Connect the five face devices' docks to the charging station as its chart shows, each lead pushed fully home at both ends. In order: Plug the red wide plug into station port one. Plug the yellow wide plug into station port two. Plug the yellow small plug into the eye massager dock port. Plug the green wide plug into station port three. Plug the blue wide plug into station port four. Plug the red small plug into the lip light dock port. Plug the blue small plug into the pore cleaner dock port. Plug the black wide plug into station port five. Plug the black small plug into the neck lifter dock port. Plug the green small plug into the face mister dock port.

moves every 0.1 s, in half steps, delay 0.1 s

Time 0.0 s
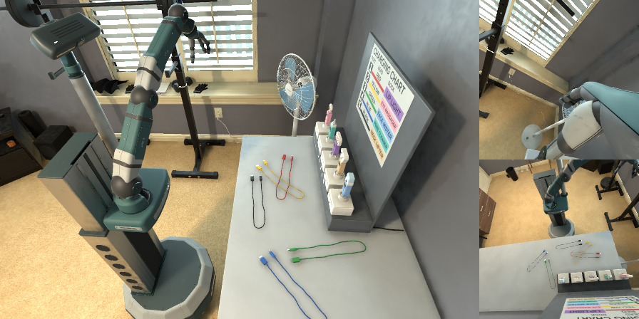C543 R444621557500600500544500590096t515488623i521606624m504606625e403621465

hold
Rm500498500
Ri498500500m500481499
Ri496500500m500456485
Ri495500500m501445462
Rm502459456
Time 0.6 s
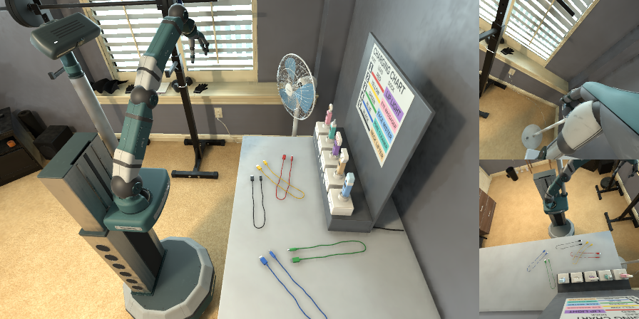C543 R444621557500600500544500590081t515488623i518606624m504562610e403621465

Ri498500500
Rm501496487
Rm501499493
Rt500501500i499499500m500500495
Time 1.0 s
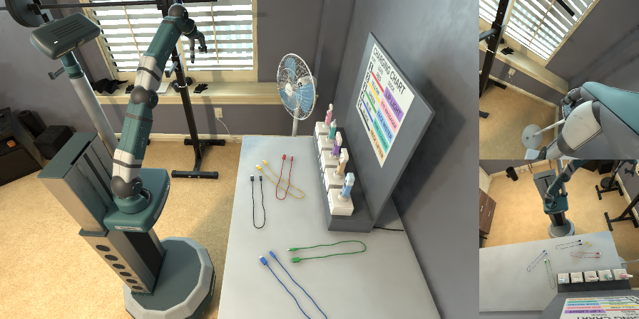C543 R444621557500600500544500590072t515488623i516605624m506544578e403621465

R515498486500504500500t500511501i499489501
R538494469500508500500t500514501
R566488441500516500500t500515501i500486501
R590484416500522500500t500513500i500487500
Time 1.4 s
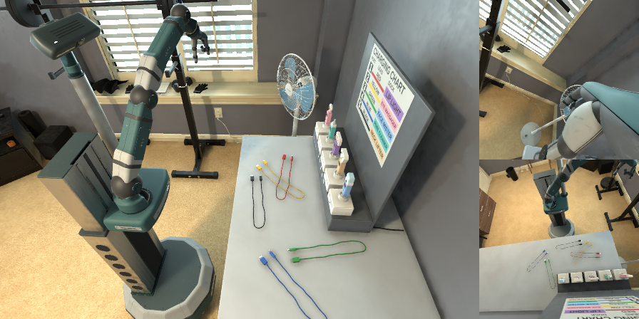C543 R452619550500600500550500587052t515501624i515593625m506544574e404618460

R597484399500526500500t499513500i500487500
R596484390499526502500t500513500i500489500
R590486385497526500500t500512500i500488500
R586488381498526499500t500510500i500488500
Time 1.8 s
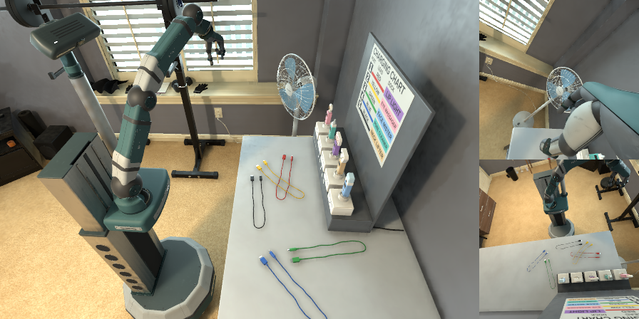C543 R471616529499600499566501575029t515517624i515577625m506544574e407613449

R577488376500528500500t500509500i500495500
R568490374500528500500t500502500i500495500
R560492371497526500500t500503500
R553492368497526500500t500502499i500495499
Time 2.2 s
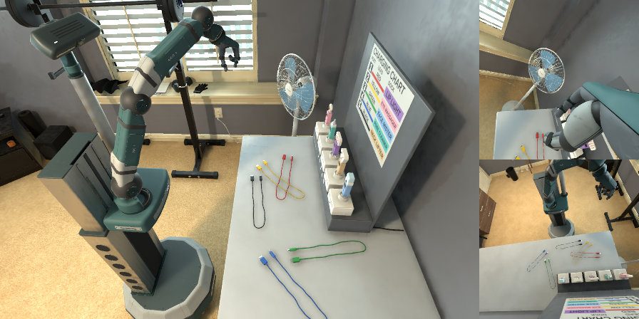C543 R486614503499600500580501561019t515523624i515570625m506544574e405608437

R545494367499528502500t501510498i501489498m500500497
R538496366500528500500t500503499i500497499m501500500
R530496366498526499500t501506499i501494499m500500498
R521498367497526500500t499496501i499505501m500500502
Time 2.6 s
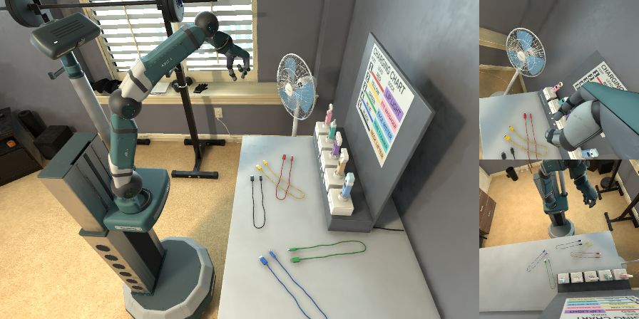C543 R493613476499600500590501543010t515529623i516563624m507543573e400605426

R513500367499526502500
R506502369499528502500i499505501
R497502370499526502500
R490504372497526500500t500499500
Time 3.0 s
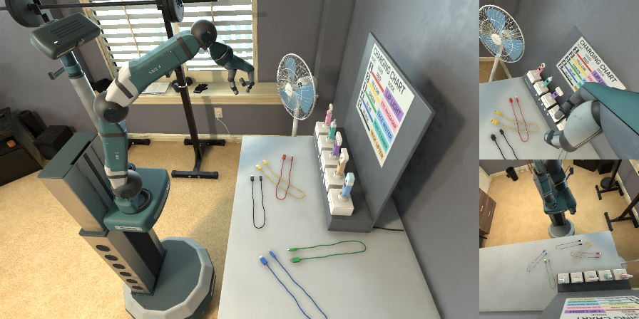C543 R494614450497600500597503525015t515526624i515568625m506544574e392602419

R483506374499526502500
R477508378499528502500
R471510381499528502500
R464510386499526502500
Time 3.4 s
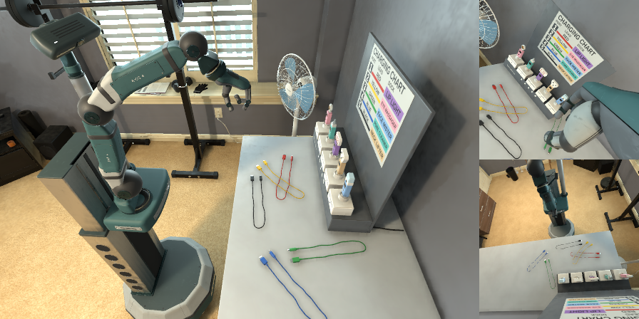C543 R490616426497600501600503505016t515525624i515568625m506544574e383601416

R464510402497522500500
R471508424497518500500
R481506452499512502500
R493502475
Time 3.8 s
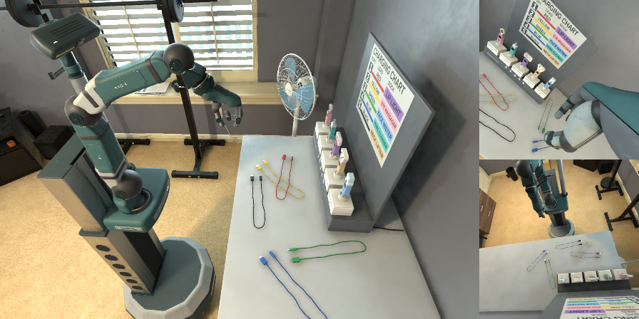C543 R483617411497600501600503491016t515525624i515568625m506544574e376601416

hold
hold
hold
hold
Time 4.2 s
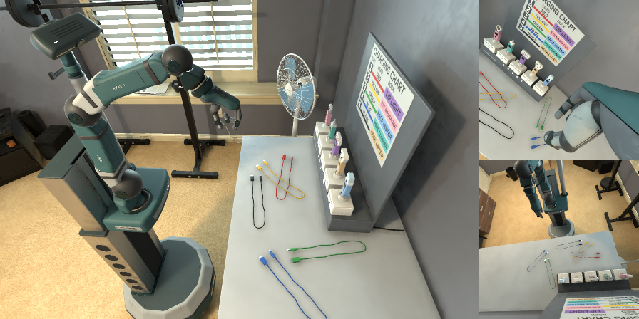C543 R483617410496600500600504491016t515525624i515568625m506544574e376601416

hold
R500492500e497492500
R500478500e497478500
R500466500e497464500
R500456500e500458500
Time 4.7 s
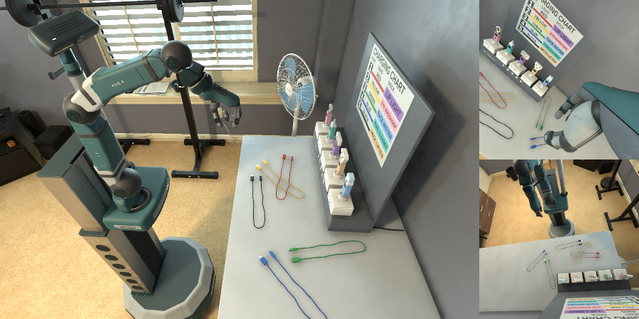C543 R483613410496600500600504491016t515525624i515568625m506544574e376597416

R500446500e503456500
R500446500e503456500
R500450500e500456500
R500456500e500456500
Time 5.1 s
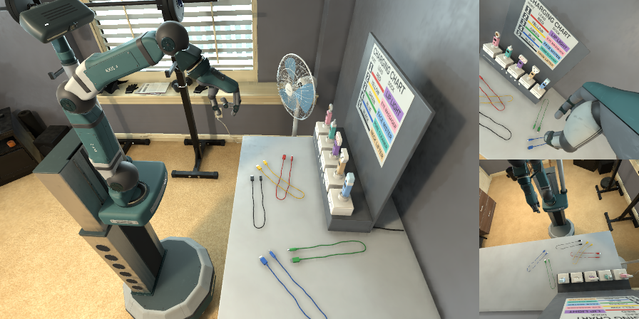C543 R483602410496600500600504491016t515525624i515568625m506544574e376587416

R500458500e497458500
R500456500e500458500
R500458500e497458500
R500458500e497458500
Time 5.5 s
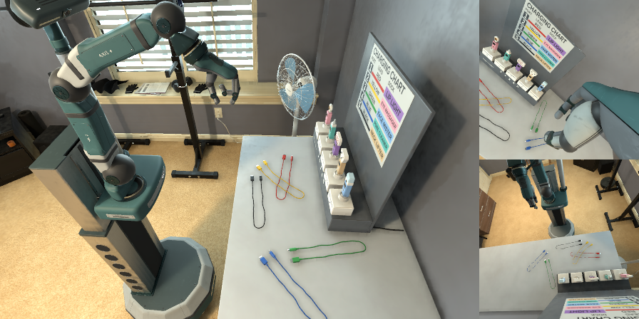C543 R483592410496600500600504491016t515525624i515568625m506544574e376578416

R500458500e499458502
R500458500e497458500
R501466498e494458500
R500476500e493462502
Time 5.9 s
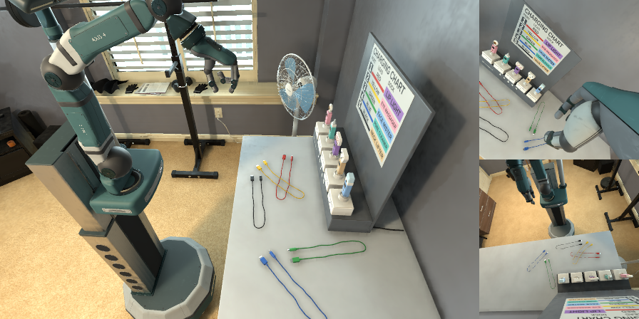C543 R483584410496600500600504491016t515525624i515568625m506544574e376569416

R500488500
hold
hold
hold
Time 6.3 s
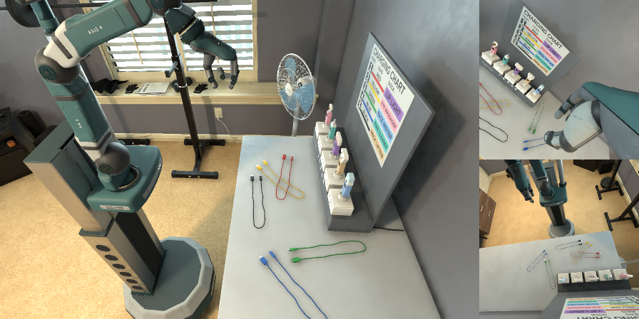C543 R483583410496600500600504491016t515525624i515568625m506544574e376566416

hold
hold
B502500503
B505500509
B508500518
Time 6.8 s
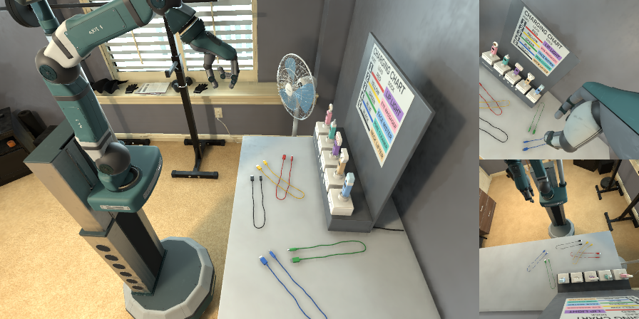C543 R484582411496600500600504492016t515525624i515568625m506544574e377566416

B512500525
B516500532
B519501539
R502500501 B522501547
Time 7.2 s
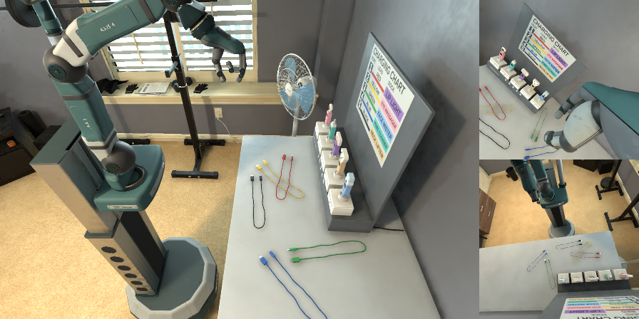C543 R491582422496600500600504501016t515525624i515568625m506544574e383566417

B526501552
B529501557
B531502563
B533502568
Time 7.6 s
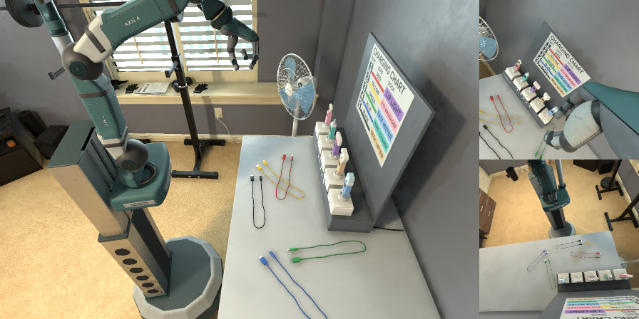C543 R500582443496600499598504518016t515525624i515568625m506544574e395566420

B535502571
B537503575
R502500501 B539503580
B541503581
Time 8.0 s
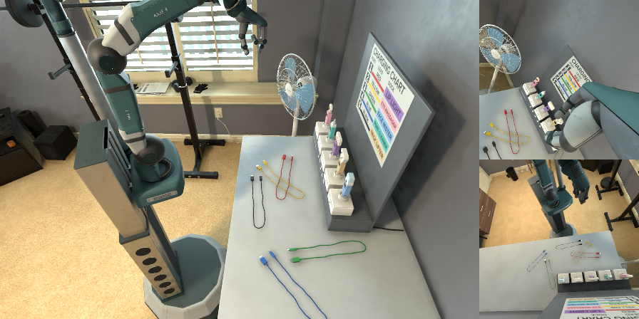C543 R506582474497600499592504540016t515525624i515568625m506544574e409566427

B541503582
R499500502 B542503584
B542504584
B542504584
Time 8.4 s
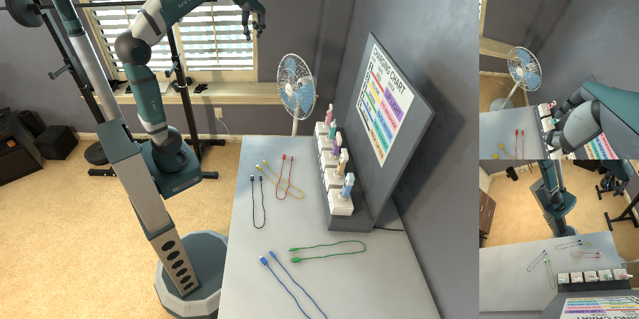C543 R506582508497600498579504561016t515525624i515568625m506544574e423566439

B541504582
B540503579
B539503578
B538503576
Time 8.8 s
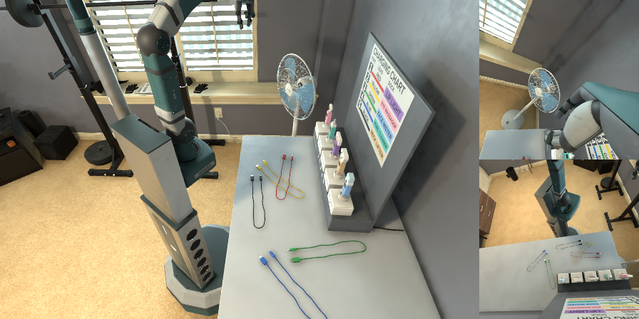C543 R497582541498600497561504579016t515525624i515568625m506544574e433566454

B537503574
B534503569
B532503564
B529502557
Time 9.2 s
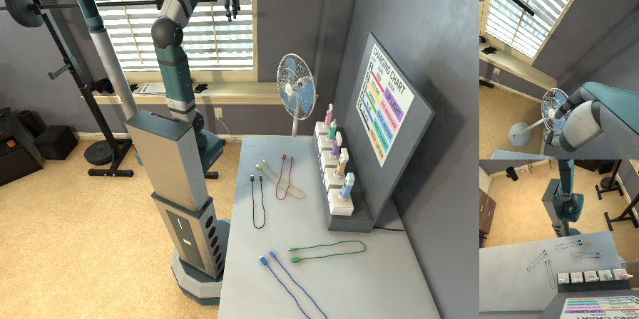C543 R482582567498600497543504590016t515525624i515568625m506544574e439566468

B527502551
R501500498 B524502547
B520502541
B517501534
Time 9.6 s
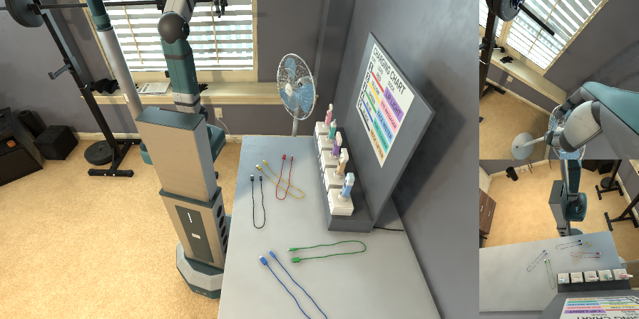C543 R470583583499600496530504595016t515525624i515568625m506544574e441566478

B514501527
B510501521
B506501514
R500498497 B502501508
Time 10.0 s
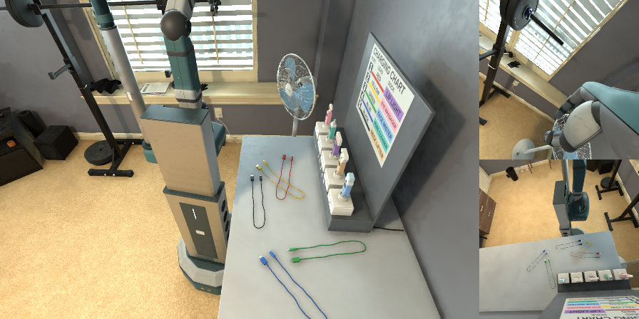C543 R464583589499600496524504597016t515525624i515568625m506544574e442566483

B500501513
B500501529
B500501544
B500501548
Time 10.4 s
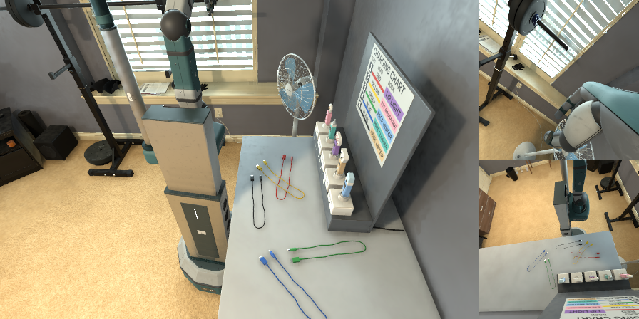C543 R455582590499600496517504598016t515525624i515568625m506544574e441566483

R498500499 B500501541
B500501525
R502500501
R503500503
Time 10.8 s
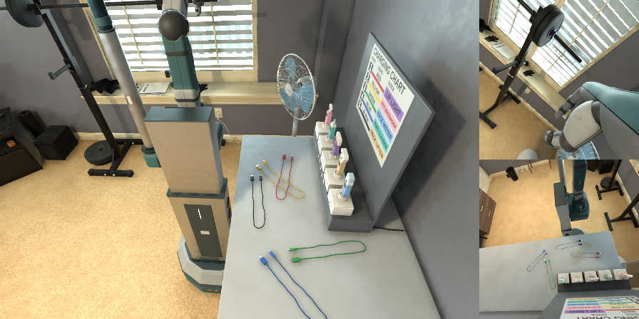C543 R445582591500600496509504600016t515525624i515568625m506544574e440566484

hold
hold
hold
R508514494495496496500 B500500500
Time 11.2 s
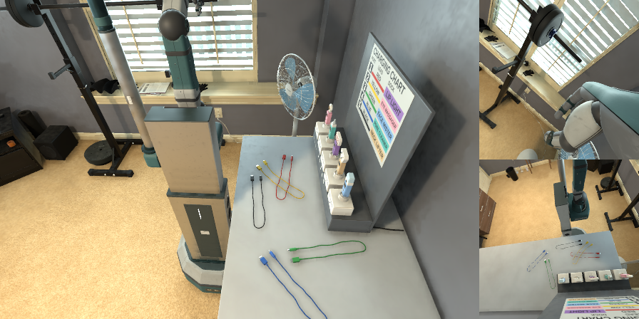C543 R446582591500600496509504600016t515525624i515568625m506544574e440566484

R518532486491492492500
R528552477485488490500
R536564471481486488500
R542572468479484487500
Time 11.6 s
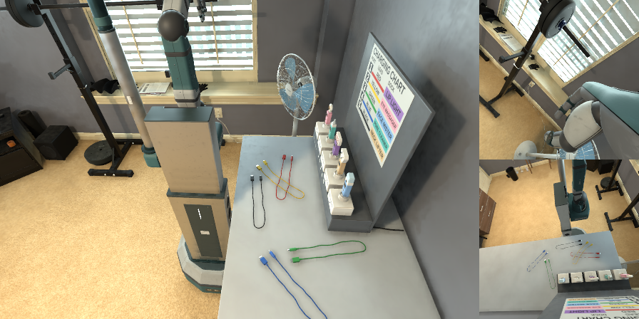C543 R451593586507599487501513599016t515525624i515568625m506544574e440566482

R546576466478482489500
R547576464477480490500
R547576464477480490500
R546578466477480493500
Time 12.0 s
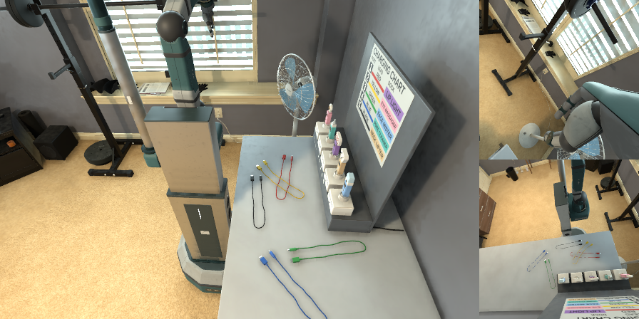C543 R461609579518594473489530595016t515525624i515568625m506544574e439566481

R547578464478480494500
R549576466477480496500
R549576463477482499500
R547578464479482500500
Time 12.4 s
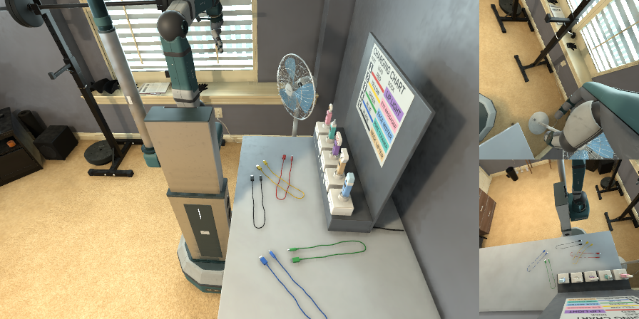C543 R471626571526588460477545586016t515525624i515568625m506544574e439566484

R547578464480480501500
R547576464480480504500
R549576463479482506500
R549576463481482507500
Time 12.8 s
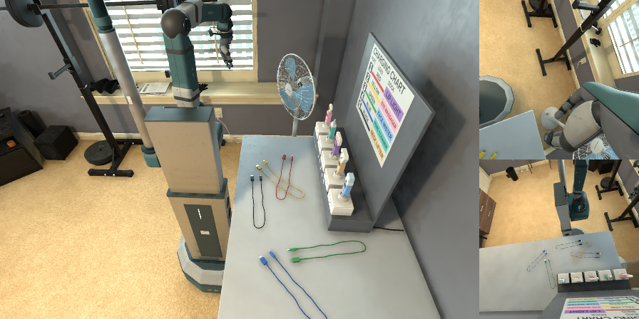C543 R481642563530582451464557574016t515525624i515568625m506544574e442566490

R546578463482482508500
R546578463484482510500
R545576465485482511500
R545576465485482514500
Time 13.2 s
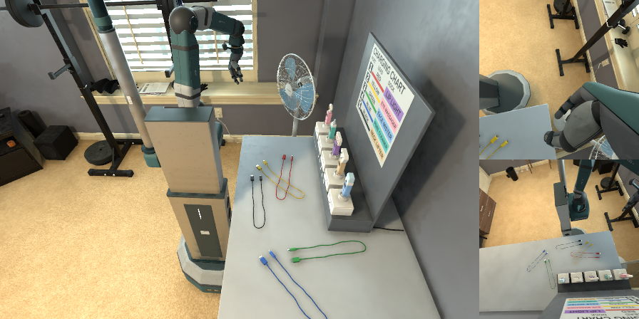C543 R491659554531578445451563561016t515525624i515568625m506544574e448567498

R545576465487484515500
R545576465488484516500
R543576466490484518500
R543576466491484519500
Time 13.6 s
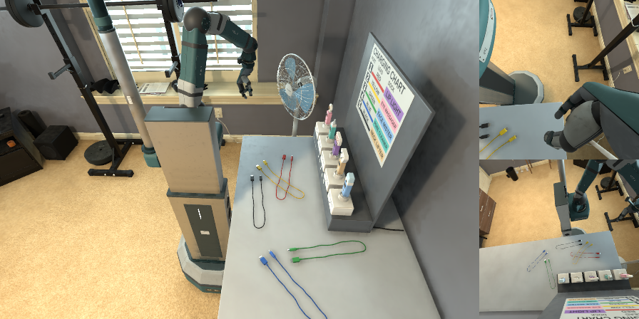C543 R502675546529576442437561548016t515525624i515568625m506544574e459571508

R545576465493486520500
R545574465493486520500
R543574466494486522500
R543576466497486521500
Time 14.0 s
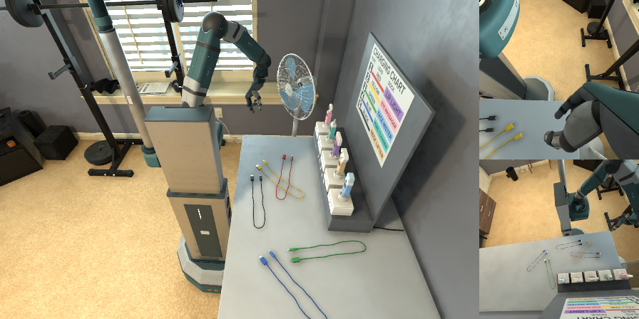C543 R512692538522577440423552537016t515525624i515568625m506544574e475580517

R545576465499486523500
R546574463500488524500
R546574466502488525500
R545576465504488525500
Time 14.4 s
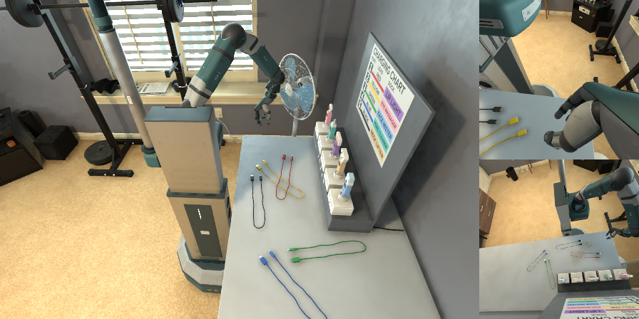C543 R522708530513580442411536530016t515525624i515568625m506544574e492593521

R545576465507488525500
R547574464507488525500
R547574464509490526500
R543572466510490525500
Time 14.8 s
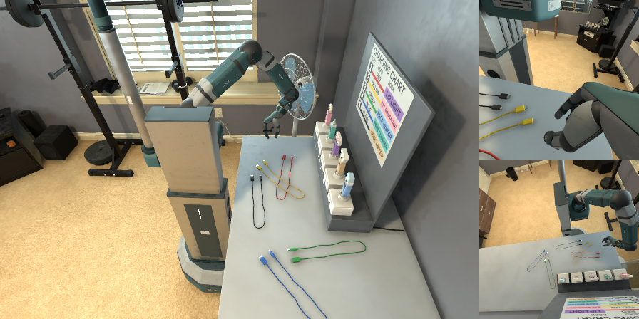C543 R532725521501585447404515524016t515525624i515568625m506544574e508611519

R539566471510492522500
R531550477510494516500
R520534486506496511500
R510516495503498505500
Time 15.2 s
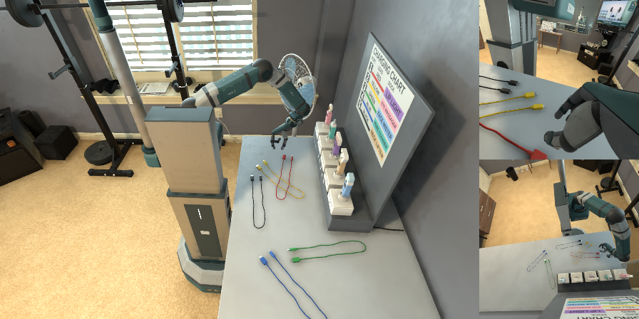C543 R539736516491587452402500520016t515525624i515568625m506544574e516627516

R502506501
hold
hold
hold
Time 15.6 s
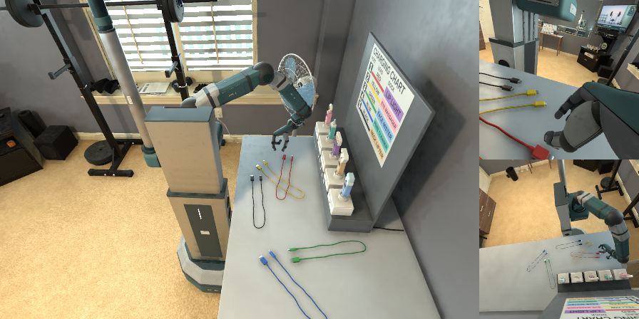C543 R539737516490587452402500519016t515525624i515568625m506544574e516628516

hold
R518508492500504500500
R534518485501506498500
R536532484501506498500
R528540487500506500500
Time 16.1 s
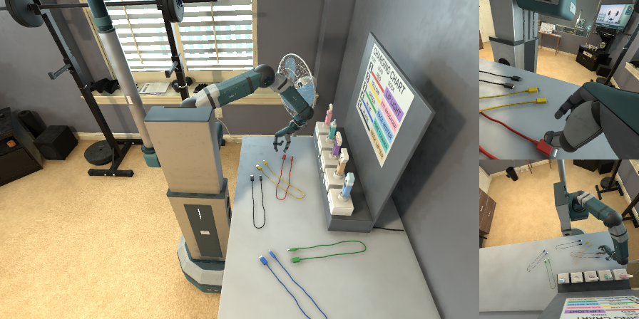C543 R544739514489588453403500522016t515525624i515568625m506544574e519634514

R515542495
R506536500
R499522502
R499506502
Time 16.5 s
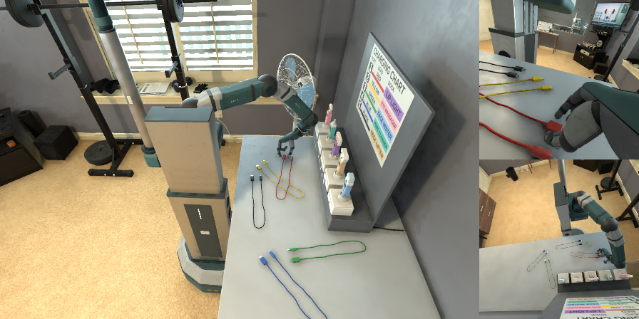C543 R546748512488588453403500524016t515525624i515568625m506544574e521642513

hold
R500502500
Rt499504500i500496500
hold
Rt499504500i500495500
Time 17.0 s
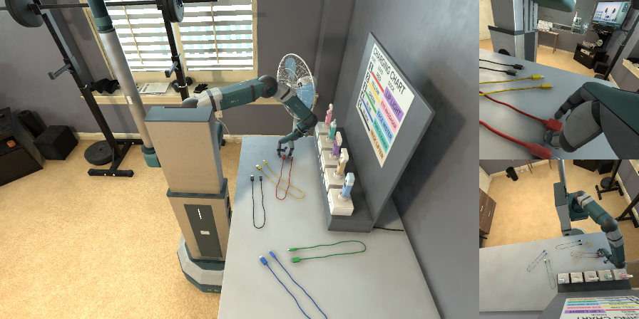C543 R546748513488588453403500524014t516526624i515567625m506544574e521642513

Rt499504500i500495500
Rt499504500i500495500
Rt499504500i500495500
Rt499504500i500494500
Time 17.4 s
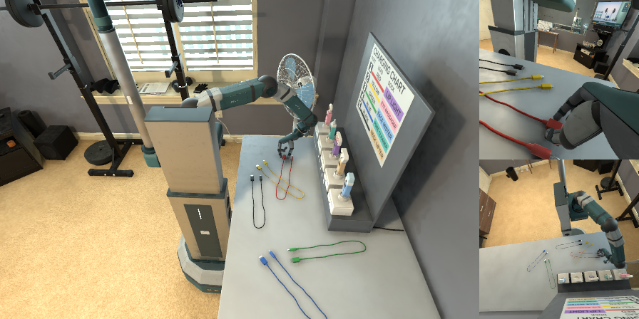C543 R546748513488588453403500524008t516530624i515562626m506544574e521642513

Rt500503499i501496499
Rt500508498i501492497m500500498
Rt501513496i503487495m500500497
Rt500514496i502487495m500500497
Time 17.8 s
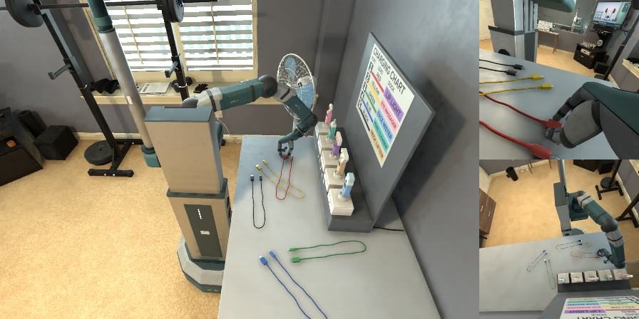C543 R546748513488588453403500524006t516531624i516559625m506544574e521642513

R498498499t500515495i502486495m500500497
R498478499m500500497
R500460500500502497500t501513496i502489496m500500497
R502466501489514485500t501508498i501493498m500500497
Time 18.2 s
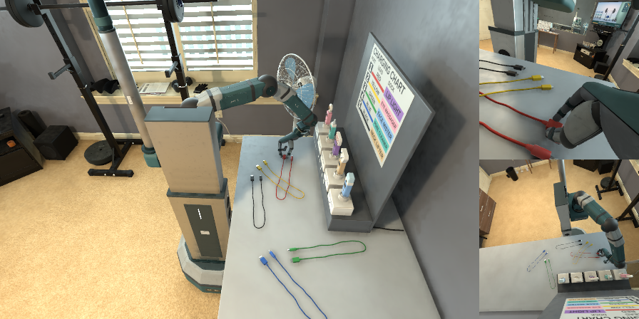C543 R546745513489588453403500524005t515532624i516559625m506544570e520637513

R500484503480530472500t501506499i501494499m500500497
R500494503475540465500i501494498m500500497
R502498501476546463500t501507498i501492497m500500497
R503498500478548462500t501509498i501491497m500500497
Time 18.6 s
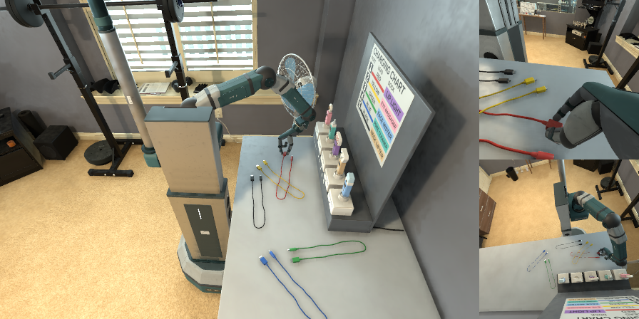C543 R547741513495582443414525544006t516531624i516560626m506544566e518628513

R506498500481550462500t501511497i501490497
R506498500483554461500t501512497i502489497m500501498
R504498498486556464500t501513496i502487496
R505496497491556465500t501515496i502486495
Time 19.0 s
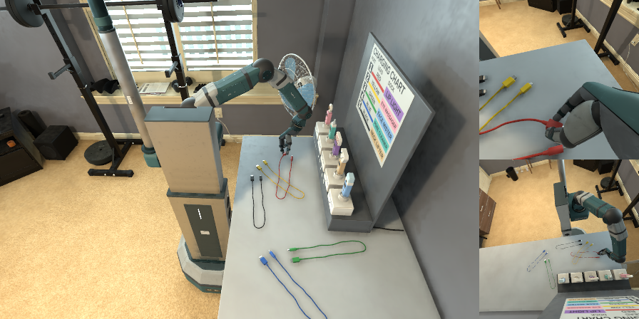C543 R547741513492575434447553566006t516532624i516560626m507545563e515619511

R507496495492558466500
R507496495495560466500
R507496498497560468500t502514495
R505496497500558470500
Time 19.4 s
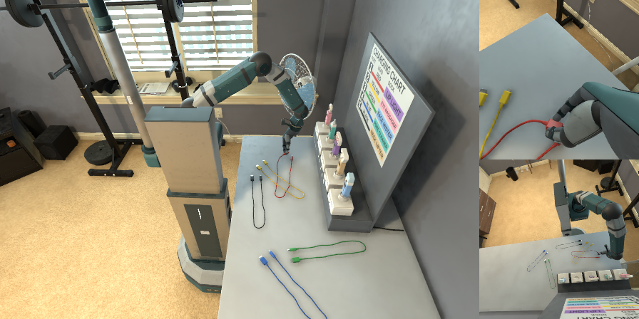C543 R548740513482574436494564576006t515532624i516559626m507545563e512611508

R504496495501554474500
R504498495503542481500
R504498498502528486500t501512497i502488496
R501498498502514491500t501507498i501492497
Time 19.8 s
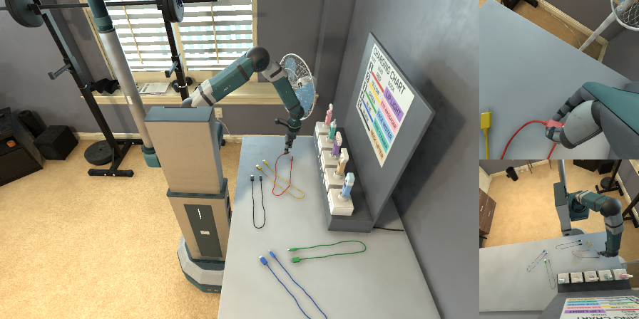C543 R549740512473579445532561572006t516532624i516559625m507545563e510607506

R500498500t501506499i501494498
Rm500500501
hold
Rt501507498
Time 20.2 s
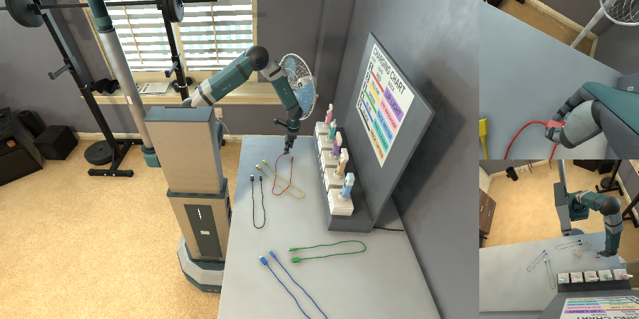C543 R549739512473580446536560571007t516531625i516560625m507545563e510606505

B493500500
B482500500
B468500501
B457500502
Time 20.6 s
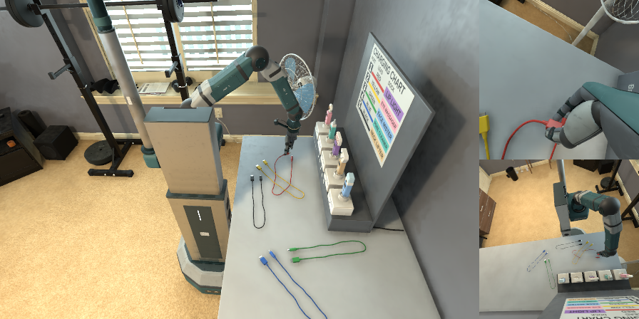C543 R549740508473580446536560571007t516531624i516560625m507545564e509606498

B448500502
B441500502
B437500501
B436500501
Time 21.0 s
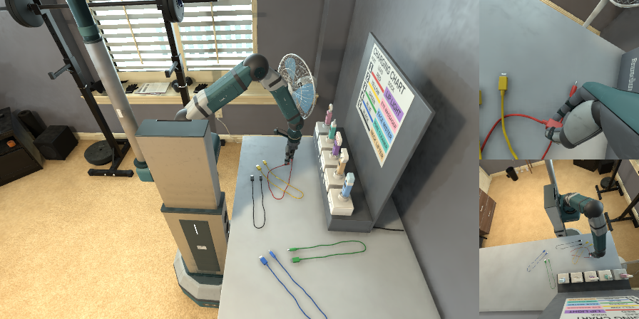C543 R546740485473580446536560571007t516531624i516560625m507545564e507606474

B438500501
B443500501
B450500500
B460500500
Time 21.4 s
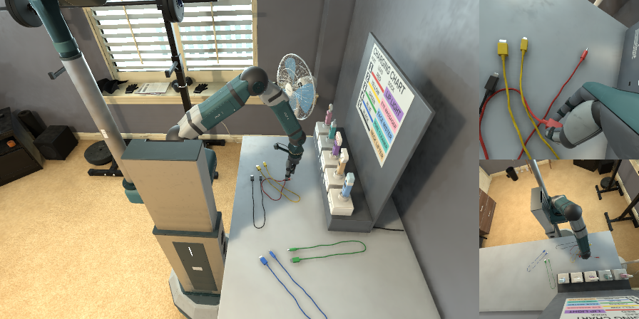C543 R544739459473580446536560572007t516531624i516560625m507545564e505606450

B473500500
B486500500
hold
hold
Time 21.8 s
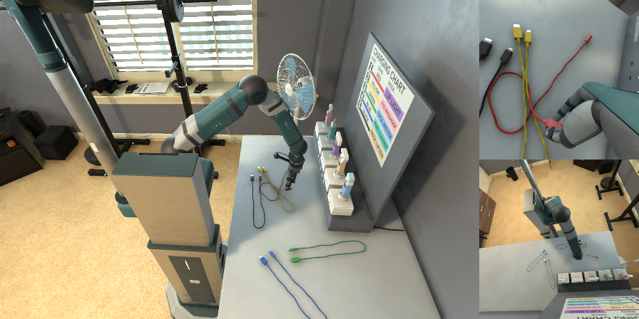C543 R543739449474580446536560572007t516531624i516560625m507545564e504606442

hold
hold
B500500500
R500500503501504498500
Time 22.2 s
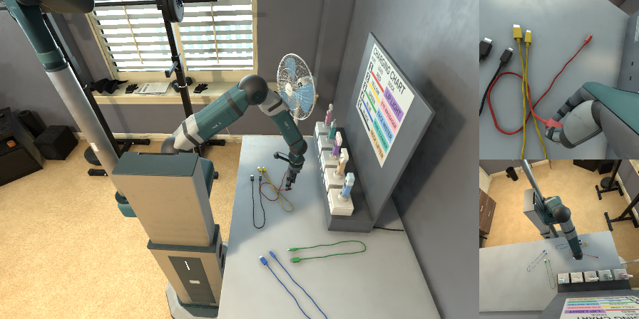C543 R543739449474580446536560572007t516531624i516560625m507545564e504606442

R502498513502512494500
R504498522505522488500
R505498531509534481500
R507498538511542478500t500507498i501493498
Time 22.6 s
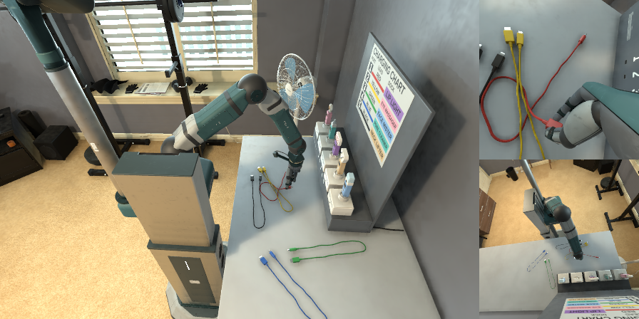C543 R544739453472583451548556568007t516531624i516560625m507545564e502604443

R508496542515546476500t500509498i501491498
R507496543520548477500t501510497i502490497
R506496545523548477500t501512497i502488496m500500499
R504498544524546479500t501513496i502487495
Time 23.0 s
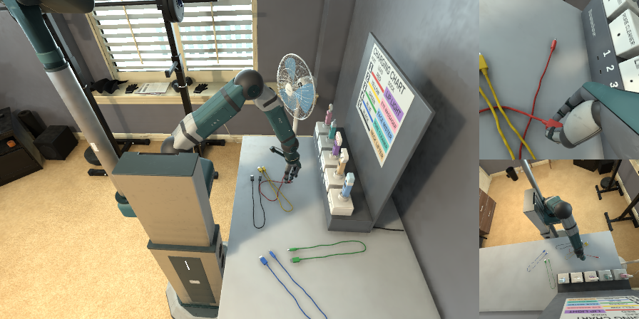C543 R545739463473592472577538552006t516532624i516560626m507545564e500602446

R504498544527544481500t501514496i502486495
R506498542530544481500
R506498542534544482500
R503500542536542484500
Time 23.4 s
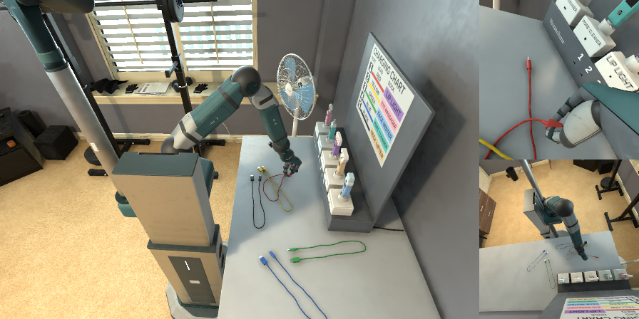C543 R547739473482598500594517528006t516532624i516559625m507545563e498601449

R503502542537540485500
R503502540540538488500
R503502540539534489500t501513496i502488496
R502502534536528492500t501514496i502487496
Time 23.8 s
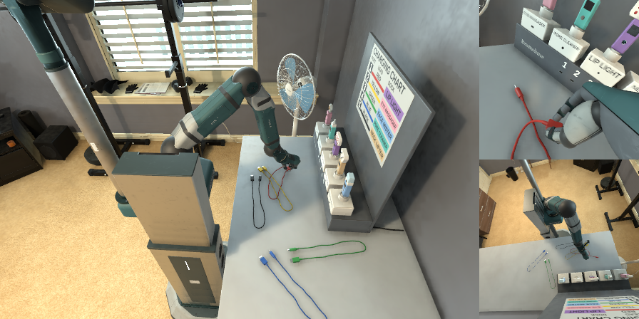C543 R548739483496595531600503502006t516532624i516559625m507545563e499605453

R502502525529522494500t502513496i502488496
R501502517520514496500t501508498i501492498
Rt501506498i501494498
Rm500500501
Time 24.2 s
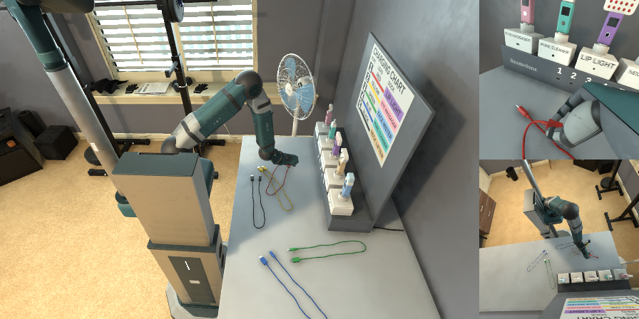C543 R549739488505588548599500489006t516532624i515560626m507545563e500608455

R500500500501500498500i501493498
hold
hold
B498500500
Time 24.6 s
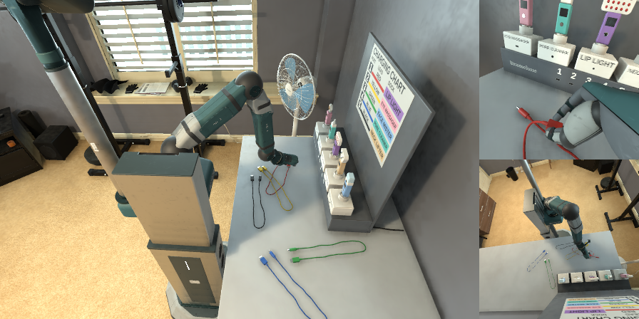C543 R549739488506587548599500488006t516531624i516560626m507545564e501609455

B490500500
B478500500
B465500501
B454500501
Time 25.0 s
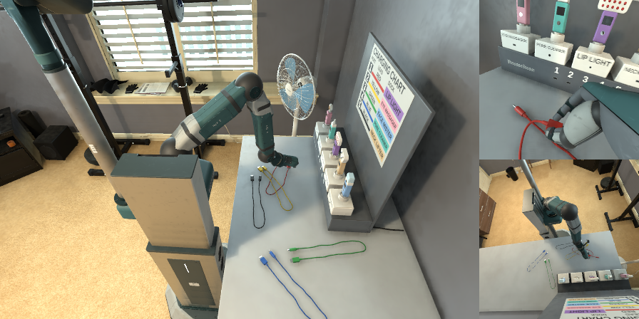C543 R549739482506587548599500488006t516531624i515560626m507545564e500609446

B446500501
B440500500
B436500500
B436500500
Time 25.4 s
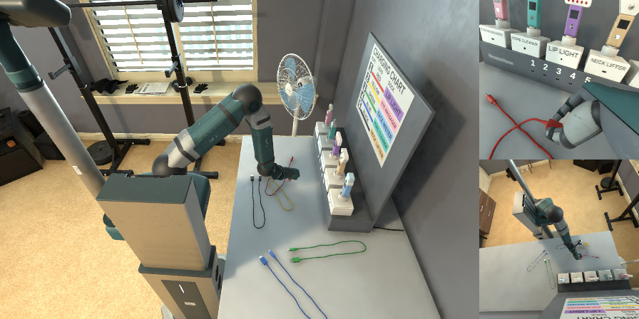C543 R546739458506587548599500488006t516531624i515560626m507545564e498609421

B439500501
B445500501
B453500500
B463500500
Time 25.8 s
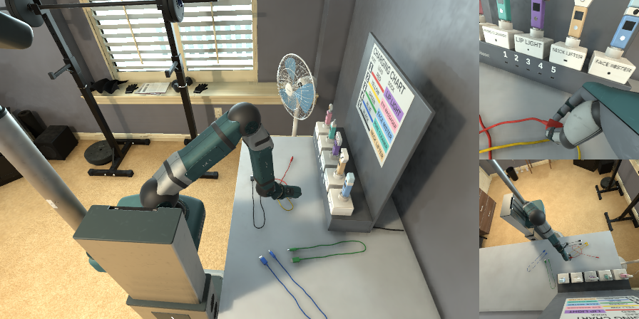C543 R544739433506587549599500489006t516531624i515560626m507545564e496609398

B475500500
R500500503499500502500 B488500500
hold
hold
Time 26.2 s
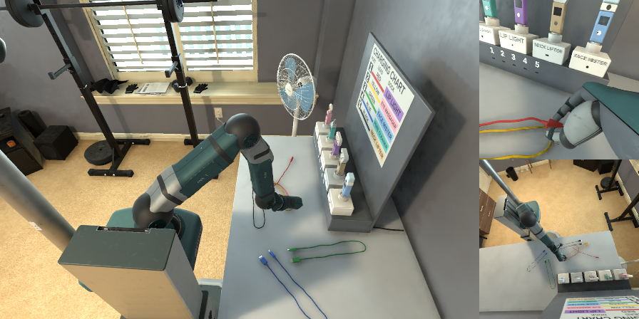C543 R543739424505587548599500489006t516531624i515560626m507545564e495608391

hold
hold
R498518499
R497536497
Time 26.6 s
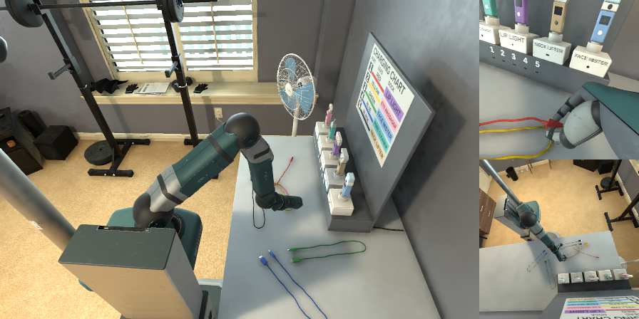C543 R543739424505587548599500489006t516531624i515560626m507545564e495610391

R498544499
R500540497
R498524499
hold
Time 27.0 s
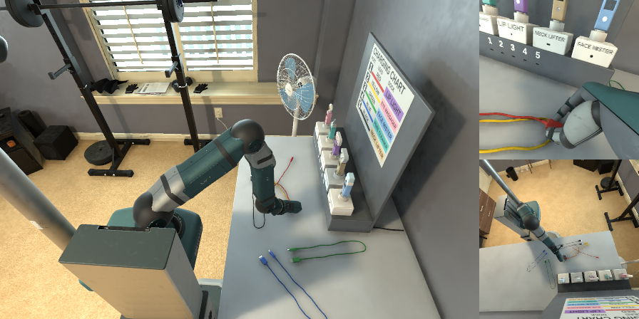C543 R543748424505588548599500489006t516531624i516560626m507545564e499616393

R500502500t499507499i501492498
Rt499508498i501491497
Rt500510498i502490497m500500499
R502502501493494499500
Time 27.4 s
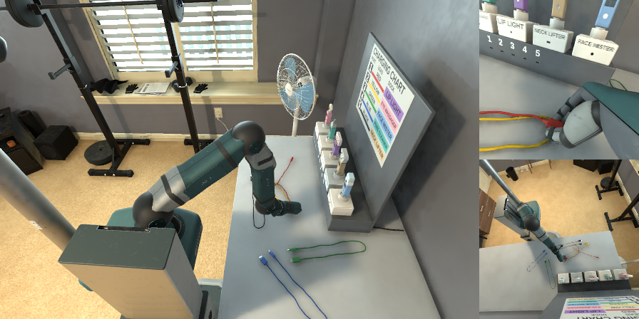C543 R543748424506587548599500489006t516532624i516560626m507545564e499616393

R500500503483484501500t500509498
R500500506473472500500i501491497
R503500505464462498500t499506499i501493498
R502500507460456497500i501494498m500500501
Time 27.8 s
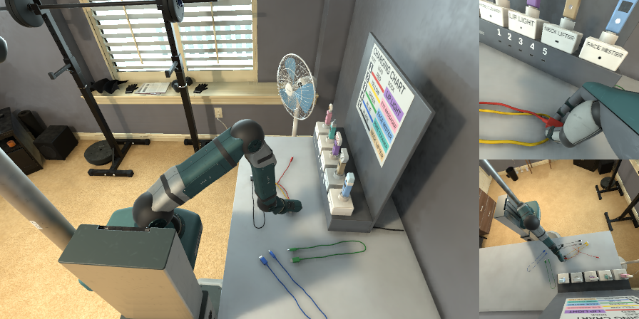C543 R543748424500594535600499503006t518532624i516560626m507545563e497614393

R501500508460450494500m500499502
R499500507461448490500i501493498
R496500507464446487500
R496502507465446482500
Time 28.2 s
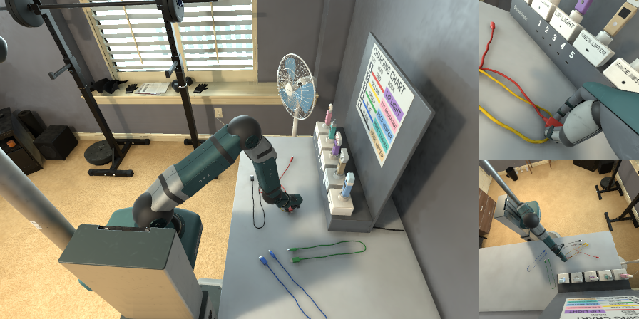C543 R543747425498600507592499539006t518531625i516560626m507544565e495612394

R495502506466446481500t498506498m500500501
R492504506467446477500
R490504505470446474500
R489506504471448469500
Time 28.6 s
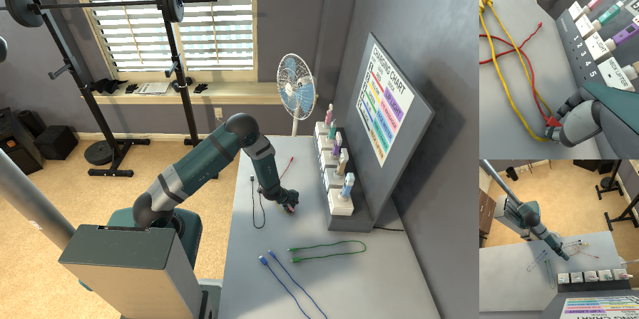C543 R543747425517598485569499572006t517532624i516560626m507544565e494612396

R489508504474450463500
R487508502476454460500
R486510501479458457500
R487510499482462454500
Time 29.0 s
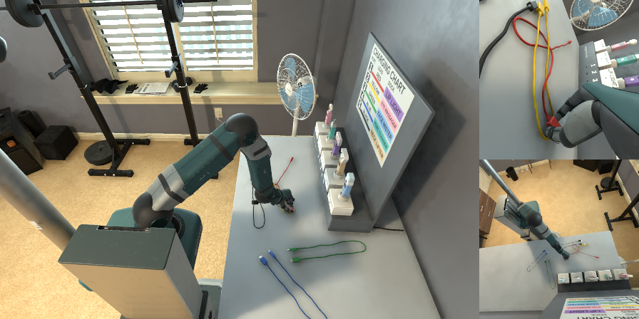C543 R543747425549585480540499592006t517532624i516560626m507544565e494615400

R490510499484468454500
R493510499488476463500
R493508499491484471500
R496506499495492482500
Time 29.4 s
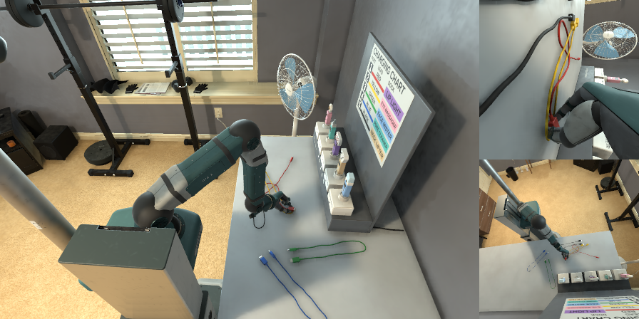C543 R542748425575564485520500598005t516532624i516560626m507544565e496624403

hold
R498504499
hold
hold
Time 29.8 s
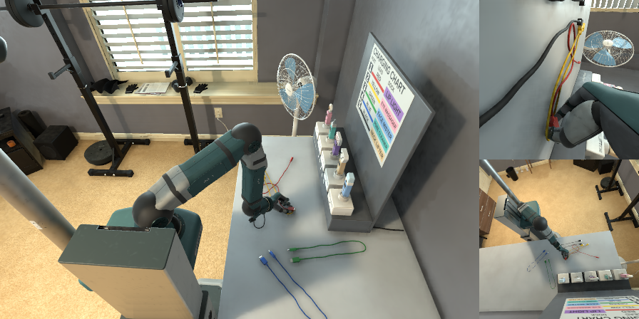C543 R542748425579560486518500598006t516532624i516560626m507544566e497625403

hold
hold
hold
hold
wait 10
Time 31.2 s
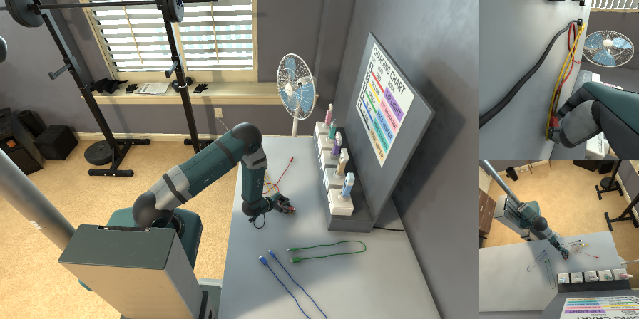C543 R542748425579560486518500598006t516532624i516560626m507544566e497625403

hold
hold
hold
hold
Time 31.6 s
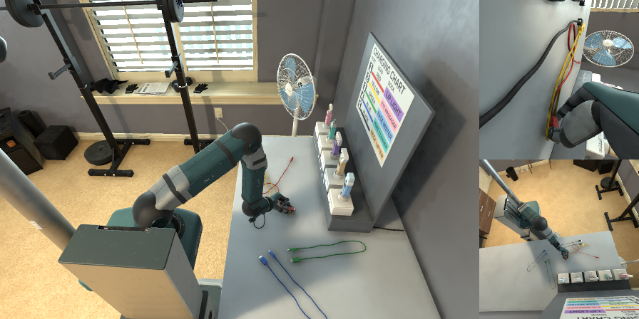C543 R542748425579560486518500598006t516531624i516560626m507544566e497625403

hold
hold
hold
hold
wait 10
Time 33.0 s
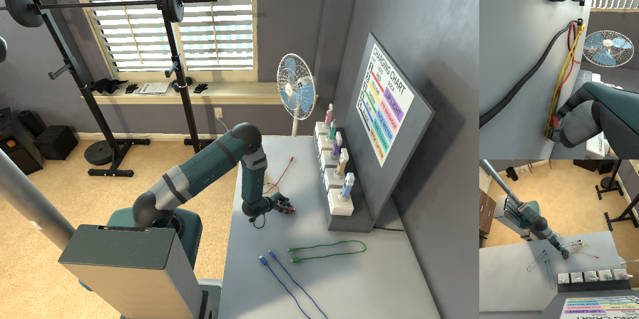C543 R542748425579560486518500598006t516531624i516560626m507544566e497625403

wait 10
Rt499508498i501492498m500500501
Rt500512497i502487496
Rt500515496i503485495m500501499
R500500500m500501498
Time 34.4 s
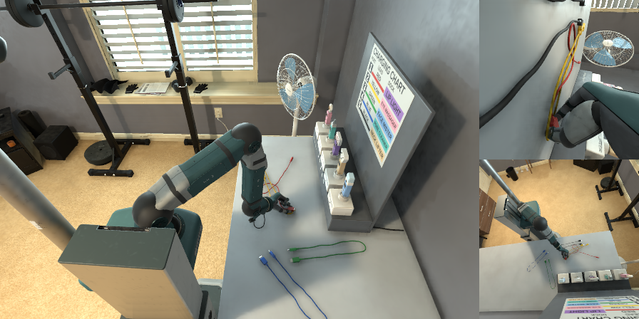C543 R542748425579560486518500598005t516532624i516559626m507544566e497625403

R500486500t500515495m500501497
R500472500t500515495i502484494
R500464500500500500500t500513496i501486495
R500466500t500509498i501491497
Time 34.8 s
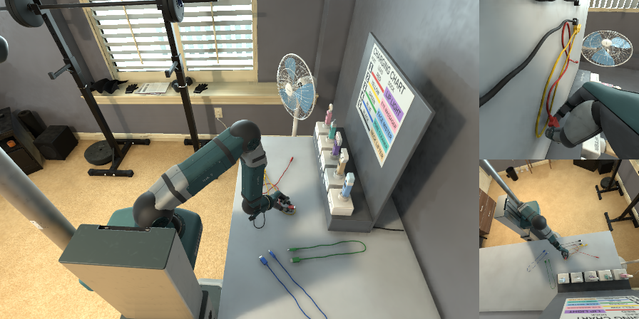C543 R542743425579560486518500598006t516532624i516559626m507545563e495620402

R500480500t500507498i501492498
R500492500m500500501
hold
R500500500
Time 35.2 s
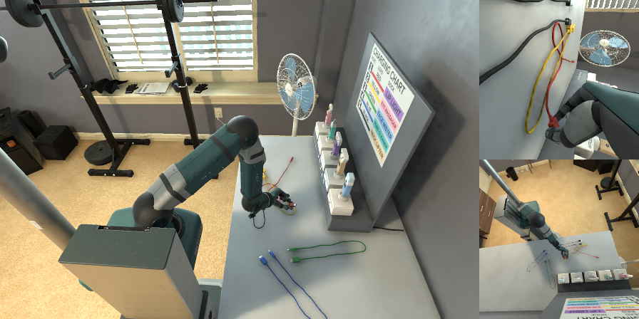C543 R542740425579560486518500598007t515531624i515560626m507545564e494617401

hold
R502500510
R510500531500496503500
R519500554500494503500
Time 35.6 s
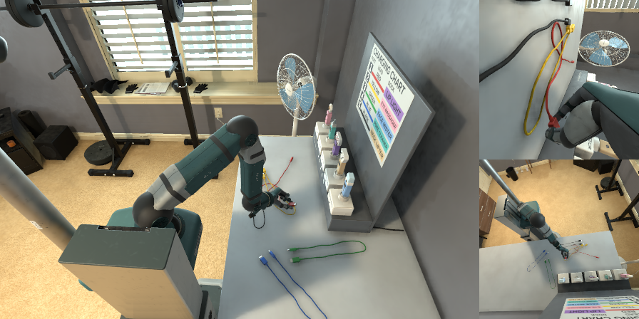C543 R543740428578561487517500599007t515531624i516560626m507545564e494617402

R528498580502492504500
R530498599502490504500t501509498m500499500
R534496607500490506500t501510498i502490497
R534496613500490506500t501512497i502488496m500500499
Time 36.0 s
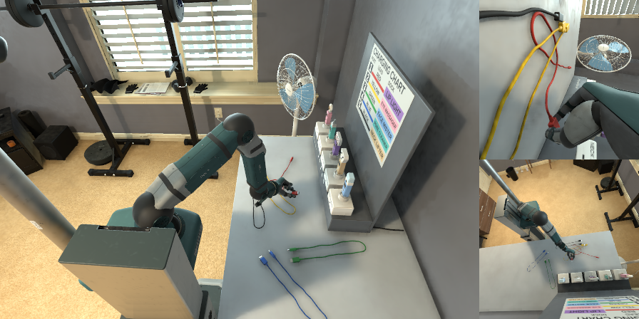C543 R550740447577563492510500599006t515531625i516560626m507544564e491619408

R534496615500490506500t501513496i502487495
R533498614500492506500t501514496i502485495
R533496614502492507500t502516495i503484494
R533496614502492507500
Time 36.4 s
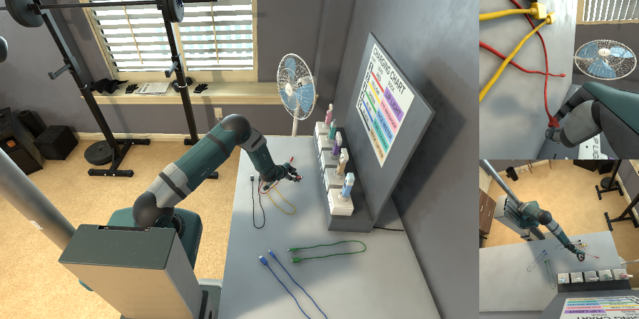C543 R558740471575567497504500600006t515531625i516559626m507545563e488625414

R534498615502494504500
R534498613502494504500
R534498604502496504500
R533496580502498504500
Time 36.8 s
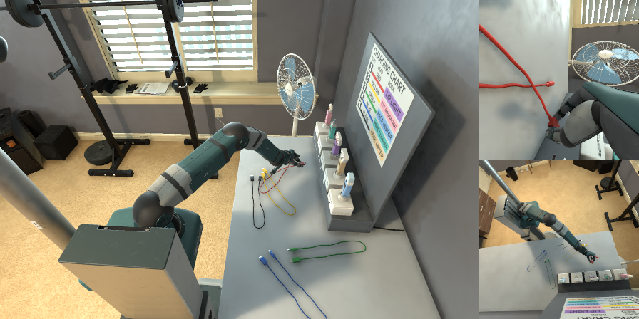C543 R566740494572569500500500600006t515531625i516559626m507545563e487639420

R537498543
R532500515500502500500
R517500502
Rt502514496i502487496
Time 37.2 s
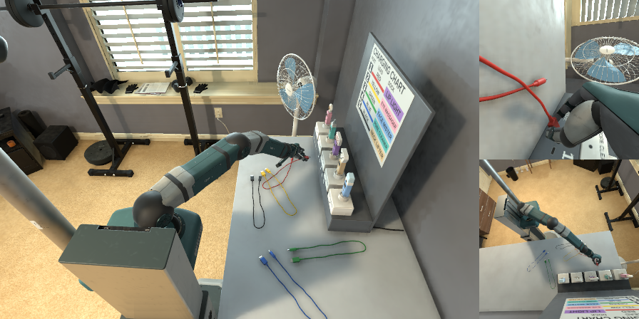C543 R572740500571570499501500600006t515531625i516559626m507545563e488648420

R500498500501500498500t501509497i500491497
Rt501508498i500493498
R500500500
Rm500500501
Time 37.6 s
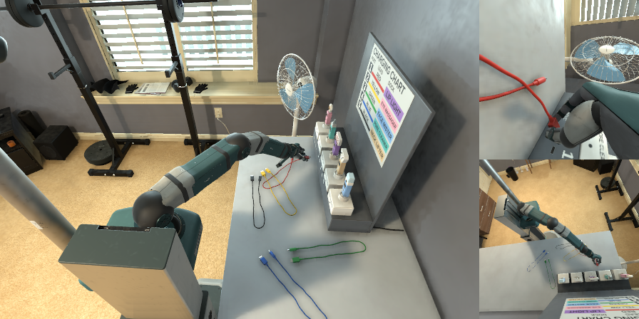C543 R572739500572570500501500600007t515531625i516559626m507545564e488648420

hold
hold
hold
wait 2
R503500500
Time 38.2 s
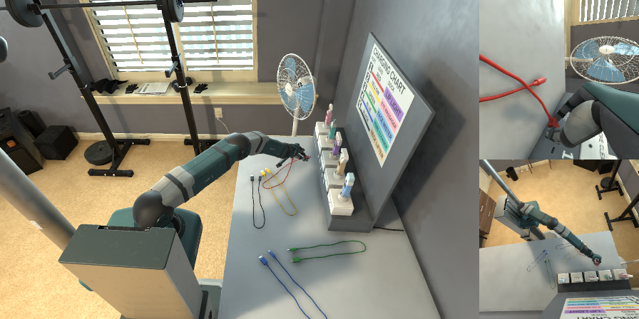C543 R572739500571570500501500600007t515531625i516559626m507545564e488648420

R512504495502504501500
R524508491503506503500
R531512490504508501500
R529510491504506501500
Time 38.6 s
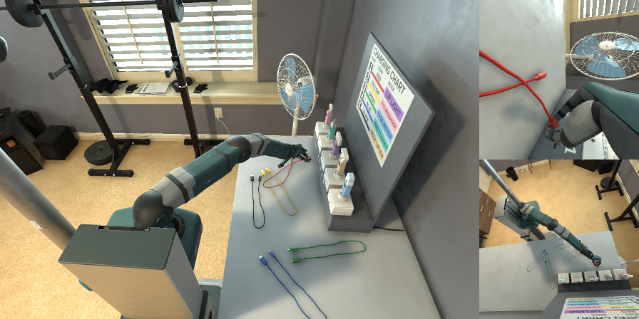C543 R576741498571571499505498600007t515531625i516559626m507545564e489652419

R522506493503504500500
R518502495
R514500496500502500500
R511498499
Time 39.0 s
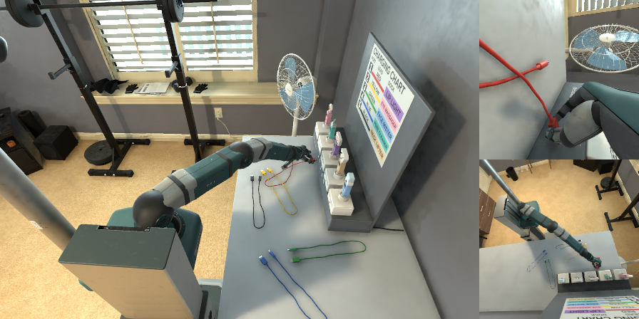C543 R580742497570571498507497600007t515531625i516559626m507545564e490656418

R507496498
R504494498
R504490498t501509498i501492498
R504490498t501511497i501490497
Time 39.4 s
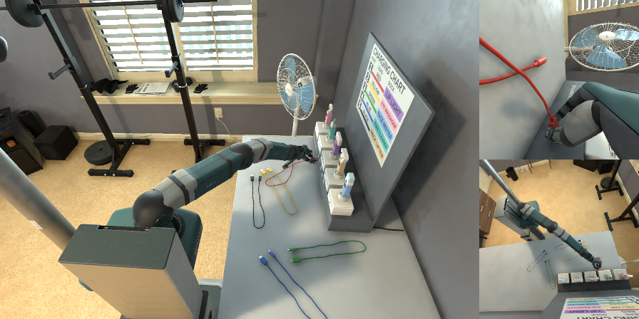C543 R581741497570571497507497600006t516531625i516560626m507545564e490656417

Rt501512497i502488496m500500499
Rt500513496i502486495
Rt501514496i503485495
Rt501516495i503484494
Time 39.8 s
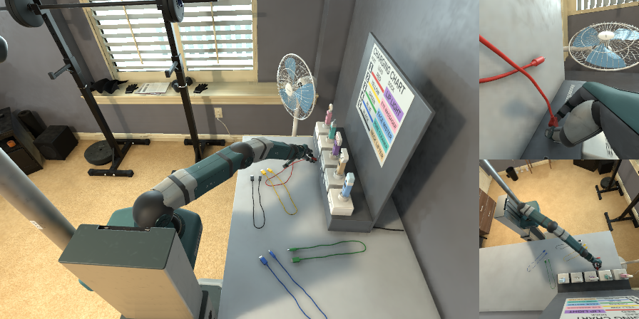C543 R581740497570571497507497600006t517532625i516559626m507545563e490656417

R504498498t501518494i503482493
R507498498t501520493i503480492
R511496496500500500500
R512498495t500520493i503480492
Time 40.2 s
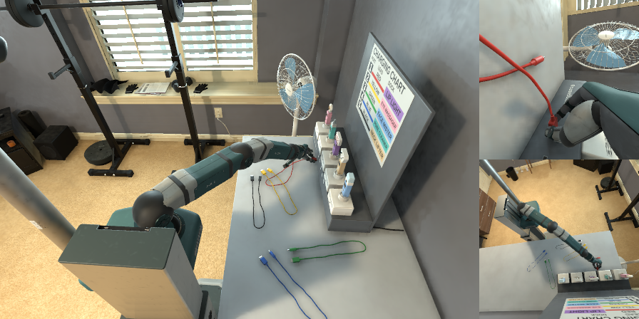C543 R582740497570571497507497600005t517532624i517559626m507545563e491656417

R515498495
R517500496498502499500
R520498496
R518498495
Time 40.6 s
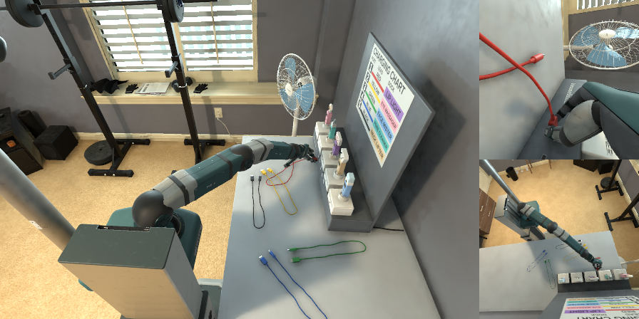C543 R584740497570571496508498600005t518532624i516559626m507545563e491659417

hold
R507498495501500498500
R505498497
R505498497
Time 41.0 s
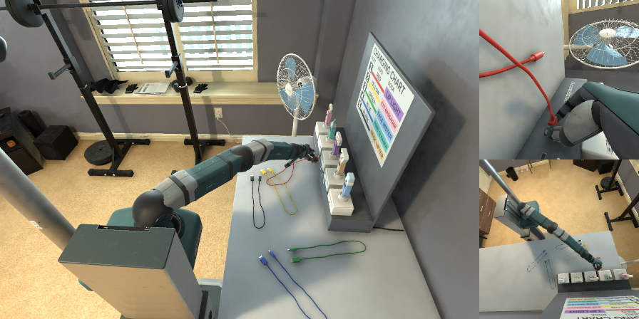C543 R584740497570571496508498600005t518532624i516559626m507545563e491659417

Rt498520493i504479492
hold
hold
Rt498516495i501482493
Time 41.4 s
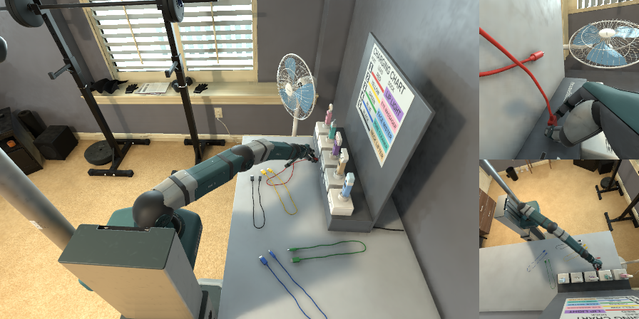C543 R584740497571571496508497600005t518533624i519559626m507545563e491658417

R504500498t499506499i500493498
Rt500499500i499501500
Rt500497500i499503500
Rt500495500i499504500
Rt498492500i498509499m500499505
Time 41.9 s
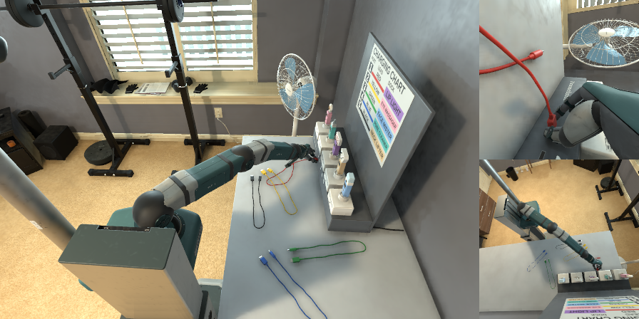C543 R585739496571571496508497600010t518529625i518563626m507545563e491659416

Rt498496500i498508499m499499506
Rt498498500i498504499m499500506
R497498500t498501500m499500506
R487486502500498500500m500500505
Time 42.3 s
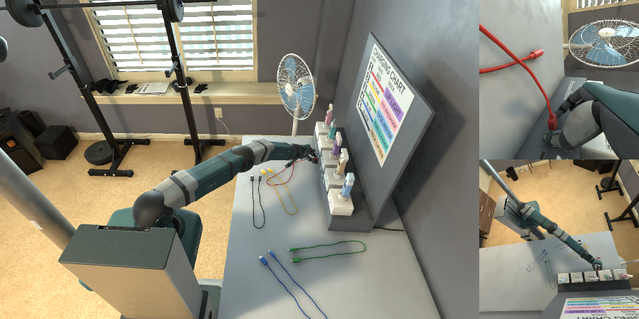C543 R584739496571571496508497600017t516525625i516569625m506544570e491658417

R472470502m500500502
R451464502500496500500m500500502
R435466504500494500500
R441474504500494500500
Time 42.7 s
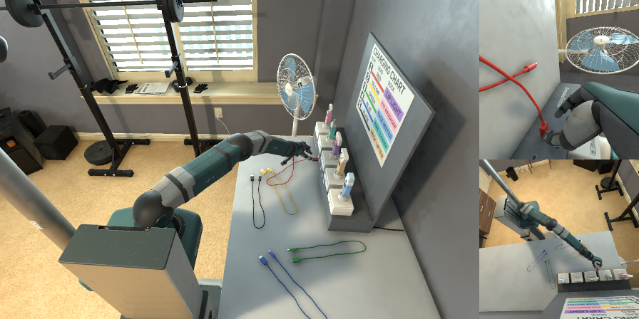C543 R575733497571570499504497600016t515526625i516569625m506544573e489642418

R453482502499494502500
R476490500
R493496499
hold
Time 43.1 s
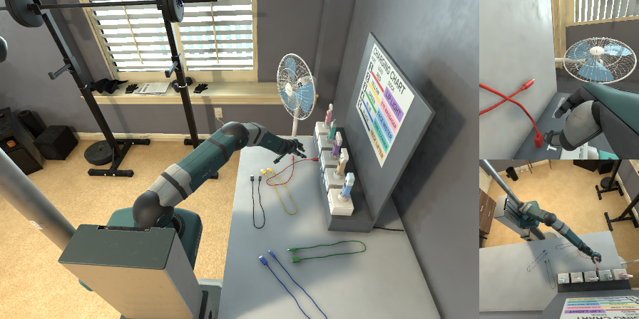C543 R568730497571571501502497600016t515526625i516569625m506544574e487635419

hold
R489496498499502507500
R477492493498506517500
R465488491495510527500
R454486489492514536500
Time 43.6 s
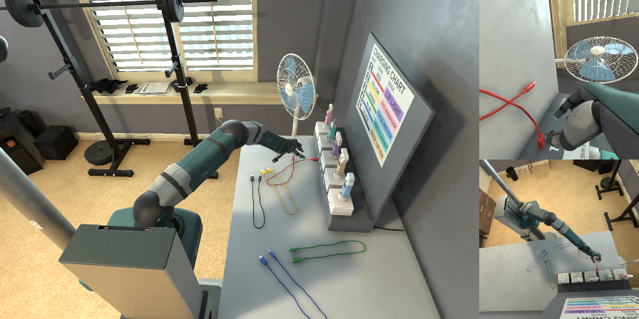C543 R565729496565576498505499600016t515526625i516569625m506544574e485631419

R448484486490516539500
R445482486490518539500i499499500
R444484485487522539500
R444484485486522541500
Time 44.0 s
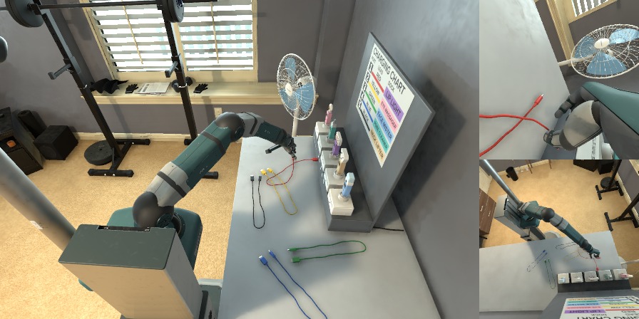C543 R553727493540590485517509598016t515526625i515569625m506544574e482623419

R442484487485524538500
R442488487482524535500
R447488488482524532500
R454488489483522528500
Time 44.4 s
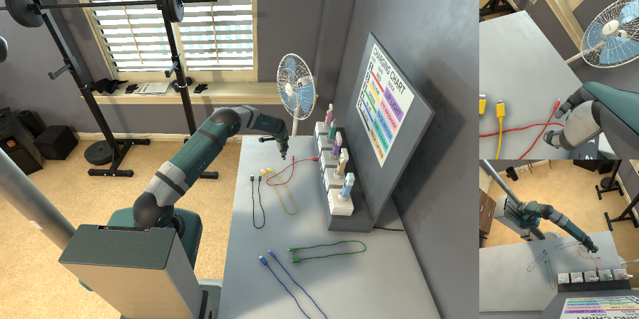C543 R540724489512595470528526592016t515526625i515569625m506544574e480621420

R465490491487516521500
R476494494490512515500
R486498498
hold
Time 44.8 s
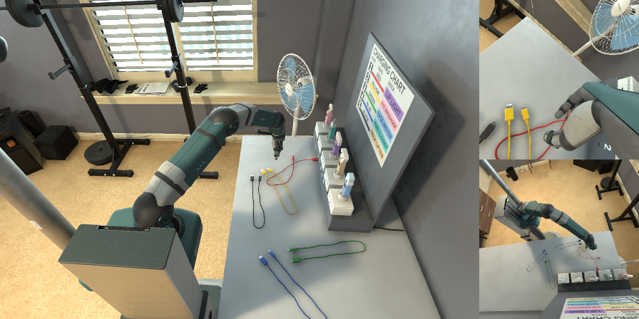C543 R532722487495592461534538586016t515526625i515569625m506544574e479621421

hold
hold
R495502496494488500500
R489504491487476502500
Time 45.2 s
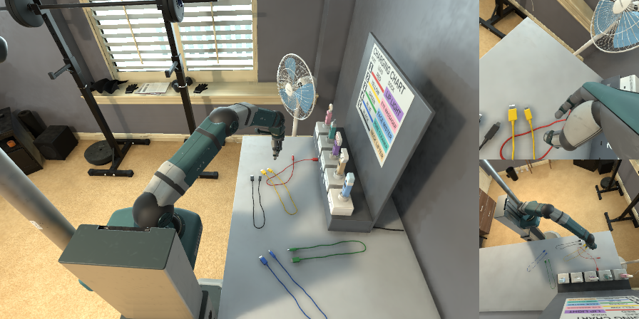C543 R532722486496591459531540586016t515526625i515569625m506544574e479622421

R482508484482462505500
R477508477479450506500
R474510475476442509500
R473508473477440511500
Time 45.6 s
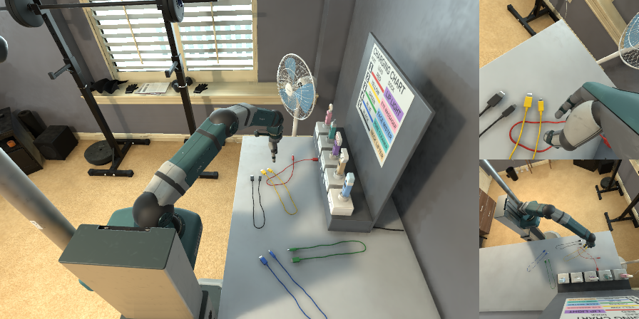C543 R528724482509584447499553585016t515526625i515569625m506544574e478624422

R471510472478440513500
R473510471480440514500
R473508471483440517500
R474508469483440520500
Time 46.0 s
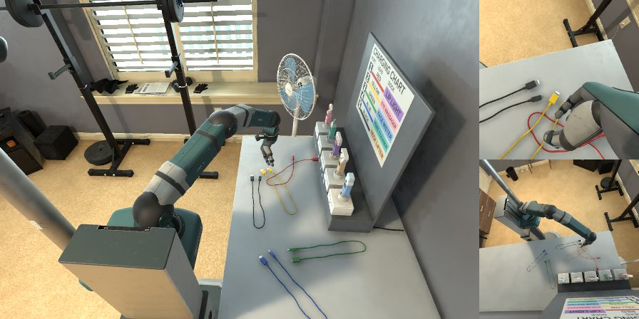C543 R522726475526578443458562566016t515526625i515569625m506544574e477626424

R474508469484440521500
R474508469486442522500
R474506469486442525500
R475506468488444526500
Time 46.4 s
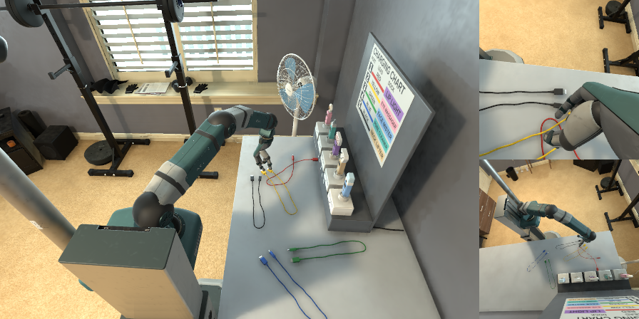C543 R517727469538577449426558533016t515526625i515569625m506544574e476628425

R477506466491444529500
R478506467492446530500
R478506467492448533500
R478506467494448534500
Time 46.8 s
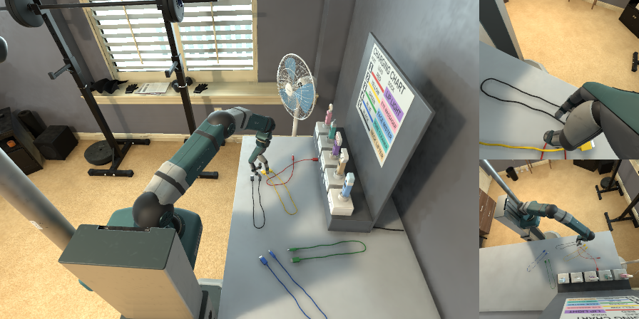C543 R513729462539583460409540495016t515526625i515569625m506544574e476628426

R480506469495450536500
R480504469497452537500
R481506470498456538500
R484504473498462536500
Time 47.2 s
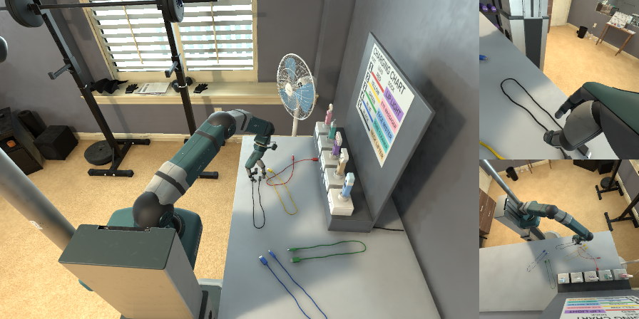C543 R508730455527592471409514461016t515526625i515569625m506544574e476629426

R489504479499472528500
R491504486501480520500
R495502493501490511500
hold
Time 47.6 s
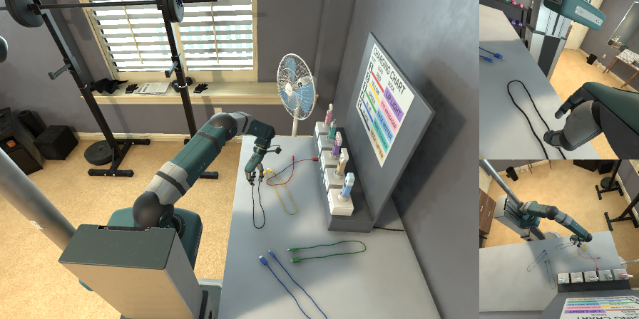C543 R506731452516595474415500447016t515526625i515569625m506544574e477630425

hold
hold
B504500500
B516500500
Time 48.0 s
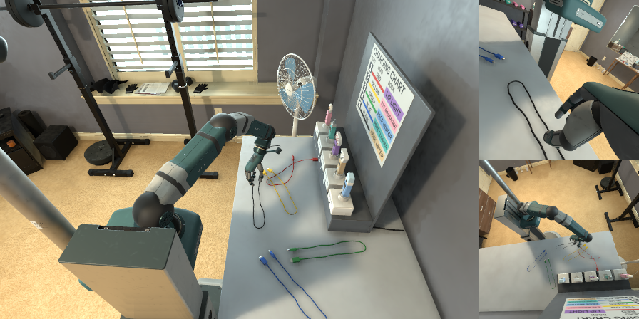C543 R506731452516595474415500447016t515526625i515569625m506544574e477630426

B531500500
B544500499
B551500498
B552500498
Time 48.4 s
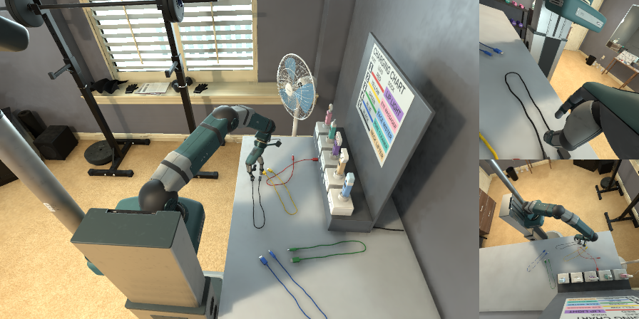C543 R507731470516595474415500447016t515526625i515569625m506544574e479630443

B545500498
R498500499500500500500 B532500499
B516500500
hold
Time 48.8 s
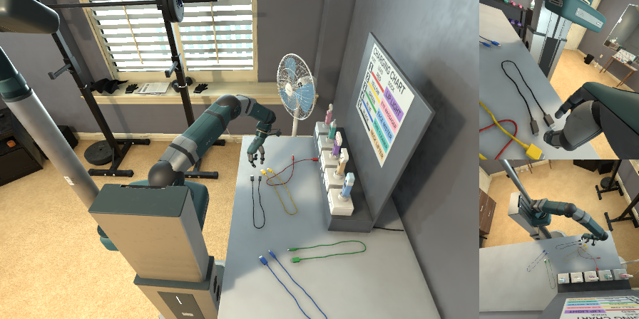C543 R509731484516595473415500448016t515526625i515569625m506544574e480631457

hold
hold
hold
hold
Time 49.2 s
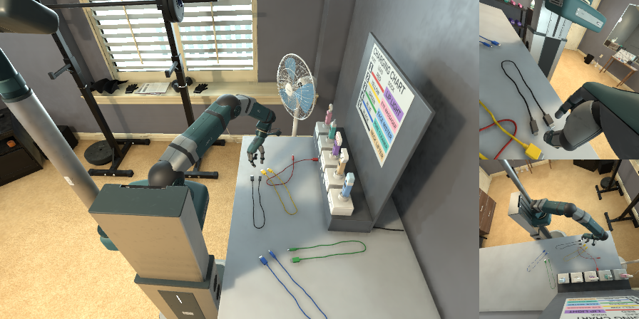C543 R509731483516595474415500448016t515526625i515569625m506544574e480630457

hold
R498512499
R498522499
R498524499
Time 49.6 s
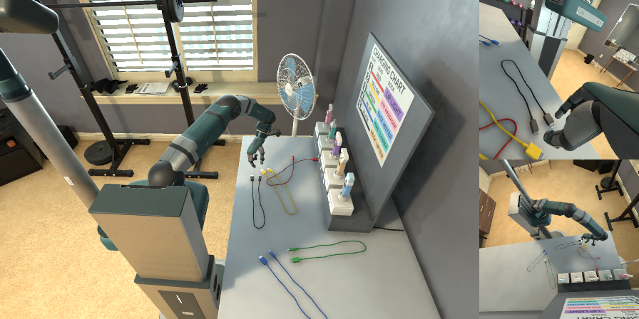C543 R509734483516595474415500448016t515526625i515569625m506544574e481632457

R500520497
R500514497
hold
hold
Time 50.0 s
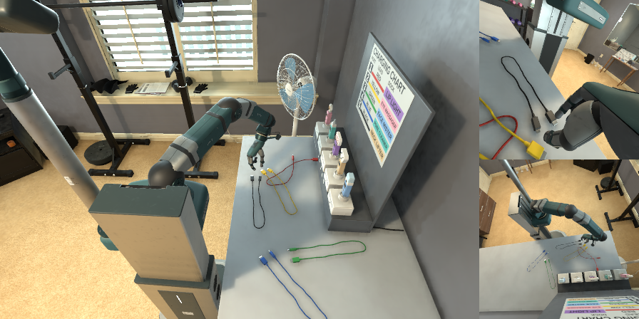C543 R509737483516595474415500448016t515526625i515569625m506544574e481634457

hold
R517508505500502500500
R535518509500504500500
R537534509500506500500
R530542508
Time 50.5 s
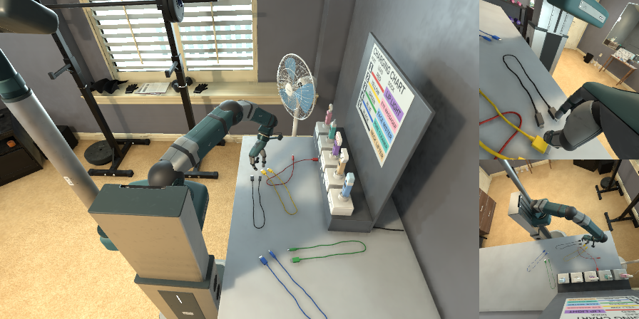C543 R513739484515595474414500449016t515526625i515569625m506544574e484643457

R516542506
R504536501
R500522500501500498500
hold
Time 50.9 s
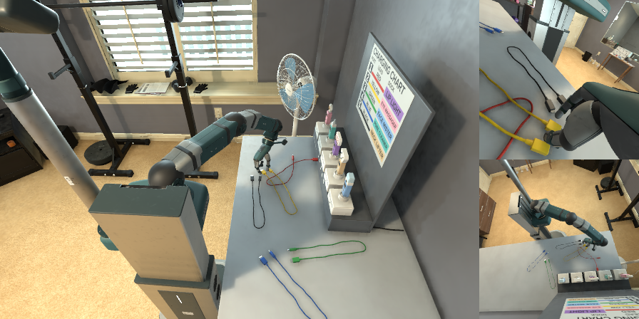C543 R516747485515595473413500451016t515526625i515569625m506544574e485652457

hold
Rt499505500i500495500
hold
Rt499506500i500495500
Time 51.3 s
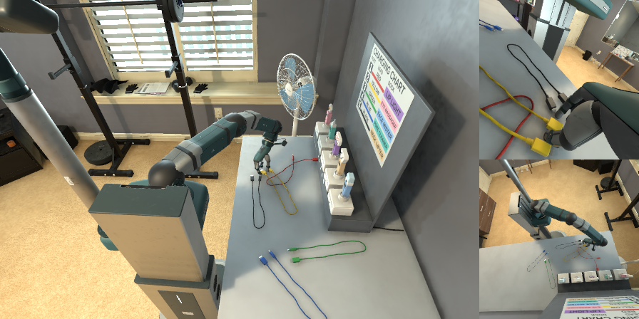C543 R516748485515595474413500451013t516528625i515567626m506544574e485651457

Rt500506500i501495500
Rt500506500i501495500
Rt500506500i501494500
Rt500506498i500495498
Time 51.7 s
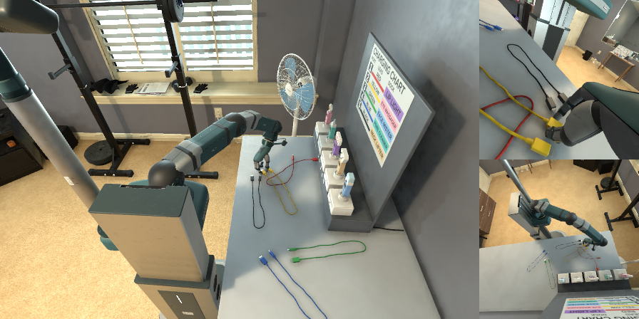C543 R516747485515595474413500451006t515532625i516562626m506544574e485651457

Rt500511496i501490496m500500497
Rt501516494i502486494
Rt501511496i502491497m500500497
Rt500506498i501495499m500500497
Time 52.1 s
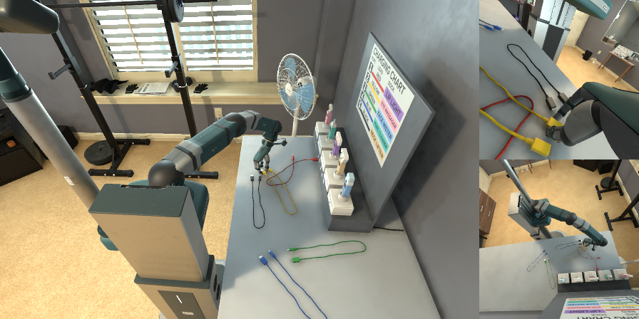C543 R516748485515595474413500451004t515534625i516561625m506544571e485651457

Rm500500497
Rm500500497
Ri500493498m500500497
hold
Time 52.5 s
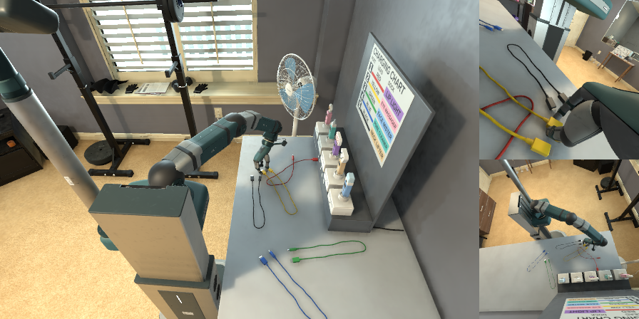C543 R516748485515595474413500451005t515533624i516562626m506544568e485651457

Rm500500497
hold
R500498500
R500478500
R502460501500502497500
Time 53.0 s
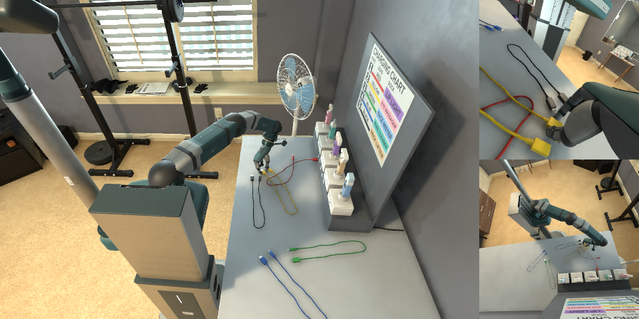C543 R516747485515595474413500451005t515533624i515562625m506544565e485650457

R508464509499516483500
R512484516498532469500
R516496522499542462500
R519498524500546460500
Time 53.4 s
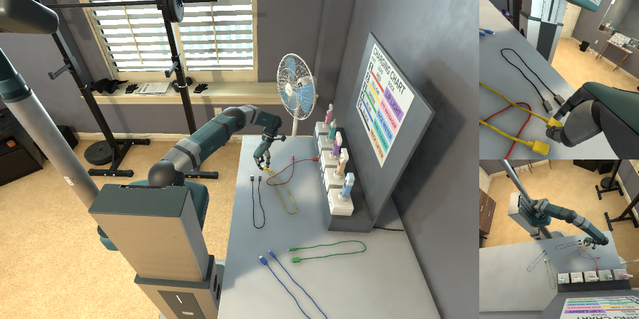C543 R518741487525592470407514465005t515533624i515562625m506544565e484643457

R520500523502550462500t501508498i501492498m500501499
R521500524505552461500t501507498i501493498
R524500524508552464500t501506498
R524500524508554467500t501508498i501492498
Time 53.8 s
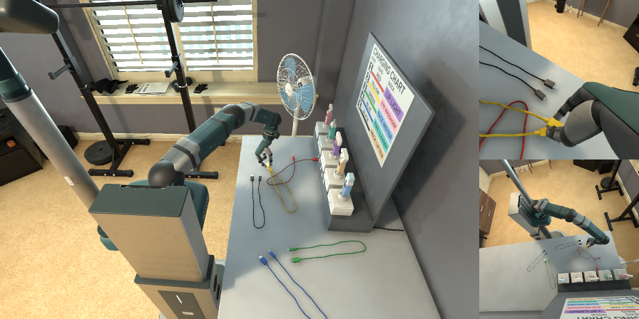C543 R523741492537583459409541501005t515533624i515562625m506545564e484640457

R526500522508556470500t501509497i502491497m500500499
R526498522509556471500t501511497i502489497
R526498522514558472500t501512496i502488496
R527498521515558474500t502513496i502487496
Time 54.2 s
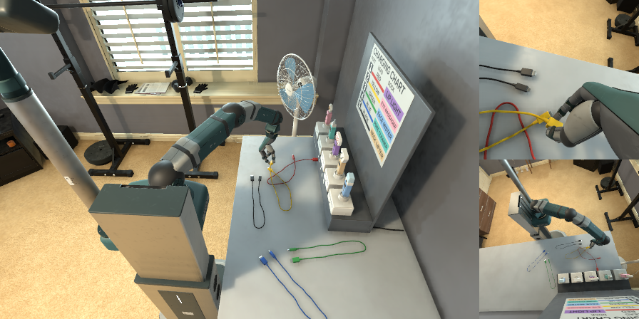C543 R528741497536578449429558539005t515533624i516561625m506545563e484638456

R527498521515560476500t502514495i502486495
R528496522516560479500
R528496522519560482500t501514496
R527496521522560482500
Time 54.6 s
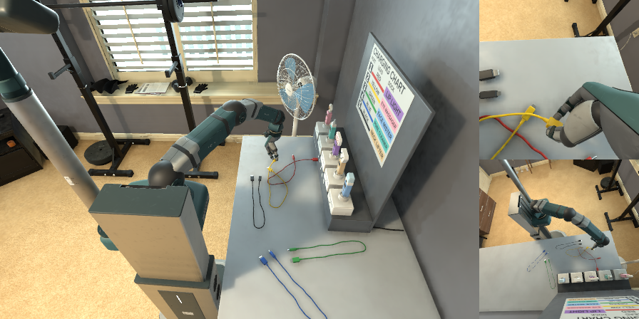C543 R534740502524579444464561571005t516534624i516561625m506545563e486635454

R527496518523560483500
R527496518525562487500
R527496518526562488500
R527496518528560490500
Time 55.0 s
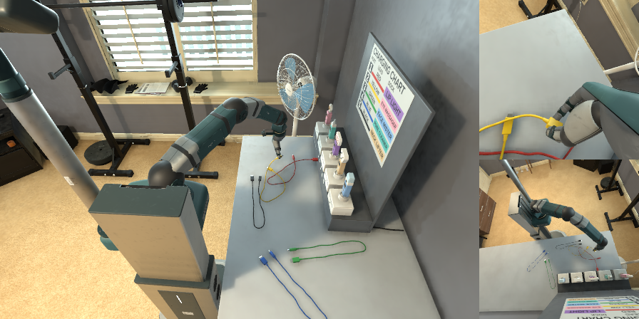C543 R539740506508586450508549587005t515534624i516561625m506545563e487630451

R527496518529558491500
R526496515531558495500
R526496515532558497500
R525496514535558496500
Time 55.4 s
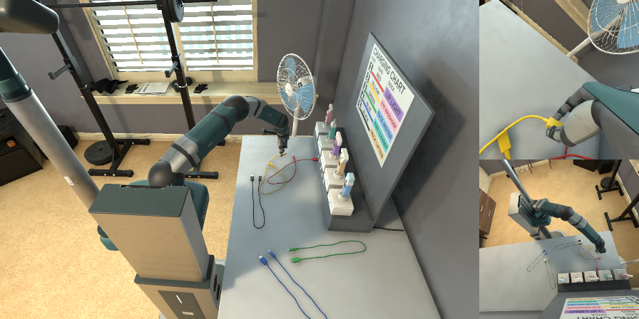C543 R544739510495595470548529583005t515533624i516561625m506545563e488627449

R523496513537556498500
R523498513537554500500
R522500511538550502500
R520500510536544502500
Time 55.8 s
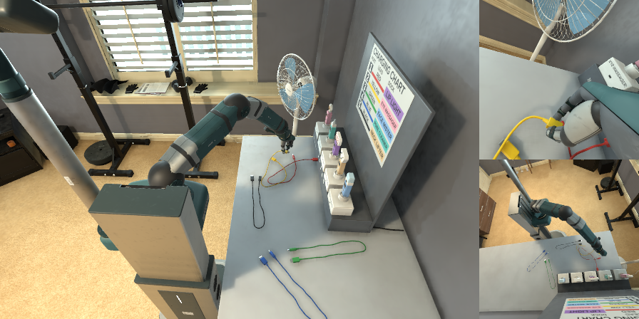C543 R549739515488599501578509562005t515533624i516561625m506545563e489625447

R515498508528532501500t503512496i502489496
R510500506520522502500t503508498i501493498
R506502502511512502500t502506498i500495498
Rm500500501
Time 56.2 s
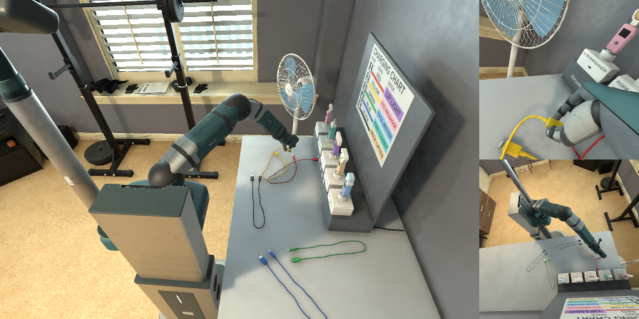C543 R552738517489597522590500544005t516533624i516562625m506545563e490625447

hold
hold
B499500500
B492500500
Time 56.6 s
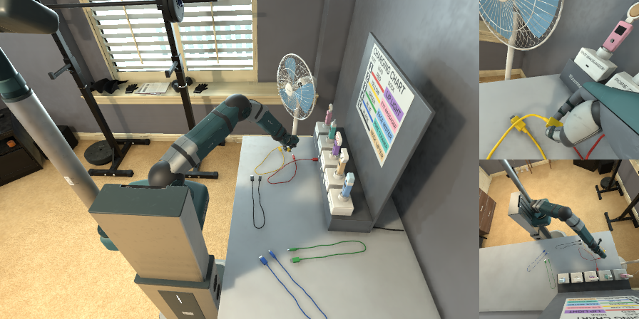C543 R552739517489597523590500543006t516533624i515562625m506545564e490625447

B479500500
B464500500
R500494494 B452500500
B444500500
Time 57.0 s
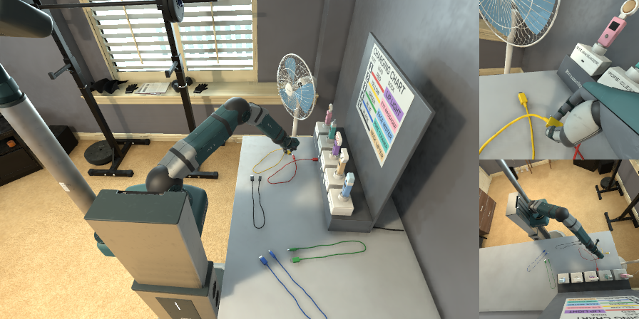C543 R551739506489597522590500543005t516533624i515562625m506545564e488625433

B442500500
B444500500
B450500500
B461500500
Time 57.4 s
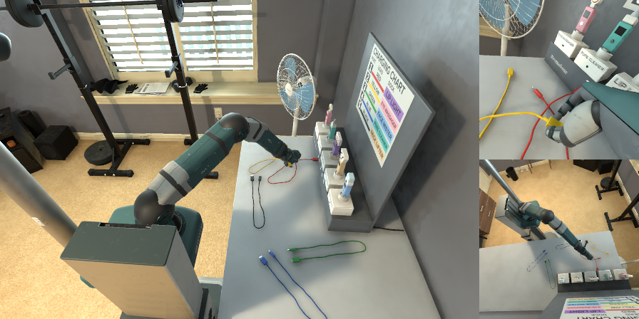C543 R549738482489597523590500543005t516533624i515562625m506545564e486625409

B475500500
hold
hold
R500502503t500506499i501493499 B500500500
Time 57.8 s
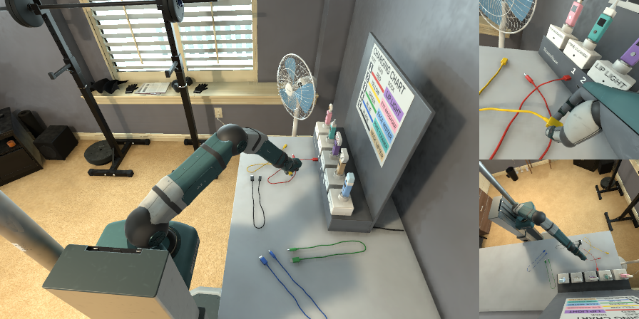C543 R548738473489597523590500543005t516533624i515562625m506545564e486625403

hold
hold
hold
R481504513500496500500
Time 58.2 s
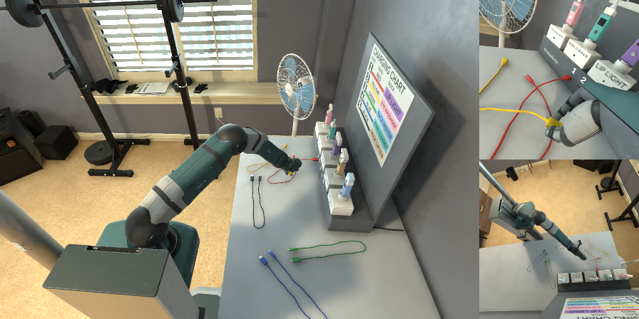C543 R548738473489597523590500543006t516533625i515562626m506545564e486625403

R466508521500494500500
R462522522500492500500
R469538518500494500500
R482542511
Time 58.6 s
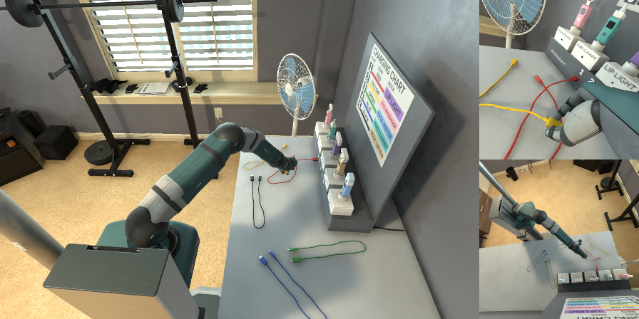C543 R542742477488597522588500547006t516533625i515562626m506545564e484627406

R493536505
R499520502
hold
R500504500t499507498i501493498
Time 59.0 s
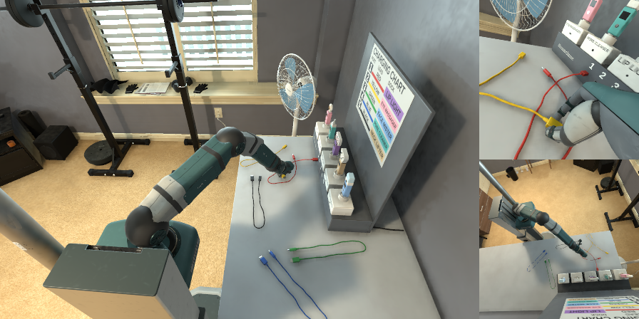C543 R540748478488597522588500548006t516533625i515562626m506545564e484631407

Rt499508497i501491497
Rt500509497i502490497m500500499
R500504500494492498500
R499502502488482492500t500508498i502492497
R497502503482472487500i501492497
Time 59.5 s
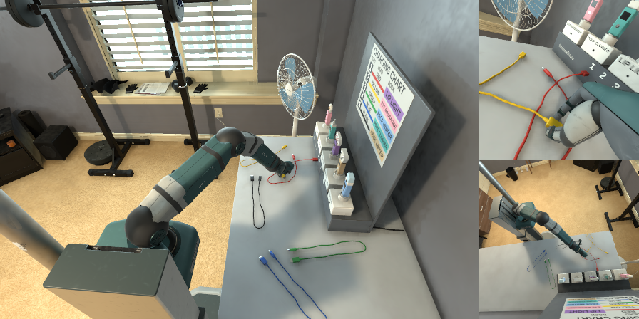C543 R540748478489597519586500551005t516533624i516561625m506545563e484631407

R498502506478462483500t499507498i501493498
R496502505476456479500t498506498i500494498
R496502505476452476500t498506499m500500501
R495502503477450472500t499505499
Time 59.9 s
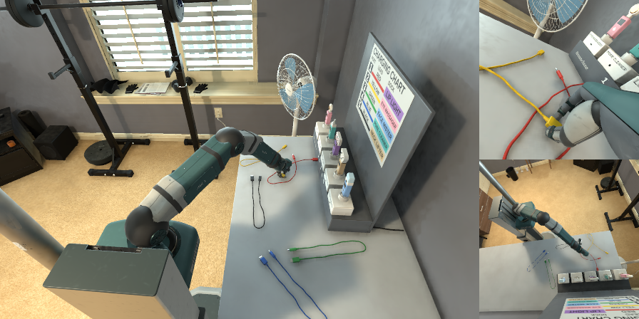C543 R540748478499600502568499573005t516533624i516562625m506545563e483632408

R493504502480448469500i501494499
R492506501481450467500m500500501
R493506499484452464500t498504499m500499502
R493508499486454461500
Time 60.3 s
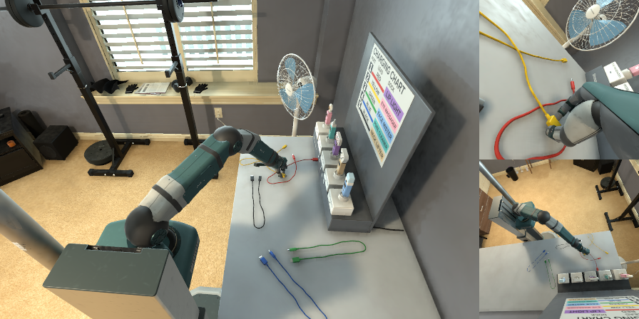C543 R540747478524597491537499593004t516534624i515562625m506545564e481631409

R491508498490456460500
R491508498493458457500t500503499
R491510495496462454500
R491510495498466453500t501504499
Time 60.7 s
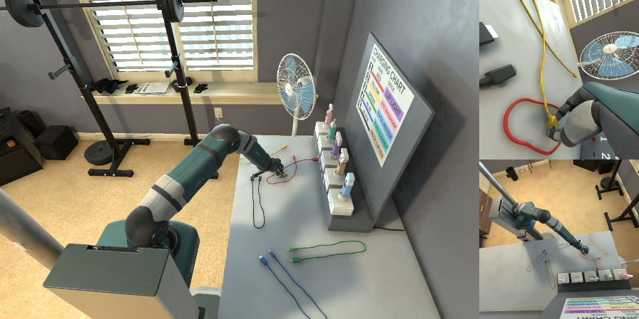C543 R539748478555584498506499600005t514533624i515562625m507544565e480631410

R493510496500472455500
R495508496500480463500
R497506497501486474500
R498504499500492484500
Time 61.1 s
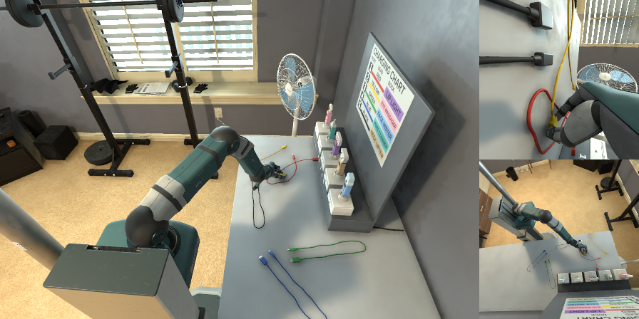C543 R539748478576564510487500599005t515533624i515562625m507544565e479635412

hold
Ri501495499m500500501
Rt501504499i501496499
Rt501505499i501495499m500500502
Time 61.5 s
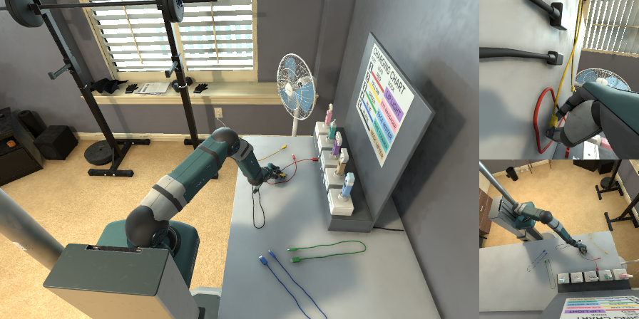C543 R539748478579560512485500599005t515533624i516562625m507544566e479635412

Rt501509498i501491497m500500501
Rt501513496i502487495m500501499
Rt501514496i502486495m500501498
R500500500t502511497i502490497m500500497
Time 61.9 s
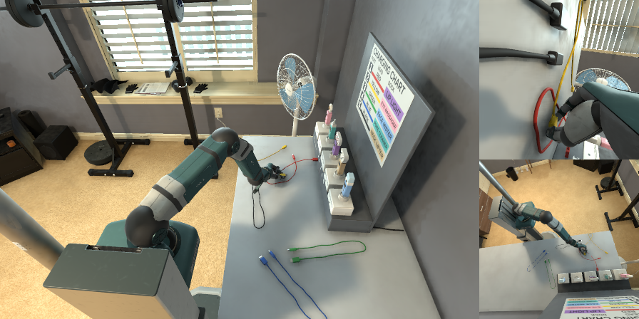C543 R539748478579560512485500599005t515533624i516561625m507544566e479635412

R500482500t501506499i501494499m500500497
R503456500m500500499
R519436509500504503500t501506498
R542430519500506506500
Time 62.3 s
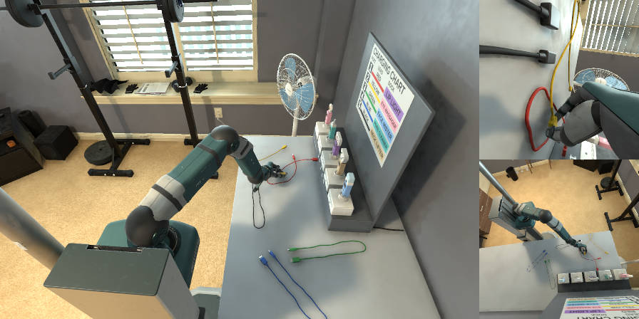C543 R539743478579560512485500599006t515533625i516561626m507544563e479629410

R573450532499510510500
R599476545500514516500
R606498546500516516500t501507498
R602508539501514511500t501509498i501491497
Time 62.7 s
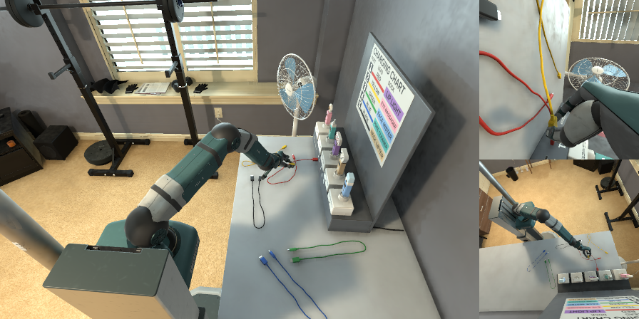C543 R556734485574567505494500600006t515533624i516562626m507544564e483634409

R577520522502510507500t501510497i501490496
R550530507500506503500t501511497i501489496m500501499
R524526500t501513496i502488496
Rt501515496i502487496
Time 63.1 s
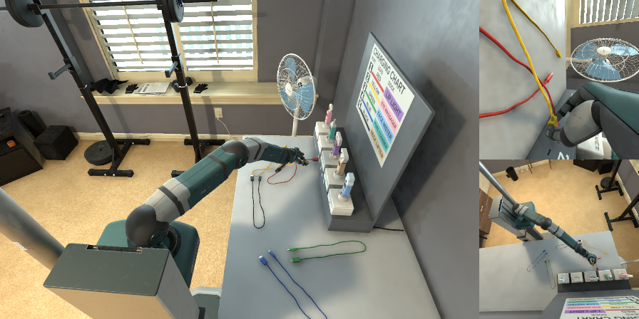C543 R571739489571571499501500600005t515533624i516561625m507545563e486650408

R499502502501500498500t501511497i501490497
Rt501506499i501494499
R500500500i501494498
Rm500499501
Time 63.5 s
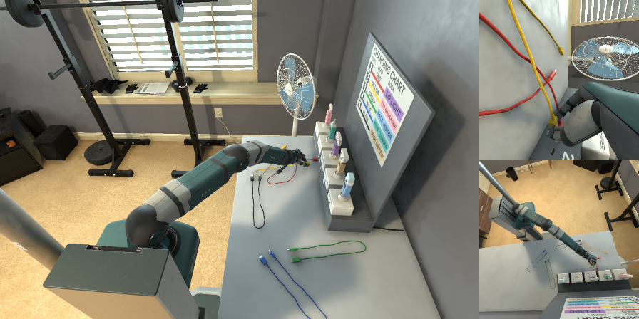C543 R571740489571570500501500600006t515533625i515562625m507545563e486650408

hold
hold
R511500494500500497500
R522502487498500493500
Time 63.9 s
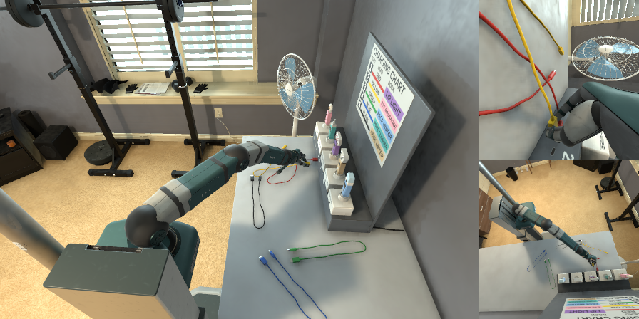C543 R571740489571570500501500600006t516532625i516561625m507544564e487650408

R527504484499500492500
R526504486499500492500
R523502489498500493500
R519498493
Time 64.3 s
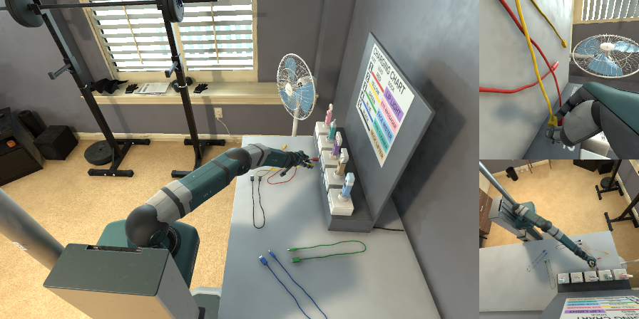C543 R577740486575566500500500600006t516532625i516561625m507544564e488653406

R514500496500500497500
R511500499
R510500498
R510496498500500500500
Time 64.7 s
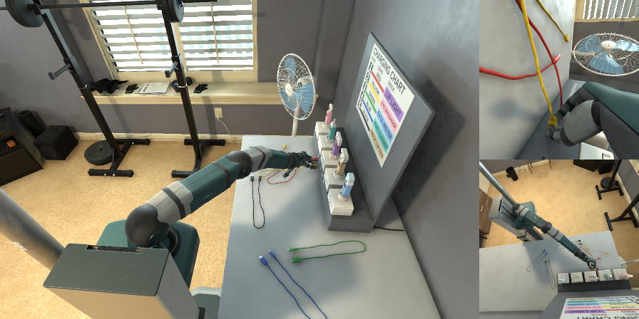C543 R580740485576565499501501600006t516532625i516561625m507544564e489656405

hold
R504498498500500500500t500509497i501493498
Rt500510497i501492498
Rt500511496i501490497
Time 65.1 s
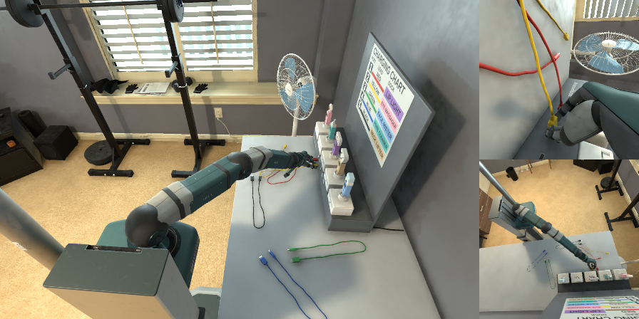C543 R581740485576565499501501600005t516533625i516561625m507544564e489656405

Rt500514496i502487496
R507500498t500518493i503482493m500501499
R511500496i503481493
R515498498500502500500t500518493
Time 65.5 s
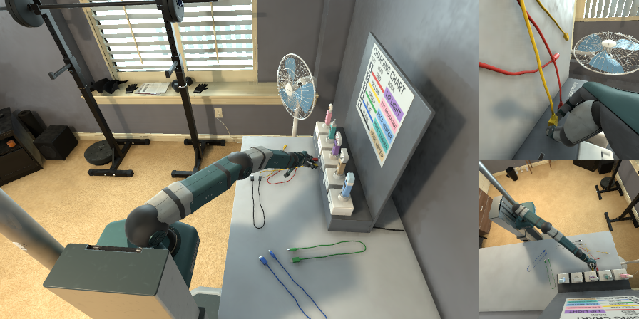C543 R581740485576564499501501600004t516534624i516561625m507545563e489657405

R515500498
R517500496
R518500497
hold
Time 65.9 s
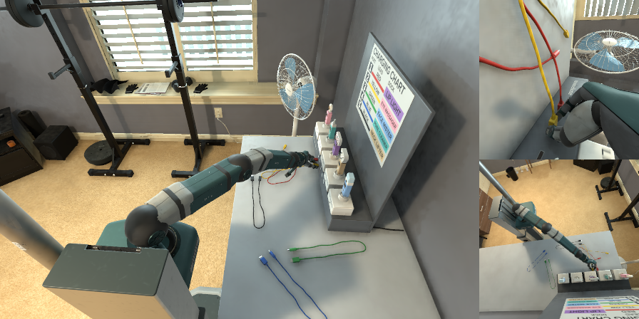C543 R583740485576565498501502600004t517534624i516561625m507545563e489659404

R511498496
R510498498
R507498498
hold
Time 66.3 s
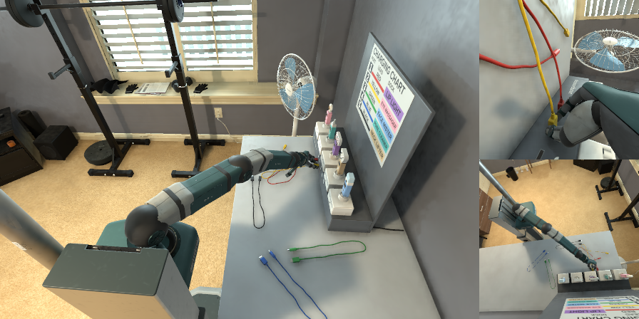C543 R583740485576565498501502600004t517534624i516561625m507545563e489659404

hold
Rt498514496i502486496
Rt500505499i501495499
Rt500499500i500501500
R507500498t500497500i500503500
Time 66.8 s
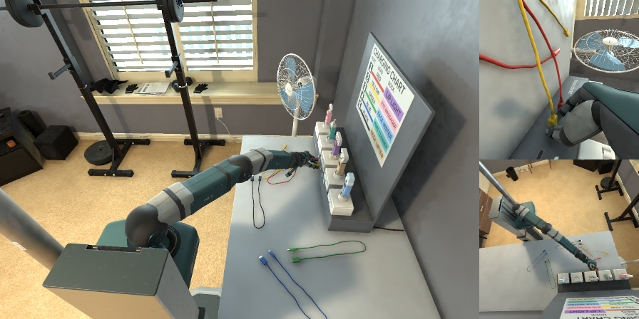C543 R583739485576564498502501600006t518533624i516563625m507545563e489659404

Rt499495500i500504500
Rt499495500
Rt499495500
R500500500t499495500i500500499
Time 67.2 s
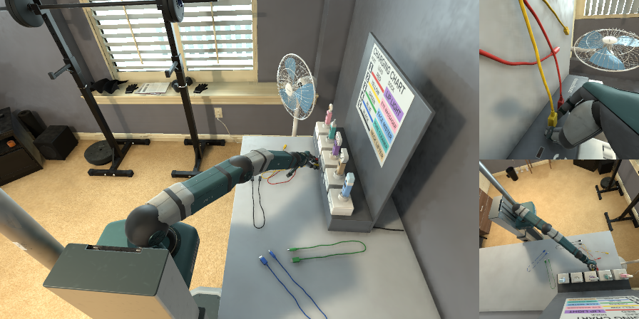C543 R584739485576564498502501600010t519531623i516566625m507545563e490660404

Rt498496501
Rt498496501
R498498499
R486486501500498500500
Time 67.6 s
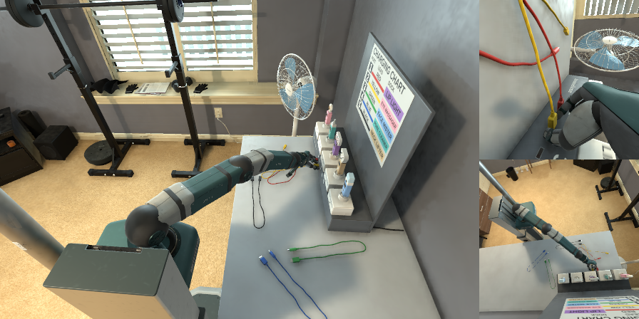C543 R584739485576564498502501600013t518527624i516566624m507545563e489659404

R469472502500496500500
R446466503500494500500i500500501m500499502
R434470503500492500500t499500500i500501501m500499505
R439476502500494500500i500502501m500500506
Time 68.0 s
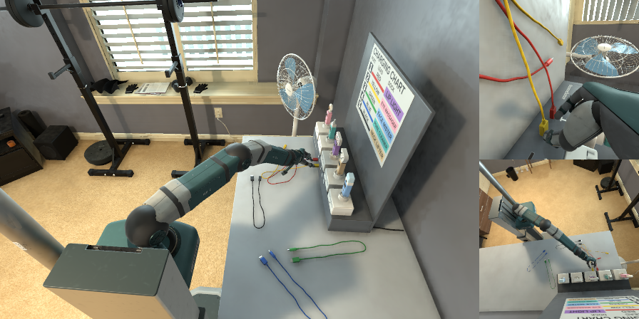C543 R573733485577564501498501600015t517526624i515566625m507544565e487642406

R455482503500494500500t499500500m500500506
R475492502m499501504
R492498501m499500502
R500500500499500502500m500500502
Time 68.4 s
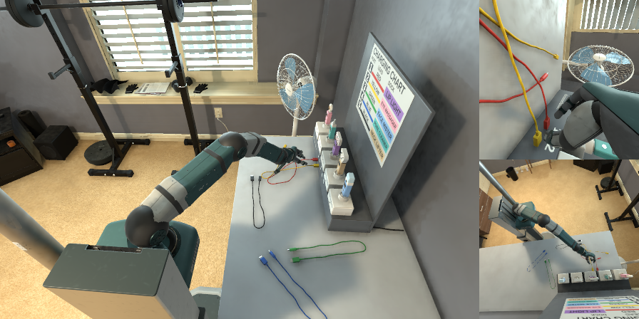C543 R567731486577564503495501600016t516526624i516568626m506545571e485636407

Rm500500502
Rm500500502
R498500499502502501500t500501500i500498500m500499502
R496498483505506507500t500505499i500494499m500499501
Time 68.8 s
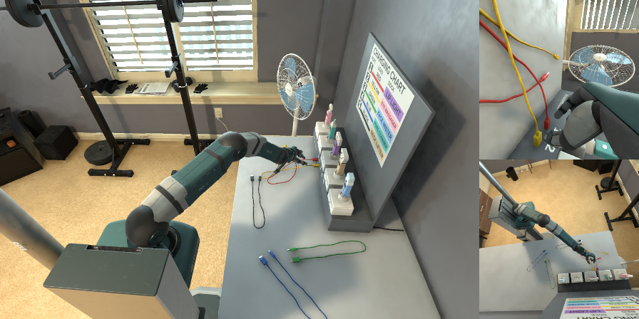C543 R567731486576565503496501600016t516526624i516568626m506544573e485636407

R494498465511512512500t499501500i499499500m500499501
R489498445515520519500m500500501
R487496430520528526500
R486496419523532528500i500501500
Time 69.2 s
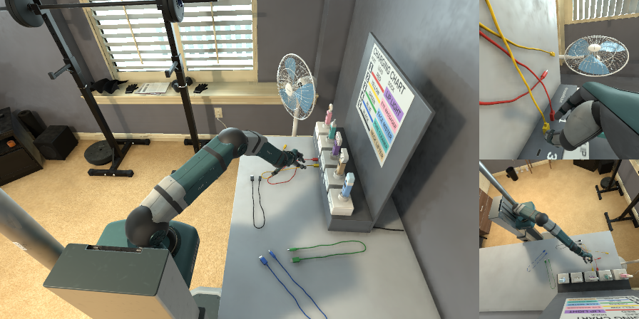C543 R564731475567574500511491599013t515527624i515567626m506544574e486628404

R485498415526534528500
R484498412526536528500
R487498412526536528500
R487498412526538528500
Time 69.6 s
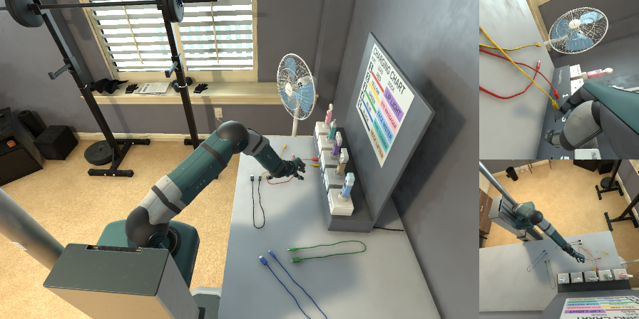C543 R560731457550586500539477589014t515527624i515567625m506544574e487618397

R486498410527538527500
R486498410526538525500
R487500409526540525500
R486500407529540525500
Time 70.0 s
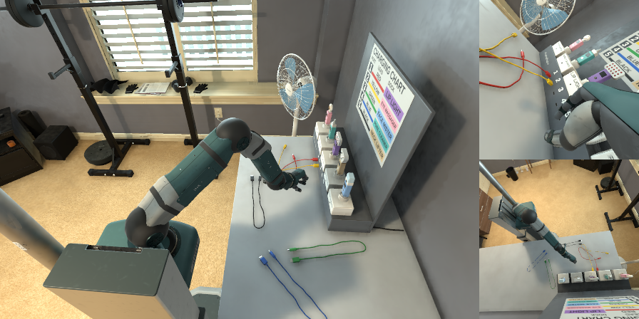C543 R556731438533594507567471568014t515527624i515567625m506544574e489610389

R484500409528542522500
R484500409528542522500
R484502409528542522500
R483502408530544521500
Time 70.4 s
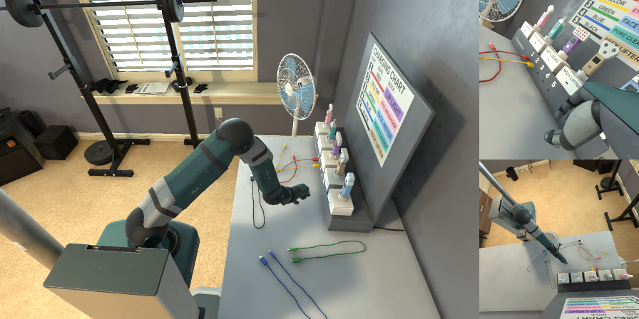C543 R552731419521596520589473537014t515527624i515567625m506544574e491606380

R483502408529544518500
R483502408529544518500
R481502406531546516500
R480504408531546516500
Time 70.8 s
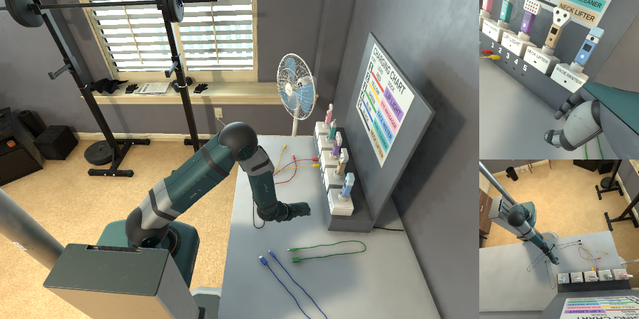C543 R548731401517592536598481500014t515527624i515567625m506544574e493603372

R480504408532546515500
R482504412529546512500
R481504419528542511500
R485502436522534509500
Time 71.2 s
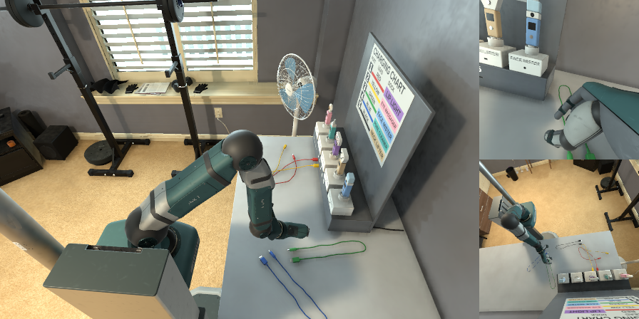C543 R543731383523584549593495465014t515527624i515567625m506544574e496603363

R490502457514524505500
R496502478507512501500
R498500490502504501500
hold
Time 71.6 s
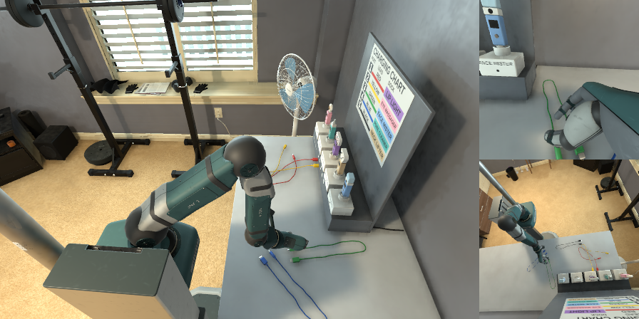C543 R542731377527581553589500454014t515527624i515567625m506544574e496603359

R501500498
hold
B504500500
B510500500
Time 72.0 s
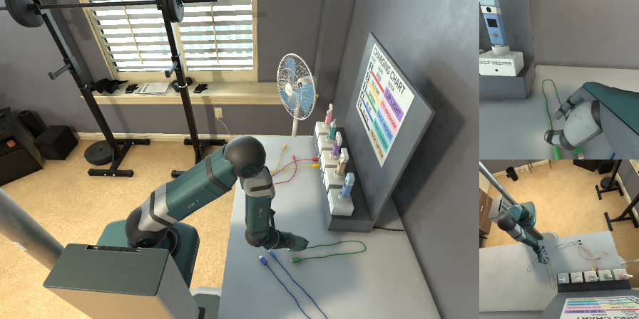C543 R542731377526581552589500454014t515527624i515567625m506544574e496603360

B517500500
B525500500
B532500500
B538500500
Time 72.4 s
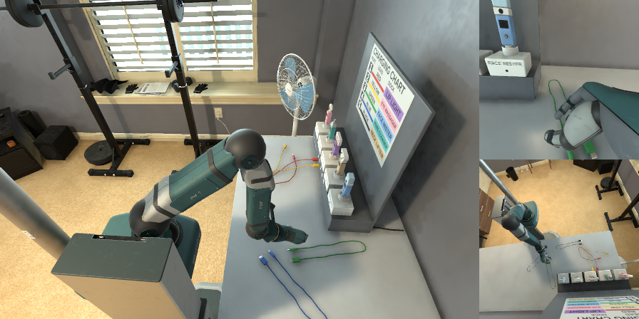C543 R543731387526581552589500455014t515527624i515567625m506544574e497603370

B544500500
B550500500
B556500500
B560500500
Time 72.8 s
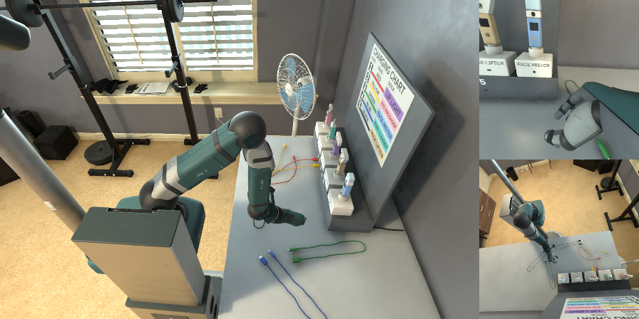C543 R545731408526581552589500455014t515527624i515567625m506544574e499603391

B564500500
B567500500
B570500500
B572500500
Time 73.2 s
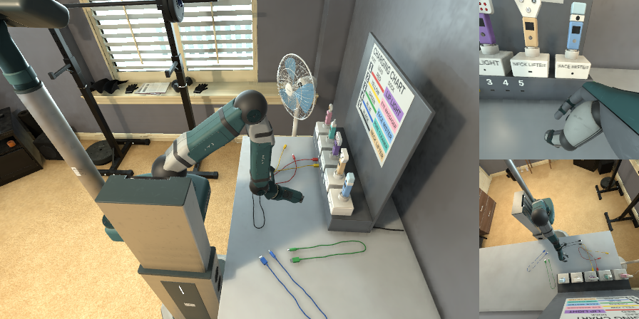C543 R548731437526581552589500455014t515527624i515567625m506544574e502603419

B573500500
B573500500
B572500500
B571500500
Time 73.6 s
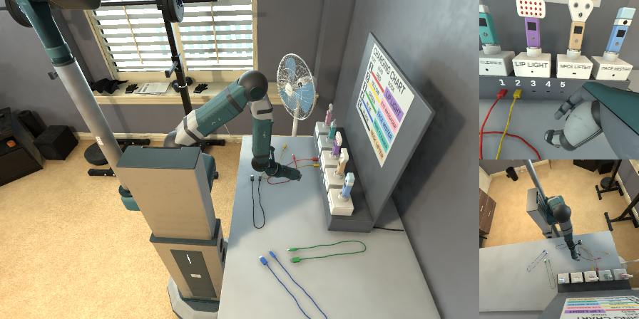C543 R551731468526581552589500455014t515527624i515567625m506544574e505603450

B570500500
B567500500
B564500500
B560500500
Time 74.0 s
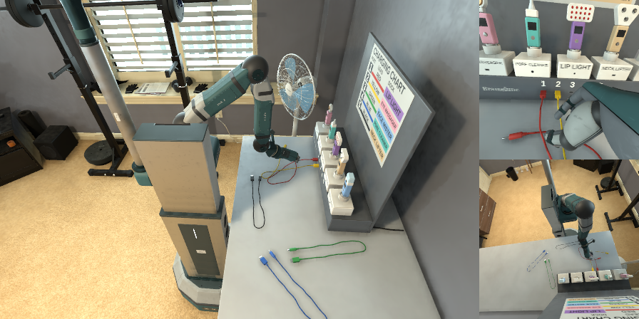C543 R553731497526581552589500455014t515527624i515567625m506544574e507603479

B555500500
B549500500
B544500500
B538500500
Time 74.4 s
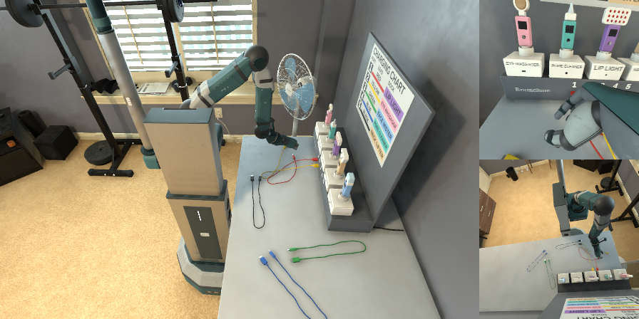C543 R555731519526581552589500455014t515527624i515567625m506544574e509603501

B531500500
B524500500
B518500500
B510500500
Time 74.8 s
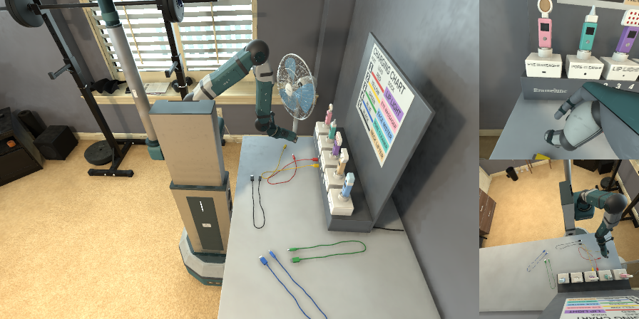C543 R556731530526581552589500455014t515527624i515567625m506544574e510603512

hold
hold
R501510496
R503522497500502500500
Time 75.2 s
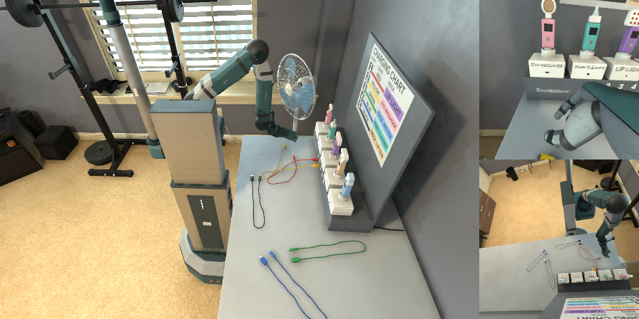C543 R556732530526581552589500454014t515527624i515567625m506544574e511603513

R503526497
R502522494501502498500
R501514496
hold
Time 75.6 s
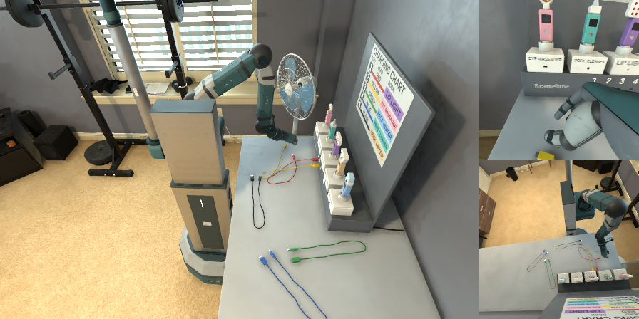C543 R557737530528581552588500453014t515527624i515567625m506544574e514608513

hold
hold
R483508507500496500500
R467518516500494500500
R464532519500494500500
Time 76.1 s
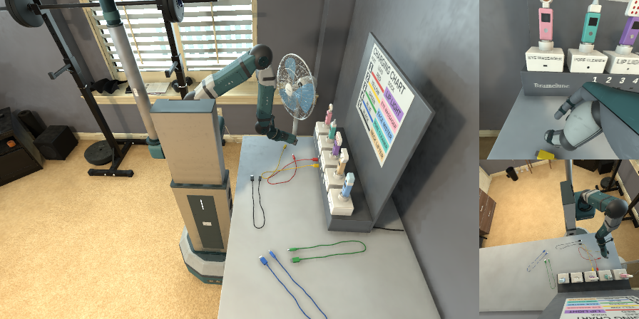C543 R555738531527581553589500455014t515527624i515567625m506544574e515610514

R471542515500494500500
R484542510
R495536503
R499522502
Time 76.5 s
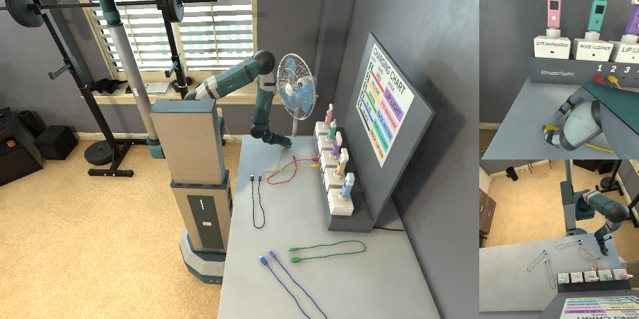C543 R550746533525581553591500457014t515527624i515567625m506544574e519619517

hold
hold
hold
Rt500504500i500495500
hold
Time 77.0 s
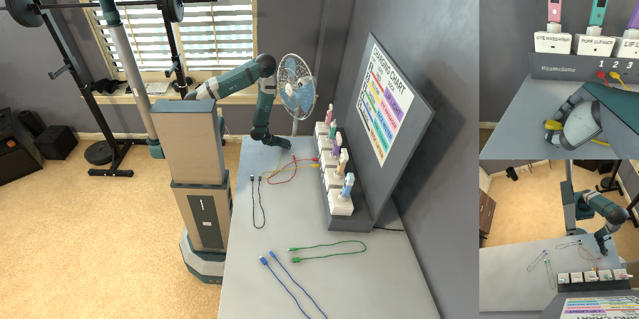C543 R550748533525581553591500457013t516528624i515566626m506544574e519620517

Rt499505500i500494500
Rt499504500i500494500
Rt499504500i500494500
Rt500504500i501493500
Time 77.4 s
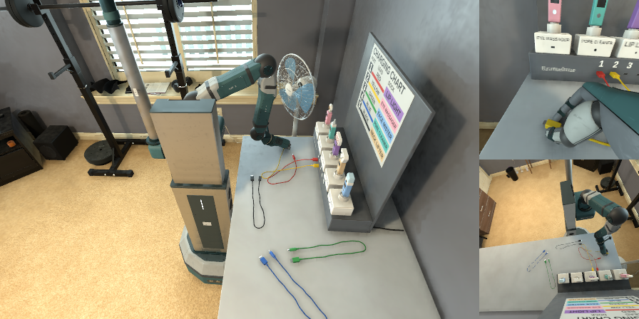C543 R550748533525581553591500457005t516533625i515560626m506544574e519620517

Rt499500500i501497499
Rt500505498i501493497m500500499
Rt500510496i502489495m500500497
Rt500513495i502486495
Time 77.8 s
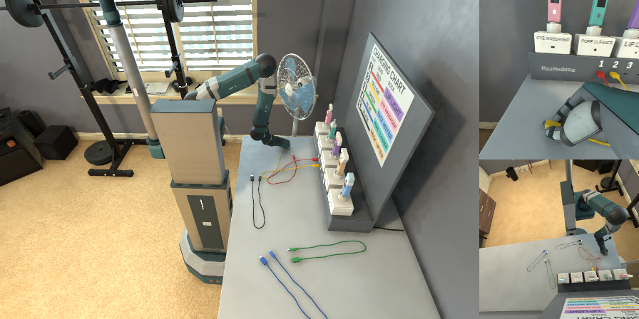C543 R550748533525581553591500457003t516533624i516558625m506544573e519620517

Rt500513496i502488496m500500497
R501488498t500509498i501491498m500500497
R500468497500502503500t500506498i501494498m500500497
R499462492508512512500t500503500i500496499m500500497
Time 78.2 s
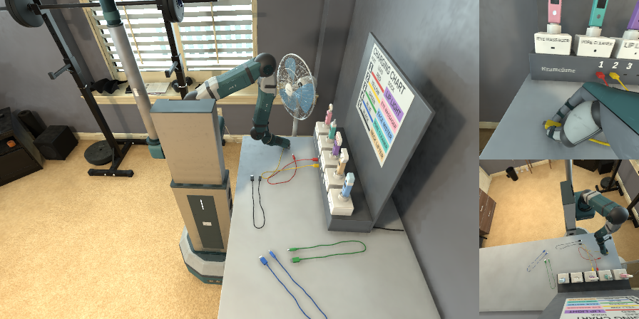C543 R550745533525581553590501457003t515533624i516558626m506544569e517616517

R499474483519528530500m500500497
R500488479527542545500t500504499i500497499
R498496475527552551500
R497498473526556552500t501505498i501496498
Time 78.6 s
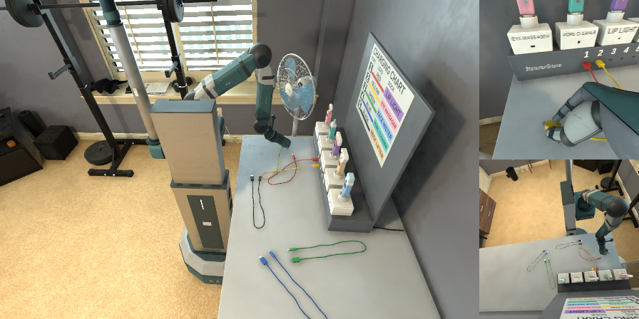C543 R549741530518577561570534437004t515533624i516558626m506544567e512605513

R495498472522558551500t501505498i501495498
R495496472516560551500t501507498i501493498
R495496472512560550500m500500499
R497496473507562549500m500500498
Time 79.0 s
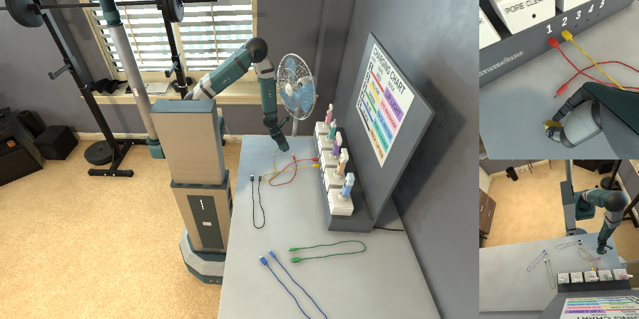C543 R548741524518575563519561423003t516533624i516558626m506544566e508599510

R497496476503564548500
R496496478499564547500
R497496479493562547500
R497496479489562546500
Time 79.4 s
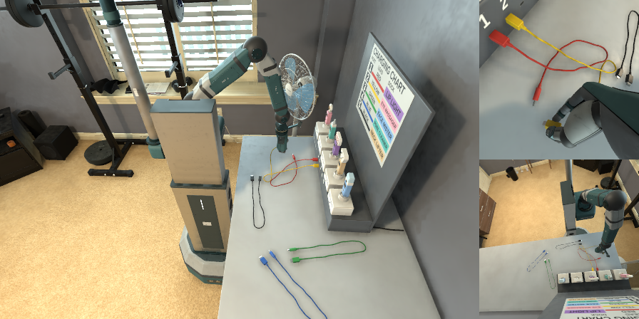C543 R547740519519582554461557427003t516533624i516558626m507544565e509600509

R497496482483560544500
R498498485477560544500
R499498486473558546500
R500498484470552543500
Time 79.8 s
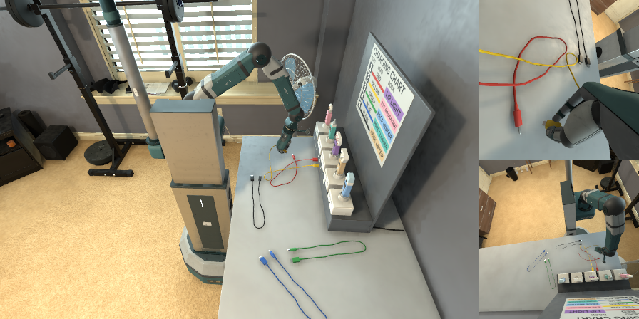C543 R546739514510594532419526448003t516533624i516558626m507544565e514608509

R502498486470546537500
R501506490475534526500
R500522494485518514500
R498532499495506506500t501506499i501494498
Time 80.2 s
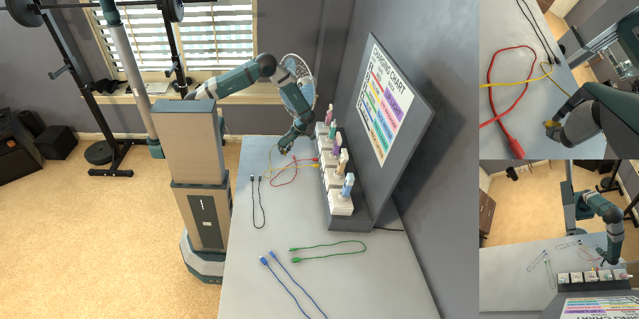C543 R546741511497599514405501469003t516533624i516558626m507544565e520618510

R500528500t501504500i501496499m500500501
R500522500t501504499m500500502
R500520500
R500514500m500500502
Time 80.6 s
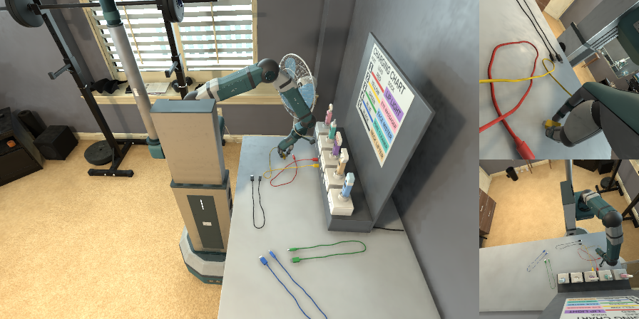C543 R546746511496599514405500469003t516533624i516558626m507544566e521623510

R500508500
hold
hold
R500496500t501503499i500497499
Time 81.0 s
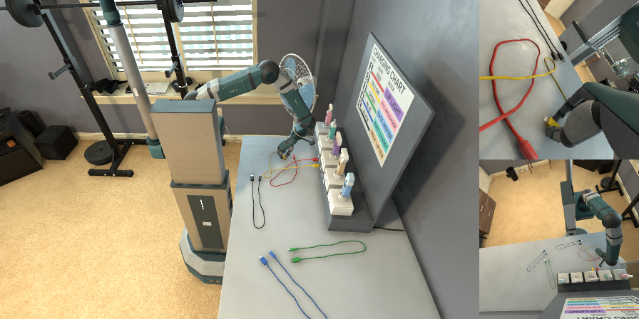C543 R546747511496599514405500469003t516533624i516558626m507544568e522624510

R500488500t500501500i500499500
R500470500t500499500i500501500
R500456500t500497500i500503500
R500454500t500495500i500505500
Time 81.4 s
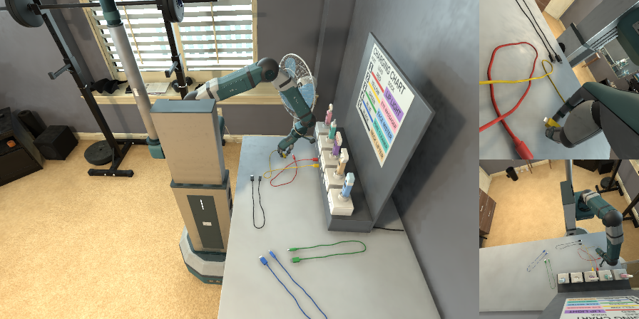C543 R546742511496599514405501469006t516531624i516560626m507544568e520619510

R498460499t500493500i499508500m500500502
R500476500t499497500m500499504
Ri499503499
Rm500499503
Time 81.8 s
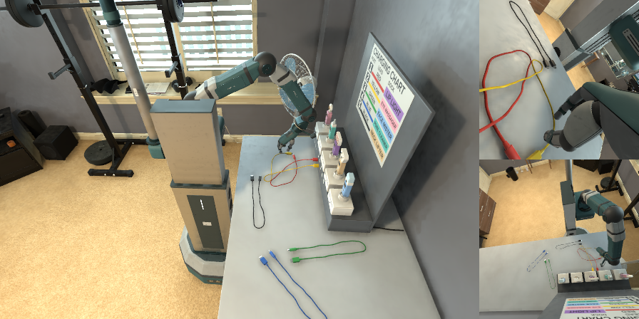C543 R546736511496599514405501469014t515527624i515567626m507543571e518615509

Rm500500502
Rm500500502
hold
R500500503504494498500
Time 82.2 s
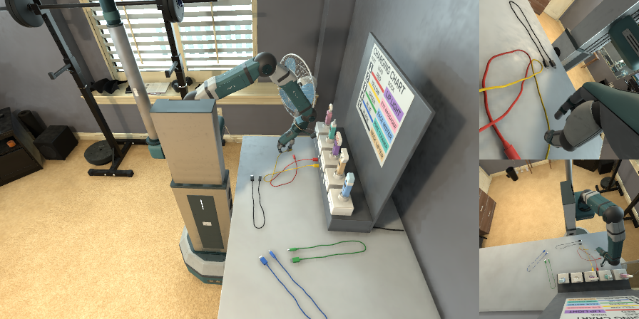C543 R546736511496599514405501469013t515527624i515567625m507543573e518615509

R500500506511484494500
R502498513521472489500
R504498517527460484500
R506500521530452481500
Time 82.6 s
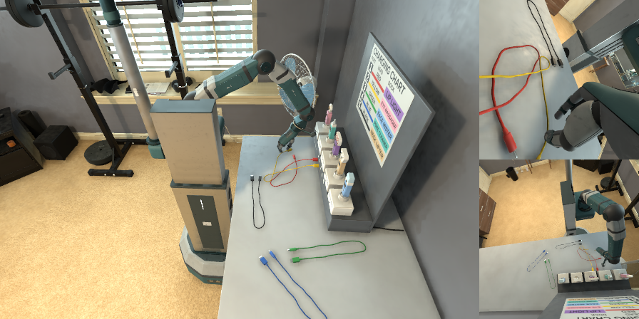C543 R546736514499596527413513452013t515527624i515567625m507543574e516611510

R507500522531448480500
R507500522530444478500
R507500522527442478500
R509498524524442479500
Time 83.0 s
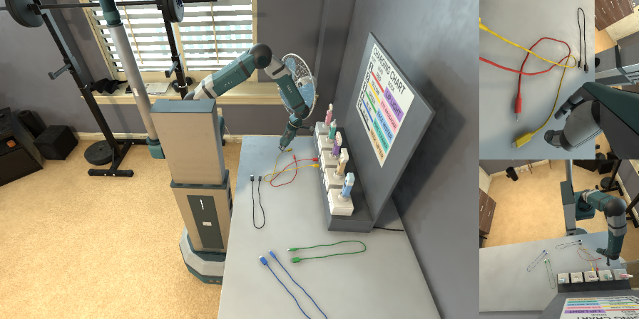C543 R548736520498588548442538428013t515527624i515567625m507543574e513605510

R509500526521442479500
R510500528520440477500
R509500526517438478500
R510498525515438476500
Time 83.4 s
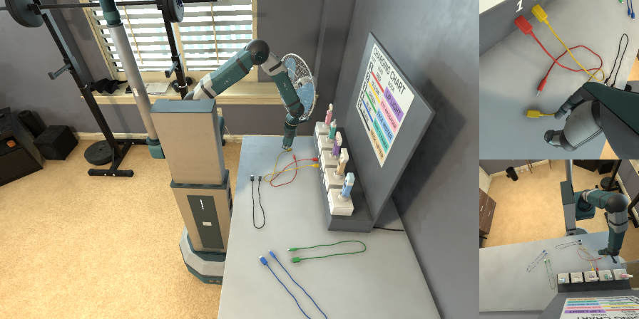C543 R549736526487581557485556418013t515527624i515567625m507543574e510602512

R512498526513436477500
R509498529510436477500
R509498529507436477500
R509498529506434476500
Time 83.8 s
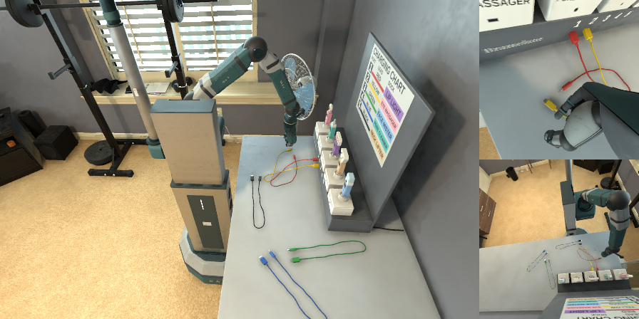C543 R551735532474580554533560428013t515527624i515567625m507543574e508600514

R509496532504434474500
R508496534501434474500
R508496534498434475500
R506498535495434472500
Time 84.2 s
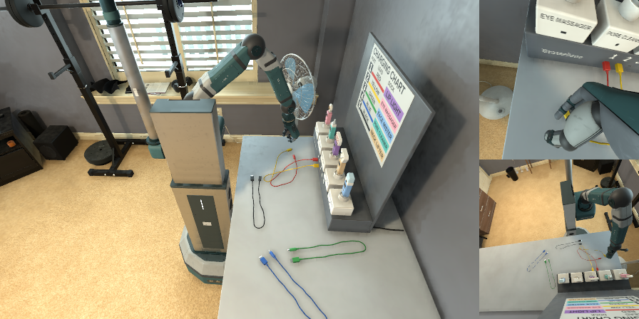C543 R553735538465585539574551456013t515527624i515567625m507543574e506599517

R506498535494434471500
R504496535491434471500
R502496537488434471500
R502496537487436470500
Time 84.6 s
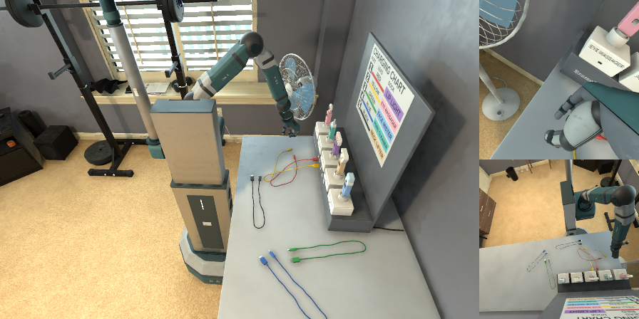C543 R554735545471594517595530497013t515527624i515567625m507543574e505598521

R502496537485436468500
R500498537484438467500
R498498536482440466500
R498498536481440464500
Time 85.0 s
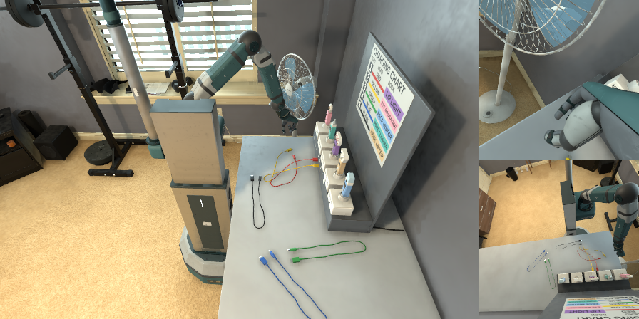C543 R555734551492600496592509539013t515527624i515567625m507543574e503598525

R498500536479442463500
R497500534476442463500
R495502533475444462500
R496502531476448460500
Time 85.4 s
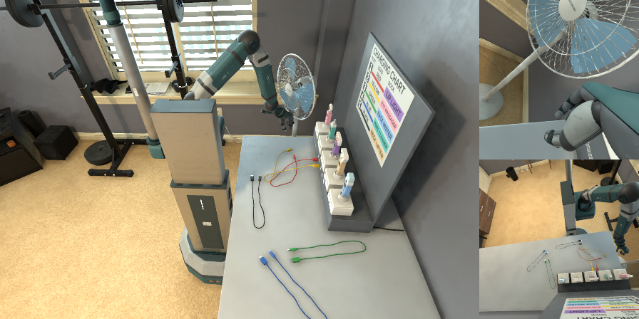C543 R556734558524595482567497574013t515527624i515567625m507543574e502600531

R496504531475450459500
R498504530475452459500
R496504529475456459500
R497504521479466466500
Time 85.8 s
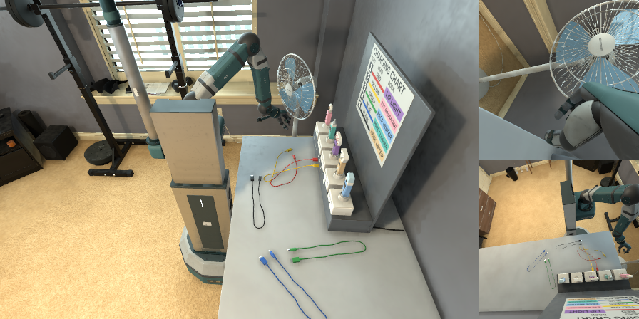C543 R557734564558579481536497593013t515527624i515567625m507543574e503605536

R497504516486476474500
R498502509490486484500
R499500504
hold
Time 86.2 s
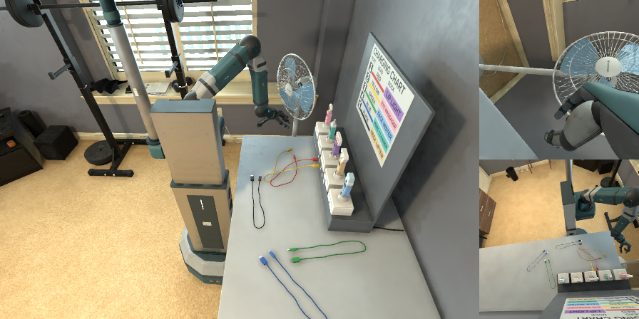C543 R557734566570569483524500597013t515527624i515567625m507543574e503608539

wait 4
R502500501500500500500
hold
hold
hold
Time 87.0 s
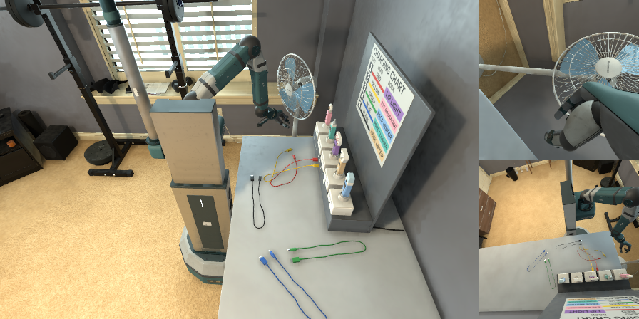C543 R557734566570569483524500597013t515527624i515567625m507543574e503608539

B498500500
B490500500
R498500499 B479500500
B467500500
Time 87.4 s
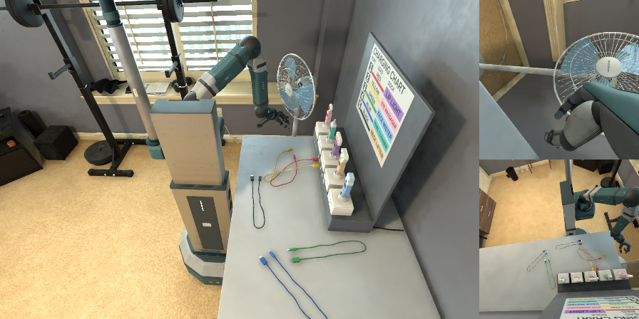C543 R557734562570569482524501597013t515527624i515567625m507543574e503608535

B458500500
B449500501
B443500501
B437500501
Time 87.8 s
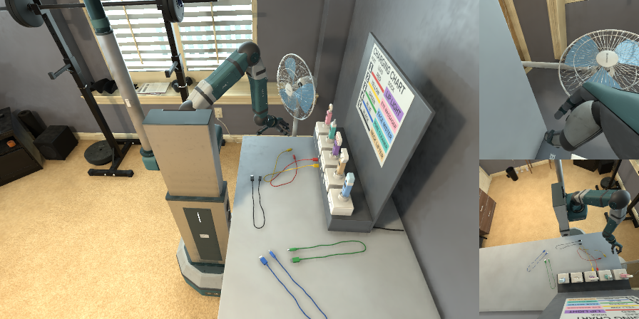C543 R555734542570569483524500597013t515527624i515567625m507543574e501608514

B434500500
B432500501
B433500501
B434500501
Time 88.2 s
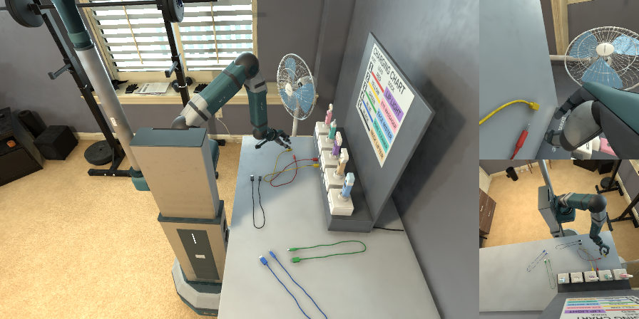C543 R552734513570569483523500597013t515527624i515567625m507543574e498608485

B438500500
B444500500
B451500500
B459500501
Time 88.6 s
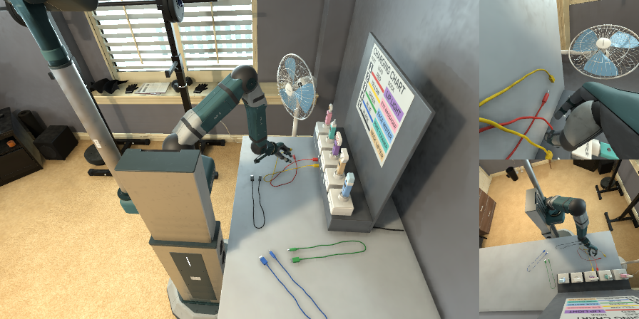C543 R550734489570569483523500597013t515527624i515567625m507543574e496608461

B469500501
B480500500
B490500500
hold
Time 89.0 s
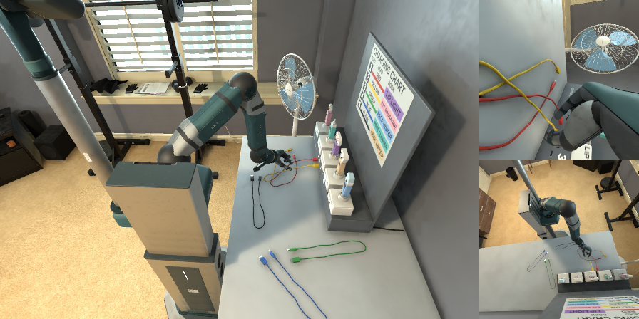C543 R549734479570569483523500597013t515527624i515567625m507543574e495608451

hold
hold
hold
R501502523500496500500
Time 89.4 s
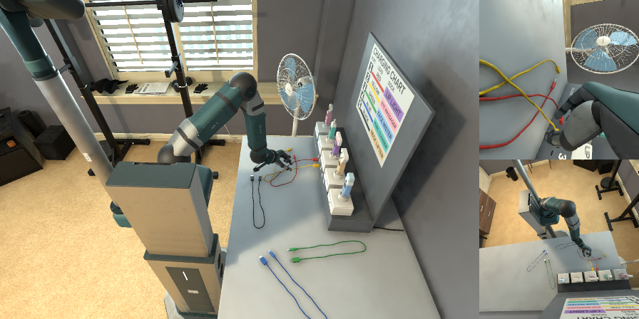C543 R549734479570569483523500597013t515527624i515567625m507543574e495608451

R506506551500492500500
R509510580500488500500
R511510600500484500500
R510512613500484500500
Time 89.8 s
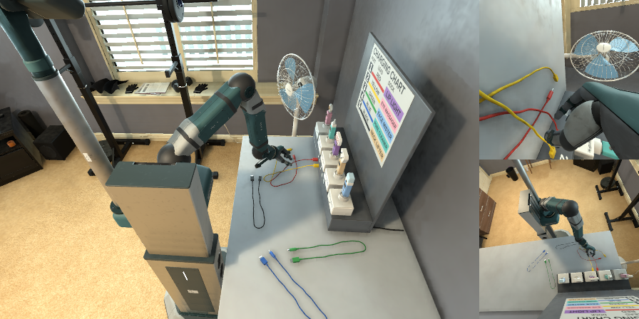C543 R551736495571569489515500599013t515527624i515567625m507543574e494611458

R510512618502484501500
R510512616502486501500
R508510606500486500500
R505508585500490500500
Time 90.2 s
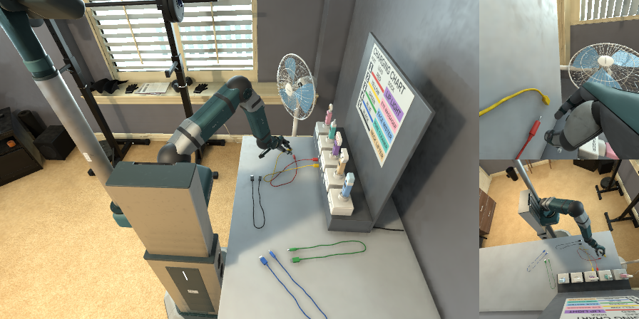C543 R554739518572569496504501600013t515527624i515567625m507543574e491619466

R500506561503494500500
R498504533503496500500
hold
hold
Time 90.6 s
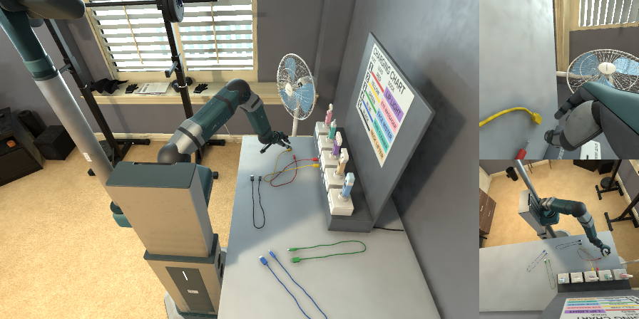C543 R554739527572569499501500600013t515527624i515567625m507543574e490622469

hold
hold
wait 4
R501518498498498496500
R501534498499496492500
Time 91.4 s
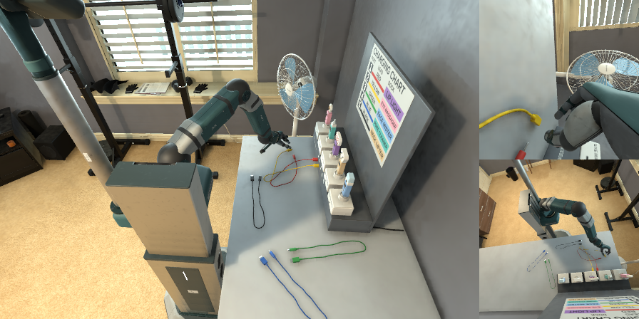C543 R554740527572569499501500600013t515527624i515567625m507543574e490623469

R500542500499496492500
R499538502
R500522500500500500500
hold
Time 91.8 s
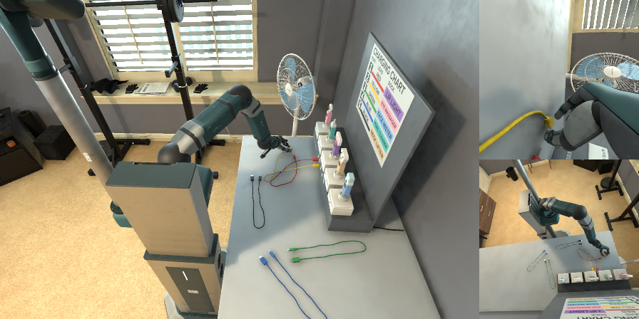C543 R554748527575566501499500600013t515527624i515567625m507543574e492630471

hold
R497500500
Rt500504500i500496500
R500500500
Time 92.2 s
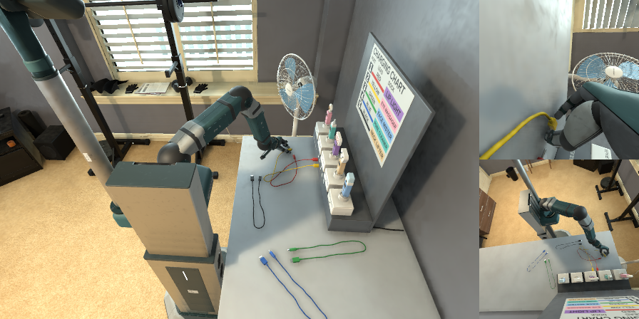C543 R554748527575566501499500600012t515528624i515566625m507543574e491630471

Rt500504500
Rt500504500i500496500
hold
Rt500504500i500496500
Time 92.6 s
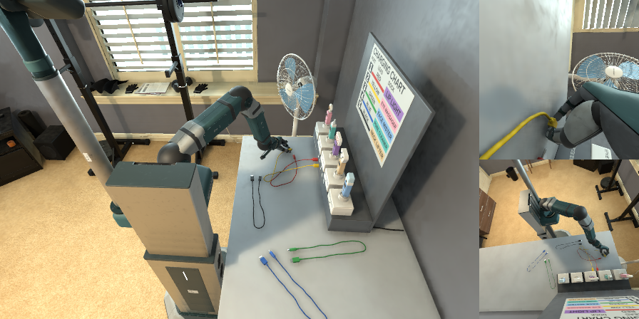C543 R554748527575566500499500600005t515532624i515562625m507543574e492630471

Rt500499500i500499500
Rt501504499i501495499
Rt501509497i502491497m500500497
Rt501513496i502488496
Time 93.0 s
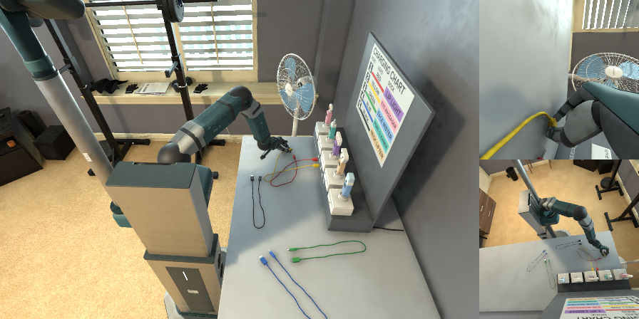C543 R554748527575566501499500600003t515533624i516560625m507543573e492630471

Rm500500497
Rt501512496i502489496m500500497
Rm500500497
Rt501511497m500500497
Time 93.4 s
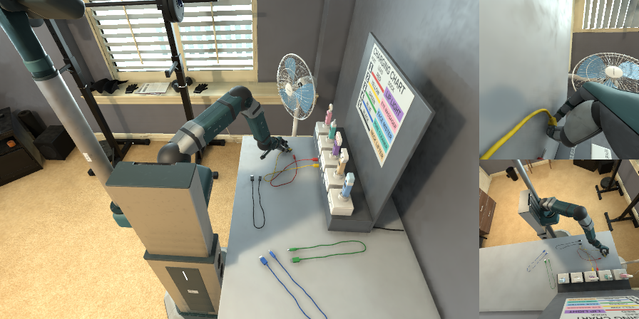C543 R554748527575566501499500600002t516535623i516560625m507543569e492630471

Rm500500497
R500498500
R500478500m500500497
R501452498
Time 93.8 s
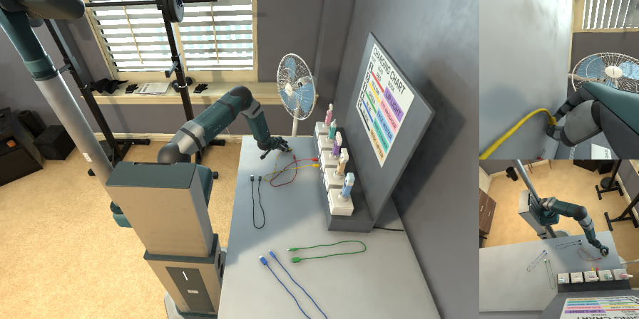C543 R554746527575566501499500600002t516535624i517560625m507543566e491629471

R509426487502504501500
R522412472502508501500m500501498
R541418451503514505500
R554430430505520507500
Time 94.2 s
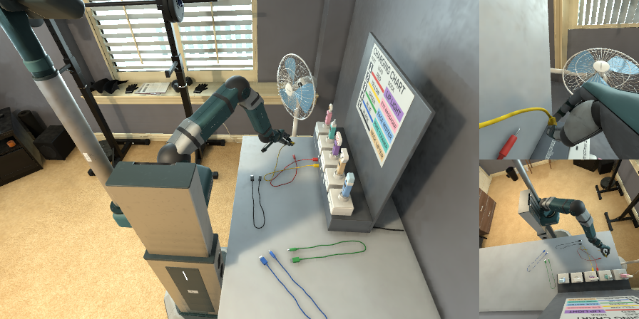C543 R558730521574567497505499600002t516535624i517560625m507544563e490615464

R559438424505522507500
R555444428505520507500
R545456443503516505500
R531470458503512503500
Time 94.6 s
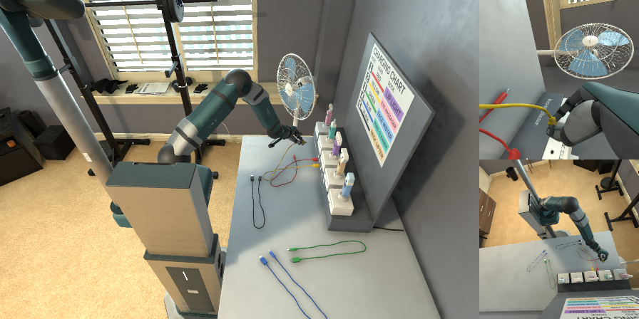C543 R569718507570571489519496598002t516535624i517560625m507544563e491605455

R517484478
R507494492
hold
hold
R501500498
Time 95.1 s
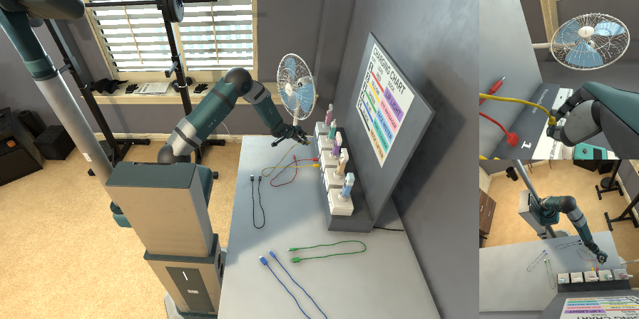C543 R571716504569571488522495597002t516535624i517560625m507544563e491604453

hold
B504500500
B515500499
B531500498
B545500498
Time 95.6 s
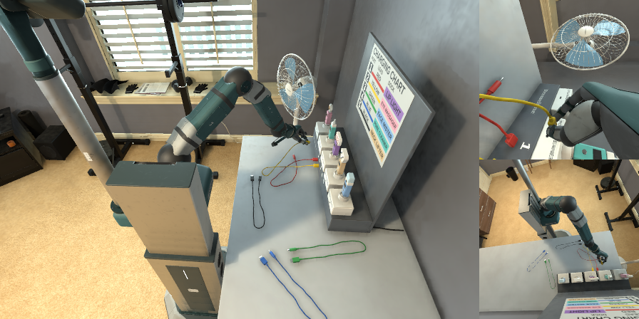C543 R572716507569571488522495597002t516535624i517560625m507544563e492604459

B553500498
B554500497
B549500497
B539500497
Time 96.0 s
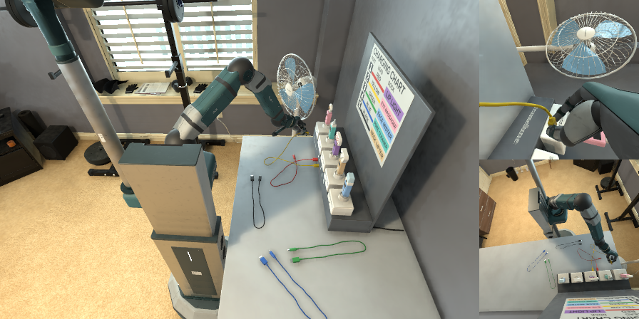C543 R574716529569571487523495597002t516535624i517560625m507544563e495604481

B525500498
hold
Rt502511497m500501500
hold
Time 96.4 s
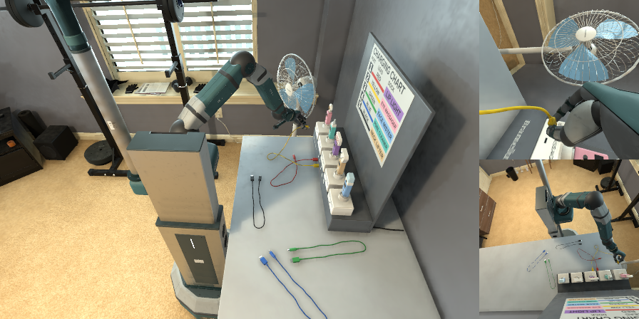C543 R576716537569571487524496597002t516535624i517560625m507544563e495604487

hold
hold
hold
hold
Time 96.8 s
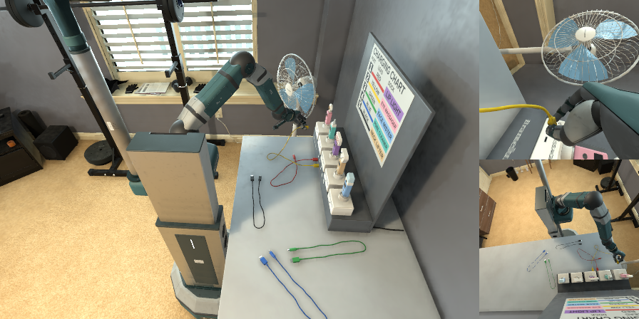C543 R576716537569571487523495597003t517535624i517560625m507545563e495604487

hold
R502500501
R511500502
R520500504500502500500
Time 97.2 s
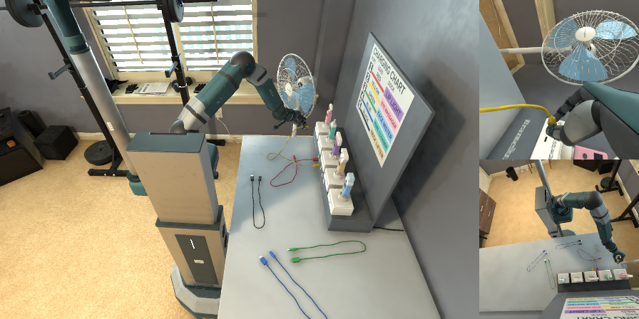C543 R576716537569571487523495597003t517535624i517560625m507545563e496604487

R523500507
R522498506
hold
hold
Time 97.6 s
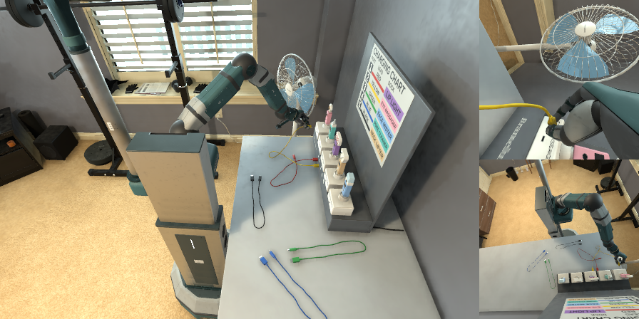C543 R581716538569571486524496597003t517535624i517560625m507545563e497606487

hold
hold
R505510494499500502500
R508522488496500502500
R510526485494500500500
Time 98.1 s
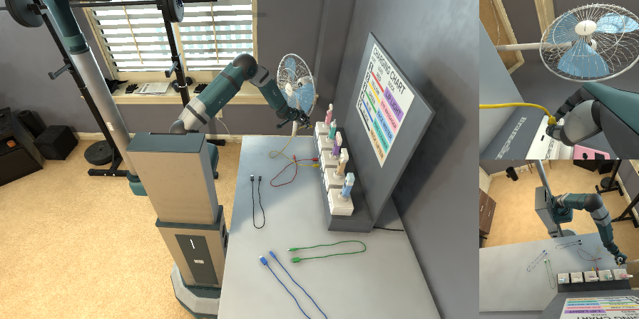C543 R581717537568572485525497597003t517535624i517560625m507545563e498608487

R510524485496500502500
R512516489496500502500
R514506493
R511502496
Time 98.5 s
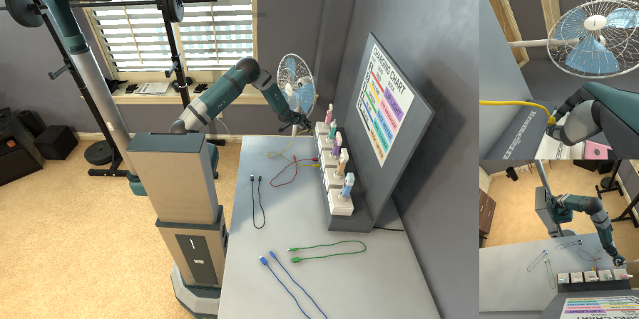C543 R584722534568571482525500597003t517535624i517560625m507545563e500610487

R510500498500502500500
R510500498
R508500499
R506500500
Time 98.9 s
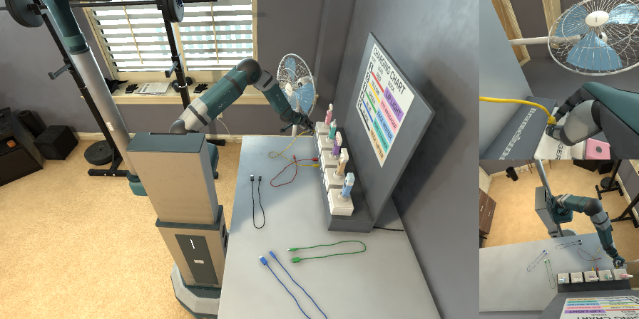C543 R586722534568571482526500597003t517535624i517560625m507545563e501611487

hold
hold
R507500498t499515495i501485495
R511500496t500516494i502484494
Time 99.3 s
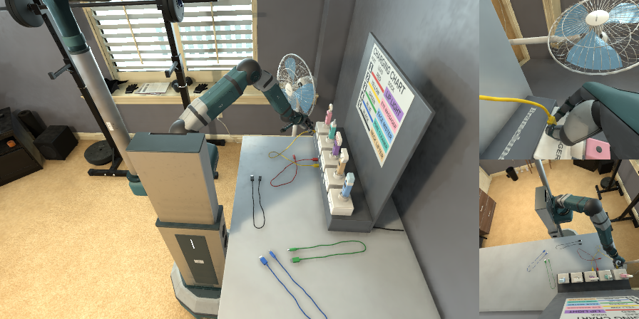C543 R586722534568571482526500597003t518535624i517559625m507545563e501611487

R514500496498500499500
R517500496
R517500496
R517502496
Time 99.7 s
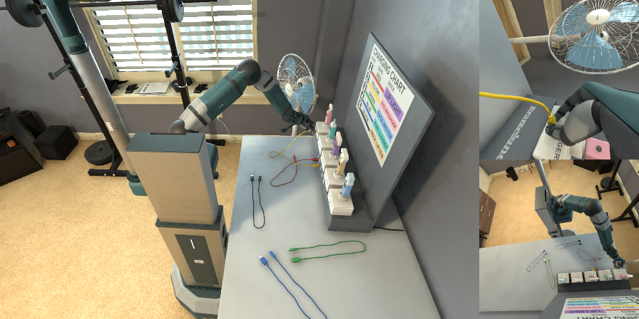C543 R587722534568571481526501597002t518536624i517559625m507545563e501612486

hold
hold
R510500498
R507500498
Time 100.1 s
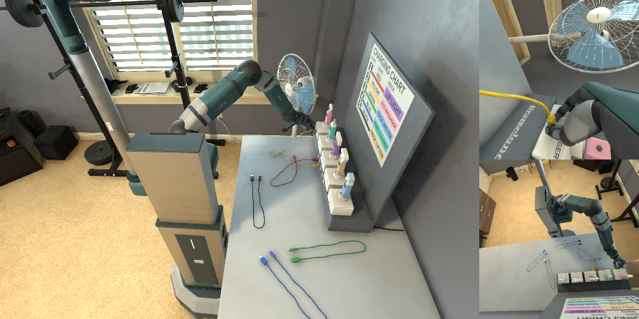C543 R588722534568571481526501597002t518535624i517559625m507545563e501612486

Rt498516494
R508500497
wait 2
Rt499508498i500492498
Rt501500500i500499500
Rt500498500i500502500
Rt500496500i501504500
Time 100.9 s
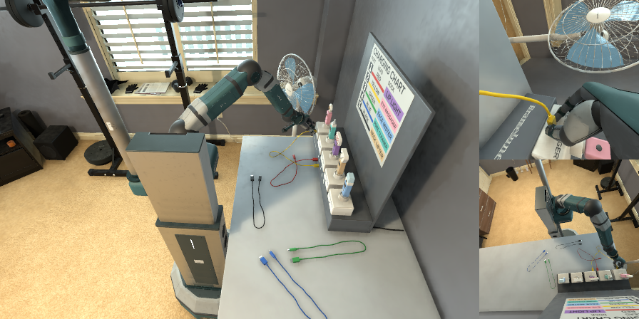C543 R588722534568571481526501597004t518534624i517560625m507545563e502612486

Rt499496500i500505500
hold
hold
R504500498i499504501
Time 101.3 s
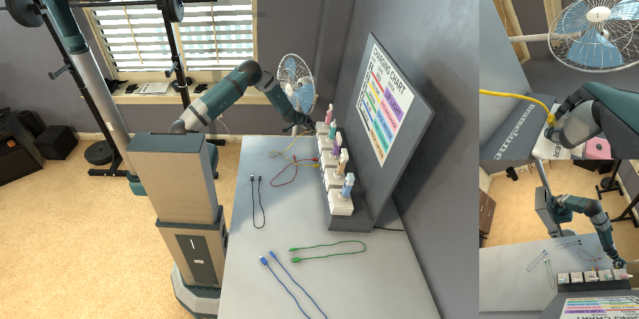C543 R588722533568571481526501597009t517530624i518562624m507545563e502612486

R497492500i499505501
R483476504501498498500
R462466507500496500500i499504501
R440466508500494500500t499498500i499500500m500499504
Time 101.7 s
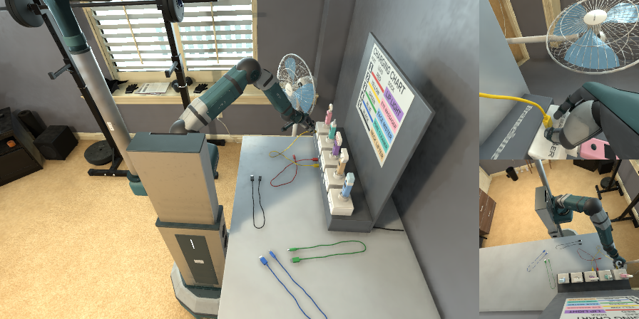C543 R584718534568571482524501597011t517530624i517567625m507545563e499608486

R437470508500492500500m500498507
R448478508500494500500t498498500i499499500m500498507
R466488505i499500500m499500506
Rt499499500m499500505
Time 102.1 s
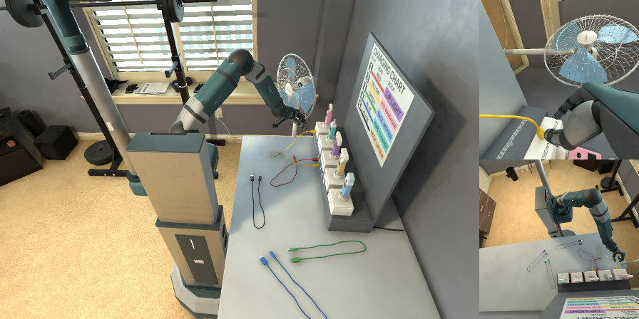C543 R573713536569571485520500598012t516528624i515566625m507543570e493600486

R497498500m500500502
Rm500500502
hold
R499500492503504503500t500498500i500502500
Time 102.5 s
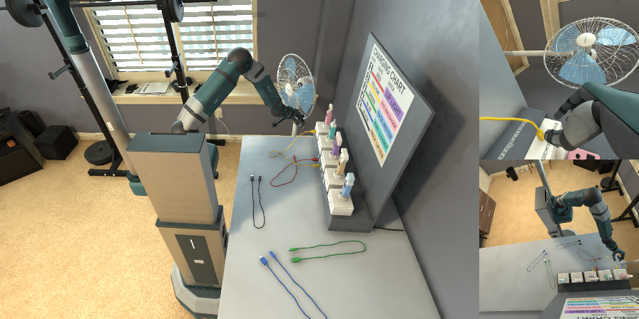C543 R573713536569571486520500598013t516528624i515567625m506543573e493600486

R500500473508510507500
R497500449515520510500
R497500428522530514500
R497498412525536517500
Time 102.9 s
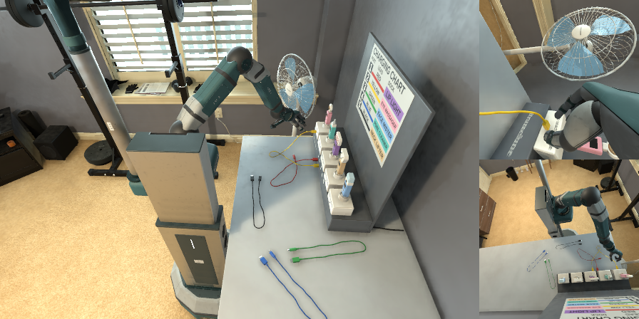C543 R572713526561577484534492594015t515526624i515568625m506543574e493597482

R498498405527540518500
R497500401529542518500
R498502400531544516500
R498500400529544515500
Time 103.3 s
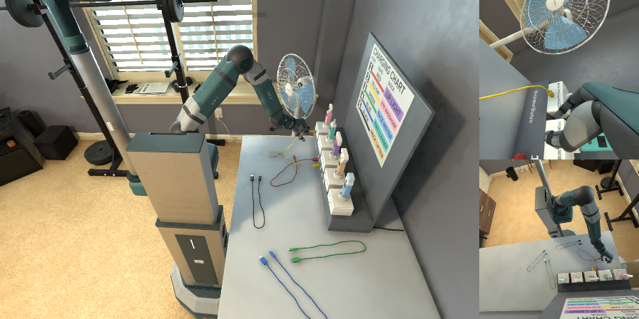C543 R570713506546588486563480575016t515526624i515568625m506543574e494593472

R496500398529544515500
R496500398531546514500
R498502397530546511500
R496502395532546509500
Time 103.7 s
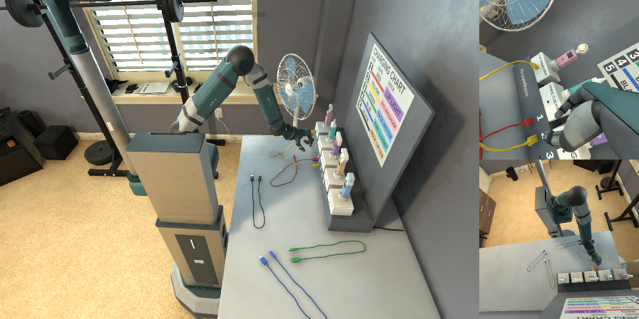C543 R569714485532594494586474545016t515526624i515568625m506543574e494590463

R496502395532548509500
R493502396532548506500
R493502396532548506500
R493504396533548505500
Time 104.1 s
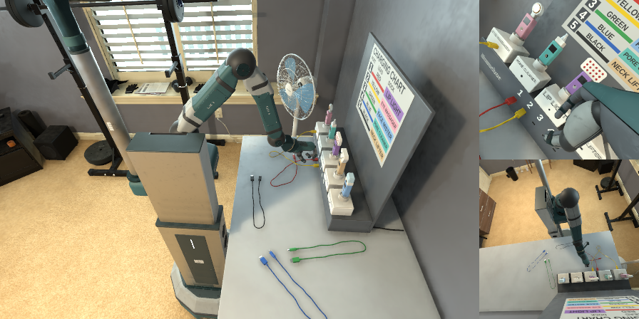C543 R567714465527596507596473505016t515526624i515568625m506543574e495589453

R492506394531550504500
R491514396531548501500
R489524397530548500500
R491534399530548500500
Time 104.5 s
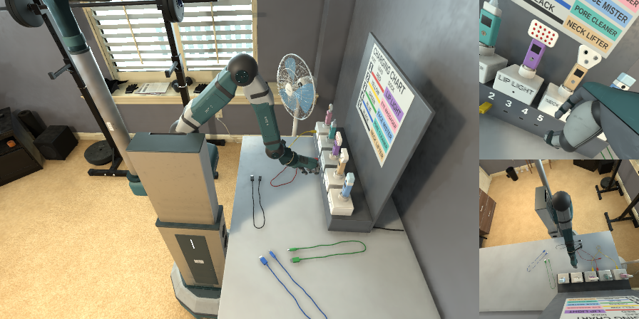C543 R566717444530593520591478464016t515526624i515568625m506543574e497591442

R491542401531548498500
R490548403530546497500
R488550404528546495500
R488548407527544494500
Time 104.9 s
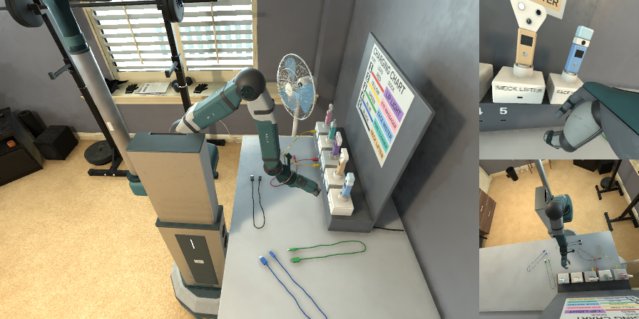C543 R564726425541587529572489432016t515526624i515568625m506543574e503599431

R487546412525542493500
R489538424522536493500
R489528443515526495500
R495516463508516497500
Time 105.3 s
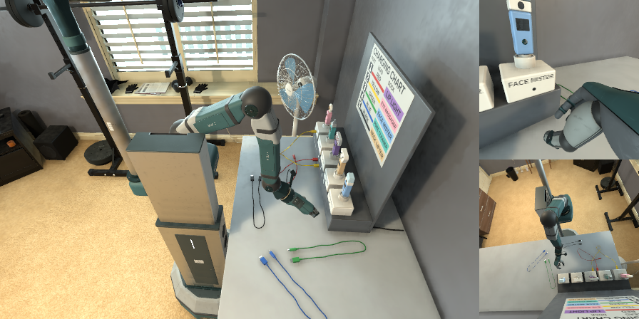C543 R563734410552579531552499414016t515526624i515568625m506543574e506607421

R496508483
hold
hold
hold
B500500496
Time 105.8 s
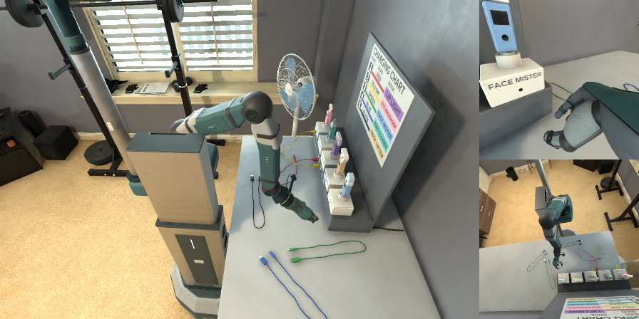C543 R563735408554579530549500413016t515526624i515568625m506543574e506609420

B500500485
B500500469
R500500497 B500500453
B500500441
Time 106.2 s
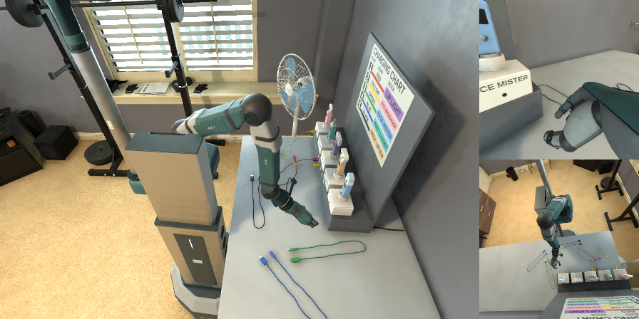C543 R560735397556579526542500409016t515526624i515568625m506543574e505609414

B500500433
R500498500 B500500430
B500500431
R498500499 B500500437
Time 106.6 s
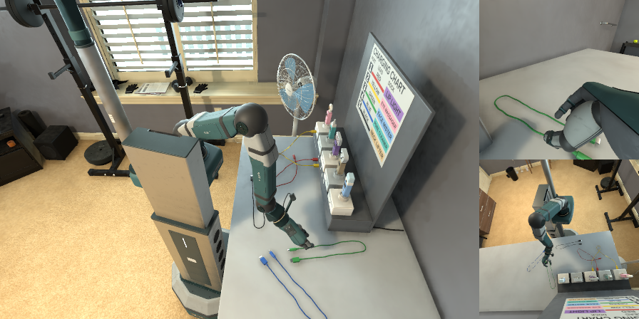C543 R550735372560579514522500403016t515526624i515568625m506543574e500608400

B500500446
R500500500 B500500458
B500500473
R502500501
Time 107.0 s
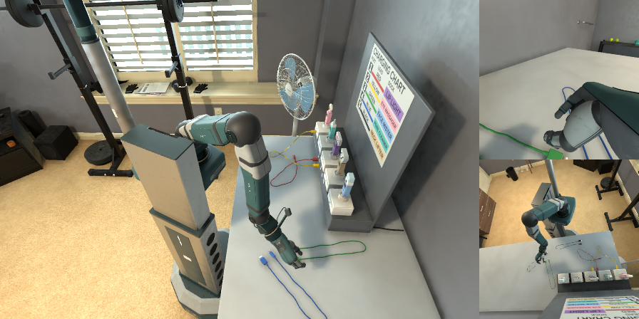C543 R542735358561579506510500400016t515526624i515568625m506543574e495608392

R502500501
hold
hold
hold
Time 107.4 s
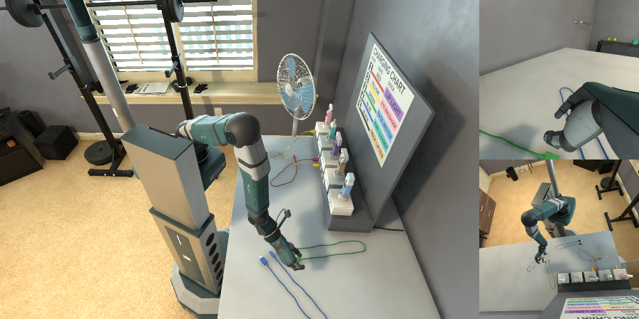C543 R542735358561579506510500400016t515526624i515568625m506543574e495609392

R495512517500498500500
R492526533
R490540536501496498500
R491550532
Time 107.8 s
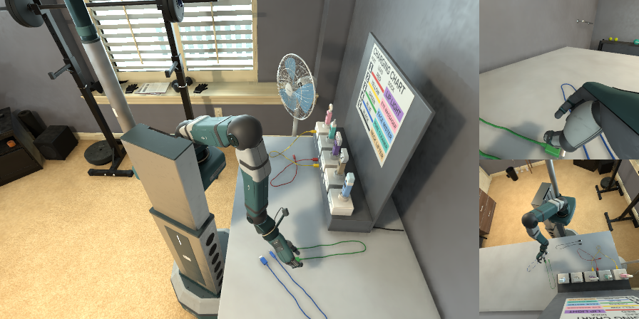C543 R540740363562579507511500401016t515526624i515568625m506543574e498613392

R497548519
R499540507
R499522502
hold
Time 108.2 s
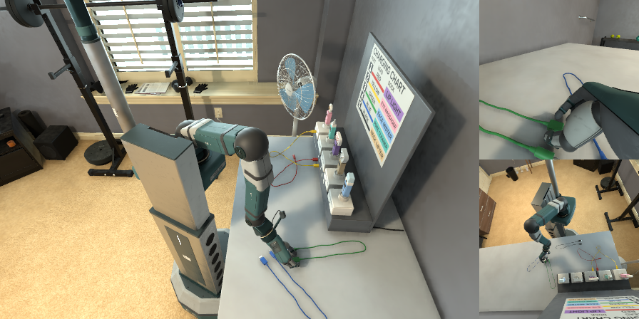C543 R540748365562578508512500401015t516526624i515568625m506543574e501621390

R498502499
Rt499500500
Rt499505500i499496500
hold
Ri500496500
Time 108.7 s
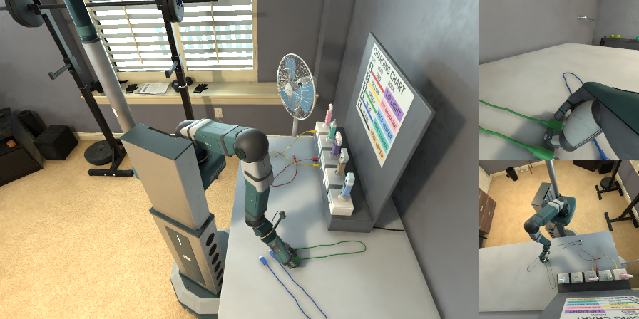C543 R540748365562578508512500401012t516528624i515566625m506543574e501621390

Rt499504500i500495500
R500502503i501495500
Rt499504500i500495500
Rt499504500
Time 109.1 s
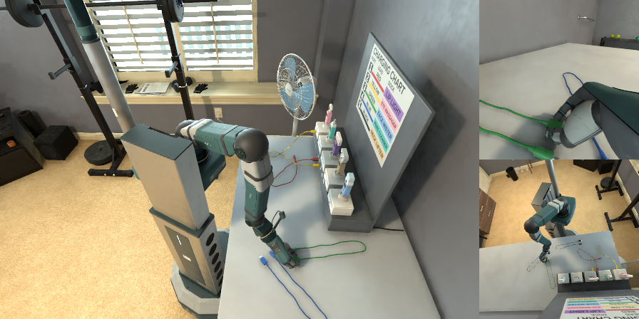C543 R540748365562578508512500401007t516532624i516562626m506543574e501621390

Rt500504499i500495498
Rt501509497i502489496m500500497
Rt501514495i503485495
Rm500500497
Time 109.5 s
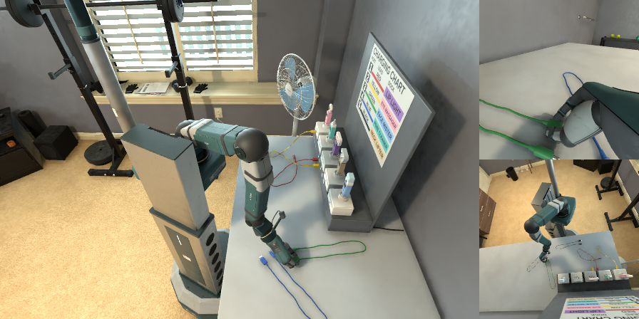C543 R540748366562578508512501401005t516532624i516560625m506544572e501621390

R501498498m500500497
R501480498m500500497
R500460503499498502500t501511497i501488496m500500497
R498454520504492511500t500507498i500493498m500500497
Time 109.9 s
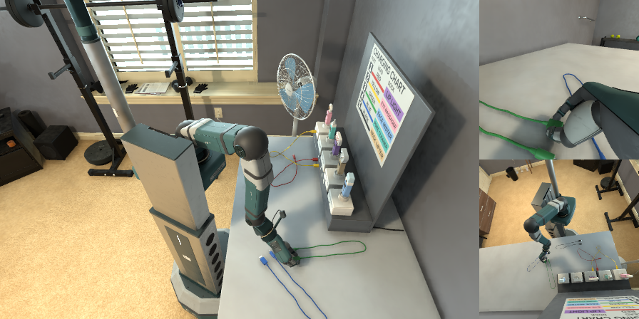C543 R540744366561578508512500401004t516533624i516561625m506544568e500616391

R498458541509484524500t500505498i500494498m500500497
R501472557513476533500t501506498m500500497
R503486566514472539500t501508498i501492498m500500497
R504494571515468540500t501510497i501491497m500501498
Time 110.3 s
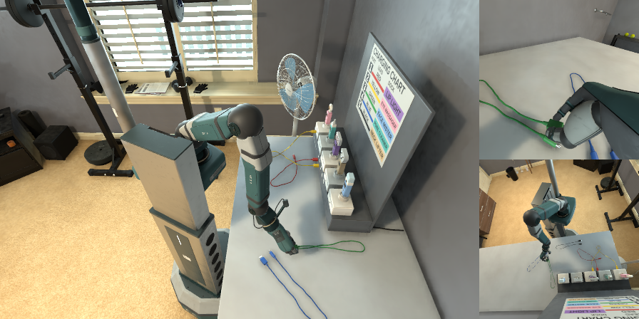C543 R539738377541589522526512404005t516532624i516561625m506544565e497603400

R505494573515466540500t501511497i502489497m500501498
R506494575517464541500t501512497i502488496
R505496576517462541500t501514496i502486495
R508496576517462539500
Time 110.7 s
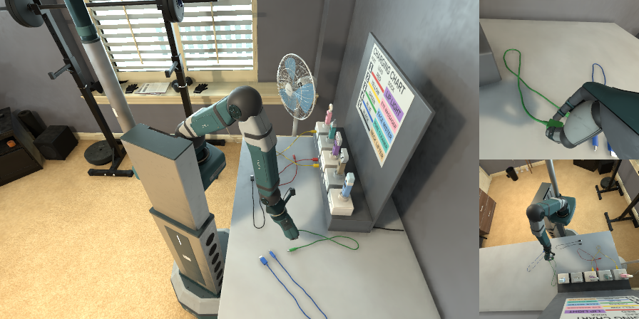C543 R538737393506592539543533416005t516533624i516560625m507545563e498596409

R508496576517460539500
R506496572515462537500
R504498565513464533500
R505500552510472525500
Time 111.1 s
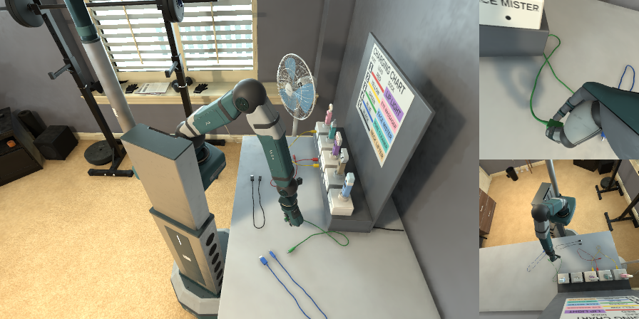C543 R537736408470584545553554434005t516533624i516560625m507545563e502596416

R502500537507480517500
R501500520505490510500
Rt501512496i502489496
Rt500507498i501493498
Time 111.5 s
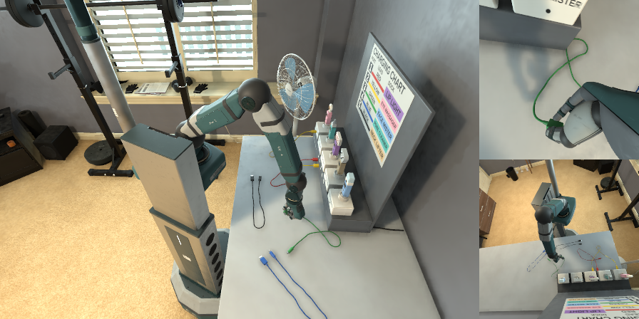C543 R537736413460580545554560441005t516533624i516560625m507545563e504598419

Rt501506499i501495499
Rt500506499m500500501
Ri501494498
Ri501493498
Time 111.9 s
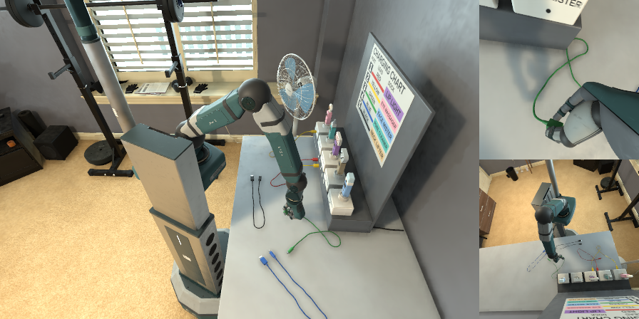C543 R537736413460580545553560441006t516533624i516561626m507545563e504598419

hold
hold
hold
hold
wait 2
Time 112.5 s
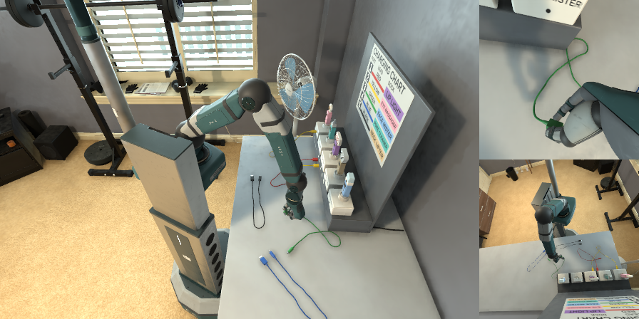C543 R537736413460580545553560441006t516532625i516561625m507545564e504598419

R498500499
R498500496 B500500502
B500500505
R500500497500502500500 B500500508
R500500494 B500500510
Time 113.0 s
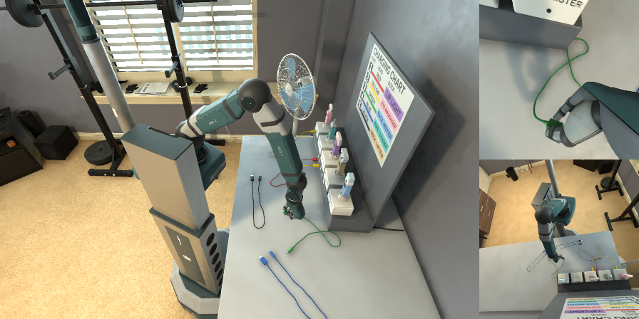C543 R537736413459580544554560441006t516532625i516561625m507545564e504598419

R498500490500502500500 B500500511
R498500487500504500500 B500500513
R496500486500504500500 B500500515
R496500483500504500500 B500500516
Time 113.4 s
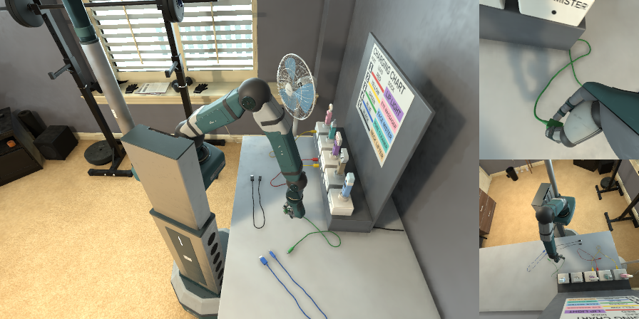C543 R537736415459580544555560442006t516532625i516561625m507545564e504598420

R496500480500506500500 B500500517
R496500478500506500500 B500500519
R494500476500506500500 B500500521
R496500475500506500500 B500500521
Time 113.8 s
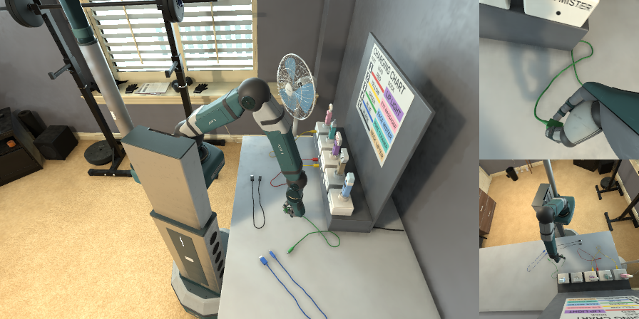C543 R537736416458580543555560443006t516532625i516561625m507545564e504598421

R495500472500508500500 B500500522
R494500471500508500500 B500500523
R494500471500508500500 B500500524
R494500471500508500500 B500500524
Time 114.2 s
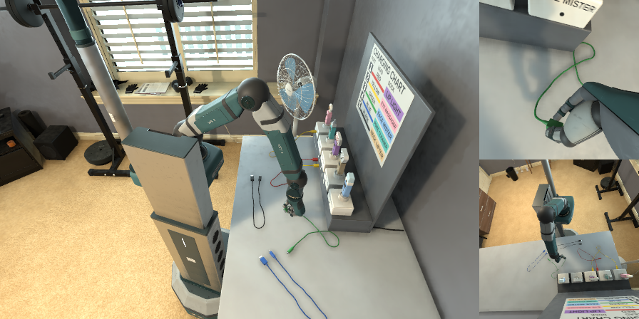C543 R538736416458580543556560443006t516532625i516561625m507545564e503599422

R494500468500510500500 B500500524
R492500466500510500500 B500500524
R494500465500510500500 B500500524
R494500468500508500500 B500500524
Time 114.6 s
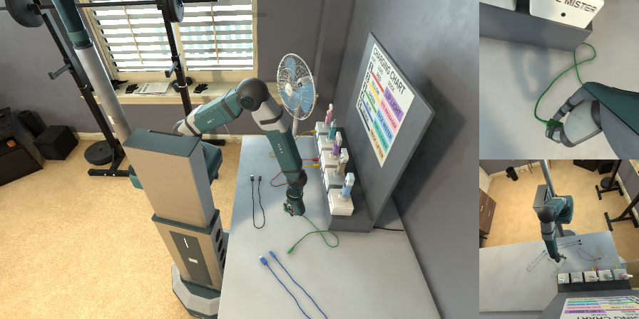C543 R538736417458580543556560443006t516532625i516561625m507545564e503599422

R494500468500508500500 B500500524
R494500468500510500500 B500500523
R495498466500510500500 B500500522
R494498468500508500500 B500500521
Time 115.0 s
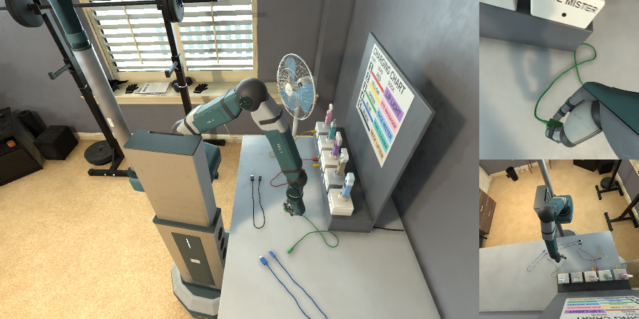C543 R538736417458580543556560443006t516532625i516561625m507545564e502599423

R492500469500508500500 B500500520
R494500471500508500500 B500500519
R495500472500508500500 B500500518
R496500475500506500500 B500500516
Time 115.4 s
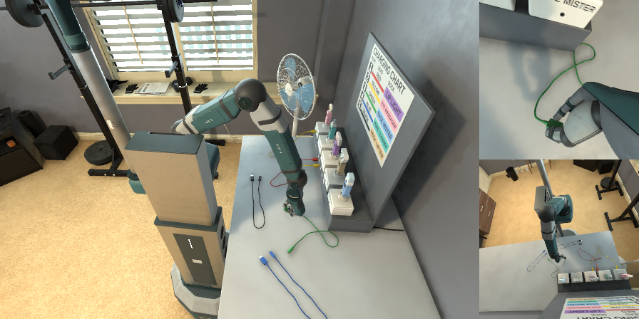C543 R537736416458580543556560443006t516532625i516561625m507545564e501600423

R496500475500506500500 B500500514
R496500478500506500500 B500500512
R497500479500506500500 B500500511
R497500482500506500500 B500500509
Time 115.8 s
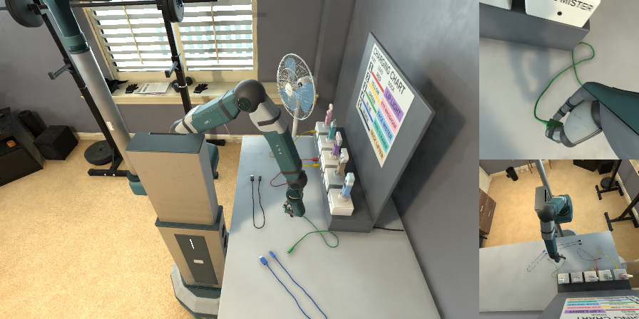C543 R537736415458580544555560442006t516532625i516561625m507545564e501600422

R496500486 B500500507
R495500488500504500500 B500500504
R496500489 B500500502
R498498490500502500500
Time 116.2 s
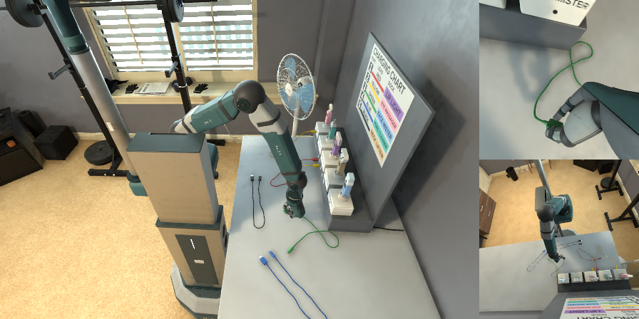C543 R537736414459580544554560442006t516532625i516561625m507545564e500600421

R500498494500502500500
R498500496 B499500500
R498500499 B498500500
R500500503 B497500500
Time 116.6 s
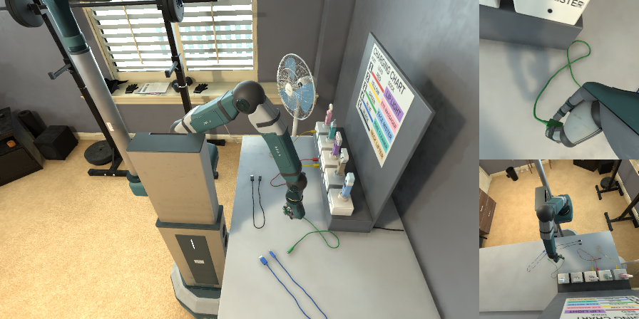C543 R537736413459580545554560441006t516532625i516561625m507545564e500600420

R500500506 B497500500
R501500508 B497500500
R501500508 B496500500
R502500510 B495500500
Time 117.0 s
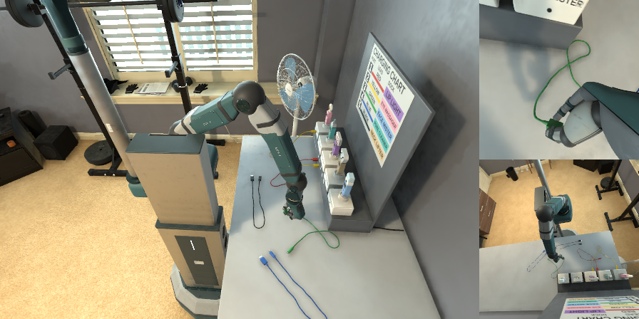C543 R537736413459580544554560441006t516532625i516561625m507545564e500600420

R502500510 B495500500
R501500511 B494500500
R501500514 B493500500
R502498513 B493500500
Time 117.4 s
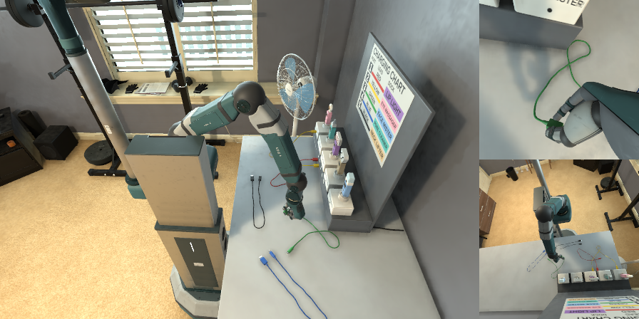C543 R537736413459580544554560441006t516532625i516561625m507545564e500600419

R502498513 B493500500
R501500517 B492500500
R501500517 B491500500
R501500517 B491500500
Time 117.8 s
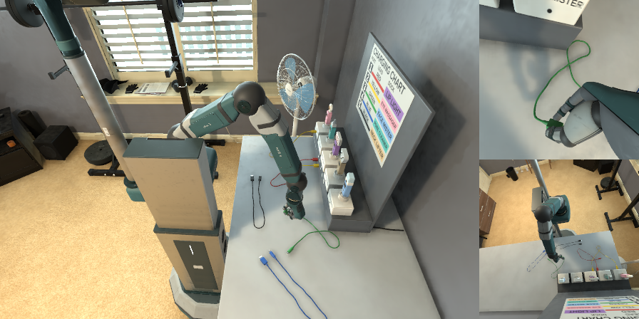C543 R537736413459580544554560441006t516532625i516561625m507545564e500599417

R500500518 B490500500
R501500520 B490500500
R503500521 B490500500
R503500521 B489500500
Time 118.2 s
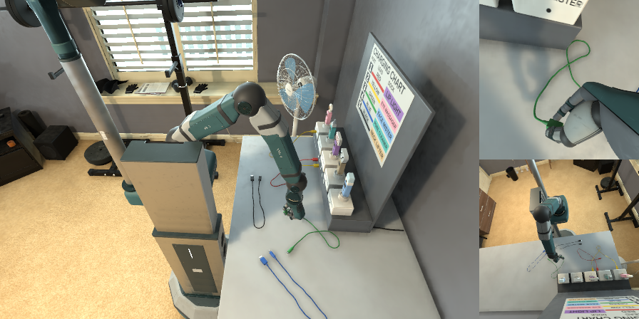C543 R537736413459580545554560441006t516532625i516561625m507545564e500599415

R501500523 B488500500
R501500523 B488500500
R502500525 B488500500
R503500527500502500500 B487500500
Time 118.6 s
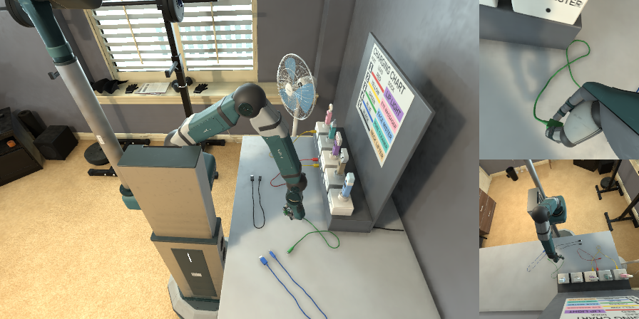C543 R537736413459580544554560441006t516532625i516561625m507545564e501599413

R503500527 B486500500
R502500525 B486500500
R502500525 B486500500
R502500528 B486500500
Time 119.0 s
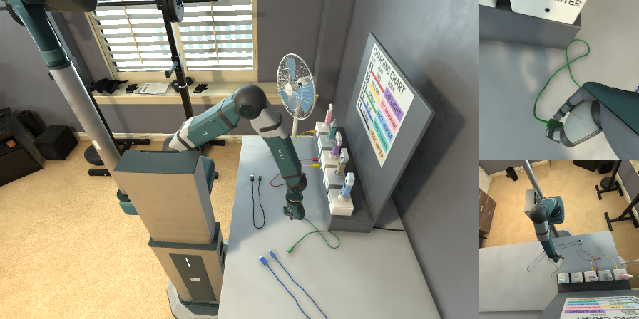C543 R537736412460580545553560441006t516532625i516561625m507545564e501598411

R503498530 B485500500
R503498530 B485500500
R503500530 B484500500
R503500532 B484500501
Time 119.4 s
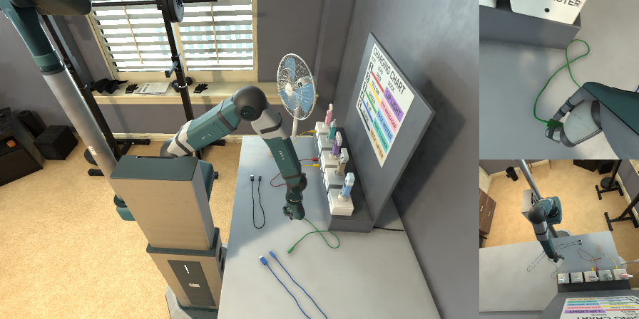C543 R537736412460580545553560441006t516532625i516561625m507545564e501598408

R502500531 B484500501
R502500531 B484500500
R503500532 B484500500
R503500532 B483500500
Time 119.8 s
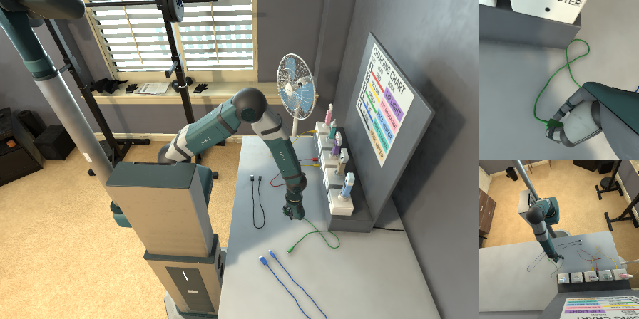C543 R537736412460580545553560441006t516532625i516561625m507545564e500598406

R503500532t501507498i501494499m500500501 B483500500
R503498532 B483500500
R504498535 B483500500
R504500535 B482500500
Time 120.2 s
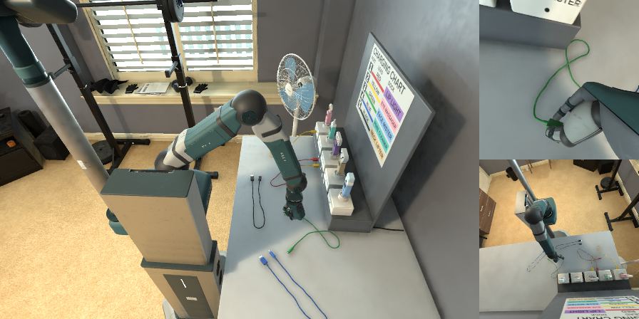C543 R537736412460580545553560441005t516533624i516562626m507545564e500598403

R503500532 B482500500
R503500532 B482500500
R502500534 B482500500
R501500535 B482500500
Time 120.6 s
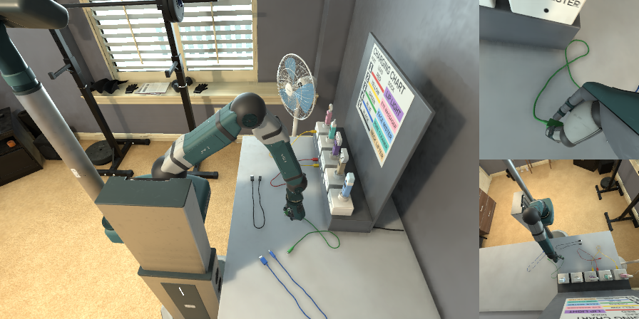C543 R537736412460580545553560441005t516533624i516562626m507545564e499599400

R502500534 B482500500
R504500535 B482500500
R504500535 B482500501
R504500535 B482500501
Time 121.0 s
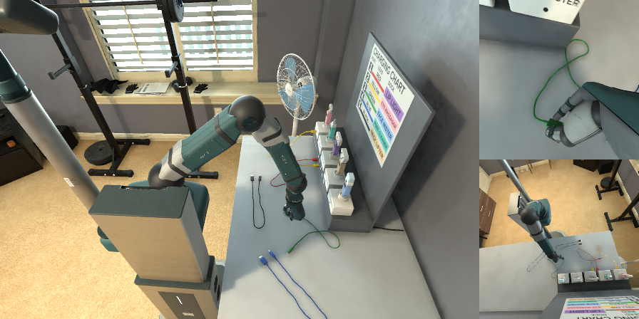C543 R537736412459580545553560441005t516533624i516562626m507545564e499599397

R504500535 B482500500
R504500535 B483500500
R502500534 B483500500
R502498534 B482500500
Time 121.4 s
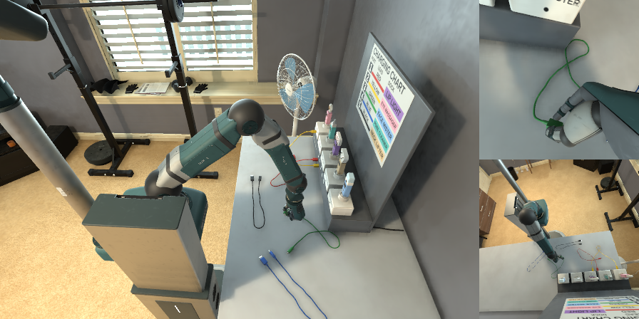C543 R537736412459580545553560441005t516533624i516562626m507545564e498600394

R503498532 B482500500
R503500532 B483500500
R504500535 B483500500
R504500535 B483500500
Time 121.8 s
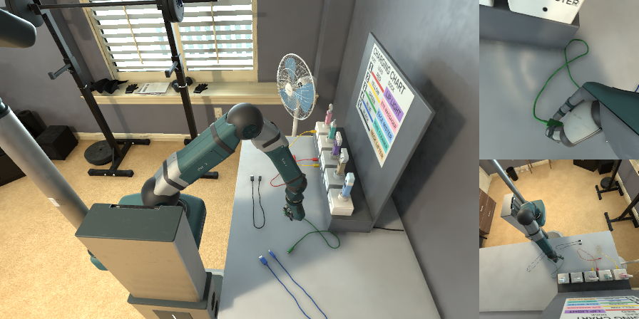C543 R537736412459580545553560441005t516533624i516562626m507545564e497601391

R502500531 B483500500
R502500531 B483500500
R503500532 B483500500
R503500532 B484500500
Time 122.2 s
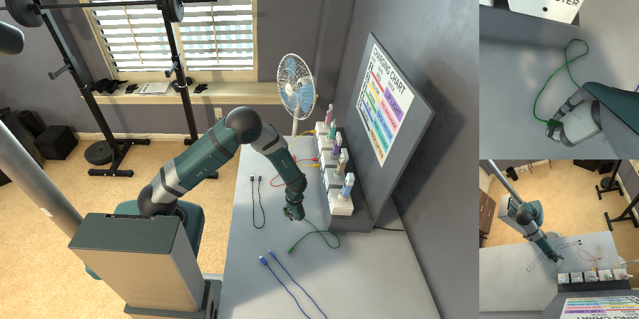C543 R537736411459580545553560441005t516533624i516562626m507545564e496602388

R503500530 B484500501
R503500530t500505498i501493497 B485500501
R503500530 B485500500
R503500530 B485500500
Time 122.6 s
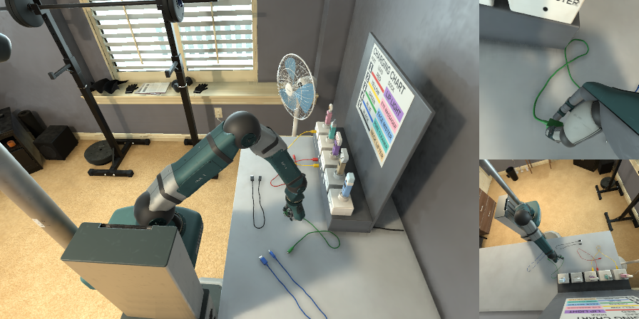C543 R537736411459580545553560441006t516532624i516561625m507545564e495603385

R502500528 B485500500
R500498527 B486500500
R502498528 B486500500
R503500527 B486500500
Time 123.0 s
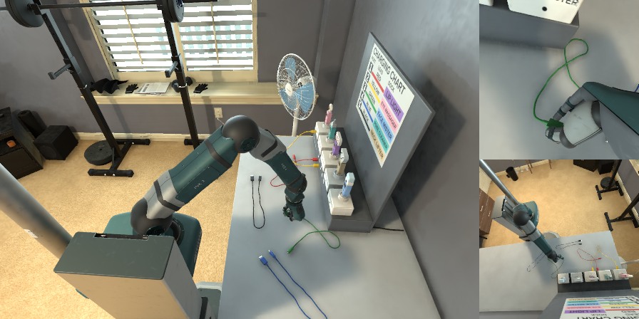C543 R537736411459580545554560441006t516532624i516561625m507545565e494605382

R503500524 B487500500
R503500524 B488500500
R502500525 B488500500
R501500523 B488500500
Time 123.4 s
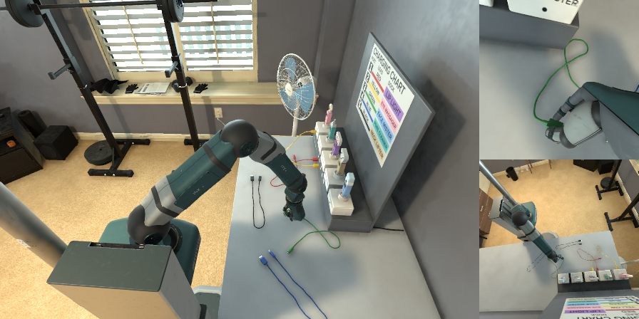C543 R537736411459580544554560441006t516532624i516561625m507545565e493606379

R503500521 B488500500
R501500520 B489500500
R501500520 B490500500
R501498520 B490500500
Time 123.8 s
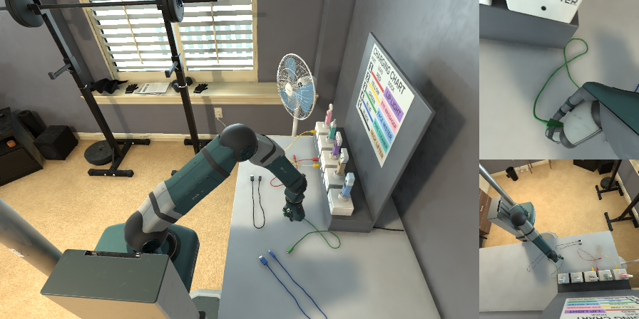C543 R537736411459580545554560441006t516532624i516561625m507545565e492607377

R503500518 B491500500
R501500517 B491500500
R501500517 B492500500
R501500514 B492500500
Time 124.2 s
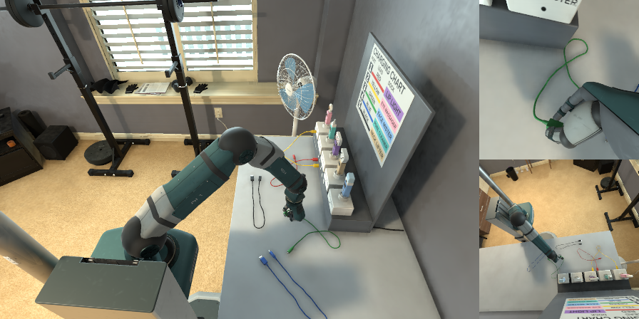C543 R537736411459580545554560441006t516532624i516561625m507545565e491608375

R502500513 B493500500
R501500514 B493500500
R501500514 B494500500
R501500511 B495500500
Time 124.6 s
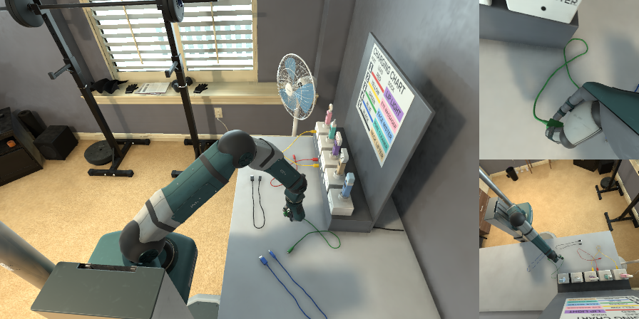C543 R537736411459580545554560441006t516532624i516561625m507545565e491609373

R501498508 B495500500
R501500508 B495500501
R500500506 B496500501
R500500506 B497500500
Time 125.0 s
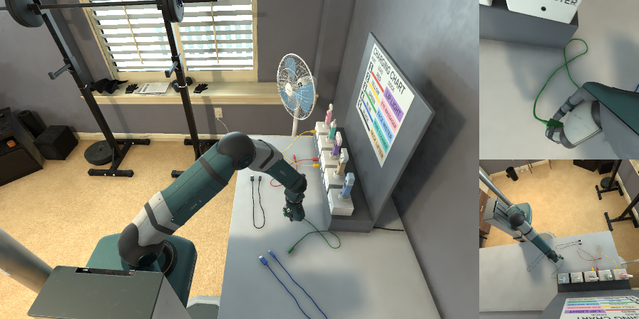C543 R536736411459580545554560441006t516532624i516561625m507545565e491610372

R500500506
R500500503 B498500500
R500500503
hold
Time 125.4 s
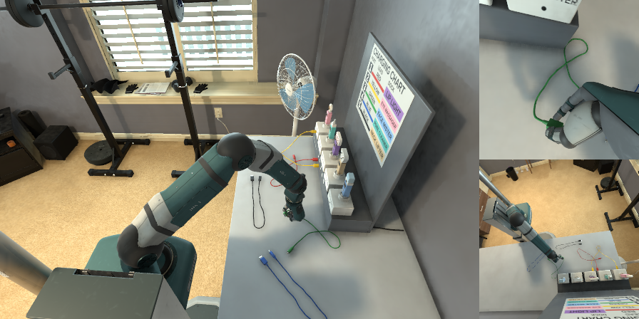C543 R536736411459580544554560441006t516532624i516561625m507545565e490610372

hold
Rt500507498i500495499
hold
hold
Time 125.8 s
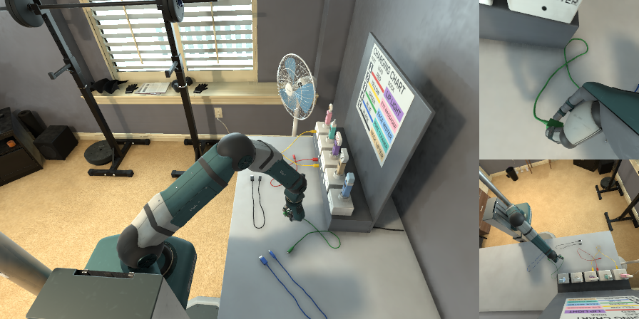C543 R537736411459580545554560441006t516533624i515562625m507545565e490610372

hold
hold
hold
hold
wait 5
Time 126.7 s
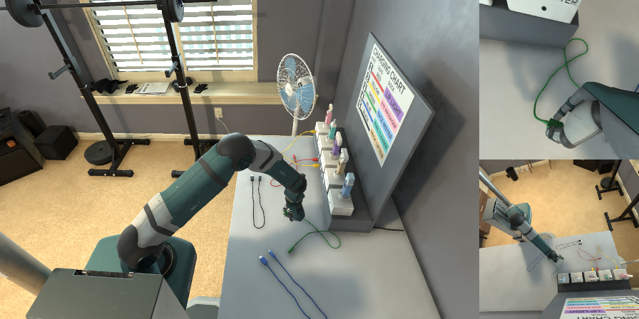C543 R537736411459580545554560441006t516533624i515562625m507545565e490610372

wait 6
R496500505505494491500t500505499i501493498
R492502509510486482500
R485504514515476474500
R480504517518470465500
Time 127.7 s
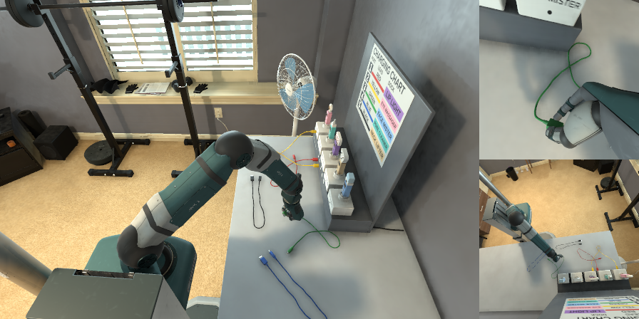C543 R535737413464581546566557451006t516532624i515561625m507545565e488607372

R477504520520466456500t500507498i501493498
R479504521520466453500t500508498i501491498m500500499
R476506521518466452500t500510497i501490497
R476506521517466451500t501511497i502489497
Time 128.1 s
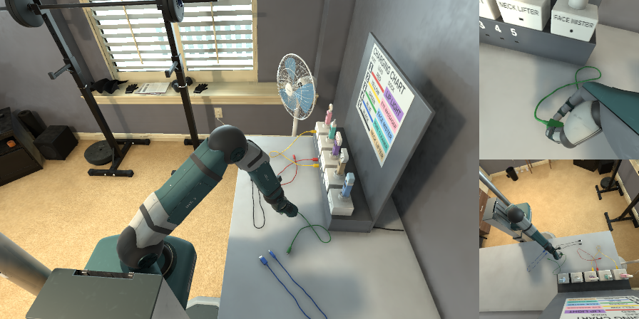C543 R531738417479584550591536478005t516533624i515561625m507545564e485605374

R476506521515468449500t501512496i502487496m500500499
R476510521515472452500t501514496i502486495
R481524518510480464500
R489538512506490478500t501513496
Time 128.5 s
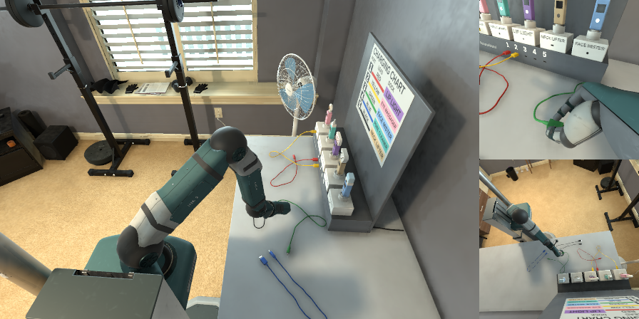C543 R527741421496583556600504500005t516533624i515561625m507545563e487611378

R495542506504496490500t501511497i502489497
R497536503t500507498i501493498
R499522502t500506499i501494499
R500508500i501494498m500500501
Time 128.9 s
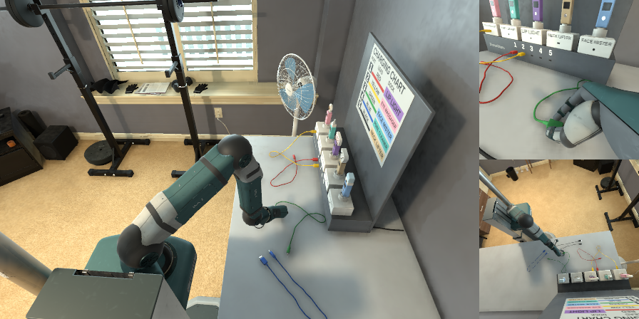C543 R527748422499582557600500502006t516533624i516561626m507545563e489619381

Rt500507498i501493498
Rt500508497i501491497
R500502500497498500500t500509497i501490497
R502500501490492499500i501491497m500500499
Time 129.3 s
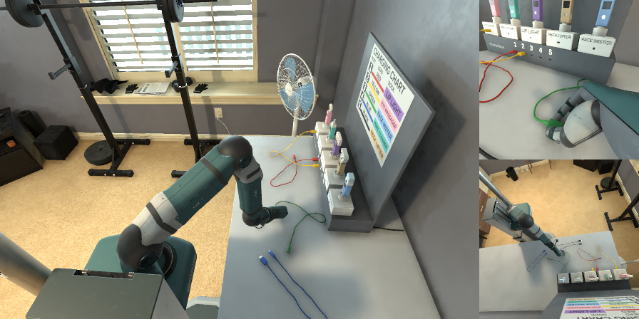C543 R527748422499582557600500502005t516533624i515561625m507545564e489619381

R500500503480484498500t500508498
R502498507467472495500i501493498
R502498507458460493500t499504499i501496499
R501498508455454490500t498503499i500497499m500500502
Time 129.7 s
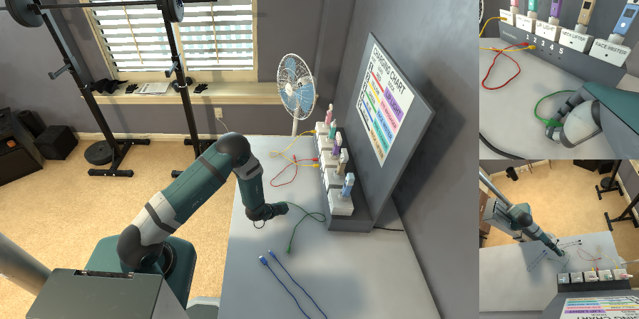C543 R527748422493593536598499522006t517532624i515561625m507545563e487615381

R499498510458450487500m500499503
R498500509461446484500m500499504
R496500507465444480500i501496499
R496500507467444477500
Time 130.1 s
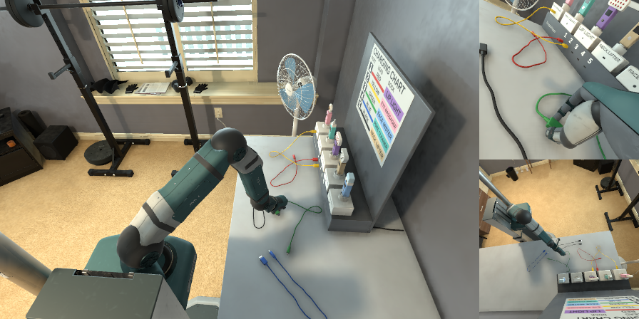C543 R527748422497600505581499558006t515532624i515562625m507544567e485612381

R495500506470444474500
R493502505474444469500
R492502503477444466500
R490504502479446463500
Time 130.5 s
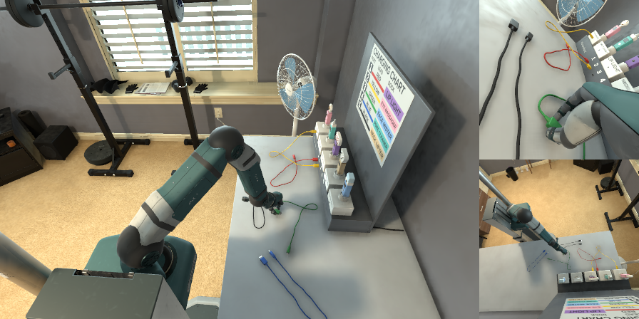C543 R527747423521597489551499586006t515532624i516562625m507544567e483612383

R490506502480448459500
R490506499484452454500
R490508496487456451500t501504499m500500501
R491508498491462450500
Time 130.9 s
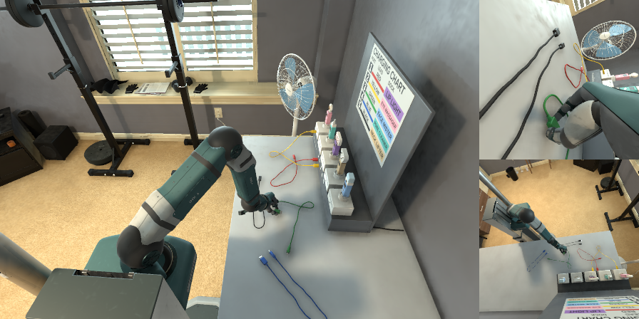C543 R526748423556582491516499599006t515532624i516562625m507544567e483616386

R491508498495468451500
R494508498497478460500i500495499
R497506497498486472500t501505499m500500499
R498502499499492483500
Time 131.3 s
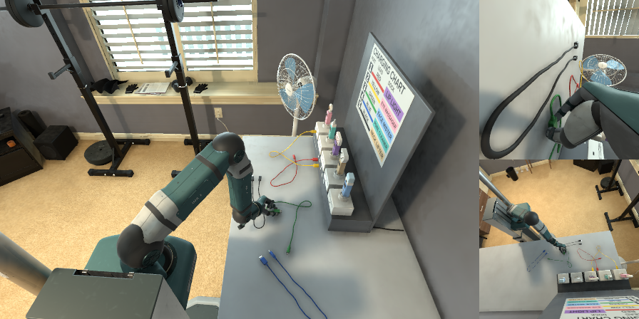C543 R526748423578562501498500600006t515532624i515561625m507544568e484624390

hold
Rt501504499
Ri501496499
Rm500500501
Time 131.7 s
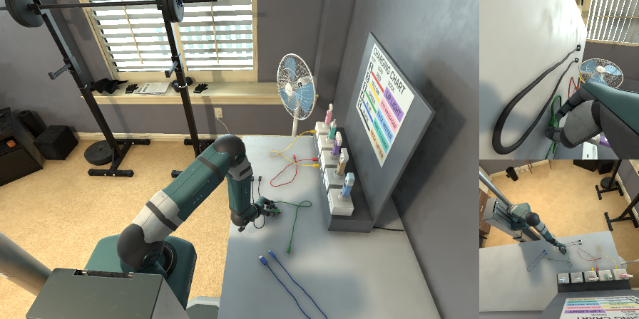C543 R526748423580560502497500600006t516532624i515561625m507544567e484625390

Rt500504499
Rt500506499i500494499m500501500
Rm500501499
Ri501493498m500501498
R500498500t501506498
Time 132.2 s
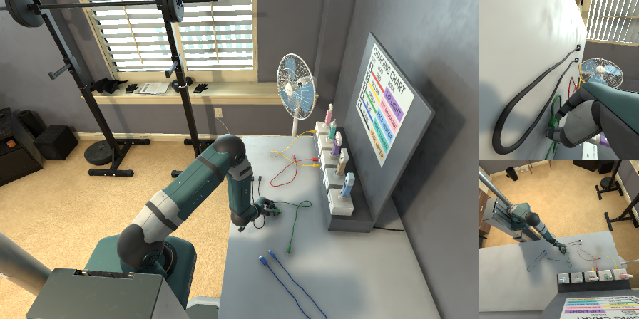C543 R526748423580560502497500600006t515532624i515561626m507544566e484625390

R500478500
R503452503
R514434518502500501500
R528434538500500503500
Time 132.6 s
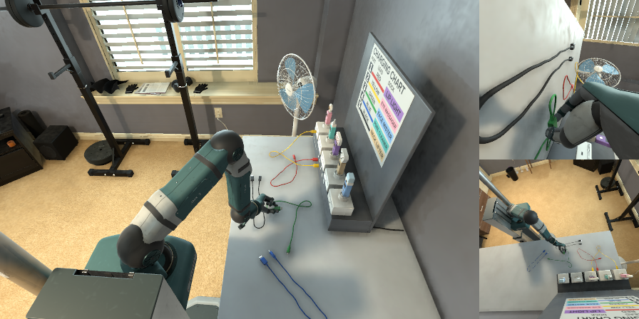C543 R527740424580560503497500600006t516532624i516561625m507545566e482617388

R548458566500500506500
R564484588501500508500
R570496599501500508500t501508498i501493498m500500499
R570496602501500508500t501509498i501492498m500500498
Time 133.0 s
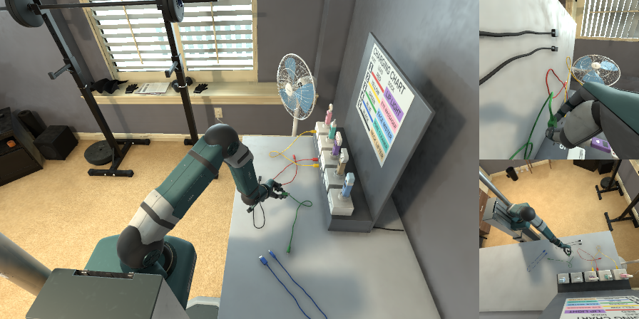C543 R539734441577564502497500600006t516532624i516561625m507545565e480615388

R569494600501500508500t501511497i501490497
R567494602501500508500t501512497i502489497
R567496602502500507500t501513496i502487495
R567498602502502507500t501514496i502486495m499500499
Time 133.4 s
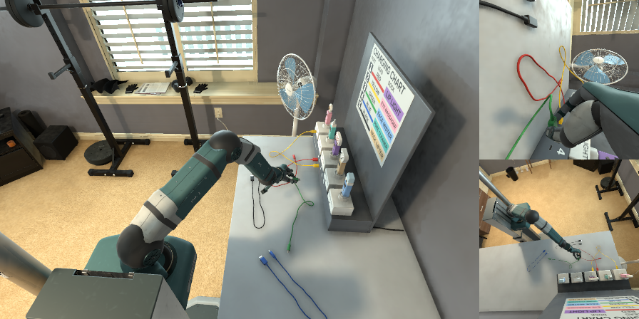C543 R554733462573569502498500600005t516533624i516561626m507545564e482626392

R567506591502502507500
R564516575500502506500
R550528544500502503500
R533532513503502500500
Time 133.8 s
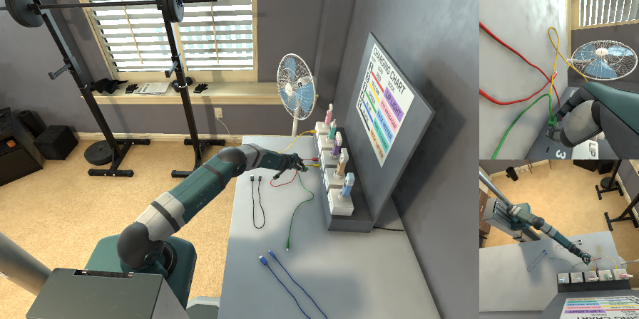C543 R568737477569572500500500600005t516533624i515560625m506545563e485646395

R516522500501502498500
Rt501512496i502488496
R499502502501500498500t501508498i501493498
Rt501506498i501494498
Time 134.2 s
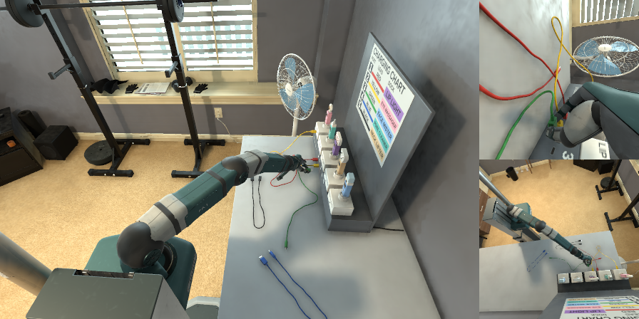C543 R570739478570572500501499600005t516533624i515561625m506545563e485651395

Rm500500501
R500500500
hold
hold
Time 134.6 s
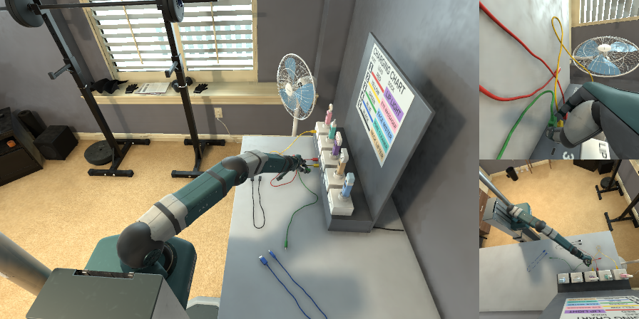C543 R570739478570571500501499600006t516532624i516561625m506545564e485651395

R508502497500500497500
R518504492501498490500
R525504487501498487500
R526504486500498484500
R523502489501498487500
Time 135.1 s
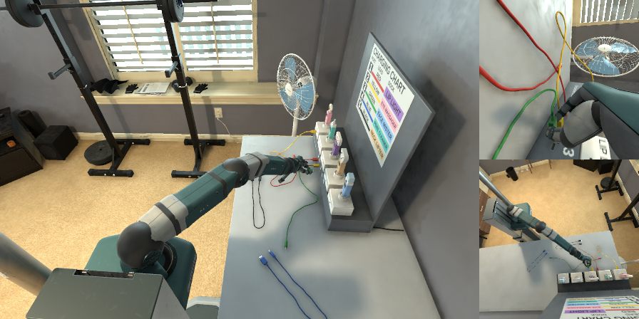C543 R574740476575567501500499600006t516532624i516561625m506545564e487654393

R521502492499498492500
R518502495500500494500
R515500498
R511498499
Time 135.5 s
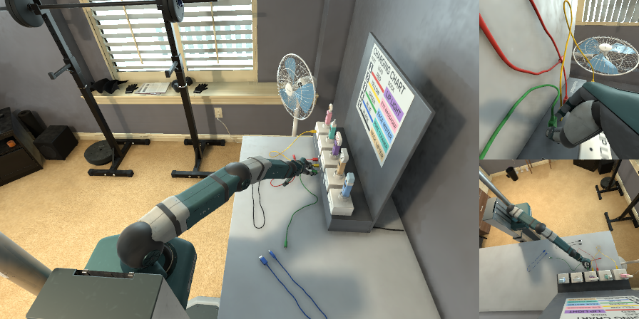C543 R578740474578562502499499600006t516532624i516561625m506545564e487658392

R510496498
R507496498t500507498m500500501
R506498500500500500500t499508498i501492498
Rt499509498i501490498m500500499
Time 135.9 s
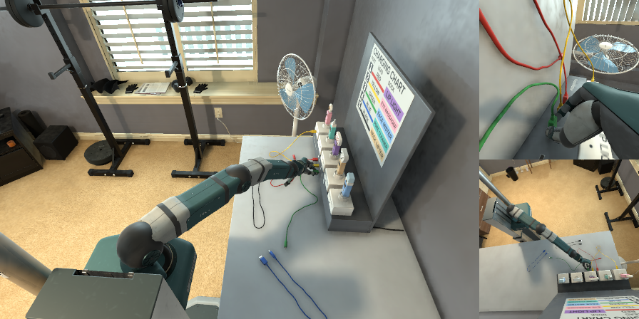C543 R579740474578562501499499600005t516533624i516561625m506545564e487658392

Rt500511497i502489497
Rt500513496i502486495
R507498498t500518494i503481493
R511498496t500519494
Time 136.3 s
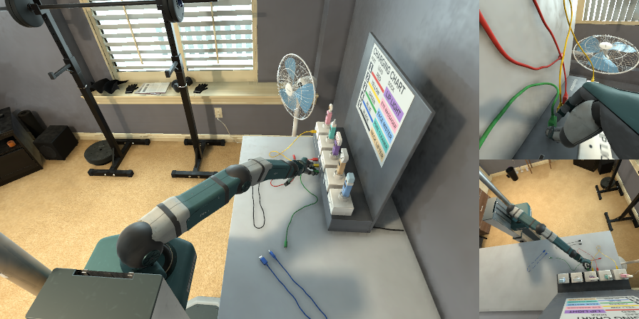C543 R580740474578562501499499600005t516533624i516560625m506545563e488659392

R514498496500502500500t500519493
R517500496
R518502497
R518502497
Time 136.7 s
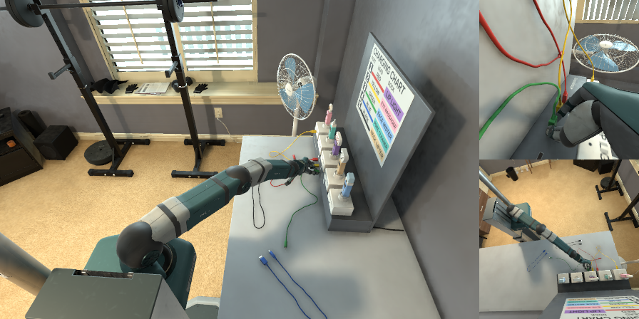C543 R581739474578562501500499600004t517534624i515561625m506545563e488661391

R515498498500500497500
hold
R511500499
R507500498
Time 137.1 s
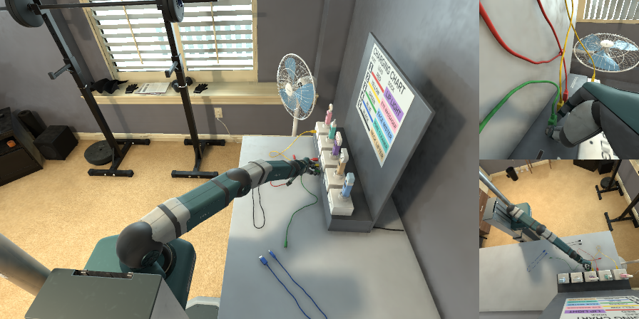C543 R582739474579562500500500600004t518534624i515561625m506545563e488662391

hold
hold
Rt498517494i504480492
hold
Rt498515495i503482493
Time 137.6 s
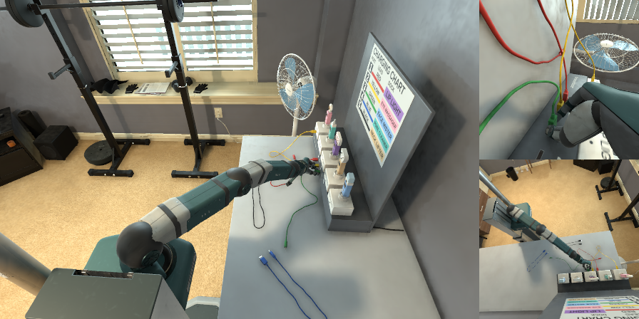C543 R582739474579561501500500600004t518534624i517561626m506545563e488661391

Rt499507498i500492498
Rt499500500i499500500
Rt500497500i499502500
Rt499495500i499504500
Rt498492500i499506499m500499503
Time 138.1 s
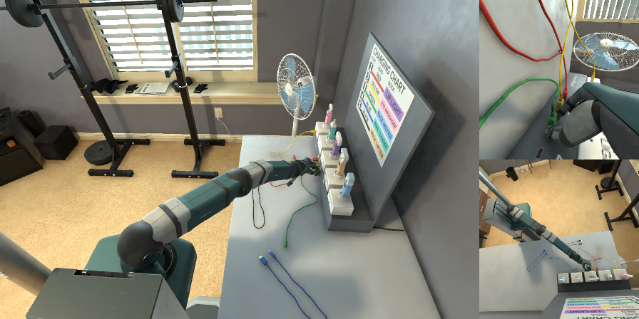C543 R583739474579561500500500600007t519533623i516564626m506545563e488662391

Rt497490501i499506499m500499507
Rt495490502i499503500m500500505
R500500500t495490501m500500503
R490490499t494490501i500499500m500500502
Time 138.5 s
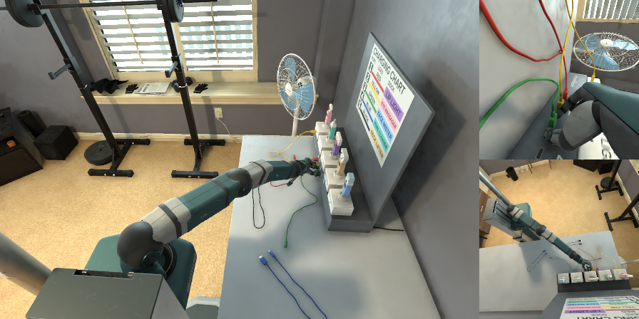C543 R583739474579561500500500600015t518527624i515570626m506544568e488662391

R476476500500498500500t494491501m500500502
R452466503500496500500m500500502
R432468504499494502500t501503500m500500502
R434476503499494502500t502506500m500500502
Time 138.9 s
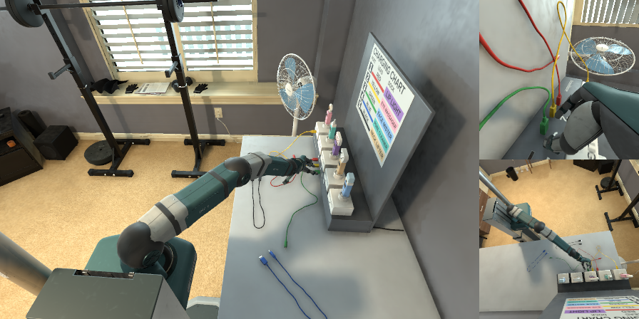C543 R573734474579562503497499600022t513519625i515569625m506543571e486645393

R448482502500494500500t502506500m500500502
R469490502m500500502
Rt501502500m500500502
R497500500499500502500
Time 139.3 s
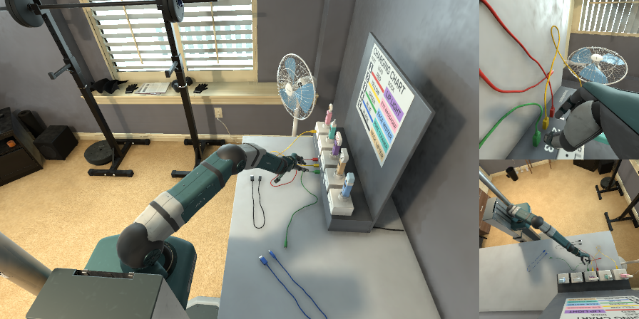C543 R566731475579561505494499600016t515525625i515569625m506543573e484638394

hold
hold
R497500495502504507500
R493498483505510518500
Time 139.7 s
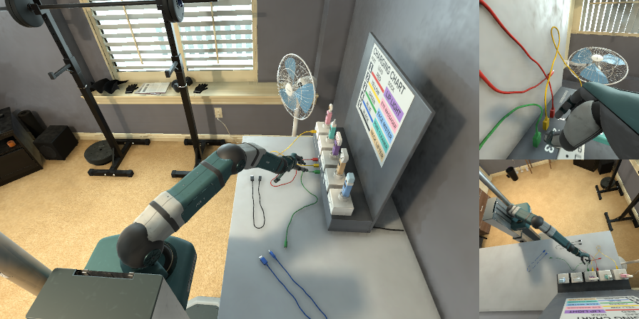C543 R565731474577563505495499600016t515525625i515569625m506543573e484637394

R488496471509520529500
R482494463511528539500
R480494456513534546500
R480496453513538546500
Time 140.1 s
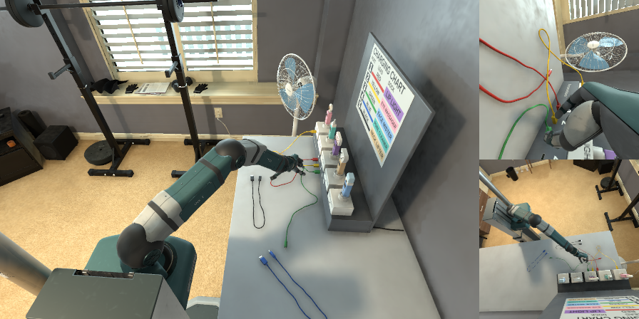C543 R561731466558582498515492599016t515525625i515569625m506543573e484629392

R480496450513540546500
R480498450510542546500
R480498450510544546500
R481498449510548543500
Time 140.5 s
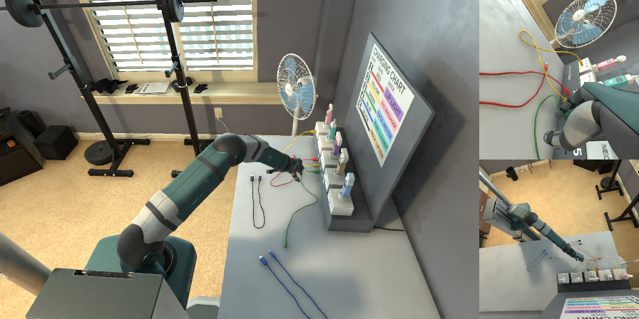C543 R555731456526596492547495588016t515525625i515569625m506543573e485621388

R481500449510548540500
R481500449508550539500
R480500447507552541500
R480500447507554538500
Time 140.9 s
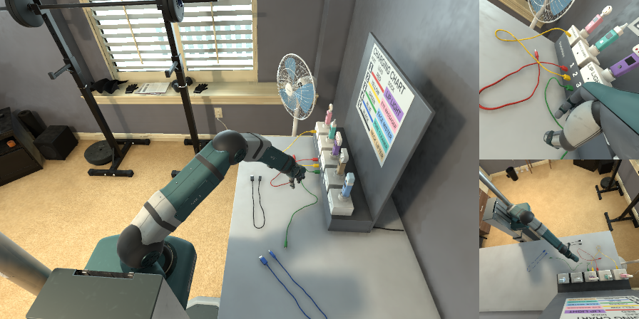C543 R550731445493600495576508564016t515525625i515569625m506543573e485616383

R480502447505554537500
R479504445504554535500
R478502446502556534500
R477502445501558533500
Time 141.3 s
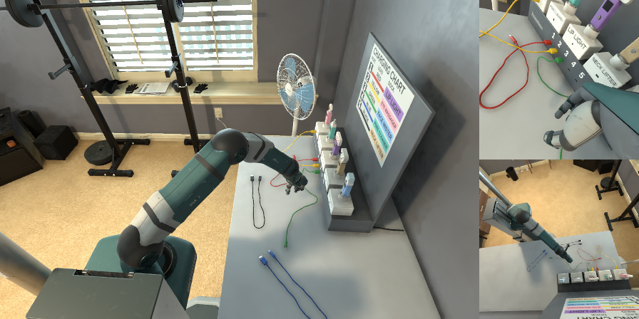C543 R544732434468595507591528529016t515525625i515569625m506543573e486612379

R475504443499558531500
R477502445497558527500
R475502443496558526500
R474502445495558527500
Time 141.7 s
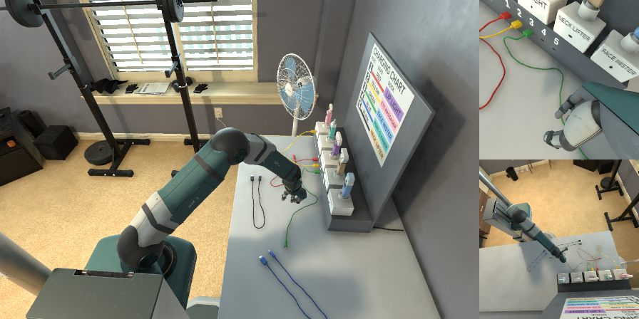C543 R538732422456586523587548489016t515525625i515569625m506543573e487608375

R474504445493560526500
R472504446492560525500
R470502447489560522500
R470502447487560521500
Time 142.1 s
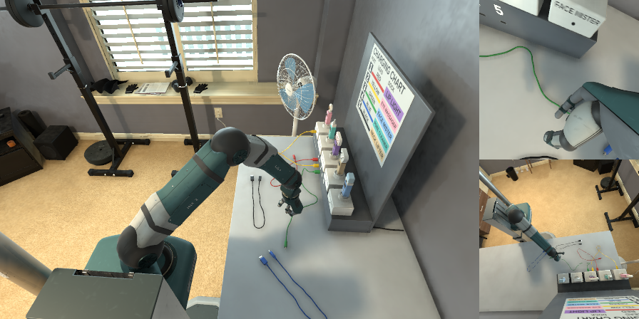C543 R532732411455580539564559451016t515525625i515569625m506543573e487605371

R470502447486560519500
R468502448484558518500
R468500448481558518500
R469500451480558517500
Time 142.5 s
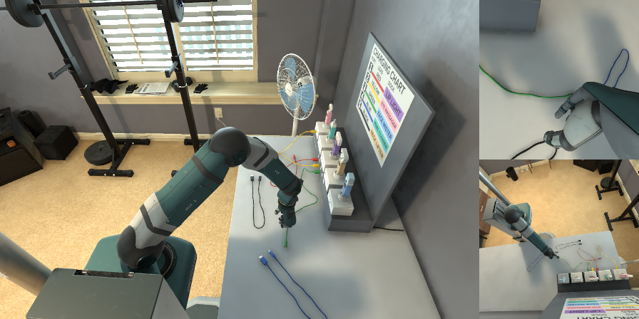C543 R526733400464580548527558423016t515525625i515569625m506543573e487603368

R467500452478558516500
R467500452475556516500
R467500452474556514500
R467500455472556513500
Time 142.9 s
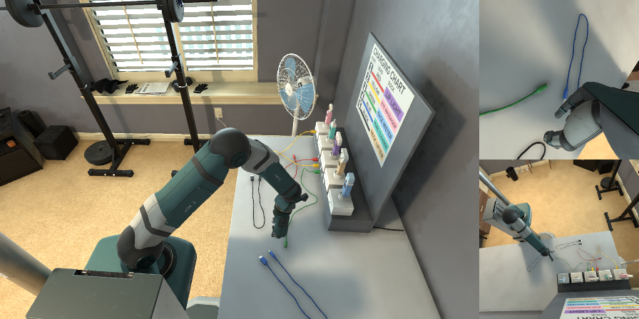C543 R519733389476585547485545412016t515525625i515569625m506543573e488602366

R467500455471554512500
R469500457468552512500
R468500458467552511500
R468500458465552509500
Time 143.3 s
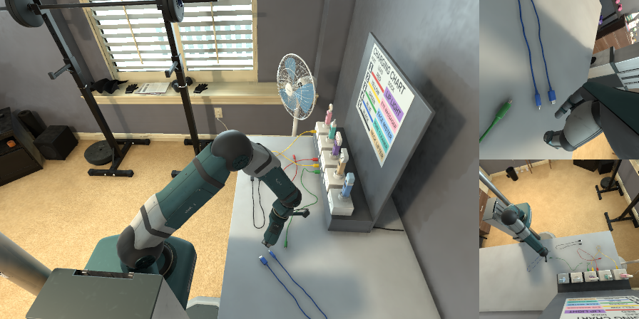C543 R513733379486593534447522418016t515525625i515569625m506543573e489603364

R469502459465548509500
R472506462465544509500
R481520473475530507500
R492536488487514502500
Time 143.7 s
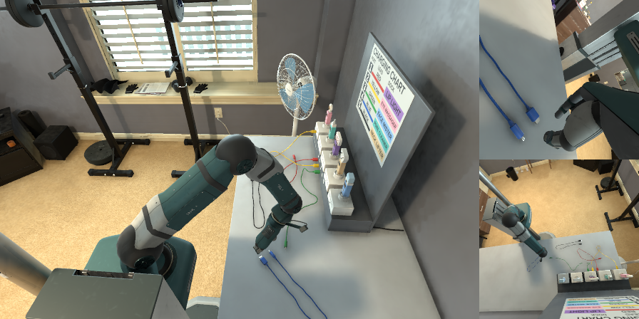C543 R508735370489598515423501436016t515525625i515569625m506543573e492606364

R497532497
R499514502
hold
hold
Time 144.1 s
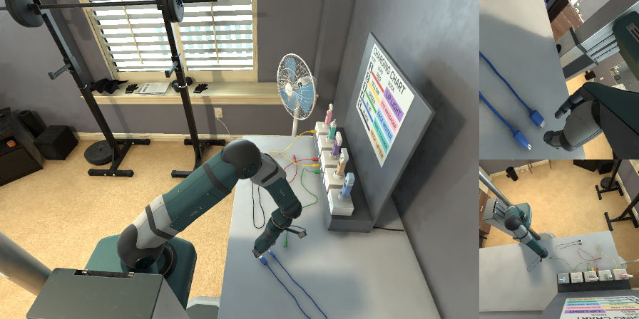C543 R507739370489598514422500437016t515525625i515569625m506543573e494610365

R506514481500506500500
R512528465500512500500
R511538470
R505540488500504500500
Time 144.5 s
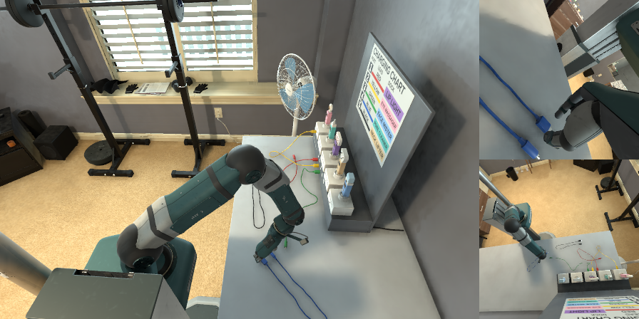C543 R509744364489598515419500441016t515525625i515569625m506543573e498614361

R498526499
hold
R500502500
hold
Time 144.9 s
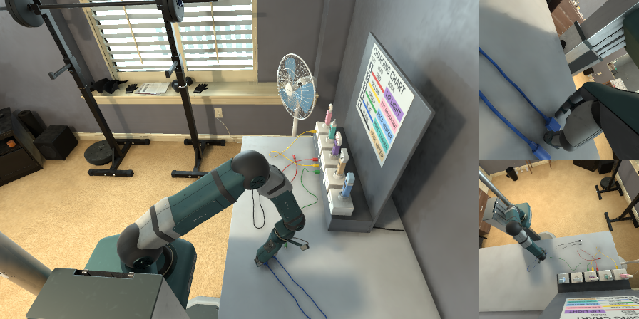C543 R509748364489598515419500442016t515526625i515569625m506543573e499616361

Rt500505500i500496500
hold
Rt500505500i500496500
Rt501506500i500495500
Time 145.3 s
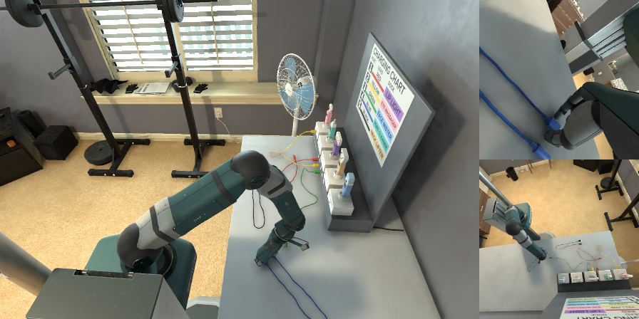C543 R509747364490598515419500442011t514529625i515565625m506543574e499616361

Rt501506500
Rt501506500i500495500
Rt501507499i501495500
Rt501505498i501496499
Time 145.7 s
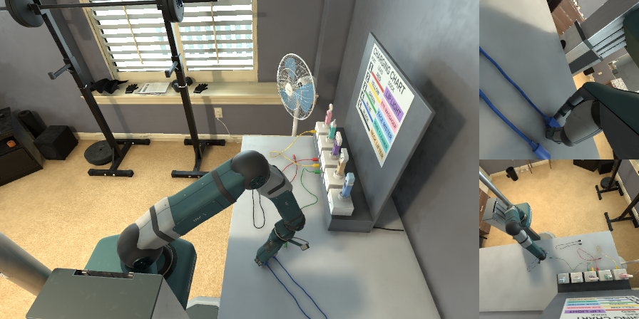C543 R509747364490598515419500442006t514532625i515562626m506543574e499616361

Rt501510497i501491497m500500498
Rt502515495i502487495m500500497
Rt502516495i502486495m500500497
R500500500502498501500t502515496i502487496m500500497
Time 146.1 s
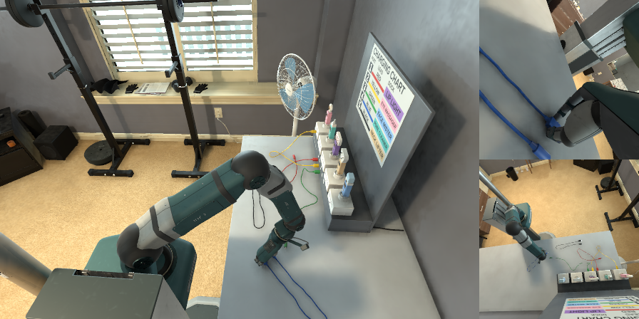C543 R509748364489598515419500442004t514533624i516561625m506543571e499616361

R500500500506492505500t502512497i502490497m500500497
R503502500511486509500t501509498i501493498m500500497
R504502498517478515500t501507498i501494498m500500497
R505504497523472520500t501505499i501495499m500500497
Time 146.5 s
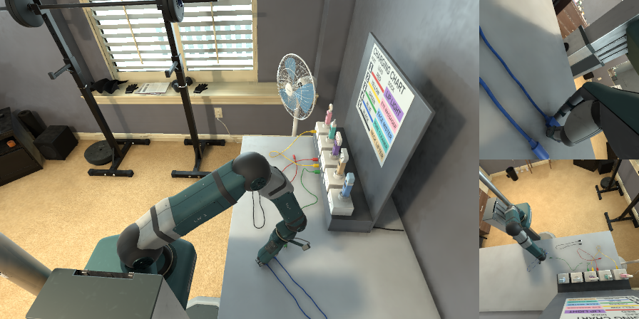C543 R509747364481596521425499434005t515533625i516562626m507544568e500618361

R507504495526470525500m500501498
R507506495527468529500t500504499m500501500
R507506498528470535500t500505498i500494498m500500501
R507508498526472537500t500506498
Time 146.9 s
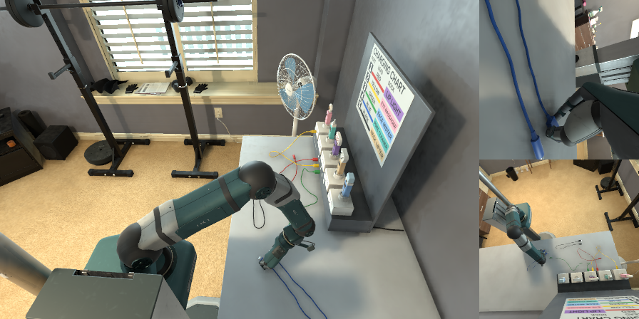C543 R510748364455584531442499419005t515533625i516562626m507544566e504626358

R506508500525476538500i500494498
R506506500522482535500
R504504498516488527500m500500499
R501504498513492519500
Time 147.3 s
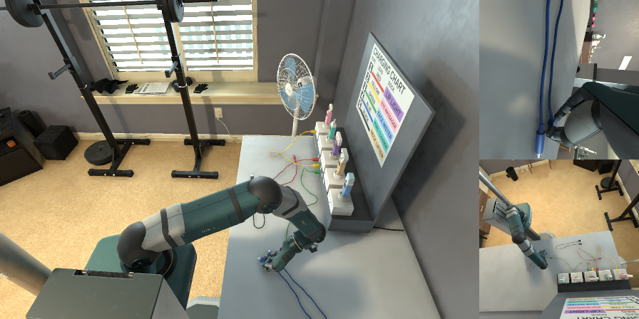C543 R510748364432564535454500411005t515533624i515562625m507544567e508639357

Rt501505499i501495499
R500502500502498504500m500500501
hold
R501500498500500500500t500504499
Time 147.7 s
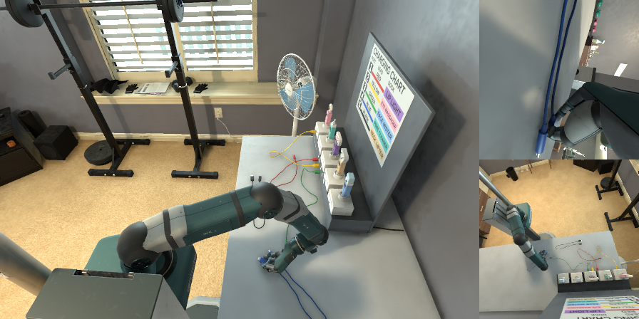C543 R510748364428560535456500410005t515533624i516562626m507544567e508642357

Rm500500501
R500500500t500505499i501493498
Rt500506499m500500499
Ri501493498
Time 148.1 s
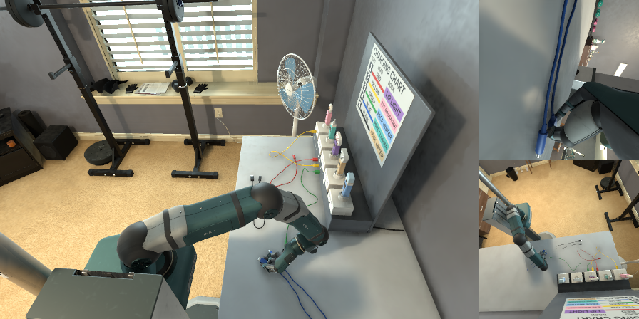C543 R510748364428560536456500410005t515533625i516561625m507544567e508642357

Rt501507498m500501498
R500490500
R500468500
R502448504504498498500
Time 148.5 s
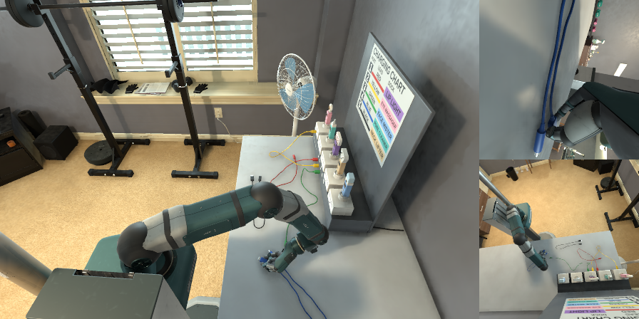C543 R510745364428560536456500410005t515533625i516561625m507545565e508639357

R507436514511492496500
R514440526522484493500t500508498i501492498m500500499
R522466541535474488500t500510497i501491497
R527490551544464483500t501511497i502489497m500500498
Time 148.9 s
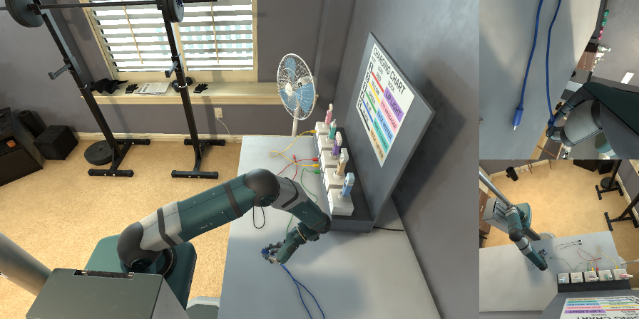C543 R513734369428558537467517407005t515533625i516561626m507545565e504627359

R531500556546460482500t501507498i501493498
R532500555544458483500t501509498i501491498
R532500555543458482500t501510497i501490496
R533500556541456480500t501512497i501488496
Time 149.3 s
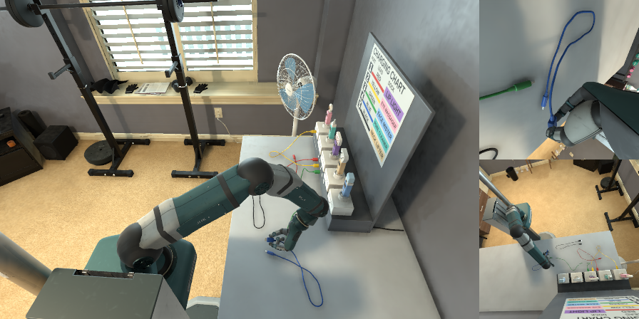C543 R519734382424556532500550413005t515533625i516561626m507545563e501623364

R533498556540454482500t501513496i502487495
R532498555537452482500t501514495i502486495
R532498555536450481500t501515495i502485495
R531498556534450479500
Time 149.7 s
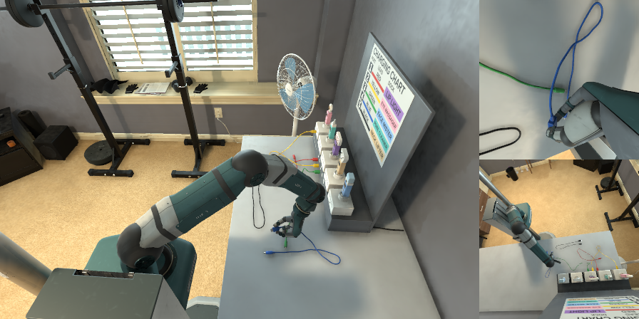C543 R526734394421558520535569437005t515533624i515561625m507545563e498621369

R531496556533448478500m500500499
R531496556530448478500
R529496558527446478500
R529496558525446477500
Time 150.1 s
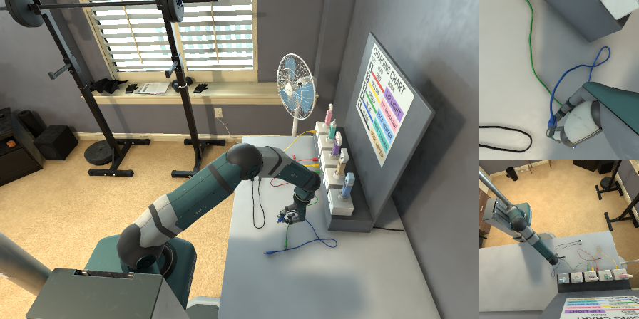C543 R532734406426567504564572474005t514533624i515561625m507545562e495619373

R526496558524446476500
R526496558522446474500
R526496558521444473500
R525496557519444472500
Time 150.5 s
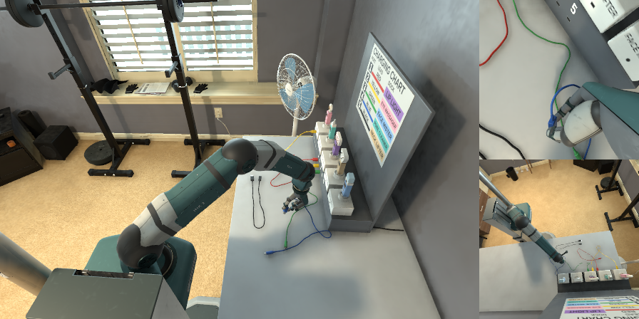C543 R539733418441580488578560516005t514533624i515561625m507545562e491618377

R522496557517446472500
R522498557514446469500
R522498557512446468500
R522498557511448467500
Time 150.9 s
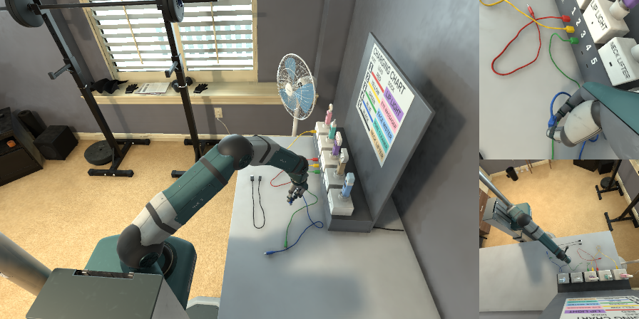C543 R545733430467592478575539554005t514533624i515561625m507545562e489618381

R521498555509448465500
R521498555508450464500
R521500555507450461500
R519500554506452460500
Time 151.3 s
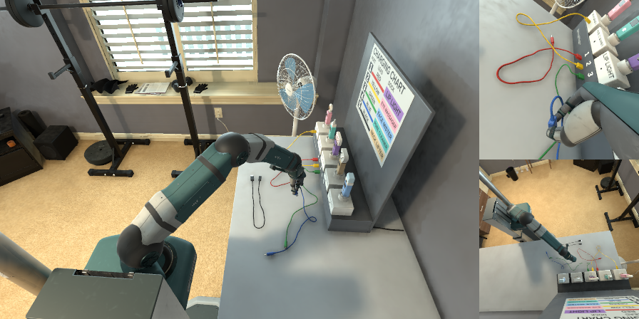C543 R551733442502597477556518581005t514533624i515561625m507545562e486619384

R519500554504454459500
R519502554503456457500
R520504553501458456500
R520504553500458455500
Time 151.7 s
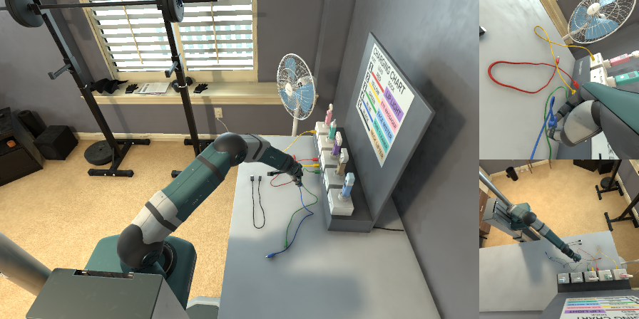C543 R557733454538591486529503596005t514533624i515561625m507545562e485623388

R520504553498460453500
R523508550498466453500
R527518542497472458500
R530526532498480466500
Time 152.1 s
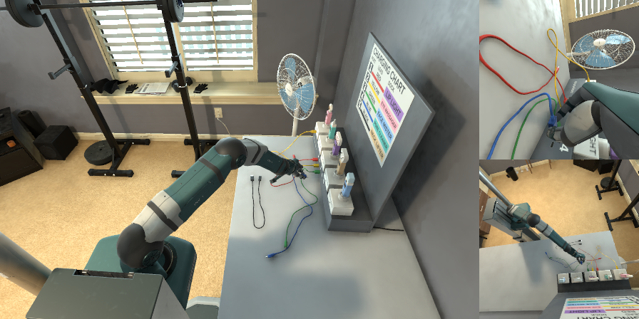C543 R563734464568573498504499600005t514533624i515561625m507545562e485632392

R532532515499492483500
R527530503500500494500
R514516499t503513496i502487495
Rt502508498i501491497
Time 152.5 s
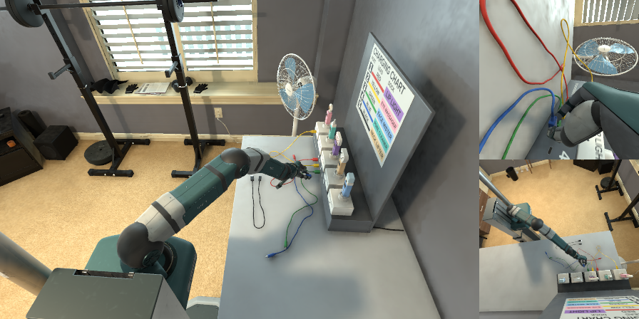C543 R569739467574567499501500600005t514533624i515561625m507545562e487641392

R497500500t502506499i501493498
Rm500500501
Rt501507498
Rt501508498m500500502
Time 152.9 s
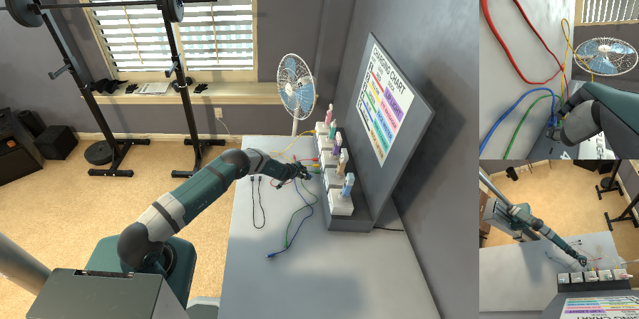C543 R569739467574567499501500600006t515532625i515561625m507545563e487641392

R508500497500502500500
R519500490502504501500
R528500487502506501500
R532498485502506501500
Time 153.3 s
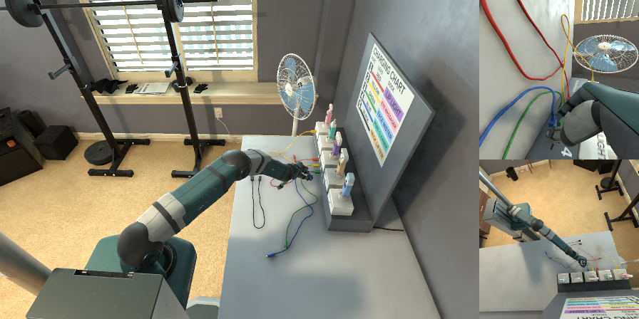C543 R572739465573568498503499600006t515533625i515561625m507545564e488643391

R529498488502506501500
R521500492
R515500495
R513498498
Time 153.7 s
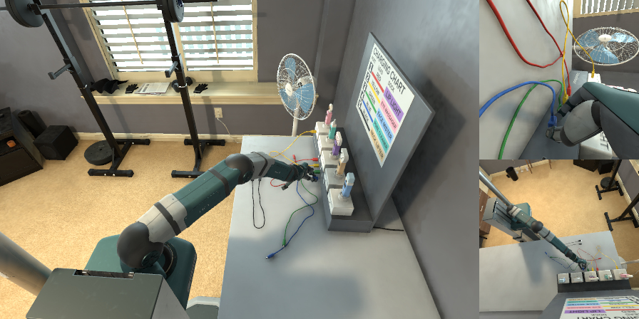C543 R577739463573568496506499600006t515533625i515561625m507545564e490645390

R511500499498500499500
R508502499
R507504498
Rt500509498i501491498
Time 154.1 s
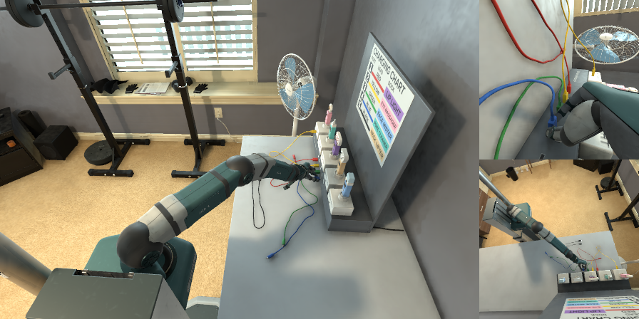C543 R579739463573568496506500600005t515533625i515561625m507545564e490647390

Rt500510497i502490497m500500499
Rt500511496i502488496
Rt500513496i502487495
Rt500514496i502486495
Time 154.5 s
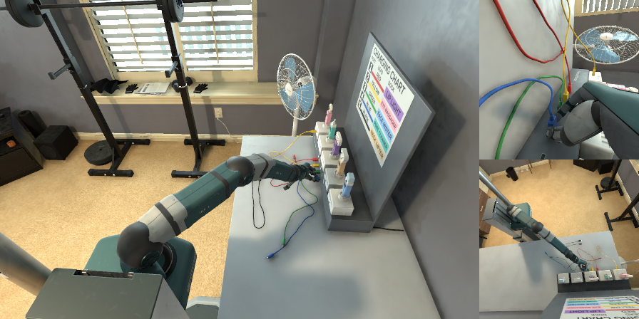C543 R579740463573568496506500600005t515533624i516560625m507545563e490647390

R504500498t501518494i503483494
R508500499t502520493i503481493
R513500498500502500500
R515500498
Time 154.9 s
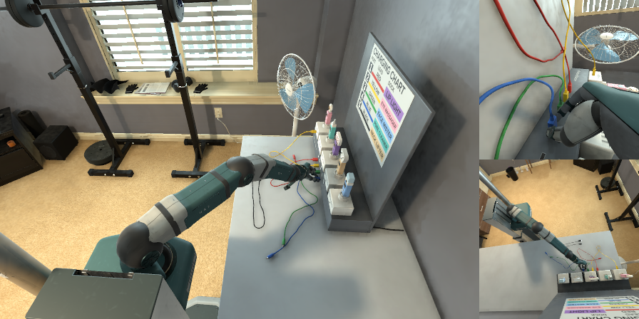C543 R579740463573568495507500600004t515533624i516560625m507545563e490647390

R517500496
R518502497
R515502498
R514500496
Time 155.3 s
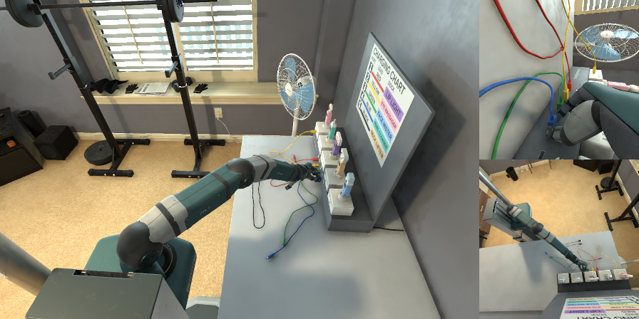C543 R581739463573568495507500600004t516533624i516560625m507545563e491649389

R513502498
R510502498t499519494
R508502497
hold
R507502498
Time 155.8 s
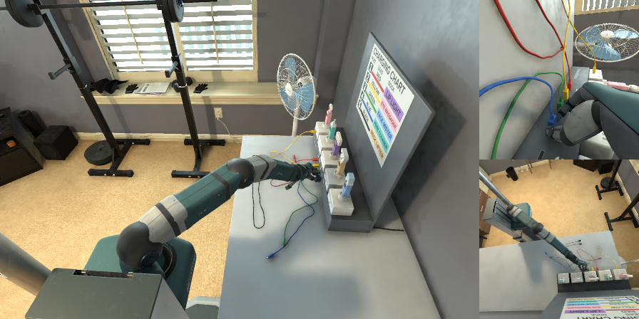C543 R581739463573568495507500600004t517534624i515561625m507545563e491648389

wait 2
Rt499512496i502487496
Rt500503499i501497499
Rt500498500i500501500
Rt500496500i500503500
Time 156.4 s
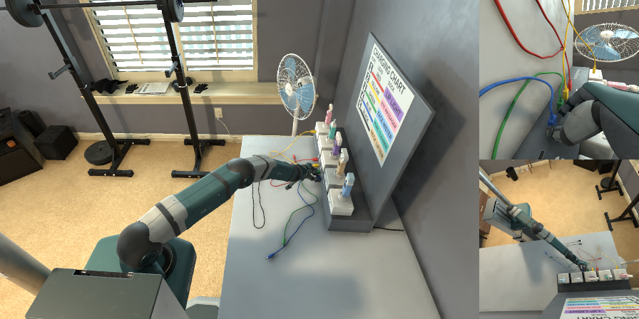C543 R581739462573568495507500600006t517533624i516563625m507545563e491649389

R504502498t499492500i499506500m500500501
Rt498491500i499507500m500500502
Rt498491500i500507500m499499507
R502500501t497493500i499506500m499500506
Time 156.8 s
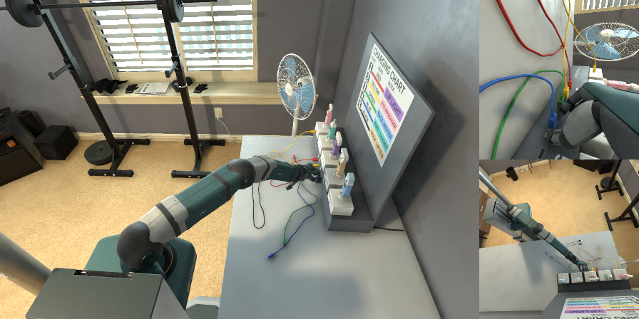C543 R582740462573568495507500600015t517526624i515568625m507544566e491649389

R497496500i500505500m499500506
R484482500500498500500t498499500i500501500m500500505
R466468502500496500500t500507499i501493499m500499503
R444464506500494500500t501516497i501486497m500500499
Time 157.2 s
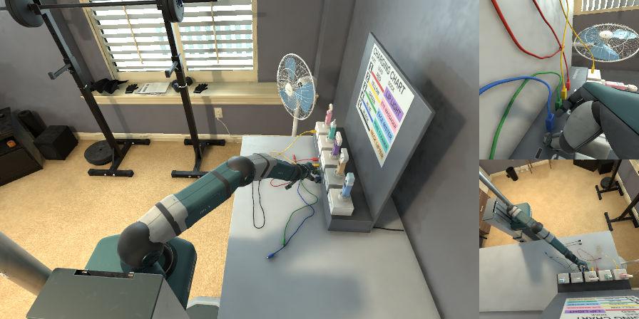C543 R578736463573568496506500600018t515524624i515571625m506543573e490642390

R434470506500492500500t500500501i500501500m500500499
R444478504500494500500t500499501i500501501m500500501
R459486501500496500500t499493502i499505502m500500502
R480494501m500500502
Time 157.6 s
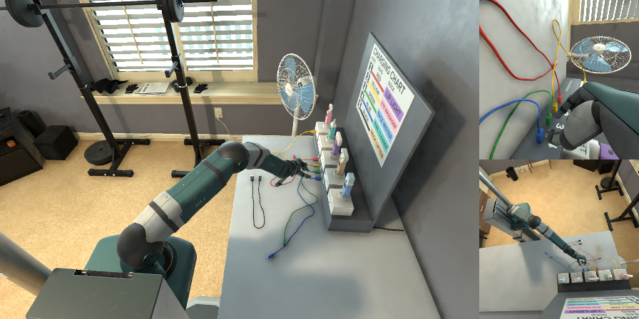C543 R566731463574567499501499600013t515528624i516568625m506543573e486631391

hold
R500500500t500499500
hold
Rt500499500
Rt500494501i499507501
Rt500482502i499520502
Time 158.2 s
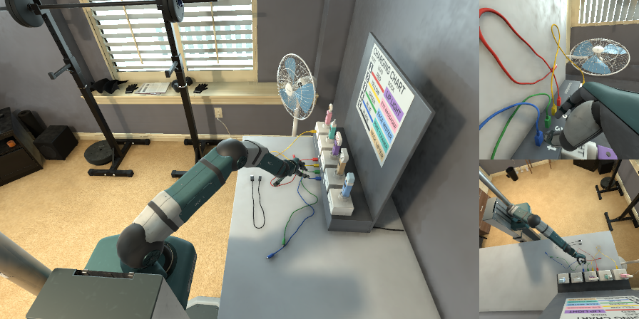C543 R566731464574568500501499600016t515525625i515569626m506543574e485630391

Rt500470500i500527500
Rt500470498i500525498
Rt500479496i501518496
hold
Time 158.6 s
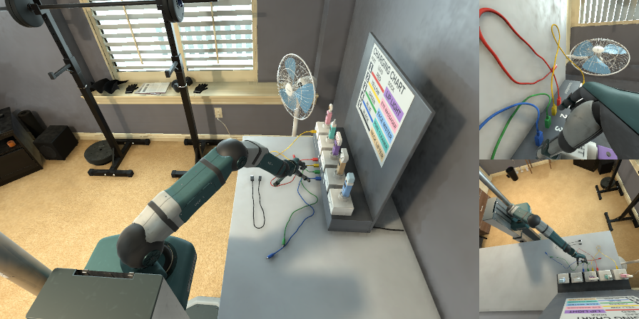C543 R566731464574568500501499600062t515494625i515599626m506543574e485630391

hold
hold
hold
R499478502t500515502i500484501
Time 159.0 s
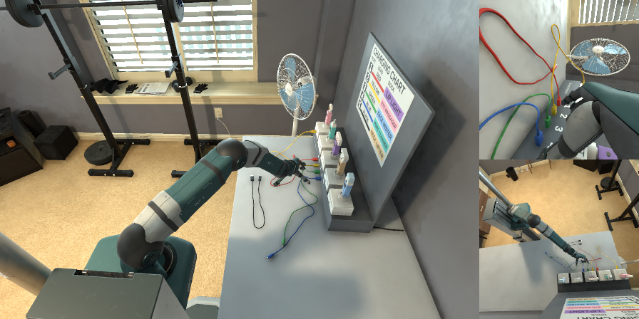C543 R566731464574568500501499600071t515488623i515605624m506543574e485630391

R499460502503504505500t501517499i500482498
R500466503514514518500t501516496i500484494
R503484503525526530500t500511489i501486483
R505494504532534536500t501511485i501489486
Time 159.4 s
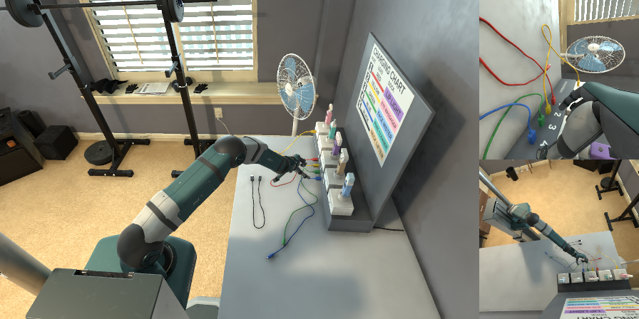C543 R565725464568574499509493599043t516506621i515585620m506543574e485626390

R503496505535536539500t501511487i501490490
R502496504535538539500t501513492i501491497
R502496504535538539500t501510497i501495500
R502496504535538539500t500504499i500495500
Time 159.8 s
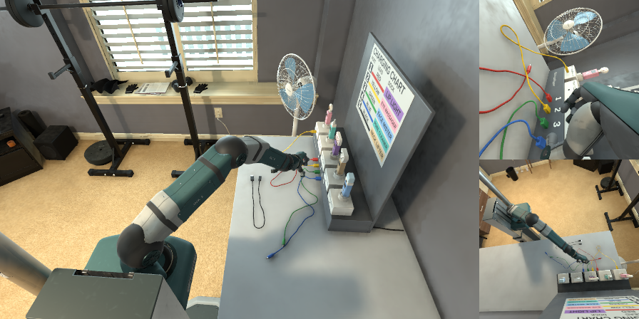C543 R565725465544590505540476589022t517521607i517571607m506543574e486626389

R502496504535538539500t500505500i500496500
R502496504534538538500t499497499i500498499
R502498504534540538500t500499500i500498500
R500498503534540538500t500502500
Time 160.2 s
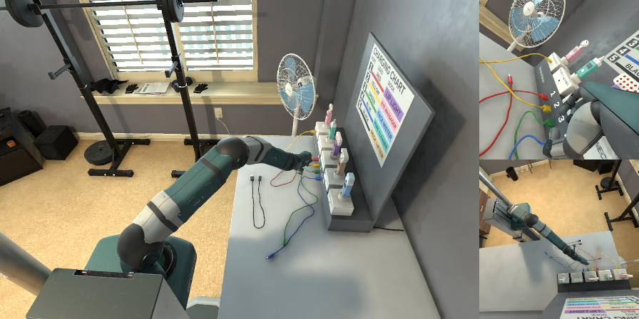C543 R564724467520596519570472566017t516524606i517567607m506543574e486626388

R500498503534540538500t501503500
R500498503535540536500t501503500
R500498503533540535500t501503499i501495499m500500499
R502498504532538533500t500502500i500499500m500500501
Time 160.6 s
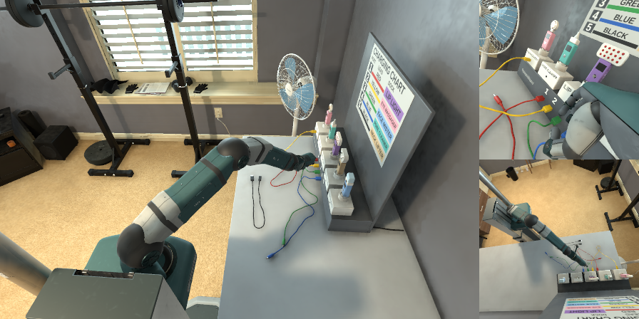C543 R564724468503592540592482535014t517526606i517566608m506543574e487627388

R502498504529534531500t500502499i501497499m500500499
R500500503521526524500t500500501i500502501m500500501
R499500502515518516500
R500500500508510509500
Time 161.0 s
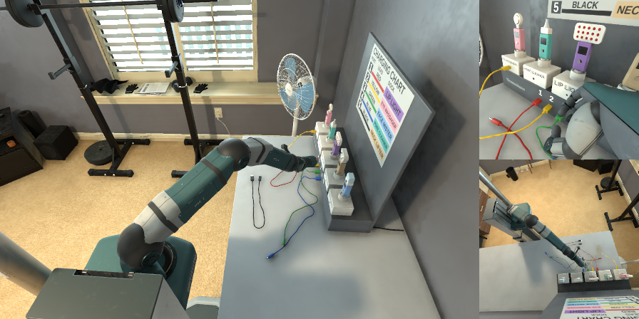C543 R563723470496582557599498511011t517528606i518565608m506543574e487627388

hold
hold
hold
B504500500
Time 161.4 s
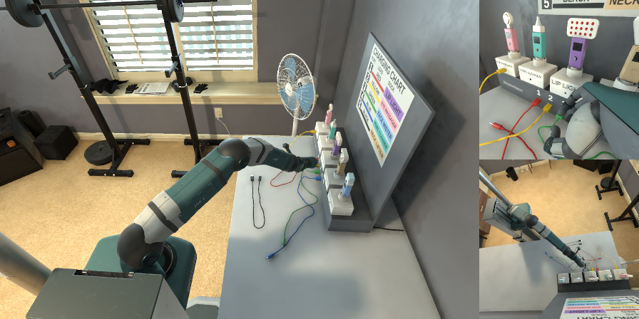C543 R563723470495581559600500508012t517528607i518566608m506543575e487627388

B514500499
B529500499
B543500498
B553500498
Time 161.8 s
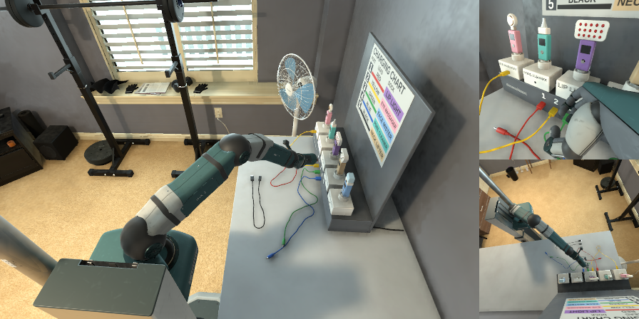C543 R565723480495581559600500508012t517528607i518566608m506543575e488627399

B557500497
B556500497
B551500497
B542500498
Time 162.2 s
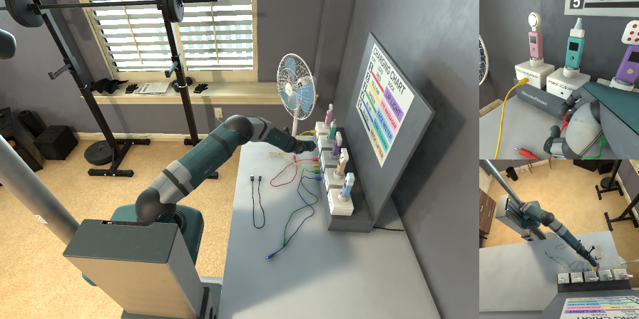C543 R568723503496581558600500507012t517528607i518566608m506543575e491627422

B529500498
B513500499
hold
hold
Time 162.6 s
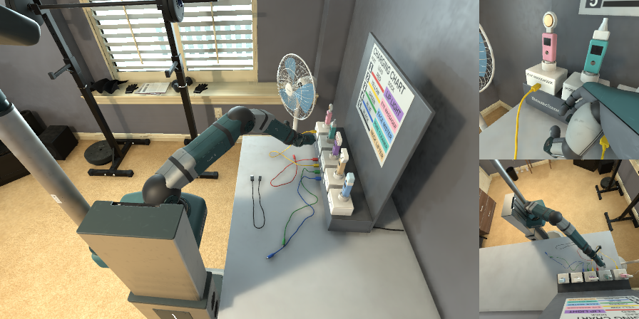C543 R570723510496581558600500507012t517528607i518566608m506543575e492627429

R496510502 B500500500
R491524508500498500500
R489526506
R490518502
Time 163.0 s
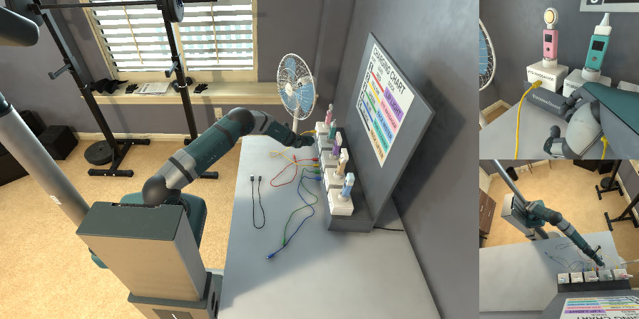C543 R568727511496581558600500507012t517528607i518566608m506543575e492629430

R493510502
hold
hold
hold
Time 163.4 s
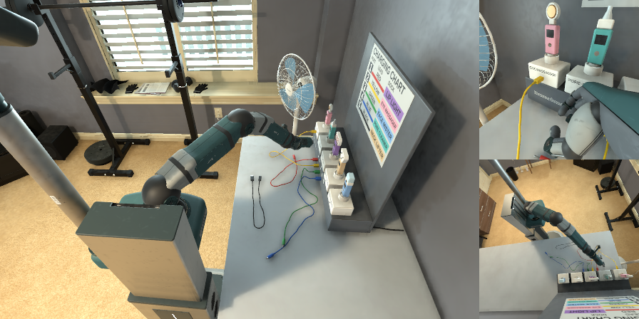C543 R567728511495581559600500508012t517528607i518566608m506543575e492630430

R493518502501500498500
R485542505
R476562509503498500500
R474570509503498500500
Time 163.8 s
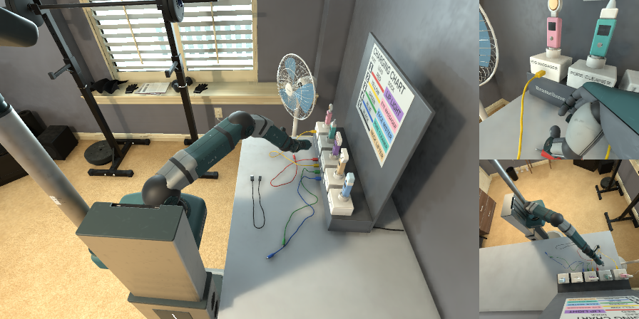C543 R564736512495580560600500508012t517528607i518566608m506543575e492635432

R476568506
R486562504503500500500
R493552502
R497540500500500500500
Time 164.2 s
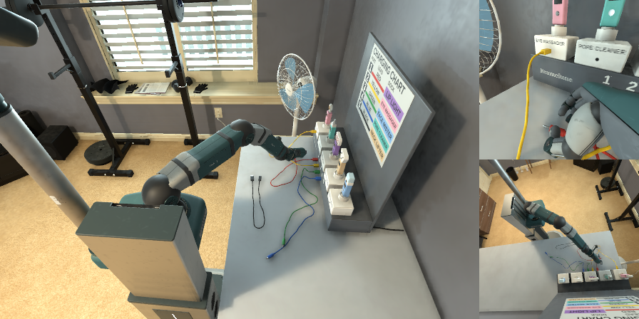C543 R561750513495579561600500509012t517528607i518566608m506543575e492646434

R500520500
R500506500
hold
hold
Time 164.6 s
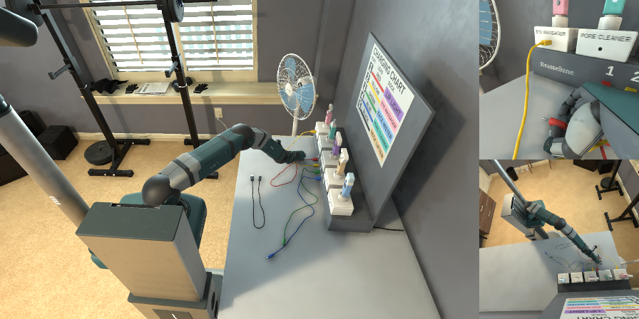C543 R561752513495579561600500509012t518528607i518566608m506543575e492648434

Rt500505500i500495500
hold
Ri500495500
Ri501495500
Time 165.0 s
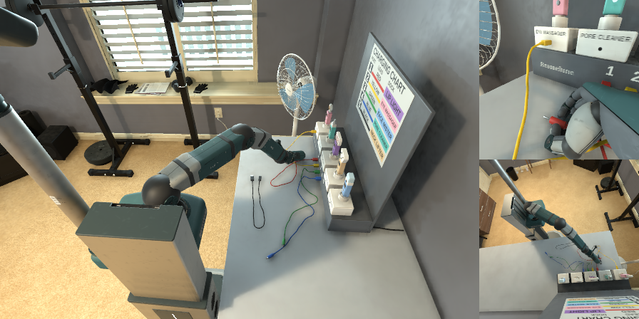C543 R561752513495579561600500509006t518532607i518562608m506543574e492648434

Ri501495500
Rt499498500i500495500
Rt499497500i500495500
Rt500501499i500498499m500500499
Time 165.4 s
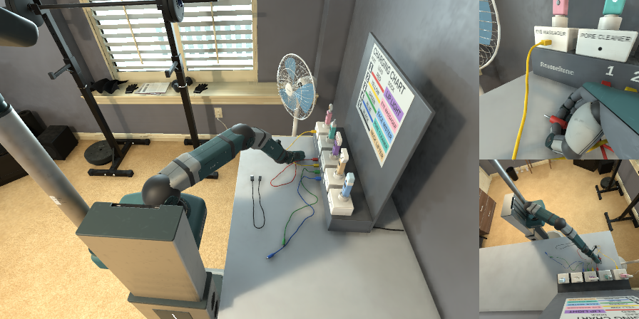C543 R561752513495579561600500509004t518531607i518556608m506543574e492648434

Rt500505498i501497498m500500497
hold
Rm500500497
R500490500t500506498i501495498m500500497
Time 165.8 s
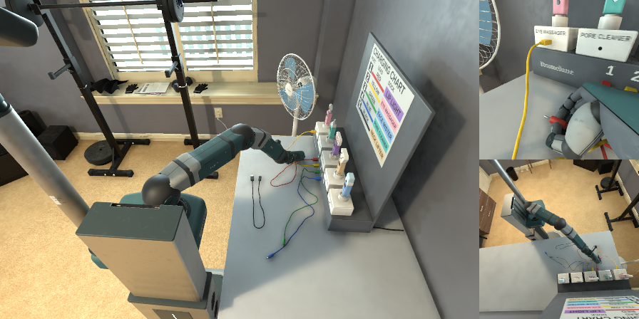C543 R561752513494579561600500509002t518534606i519556608m506544571e492648434

R500468500t500509496i501491495m500500497
R502436501i501492496m500500497
R500412500t501506498i501493497m500500497
R501404496505506504500t501507497i502493496m500500497
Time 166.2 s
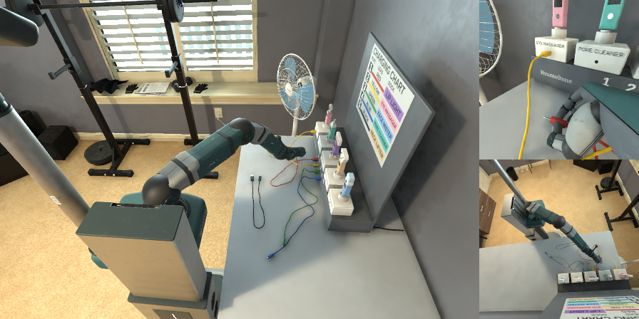C543 R561740513495579561600500509000t517535606i519556608m506544568e491637433

R502410486511516512500m500500497
R504434474518526522500m500500497
R506468466525536530500t501508496i501492495
R507492461529542534500t501507497m500501498
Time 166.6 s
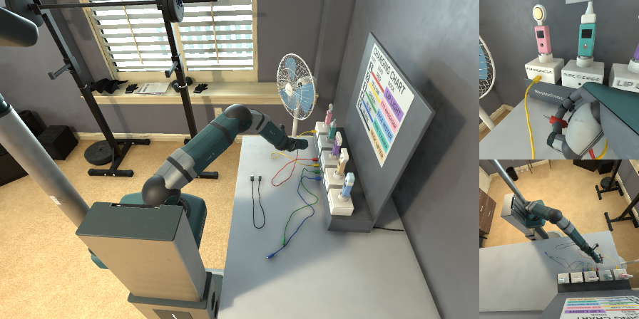C543 R562726508496570571599514492000t518535606i520556608m506544564e490624429

R506500460531544535500t501508496
R507498458532544533500t501506497i500494496m500501499
R507498458532544533500
R507500458532544533500
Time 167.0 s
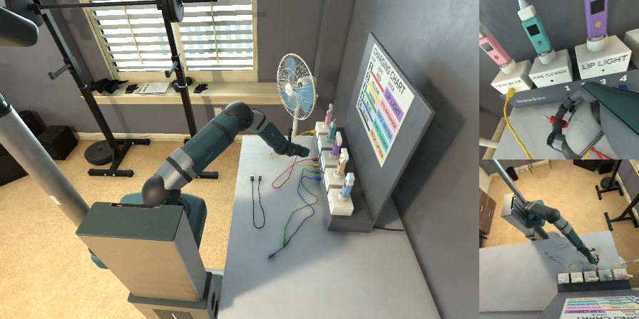C543 R564725500507551586584543468001t518535606i519556608m506545563e491620427

R507500458530544532500
R507500458530546532500t501507497i501492496
R507498458532546531500t501506497i501493496
R509498460532546531500t501507497i501492496
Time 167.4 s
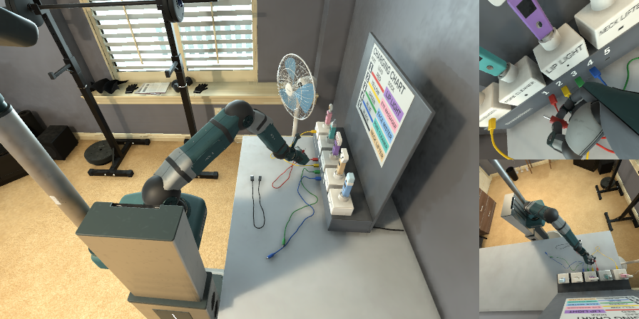C543 R566724491527534590558569456000t518535606i519556608m506545563e492617424

R509498460532546531500t501509496i502491495
R507498458530546529500t501510495i502490494
R509496460530546529500t502511494i503489492
R510500461529544528500t502513493i503487491
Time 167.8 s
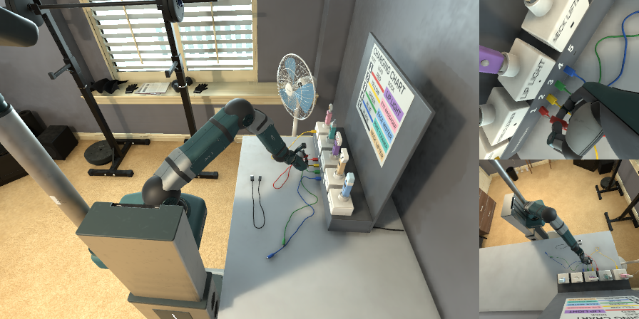C543 R568723483551523583525588461000t518535606i519556608m506545563e492615421

R513502464527542527500
R521506473521532518500
R532512485509518508500
R531514492502508504500t501510496i502490494
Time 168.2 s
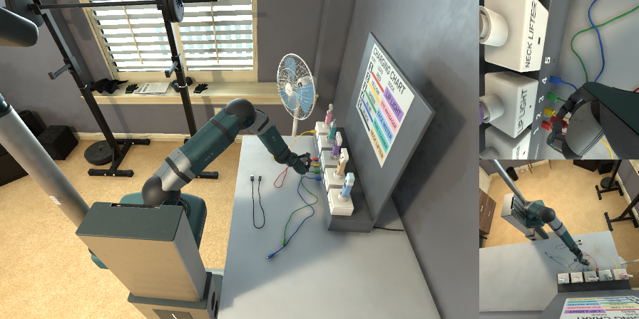C543 R574724477566519572505596471000t518535606i519556608m506545563e494615420

Rt500505498i501494497
R503500500i501494496
hold
hold
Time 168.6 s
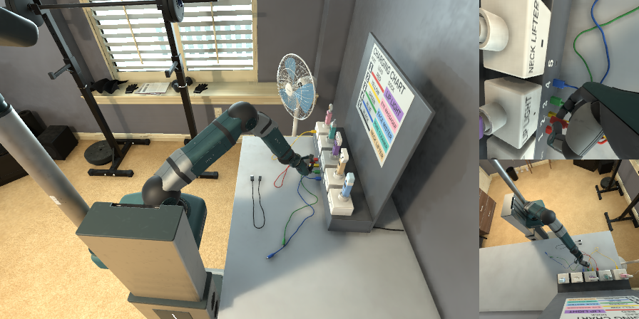C543 R576725476567520572503596471001t517535606i519556608m506545563e495617420

hold
R500500500
hold
hold
R504500501495496503500
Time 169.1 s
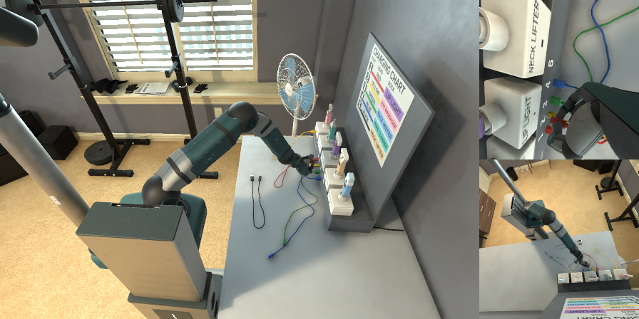C543 R576725476567520572503596471001t517535606i519556608m506545563e495617420

R507498501488494508500
R507496501485492511500
R508496499485492511500
R508496499485492511500
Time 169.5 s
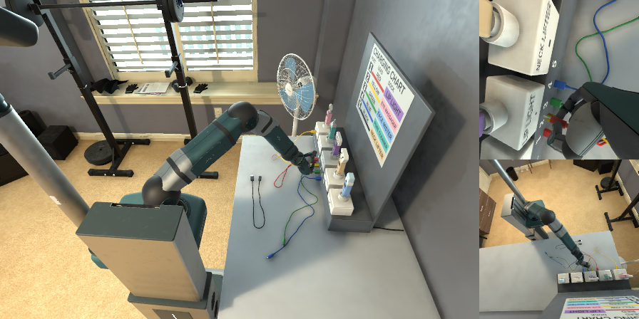C543 R577725476562531572499592461001t517535606i519556608m506545563e495617419

R508496499485492511500
R511498499491496508500
R513498498495498503500
R513500498
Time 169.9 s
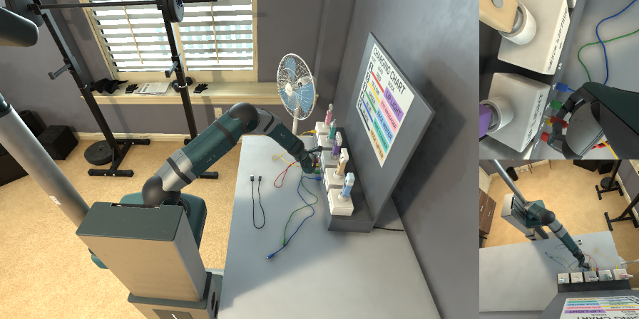C543 R579725476557540572496589454001t517535606i519556608m506545563e496617419

R513500498
R511500499
R508500499
R506498500
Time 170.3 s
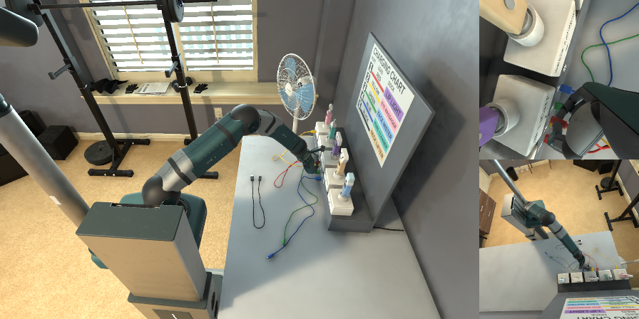C543 R581726476557540571496588453000t517535606i519556608m506545563e496619419

R503498500500500500500t502507497i502492496
Rt502508496i502491495
Rt502510495i502490494
Rt502512494i502487492
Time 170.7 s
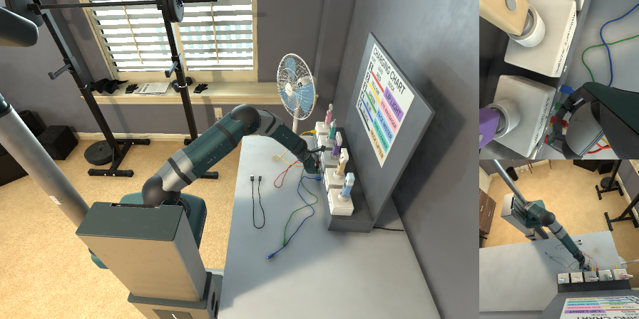C543 R581725476557541571496588453000t517535606i519556608m506545563e496619418

R507498501t502513493i502486491
R510498501
R511500499
R511498499500500500500i502486491
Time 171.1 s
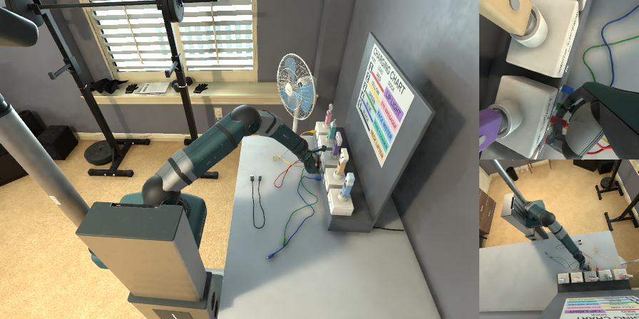C543 R582726476557541571495588453000t517535606i520556608m506545563e497620418

R514498499
R516498500500500500500
R516498500
R516498500500500500500
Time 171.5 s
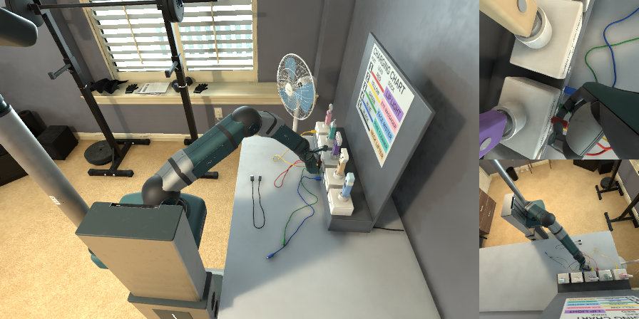C543 R584725476557541571495588453000t516535605i519556608m506545563e497621418

hold
hold
R507500501
R504500501
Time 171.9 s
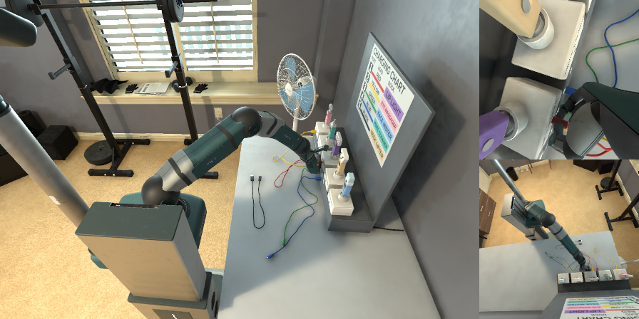C543 R584725476557541571495588452000t516535605i519556608m506545563e498621418

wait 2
Rt502507497i501493496
Rt500499500i500499500
Rt500498500i500502500
Rt500495502i499504500
Rt500492500i499511499m500499503
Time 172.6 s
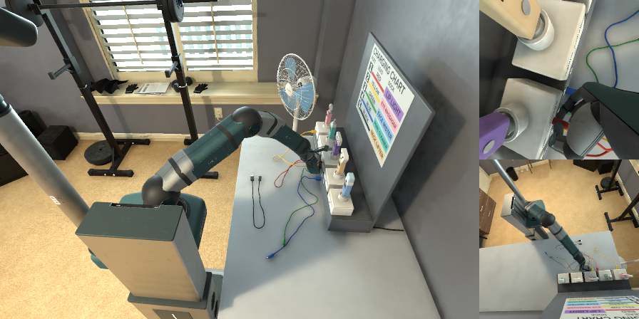C543 R585725475557541571495588453003t515534605i518557608m506545563e498621418

Rt501491500i499511499m500499507
Rt502497500i499507500m500498507
R499498502i500501500m500500506
R494492495m500500505
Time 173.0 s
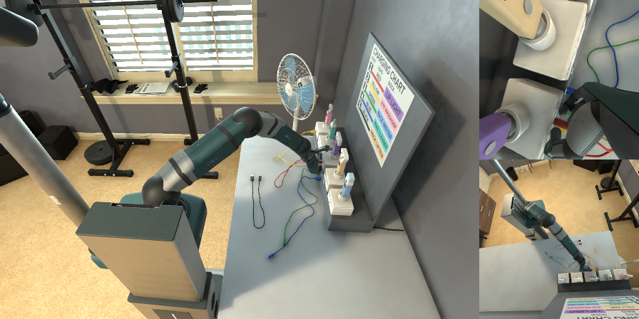C543 R585725475557541571495588453015t517526606i517568608m506543569e498621418

R483484483
R463478475t500501500
R442476478500498500500m500500501
R439478484500496500500
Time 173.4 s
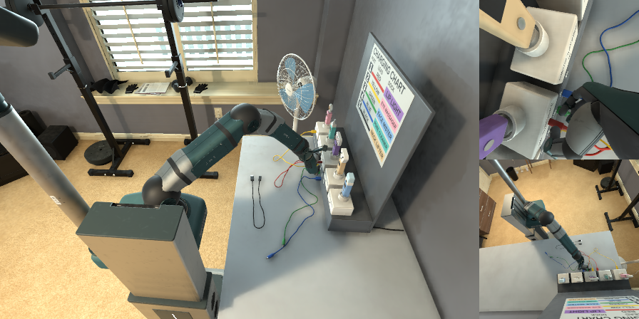C543 R579722472557541571496588453013t517527606i517567608m506543573e494612416

R451484489
R468492494
R486498498
R496498502
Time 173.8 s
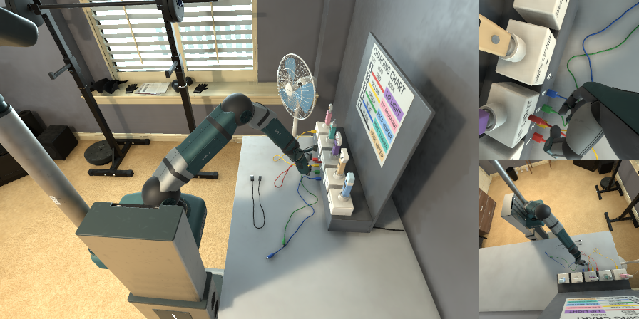C543 R570719470556541572496588453012t517528606i517567608m506543574e491606415

hold
hold
R495502485494492498500
R489502467488484495500
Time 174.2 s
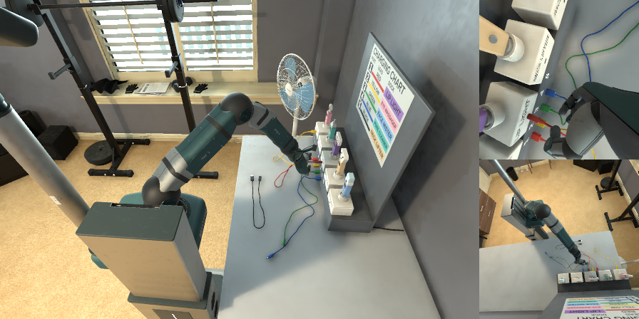C543 R569719469555542572498587451012t517528606i517567608m506543574e491606415

R482502447483478495500
R477504432478472494500
R477506424477468493500
R475506422475468492500
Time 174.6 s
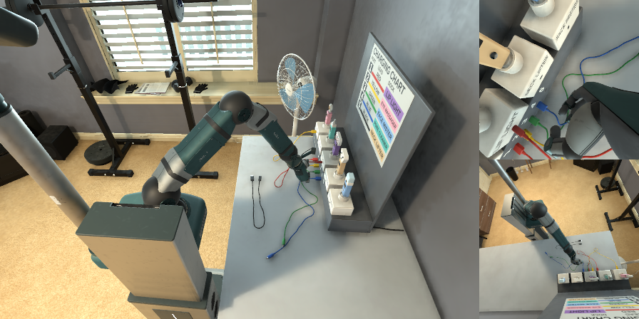C543 R565720455542550575513579440012t517528606i517567608m506543574e491601409

R475504422476466494500
R477504421474468496500
R477506421476468497500
R477506421476468497500
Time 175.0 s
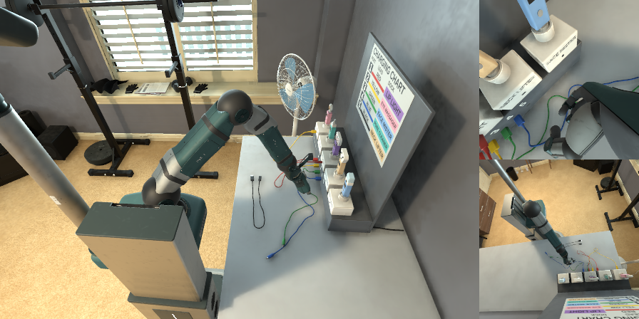C543 R559722438526563573532566432012t517528606i517567608m506543574e490596401

R477504421476468497500
R475504422477468499500
R475504422479468500500
R477504421479468500500
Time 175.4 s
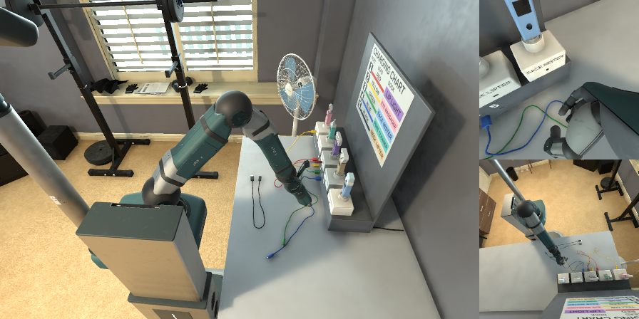C543 R553723422510574566549554432012t517528606i517567608m506543574e490592393

R475506419477468501500
R477504421479468503500
R475504422480468504500
R474506421480468504500
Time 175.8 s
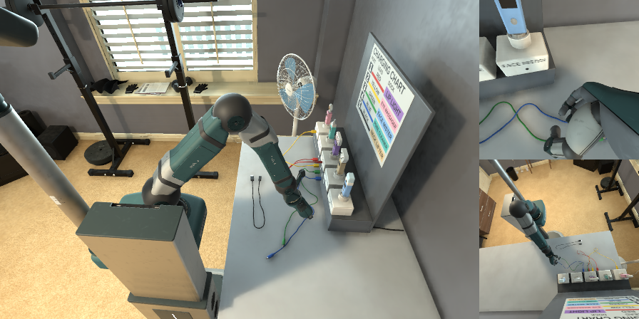C543 R547725404495584555564545438012t517528606i517567608m506543574e489590385

R475504419482470503500
R477504421482470505500
R477504421483468507500
R477506421483468507500
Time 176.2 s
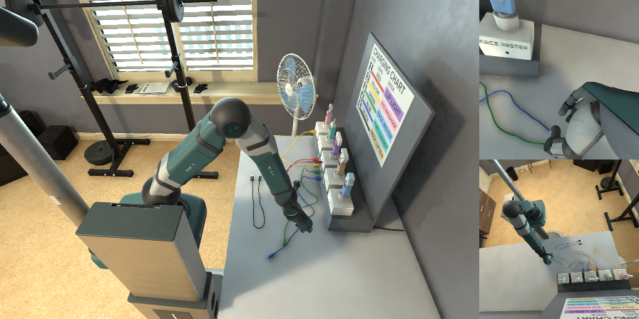C543 R541726387481590540576539449012t517528606i517567608m506543574e489589377

R477506424485470505500
R477504429486472507500
R482502444490478505500
R488502460493486505500
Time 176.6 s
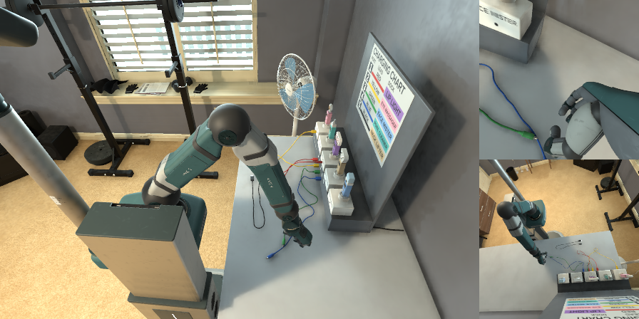C543 R536727373471592527584538461012t517528606i517567608m506543574e488588370

R493502478497492503500
hold
hold
R500500500500500500500
R498500499500498500500
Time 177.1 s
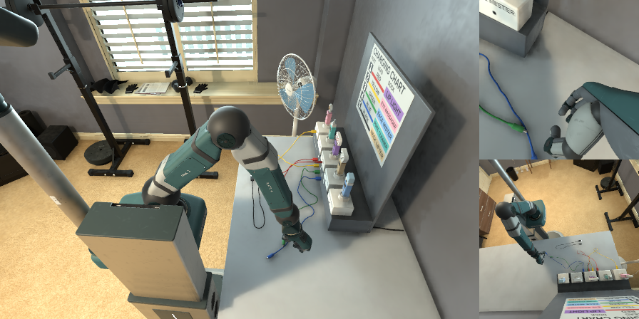C543 R535727370468592524585539463012t517528606i517567608m506543574e488588368

R495500496498490506500
R491502492495478512500
R486504488494464519500
R483504483494454522500
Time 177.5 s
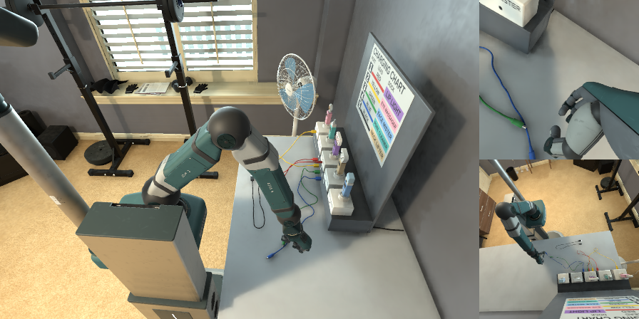C543 R533727368461590518586543472012t517528606i517567608m506543574e489589368

R479506482496446526500
R479506482497444527500
R479506482502444525500
R479506482504442525500
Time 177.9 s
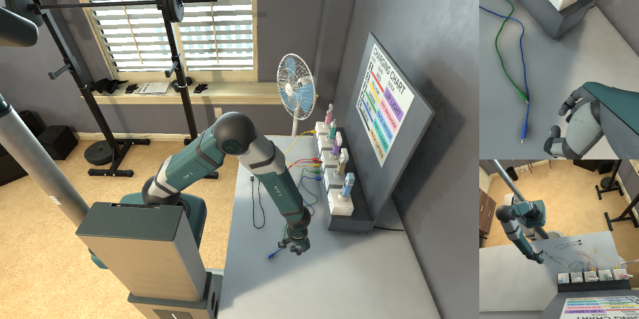C543 R529728364442581496581558505012t517528606i517567608m506543574e492593366

R476504482507442525500
R476504482510442525500
R478506483513444525500
R478506483516444525500
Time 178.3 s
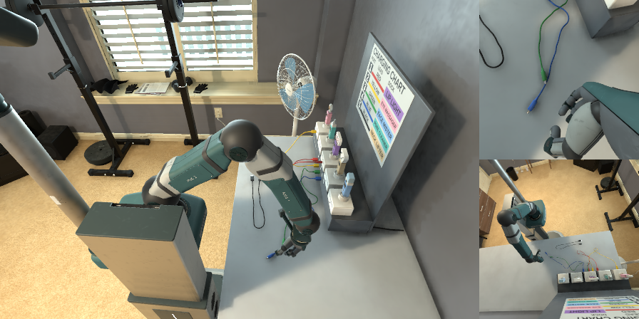C543 R523729359435571473559570540012t517528606i517567608m506543574e496598365

R476506482519444524500
R476506482521446524500
R478506483524448521500
R476506485527448521500
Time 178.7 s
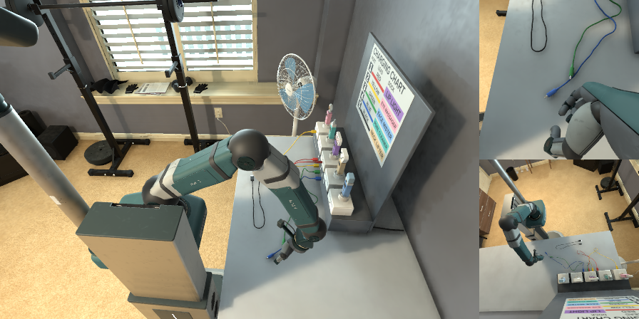C543 R518730354437565456524569568012t517528606i517567608m506543574e500603362

R475506483530450521500
R475506483532452521500
R475506483535454520500
R476504485537456519500
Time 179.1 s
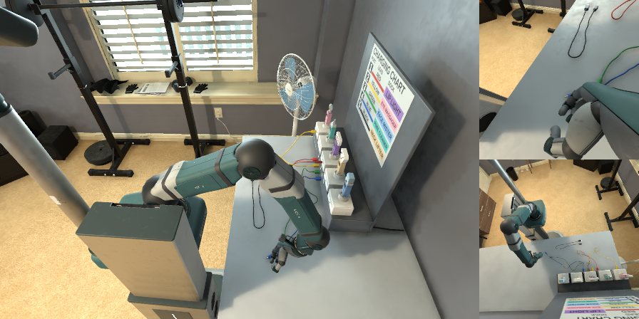C543 R513731349445567450486552584012t517528606i517567608m506543574e503609360

R475504483541458517500
R475504483542460516500
R476504485542464516500
R481504486539470513500
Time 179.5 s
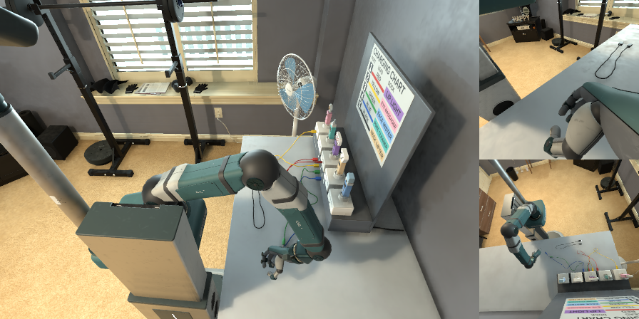C543 R508732346451575456455522586012t517528606i517567608m506543574e505614355

R485502490532478509500
R488502492523486507500
hold
R499500502504498501500
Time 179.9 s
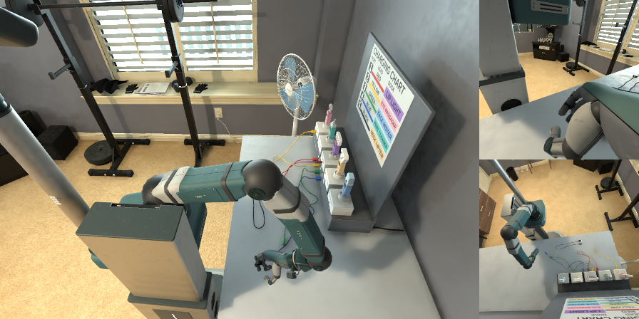C543 R505733343452581466442500581012t517528606i517567608m506543574e506617353

R500500503
R499500502500500500500
R500500500 B501500500
B509500500
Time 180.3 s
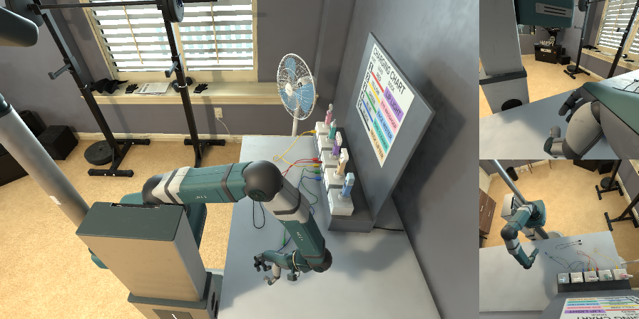C543 R505733344452581466441499581012t517528606i517567608m506543574e506617353

B524500500
B539500501
B550500502
B554500502
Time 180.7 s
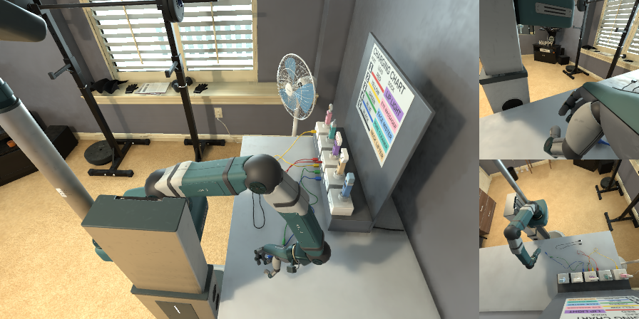C543 R506733355452581466441500581012t517528606i517567608m506543574e507617368

B552500501
B545500501
B532500501
B516500500
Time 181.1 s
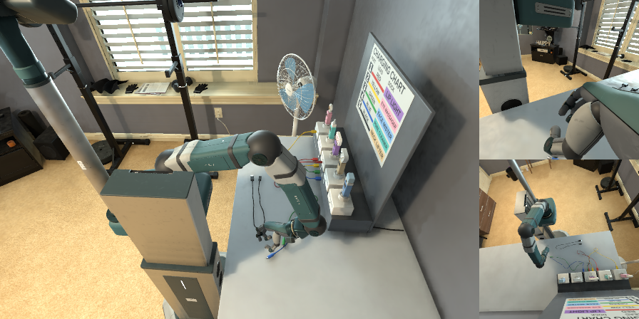C543 R508733377452581465441500581012t517528606i517567608m506543574e509617387

hold
hold
hold
hold
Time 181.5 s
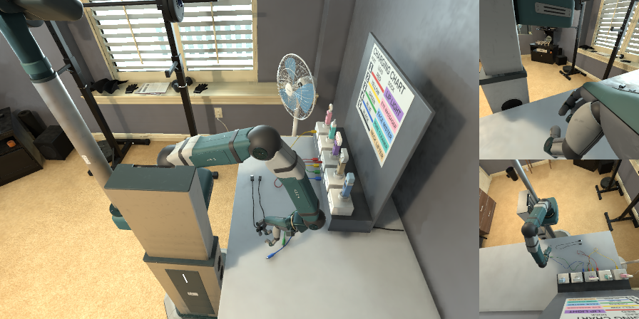C543 R508733379452581466441500581012t517528606i517567608m506543574e509617388

hold
hold
R500512497
R498522496500502500500
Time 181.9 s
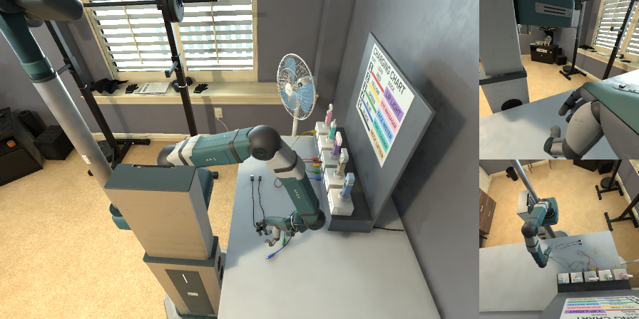C543 R508733379452581466441500581012t517528606i517567608m506543574e510618388

R498526496
R498522496
R498514499
R500504500498500499500
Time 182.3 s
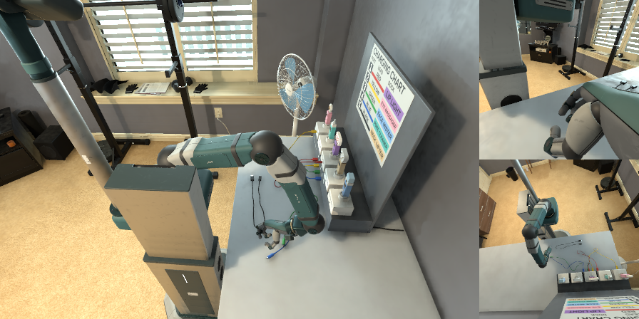C543 R508739378452581466442499581012t517528606i517567608m506543574e511621386

hold
hold
R515512483500504500500
R528526466501508498500
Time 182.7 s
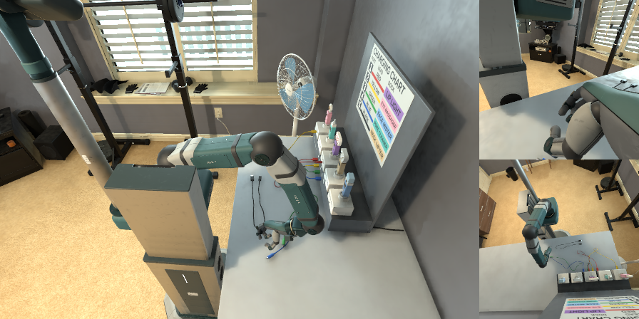C543 R508739378452581466442500582012t517528606i517567608m506543574e511623385

R532540461501508498500
R529548467500506500500
R516548482500504500500
R507542495
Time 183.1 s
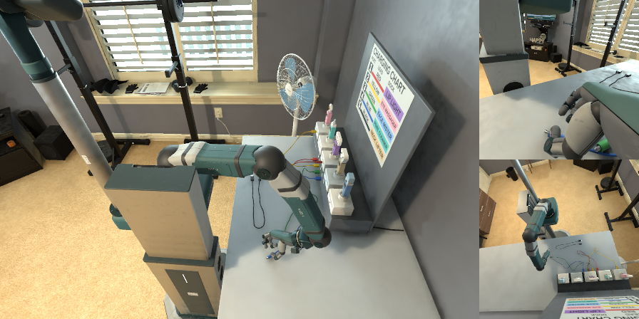C543 R515748370450581469447499585012t517528606i517567608m506543574e513635380

R502524501
hold
hold
Rt500504500i500495500
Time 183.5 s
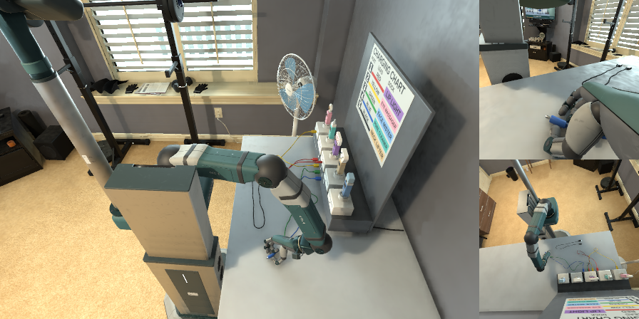C543 R515752370450581469447500585012t518528606i517567608m506543574e513637380

hold
Ri500495500
Rt500502500i501495500
Rt500502500i501495500
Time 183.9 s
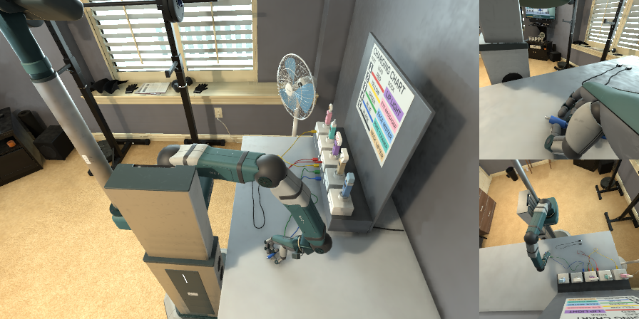C543 R515752370450581469447500585006t518532606i518562608m506543574e513637380

Rt500502500i501495500
Rt500503500i500495500
Rt500499500i500499500
Rt500501498i500498498m500500499
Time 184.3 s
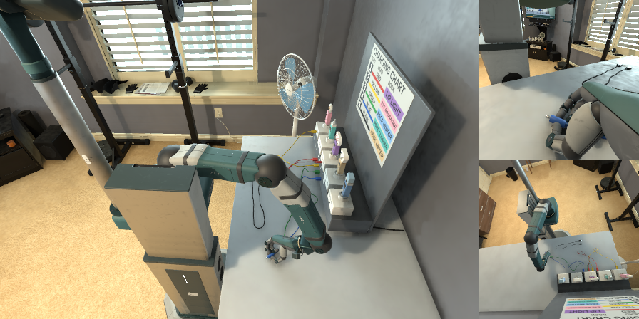C543 R515752370450581469447500585002t518533607i518557608m506543574e513637380

Rt500502498m500500497
hold
R500498500i500497499m500500497
R500480500t500504499i501495498m500500497
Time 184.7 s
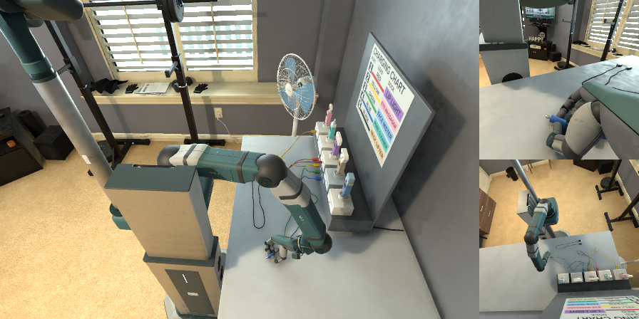C543 R515752370450581469447500585001t518534606i519557607m507543571e513637380

R499458502498500499500t500505498i501494497m500500497
R495448517486504495500i501494497m500500497
R491452540473512492500t501507497i501493497m500500497
R487464558462516488500t501508496i501492496m500500497
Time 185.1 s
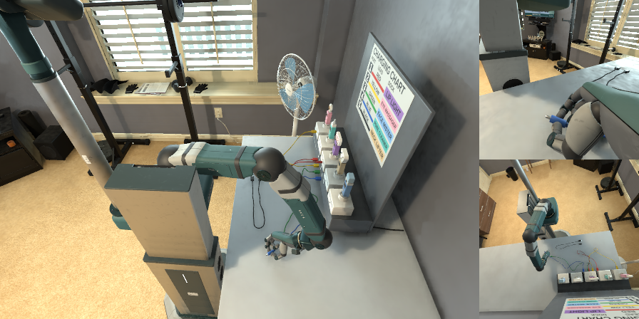C543 R514744372452580465449507586000t517534606i519556607m507543567e511625384

R483474565459520483500t502510495i502490495m500500497
R483478565461522481500t501511495i502489494
R483478562463524478500t502512494i503488493m500501498
R481478561467526477500t502514493i502487492
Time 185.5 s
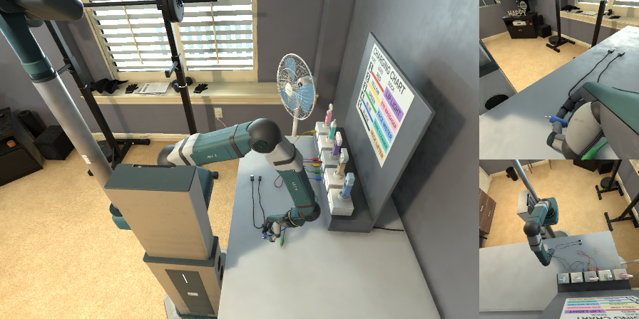C543 R511738386455573448465539585000t517535606i520555608m507543564e508610398

R481478561471526475500m500501499
R484478561474528472500
R484478561477528472500
R483480562481528473500
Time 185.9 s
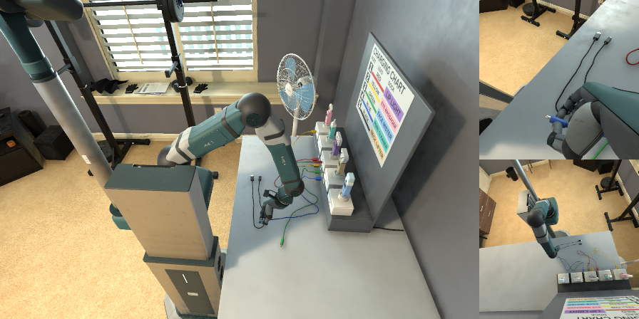C543 R508733401459570441492561579000t517535606i519555607m507545563e500597410

R486480565486528474500
R487482569490526475500
R488484572491524476500
R491486574496524478500
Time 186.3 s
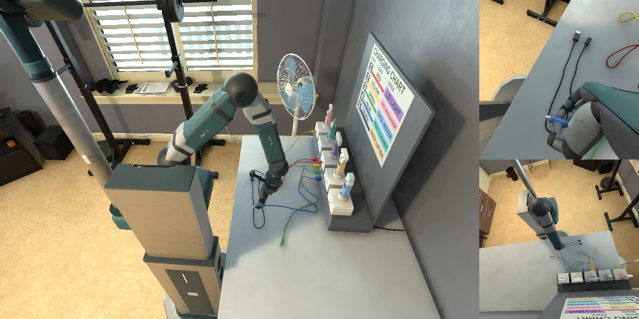C543 R504729417461571442519568571000t517535606i519555607m507545563e491589421

R494488577499522480500
R494490580500522482500
R495490581502524483500
R495490584505524483500
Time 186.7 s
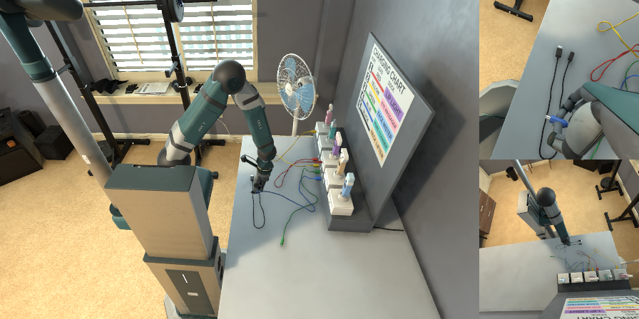C543 R502727435462577448540564565000t517535606i519555607m507545563e484585430

R494490585506524484500
R494490585509526487500
R494490585511528488500
R494490588513528488500
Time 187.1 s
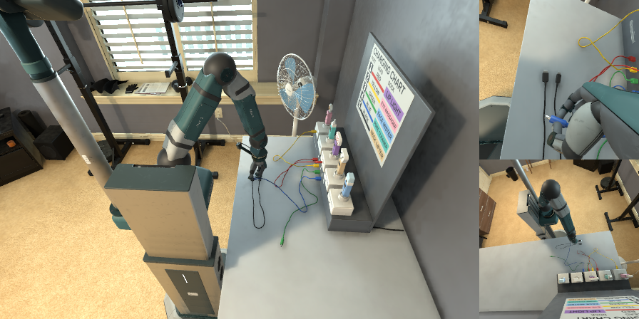C543 R501725453462583459559556559000t517535606i519555607m507545563e477583438

R493490590515528489500
R494492588516530490500
R497492588518532492500
R504492589518536495500
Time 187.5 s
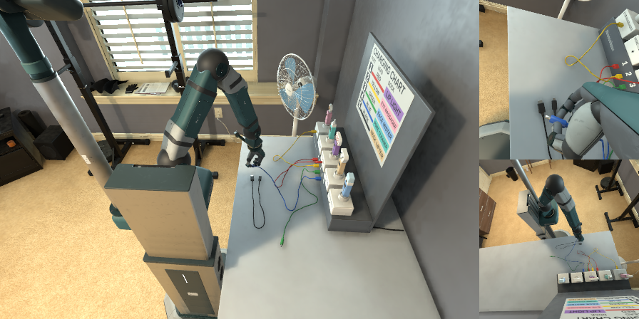C543 R500723472462589477574545550000t517535606i519555607m507545563e473583443

R511492587520538496500
R518494585521538497500
R525496583523540499500
R532496582523542501500
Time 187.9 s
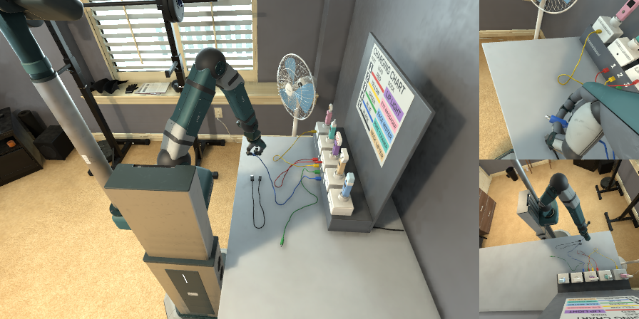C543 R503722492460592502587537533000t517535606i519555607m507545563e472586449

R536498580524542503500
R540498578524542503500
R540498578524542506500
R540498575526542507500
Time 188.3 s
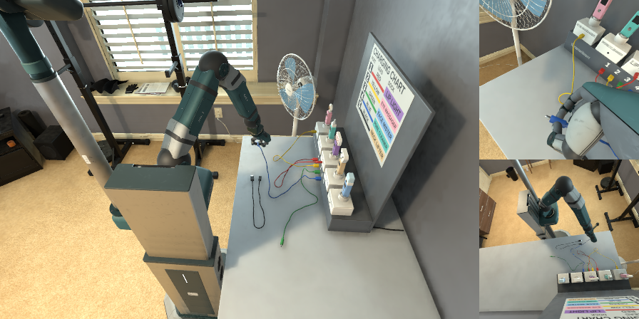C543 R511721510463588529593535511000t517535606i519555607m507545563e474591455

R543498572526544507500
R551498561526548510500
R557500545528552514500
R562502523525558517500
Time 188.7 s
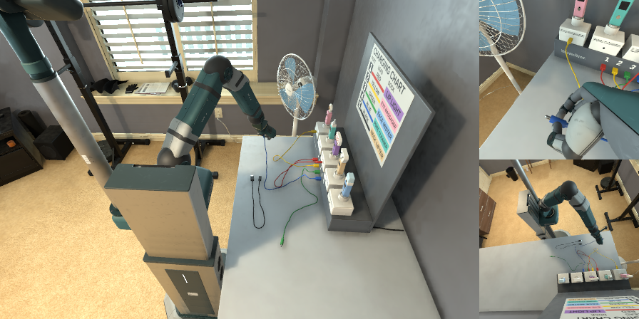C543 R522720526472578556590542487000t517535606i519555607m507545563e477597459

R568504501525562520500
R572504481523562520500
R573506466520562520500
R574506456518562522500
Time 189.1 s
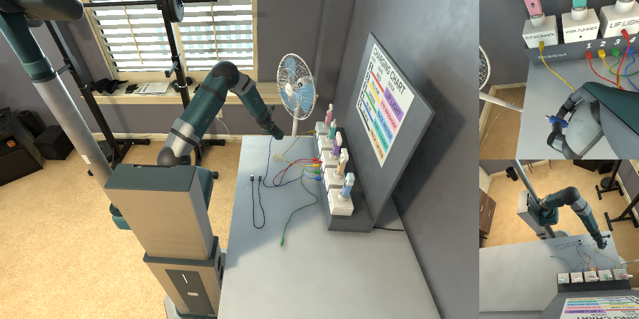C543 R537720527492563577569559459000t517535606i519555607m507545563e483601459

R575508454518562522500
R574506456517560520500
R574506456517560520500
R574506453518560519500
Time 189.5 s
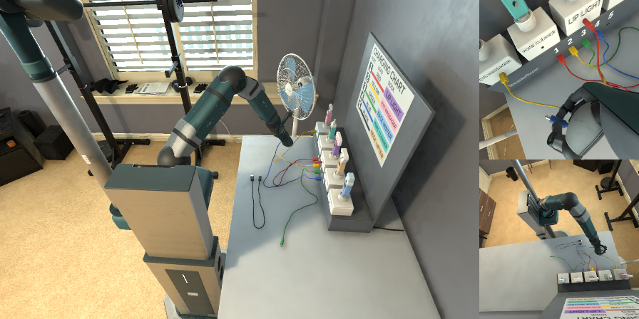C543 R553722518519553582536574443000t517535606i519555607m507545563e489605455

R574506456518560519500
R574508458518556516500
R573510463515550513500
R565516472511534509500
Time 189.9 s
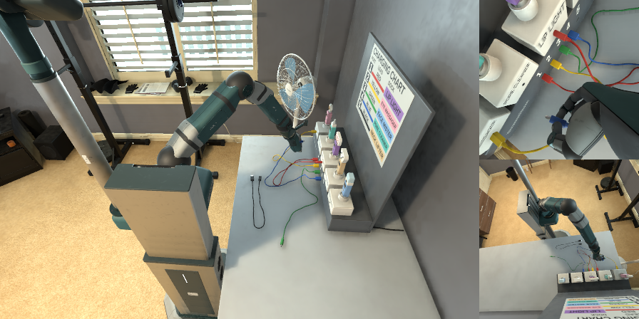C543 R570723509547547575501584446000t517535606i519555607m507545563e495610452

R553518485505516504500
R531512492500506500500t503513493i502488493
R511504496t502509496i501492496m500501499
Rt502506497i501495497
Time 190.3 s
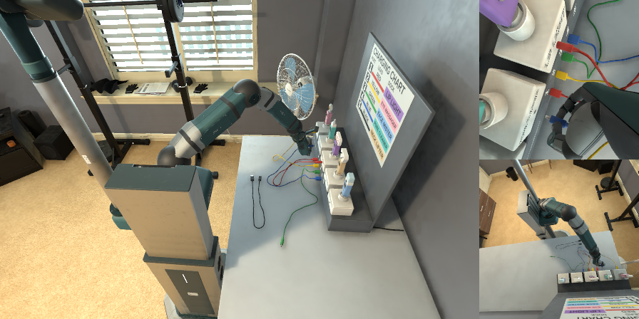C543 R579726506554546570492586449000t518535606i520555608m507545563e498615452

hold
hold
hold
hold
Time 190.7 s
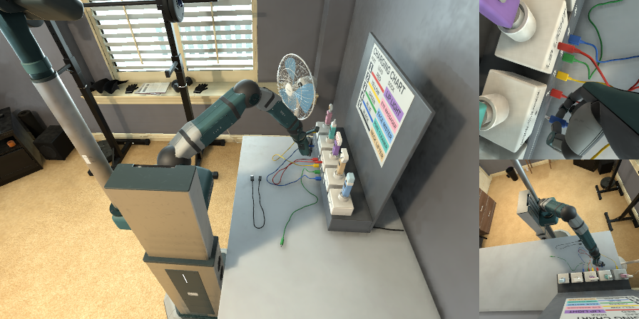C543 R579726506554546570492586449001t518534606i520556608m507546562e498615452

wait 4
R500500500500500500500
hold
R506500500499502502500
R514498499499502504500
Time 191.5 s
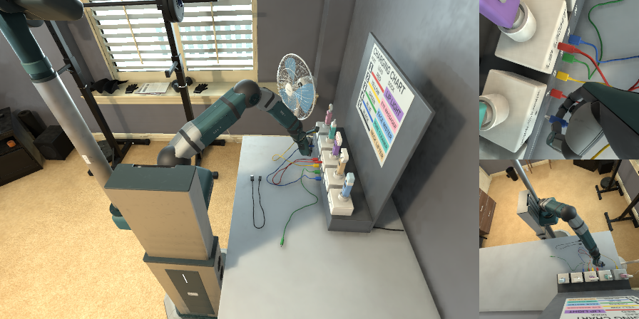C543 R580726506554547570492586449001t518534606i520556608m507546562e499615452

R518498500499502504500
R517498499497502503500
R513498498
R510500498
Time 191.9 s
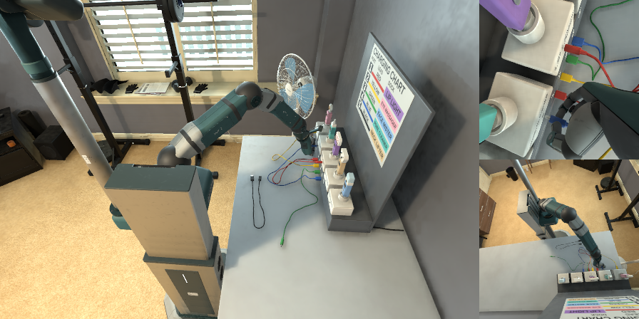C543 R583726506554549569489585448001t518534606i520556608m507546562e500617452

R508500499
R508500499
Ri500493496
R506500500t502508497i501492496
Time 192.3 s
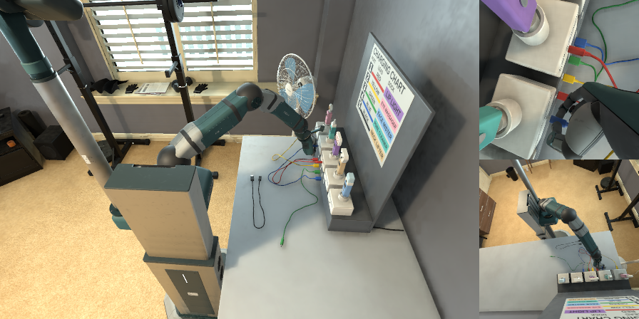C543 R584726506554549568489585448001t518535606i519556607m507546562e500618452

Rt502510495i501491495
Rt503511495i502490495
Rt503512494i502489494
Rt503514493i502487493
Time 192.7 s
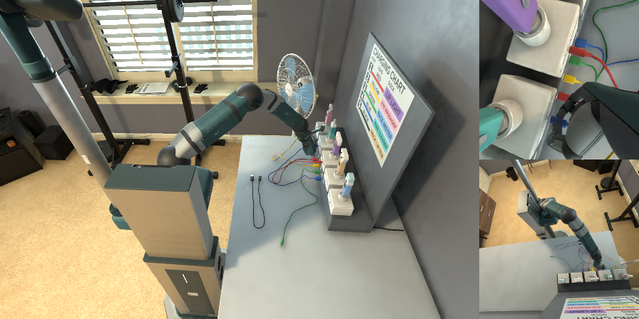C543 R585726506554549568489585448001t518535606i519555608m507546562e501618451

R506498502
R510500501
R513498501i501487492
R514498502500500500500
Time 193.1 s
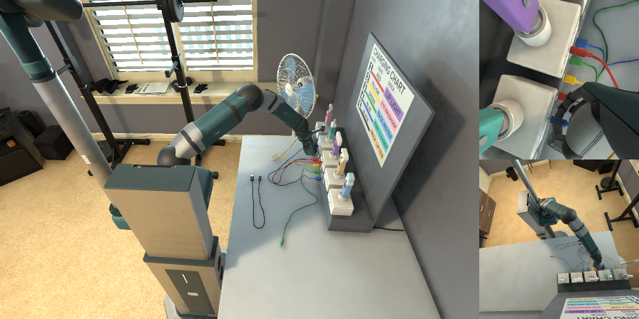C543 R585726506554549568489584448001t517535606i521555608m507546562e501619451

R517498502
R518498500
hold
hold
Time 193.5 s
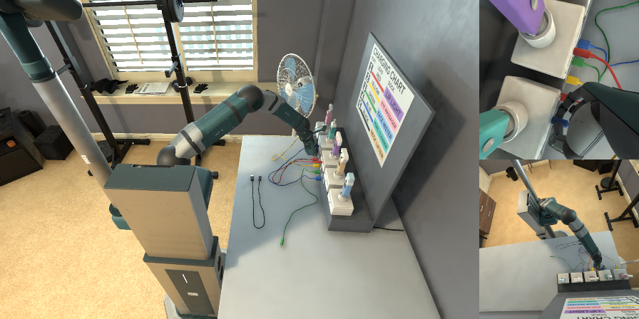C543 R587726505554550568489584447000t515535606i520555608m507546562e501620451

R506498502
R503498503t506513493i501487491
hold
hold
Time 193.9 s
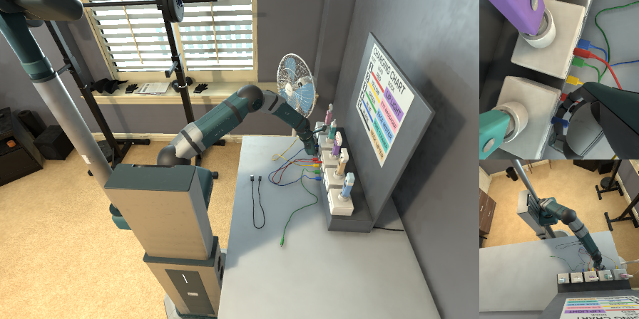C543 R587726505554549568489584448001t516535606i520555608m507546562e501619451

Rt505510495i501490494
R504500501t501504498i500496498
Rt499499500i500501500
Rt499497500i501503500
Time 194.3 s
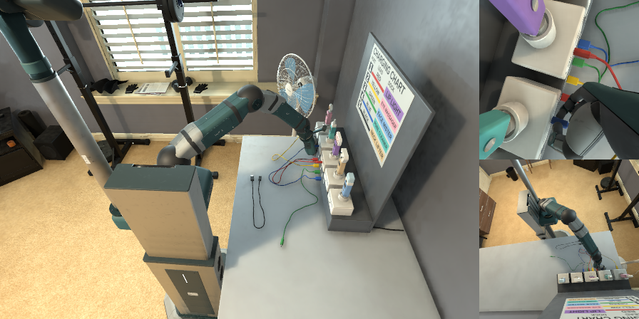C543 R587726505554549568489584448002t516534606i519556608m507546562e501619451

Rt500495500i501505500
Rt501492500i500511499m500499505
Rt501493501i498509500m500499506
Rt501498500i498505500m500498508
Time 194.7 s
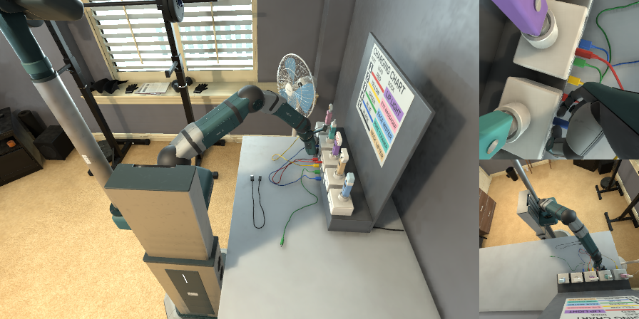C543 R587726506554549568489584448014t516527606i519566607m507545566e501620451

R497498500t501501500m500499507
R488488489
R475476480m500500503
R455470476
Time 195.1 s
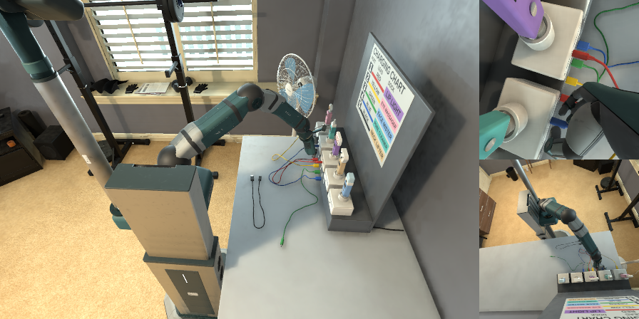C543 R584723504554549568489584448013t517528606i517567608m507543573e500615450

R439474481500498500500m500500501
R444480488500496500500
R458486493
R479494497
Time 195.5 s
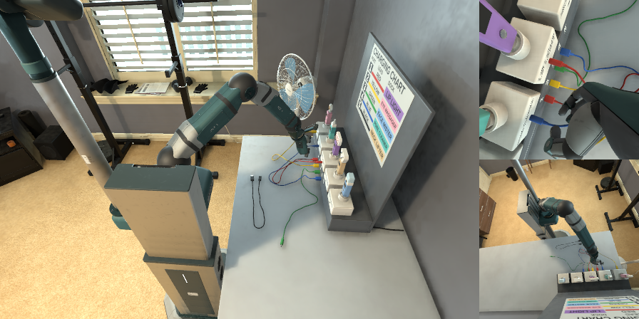C543 R573719500553549569490585448013t517528606i517567608m507543574e494605448

R493498499
hold
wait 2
Rt501498504i499503506
Rt501487514i497515515
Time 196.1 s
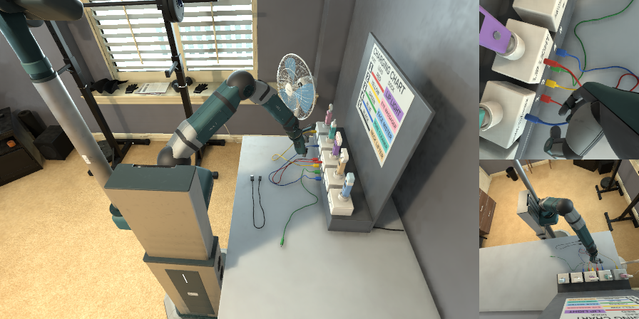C543 R572719500553549569490585448013t517528606i517567608m507543574e494605448

Rt500475518i497530516
Rt499467512i499533508
Rt500473504i501522501
Rt498485500i501510499
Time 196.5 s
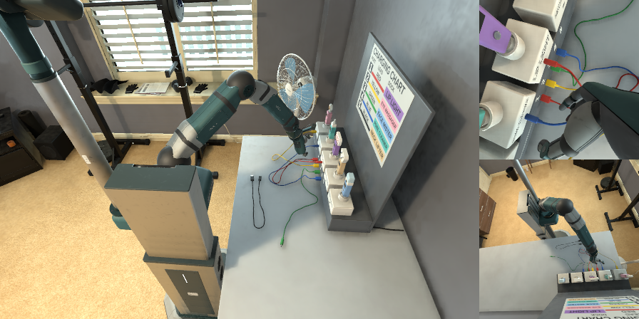C543 R572719500553549569490585448058t517499625i514600625m507543574e494605448

Rt498493499
hold
R500496500t499507501i500495502
R500476500t500513501i500487501
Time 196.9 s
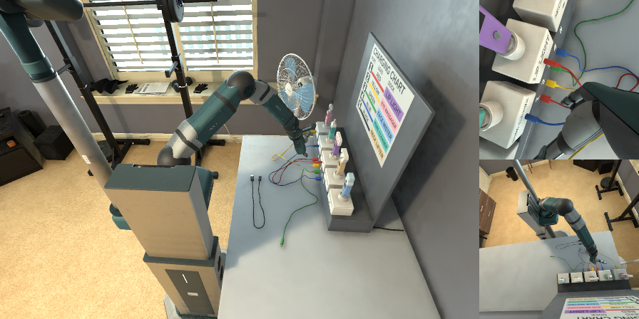C543 R572719500553549569490585448071t515488623i515604624m507543574e494604448

R498452499497498500500t500515501
R493442496490484502500t500512500i500489500
R484446494482470503500t500512500i500489500
R478468491476458503500t500513500i500488500
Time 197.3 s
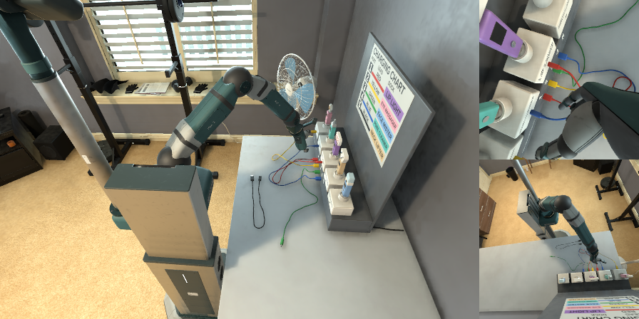C543 R571709500547553571494582443047t515505625i515589626m507543574e490598445

R472490489472448505500t500513500i500489500
R472500489472442507500t500510500i500489500
R471500491474442509500t500509500i500489500
R471502491476442509500t500507500i500494500
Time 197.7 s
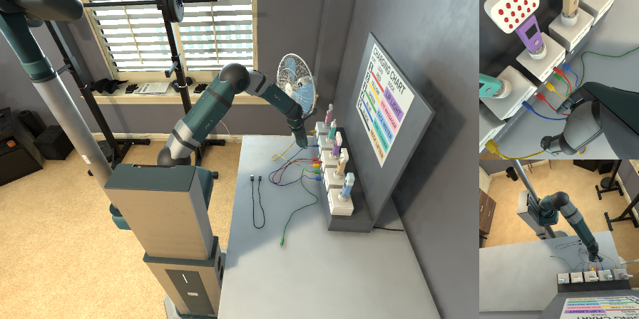C543 R564707497517568571516569430025t515519625i515575626m507543574e489596444

R473502492478440510500t500503500i500496500
R473502492479438511500t500499500
R471504493482438514500t500503499i500493499
R470504495484438515500t500501500i500499500
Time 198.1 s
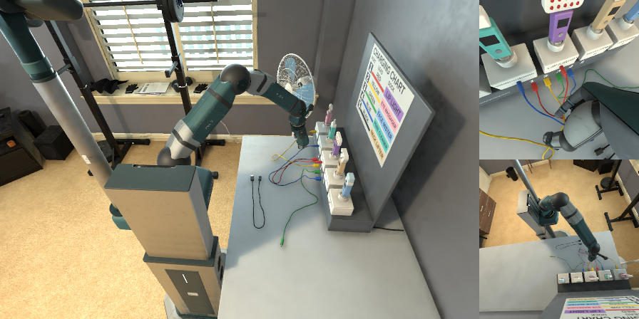C543 R557708495481579559543561433019t515523625i515569626m507543574e490598444

R470504495487436515500t500502500
R471506496488436516500
R470508495490436518500
R469506496491434519500
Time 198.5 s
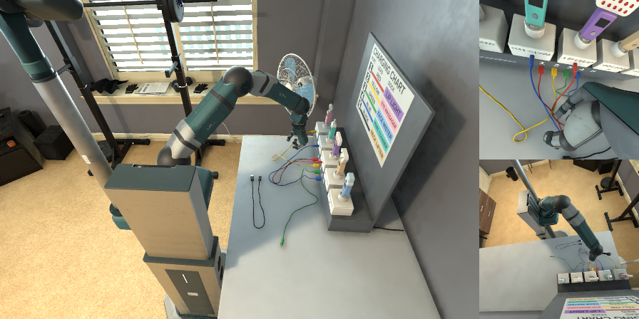C543 R549709492449579534563561452016t515525624i515568626m507543574e493602446

R467506498493434520500
R467506498496434523500
R469508496499434523500
R467508495500434524500
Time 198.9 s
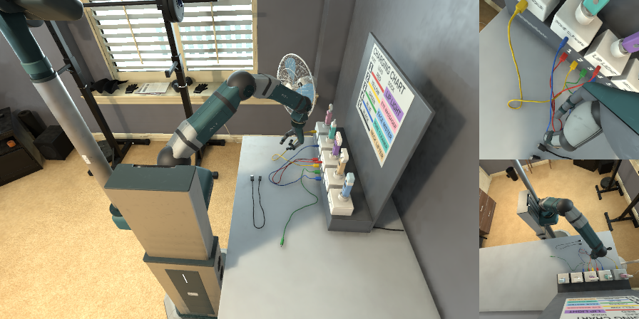C543 R541710491429570500569570483016t515525624i515568626m507543574e495607450

R464508495502434525500
R463510497503434527500
R463510497505434528500
R461508495506434529500
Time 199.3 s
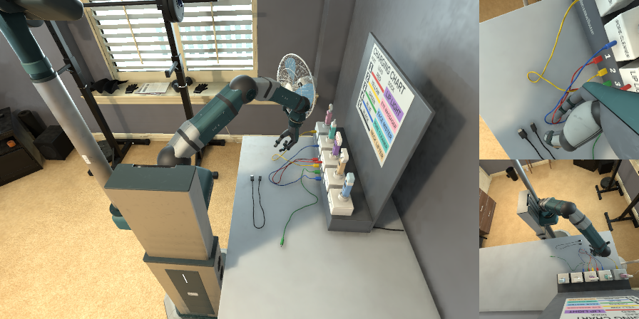C543 R533711489426557464555582516016t515525624i515568626m507543574e496613455

R461508493506436532500
R461508493508436534500
R460508494509436535500
R458508493511436536500
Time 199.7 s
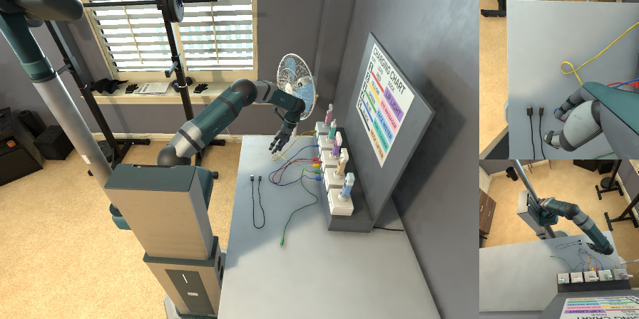C543 R525713486439543433521590539016t515525624i515568626m507543574e495619460

R457506491511438536500
R455506490512440537500
R457506491512440540500
R458504490514440542500
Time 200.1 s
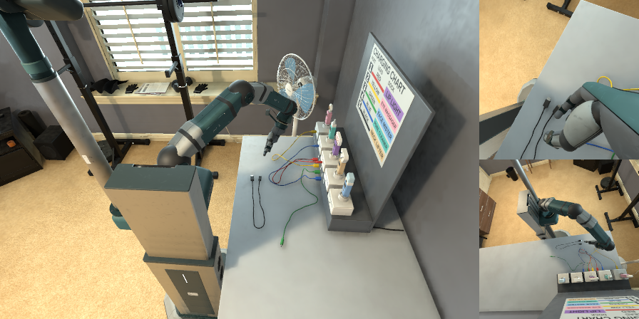C543 R516714484465537414475585546016t515525624i515568626m507543574e492621465

R457504489514442544500
R458504487514444544500
R458504487514446544500
R458502487514448547500
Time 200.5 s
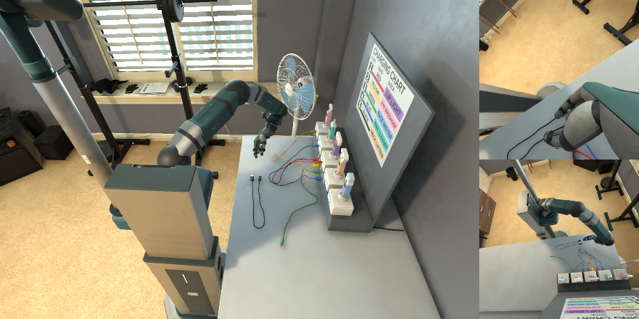C543 R508715481491539408432565534016t515525624i515568626m507543574e488622469

R459502486515450550500
R461502484515452550500
R461504484516454551500
R462508485515458553500
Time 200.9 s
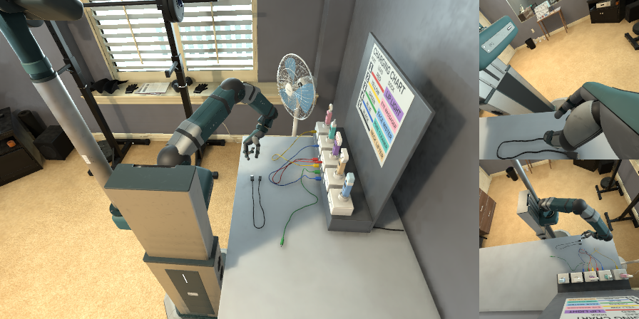C543 R500716478508550414406532509016t515525624i515568626m507543574e483622473

R467518487513462552500
R477552490509474535500
R488582495505488518500
R497580497502496507500
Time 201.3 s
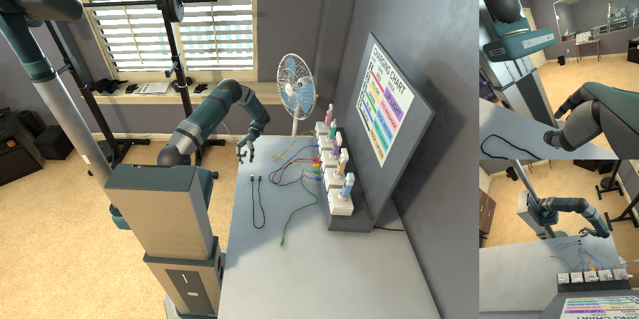C543 R494724476511560421401502487016t515525624i515568626m507543574e482630477

R500558500
R500530500
R498510499
hold
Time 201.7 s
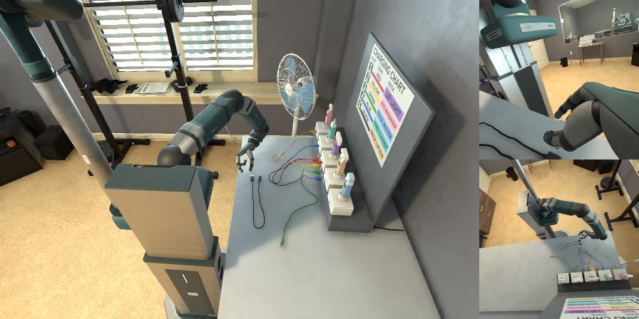C543 R493735476511560421401500486016t515525624i515568626m507543574e483637478

hold
R515510498509500502500
R531524495516502503500
R535538494517502502500
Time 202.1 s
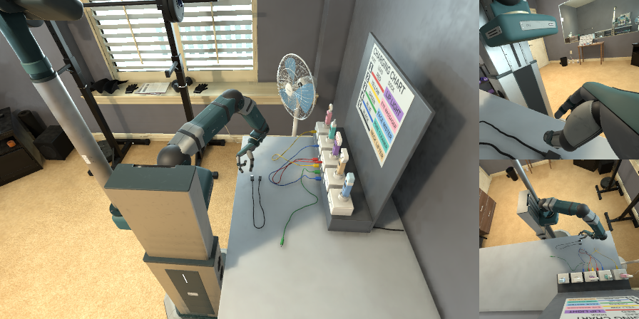C543 R495736476510564424401500487016t515525624i515568626m507543574e485638476

R531546495514502502500
R518548497510500501500
R506542500
R499524502
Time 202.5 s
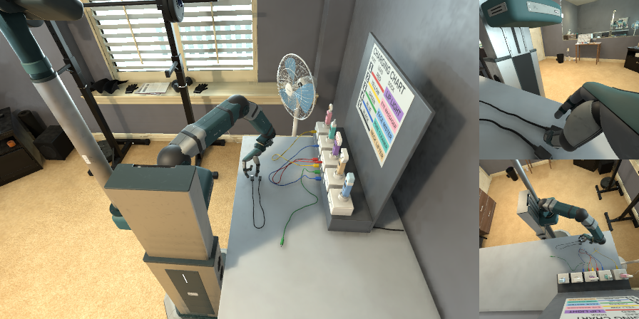C543 R501746475508570429401500488016t515525624i515568626m507543574e489644475

hold
hold
Rt499500500
Rt499505500i500494500
hold
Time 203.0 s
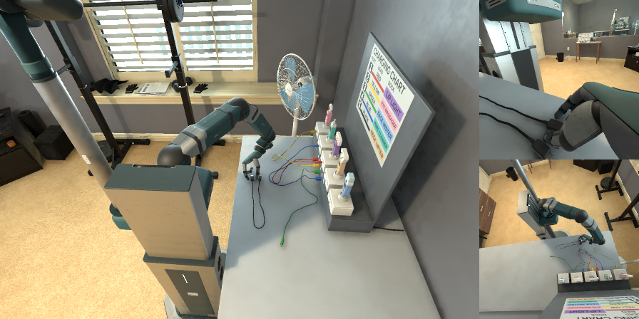C543 R501748475509570429401500488016t516525624i515568626m507543574e488645475

Rt499505500i500494500
Rt499505500i500494500
Rt499505500i500494500
Rt499501499i500497499
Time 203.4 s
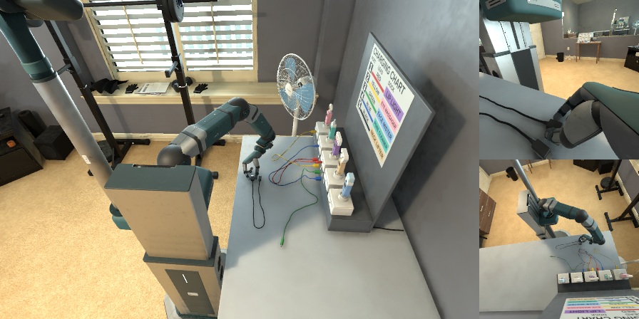C543 R501748475509570429401500488007t516531625i515562626m507543574e488645475

Rt500506498i501493497
Rt501511496i502488495m500500497
Ri502490497
Rt500507498i501494498m500500497
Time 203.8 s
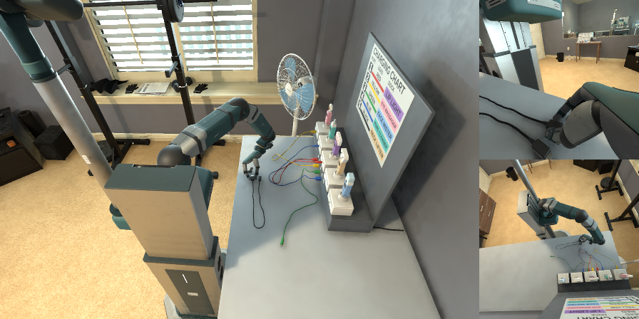C543 R501748475509570429401500488006t516531624i516559625m507544572e488645475

Rm500500497
R500496500m500500497
R500478500m500500497
R500452500
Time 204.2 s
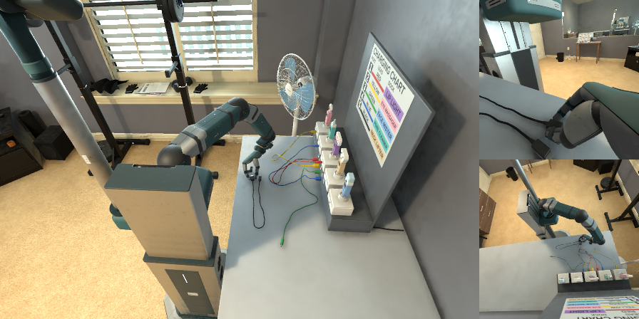C543 R501747475509570429401500488006t515531624i516560625m507544569e488643475

R501422498m500500497
R501400498
R503392500500504494500i501493498m500500497
R507396498498510485500t501509498i501491498m500501498
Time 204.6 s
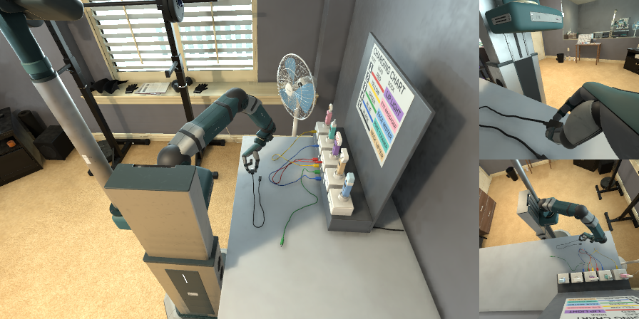C543 R501730475509571430401501488006t515531624i516560625m507544566e486626472

R515430498497524470500t501510497i501490497m500501498
R524468497496536456500t501511497i502488496
R528490498497544449500t501513496i502487495
R530496500500548449500t501514496i502486495m500500499
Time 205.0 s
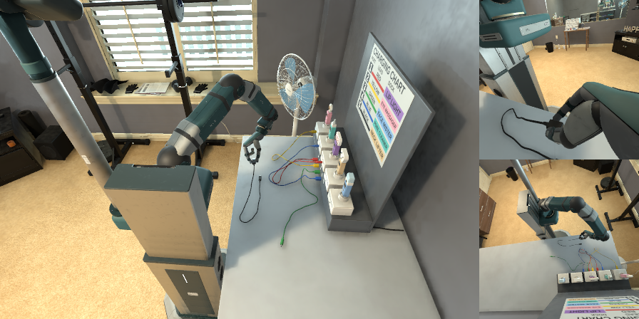C543 R505717475512567427404526508006t516532624i516560625m507545564e485613466

R528498498501550450500
R530500497501552453500
R531500498503554454500t502514496
R532498497504556456500
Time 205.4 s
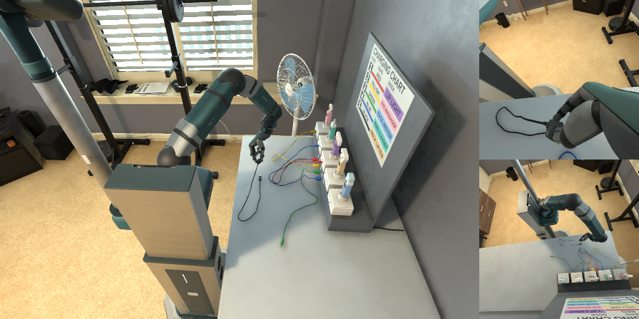C543 R511717474507563423429557541006t515532624i516559625m507545563e486606460

R532496497507558458500
R534496495509560460500
R534496495509562463500
R532496494512562465500
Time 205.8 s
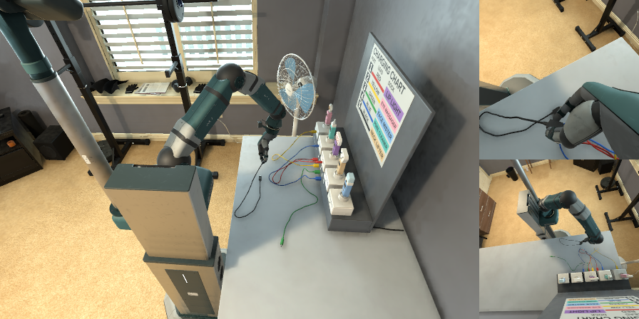C543 R517716474493567426473570566006t516532624i516559625m507545563e485598452

R531496492513562467500
R531494492515564468500
R531494492518564471500
R529496491521564470500
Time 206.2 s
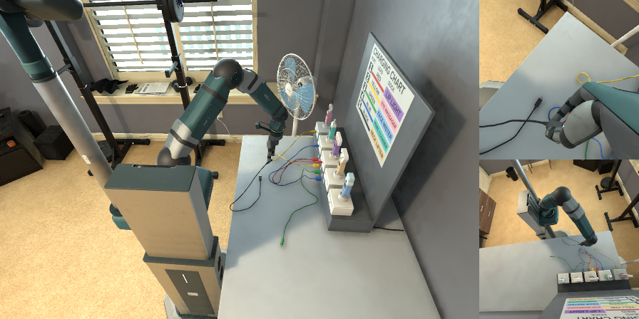C543 R523716473478578441524563574006t516532624i516559625m507545563e483591445

R529496491524564473500
R528494490525564474500
R528494490527562476500
R528496487530560478500
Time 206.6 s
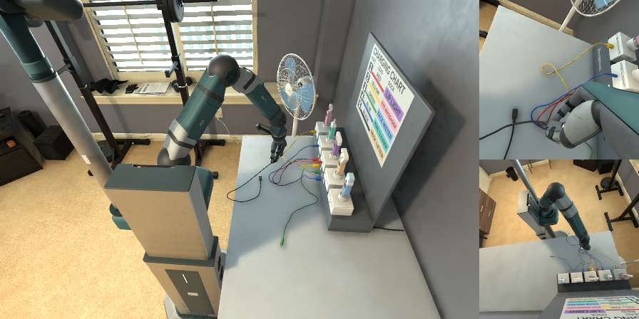C543 R529715472472591469568542561006t516532624i516559625m507545563e481586438

R526498488531560480500
R525498487534558479500
R525498487538556481500
R525500484540556482500
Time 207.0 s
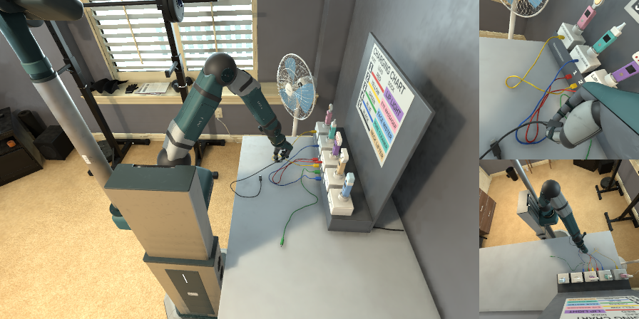C543 R535715471480598504593518532006t516532624i516559625m507545563e480584434

R523500486541552483500
R523502486544550483500
R522504487547548483500
R522504487549544484500
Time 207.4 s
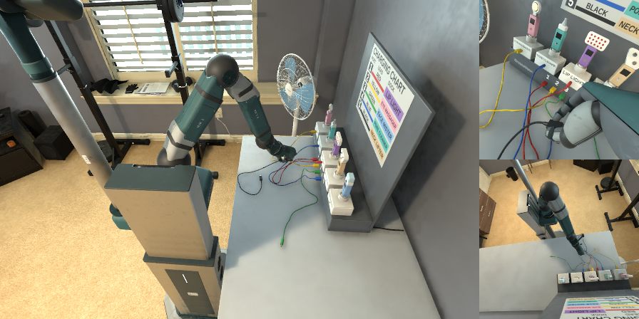C543 R541715470500592539600502496006t516532624i516559625m507545563e484586433

R522504487549540487500
R521506492546534487500
R517506493538526491500
R511504494527518494500
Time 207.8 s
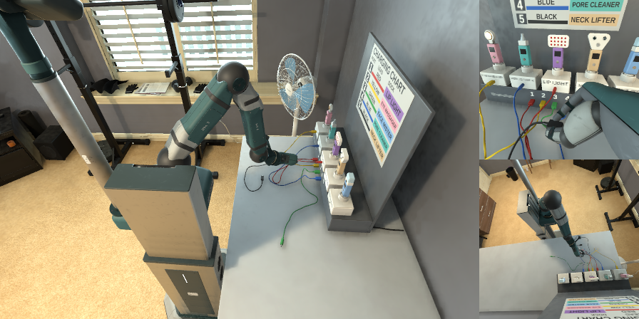C543 R546715469522573565595499469006t516532624i516559625m507545563e492594435

R505500497514508496500t501512496i502488496
R501500498t501507498i501493498
Rt501506499i501494499
Rm500500501
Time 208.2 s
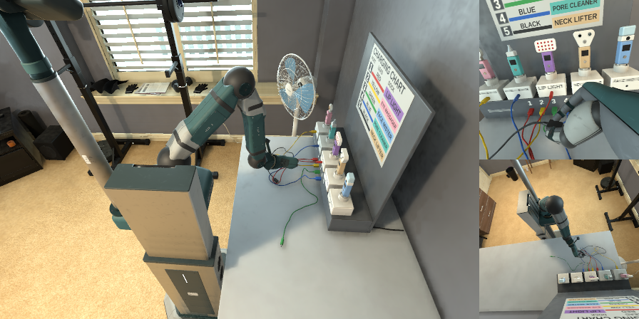C543 R547715469527566570593500464006t516532624i516560625m507545563e493596435

Ri501493498
B496500500
B487500500
B477500500
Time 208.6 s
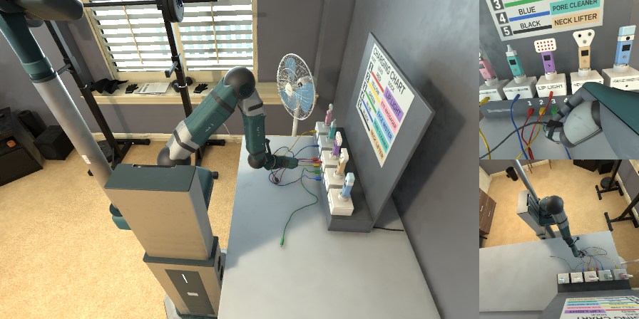C543 R547715468527566570593500464006t516531625i516560626m507545564e493596433

B467500500
B458500500
B451500499
B444500499
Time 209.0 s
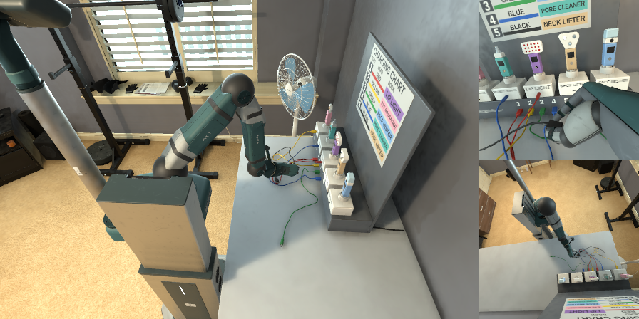C543 R546715453527566570593500464006t516531625i516560626m507545564e492596416

B438500500
B434500500
B432500500
B431500500
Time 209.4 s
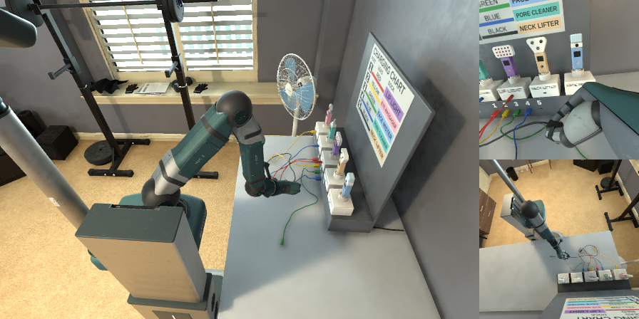C543 R543715426527566570593500464006t516531625i516560626m507545564e489596388

B431500500
B433500499
B436500499
B441500500
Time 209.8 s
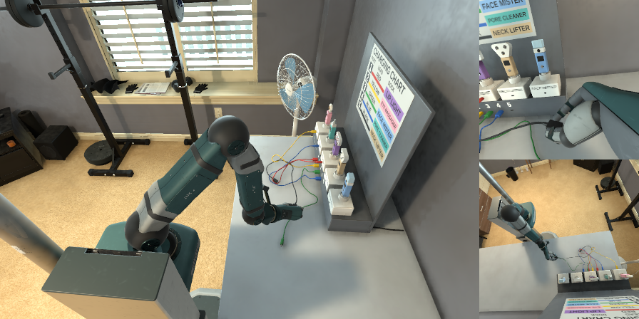C543 R541715396527566570593500464006t516531625i516560626m507545564e486596360

B448500500
B456500500
B463500500
B472500500
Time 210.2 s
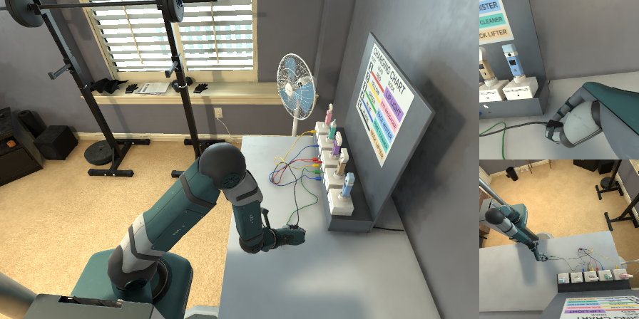C543 R539715375527566570593500464006t516531625i516560626m507545564e485596340

B482500500
hold
hold
hold
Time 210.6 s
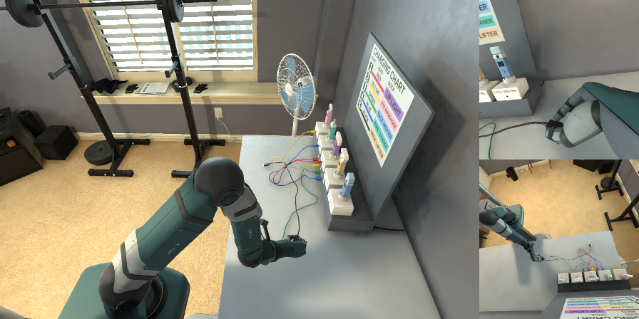C543 R538715368527566570593500464006t516531625i516560626m507545564e484596335

hold
hold
hold
hold
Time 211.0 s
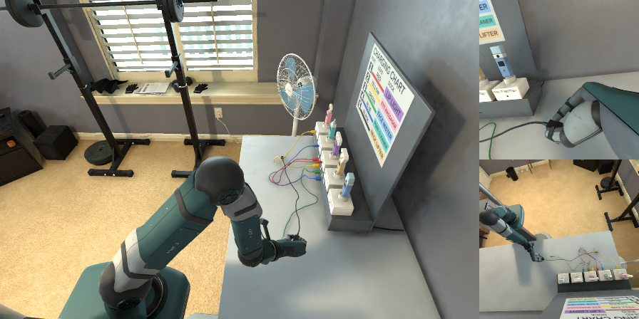C543 R538715369527566570593500464006t516531625i516560626m507545564e484596335

hold
R503508521500496500500
R504516546500492500500
R507526570500486500500
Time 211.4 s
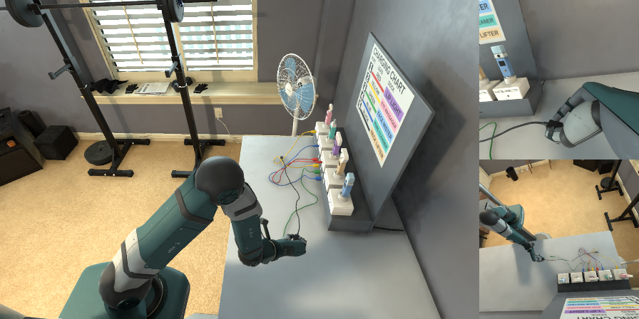C543 R539716372526566570594500466006t516531625i516560626m507545564e485598338

R510534589500484500500
R511538603500482500500t501508498
R511540608500482500500t501509497i501492497
R510540610500482500500t501511497i502490497
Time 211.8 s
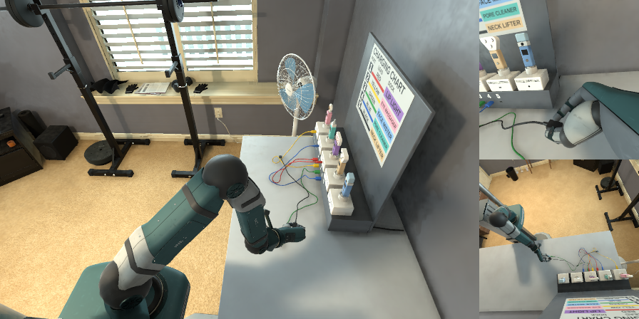C543 R540723391517566573597500477006t516531625i516560626m507545564e486607349

R510540610500484500500t501512496i502488496m500500499
R511538608500484500500t501513496i502487496
R511538608500486500500t501514496i502486495
R511540608500486500500
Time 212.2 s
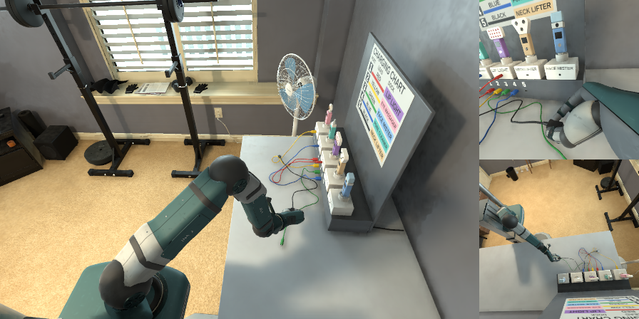C543 R543732415508566574599500489005t516532624i516560626m507545563e486619359

R509540601500488500500
R506544578501492498500
R505548549501494498500
R503546521
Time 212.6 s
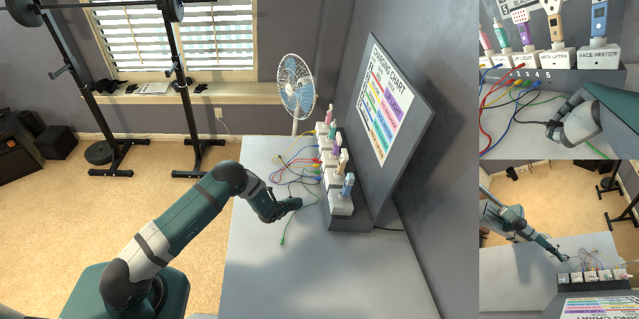C543 R544741434502566575600500497005t516532624i516560625m507545563e485632367

R503538505
R501522498t501511496i502488496
Rt501507498i501492498
Rt501505498i501494498
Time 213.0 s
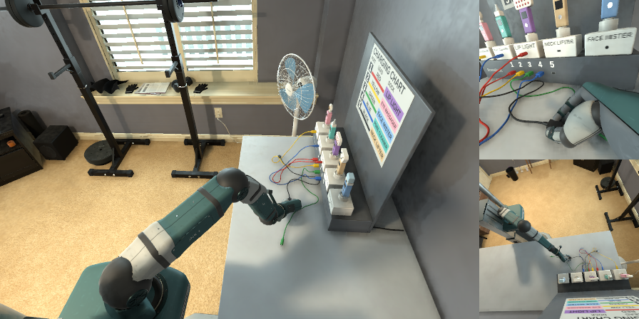C543 R544748436502566575600500498006t516532624i516560625m507545563e486637368

Rm499500501
hold
hold
hold
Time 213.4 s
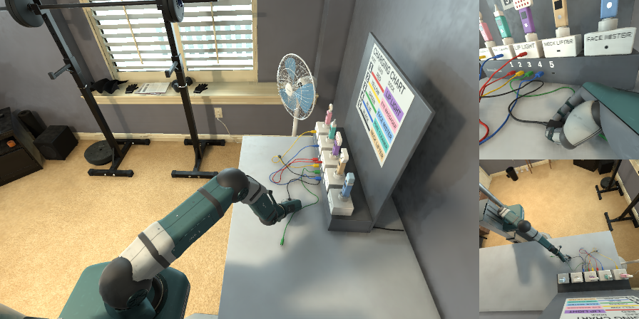C543 R544748436502566575600500498006t516531624i516560625m506545564e486637368

R501500498
hold
hold
hold
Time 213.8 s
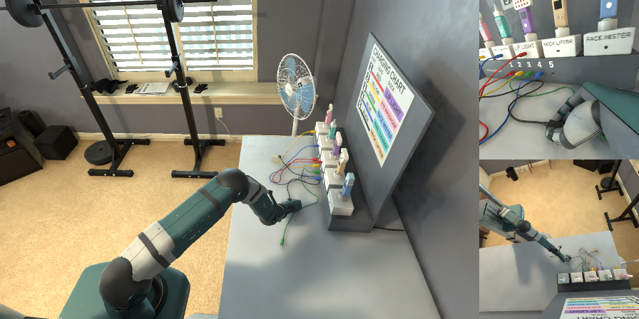C543 R544748436502566575600500498006t516531624i516560625m506545564e486637367

R499498502489496501500t500505499i500495499m500500501
R500498503479490500500i500496499m500499502
R503496505466480499500t500504500m500499503
R502496507457472497500
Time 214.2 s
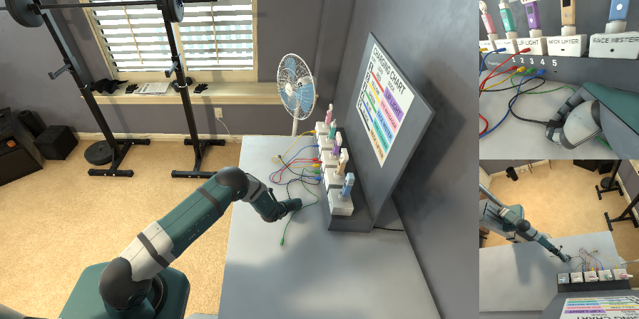C543 R544748436497576565600499506006t516531624i516560625m506544565e485634367

R502496507453466493500m500500502
R502496507454462492500
R501498508457458489500
R501498508459454486500
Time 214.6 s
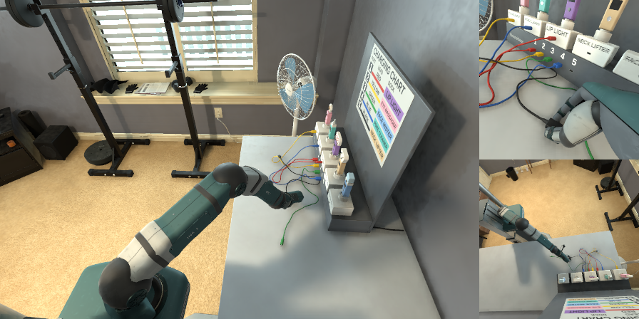C543 R544748436489594533594499533006t517531625i515560625m506544567e484632367

R499498507462452483500
R499498507466450481500
R496500507469450478500
R495500506473450476500
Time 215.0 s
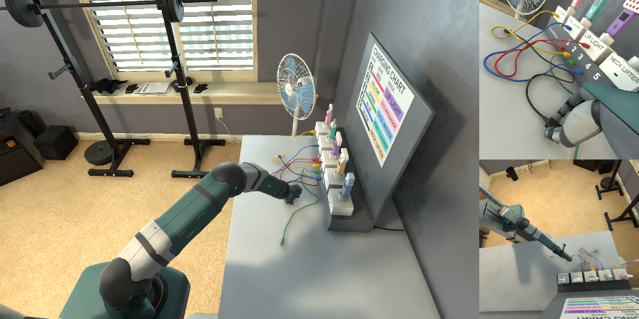C543 R544748436496600505576500565006t516531625i515560625m506544567e483632369

R495500506476448473500
R493502505478448470500
R493502502480450469500
R492504501482450466500
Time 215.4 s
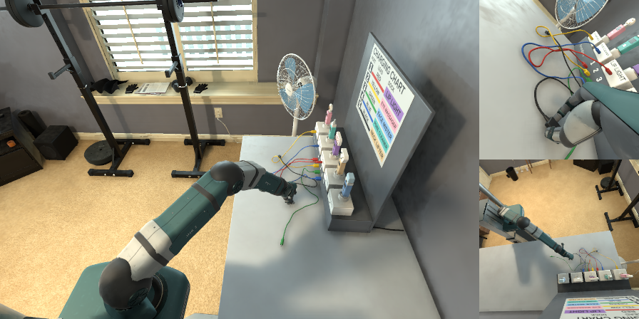C543 R544747437519598490546500589006t516531625i515561626m506544567e482632370

R492504501486452461500
R492506501489454458500
R493506499490458454500
R493508496493460454500t499505499i501495499
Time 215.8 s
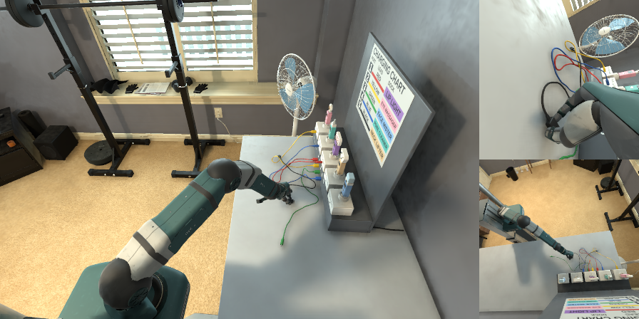C543 R544747437551586493514499599006t516531625i515561626m506544567e480631371

R493508496497466452500t500505498i501494498
R493508496500472455500
R494506498500480463500m500500499
R497504497503488473500
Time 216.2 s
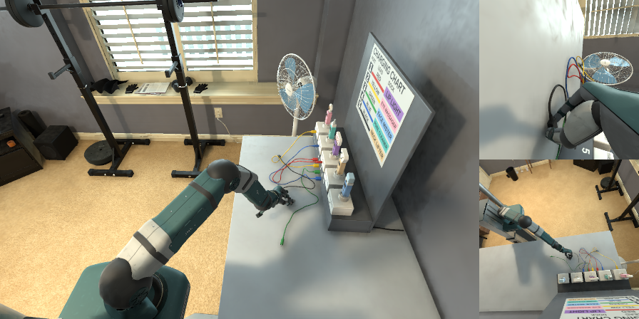C543 R543748437576565505493501600006t515531624i516560625m506544567e480634373

R498502499502494486500
Rt500504499i500497499
Rm500500501
hold
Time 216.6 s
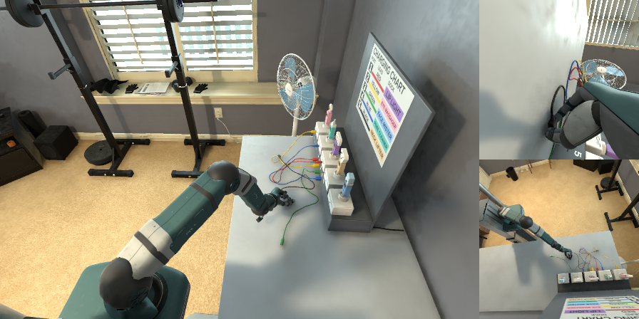C543 R543748436579560508490500599006t515531624i516560625m506544566e480635373

hold
hold
hold
Rt501505499i501495499m500500501
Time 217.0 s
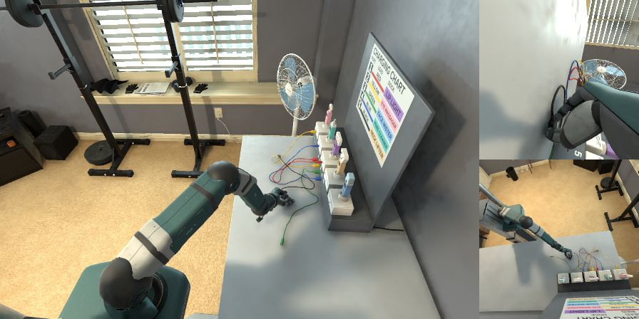C543 R543748436579560508490500599006t515531624i516561625m506544567e480635373

Rt501506499i501494499m500501500
Rt501507499i501493499m500500499
R500496500m500500498
R500480500m500500498
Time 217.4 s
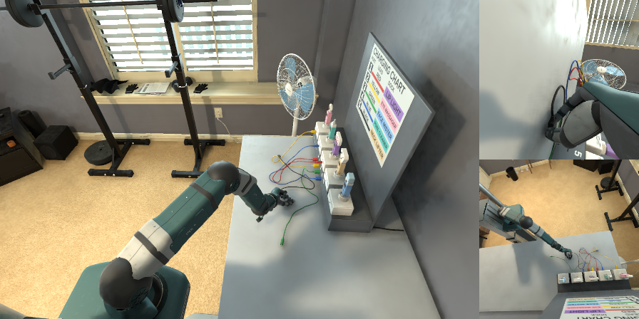C543 R543748436579560508490500599006t516531624i516560626m506544566e480635373

R500462497
R497450482
R492448461498502499500
R488452444497504497500t500507498i501493498m500500499
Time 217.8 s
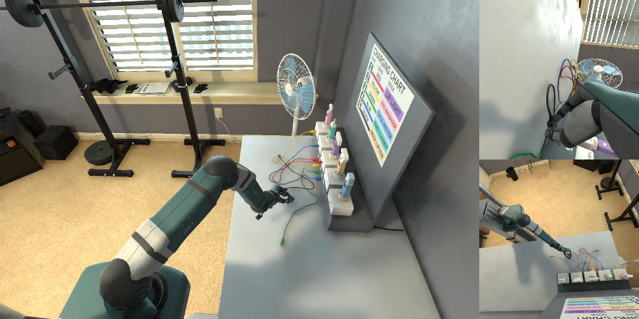C543 R542738432580560507491501600006t516531624i516560626m506544565e479625370

R489456434t500509497i501491497
R487460430496504499500t501510497i502490497m500501498
R488460428496506499500t501512497i502488496
R488460428496506499500t501513496i502487495
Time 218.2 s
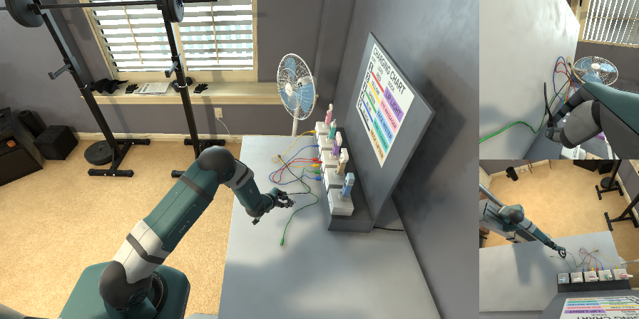C543 R539729418581559503494503600006t515532624i516560626m506545563e478612364

R487460430496506499500t502514496i502486495
R487462430497506497500
R490462433497506497500
R492470442496506499500
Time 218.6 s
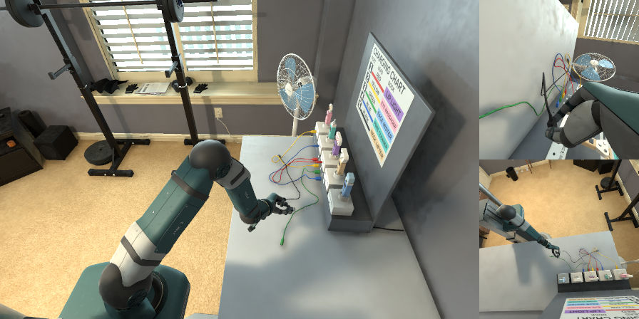C543 R536721404581558499498505600006t516532624i516559626m506545563e476602357

R494478458
R499488477t501512496i501489496
Rt501508498i501493498m500500499
Rt501506498i501495498m500499500
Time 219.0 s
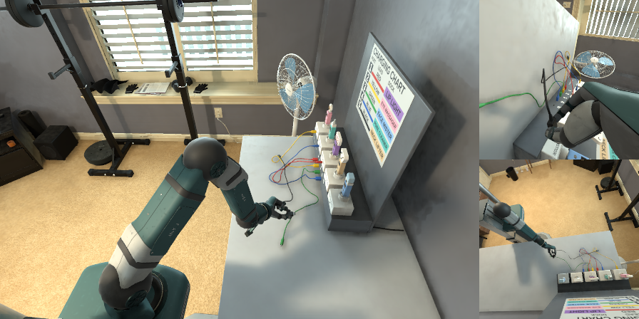C543 R535718398582558497499507600006t516532624i516560626m506545563e475598354

Ri501494498
R501496498500500500500m500500501
R500476494500502503500m500500501
R499454492502504504500
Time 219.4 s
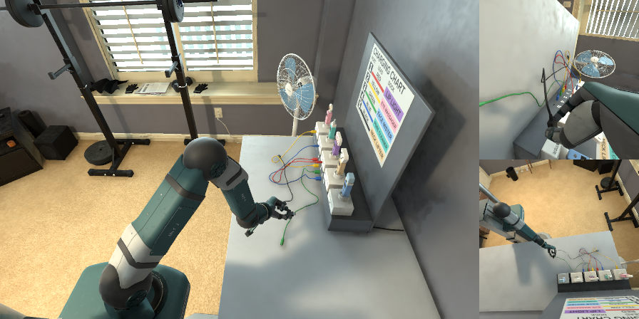C543 R535716398581558496500507600006t516531624i516560625m506545564e474596353

R498436490502504504500
R499428489500504506500
R502426489500506506500
R501426487502506507500
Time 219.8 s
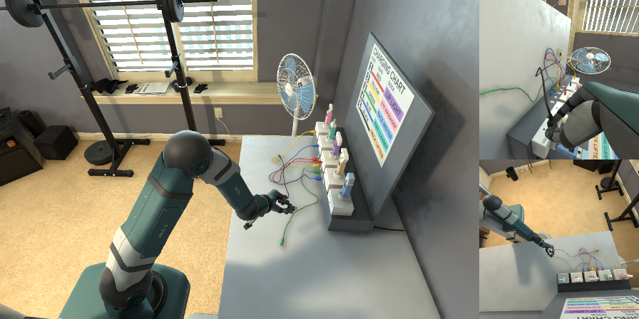C543 R535701395579561494503506600006t516531624i516560625m507545564e466585344

R501424487502506507500
R501424487500506506500
R501424487500506506500
R501426487502506507500
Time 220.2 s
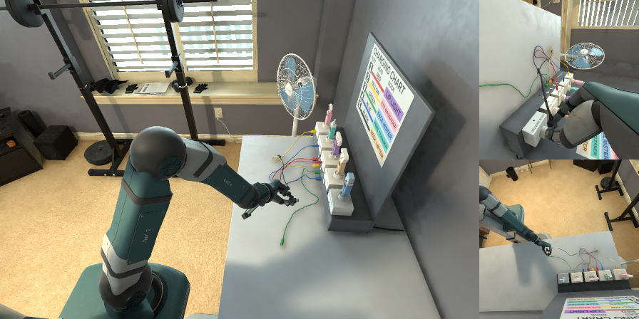C543 R534685393576565492507505600006t516531624i516560625m507545564e455576335

R501426487501506508500
R502424489499506507500
R502424489500506506500
R501424487502506507500
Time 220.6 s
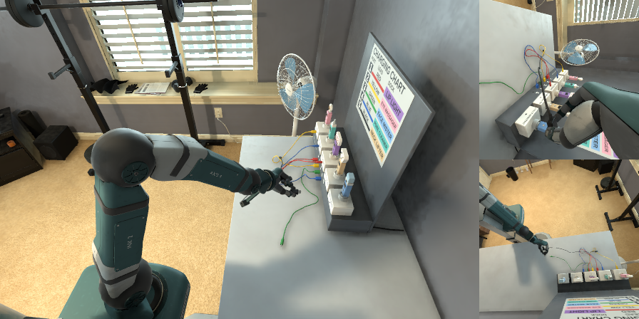C543 R534669390572569489511505599006t516531624i516560625m507545564e445570326

R501426487502506507500
R501424487500506506500
R501424487500506506500
R501426487500506506500
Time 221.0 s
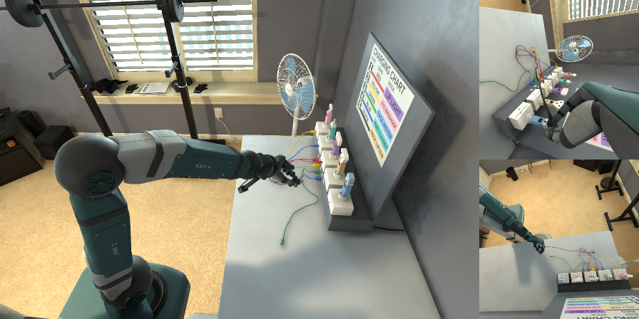C543 R534653387568572487515504599006t516531624i516560625m507545564e437567318

R501438490502506504500
R501450493502504504500
R501472496
hold
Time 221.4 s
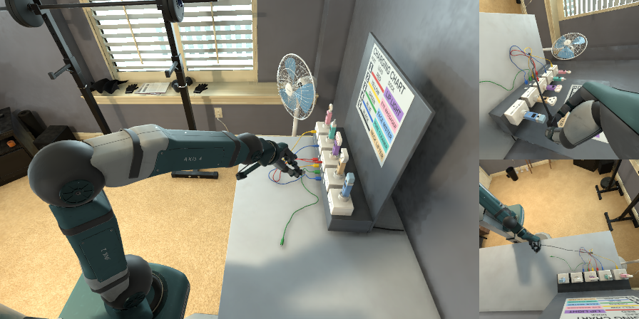C543 R534643386565574485517504598006t517532624i516560625m507545564e432567315

R501498498
hold
hold
hold
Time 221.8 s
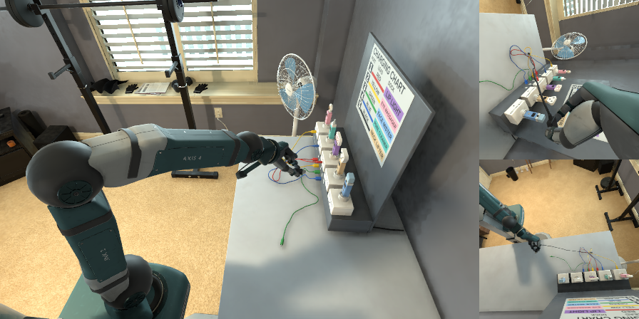C543 R534642385565574485518504598006t517532624i516560625m507545564e432567315

hold
Rt499506498
hold
hold
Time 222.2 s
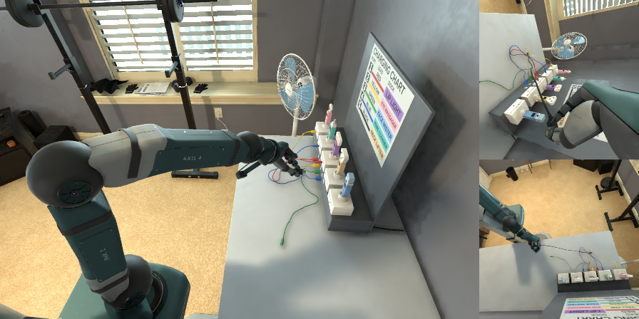C543 R534642385565574485518504598006t516531624i516560625m507545564e432567315

hold
hold
hold
hold
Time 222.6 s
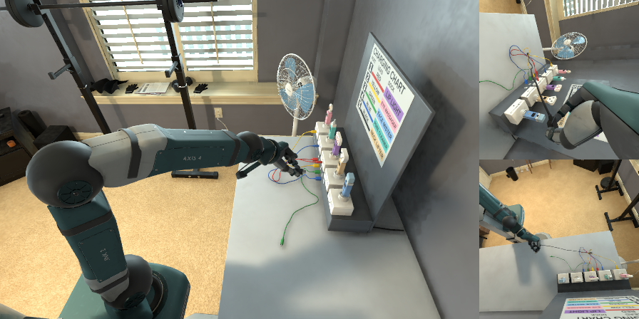C543 R534642385565574485518504598006t516531624i516560625m507545564e432567315

hold
hold
hold
hold
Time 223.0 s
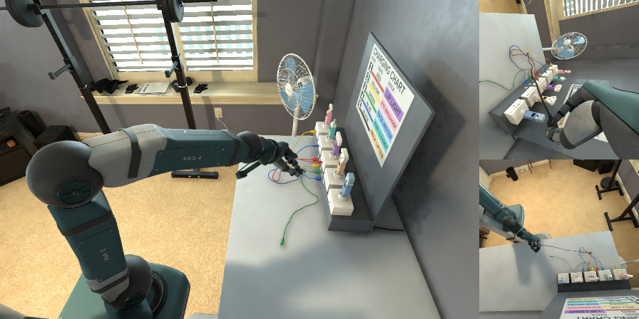C543 R534642385565574485518504598006t516531624i516560625m507545564e432567315

hold
hold
hold
hold
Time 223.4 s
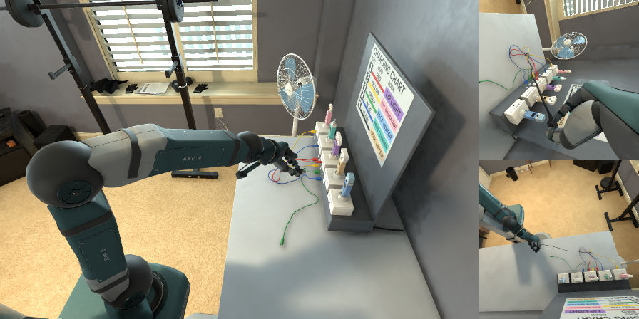C543 R534642385565574485518504598006t516531624i516560625m507545564e432567315

hold
hold
hold
hold
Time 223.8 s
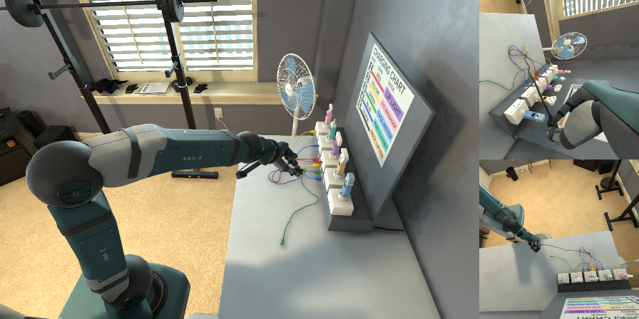C543 R534642385565574485518504598006t516531624i516560625m507545564e432567315

R507488498500502500500
R511478496
R514474493500502500500
R514472493500504500500
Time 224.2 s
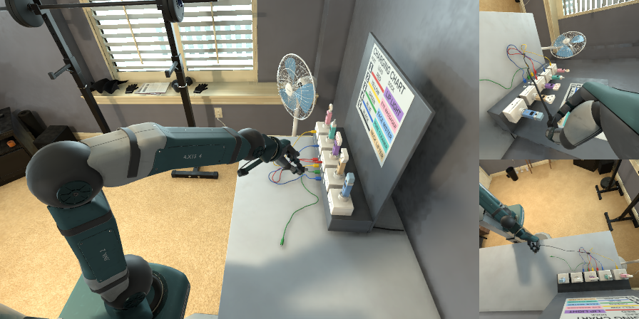C543 R536639385565574485519504598006t516531624i516560625m507545564e432567315

R514470493
R514472493500502500500
R514472493500502500500
R515474495500504500500
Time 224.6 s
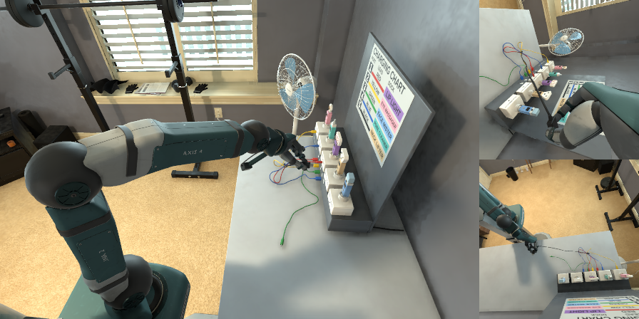C543 R539633383565574483521504598006t516531624i516560625m507545564e432566314

R514474493
R512476495
R507484495500502500500
hold
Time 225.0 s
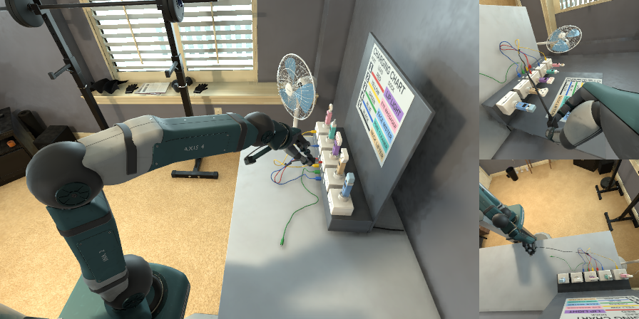C543 R541628382564574482523504597006t516531624i516560625m507545564e432567315

hold
hold
hold
hold
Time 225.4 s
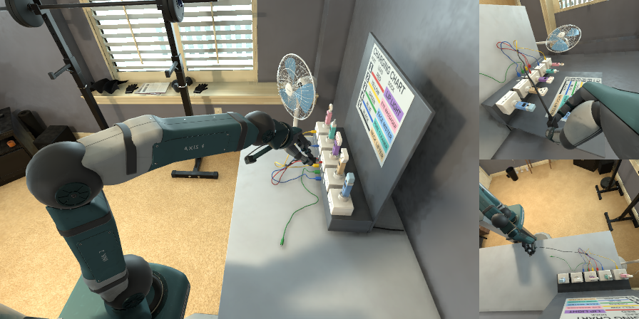C543 R541628382564574482523504597006t516531624i516560625m507545564e432567315

hold
R502492491500504503500
R503484481502508507500
R504480477502510507500
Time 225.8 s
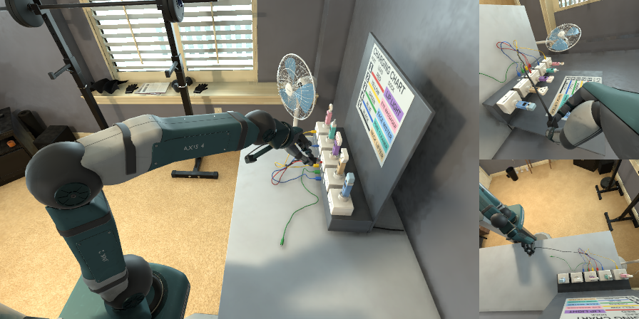C543 R541626380562576481525504597006t516531624i516560625m507545564e432566314

R504482477502510507500
R506482476501510508500
R506482476501510508500
R506480476502510507500
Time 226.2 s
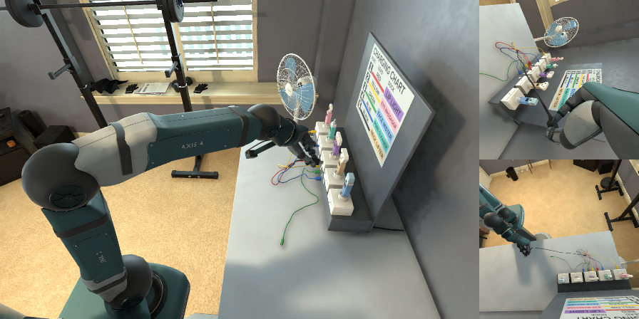C543 R542623375556580477532504595006t516531624i516560625m507545564e432566313

R504480474502512507500
R503482476501510508500
R503484479501510508500t501506499i501493498
R503490487
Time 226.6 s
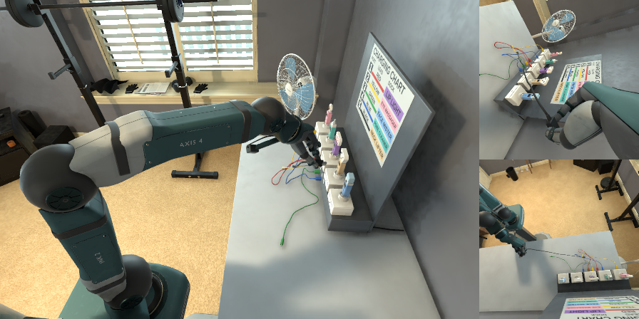C543 R543619371549583475539505592006t516531624i516560625m507545564e431566313

hold
hold
hold
hold
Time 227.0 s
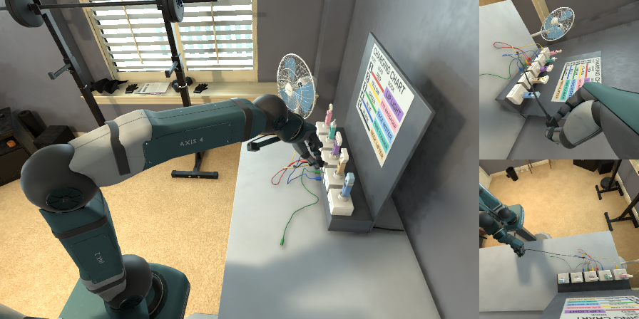C543 R543619370549583474539505592006t517531624i516560625m507545564e431566313

hold
hold
Rt499506499i501492498
Rt499508498i501491497
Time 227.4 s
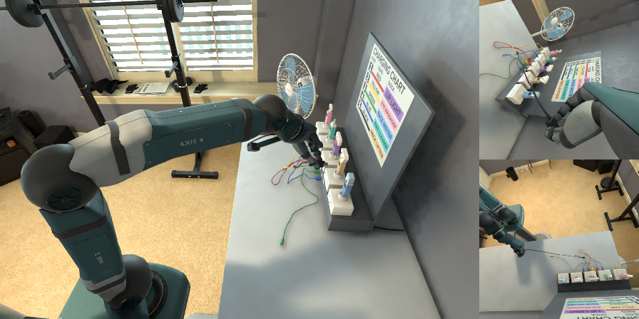C543 R543619370549583474539505592006t517531624i516560625m507545564e432566313

Rt500509498i502489497m500500499
Rt500511497i502488496
Rt500512497i502487496
Rt500514496i502486495
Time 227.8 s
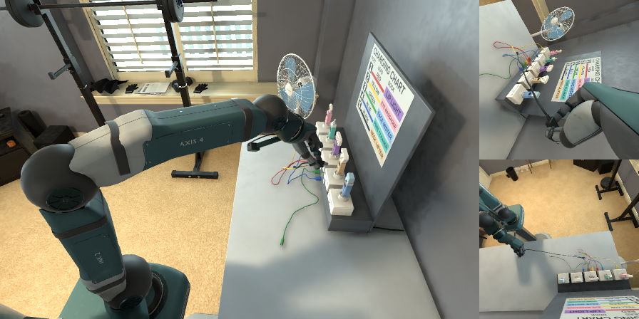C543 R543619370549583474539505592006t516532624i516560625m507545563e432566313

Ri502485495
hold
hold
hold
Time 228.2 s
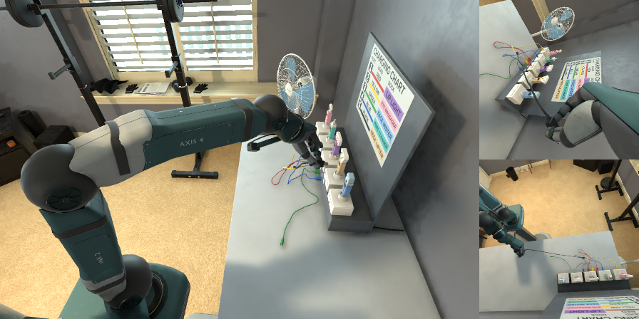C543 R543619370549583474539505592005t516532624i516560626m507544563e431566313

hold
hold
hold
hold
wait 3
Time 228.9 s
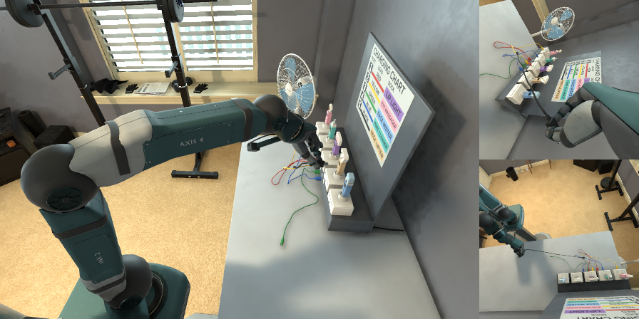C543 R543619370549583474539505592005t516532624i516560626m507544563e431566313

hold
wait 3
R502486515501496498500
R503470532500494497500
R504460544500490497500
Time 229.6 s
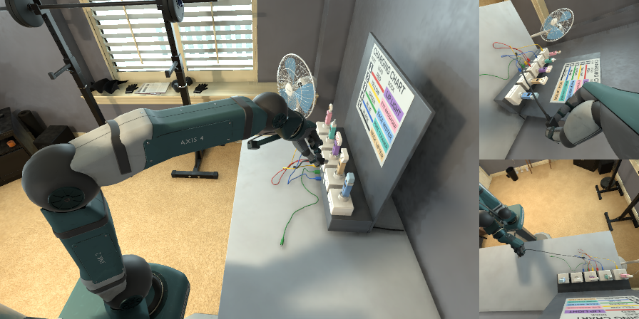C543 R543616373550583476537505593005t516532624i516560626m507544563e433567314

R503454548501490496500
R505452549501490496500
R505454549501490496500
R503454551501490496500
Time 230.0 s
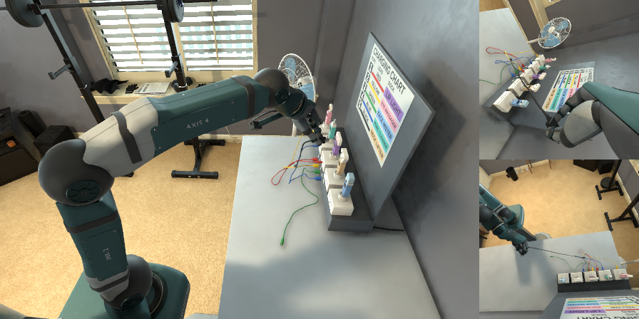C543 R545606383554581479531504595005t516532624i516560626m507544563e437567317

R503454551501490496500
R503452551501490496500
R503454551501490496500
R505454552501490496500
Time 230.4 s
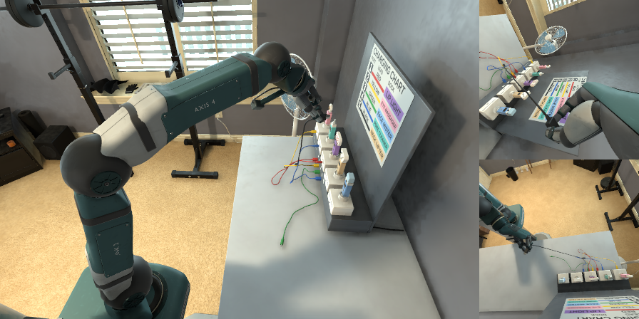C543 R546596394558580484524503597005t516532624i516560626m507544563e442569322

R505454549501492496500
R503454551501492496500
R503454551501492496500
R505454549501492496500
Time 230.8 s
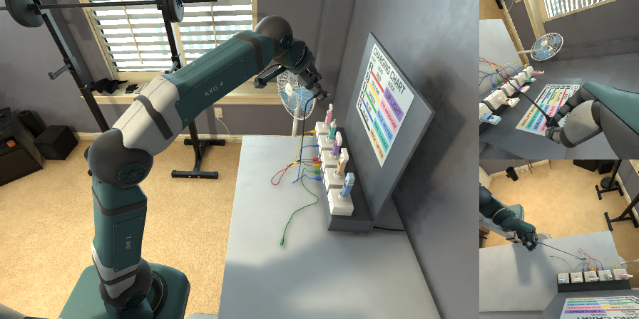C543 R547586405561578488518501598005t516532624i516560626m507544563e449572329

R505454549501492496500
R506452551501492496500
R505454549501492496500
R504460544501494496500
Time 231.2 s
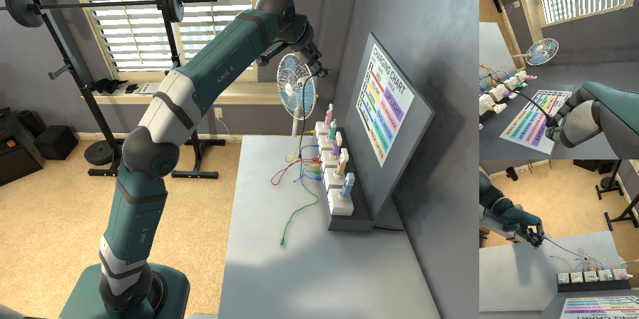C543 R548575416564577492512501599005t515532624i516560626m507544563e458579340

R504470535503496497500
R501484520501498498500
R500494506
Rt501511497i502488496m500501500
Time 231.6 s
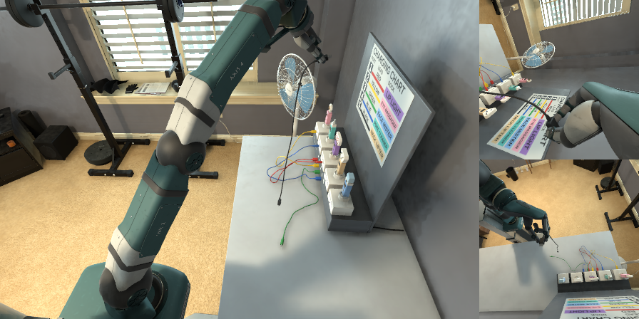C543 R549572421565576494510500600005t515532624i516559626m507544563e465587348

Rt501507498i501492497
Rt501506499i501493498
R500512500m500500501
R495532496i501494498
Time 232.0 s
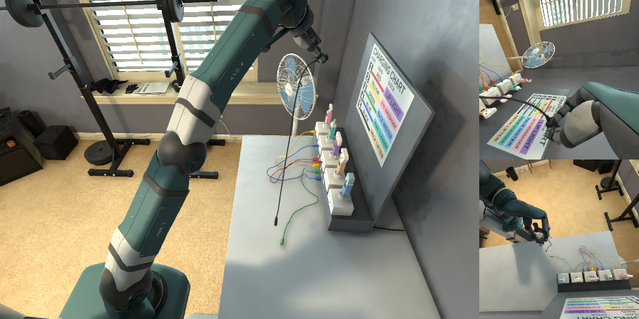C543 R549573421565576494510500600007t515531625i516560626m507545563e464585346

R489548491t501508498i501493498
R485558490t501509497i501491497
R485564492t502510497i502490497
R484564494t502511496i502488496m500500499
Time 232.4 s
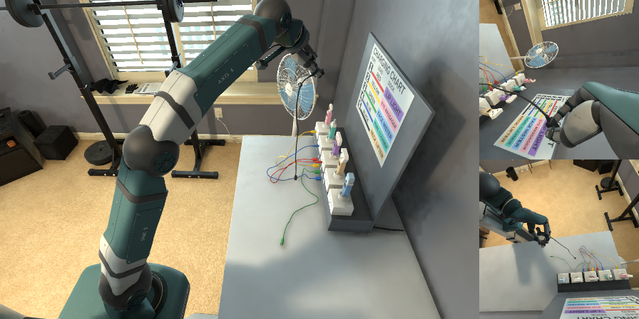C543 R546584418565576494510500600006t515532624i516560625m507545564e453575336

R481560494499498502500t502513496i502487495
R474556496499500504500t501514496i502485495
R469550499500500506500i502486495
R466544502502500507500t501513496i502488496
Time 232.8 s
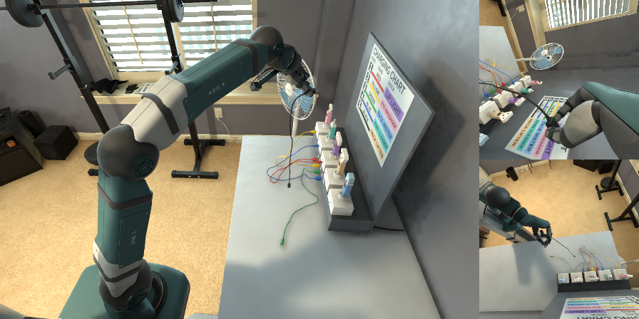C543 R541597417563577494509500600006t516532624i516559625m507545563e446572331

R462540504501500508500t501514496i502486495
R459536504501500508500
R459534504501500508500t501510497i501490497
R458536506499500510500t501508498i501492498
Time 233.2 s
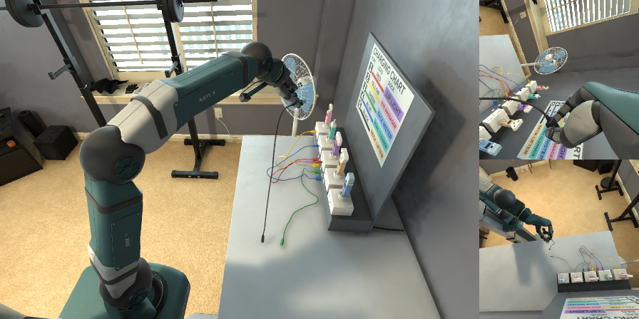C543 R533605418559581495510499600006t515532624i516559625m507545563e442570328

R457542507499500510500t501506498i501494498
R455546509502500510500m500500501
R454552507502500510500t501507498i501492497
R451558507501500511500t501509498i501491498
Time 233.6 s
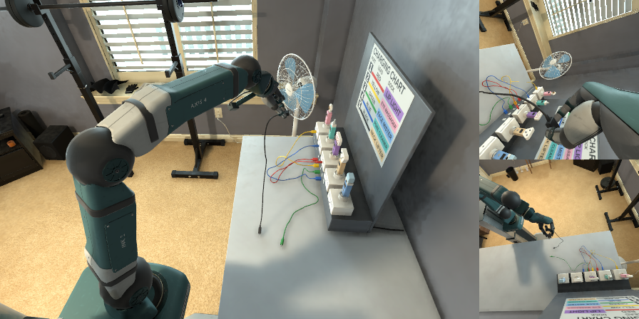C543 R524615419553584495510499600007t516531624i516560625m507545563e439569325

R451564507501500511500t501510497i501490497
R451566510502500510500t502512497i502489496m500500499
R450566509502500510500t501513496i502487495
R450568509499500510500t502514496i503486495
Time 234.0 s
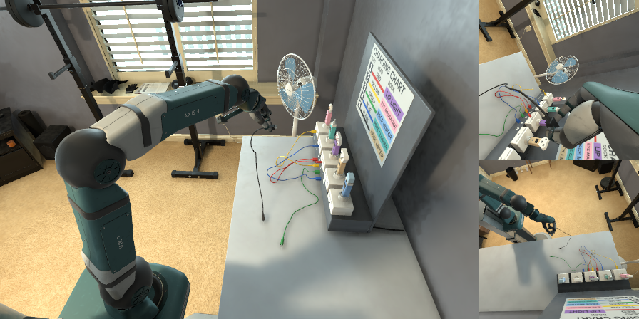C543 R513629420547588496510499600006t516531624i516559625m507545563e436568324

R450568509499500510500
R451568510499500510500
R457558507501500508500i501486495
R465546506500500506500
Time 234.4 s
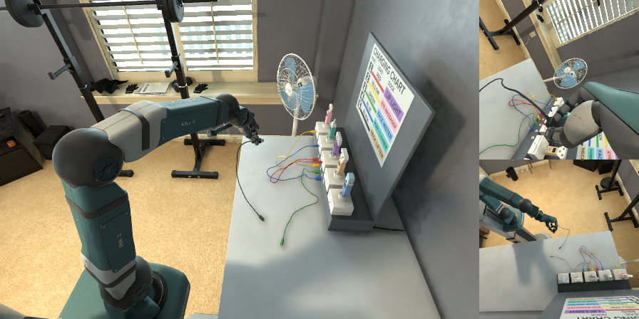C543 R503644422541591496510500600006t516532624i517559625m507545563e435568325

R478528504502500504500t502513496i501488496
R490512502500500503500t501508498i501492498
Rt501506499i501494499m500500501
Ri501494498
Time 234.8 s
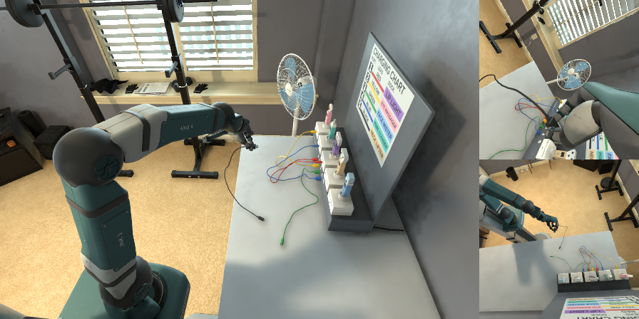C543 R500647422539592496510500600006t516531624i516560626m507545563e435568325

hold
Rm500500501
hold
hold
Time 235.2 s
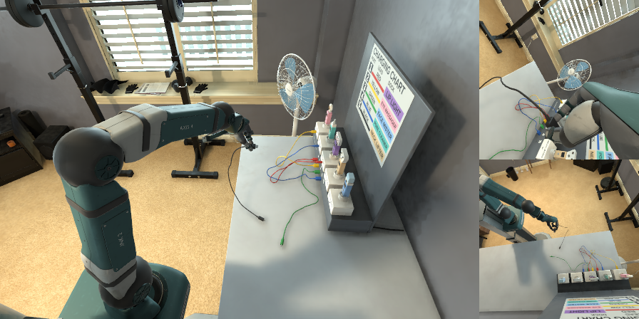C543 R500647422539592496510500600007t516531625i516560625m507545564e435568325

hold
hold
hold
hold
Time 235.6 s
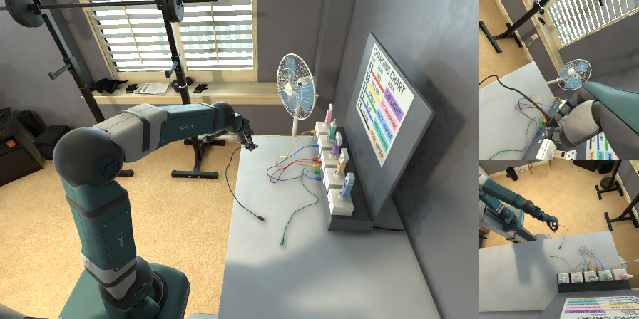C543 R500647422539592496510500600007t516531625i516560625m507545564e435568325

hold
hold
hold
hold
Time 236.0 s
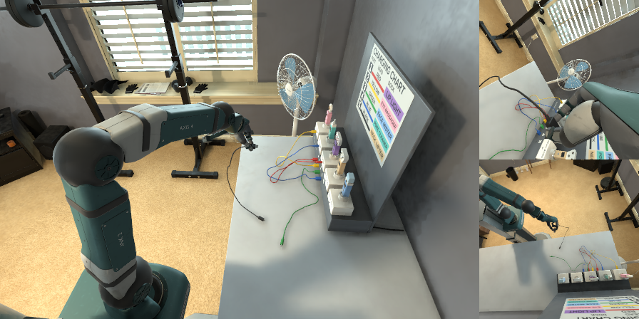C543 R500647422539592496510500600007t516531625i516560625m507545564e435568325

hold
hold
hold
hold
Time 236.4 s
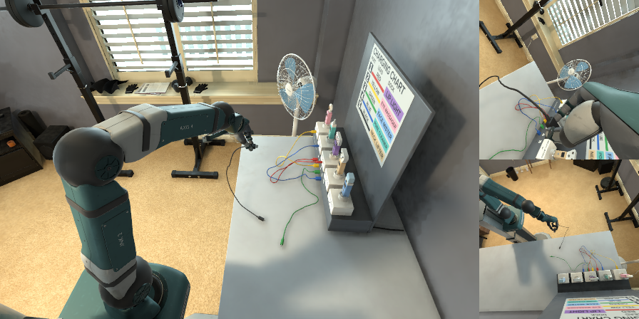C543 R500647422539592496510500600007t516531625i516560625m507545564e435568325

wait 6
R509520505500502500500
R519542512500504503500
R531568519500506503500
R540584524502508504500
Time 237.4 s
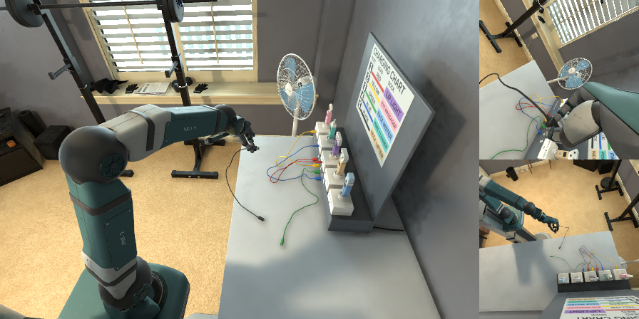C543 R503653424538592495512500599007t516531625i516560625m507545564e439570331

R546596527502510504500t500508498i501493498
R547600528502510504500t500509497i501492498
R547602528502510504500t500511497i501490497m500500499
R547604528502510504500t501512496i502488496
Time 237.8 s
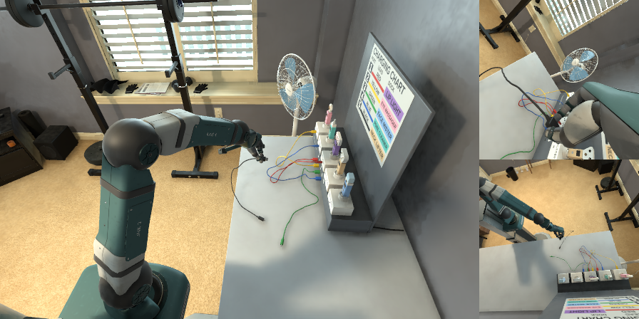C543 R512674430534594493519500598006t516532624i516560626m507545564e451578345

R550602528502508504500t501512496i502487495
R551602526502506501500t501514496i502485495
R554602523501506498500
R557600520i502487496
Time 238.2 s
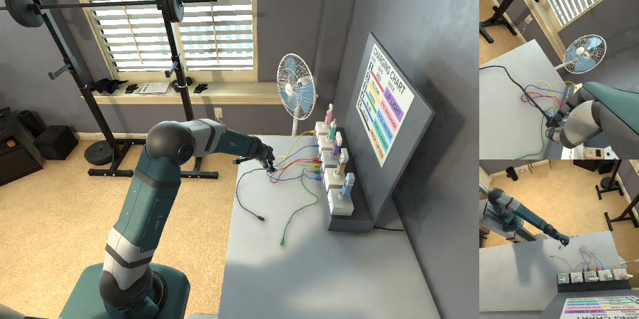C543 R523696436531595491524501597006t516532624i516560625m507545563e462592358

R559598520501504496500i502486495
R561598519
R563596516500500494500
R562596514498500493500
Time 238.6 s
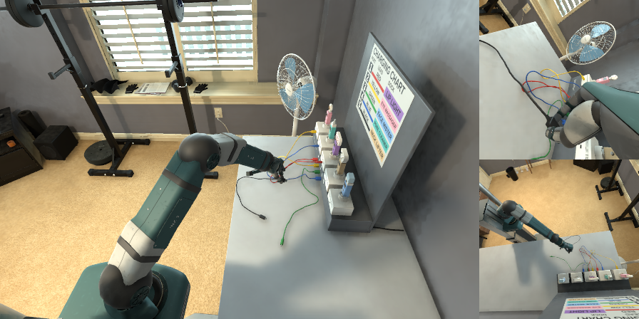C543 R536717440532594490527501596005t516532624i516560625m507545563e473610366

R562594514501500493500
R558590513501500493500
R542580510500498494500
R522568506
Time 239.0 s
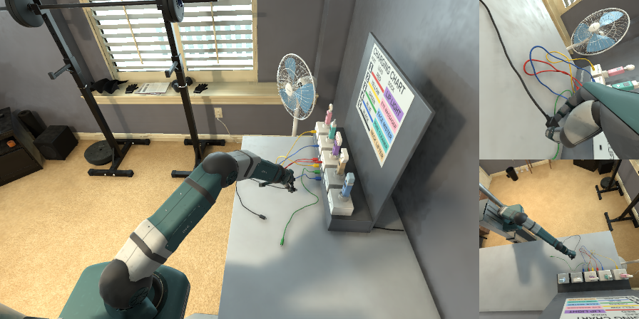C543 R548737443536593489527501596005t516532624i516560625m507545563e481631371

R509552502
R503540500t502512496i502488496
R500522500501500498500t501507498i501493498
Rt501506498i501494498
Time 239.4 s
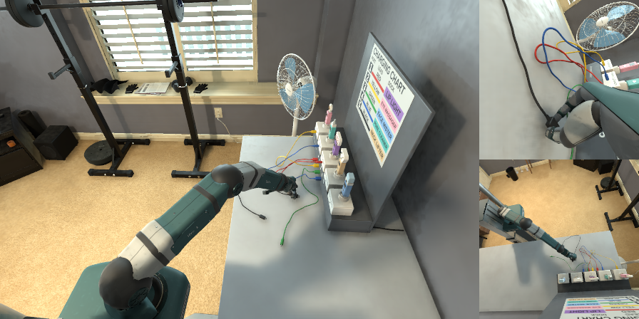C543 R550747443537592489526501596006t516532624i516560625m507545563e482639372

Rt501507498m500500501
R500502500
Rt501506499i501495499
R497502500499492492500m500500501
R497504500496482480500
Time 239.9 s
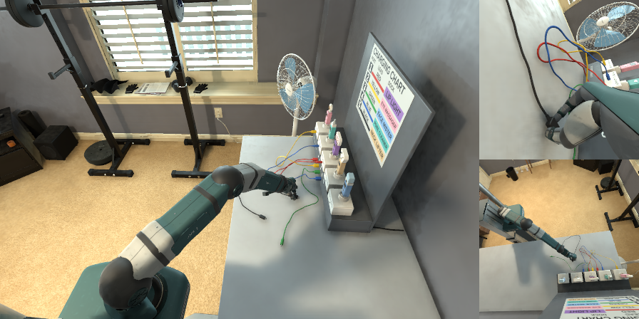C543 R550747443538592490526500597006t516531624i516560626m507545564e482638372

R496506499494472468500i501494498
R493506496494466458500
R491508495496466454500
R493508496498470453500t501506498
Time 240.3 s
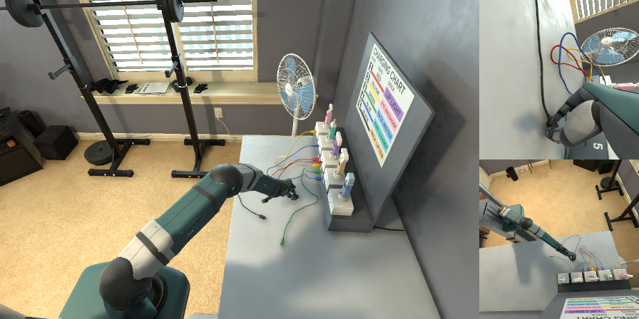C543 R550748443561579498505499600006t516532624i516560625m507545564e481638372

R494508498500478460500
R496506499501486472500
R497502500500492484500t501505499m500500501
hold
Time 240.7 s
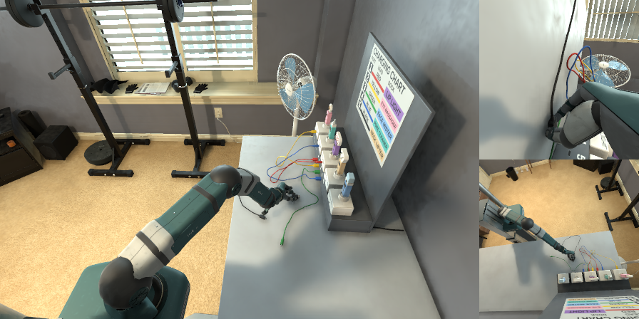C543 R549748443579561507491500600006t516532624i516560625m507545564e480640373

Rt501504499i500495499
Ri500496499m499499502
hold
hold
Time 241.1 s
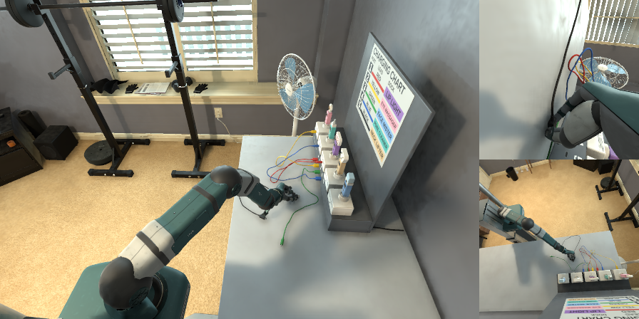C543 R549748443579560508490500600006t516531624i515561626m506544566e480640373

Rt501506499i501494499m500500501
Ri501493498m500501500
Rt500507498m500501499
R500496500
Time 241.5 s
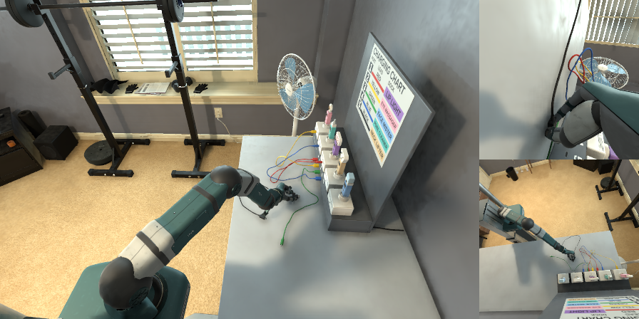C543 R549748443579560508490500600006t516531624i516560626m506544567e480640373

R500476500m500500498
R507456504500502503500
R531458522501506511500
R558472540500512518500
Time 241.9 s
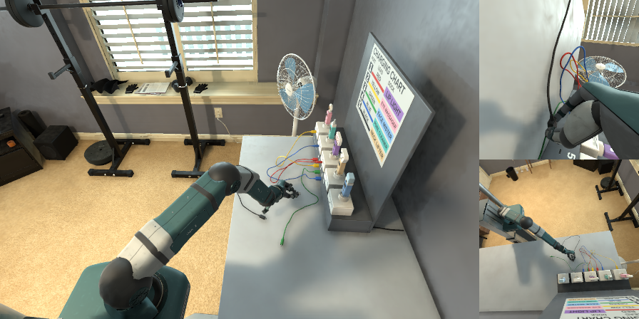C543 R552741445578563506492500600006t516531624i516560626m506544565e480636373

R558484540500512518500t500508498i501493498
R542488531501508514500t501509498i502491498m500500499
R520492517t501511497i502490497
Rt501509498i501491497m500501498
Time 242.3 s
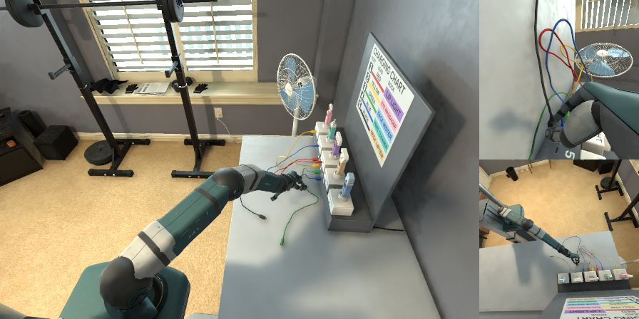C543 R561739451571571501499499600006t516532624i516560626m506544564e482642372

R500500500500500500500t500506499i500493498m500500499
hold
Rt501507498m500500501
Rm500500501 B505500500
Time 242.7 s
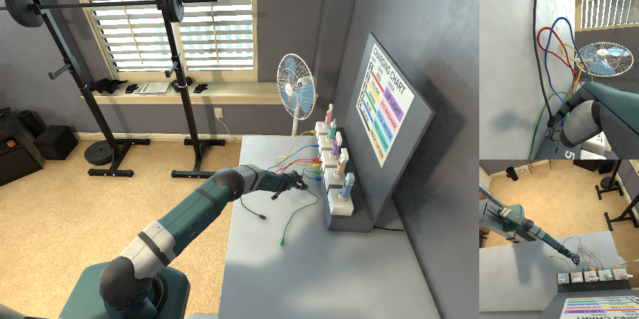C543 R561739451571571501499500600006t516531625i515560626m506545563e482642372

B510500501
B509500501
hold
hold
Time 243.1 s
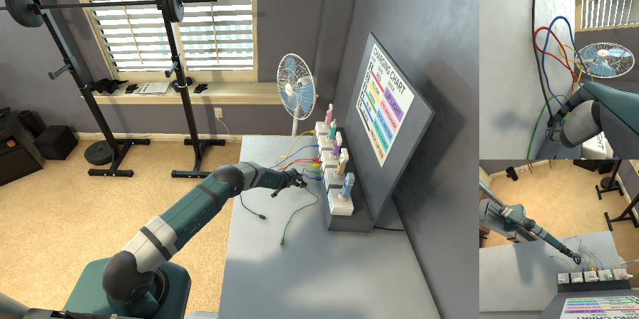C543 R561740455571571501498500600006t516531624i515560626m506545564e482642375

hold
hold
hold
hold
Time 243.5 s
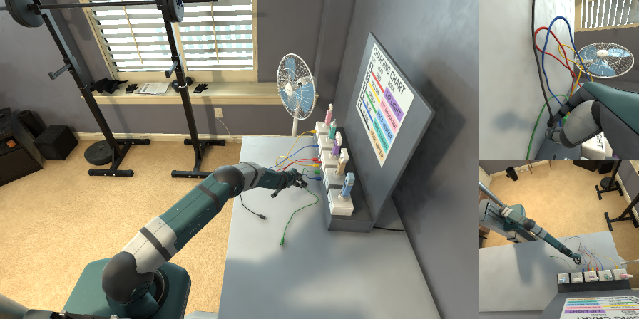C543 R561739455571571501498500600006t516531624i515560626m506545564e482642375

hold
hold
R514500502500502500500
R529500504
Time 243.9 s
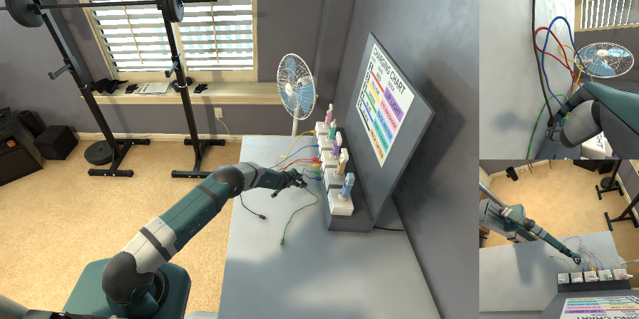C543 R562739455571571501499499600006t516531624i515560626m506545564e482643375

R531502504500504500500
R529500504
hold
R504498501
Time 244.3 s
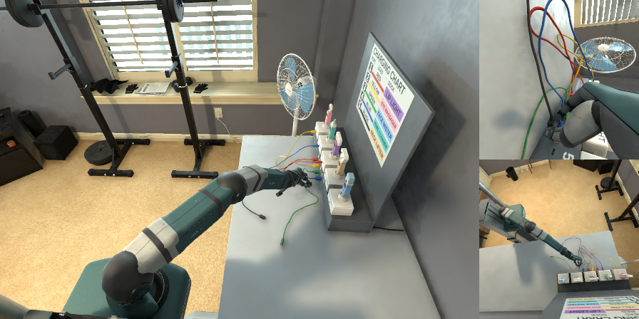C543 R568739455571571500501500600006t516531624i515560626m506545564e484649374

R500500500
hold
R501502498
R508504497502498494500
R515504492503498487500
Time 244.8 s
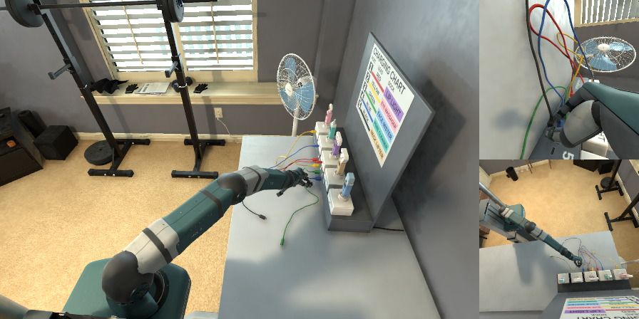C543 R569740455572569500500499600006t516531624i515560626m506545564e484649374

R519506490503496484500
R521506489503498484500
R521506489503498484500
R519504490502498486500
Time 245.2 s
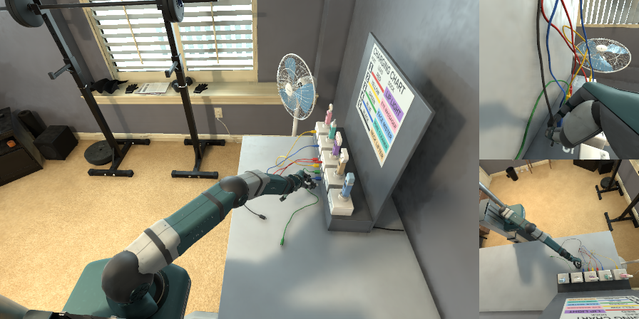C543 R573741453579561503498497600006t516531624i515560626m506545564e485653373

R518502495501500490500
R515502498
R513500498
R510496498
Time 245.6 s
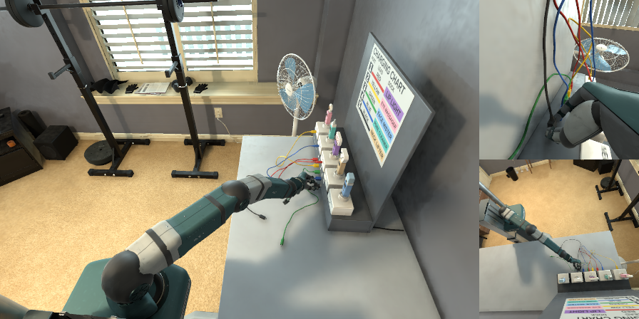C543 R577741452582557504498496600006t516531624i515560626m506545564e486656372

R507492498
R507492498t499507498i501492497
Rt499509498i502491497
R504498498500500500500t499510497i502489496m500500499
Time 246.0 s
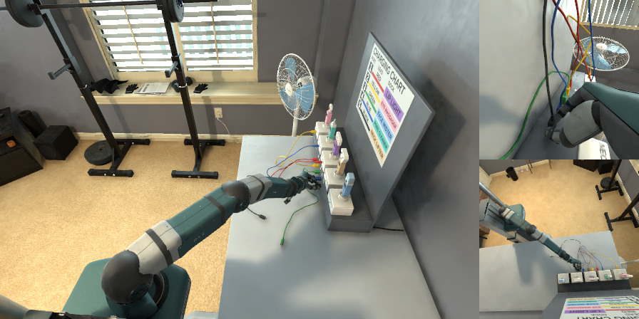C543 R577740452582557503498497600006t517531624i516560625m506545564e486656372

Rt499512496i502488496
R503498500t500514496i502487496
Rt500517494i502484494
R508498499t500519494i503481493
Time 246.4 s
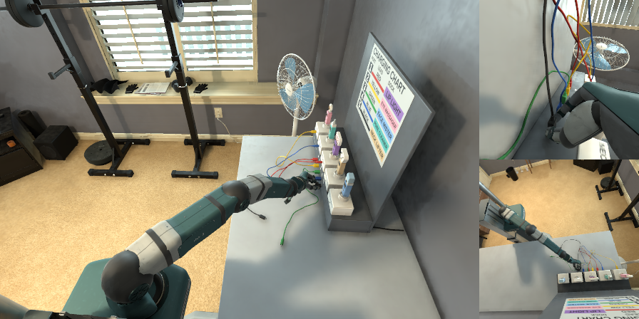C543 R577740452582557503498497600005t516532624i516559625m506545563e486655372

R513496498
R515496498
R515498498498502499500
R518500497
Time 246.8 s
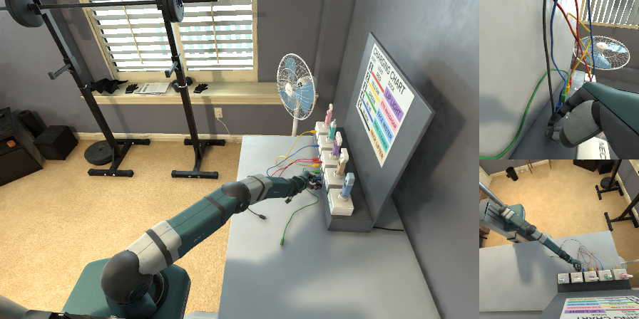C543 R579739452582557503499497600005t517532624i516559625m506545563e486657371

R518500497
hold
hold
R510500498
hold
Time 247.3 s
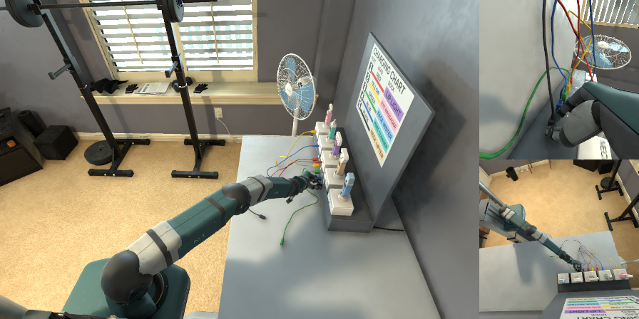C543 R580739452582557502499498600005t517533624i517560626m506545563e487658371

hold
R508498499t499509498i501490497
Rt500499500i500499500
Rt500498500i500502500
R507500498t500496500i500504500
Rt498492500i499508499m500500502
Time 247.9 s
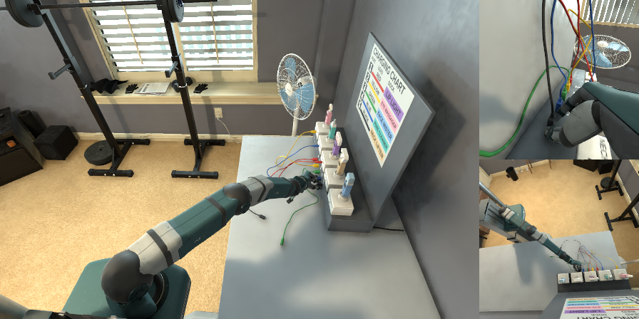C543 R581739451582557502499498600007t519532624i516562626m506545563e487658371

Rt497490500i499507499m500499505
R500500500500500500500t495490501i499505500m500500506
R500500500t495490501i500501500m500500506
R493492502t495492501i500499500m500500503
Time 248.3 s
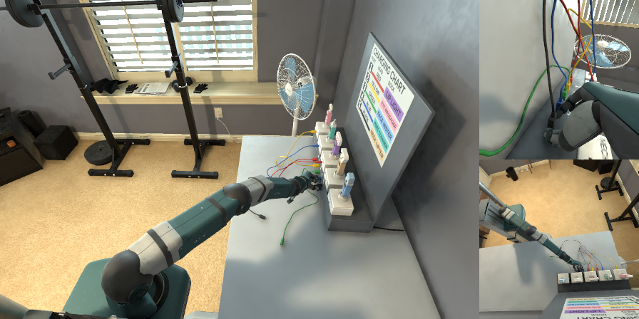C543 R580739451582557502499497600016t518526624i515570625m506544568e487658371

R480480498500498500500t495493501m500500502
R457472500500496500500t496496500m500500502
R435470501500494500500t500503500m500500502
R431474503500492500500t502506500m500500502
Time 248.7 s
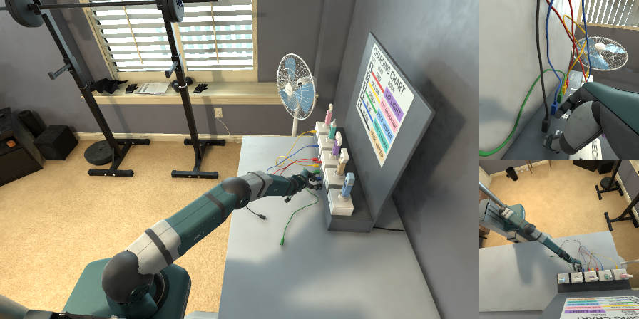C543 R574735452582557504497497600023t513519624i516569625m506544571e485645373

R445482502500494500500m500500502
R465490501
hold
Rm500500501
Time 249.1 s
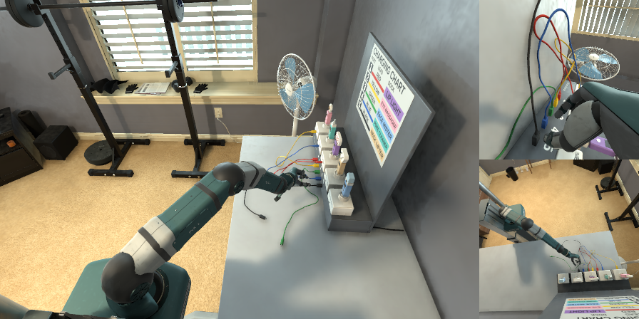C543 R563731452582557508493497600017t515525624i516569625m506544573e482637374

hold
R500498500
R492496493500502503500
R482494484502504510500
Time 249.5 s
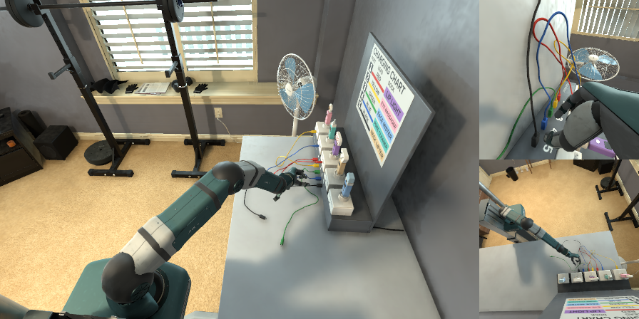C543 R563731452581558507493497600017t515525625i516569625m506544574e482636374

R468490469505510518500
R455486458509514526500
R447482448509518532500
R443482444511520533500
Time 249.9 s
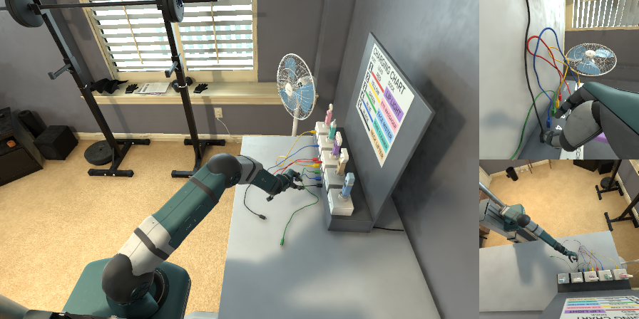C543 R553729443571571504504491600017t515525625i516569625m506544574e480623371

R442482441511522536500
R441482440511524536500
R441482440509524535500
R441484440508524534500
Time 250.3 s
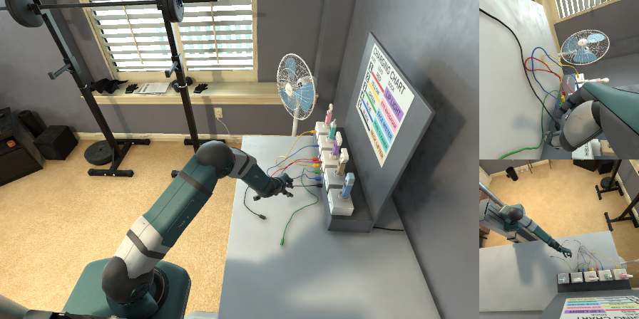C543 R540726430551586500523486596017t515525625i516569625m506544574e476609366

R444484443508526534500
R447486445508526531500
R455488455504522525500
R467492465503516518500
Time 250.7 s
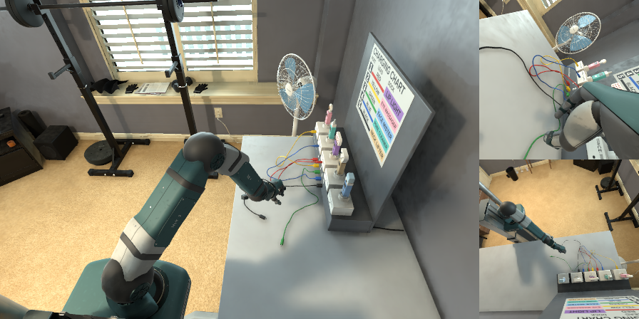C543 R528723419531595498542488590017t515525625i516569625m506544574e472599361

R480494480502510510500
R494498492500504506500
R498500499
hold
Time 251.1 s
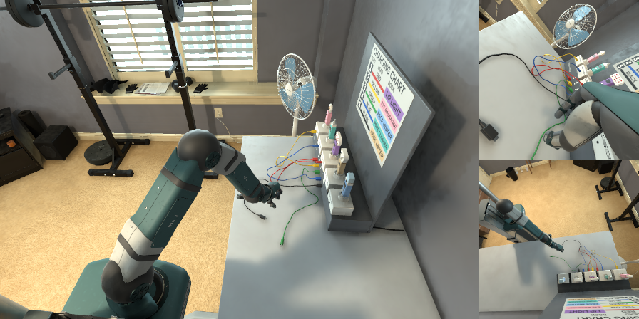C543 R525722416526597497547490588017t515525625i516569625m506544574e471597360

hold
R490518496500502506500t501503499i500498499
R480538493499506510500t501508498i501493498m500500498
R468556491498510517500t500503500i500498500m499500500
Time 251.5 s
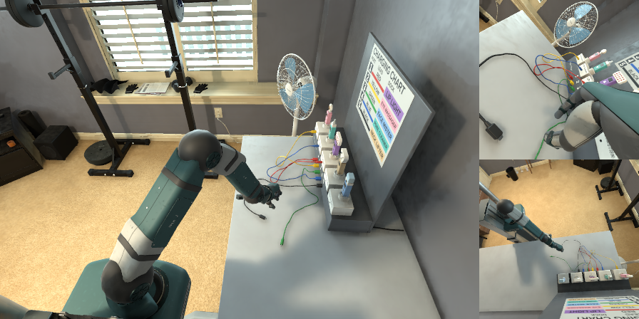C543 R523726416522597497549492587012t516528624i516566624m506544574e472599361

R464564490497510519500t500507499i500494499m500500498
R467556489497510516500t501511497i501489497m500500497
R474542493498508511500t500497501i499502501m500500501
R486522495499504507500
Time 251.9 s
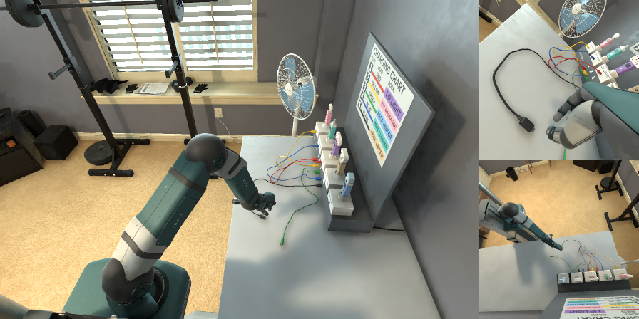C543 R515738413510599494555499583000t516536622i516558623m506544571e474605365

R496506499t499491502m500500502
Rm500500501
hold
R499502502
R489506506498496499500
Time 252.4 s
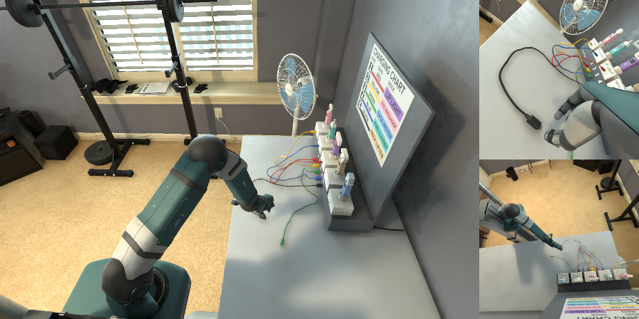C543 R515739413509599494556500583013t515527624i515566625m506544574e474605365

R481514513500492497500
R477524514500492497500
R480532514498492499500
R488534508
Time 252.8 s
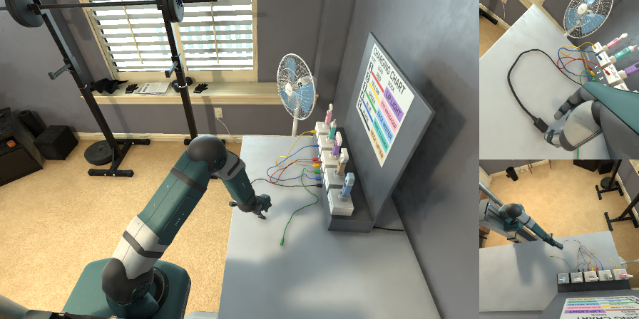C543 R511743416511599494552500586013t515527624i515566625m506544574e473609369

R495528503
R499516502
R500504500
hold
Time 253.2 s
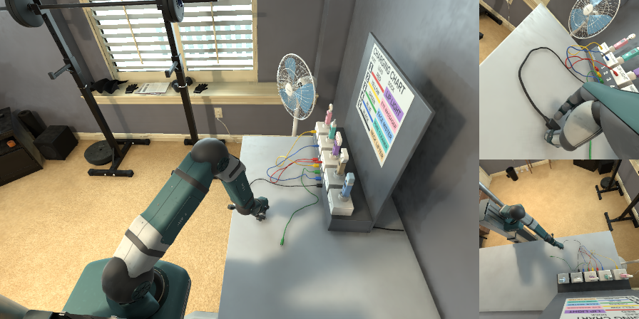C543 R510748416511599493550500586012t515527624i515565625m506544574e474612370

R500502500500500500500i500502500
Rt500505500i500496500
hold
hold
Rt500504500i501494500
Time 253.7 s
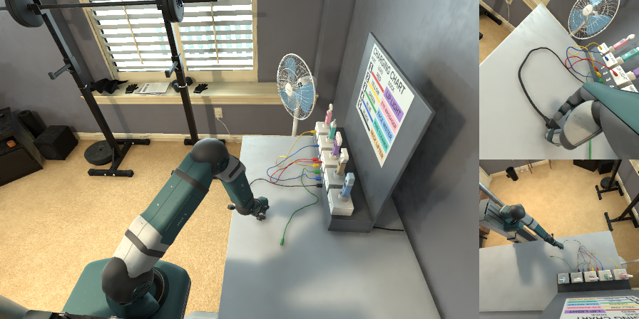C543 R510747416511599494550500586008t515531624i515564626m506544574e474612370

Rt500504500
Rt500504500i501494500
Rt500502500
Rt500504499i501493498
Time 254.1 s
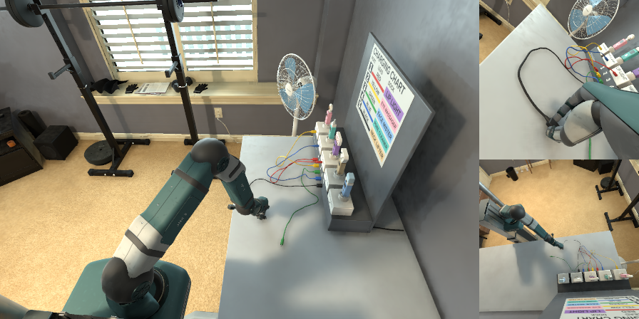C543 R510747417512599494550500586003t515534625i516561626m506544574e474612370

Rt501509497i502489496m500500497
Rt501513495i502486494
Ri502487495m500500497
R498502499498498499500t501512496i502488496m500500497
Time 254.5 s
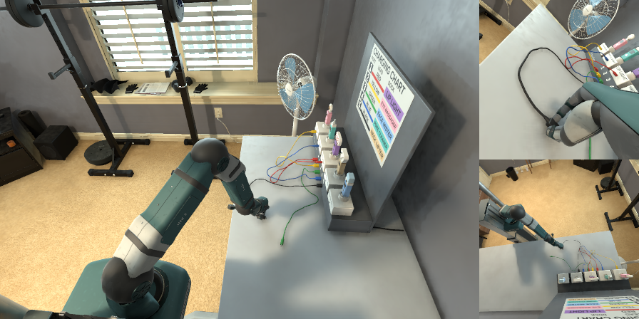C543 R510748416511599494550500586002t515534624i516558625m506544572e474612370

R498502499497490495500t501510497i502490497m500500497
R496502499493480486500t501508498i502491498m500500497
R494504500490468478500i501492498m500500497
R493504499488460471500t501507499m500500497
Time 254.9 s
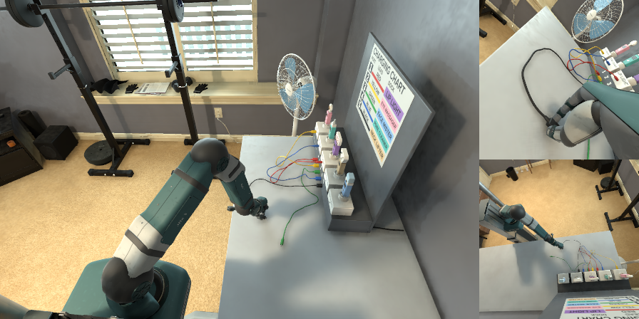C543 R510747416519598492541499591002t515534624i516558626m506544568e473612371

R491506498488456463500i501493498m500500497
R491506498489454458500t501507498i501494498
R491508498493456454500m500501498
R491508498497460452500t500506498
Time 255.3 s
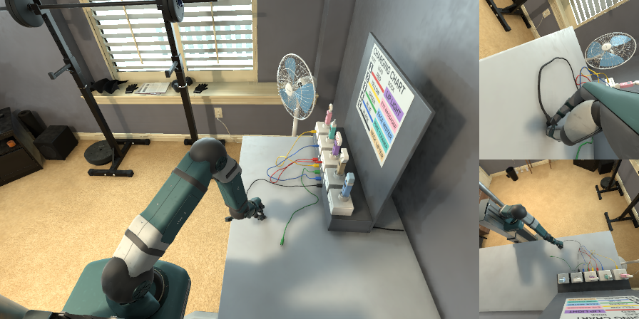C543 R510747416548588496510499600002t516534624i516559626m506544565e472615373

R493508496500466452500m500500501
R494508495503472454500
R495508496503480463500
R497506497501486474500
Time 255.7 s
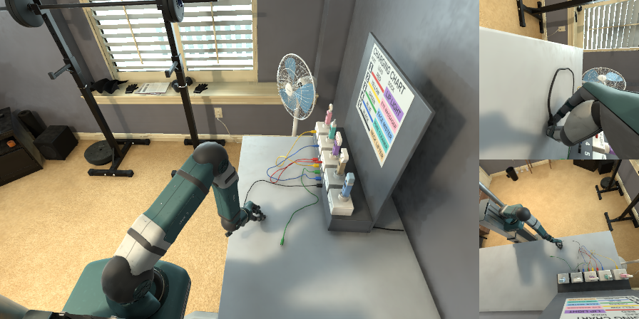C543 R509748416573567510486499599003t515534624i516559626m506544566e473623377

R498504499502494486500
hold
hold
Rt501507498i501492498
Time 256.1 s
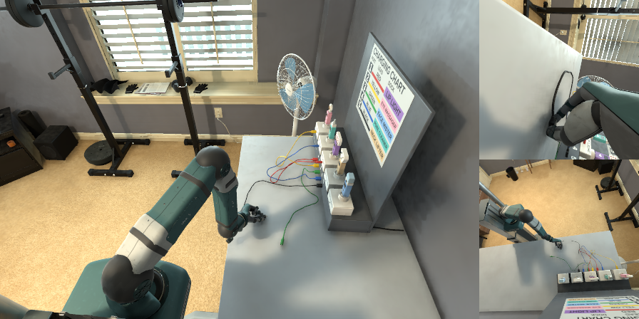C543 R509748416579560514482500598003t515534624i516559626m506544566e473625378

Rt502511496i502488496
Rt502513496i502486495m500500499
R500496500m500501498
R500478500t501513496
R502456501m500500498
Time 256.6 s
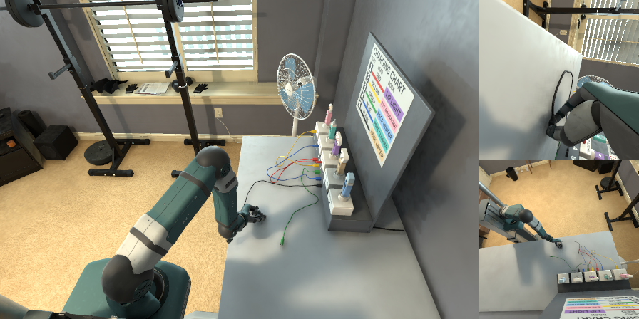C543 R509748416579560514482500598002t516535624i516558626m506545564e473624377

R513434509
R531426519499504502500
R559442536499506504500
R584464550499510504500
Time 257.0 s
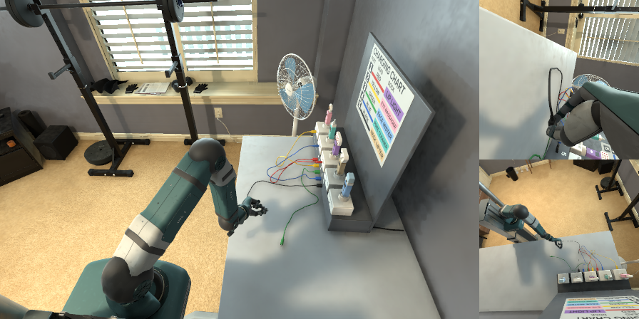C543 R514734419578561513484500599002t515535624i516558626m507545563e471611372

R597476559499510504500
R597476559500510506500
R596476558500510506500
R594476559500508506500
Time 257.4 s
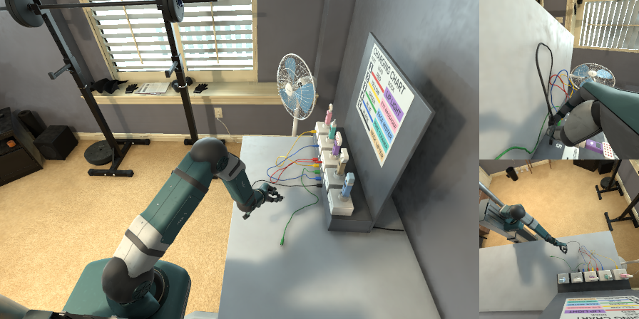C543 R534729431577564507491500600002t515535624i516558626m507545563e475613370

R594478559499508504500
R594478559500508503500
R590478555502508504500
R582482546502506504500
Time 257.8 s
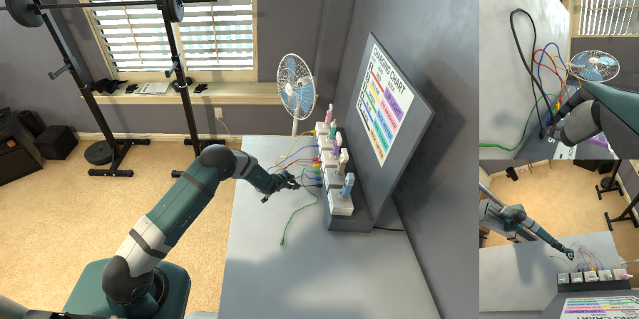C543 R554724443575567502497500600002t515535624i516558626m507545563e480622371

R565490526502506501500
R547496510500504500500
R526500501
hold
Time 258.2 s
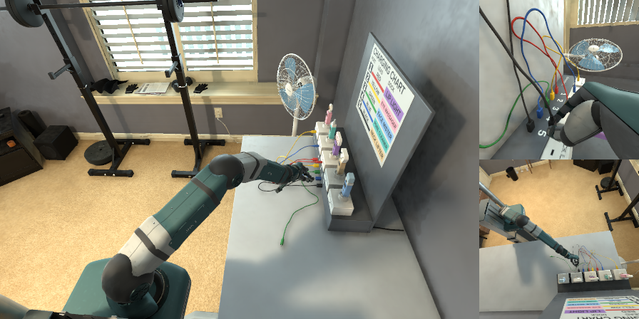C543 R568722448573568499501500600002t515535624i516558626m507545563e483629371

hold
hold
hold
hold
hold
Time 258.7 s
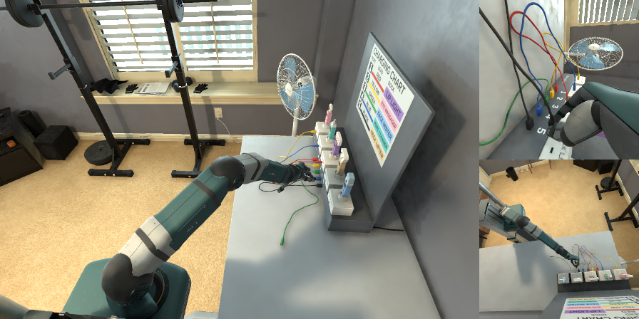C543 R568722448574568500501500600002t515535624i516558626m507545563e483629371

R499500502
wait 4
R508502494502500494500
R518504489505500488500
R522506487506500487500
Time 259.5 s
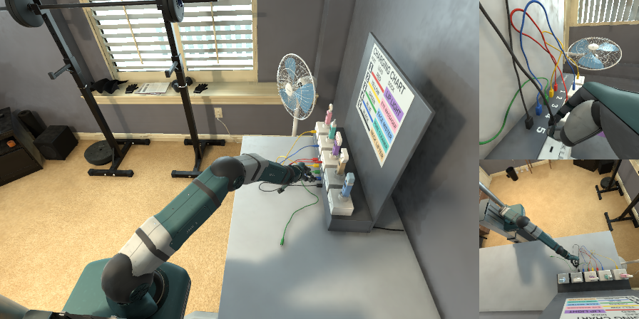C543 R570723447576565501501498600002t515535624i516558626m507545563e484630370

R522506487506500487500
R521504489505500488500
R521502492502500491500
R518502495501500493500
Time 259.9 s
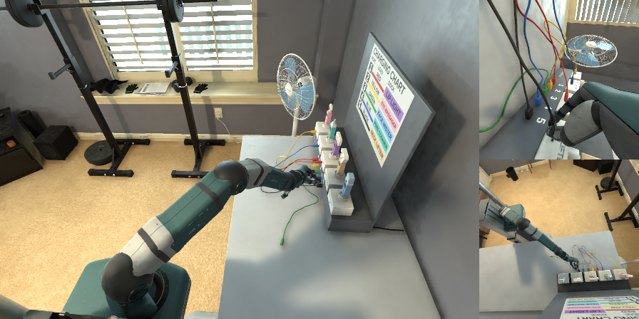C543 R574723445581558502501495600002t515535624i516558626m507545563e486633370

R514502496500500497500
R510498498
R508494499500502500500t502514496
R507494498
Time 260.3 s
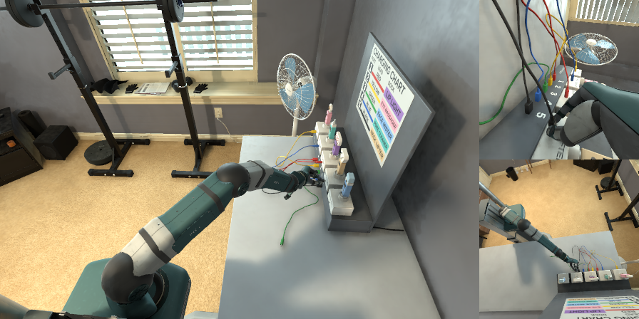C543 R577723445582557502501495600002t515535624i516558626m507545563e486634369

R505492497
R505494497
hold
hold
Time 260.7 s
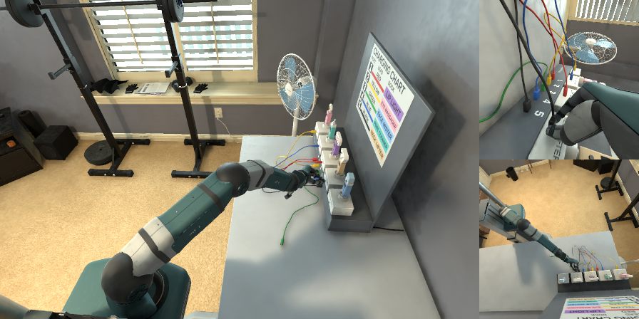C543 R577722444582557502502495600002t516535624i516558626m507545563e486633369

R507498498t501516495i502485495
R511496496t501518493i503482493
R514496496
R517498496
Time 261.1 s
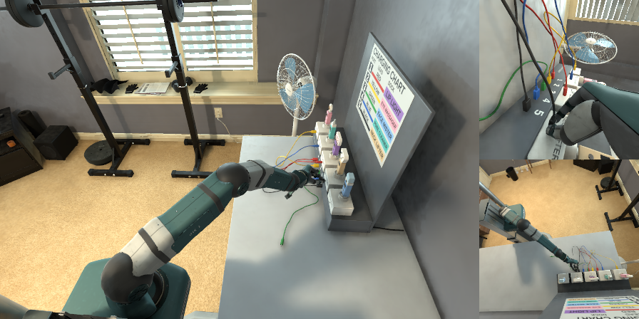C543 R577722444582557501502495600001t517536624i516559626m507545563e487633369

R520498496498502499500
R520500496
hold
hold
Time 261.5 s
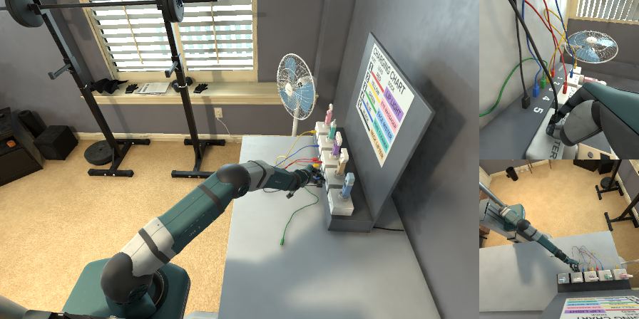C543 R579721444582557501502496600001t517536624i516559626m507545563e487634369

R510500498
R507500498
R507502498
hold
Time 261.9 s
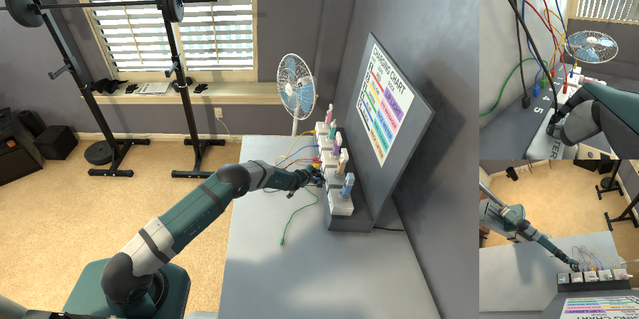C543 R579721444582557501502496600001t517536624i516559626m507545563e487634369

hold
R508504497
R508506494
R511506494t499517494i503481492
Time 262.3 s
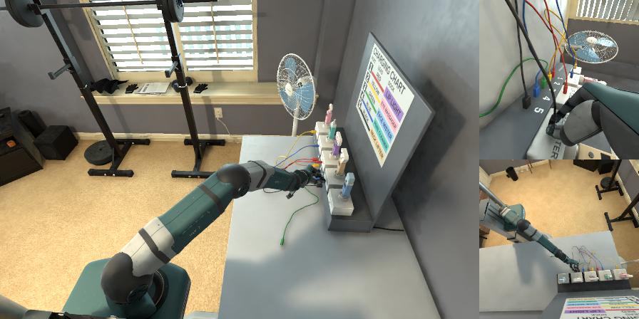C543 R579722444582557501502496600001t517536624i516559626m507545563e487634369

R512506495
R511504496
hold
R507504495
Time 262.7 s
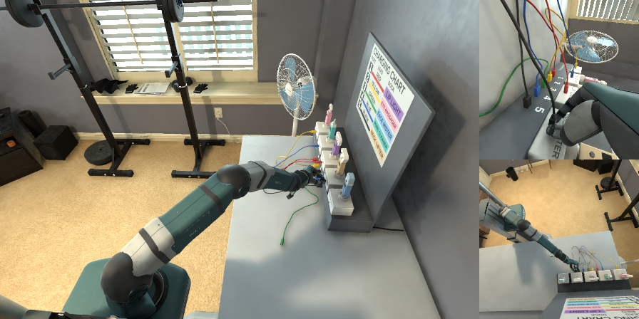C543 R579722444582557501502496600001t517536624i516559625m507545563e487635369

R504504495
hold
R505502497
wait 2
Rt500508498i502490497
Rt500499500i500499500
Rt500498500i500502500
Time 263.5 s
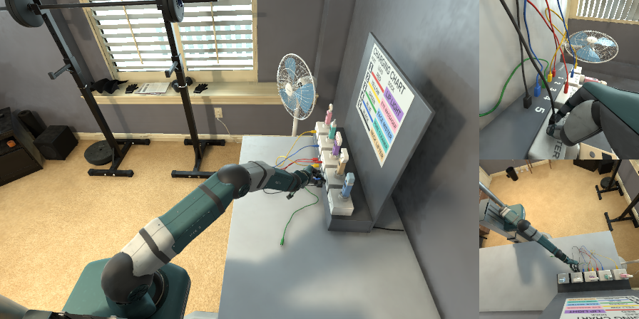C543 R579722444582557501502496600002t516535624i516560626m507545563e487634369

Rt500496500i500504500
Rt500493500i500506499m500500502
Rt499491500i500506499m500497504
Rt498490501m500499507
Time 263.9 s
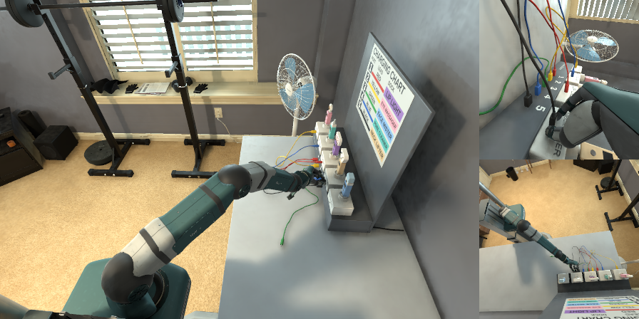C543 R580722443582557500502496600009t517531623i516566625m507544565e487635368

Rt497492501i499501500m500500504
R492492501500500500500t497493501m500501506
R476480500500498500500t497493501m500500505
R453472502500496500500t498499500i500499500
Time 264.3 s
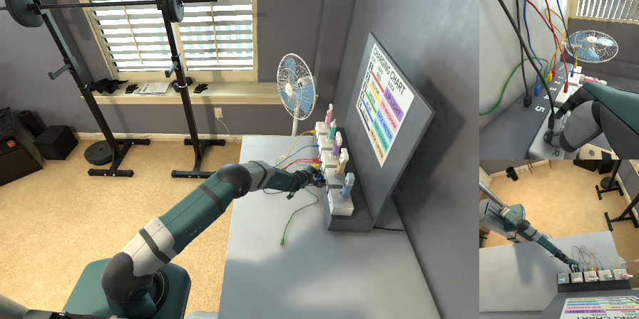C543 R577720443582557501502495600018t515523624i515568625m507543572e486631368

R434470503500494500500t500503500
R432474504500492500500t501504500
R446482503500494500500t501503500
R466490502
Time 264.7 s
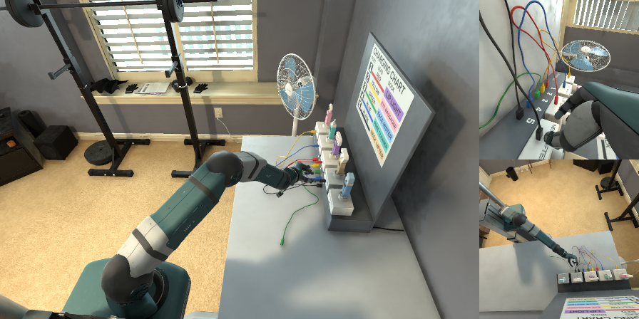C543 R564715444582557505497495600015t515526624i515567625m507543574e481620369

R486494501
Rt500501500
R500500500
R500500500500500500500
Rt500499500i500502501
Rt500491501i500511502
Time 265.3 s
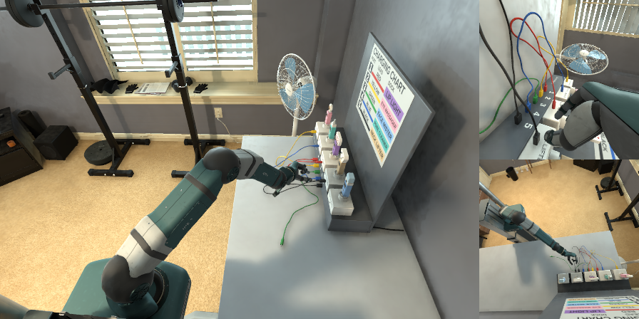C543 R562714444582557506496495600014t515527624i515568625m507543574e480619369

Rt500477502i500524502
Rt501471500i500529499
Rt501471497i501527496
Rt500481496
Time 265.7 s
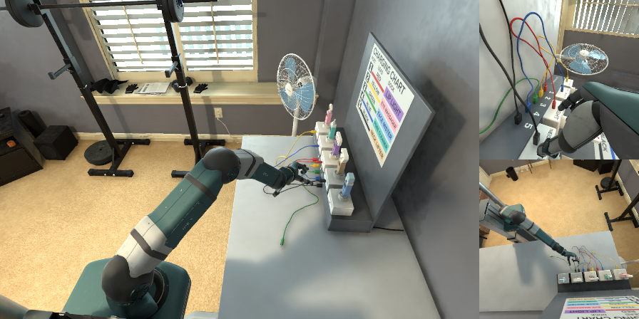C543 R562714444582557506496495600058t515498625i515598626m507543574e480619369

Rt500489498
hold
hold
hold
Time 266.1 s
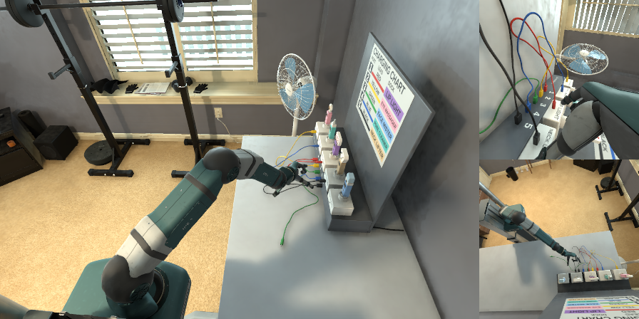C543 R562714444582557506496495600072t515488623i516606624m507543574e480619369

R494500479502504504500t500515502i500488502
R488502453503508508500t500516501
R484500425505512512500t500514498i500486499
R478500406504516517500t500509493i500489492
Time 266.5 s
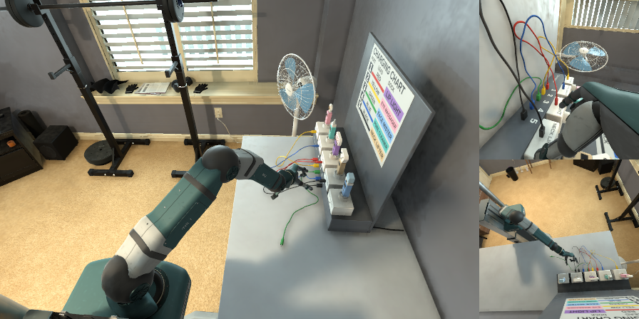C543 R560715435579561503502493600050t515503624i516593625m507543574e480614366

R476502394505520518500t500511486i499488485
R477502387507522519500t500510485i500489484
R477502384507524519500t501511489i501490490
R477502384507524519500t501512494i501490496
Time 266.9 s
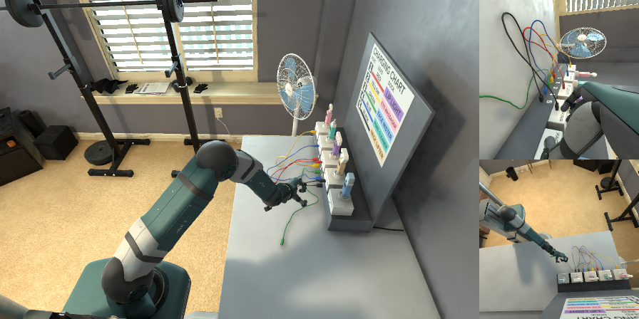C543 R554715412570571495518489598029t516516609i516577608m507543574e480603357

R477502384508526518500
R477502384508528518500t501508499i501495500
R477502381508530518500t500503500
R478502382508530518500t499496500i500498499
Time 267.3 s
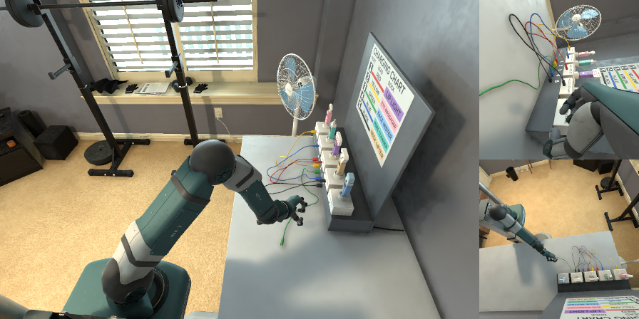C543 R548716387558580487539487591015t517526606i517569608m507543574e479595347

R478502382508532518500t500498500i500497500
R477502381510534516500t500501500
R477502381510534516500t501504500
R477502381510536516500t500502499i500498499
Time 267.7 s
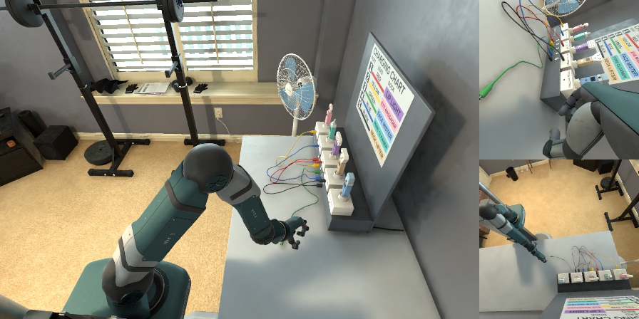C543 R542717363544588481561486578014t517526607i517566608m507543574e479589336

R477502381511538515500t501505498i501494498m500500498
R475502380511540515500t500500499i500499500m500501500
R477504378511540515500t500503499i500497499m500500499
R477502378511542512500t500499501i499503501m500500502
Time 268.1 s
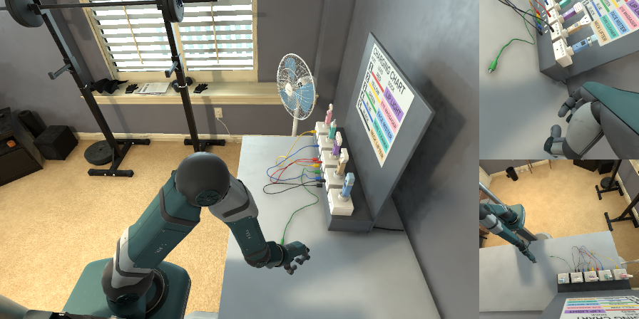C543 R536718339528594479582488557010t517528605i518563607m507543573e478585325

R474502378512544511500
R474502378512546511500
R475504377512548511500
R475502377512548511500
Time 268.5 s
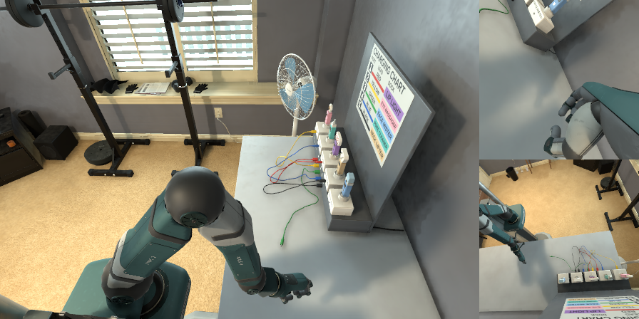C543 R530718315514597482596491526012t517528606i517566608m507543574e476583313

R472502377513550509500
R472502377513550509500
R473502383512548508500
R476502391512544505500
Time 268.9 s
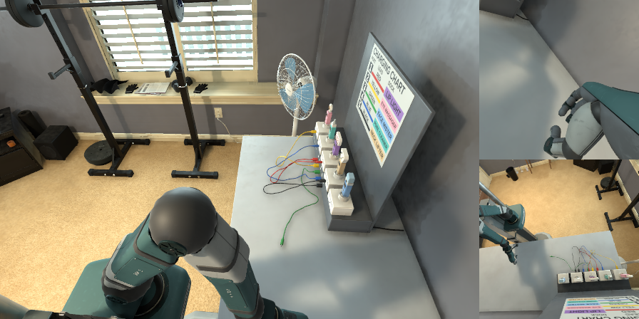C543 R524719291502599489599497490012t517528606i517566608m507543574e473582301

R479502412509536505500
R485500436506524502500
R492500464502512501500
R496500483
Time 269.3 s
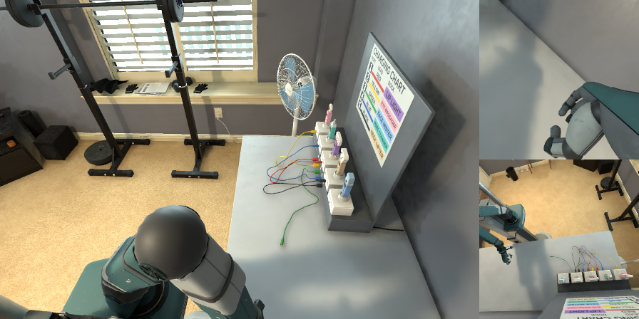C543 R521719279499600495596500471012t517528606i517566608m507543574e471582295

hold
hold
hold
hold
B502500500
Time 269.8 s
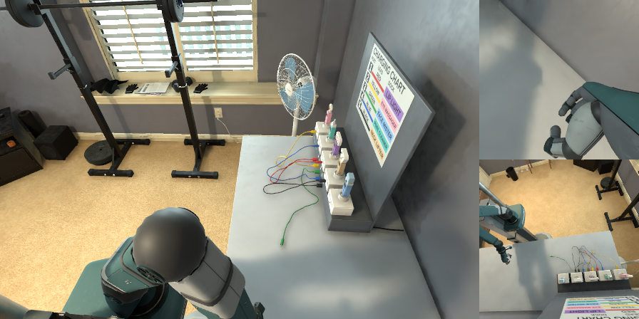C543 R521719278498600494596500471012t517528606i517566608m507543574e471582294

B509500500
B519500500
B530500500
B539500500
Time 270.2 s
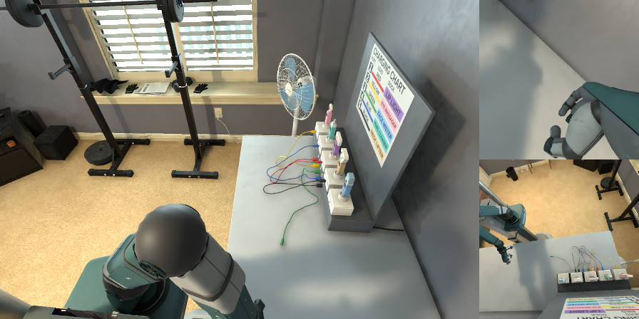C543 R521719283498600494596500471012t517528606i517566608m507543574e472582302

B547500500
B554500500
B559500500
B564500500
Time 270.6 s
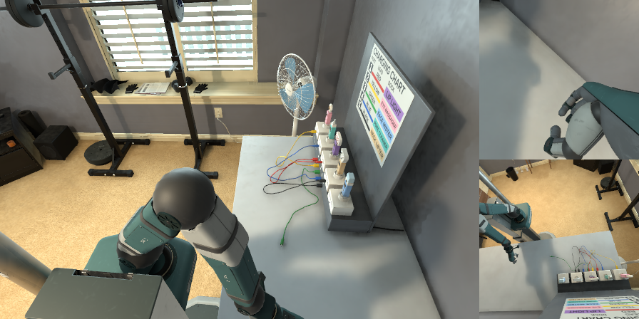C543 R523719304498600494596500471012t517528606i517566608m507543574e474582324

B567500500
B569500500
B569500500
B567500500
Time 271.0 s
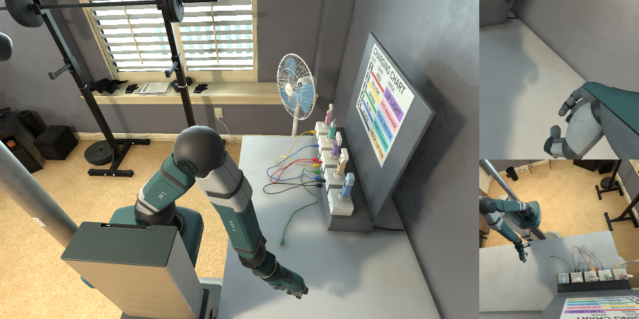C543 R526719333498600494596500471012t517528606i517566608m507543574e477582353

B564500500
B559500500
B553500500
B546500500
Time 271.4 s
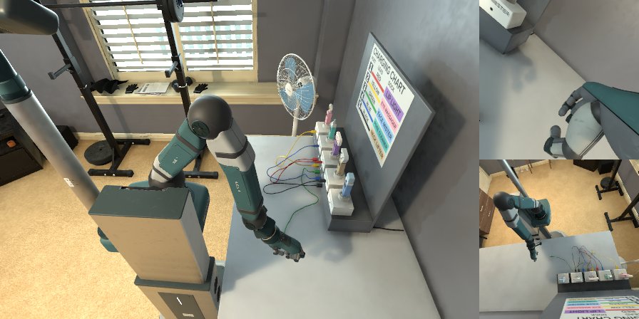C543 R529719359498600494596500471012t517528606i517566608m507543574e479582379

B537500500
B528500500
B518500500
hold
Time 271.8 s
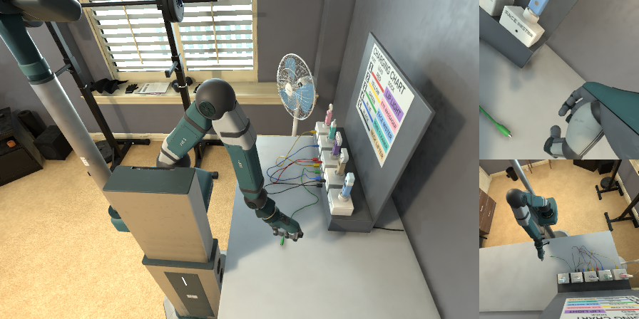C543 R530719374498600494596500471012t517528606i517566608m507543574e480582391

hold
hold
hold
hold
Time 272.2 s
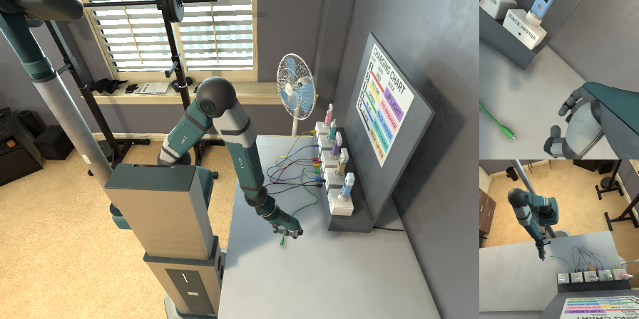C543 R530719375498600494596500471012t517528606i517566608m507543574e480582392

R500524503
R500552503
R502576504
R502586507500498500500
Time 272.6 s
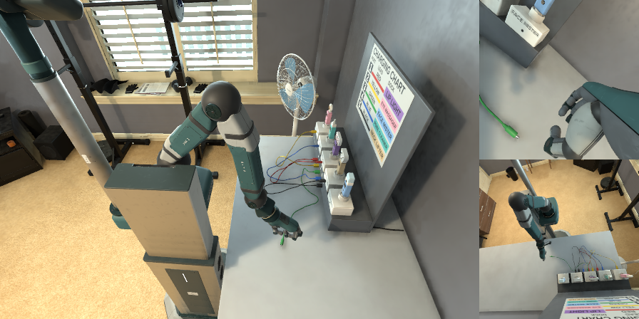C543 R530726375498600494596500471012t517528606i517566608m507543574e489589388

R499576507
R499556504
R500530503
hold
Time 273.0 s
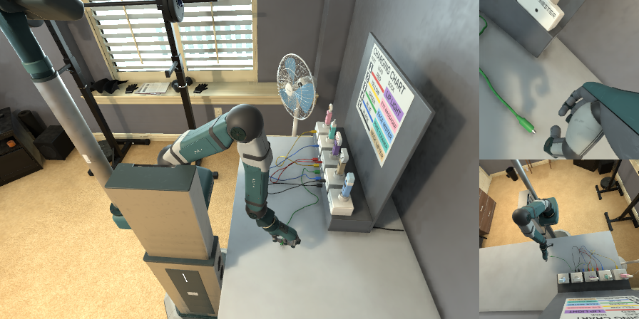C543 R530741376498600495596500472012t517528606i517566608m507543574e498601385

hold
hold
R497506516504502498500
R495516533507502498500
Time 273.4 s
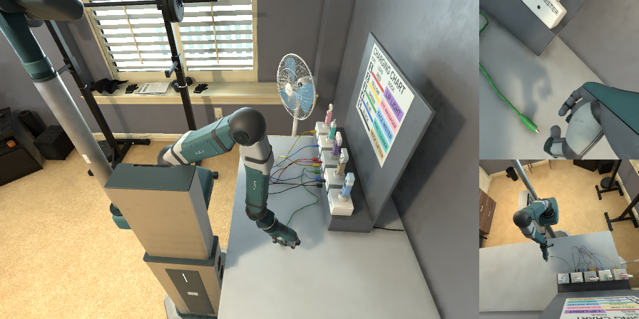C543 R530742378499600496596500471012t517528606i517566608m507543574e499601386

R497530537508502497500
R498540533508504497500
R498542520
R499538507
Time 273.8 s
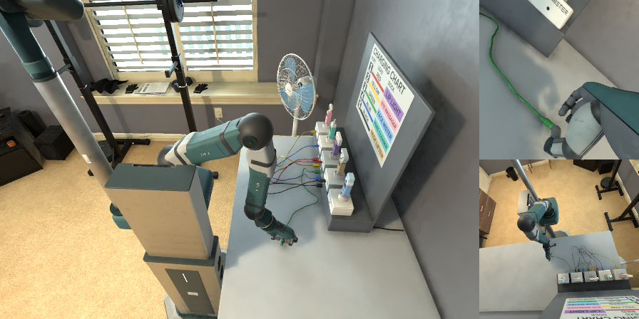C543 R529749384500600501595500469012t517528606i517566608m507543574e505609388

R499524502
hold
hold
Rt500505500i500496500
hold
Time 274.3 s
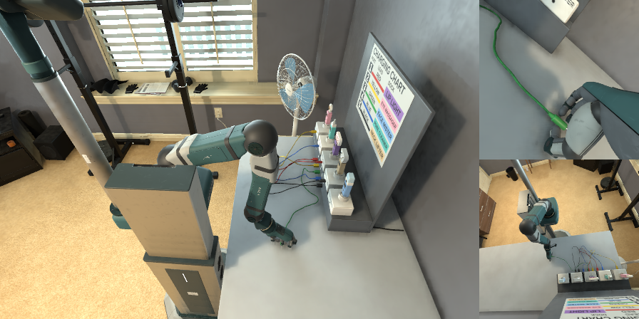C543 R529752384501600501595500469012t517528606i517566607m507543574e507612387

Ri500496500
Ri500496500
Rt500501500i500496500
Rt500502500i500496500
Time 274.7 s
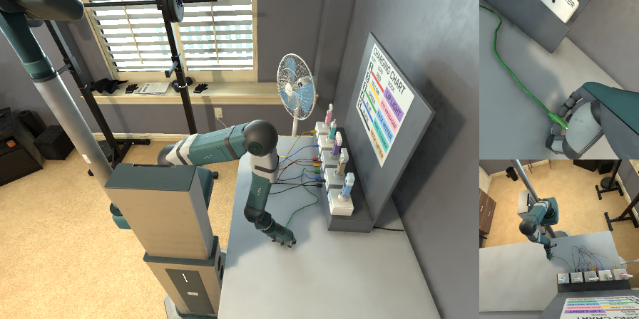C543 R529752384500600501595500469004t517533606i518560607m507543574e507612387

Rt500503500i500496500
Rt500502500i500498500
Rt500500499m500500499
Rt501501498i501498498m500500497
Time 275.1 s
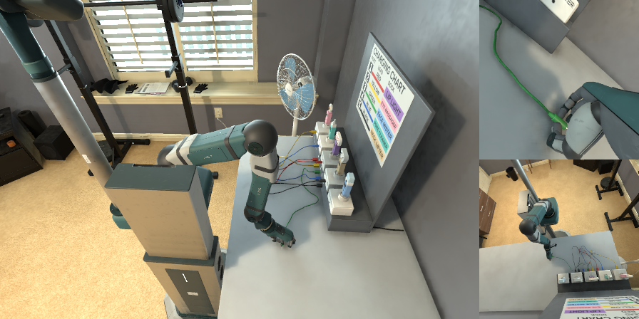C543 R529752384500600501595500469001t517534607i518558608m507543574e507612387

hold
Rt501503499i501497499m500500497
Rm500500497
Rm500500497
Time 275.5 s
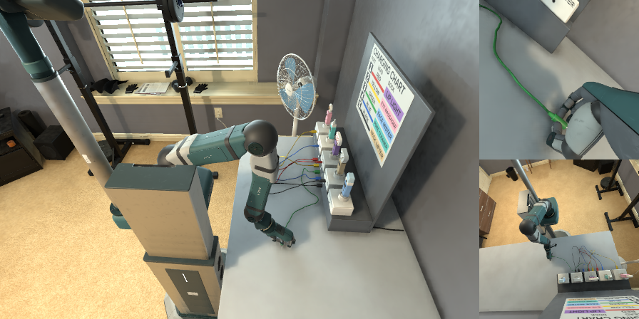C543 R529752384500600501595500469001t518534606i519557607m507543571e507612387

Rt500503499i500497499m500500497
Rm500500497
hold
Ri500497499m500500497
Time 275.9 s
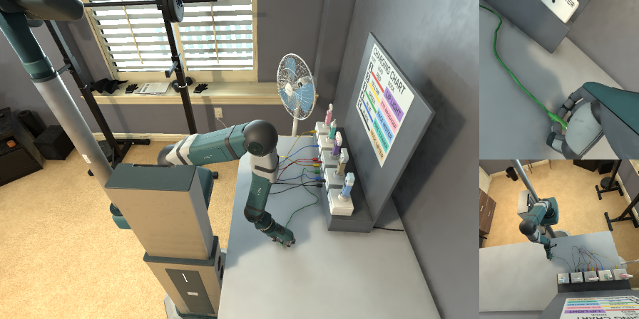C543 R529752384500600501595500469001t518534606i519557607m507543567e507612387

hold
R500500500499498502500
R502500501493488502500
R502500501485478502500m500501500
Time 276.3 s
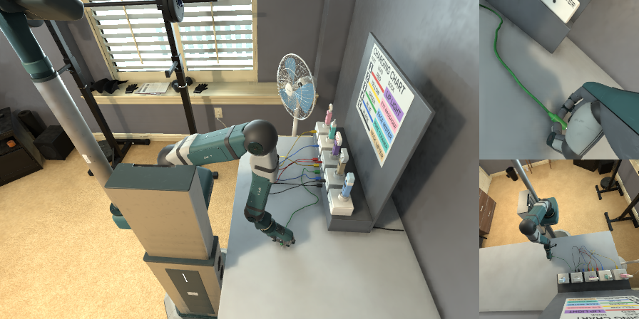C543 R529752384500600498596500473001t518534606i519557607m507543565e507612388

R502500501476464503500
R500500503468454503500
R500500503462450501500m500500501
R500500503459448498500
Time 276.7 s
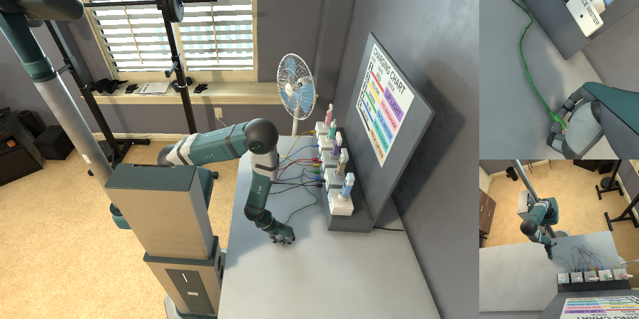C543 R530752384502597476600499504001t518534606i519557607m507544565e508613390

R500502503457450494500
R500502503455452490500
R499502502455458484500
R497502503458464484500
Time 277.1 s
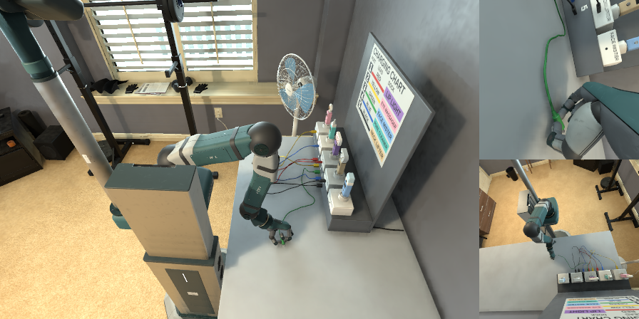C543 R530751383522584450592499538001t518534606i519557607m507544566e511619392

R499502502465474485500
R499502502477482487500
R500502500488492492500
hold
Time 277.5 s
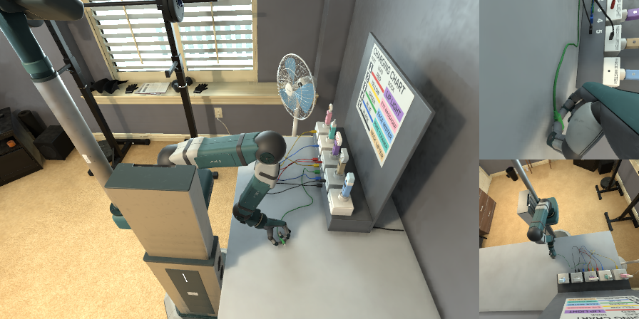C543 R531751383536571439586500551001t518535606i519557607m507544566e514626392

hold
R500502500500500500500t500503499i501496498m500500501
Rt501508497i502492496
Rt501513494i502488493m499500500
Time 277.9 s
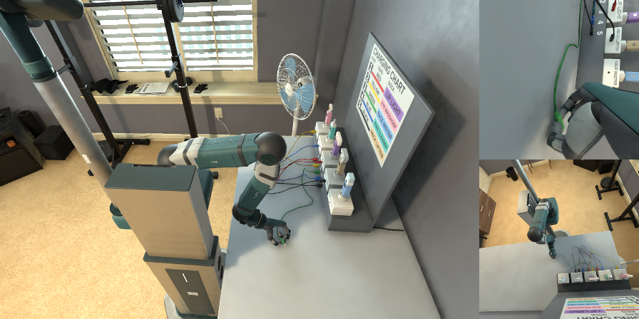C543 R531751383537571439586500552001t518535606i519557607m507544566e514626392

R501498498t501514493i502487492m500501498
R498482499
R502466501497498503500t503513494i498488493m500501498
R521454516491486511500t504512494m500500498
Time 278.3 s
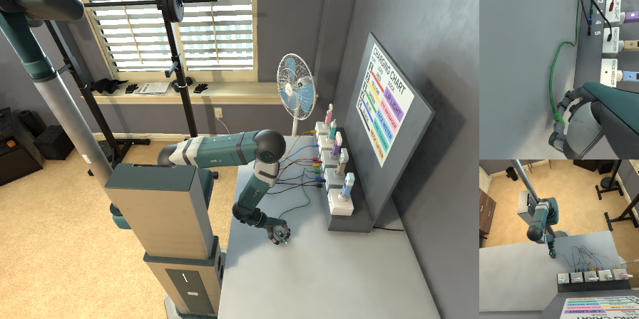C543 R531747383536570439585501552000t516537605i521556607m507545564e512621393

R540454533483472520500
R551456545479464524500
R556458549475460526500
R557458550475458526500
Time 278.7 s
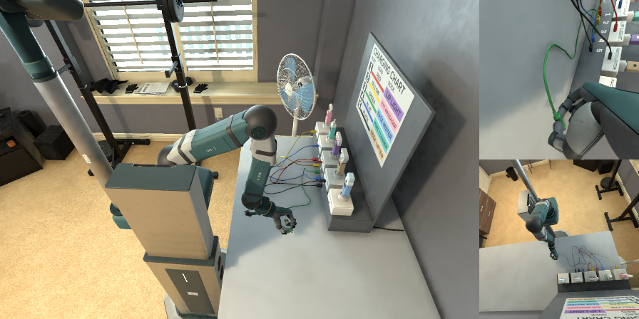C543 R541737392541567438568523570000t517536605i520556608m507545563e505604402

R557460550476458524500
R559460552476458524500
R559460552478458526500
R556458552479458524500
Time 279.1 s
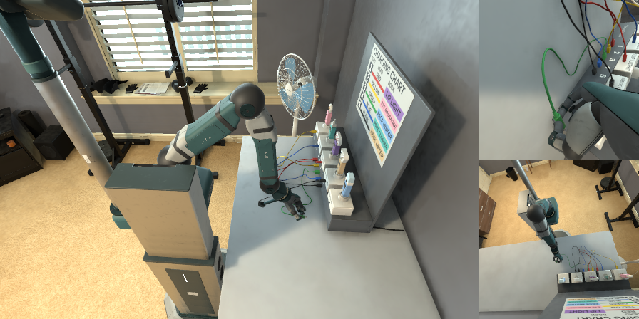C543 R554728402549564440538547580000t517536605i520556608m507545563e498594410

R556460552479458521500
R554464548480460520500
R552468541484466518500
R550480525491480511500
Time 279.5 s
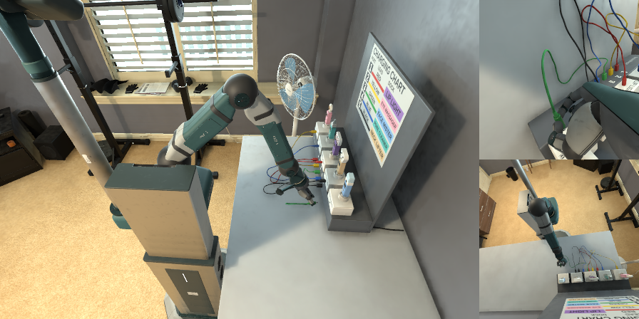C543 R566720412556563446506562578000t517536605i520556608m507545563e494591415

R543492509496494505500
R527500500
hold
hold
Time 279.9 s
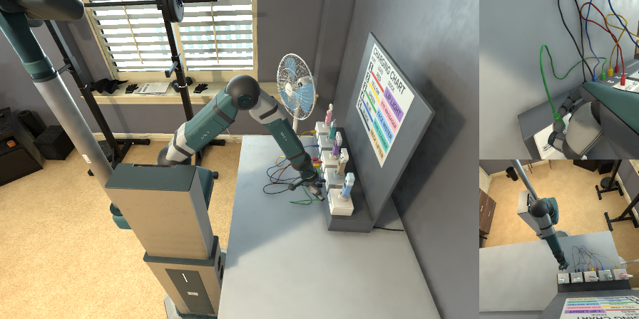C543 R572720413556563447502563578000t517536605i520556608m507545563e496593415

Rt504512494i502487491
R500502500500502500500
R504510501503506500500
R507520501507510498500
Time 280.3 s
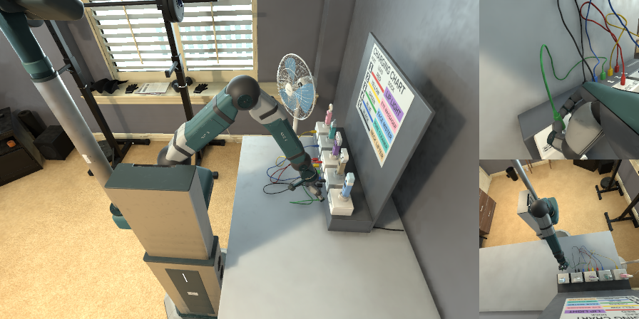C543 R572720413555564446504562578000t519536606i519556607m507545563e497594415

R509526502507512498500
R510526501507512498500
R513520501505510497500
R513512501
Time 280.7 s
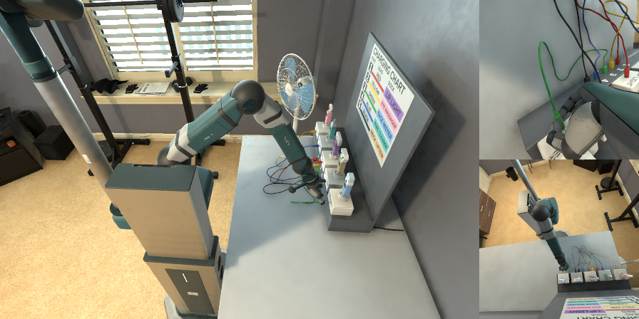C543 R574726413552565445512558580000t519536606i519556607m507545563e501598415

R513504501501502498500
R513500501
R510496501
R507494504
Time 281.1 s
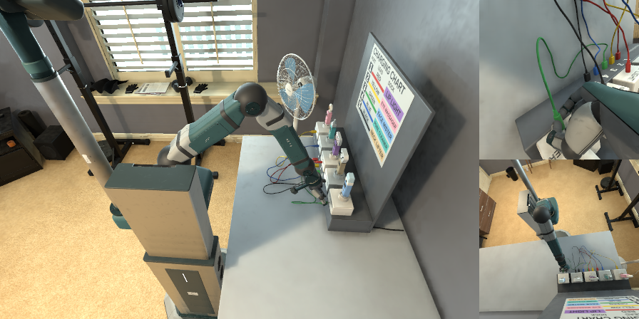C543 R577726413551565445513558580000t519536605i519556607m507545563e502599415

hold
hold
hold
R497500500
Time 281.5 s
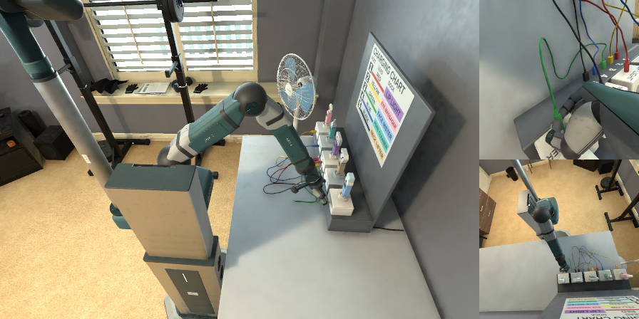C543 R577726413552565445513558581000t520536605i519556607m507545563e501599416

R492500501500498500500
R485500502
R485498502
R489498501t500513494
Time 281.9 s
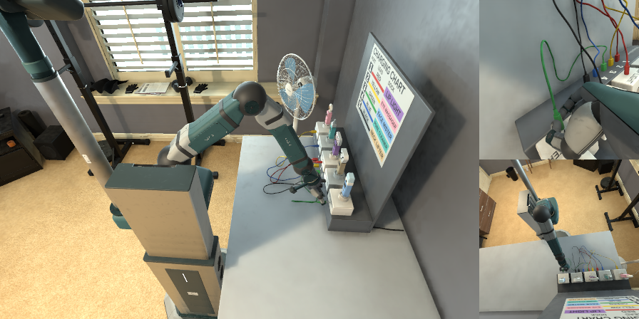C543 R574726414552565445512558580000t520536606i519556607m507545563e501598416

hold
hold
hold
R501502498496496502500
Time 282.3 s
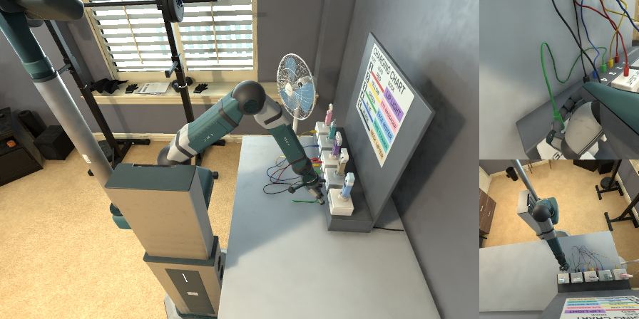C543 R574725413552565445512558580000t519536606i519556607m507545563e500598416

R501502498495490503500
R504502498493488502500
R504502498493488502500
R503504497493488502500
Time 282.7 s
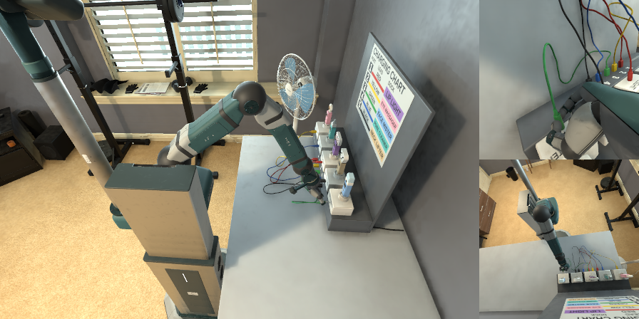C543 R575726413555564446505562578000t519536606i519556607m507545563e501598416

R501504498493488502500
R501502498493488502500
R503502500493486502500
R504502498493488502500t500513494i503487492
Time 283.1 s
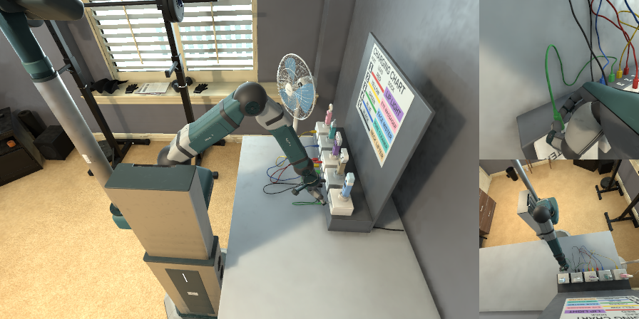C543 R575727413560562448497566575000t519536606i519556607m507545563e501599416

R503502497494490500500
R501502498497494500500
hold
hold
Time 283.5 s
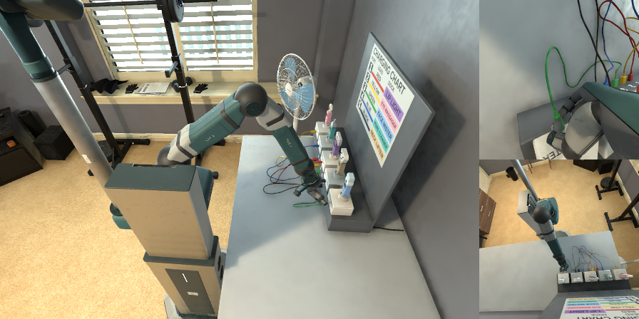C543 R576727413562561450493568573000t518536606i519556607m507545563e502599416

hold
R500498500502504504500
R500496500503508505500
R500496500505510507500
R499498502505510507500
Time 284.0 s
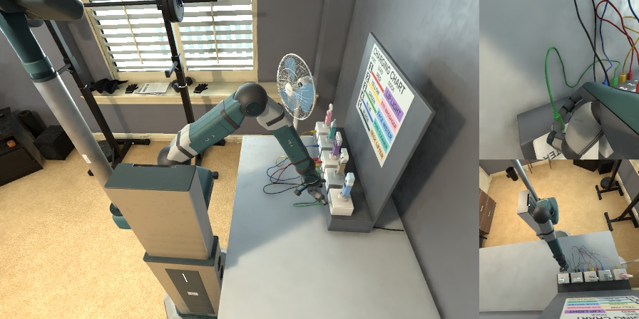C543 R576727413558563449494566574000t518536606i519556607m507545563e502599416

R500498503505510507500
R502498501505512507500
R502498501503512508500
R502498501505510507500
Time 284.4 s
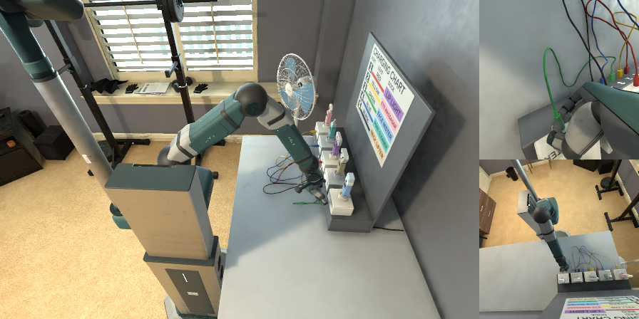C543 R576726413550568446497564577000t518536606i519556607m507545563e502600416

R500498503502506504500
hold
R500500500
hold
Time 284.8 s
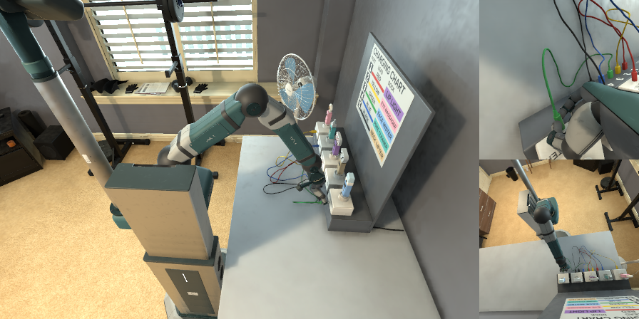C543 R576726413546570445498563578000t518536606i519556607m507545563e502600416

hold
R504500498
R508500499
R510498501
R510496501
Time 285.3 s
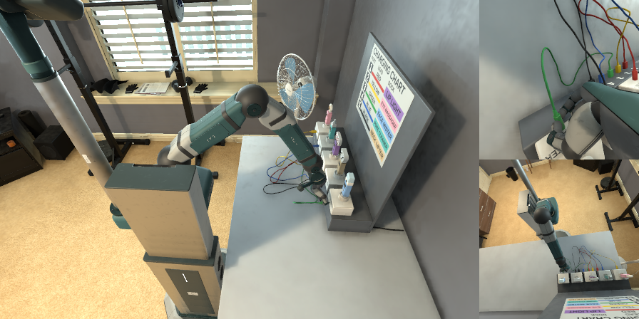C543 R577726413546570445497563578000t518536606i519556607m507545563e503601416

hold
hold
hold
R508498499
R513498501
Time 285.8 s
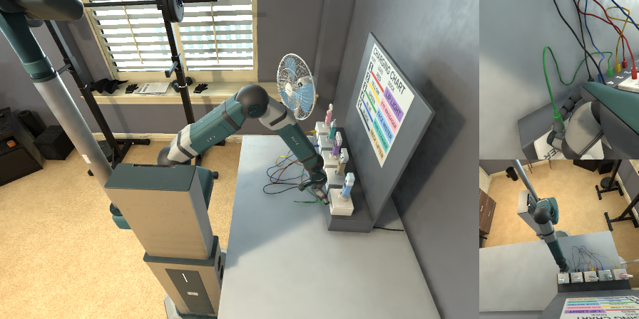C543 R577726413546570445497563578000t518536606i519556607m507545563e503601416

R516498500t500512494i503486491
R517498499
R518498497
R517498499
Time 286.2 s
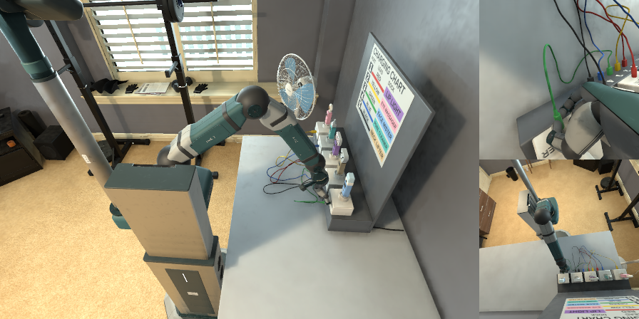C543 R579726413546570445497563578000t519536606i519556607m507545563e504602416

R514498499
hold
R511498499
R508498499
hold
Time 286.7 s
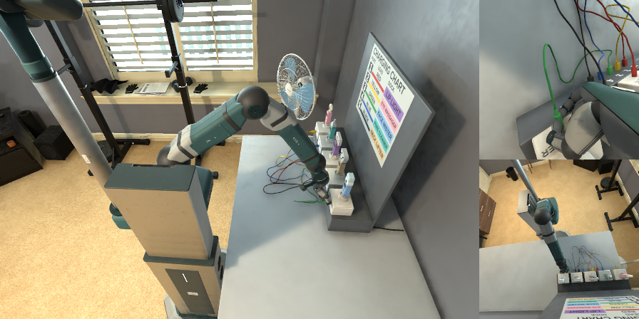C543 R579726413546570445497563578000t519536606i519556607m507545563e504602416

hold
Rt499506497i501493496
Rt500500499i500499500
Rt500498500i500502500
Rt500496502i500504500
Rt499494499i499508500m500499503
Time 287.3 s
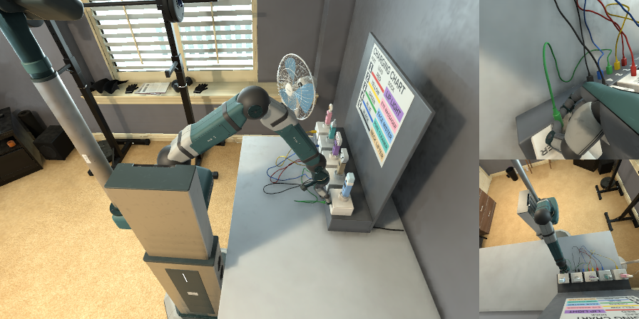C543 R580726413547570445498563578004t519533606i519559607m507545563e504602416

Rt498493500i499509500
Rt497492500i499505500m500499509
Rt497493502
R496492505m500500507
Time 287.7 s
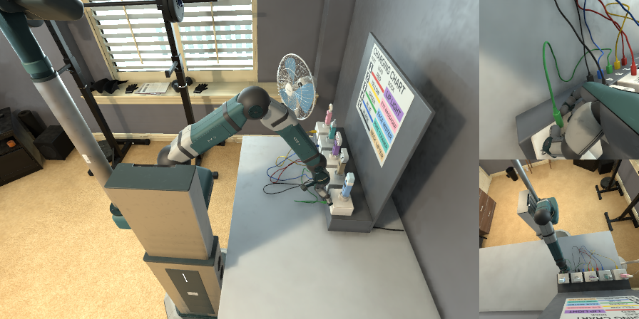C543 R580726413546570445498563578014t518526606i518566607m507543571e504602416

R485476514500498500500
R467466522500496500500t498498500
R446466525500494500500t500503500i500500501
R442472521500494500500t501504500
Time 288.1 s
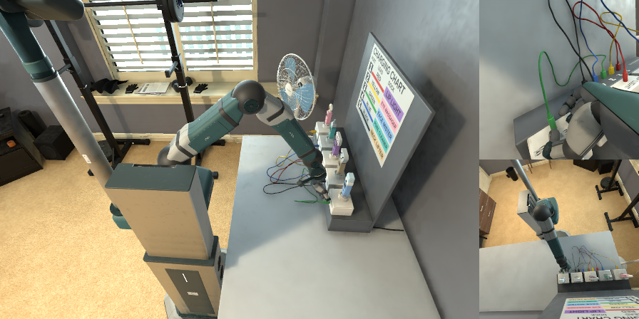C543 R573720417548569447496563578017t516523607i518566607m507543574e498595417

R451478516t501504500
R469486510499498502500
R488494505499498502500
hold
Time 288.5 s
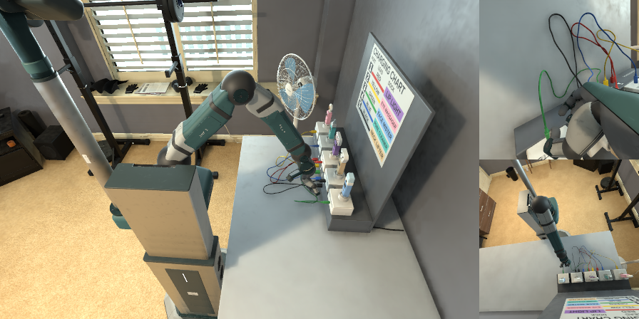C543 R566717419550569448494563578013t517527607i518566608m507543574e493590418

Rt500501500
hold
R494490500500500500500t499488501i498512500
R480470501t497483507i498518508
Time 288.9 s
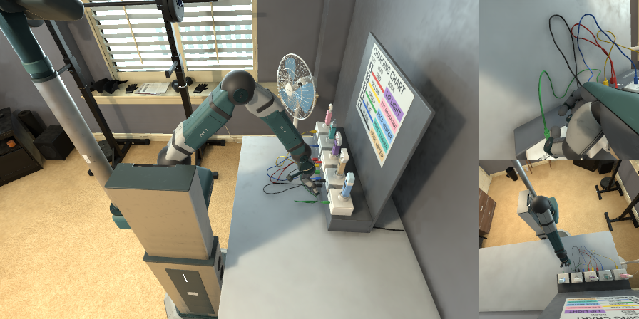C543 R566716419549570448494563578016t517526607i517569608m507543574e493590418

R466452508503504497500t497486507i498516508
R457442518508512491500t498492505
R456448528516522485500t500496503
R460462534523532480500
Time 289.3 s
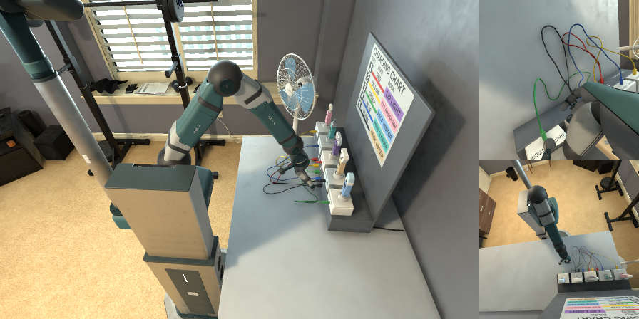C543 R557705423550570448504558582039t514511614i515585616m507543574e481580418

R464472538530536478500
R464474541533536478500
R464474538534532479500
R465474536534528479500
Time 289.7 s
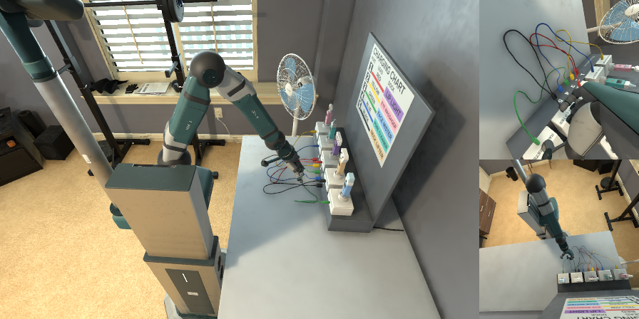C543 R550699431548574452534534587040t515510615i515585616m507543574e471575419

R471478533530524484500
R478486526525516490500
R487492515515510495500
hold
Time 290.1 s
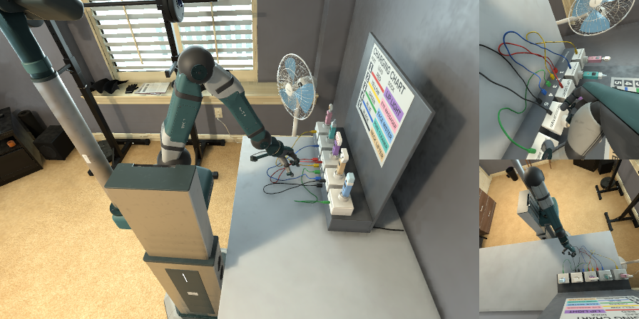C543 R545696436548578459548515586040t515510615i515585616m507543574e466572419

hold
hold
hold
hold
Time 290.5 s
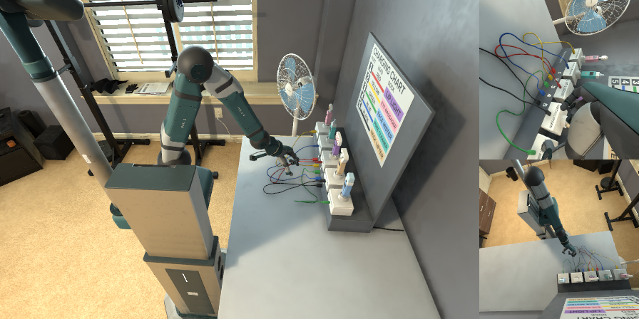C543 R545696436548578460548515586040t515510615i515585616m507543574e465572419

hold
hold
hold
hold
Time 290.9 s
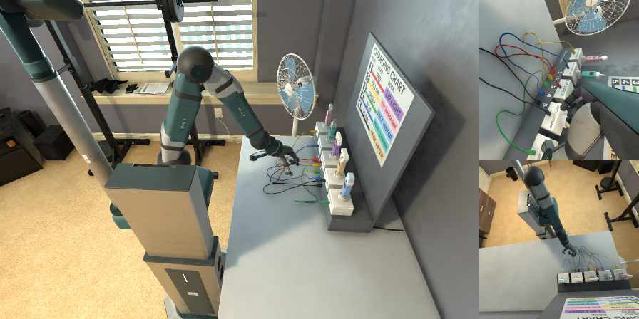C543 R545696436548578460548515586040t515510615i515585616m507543574e465572419

done
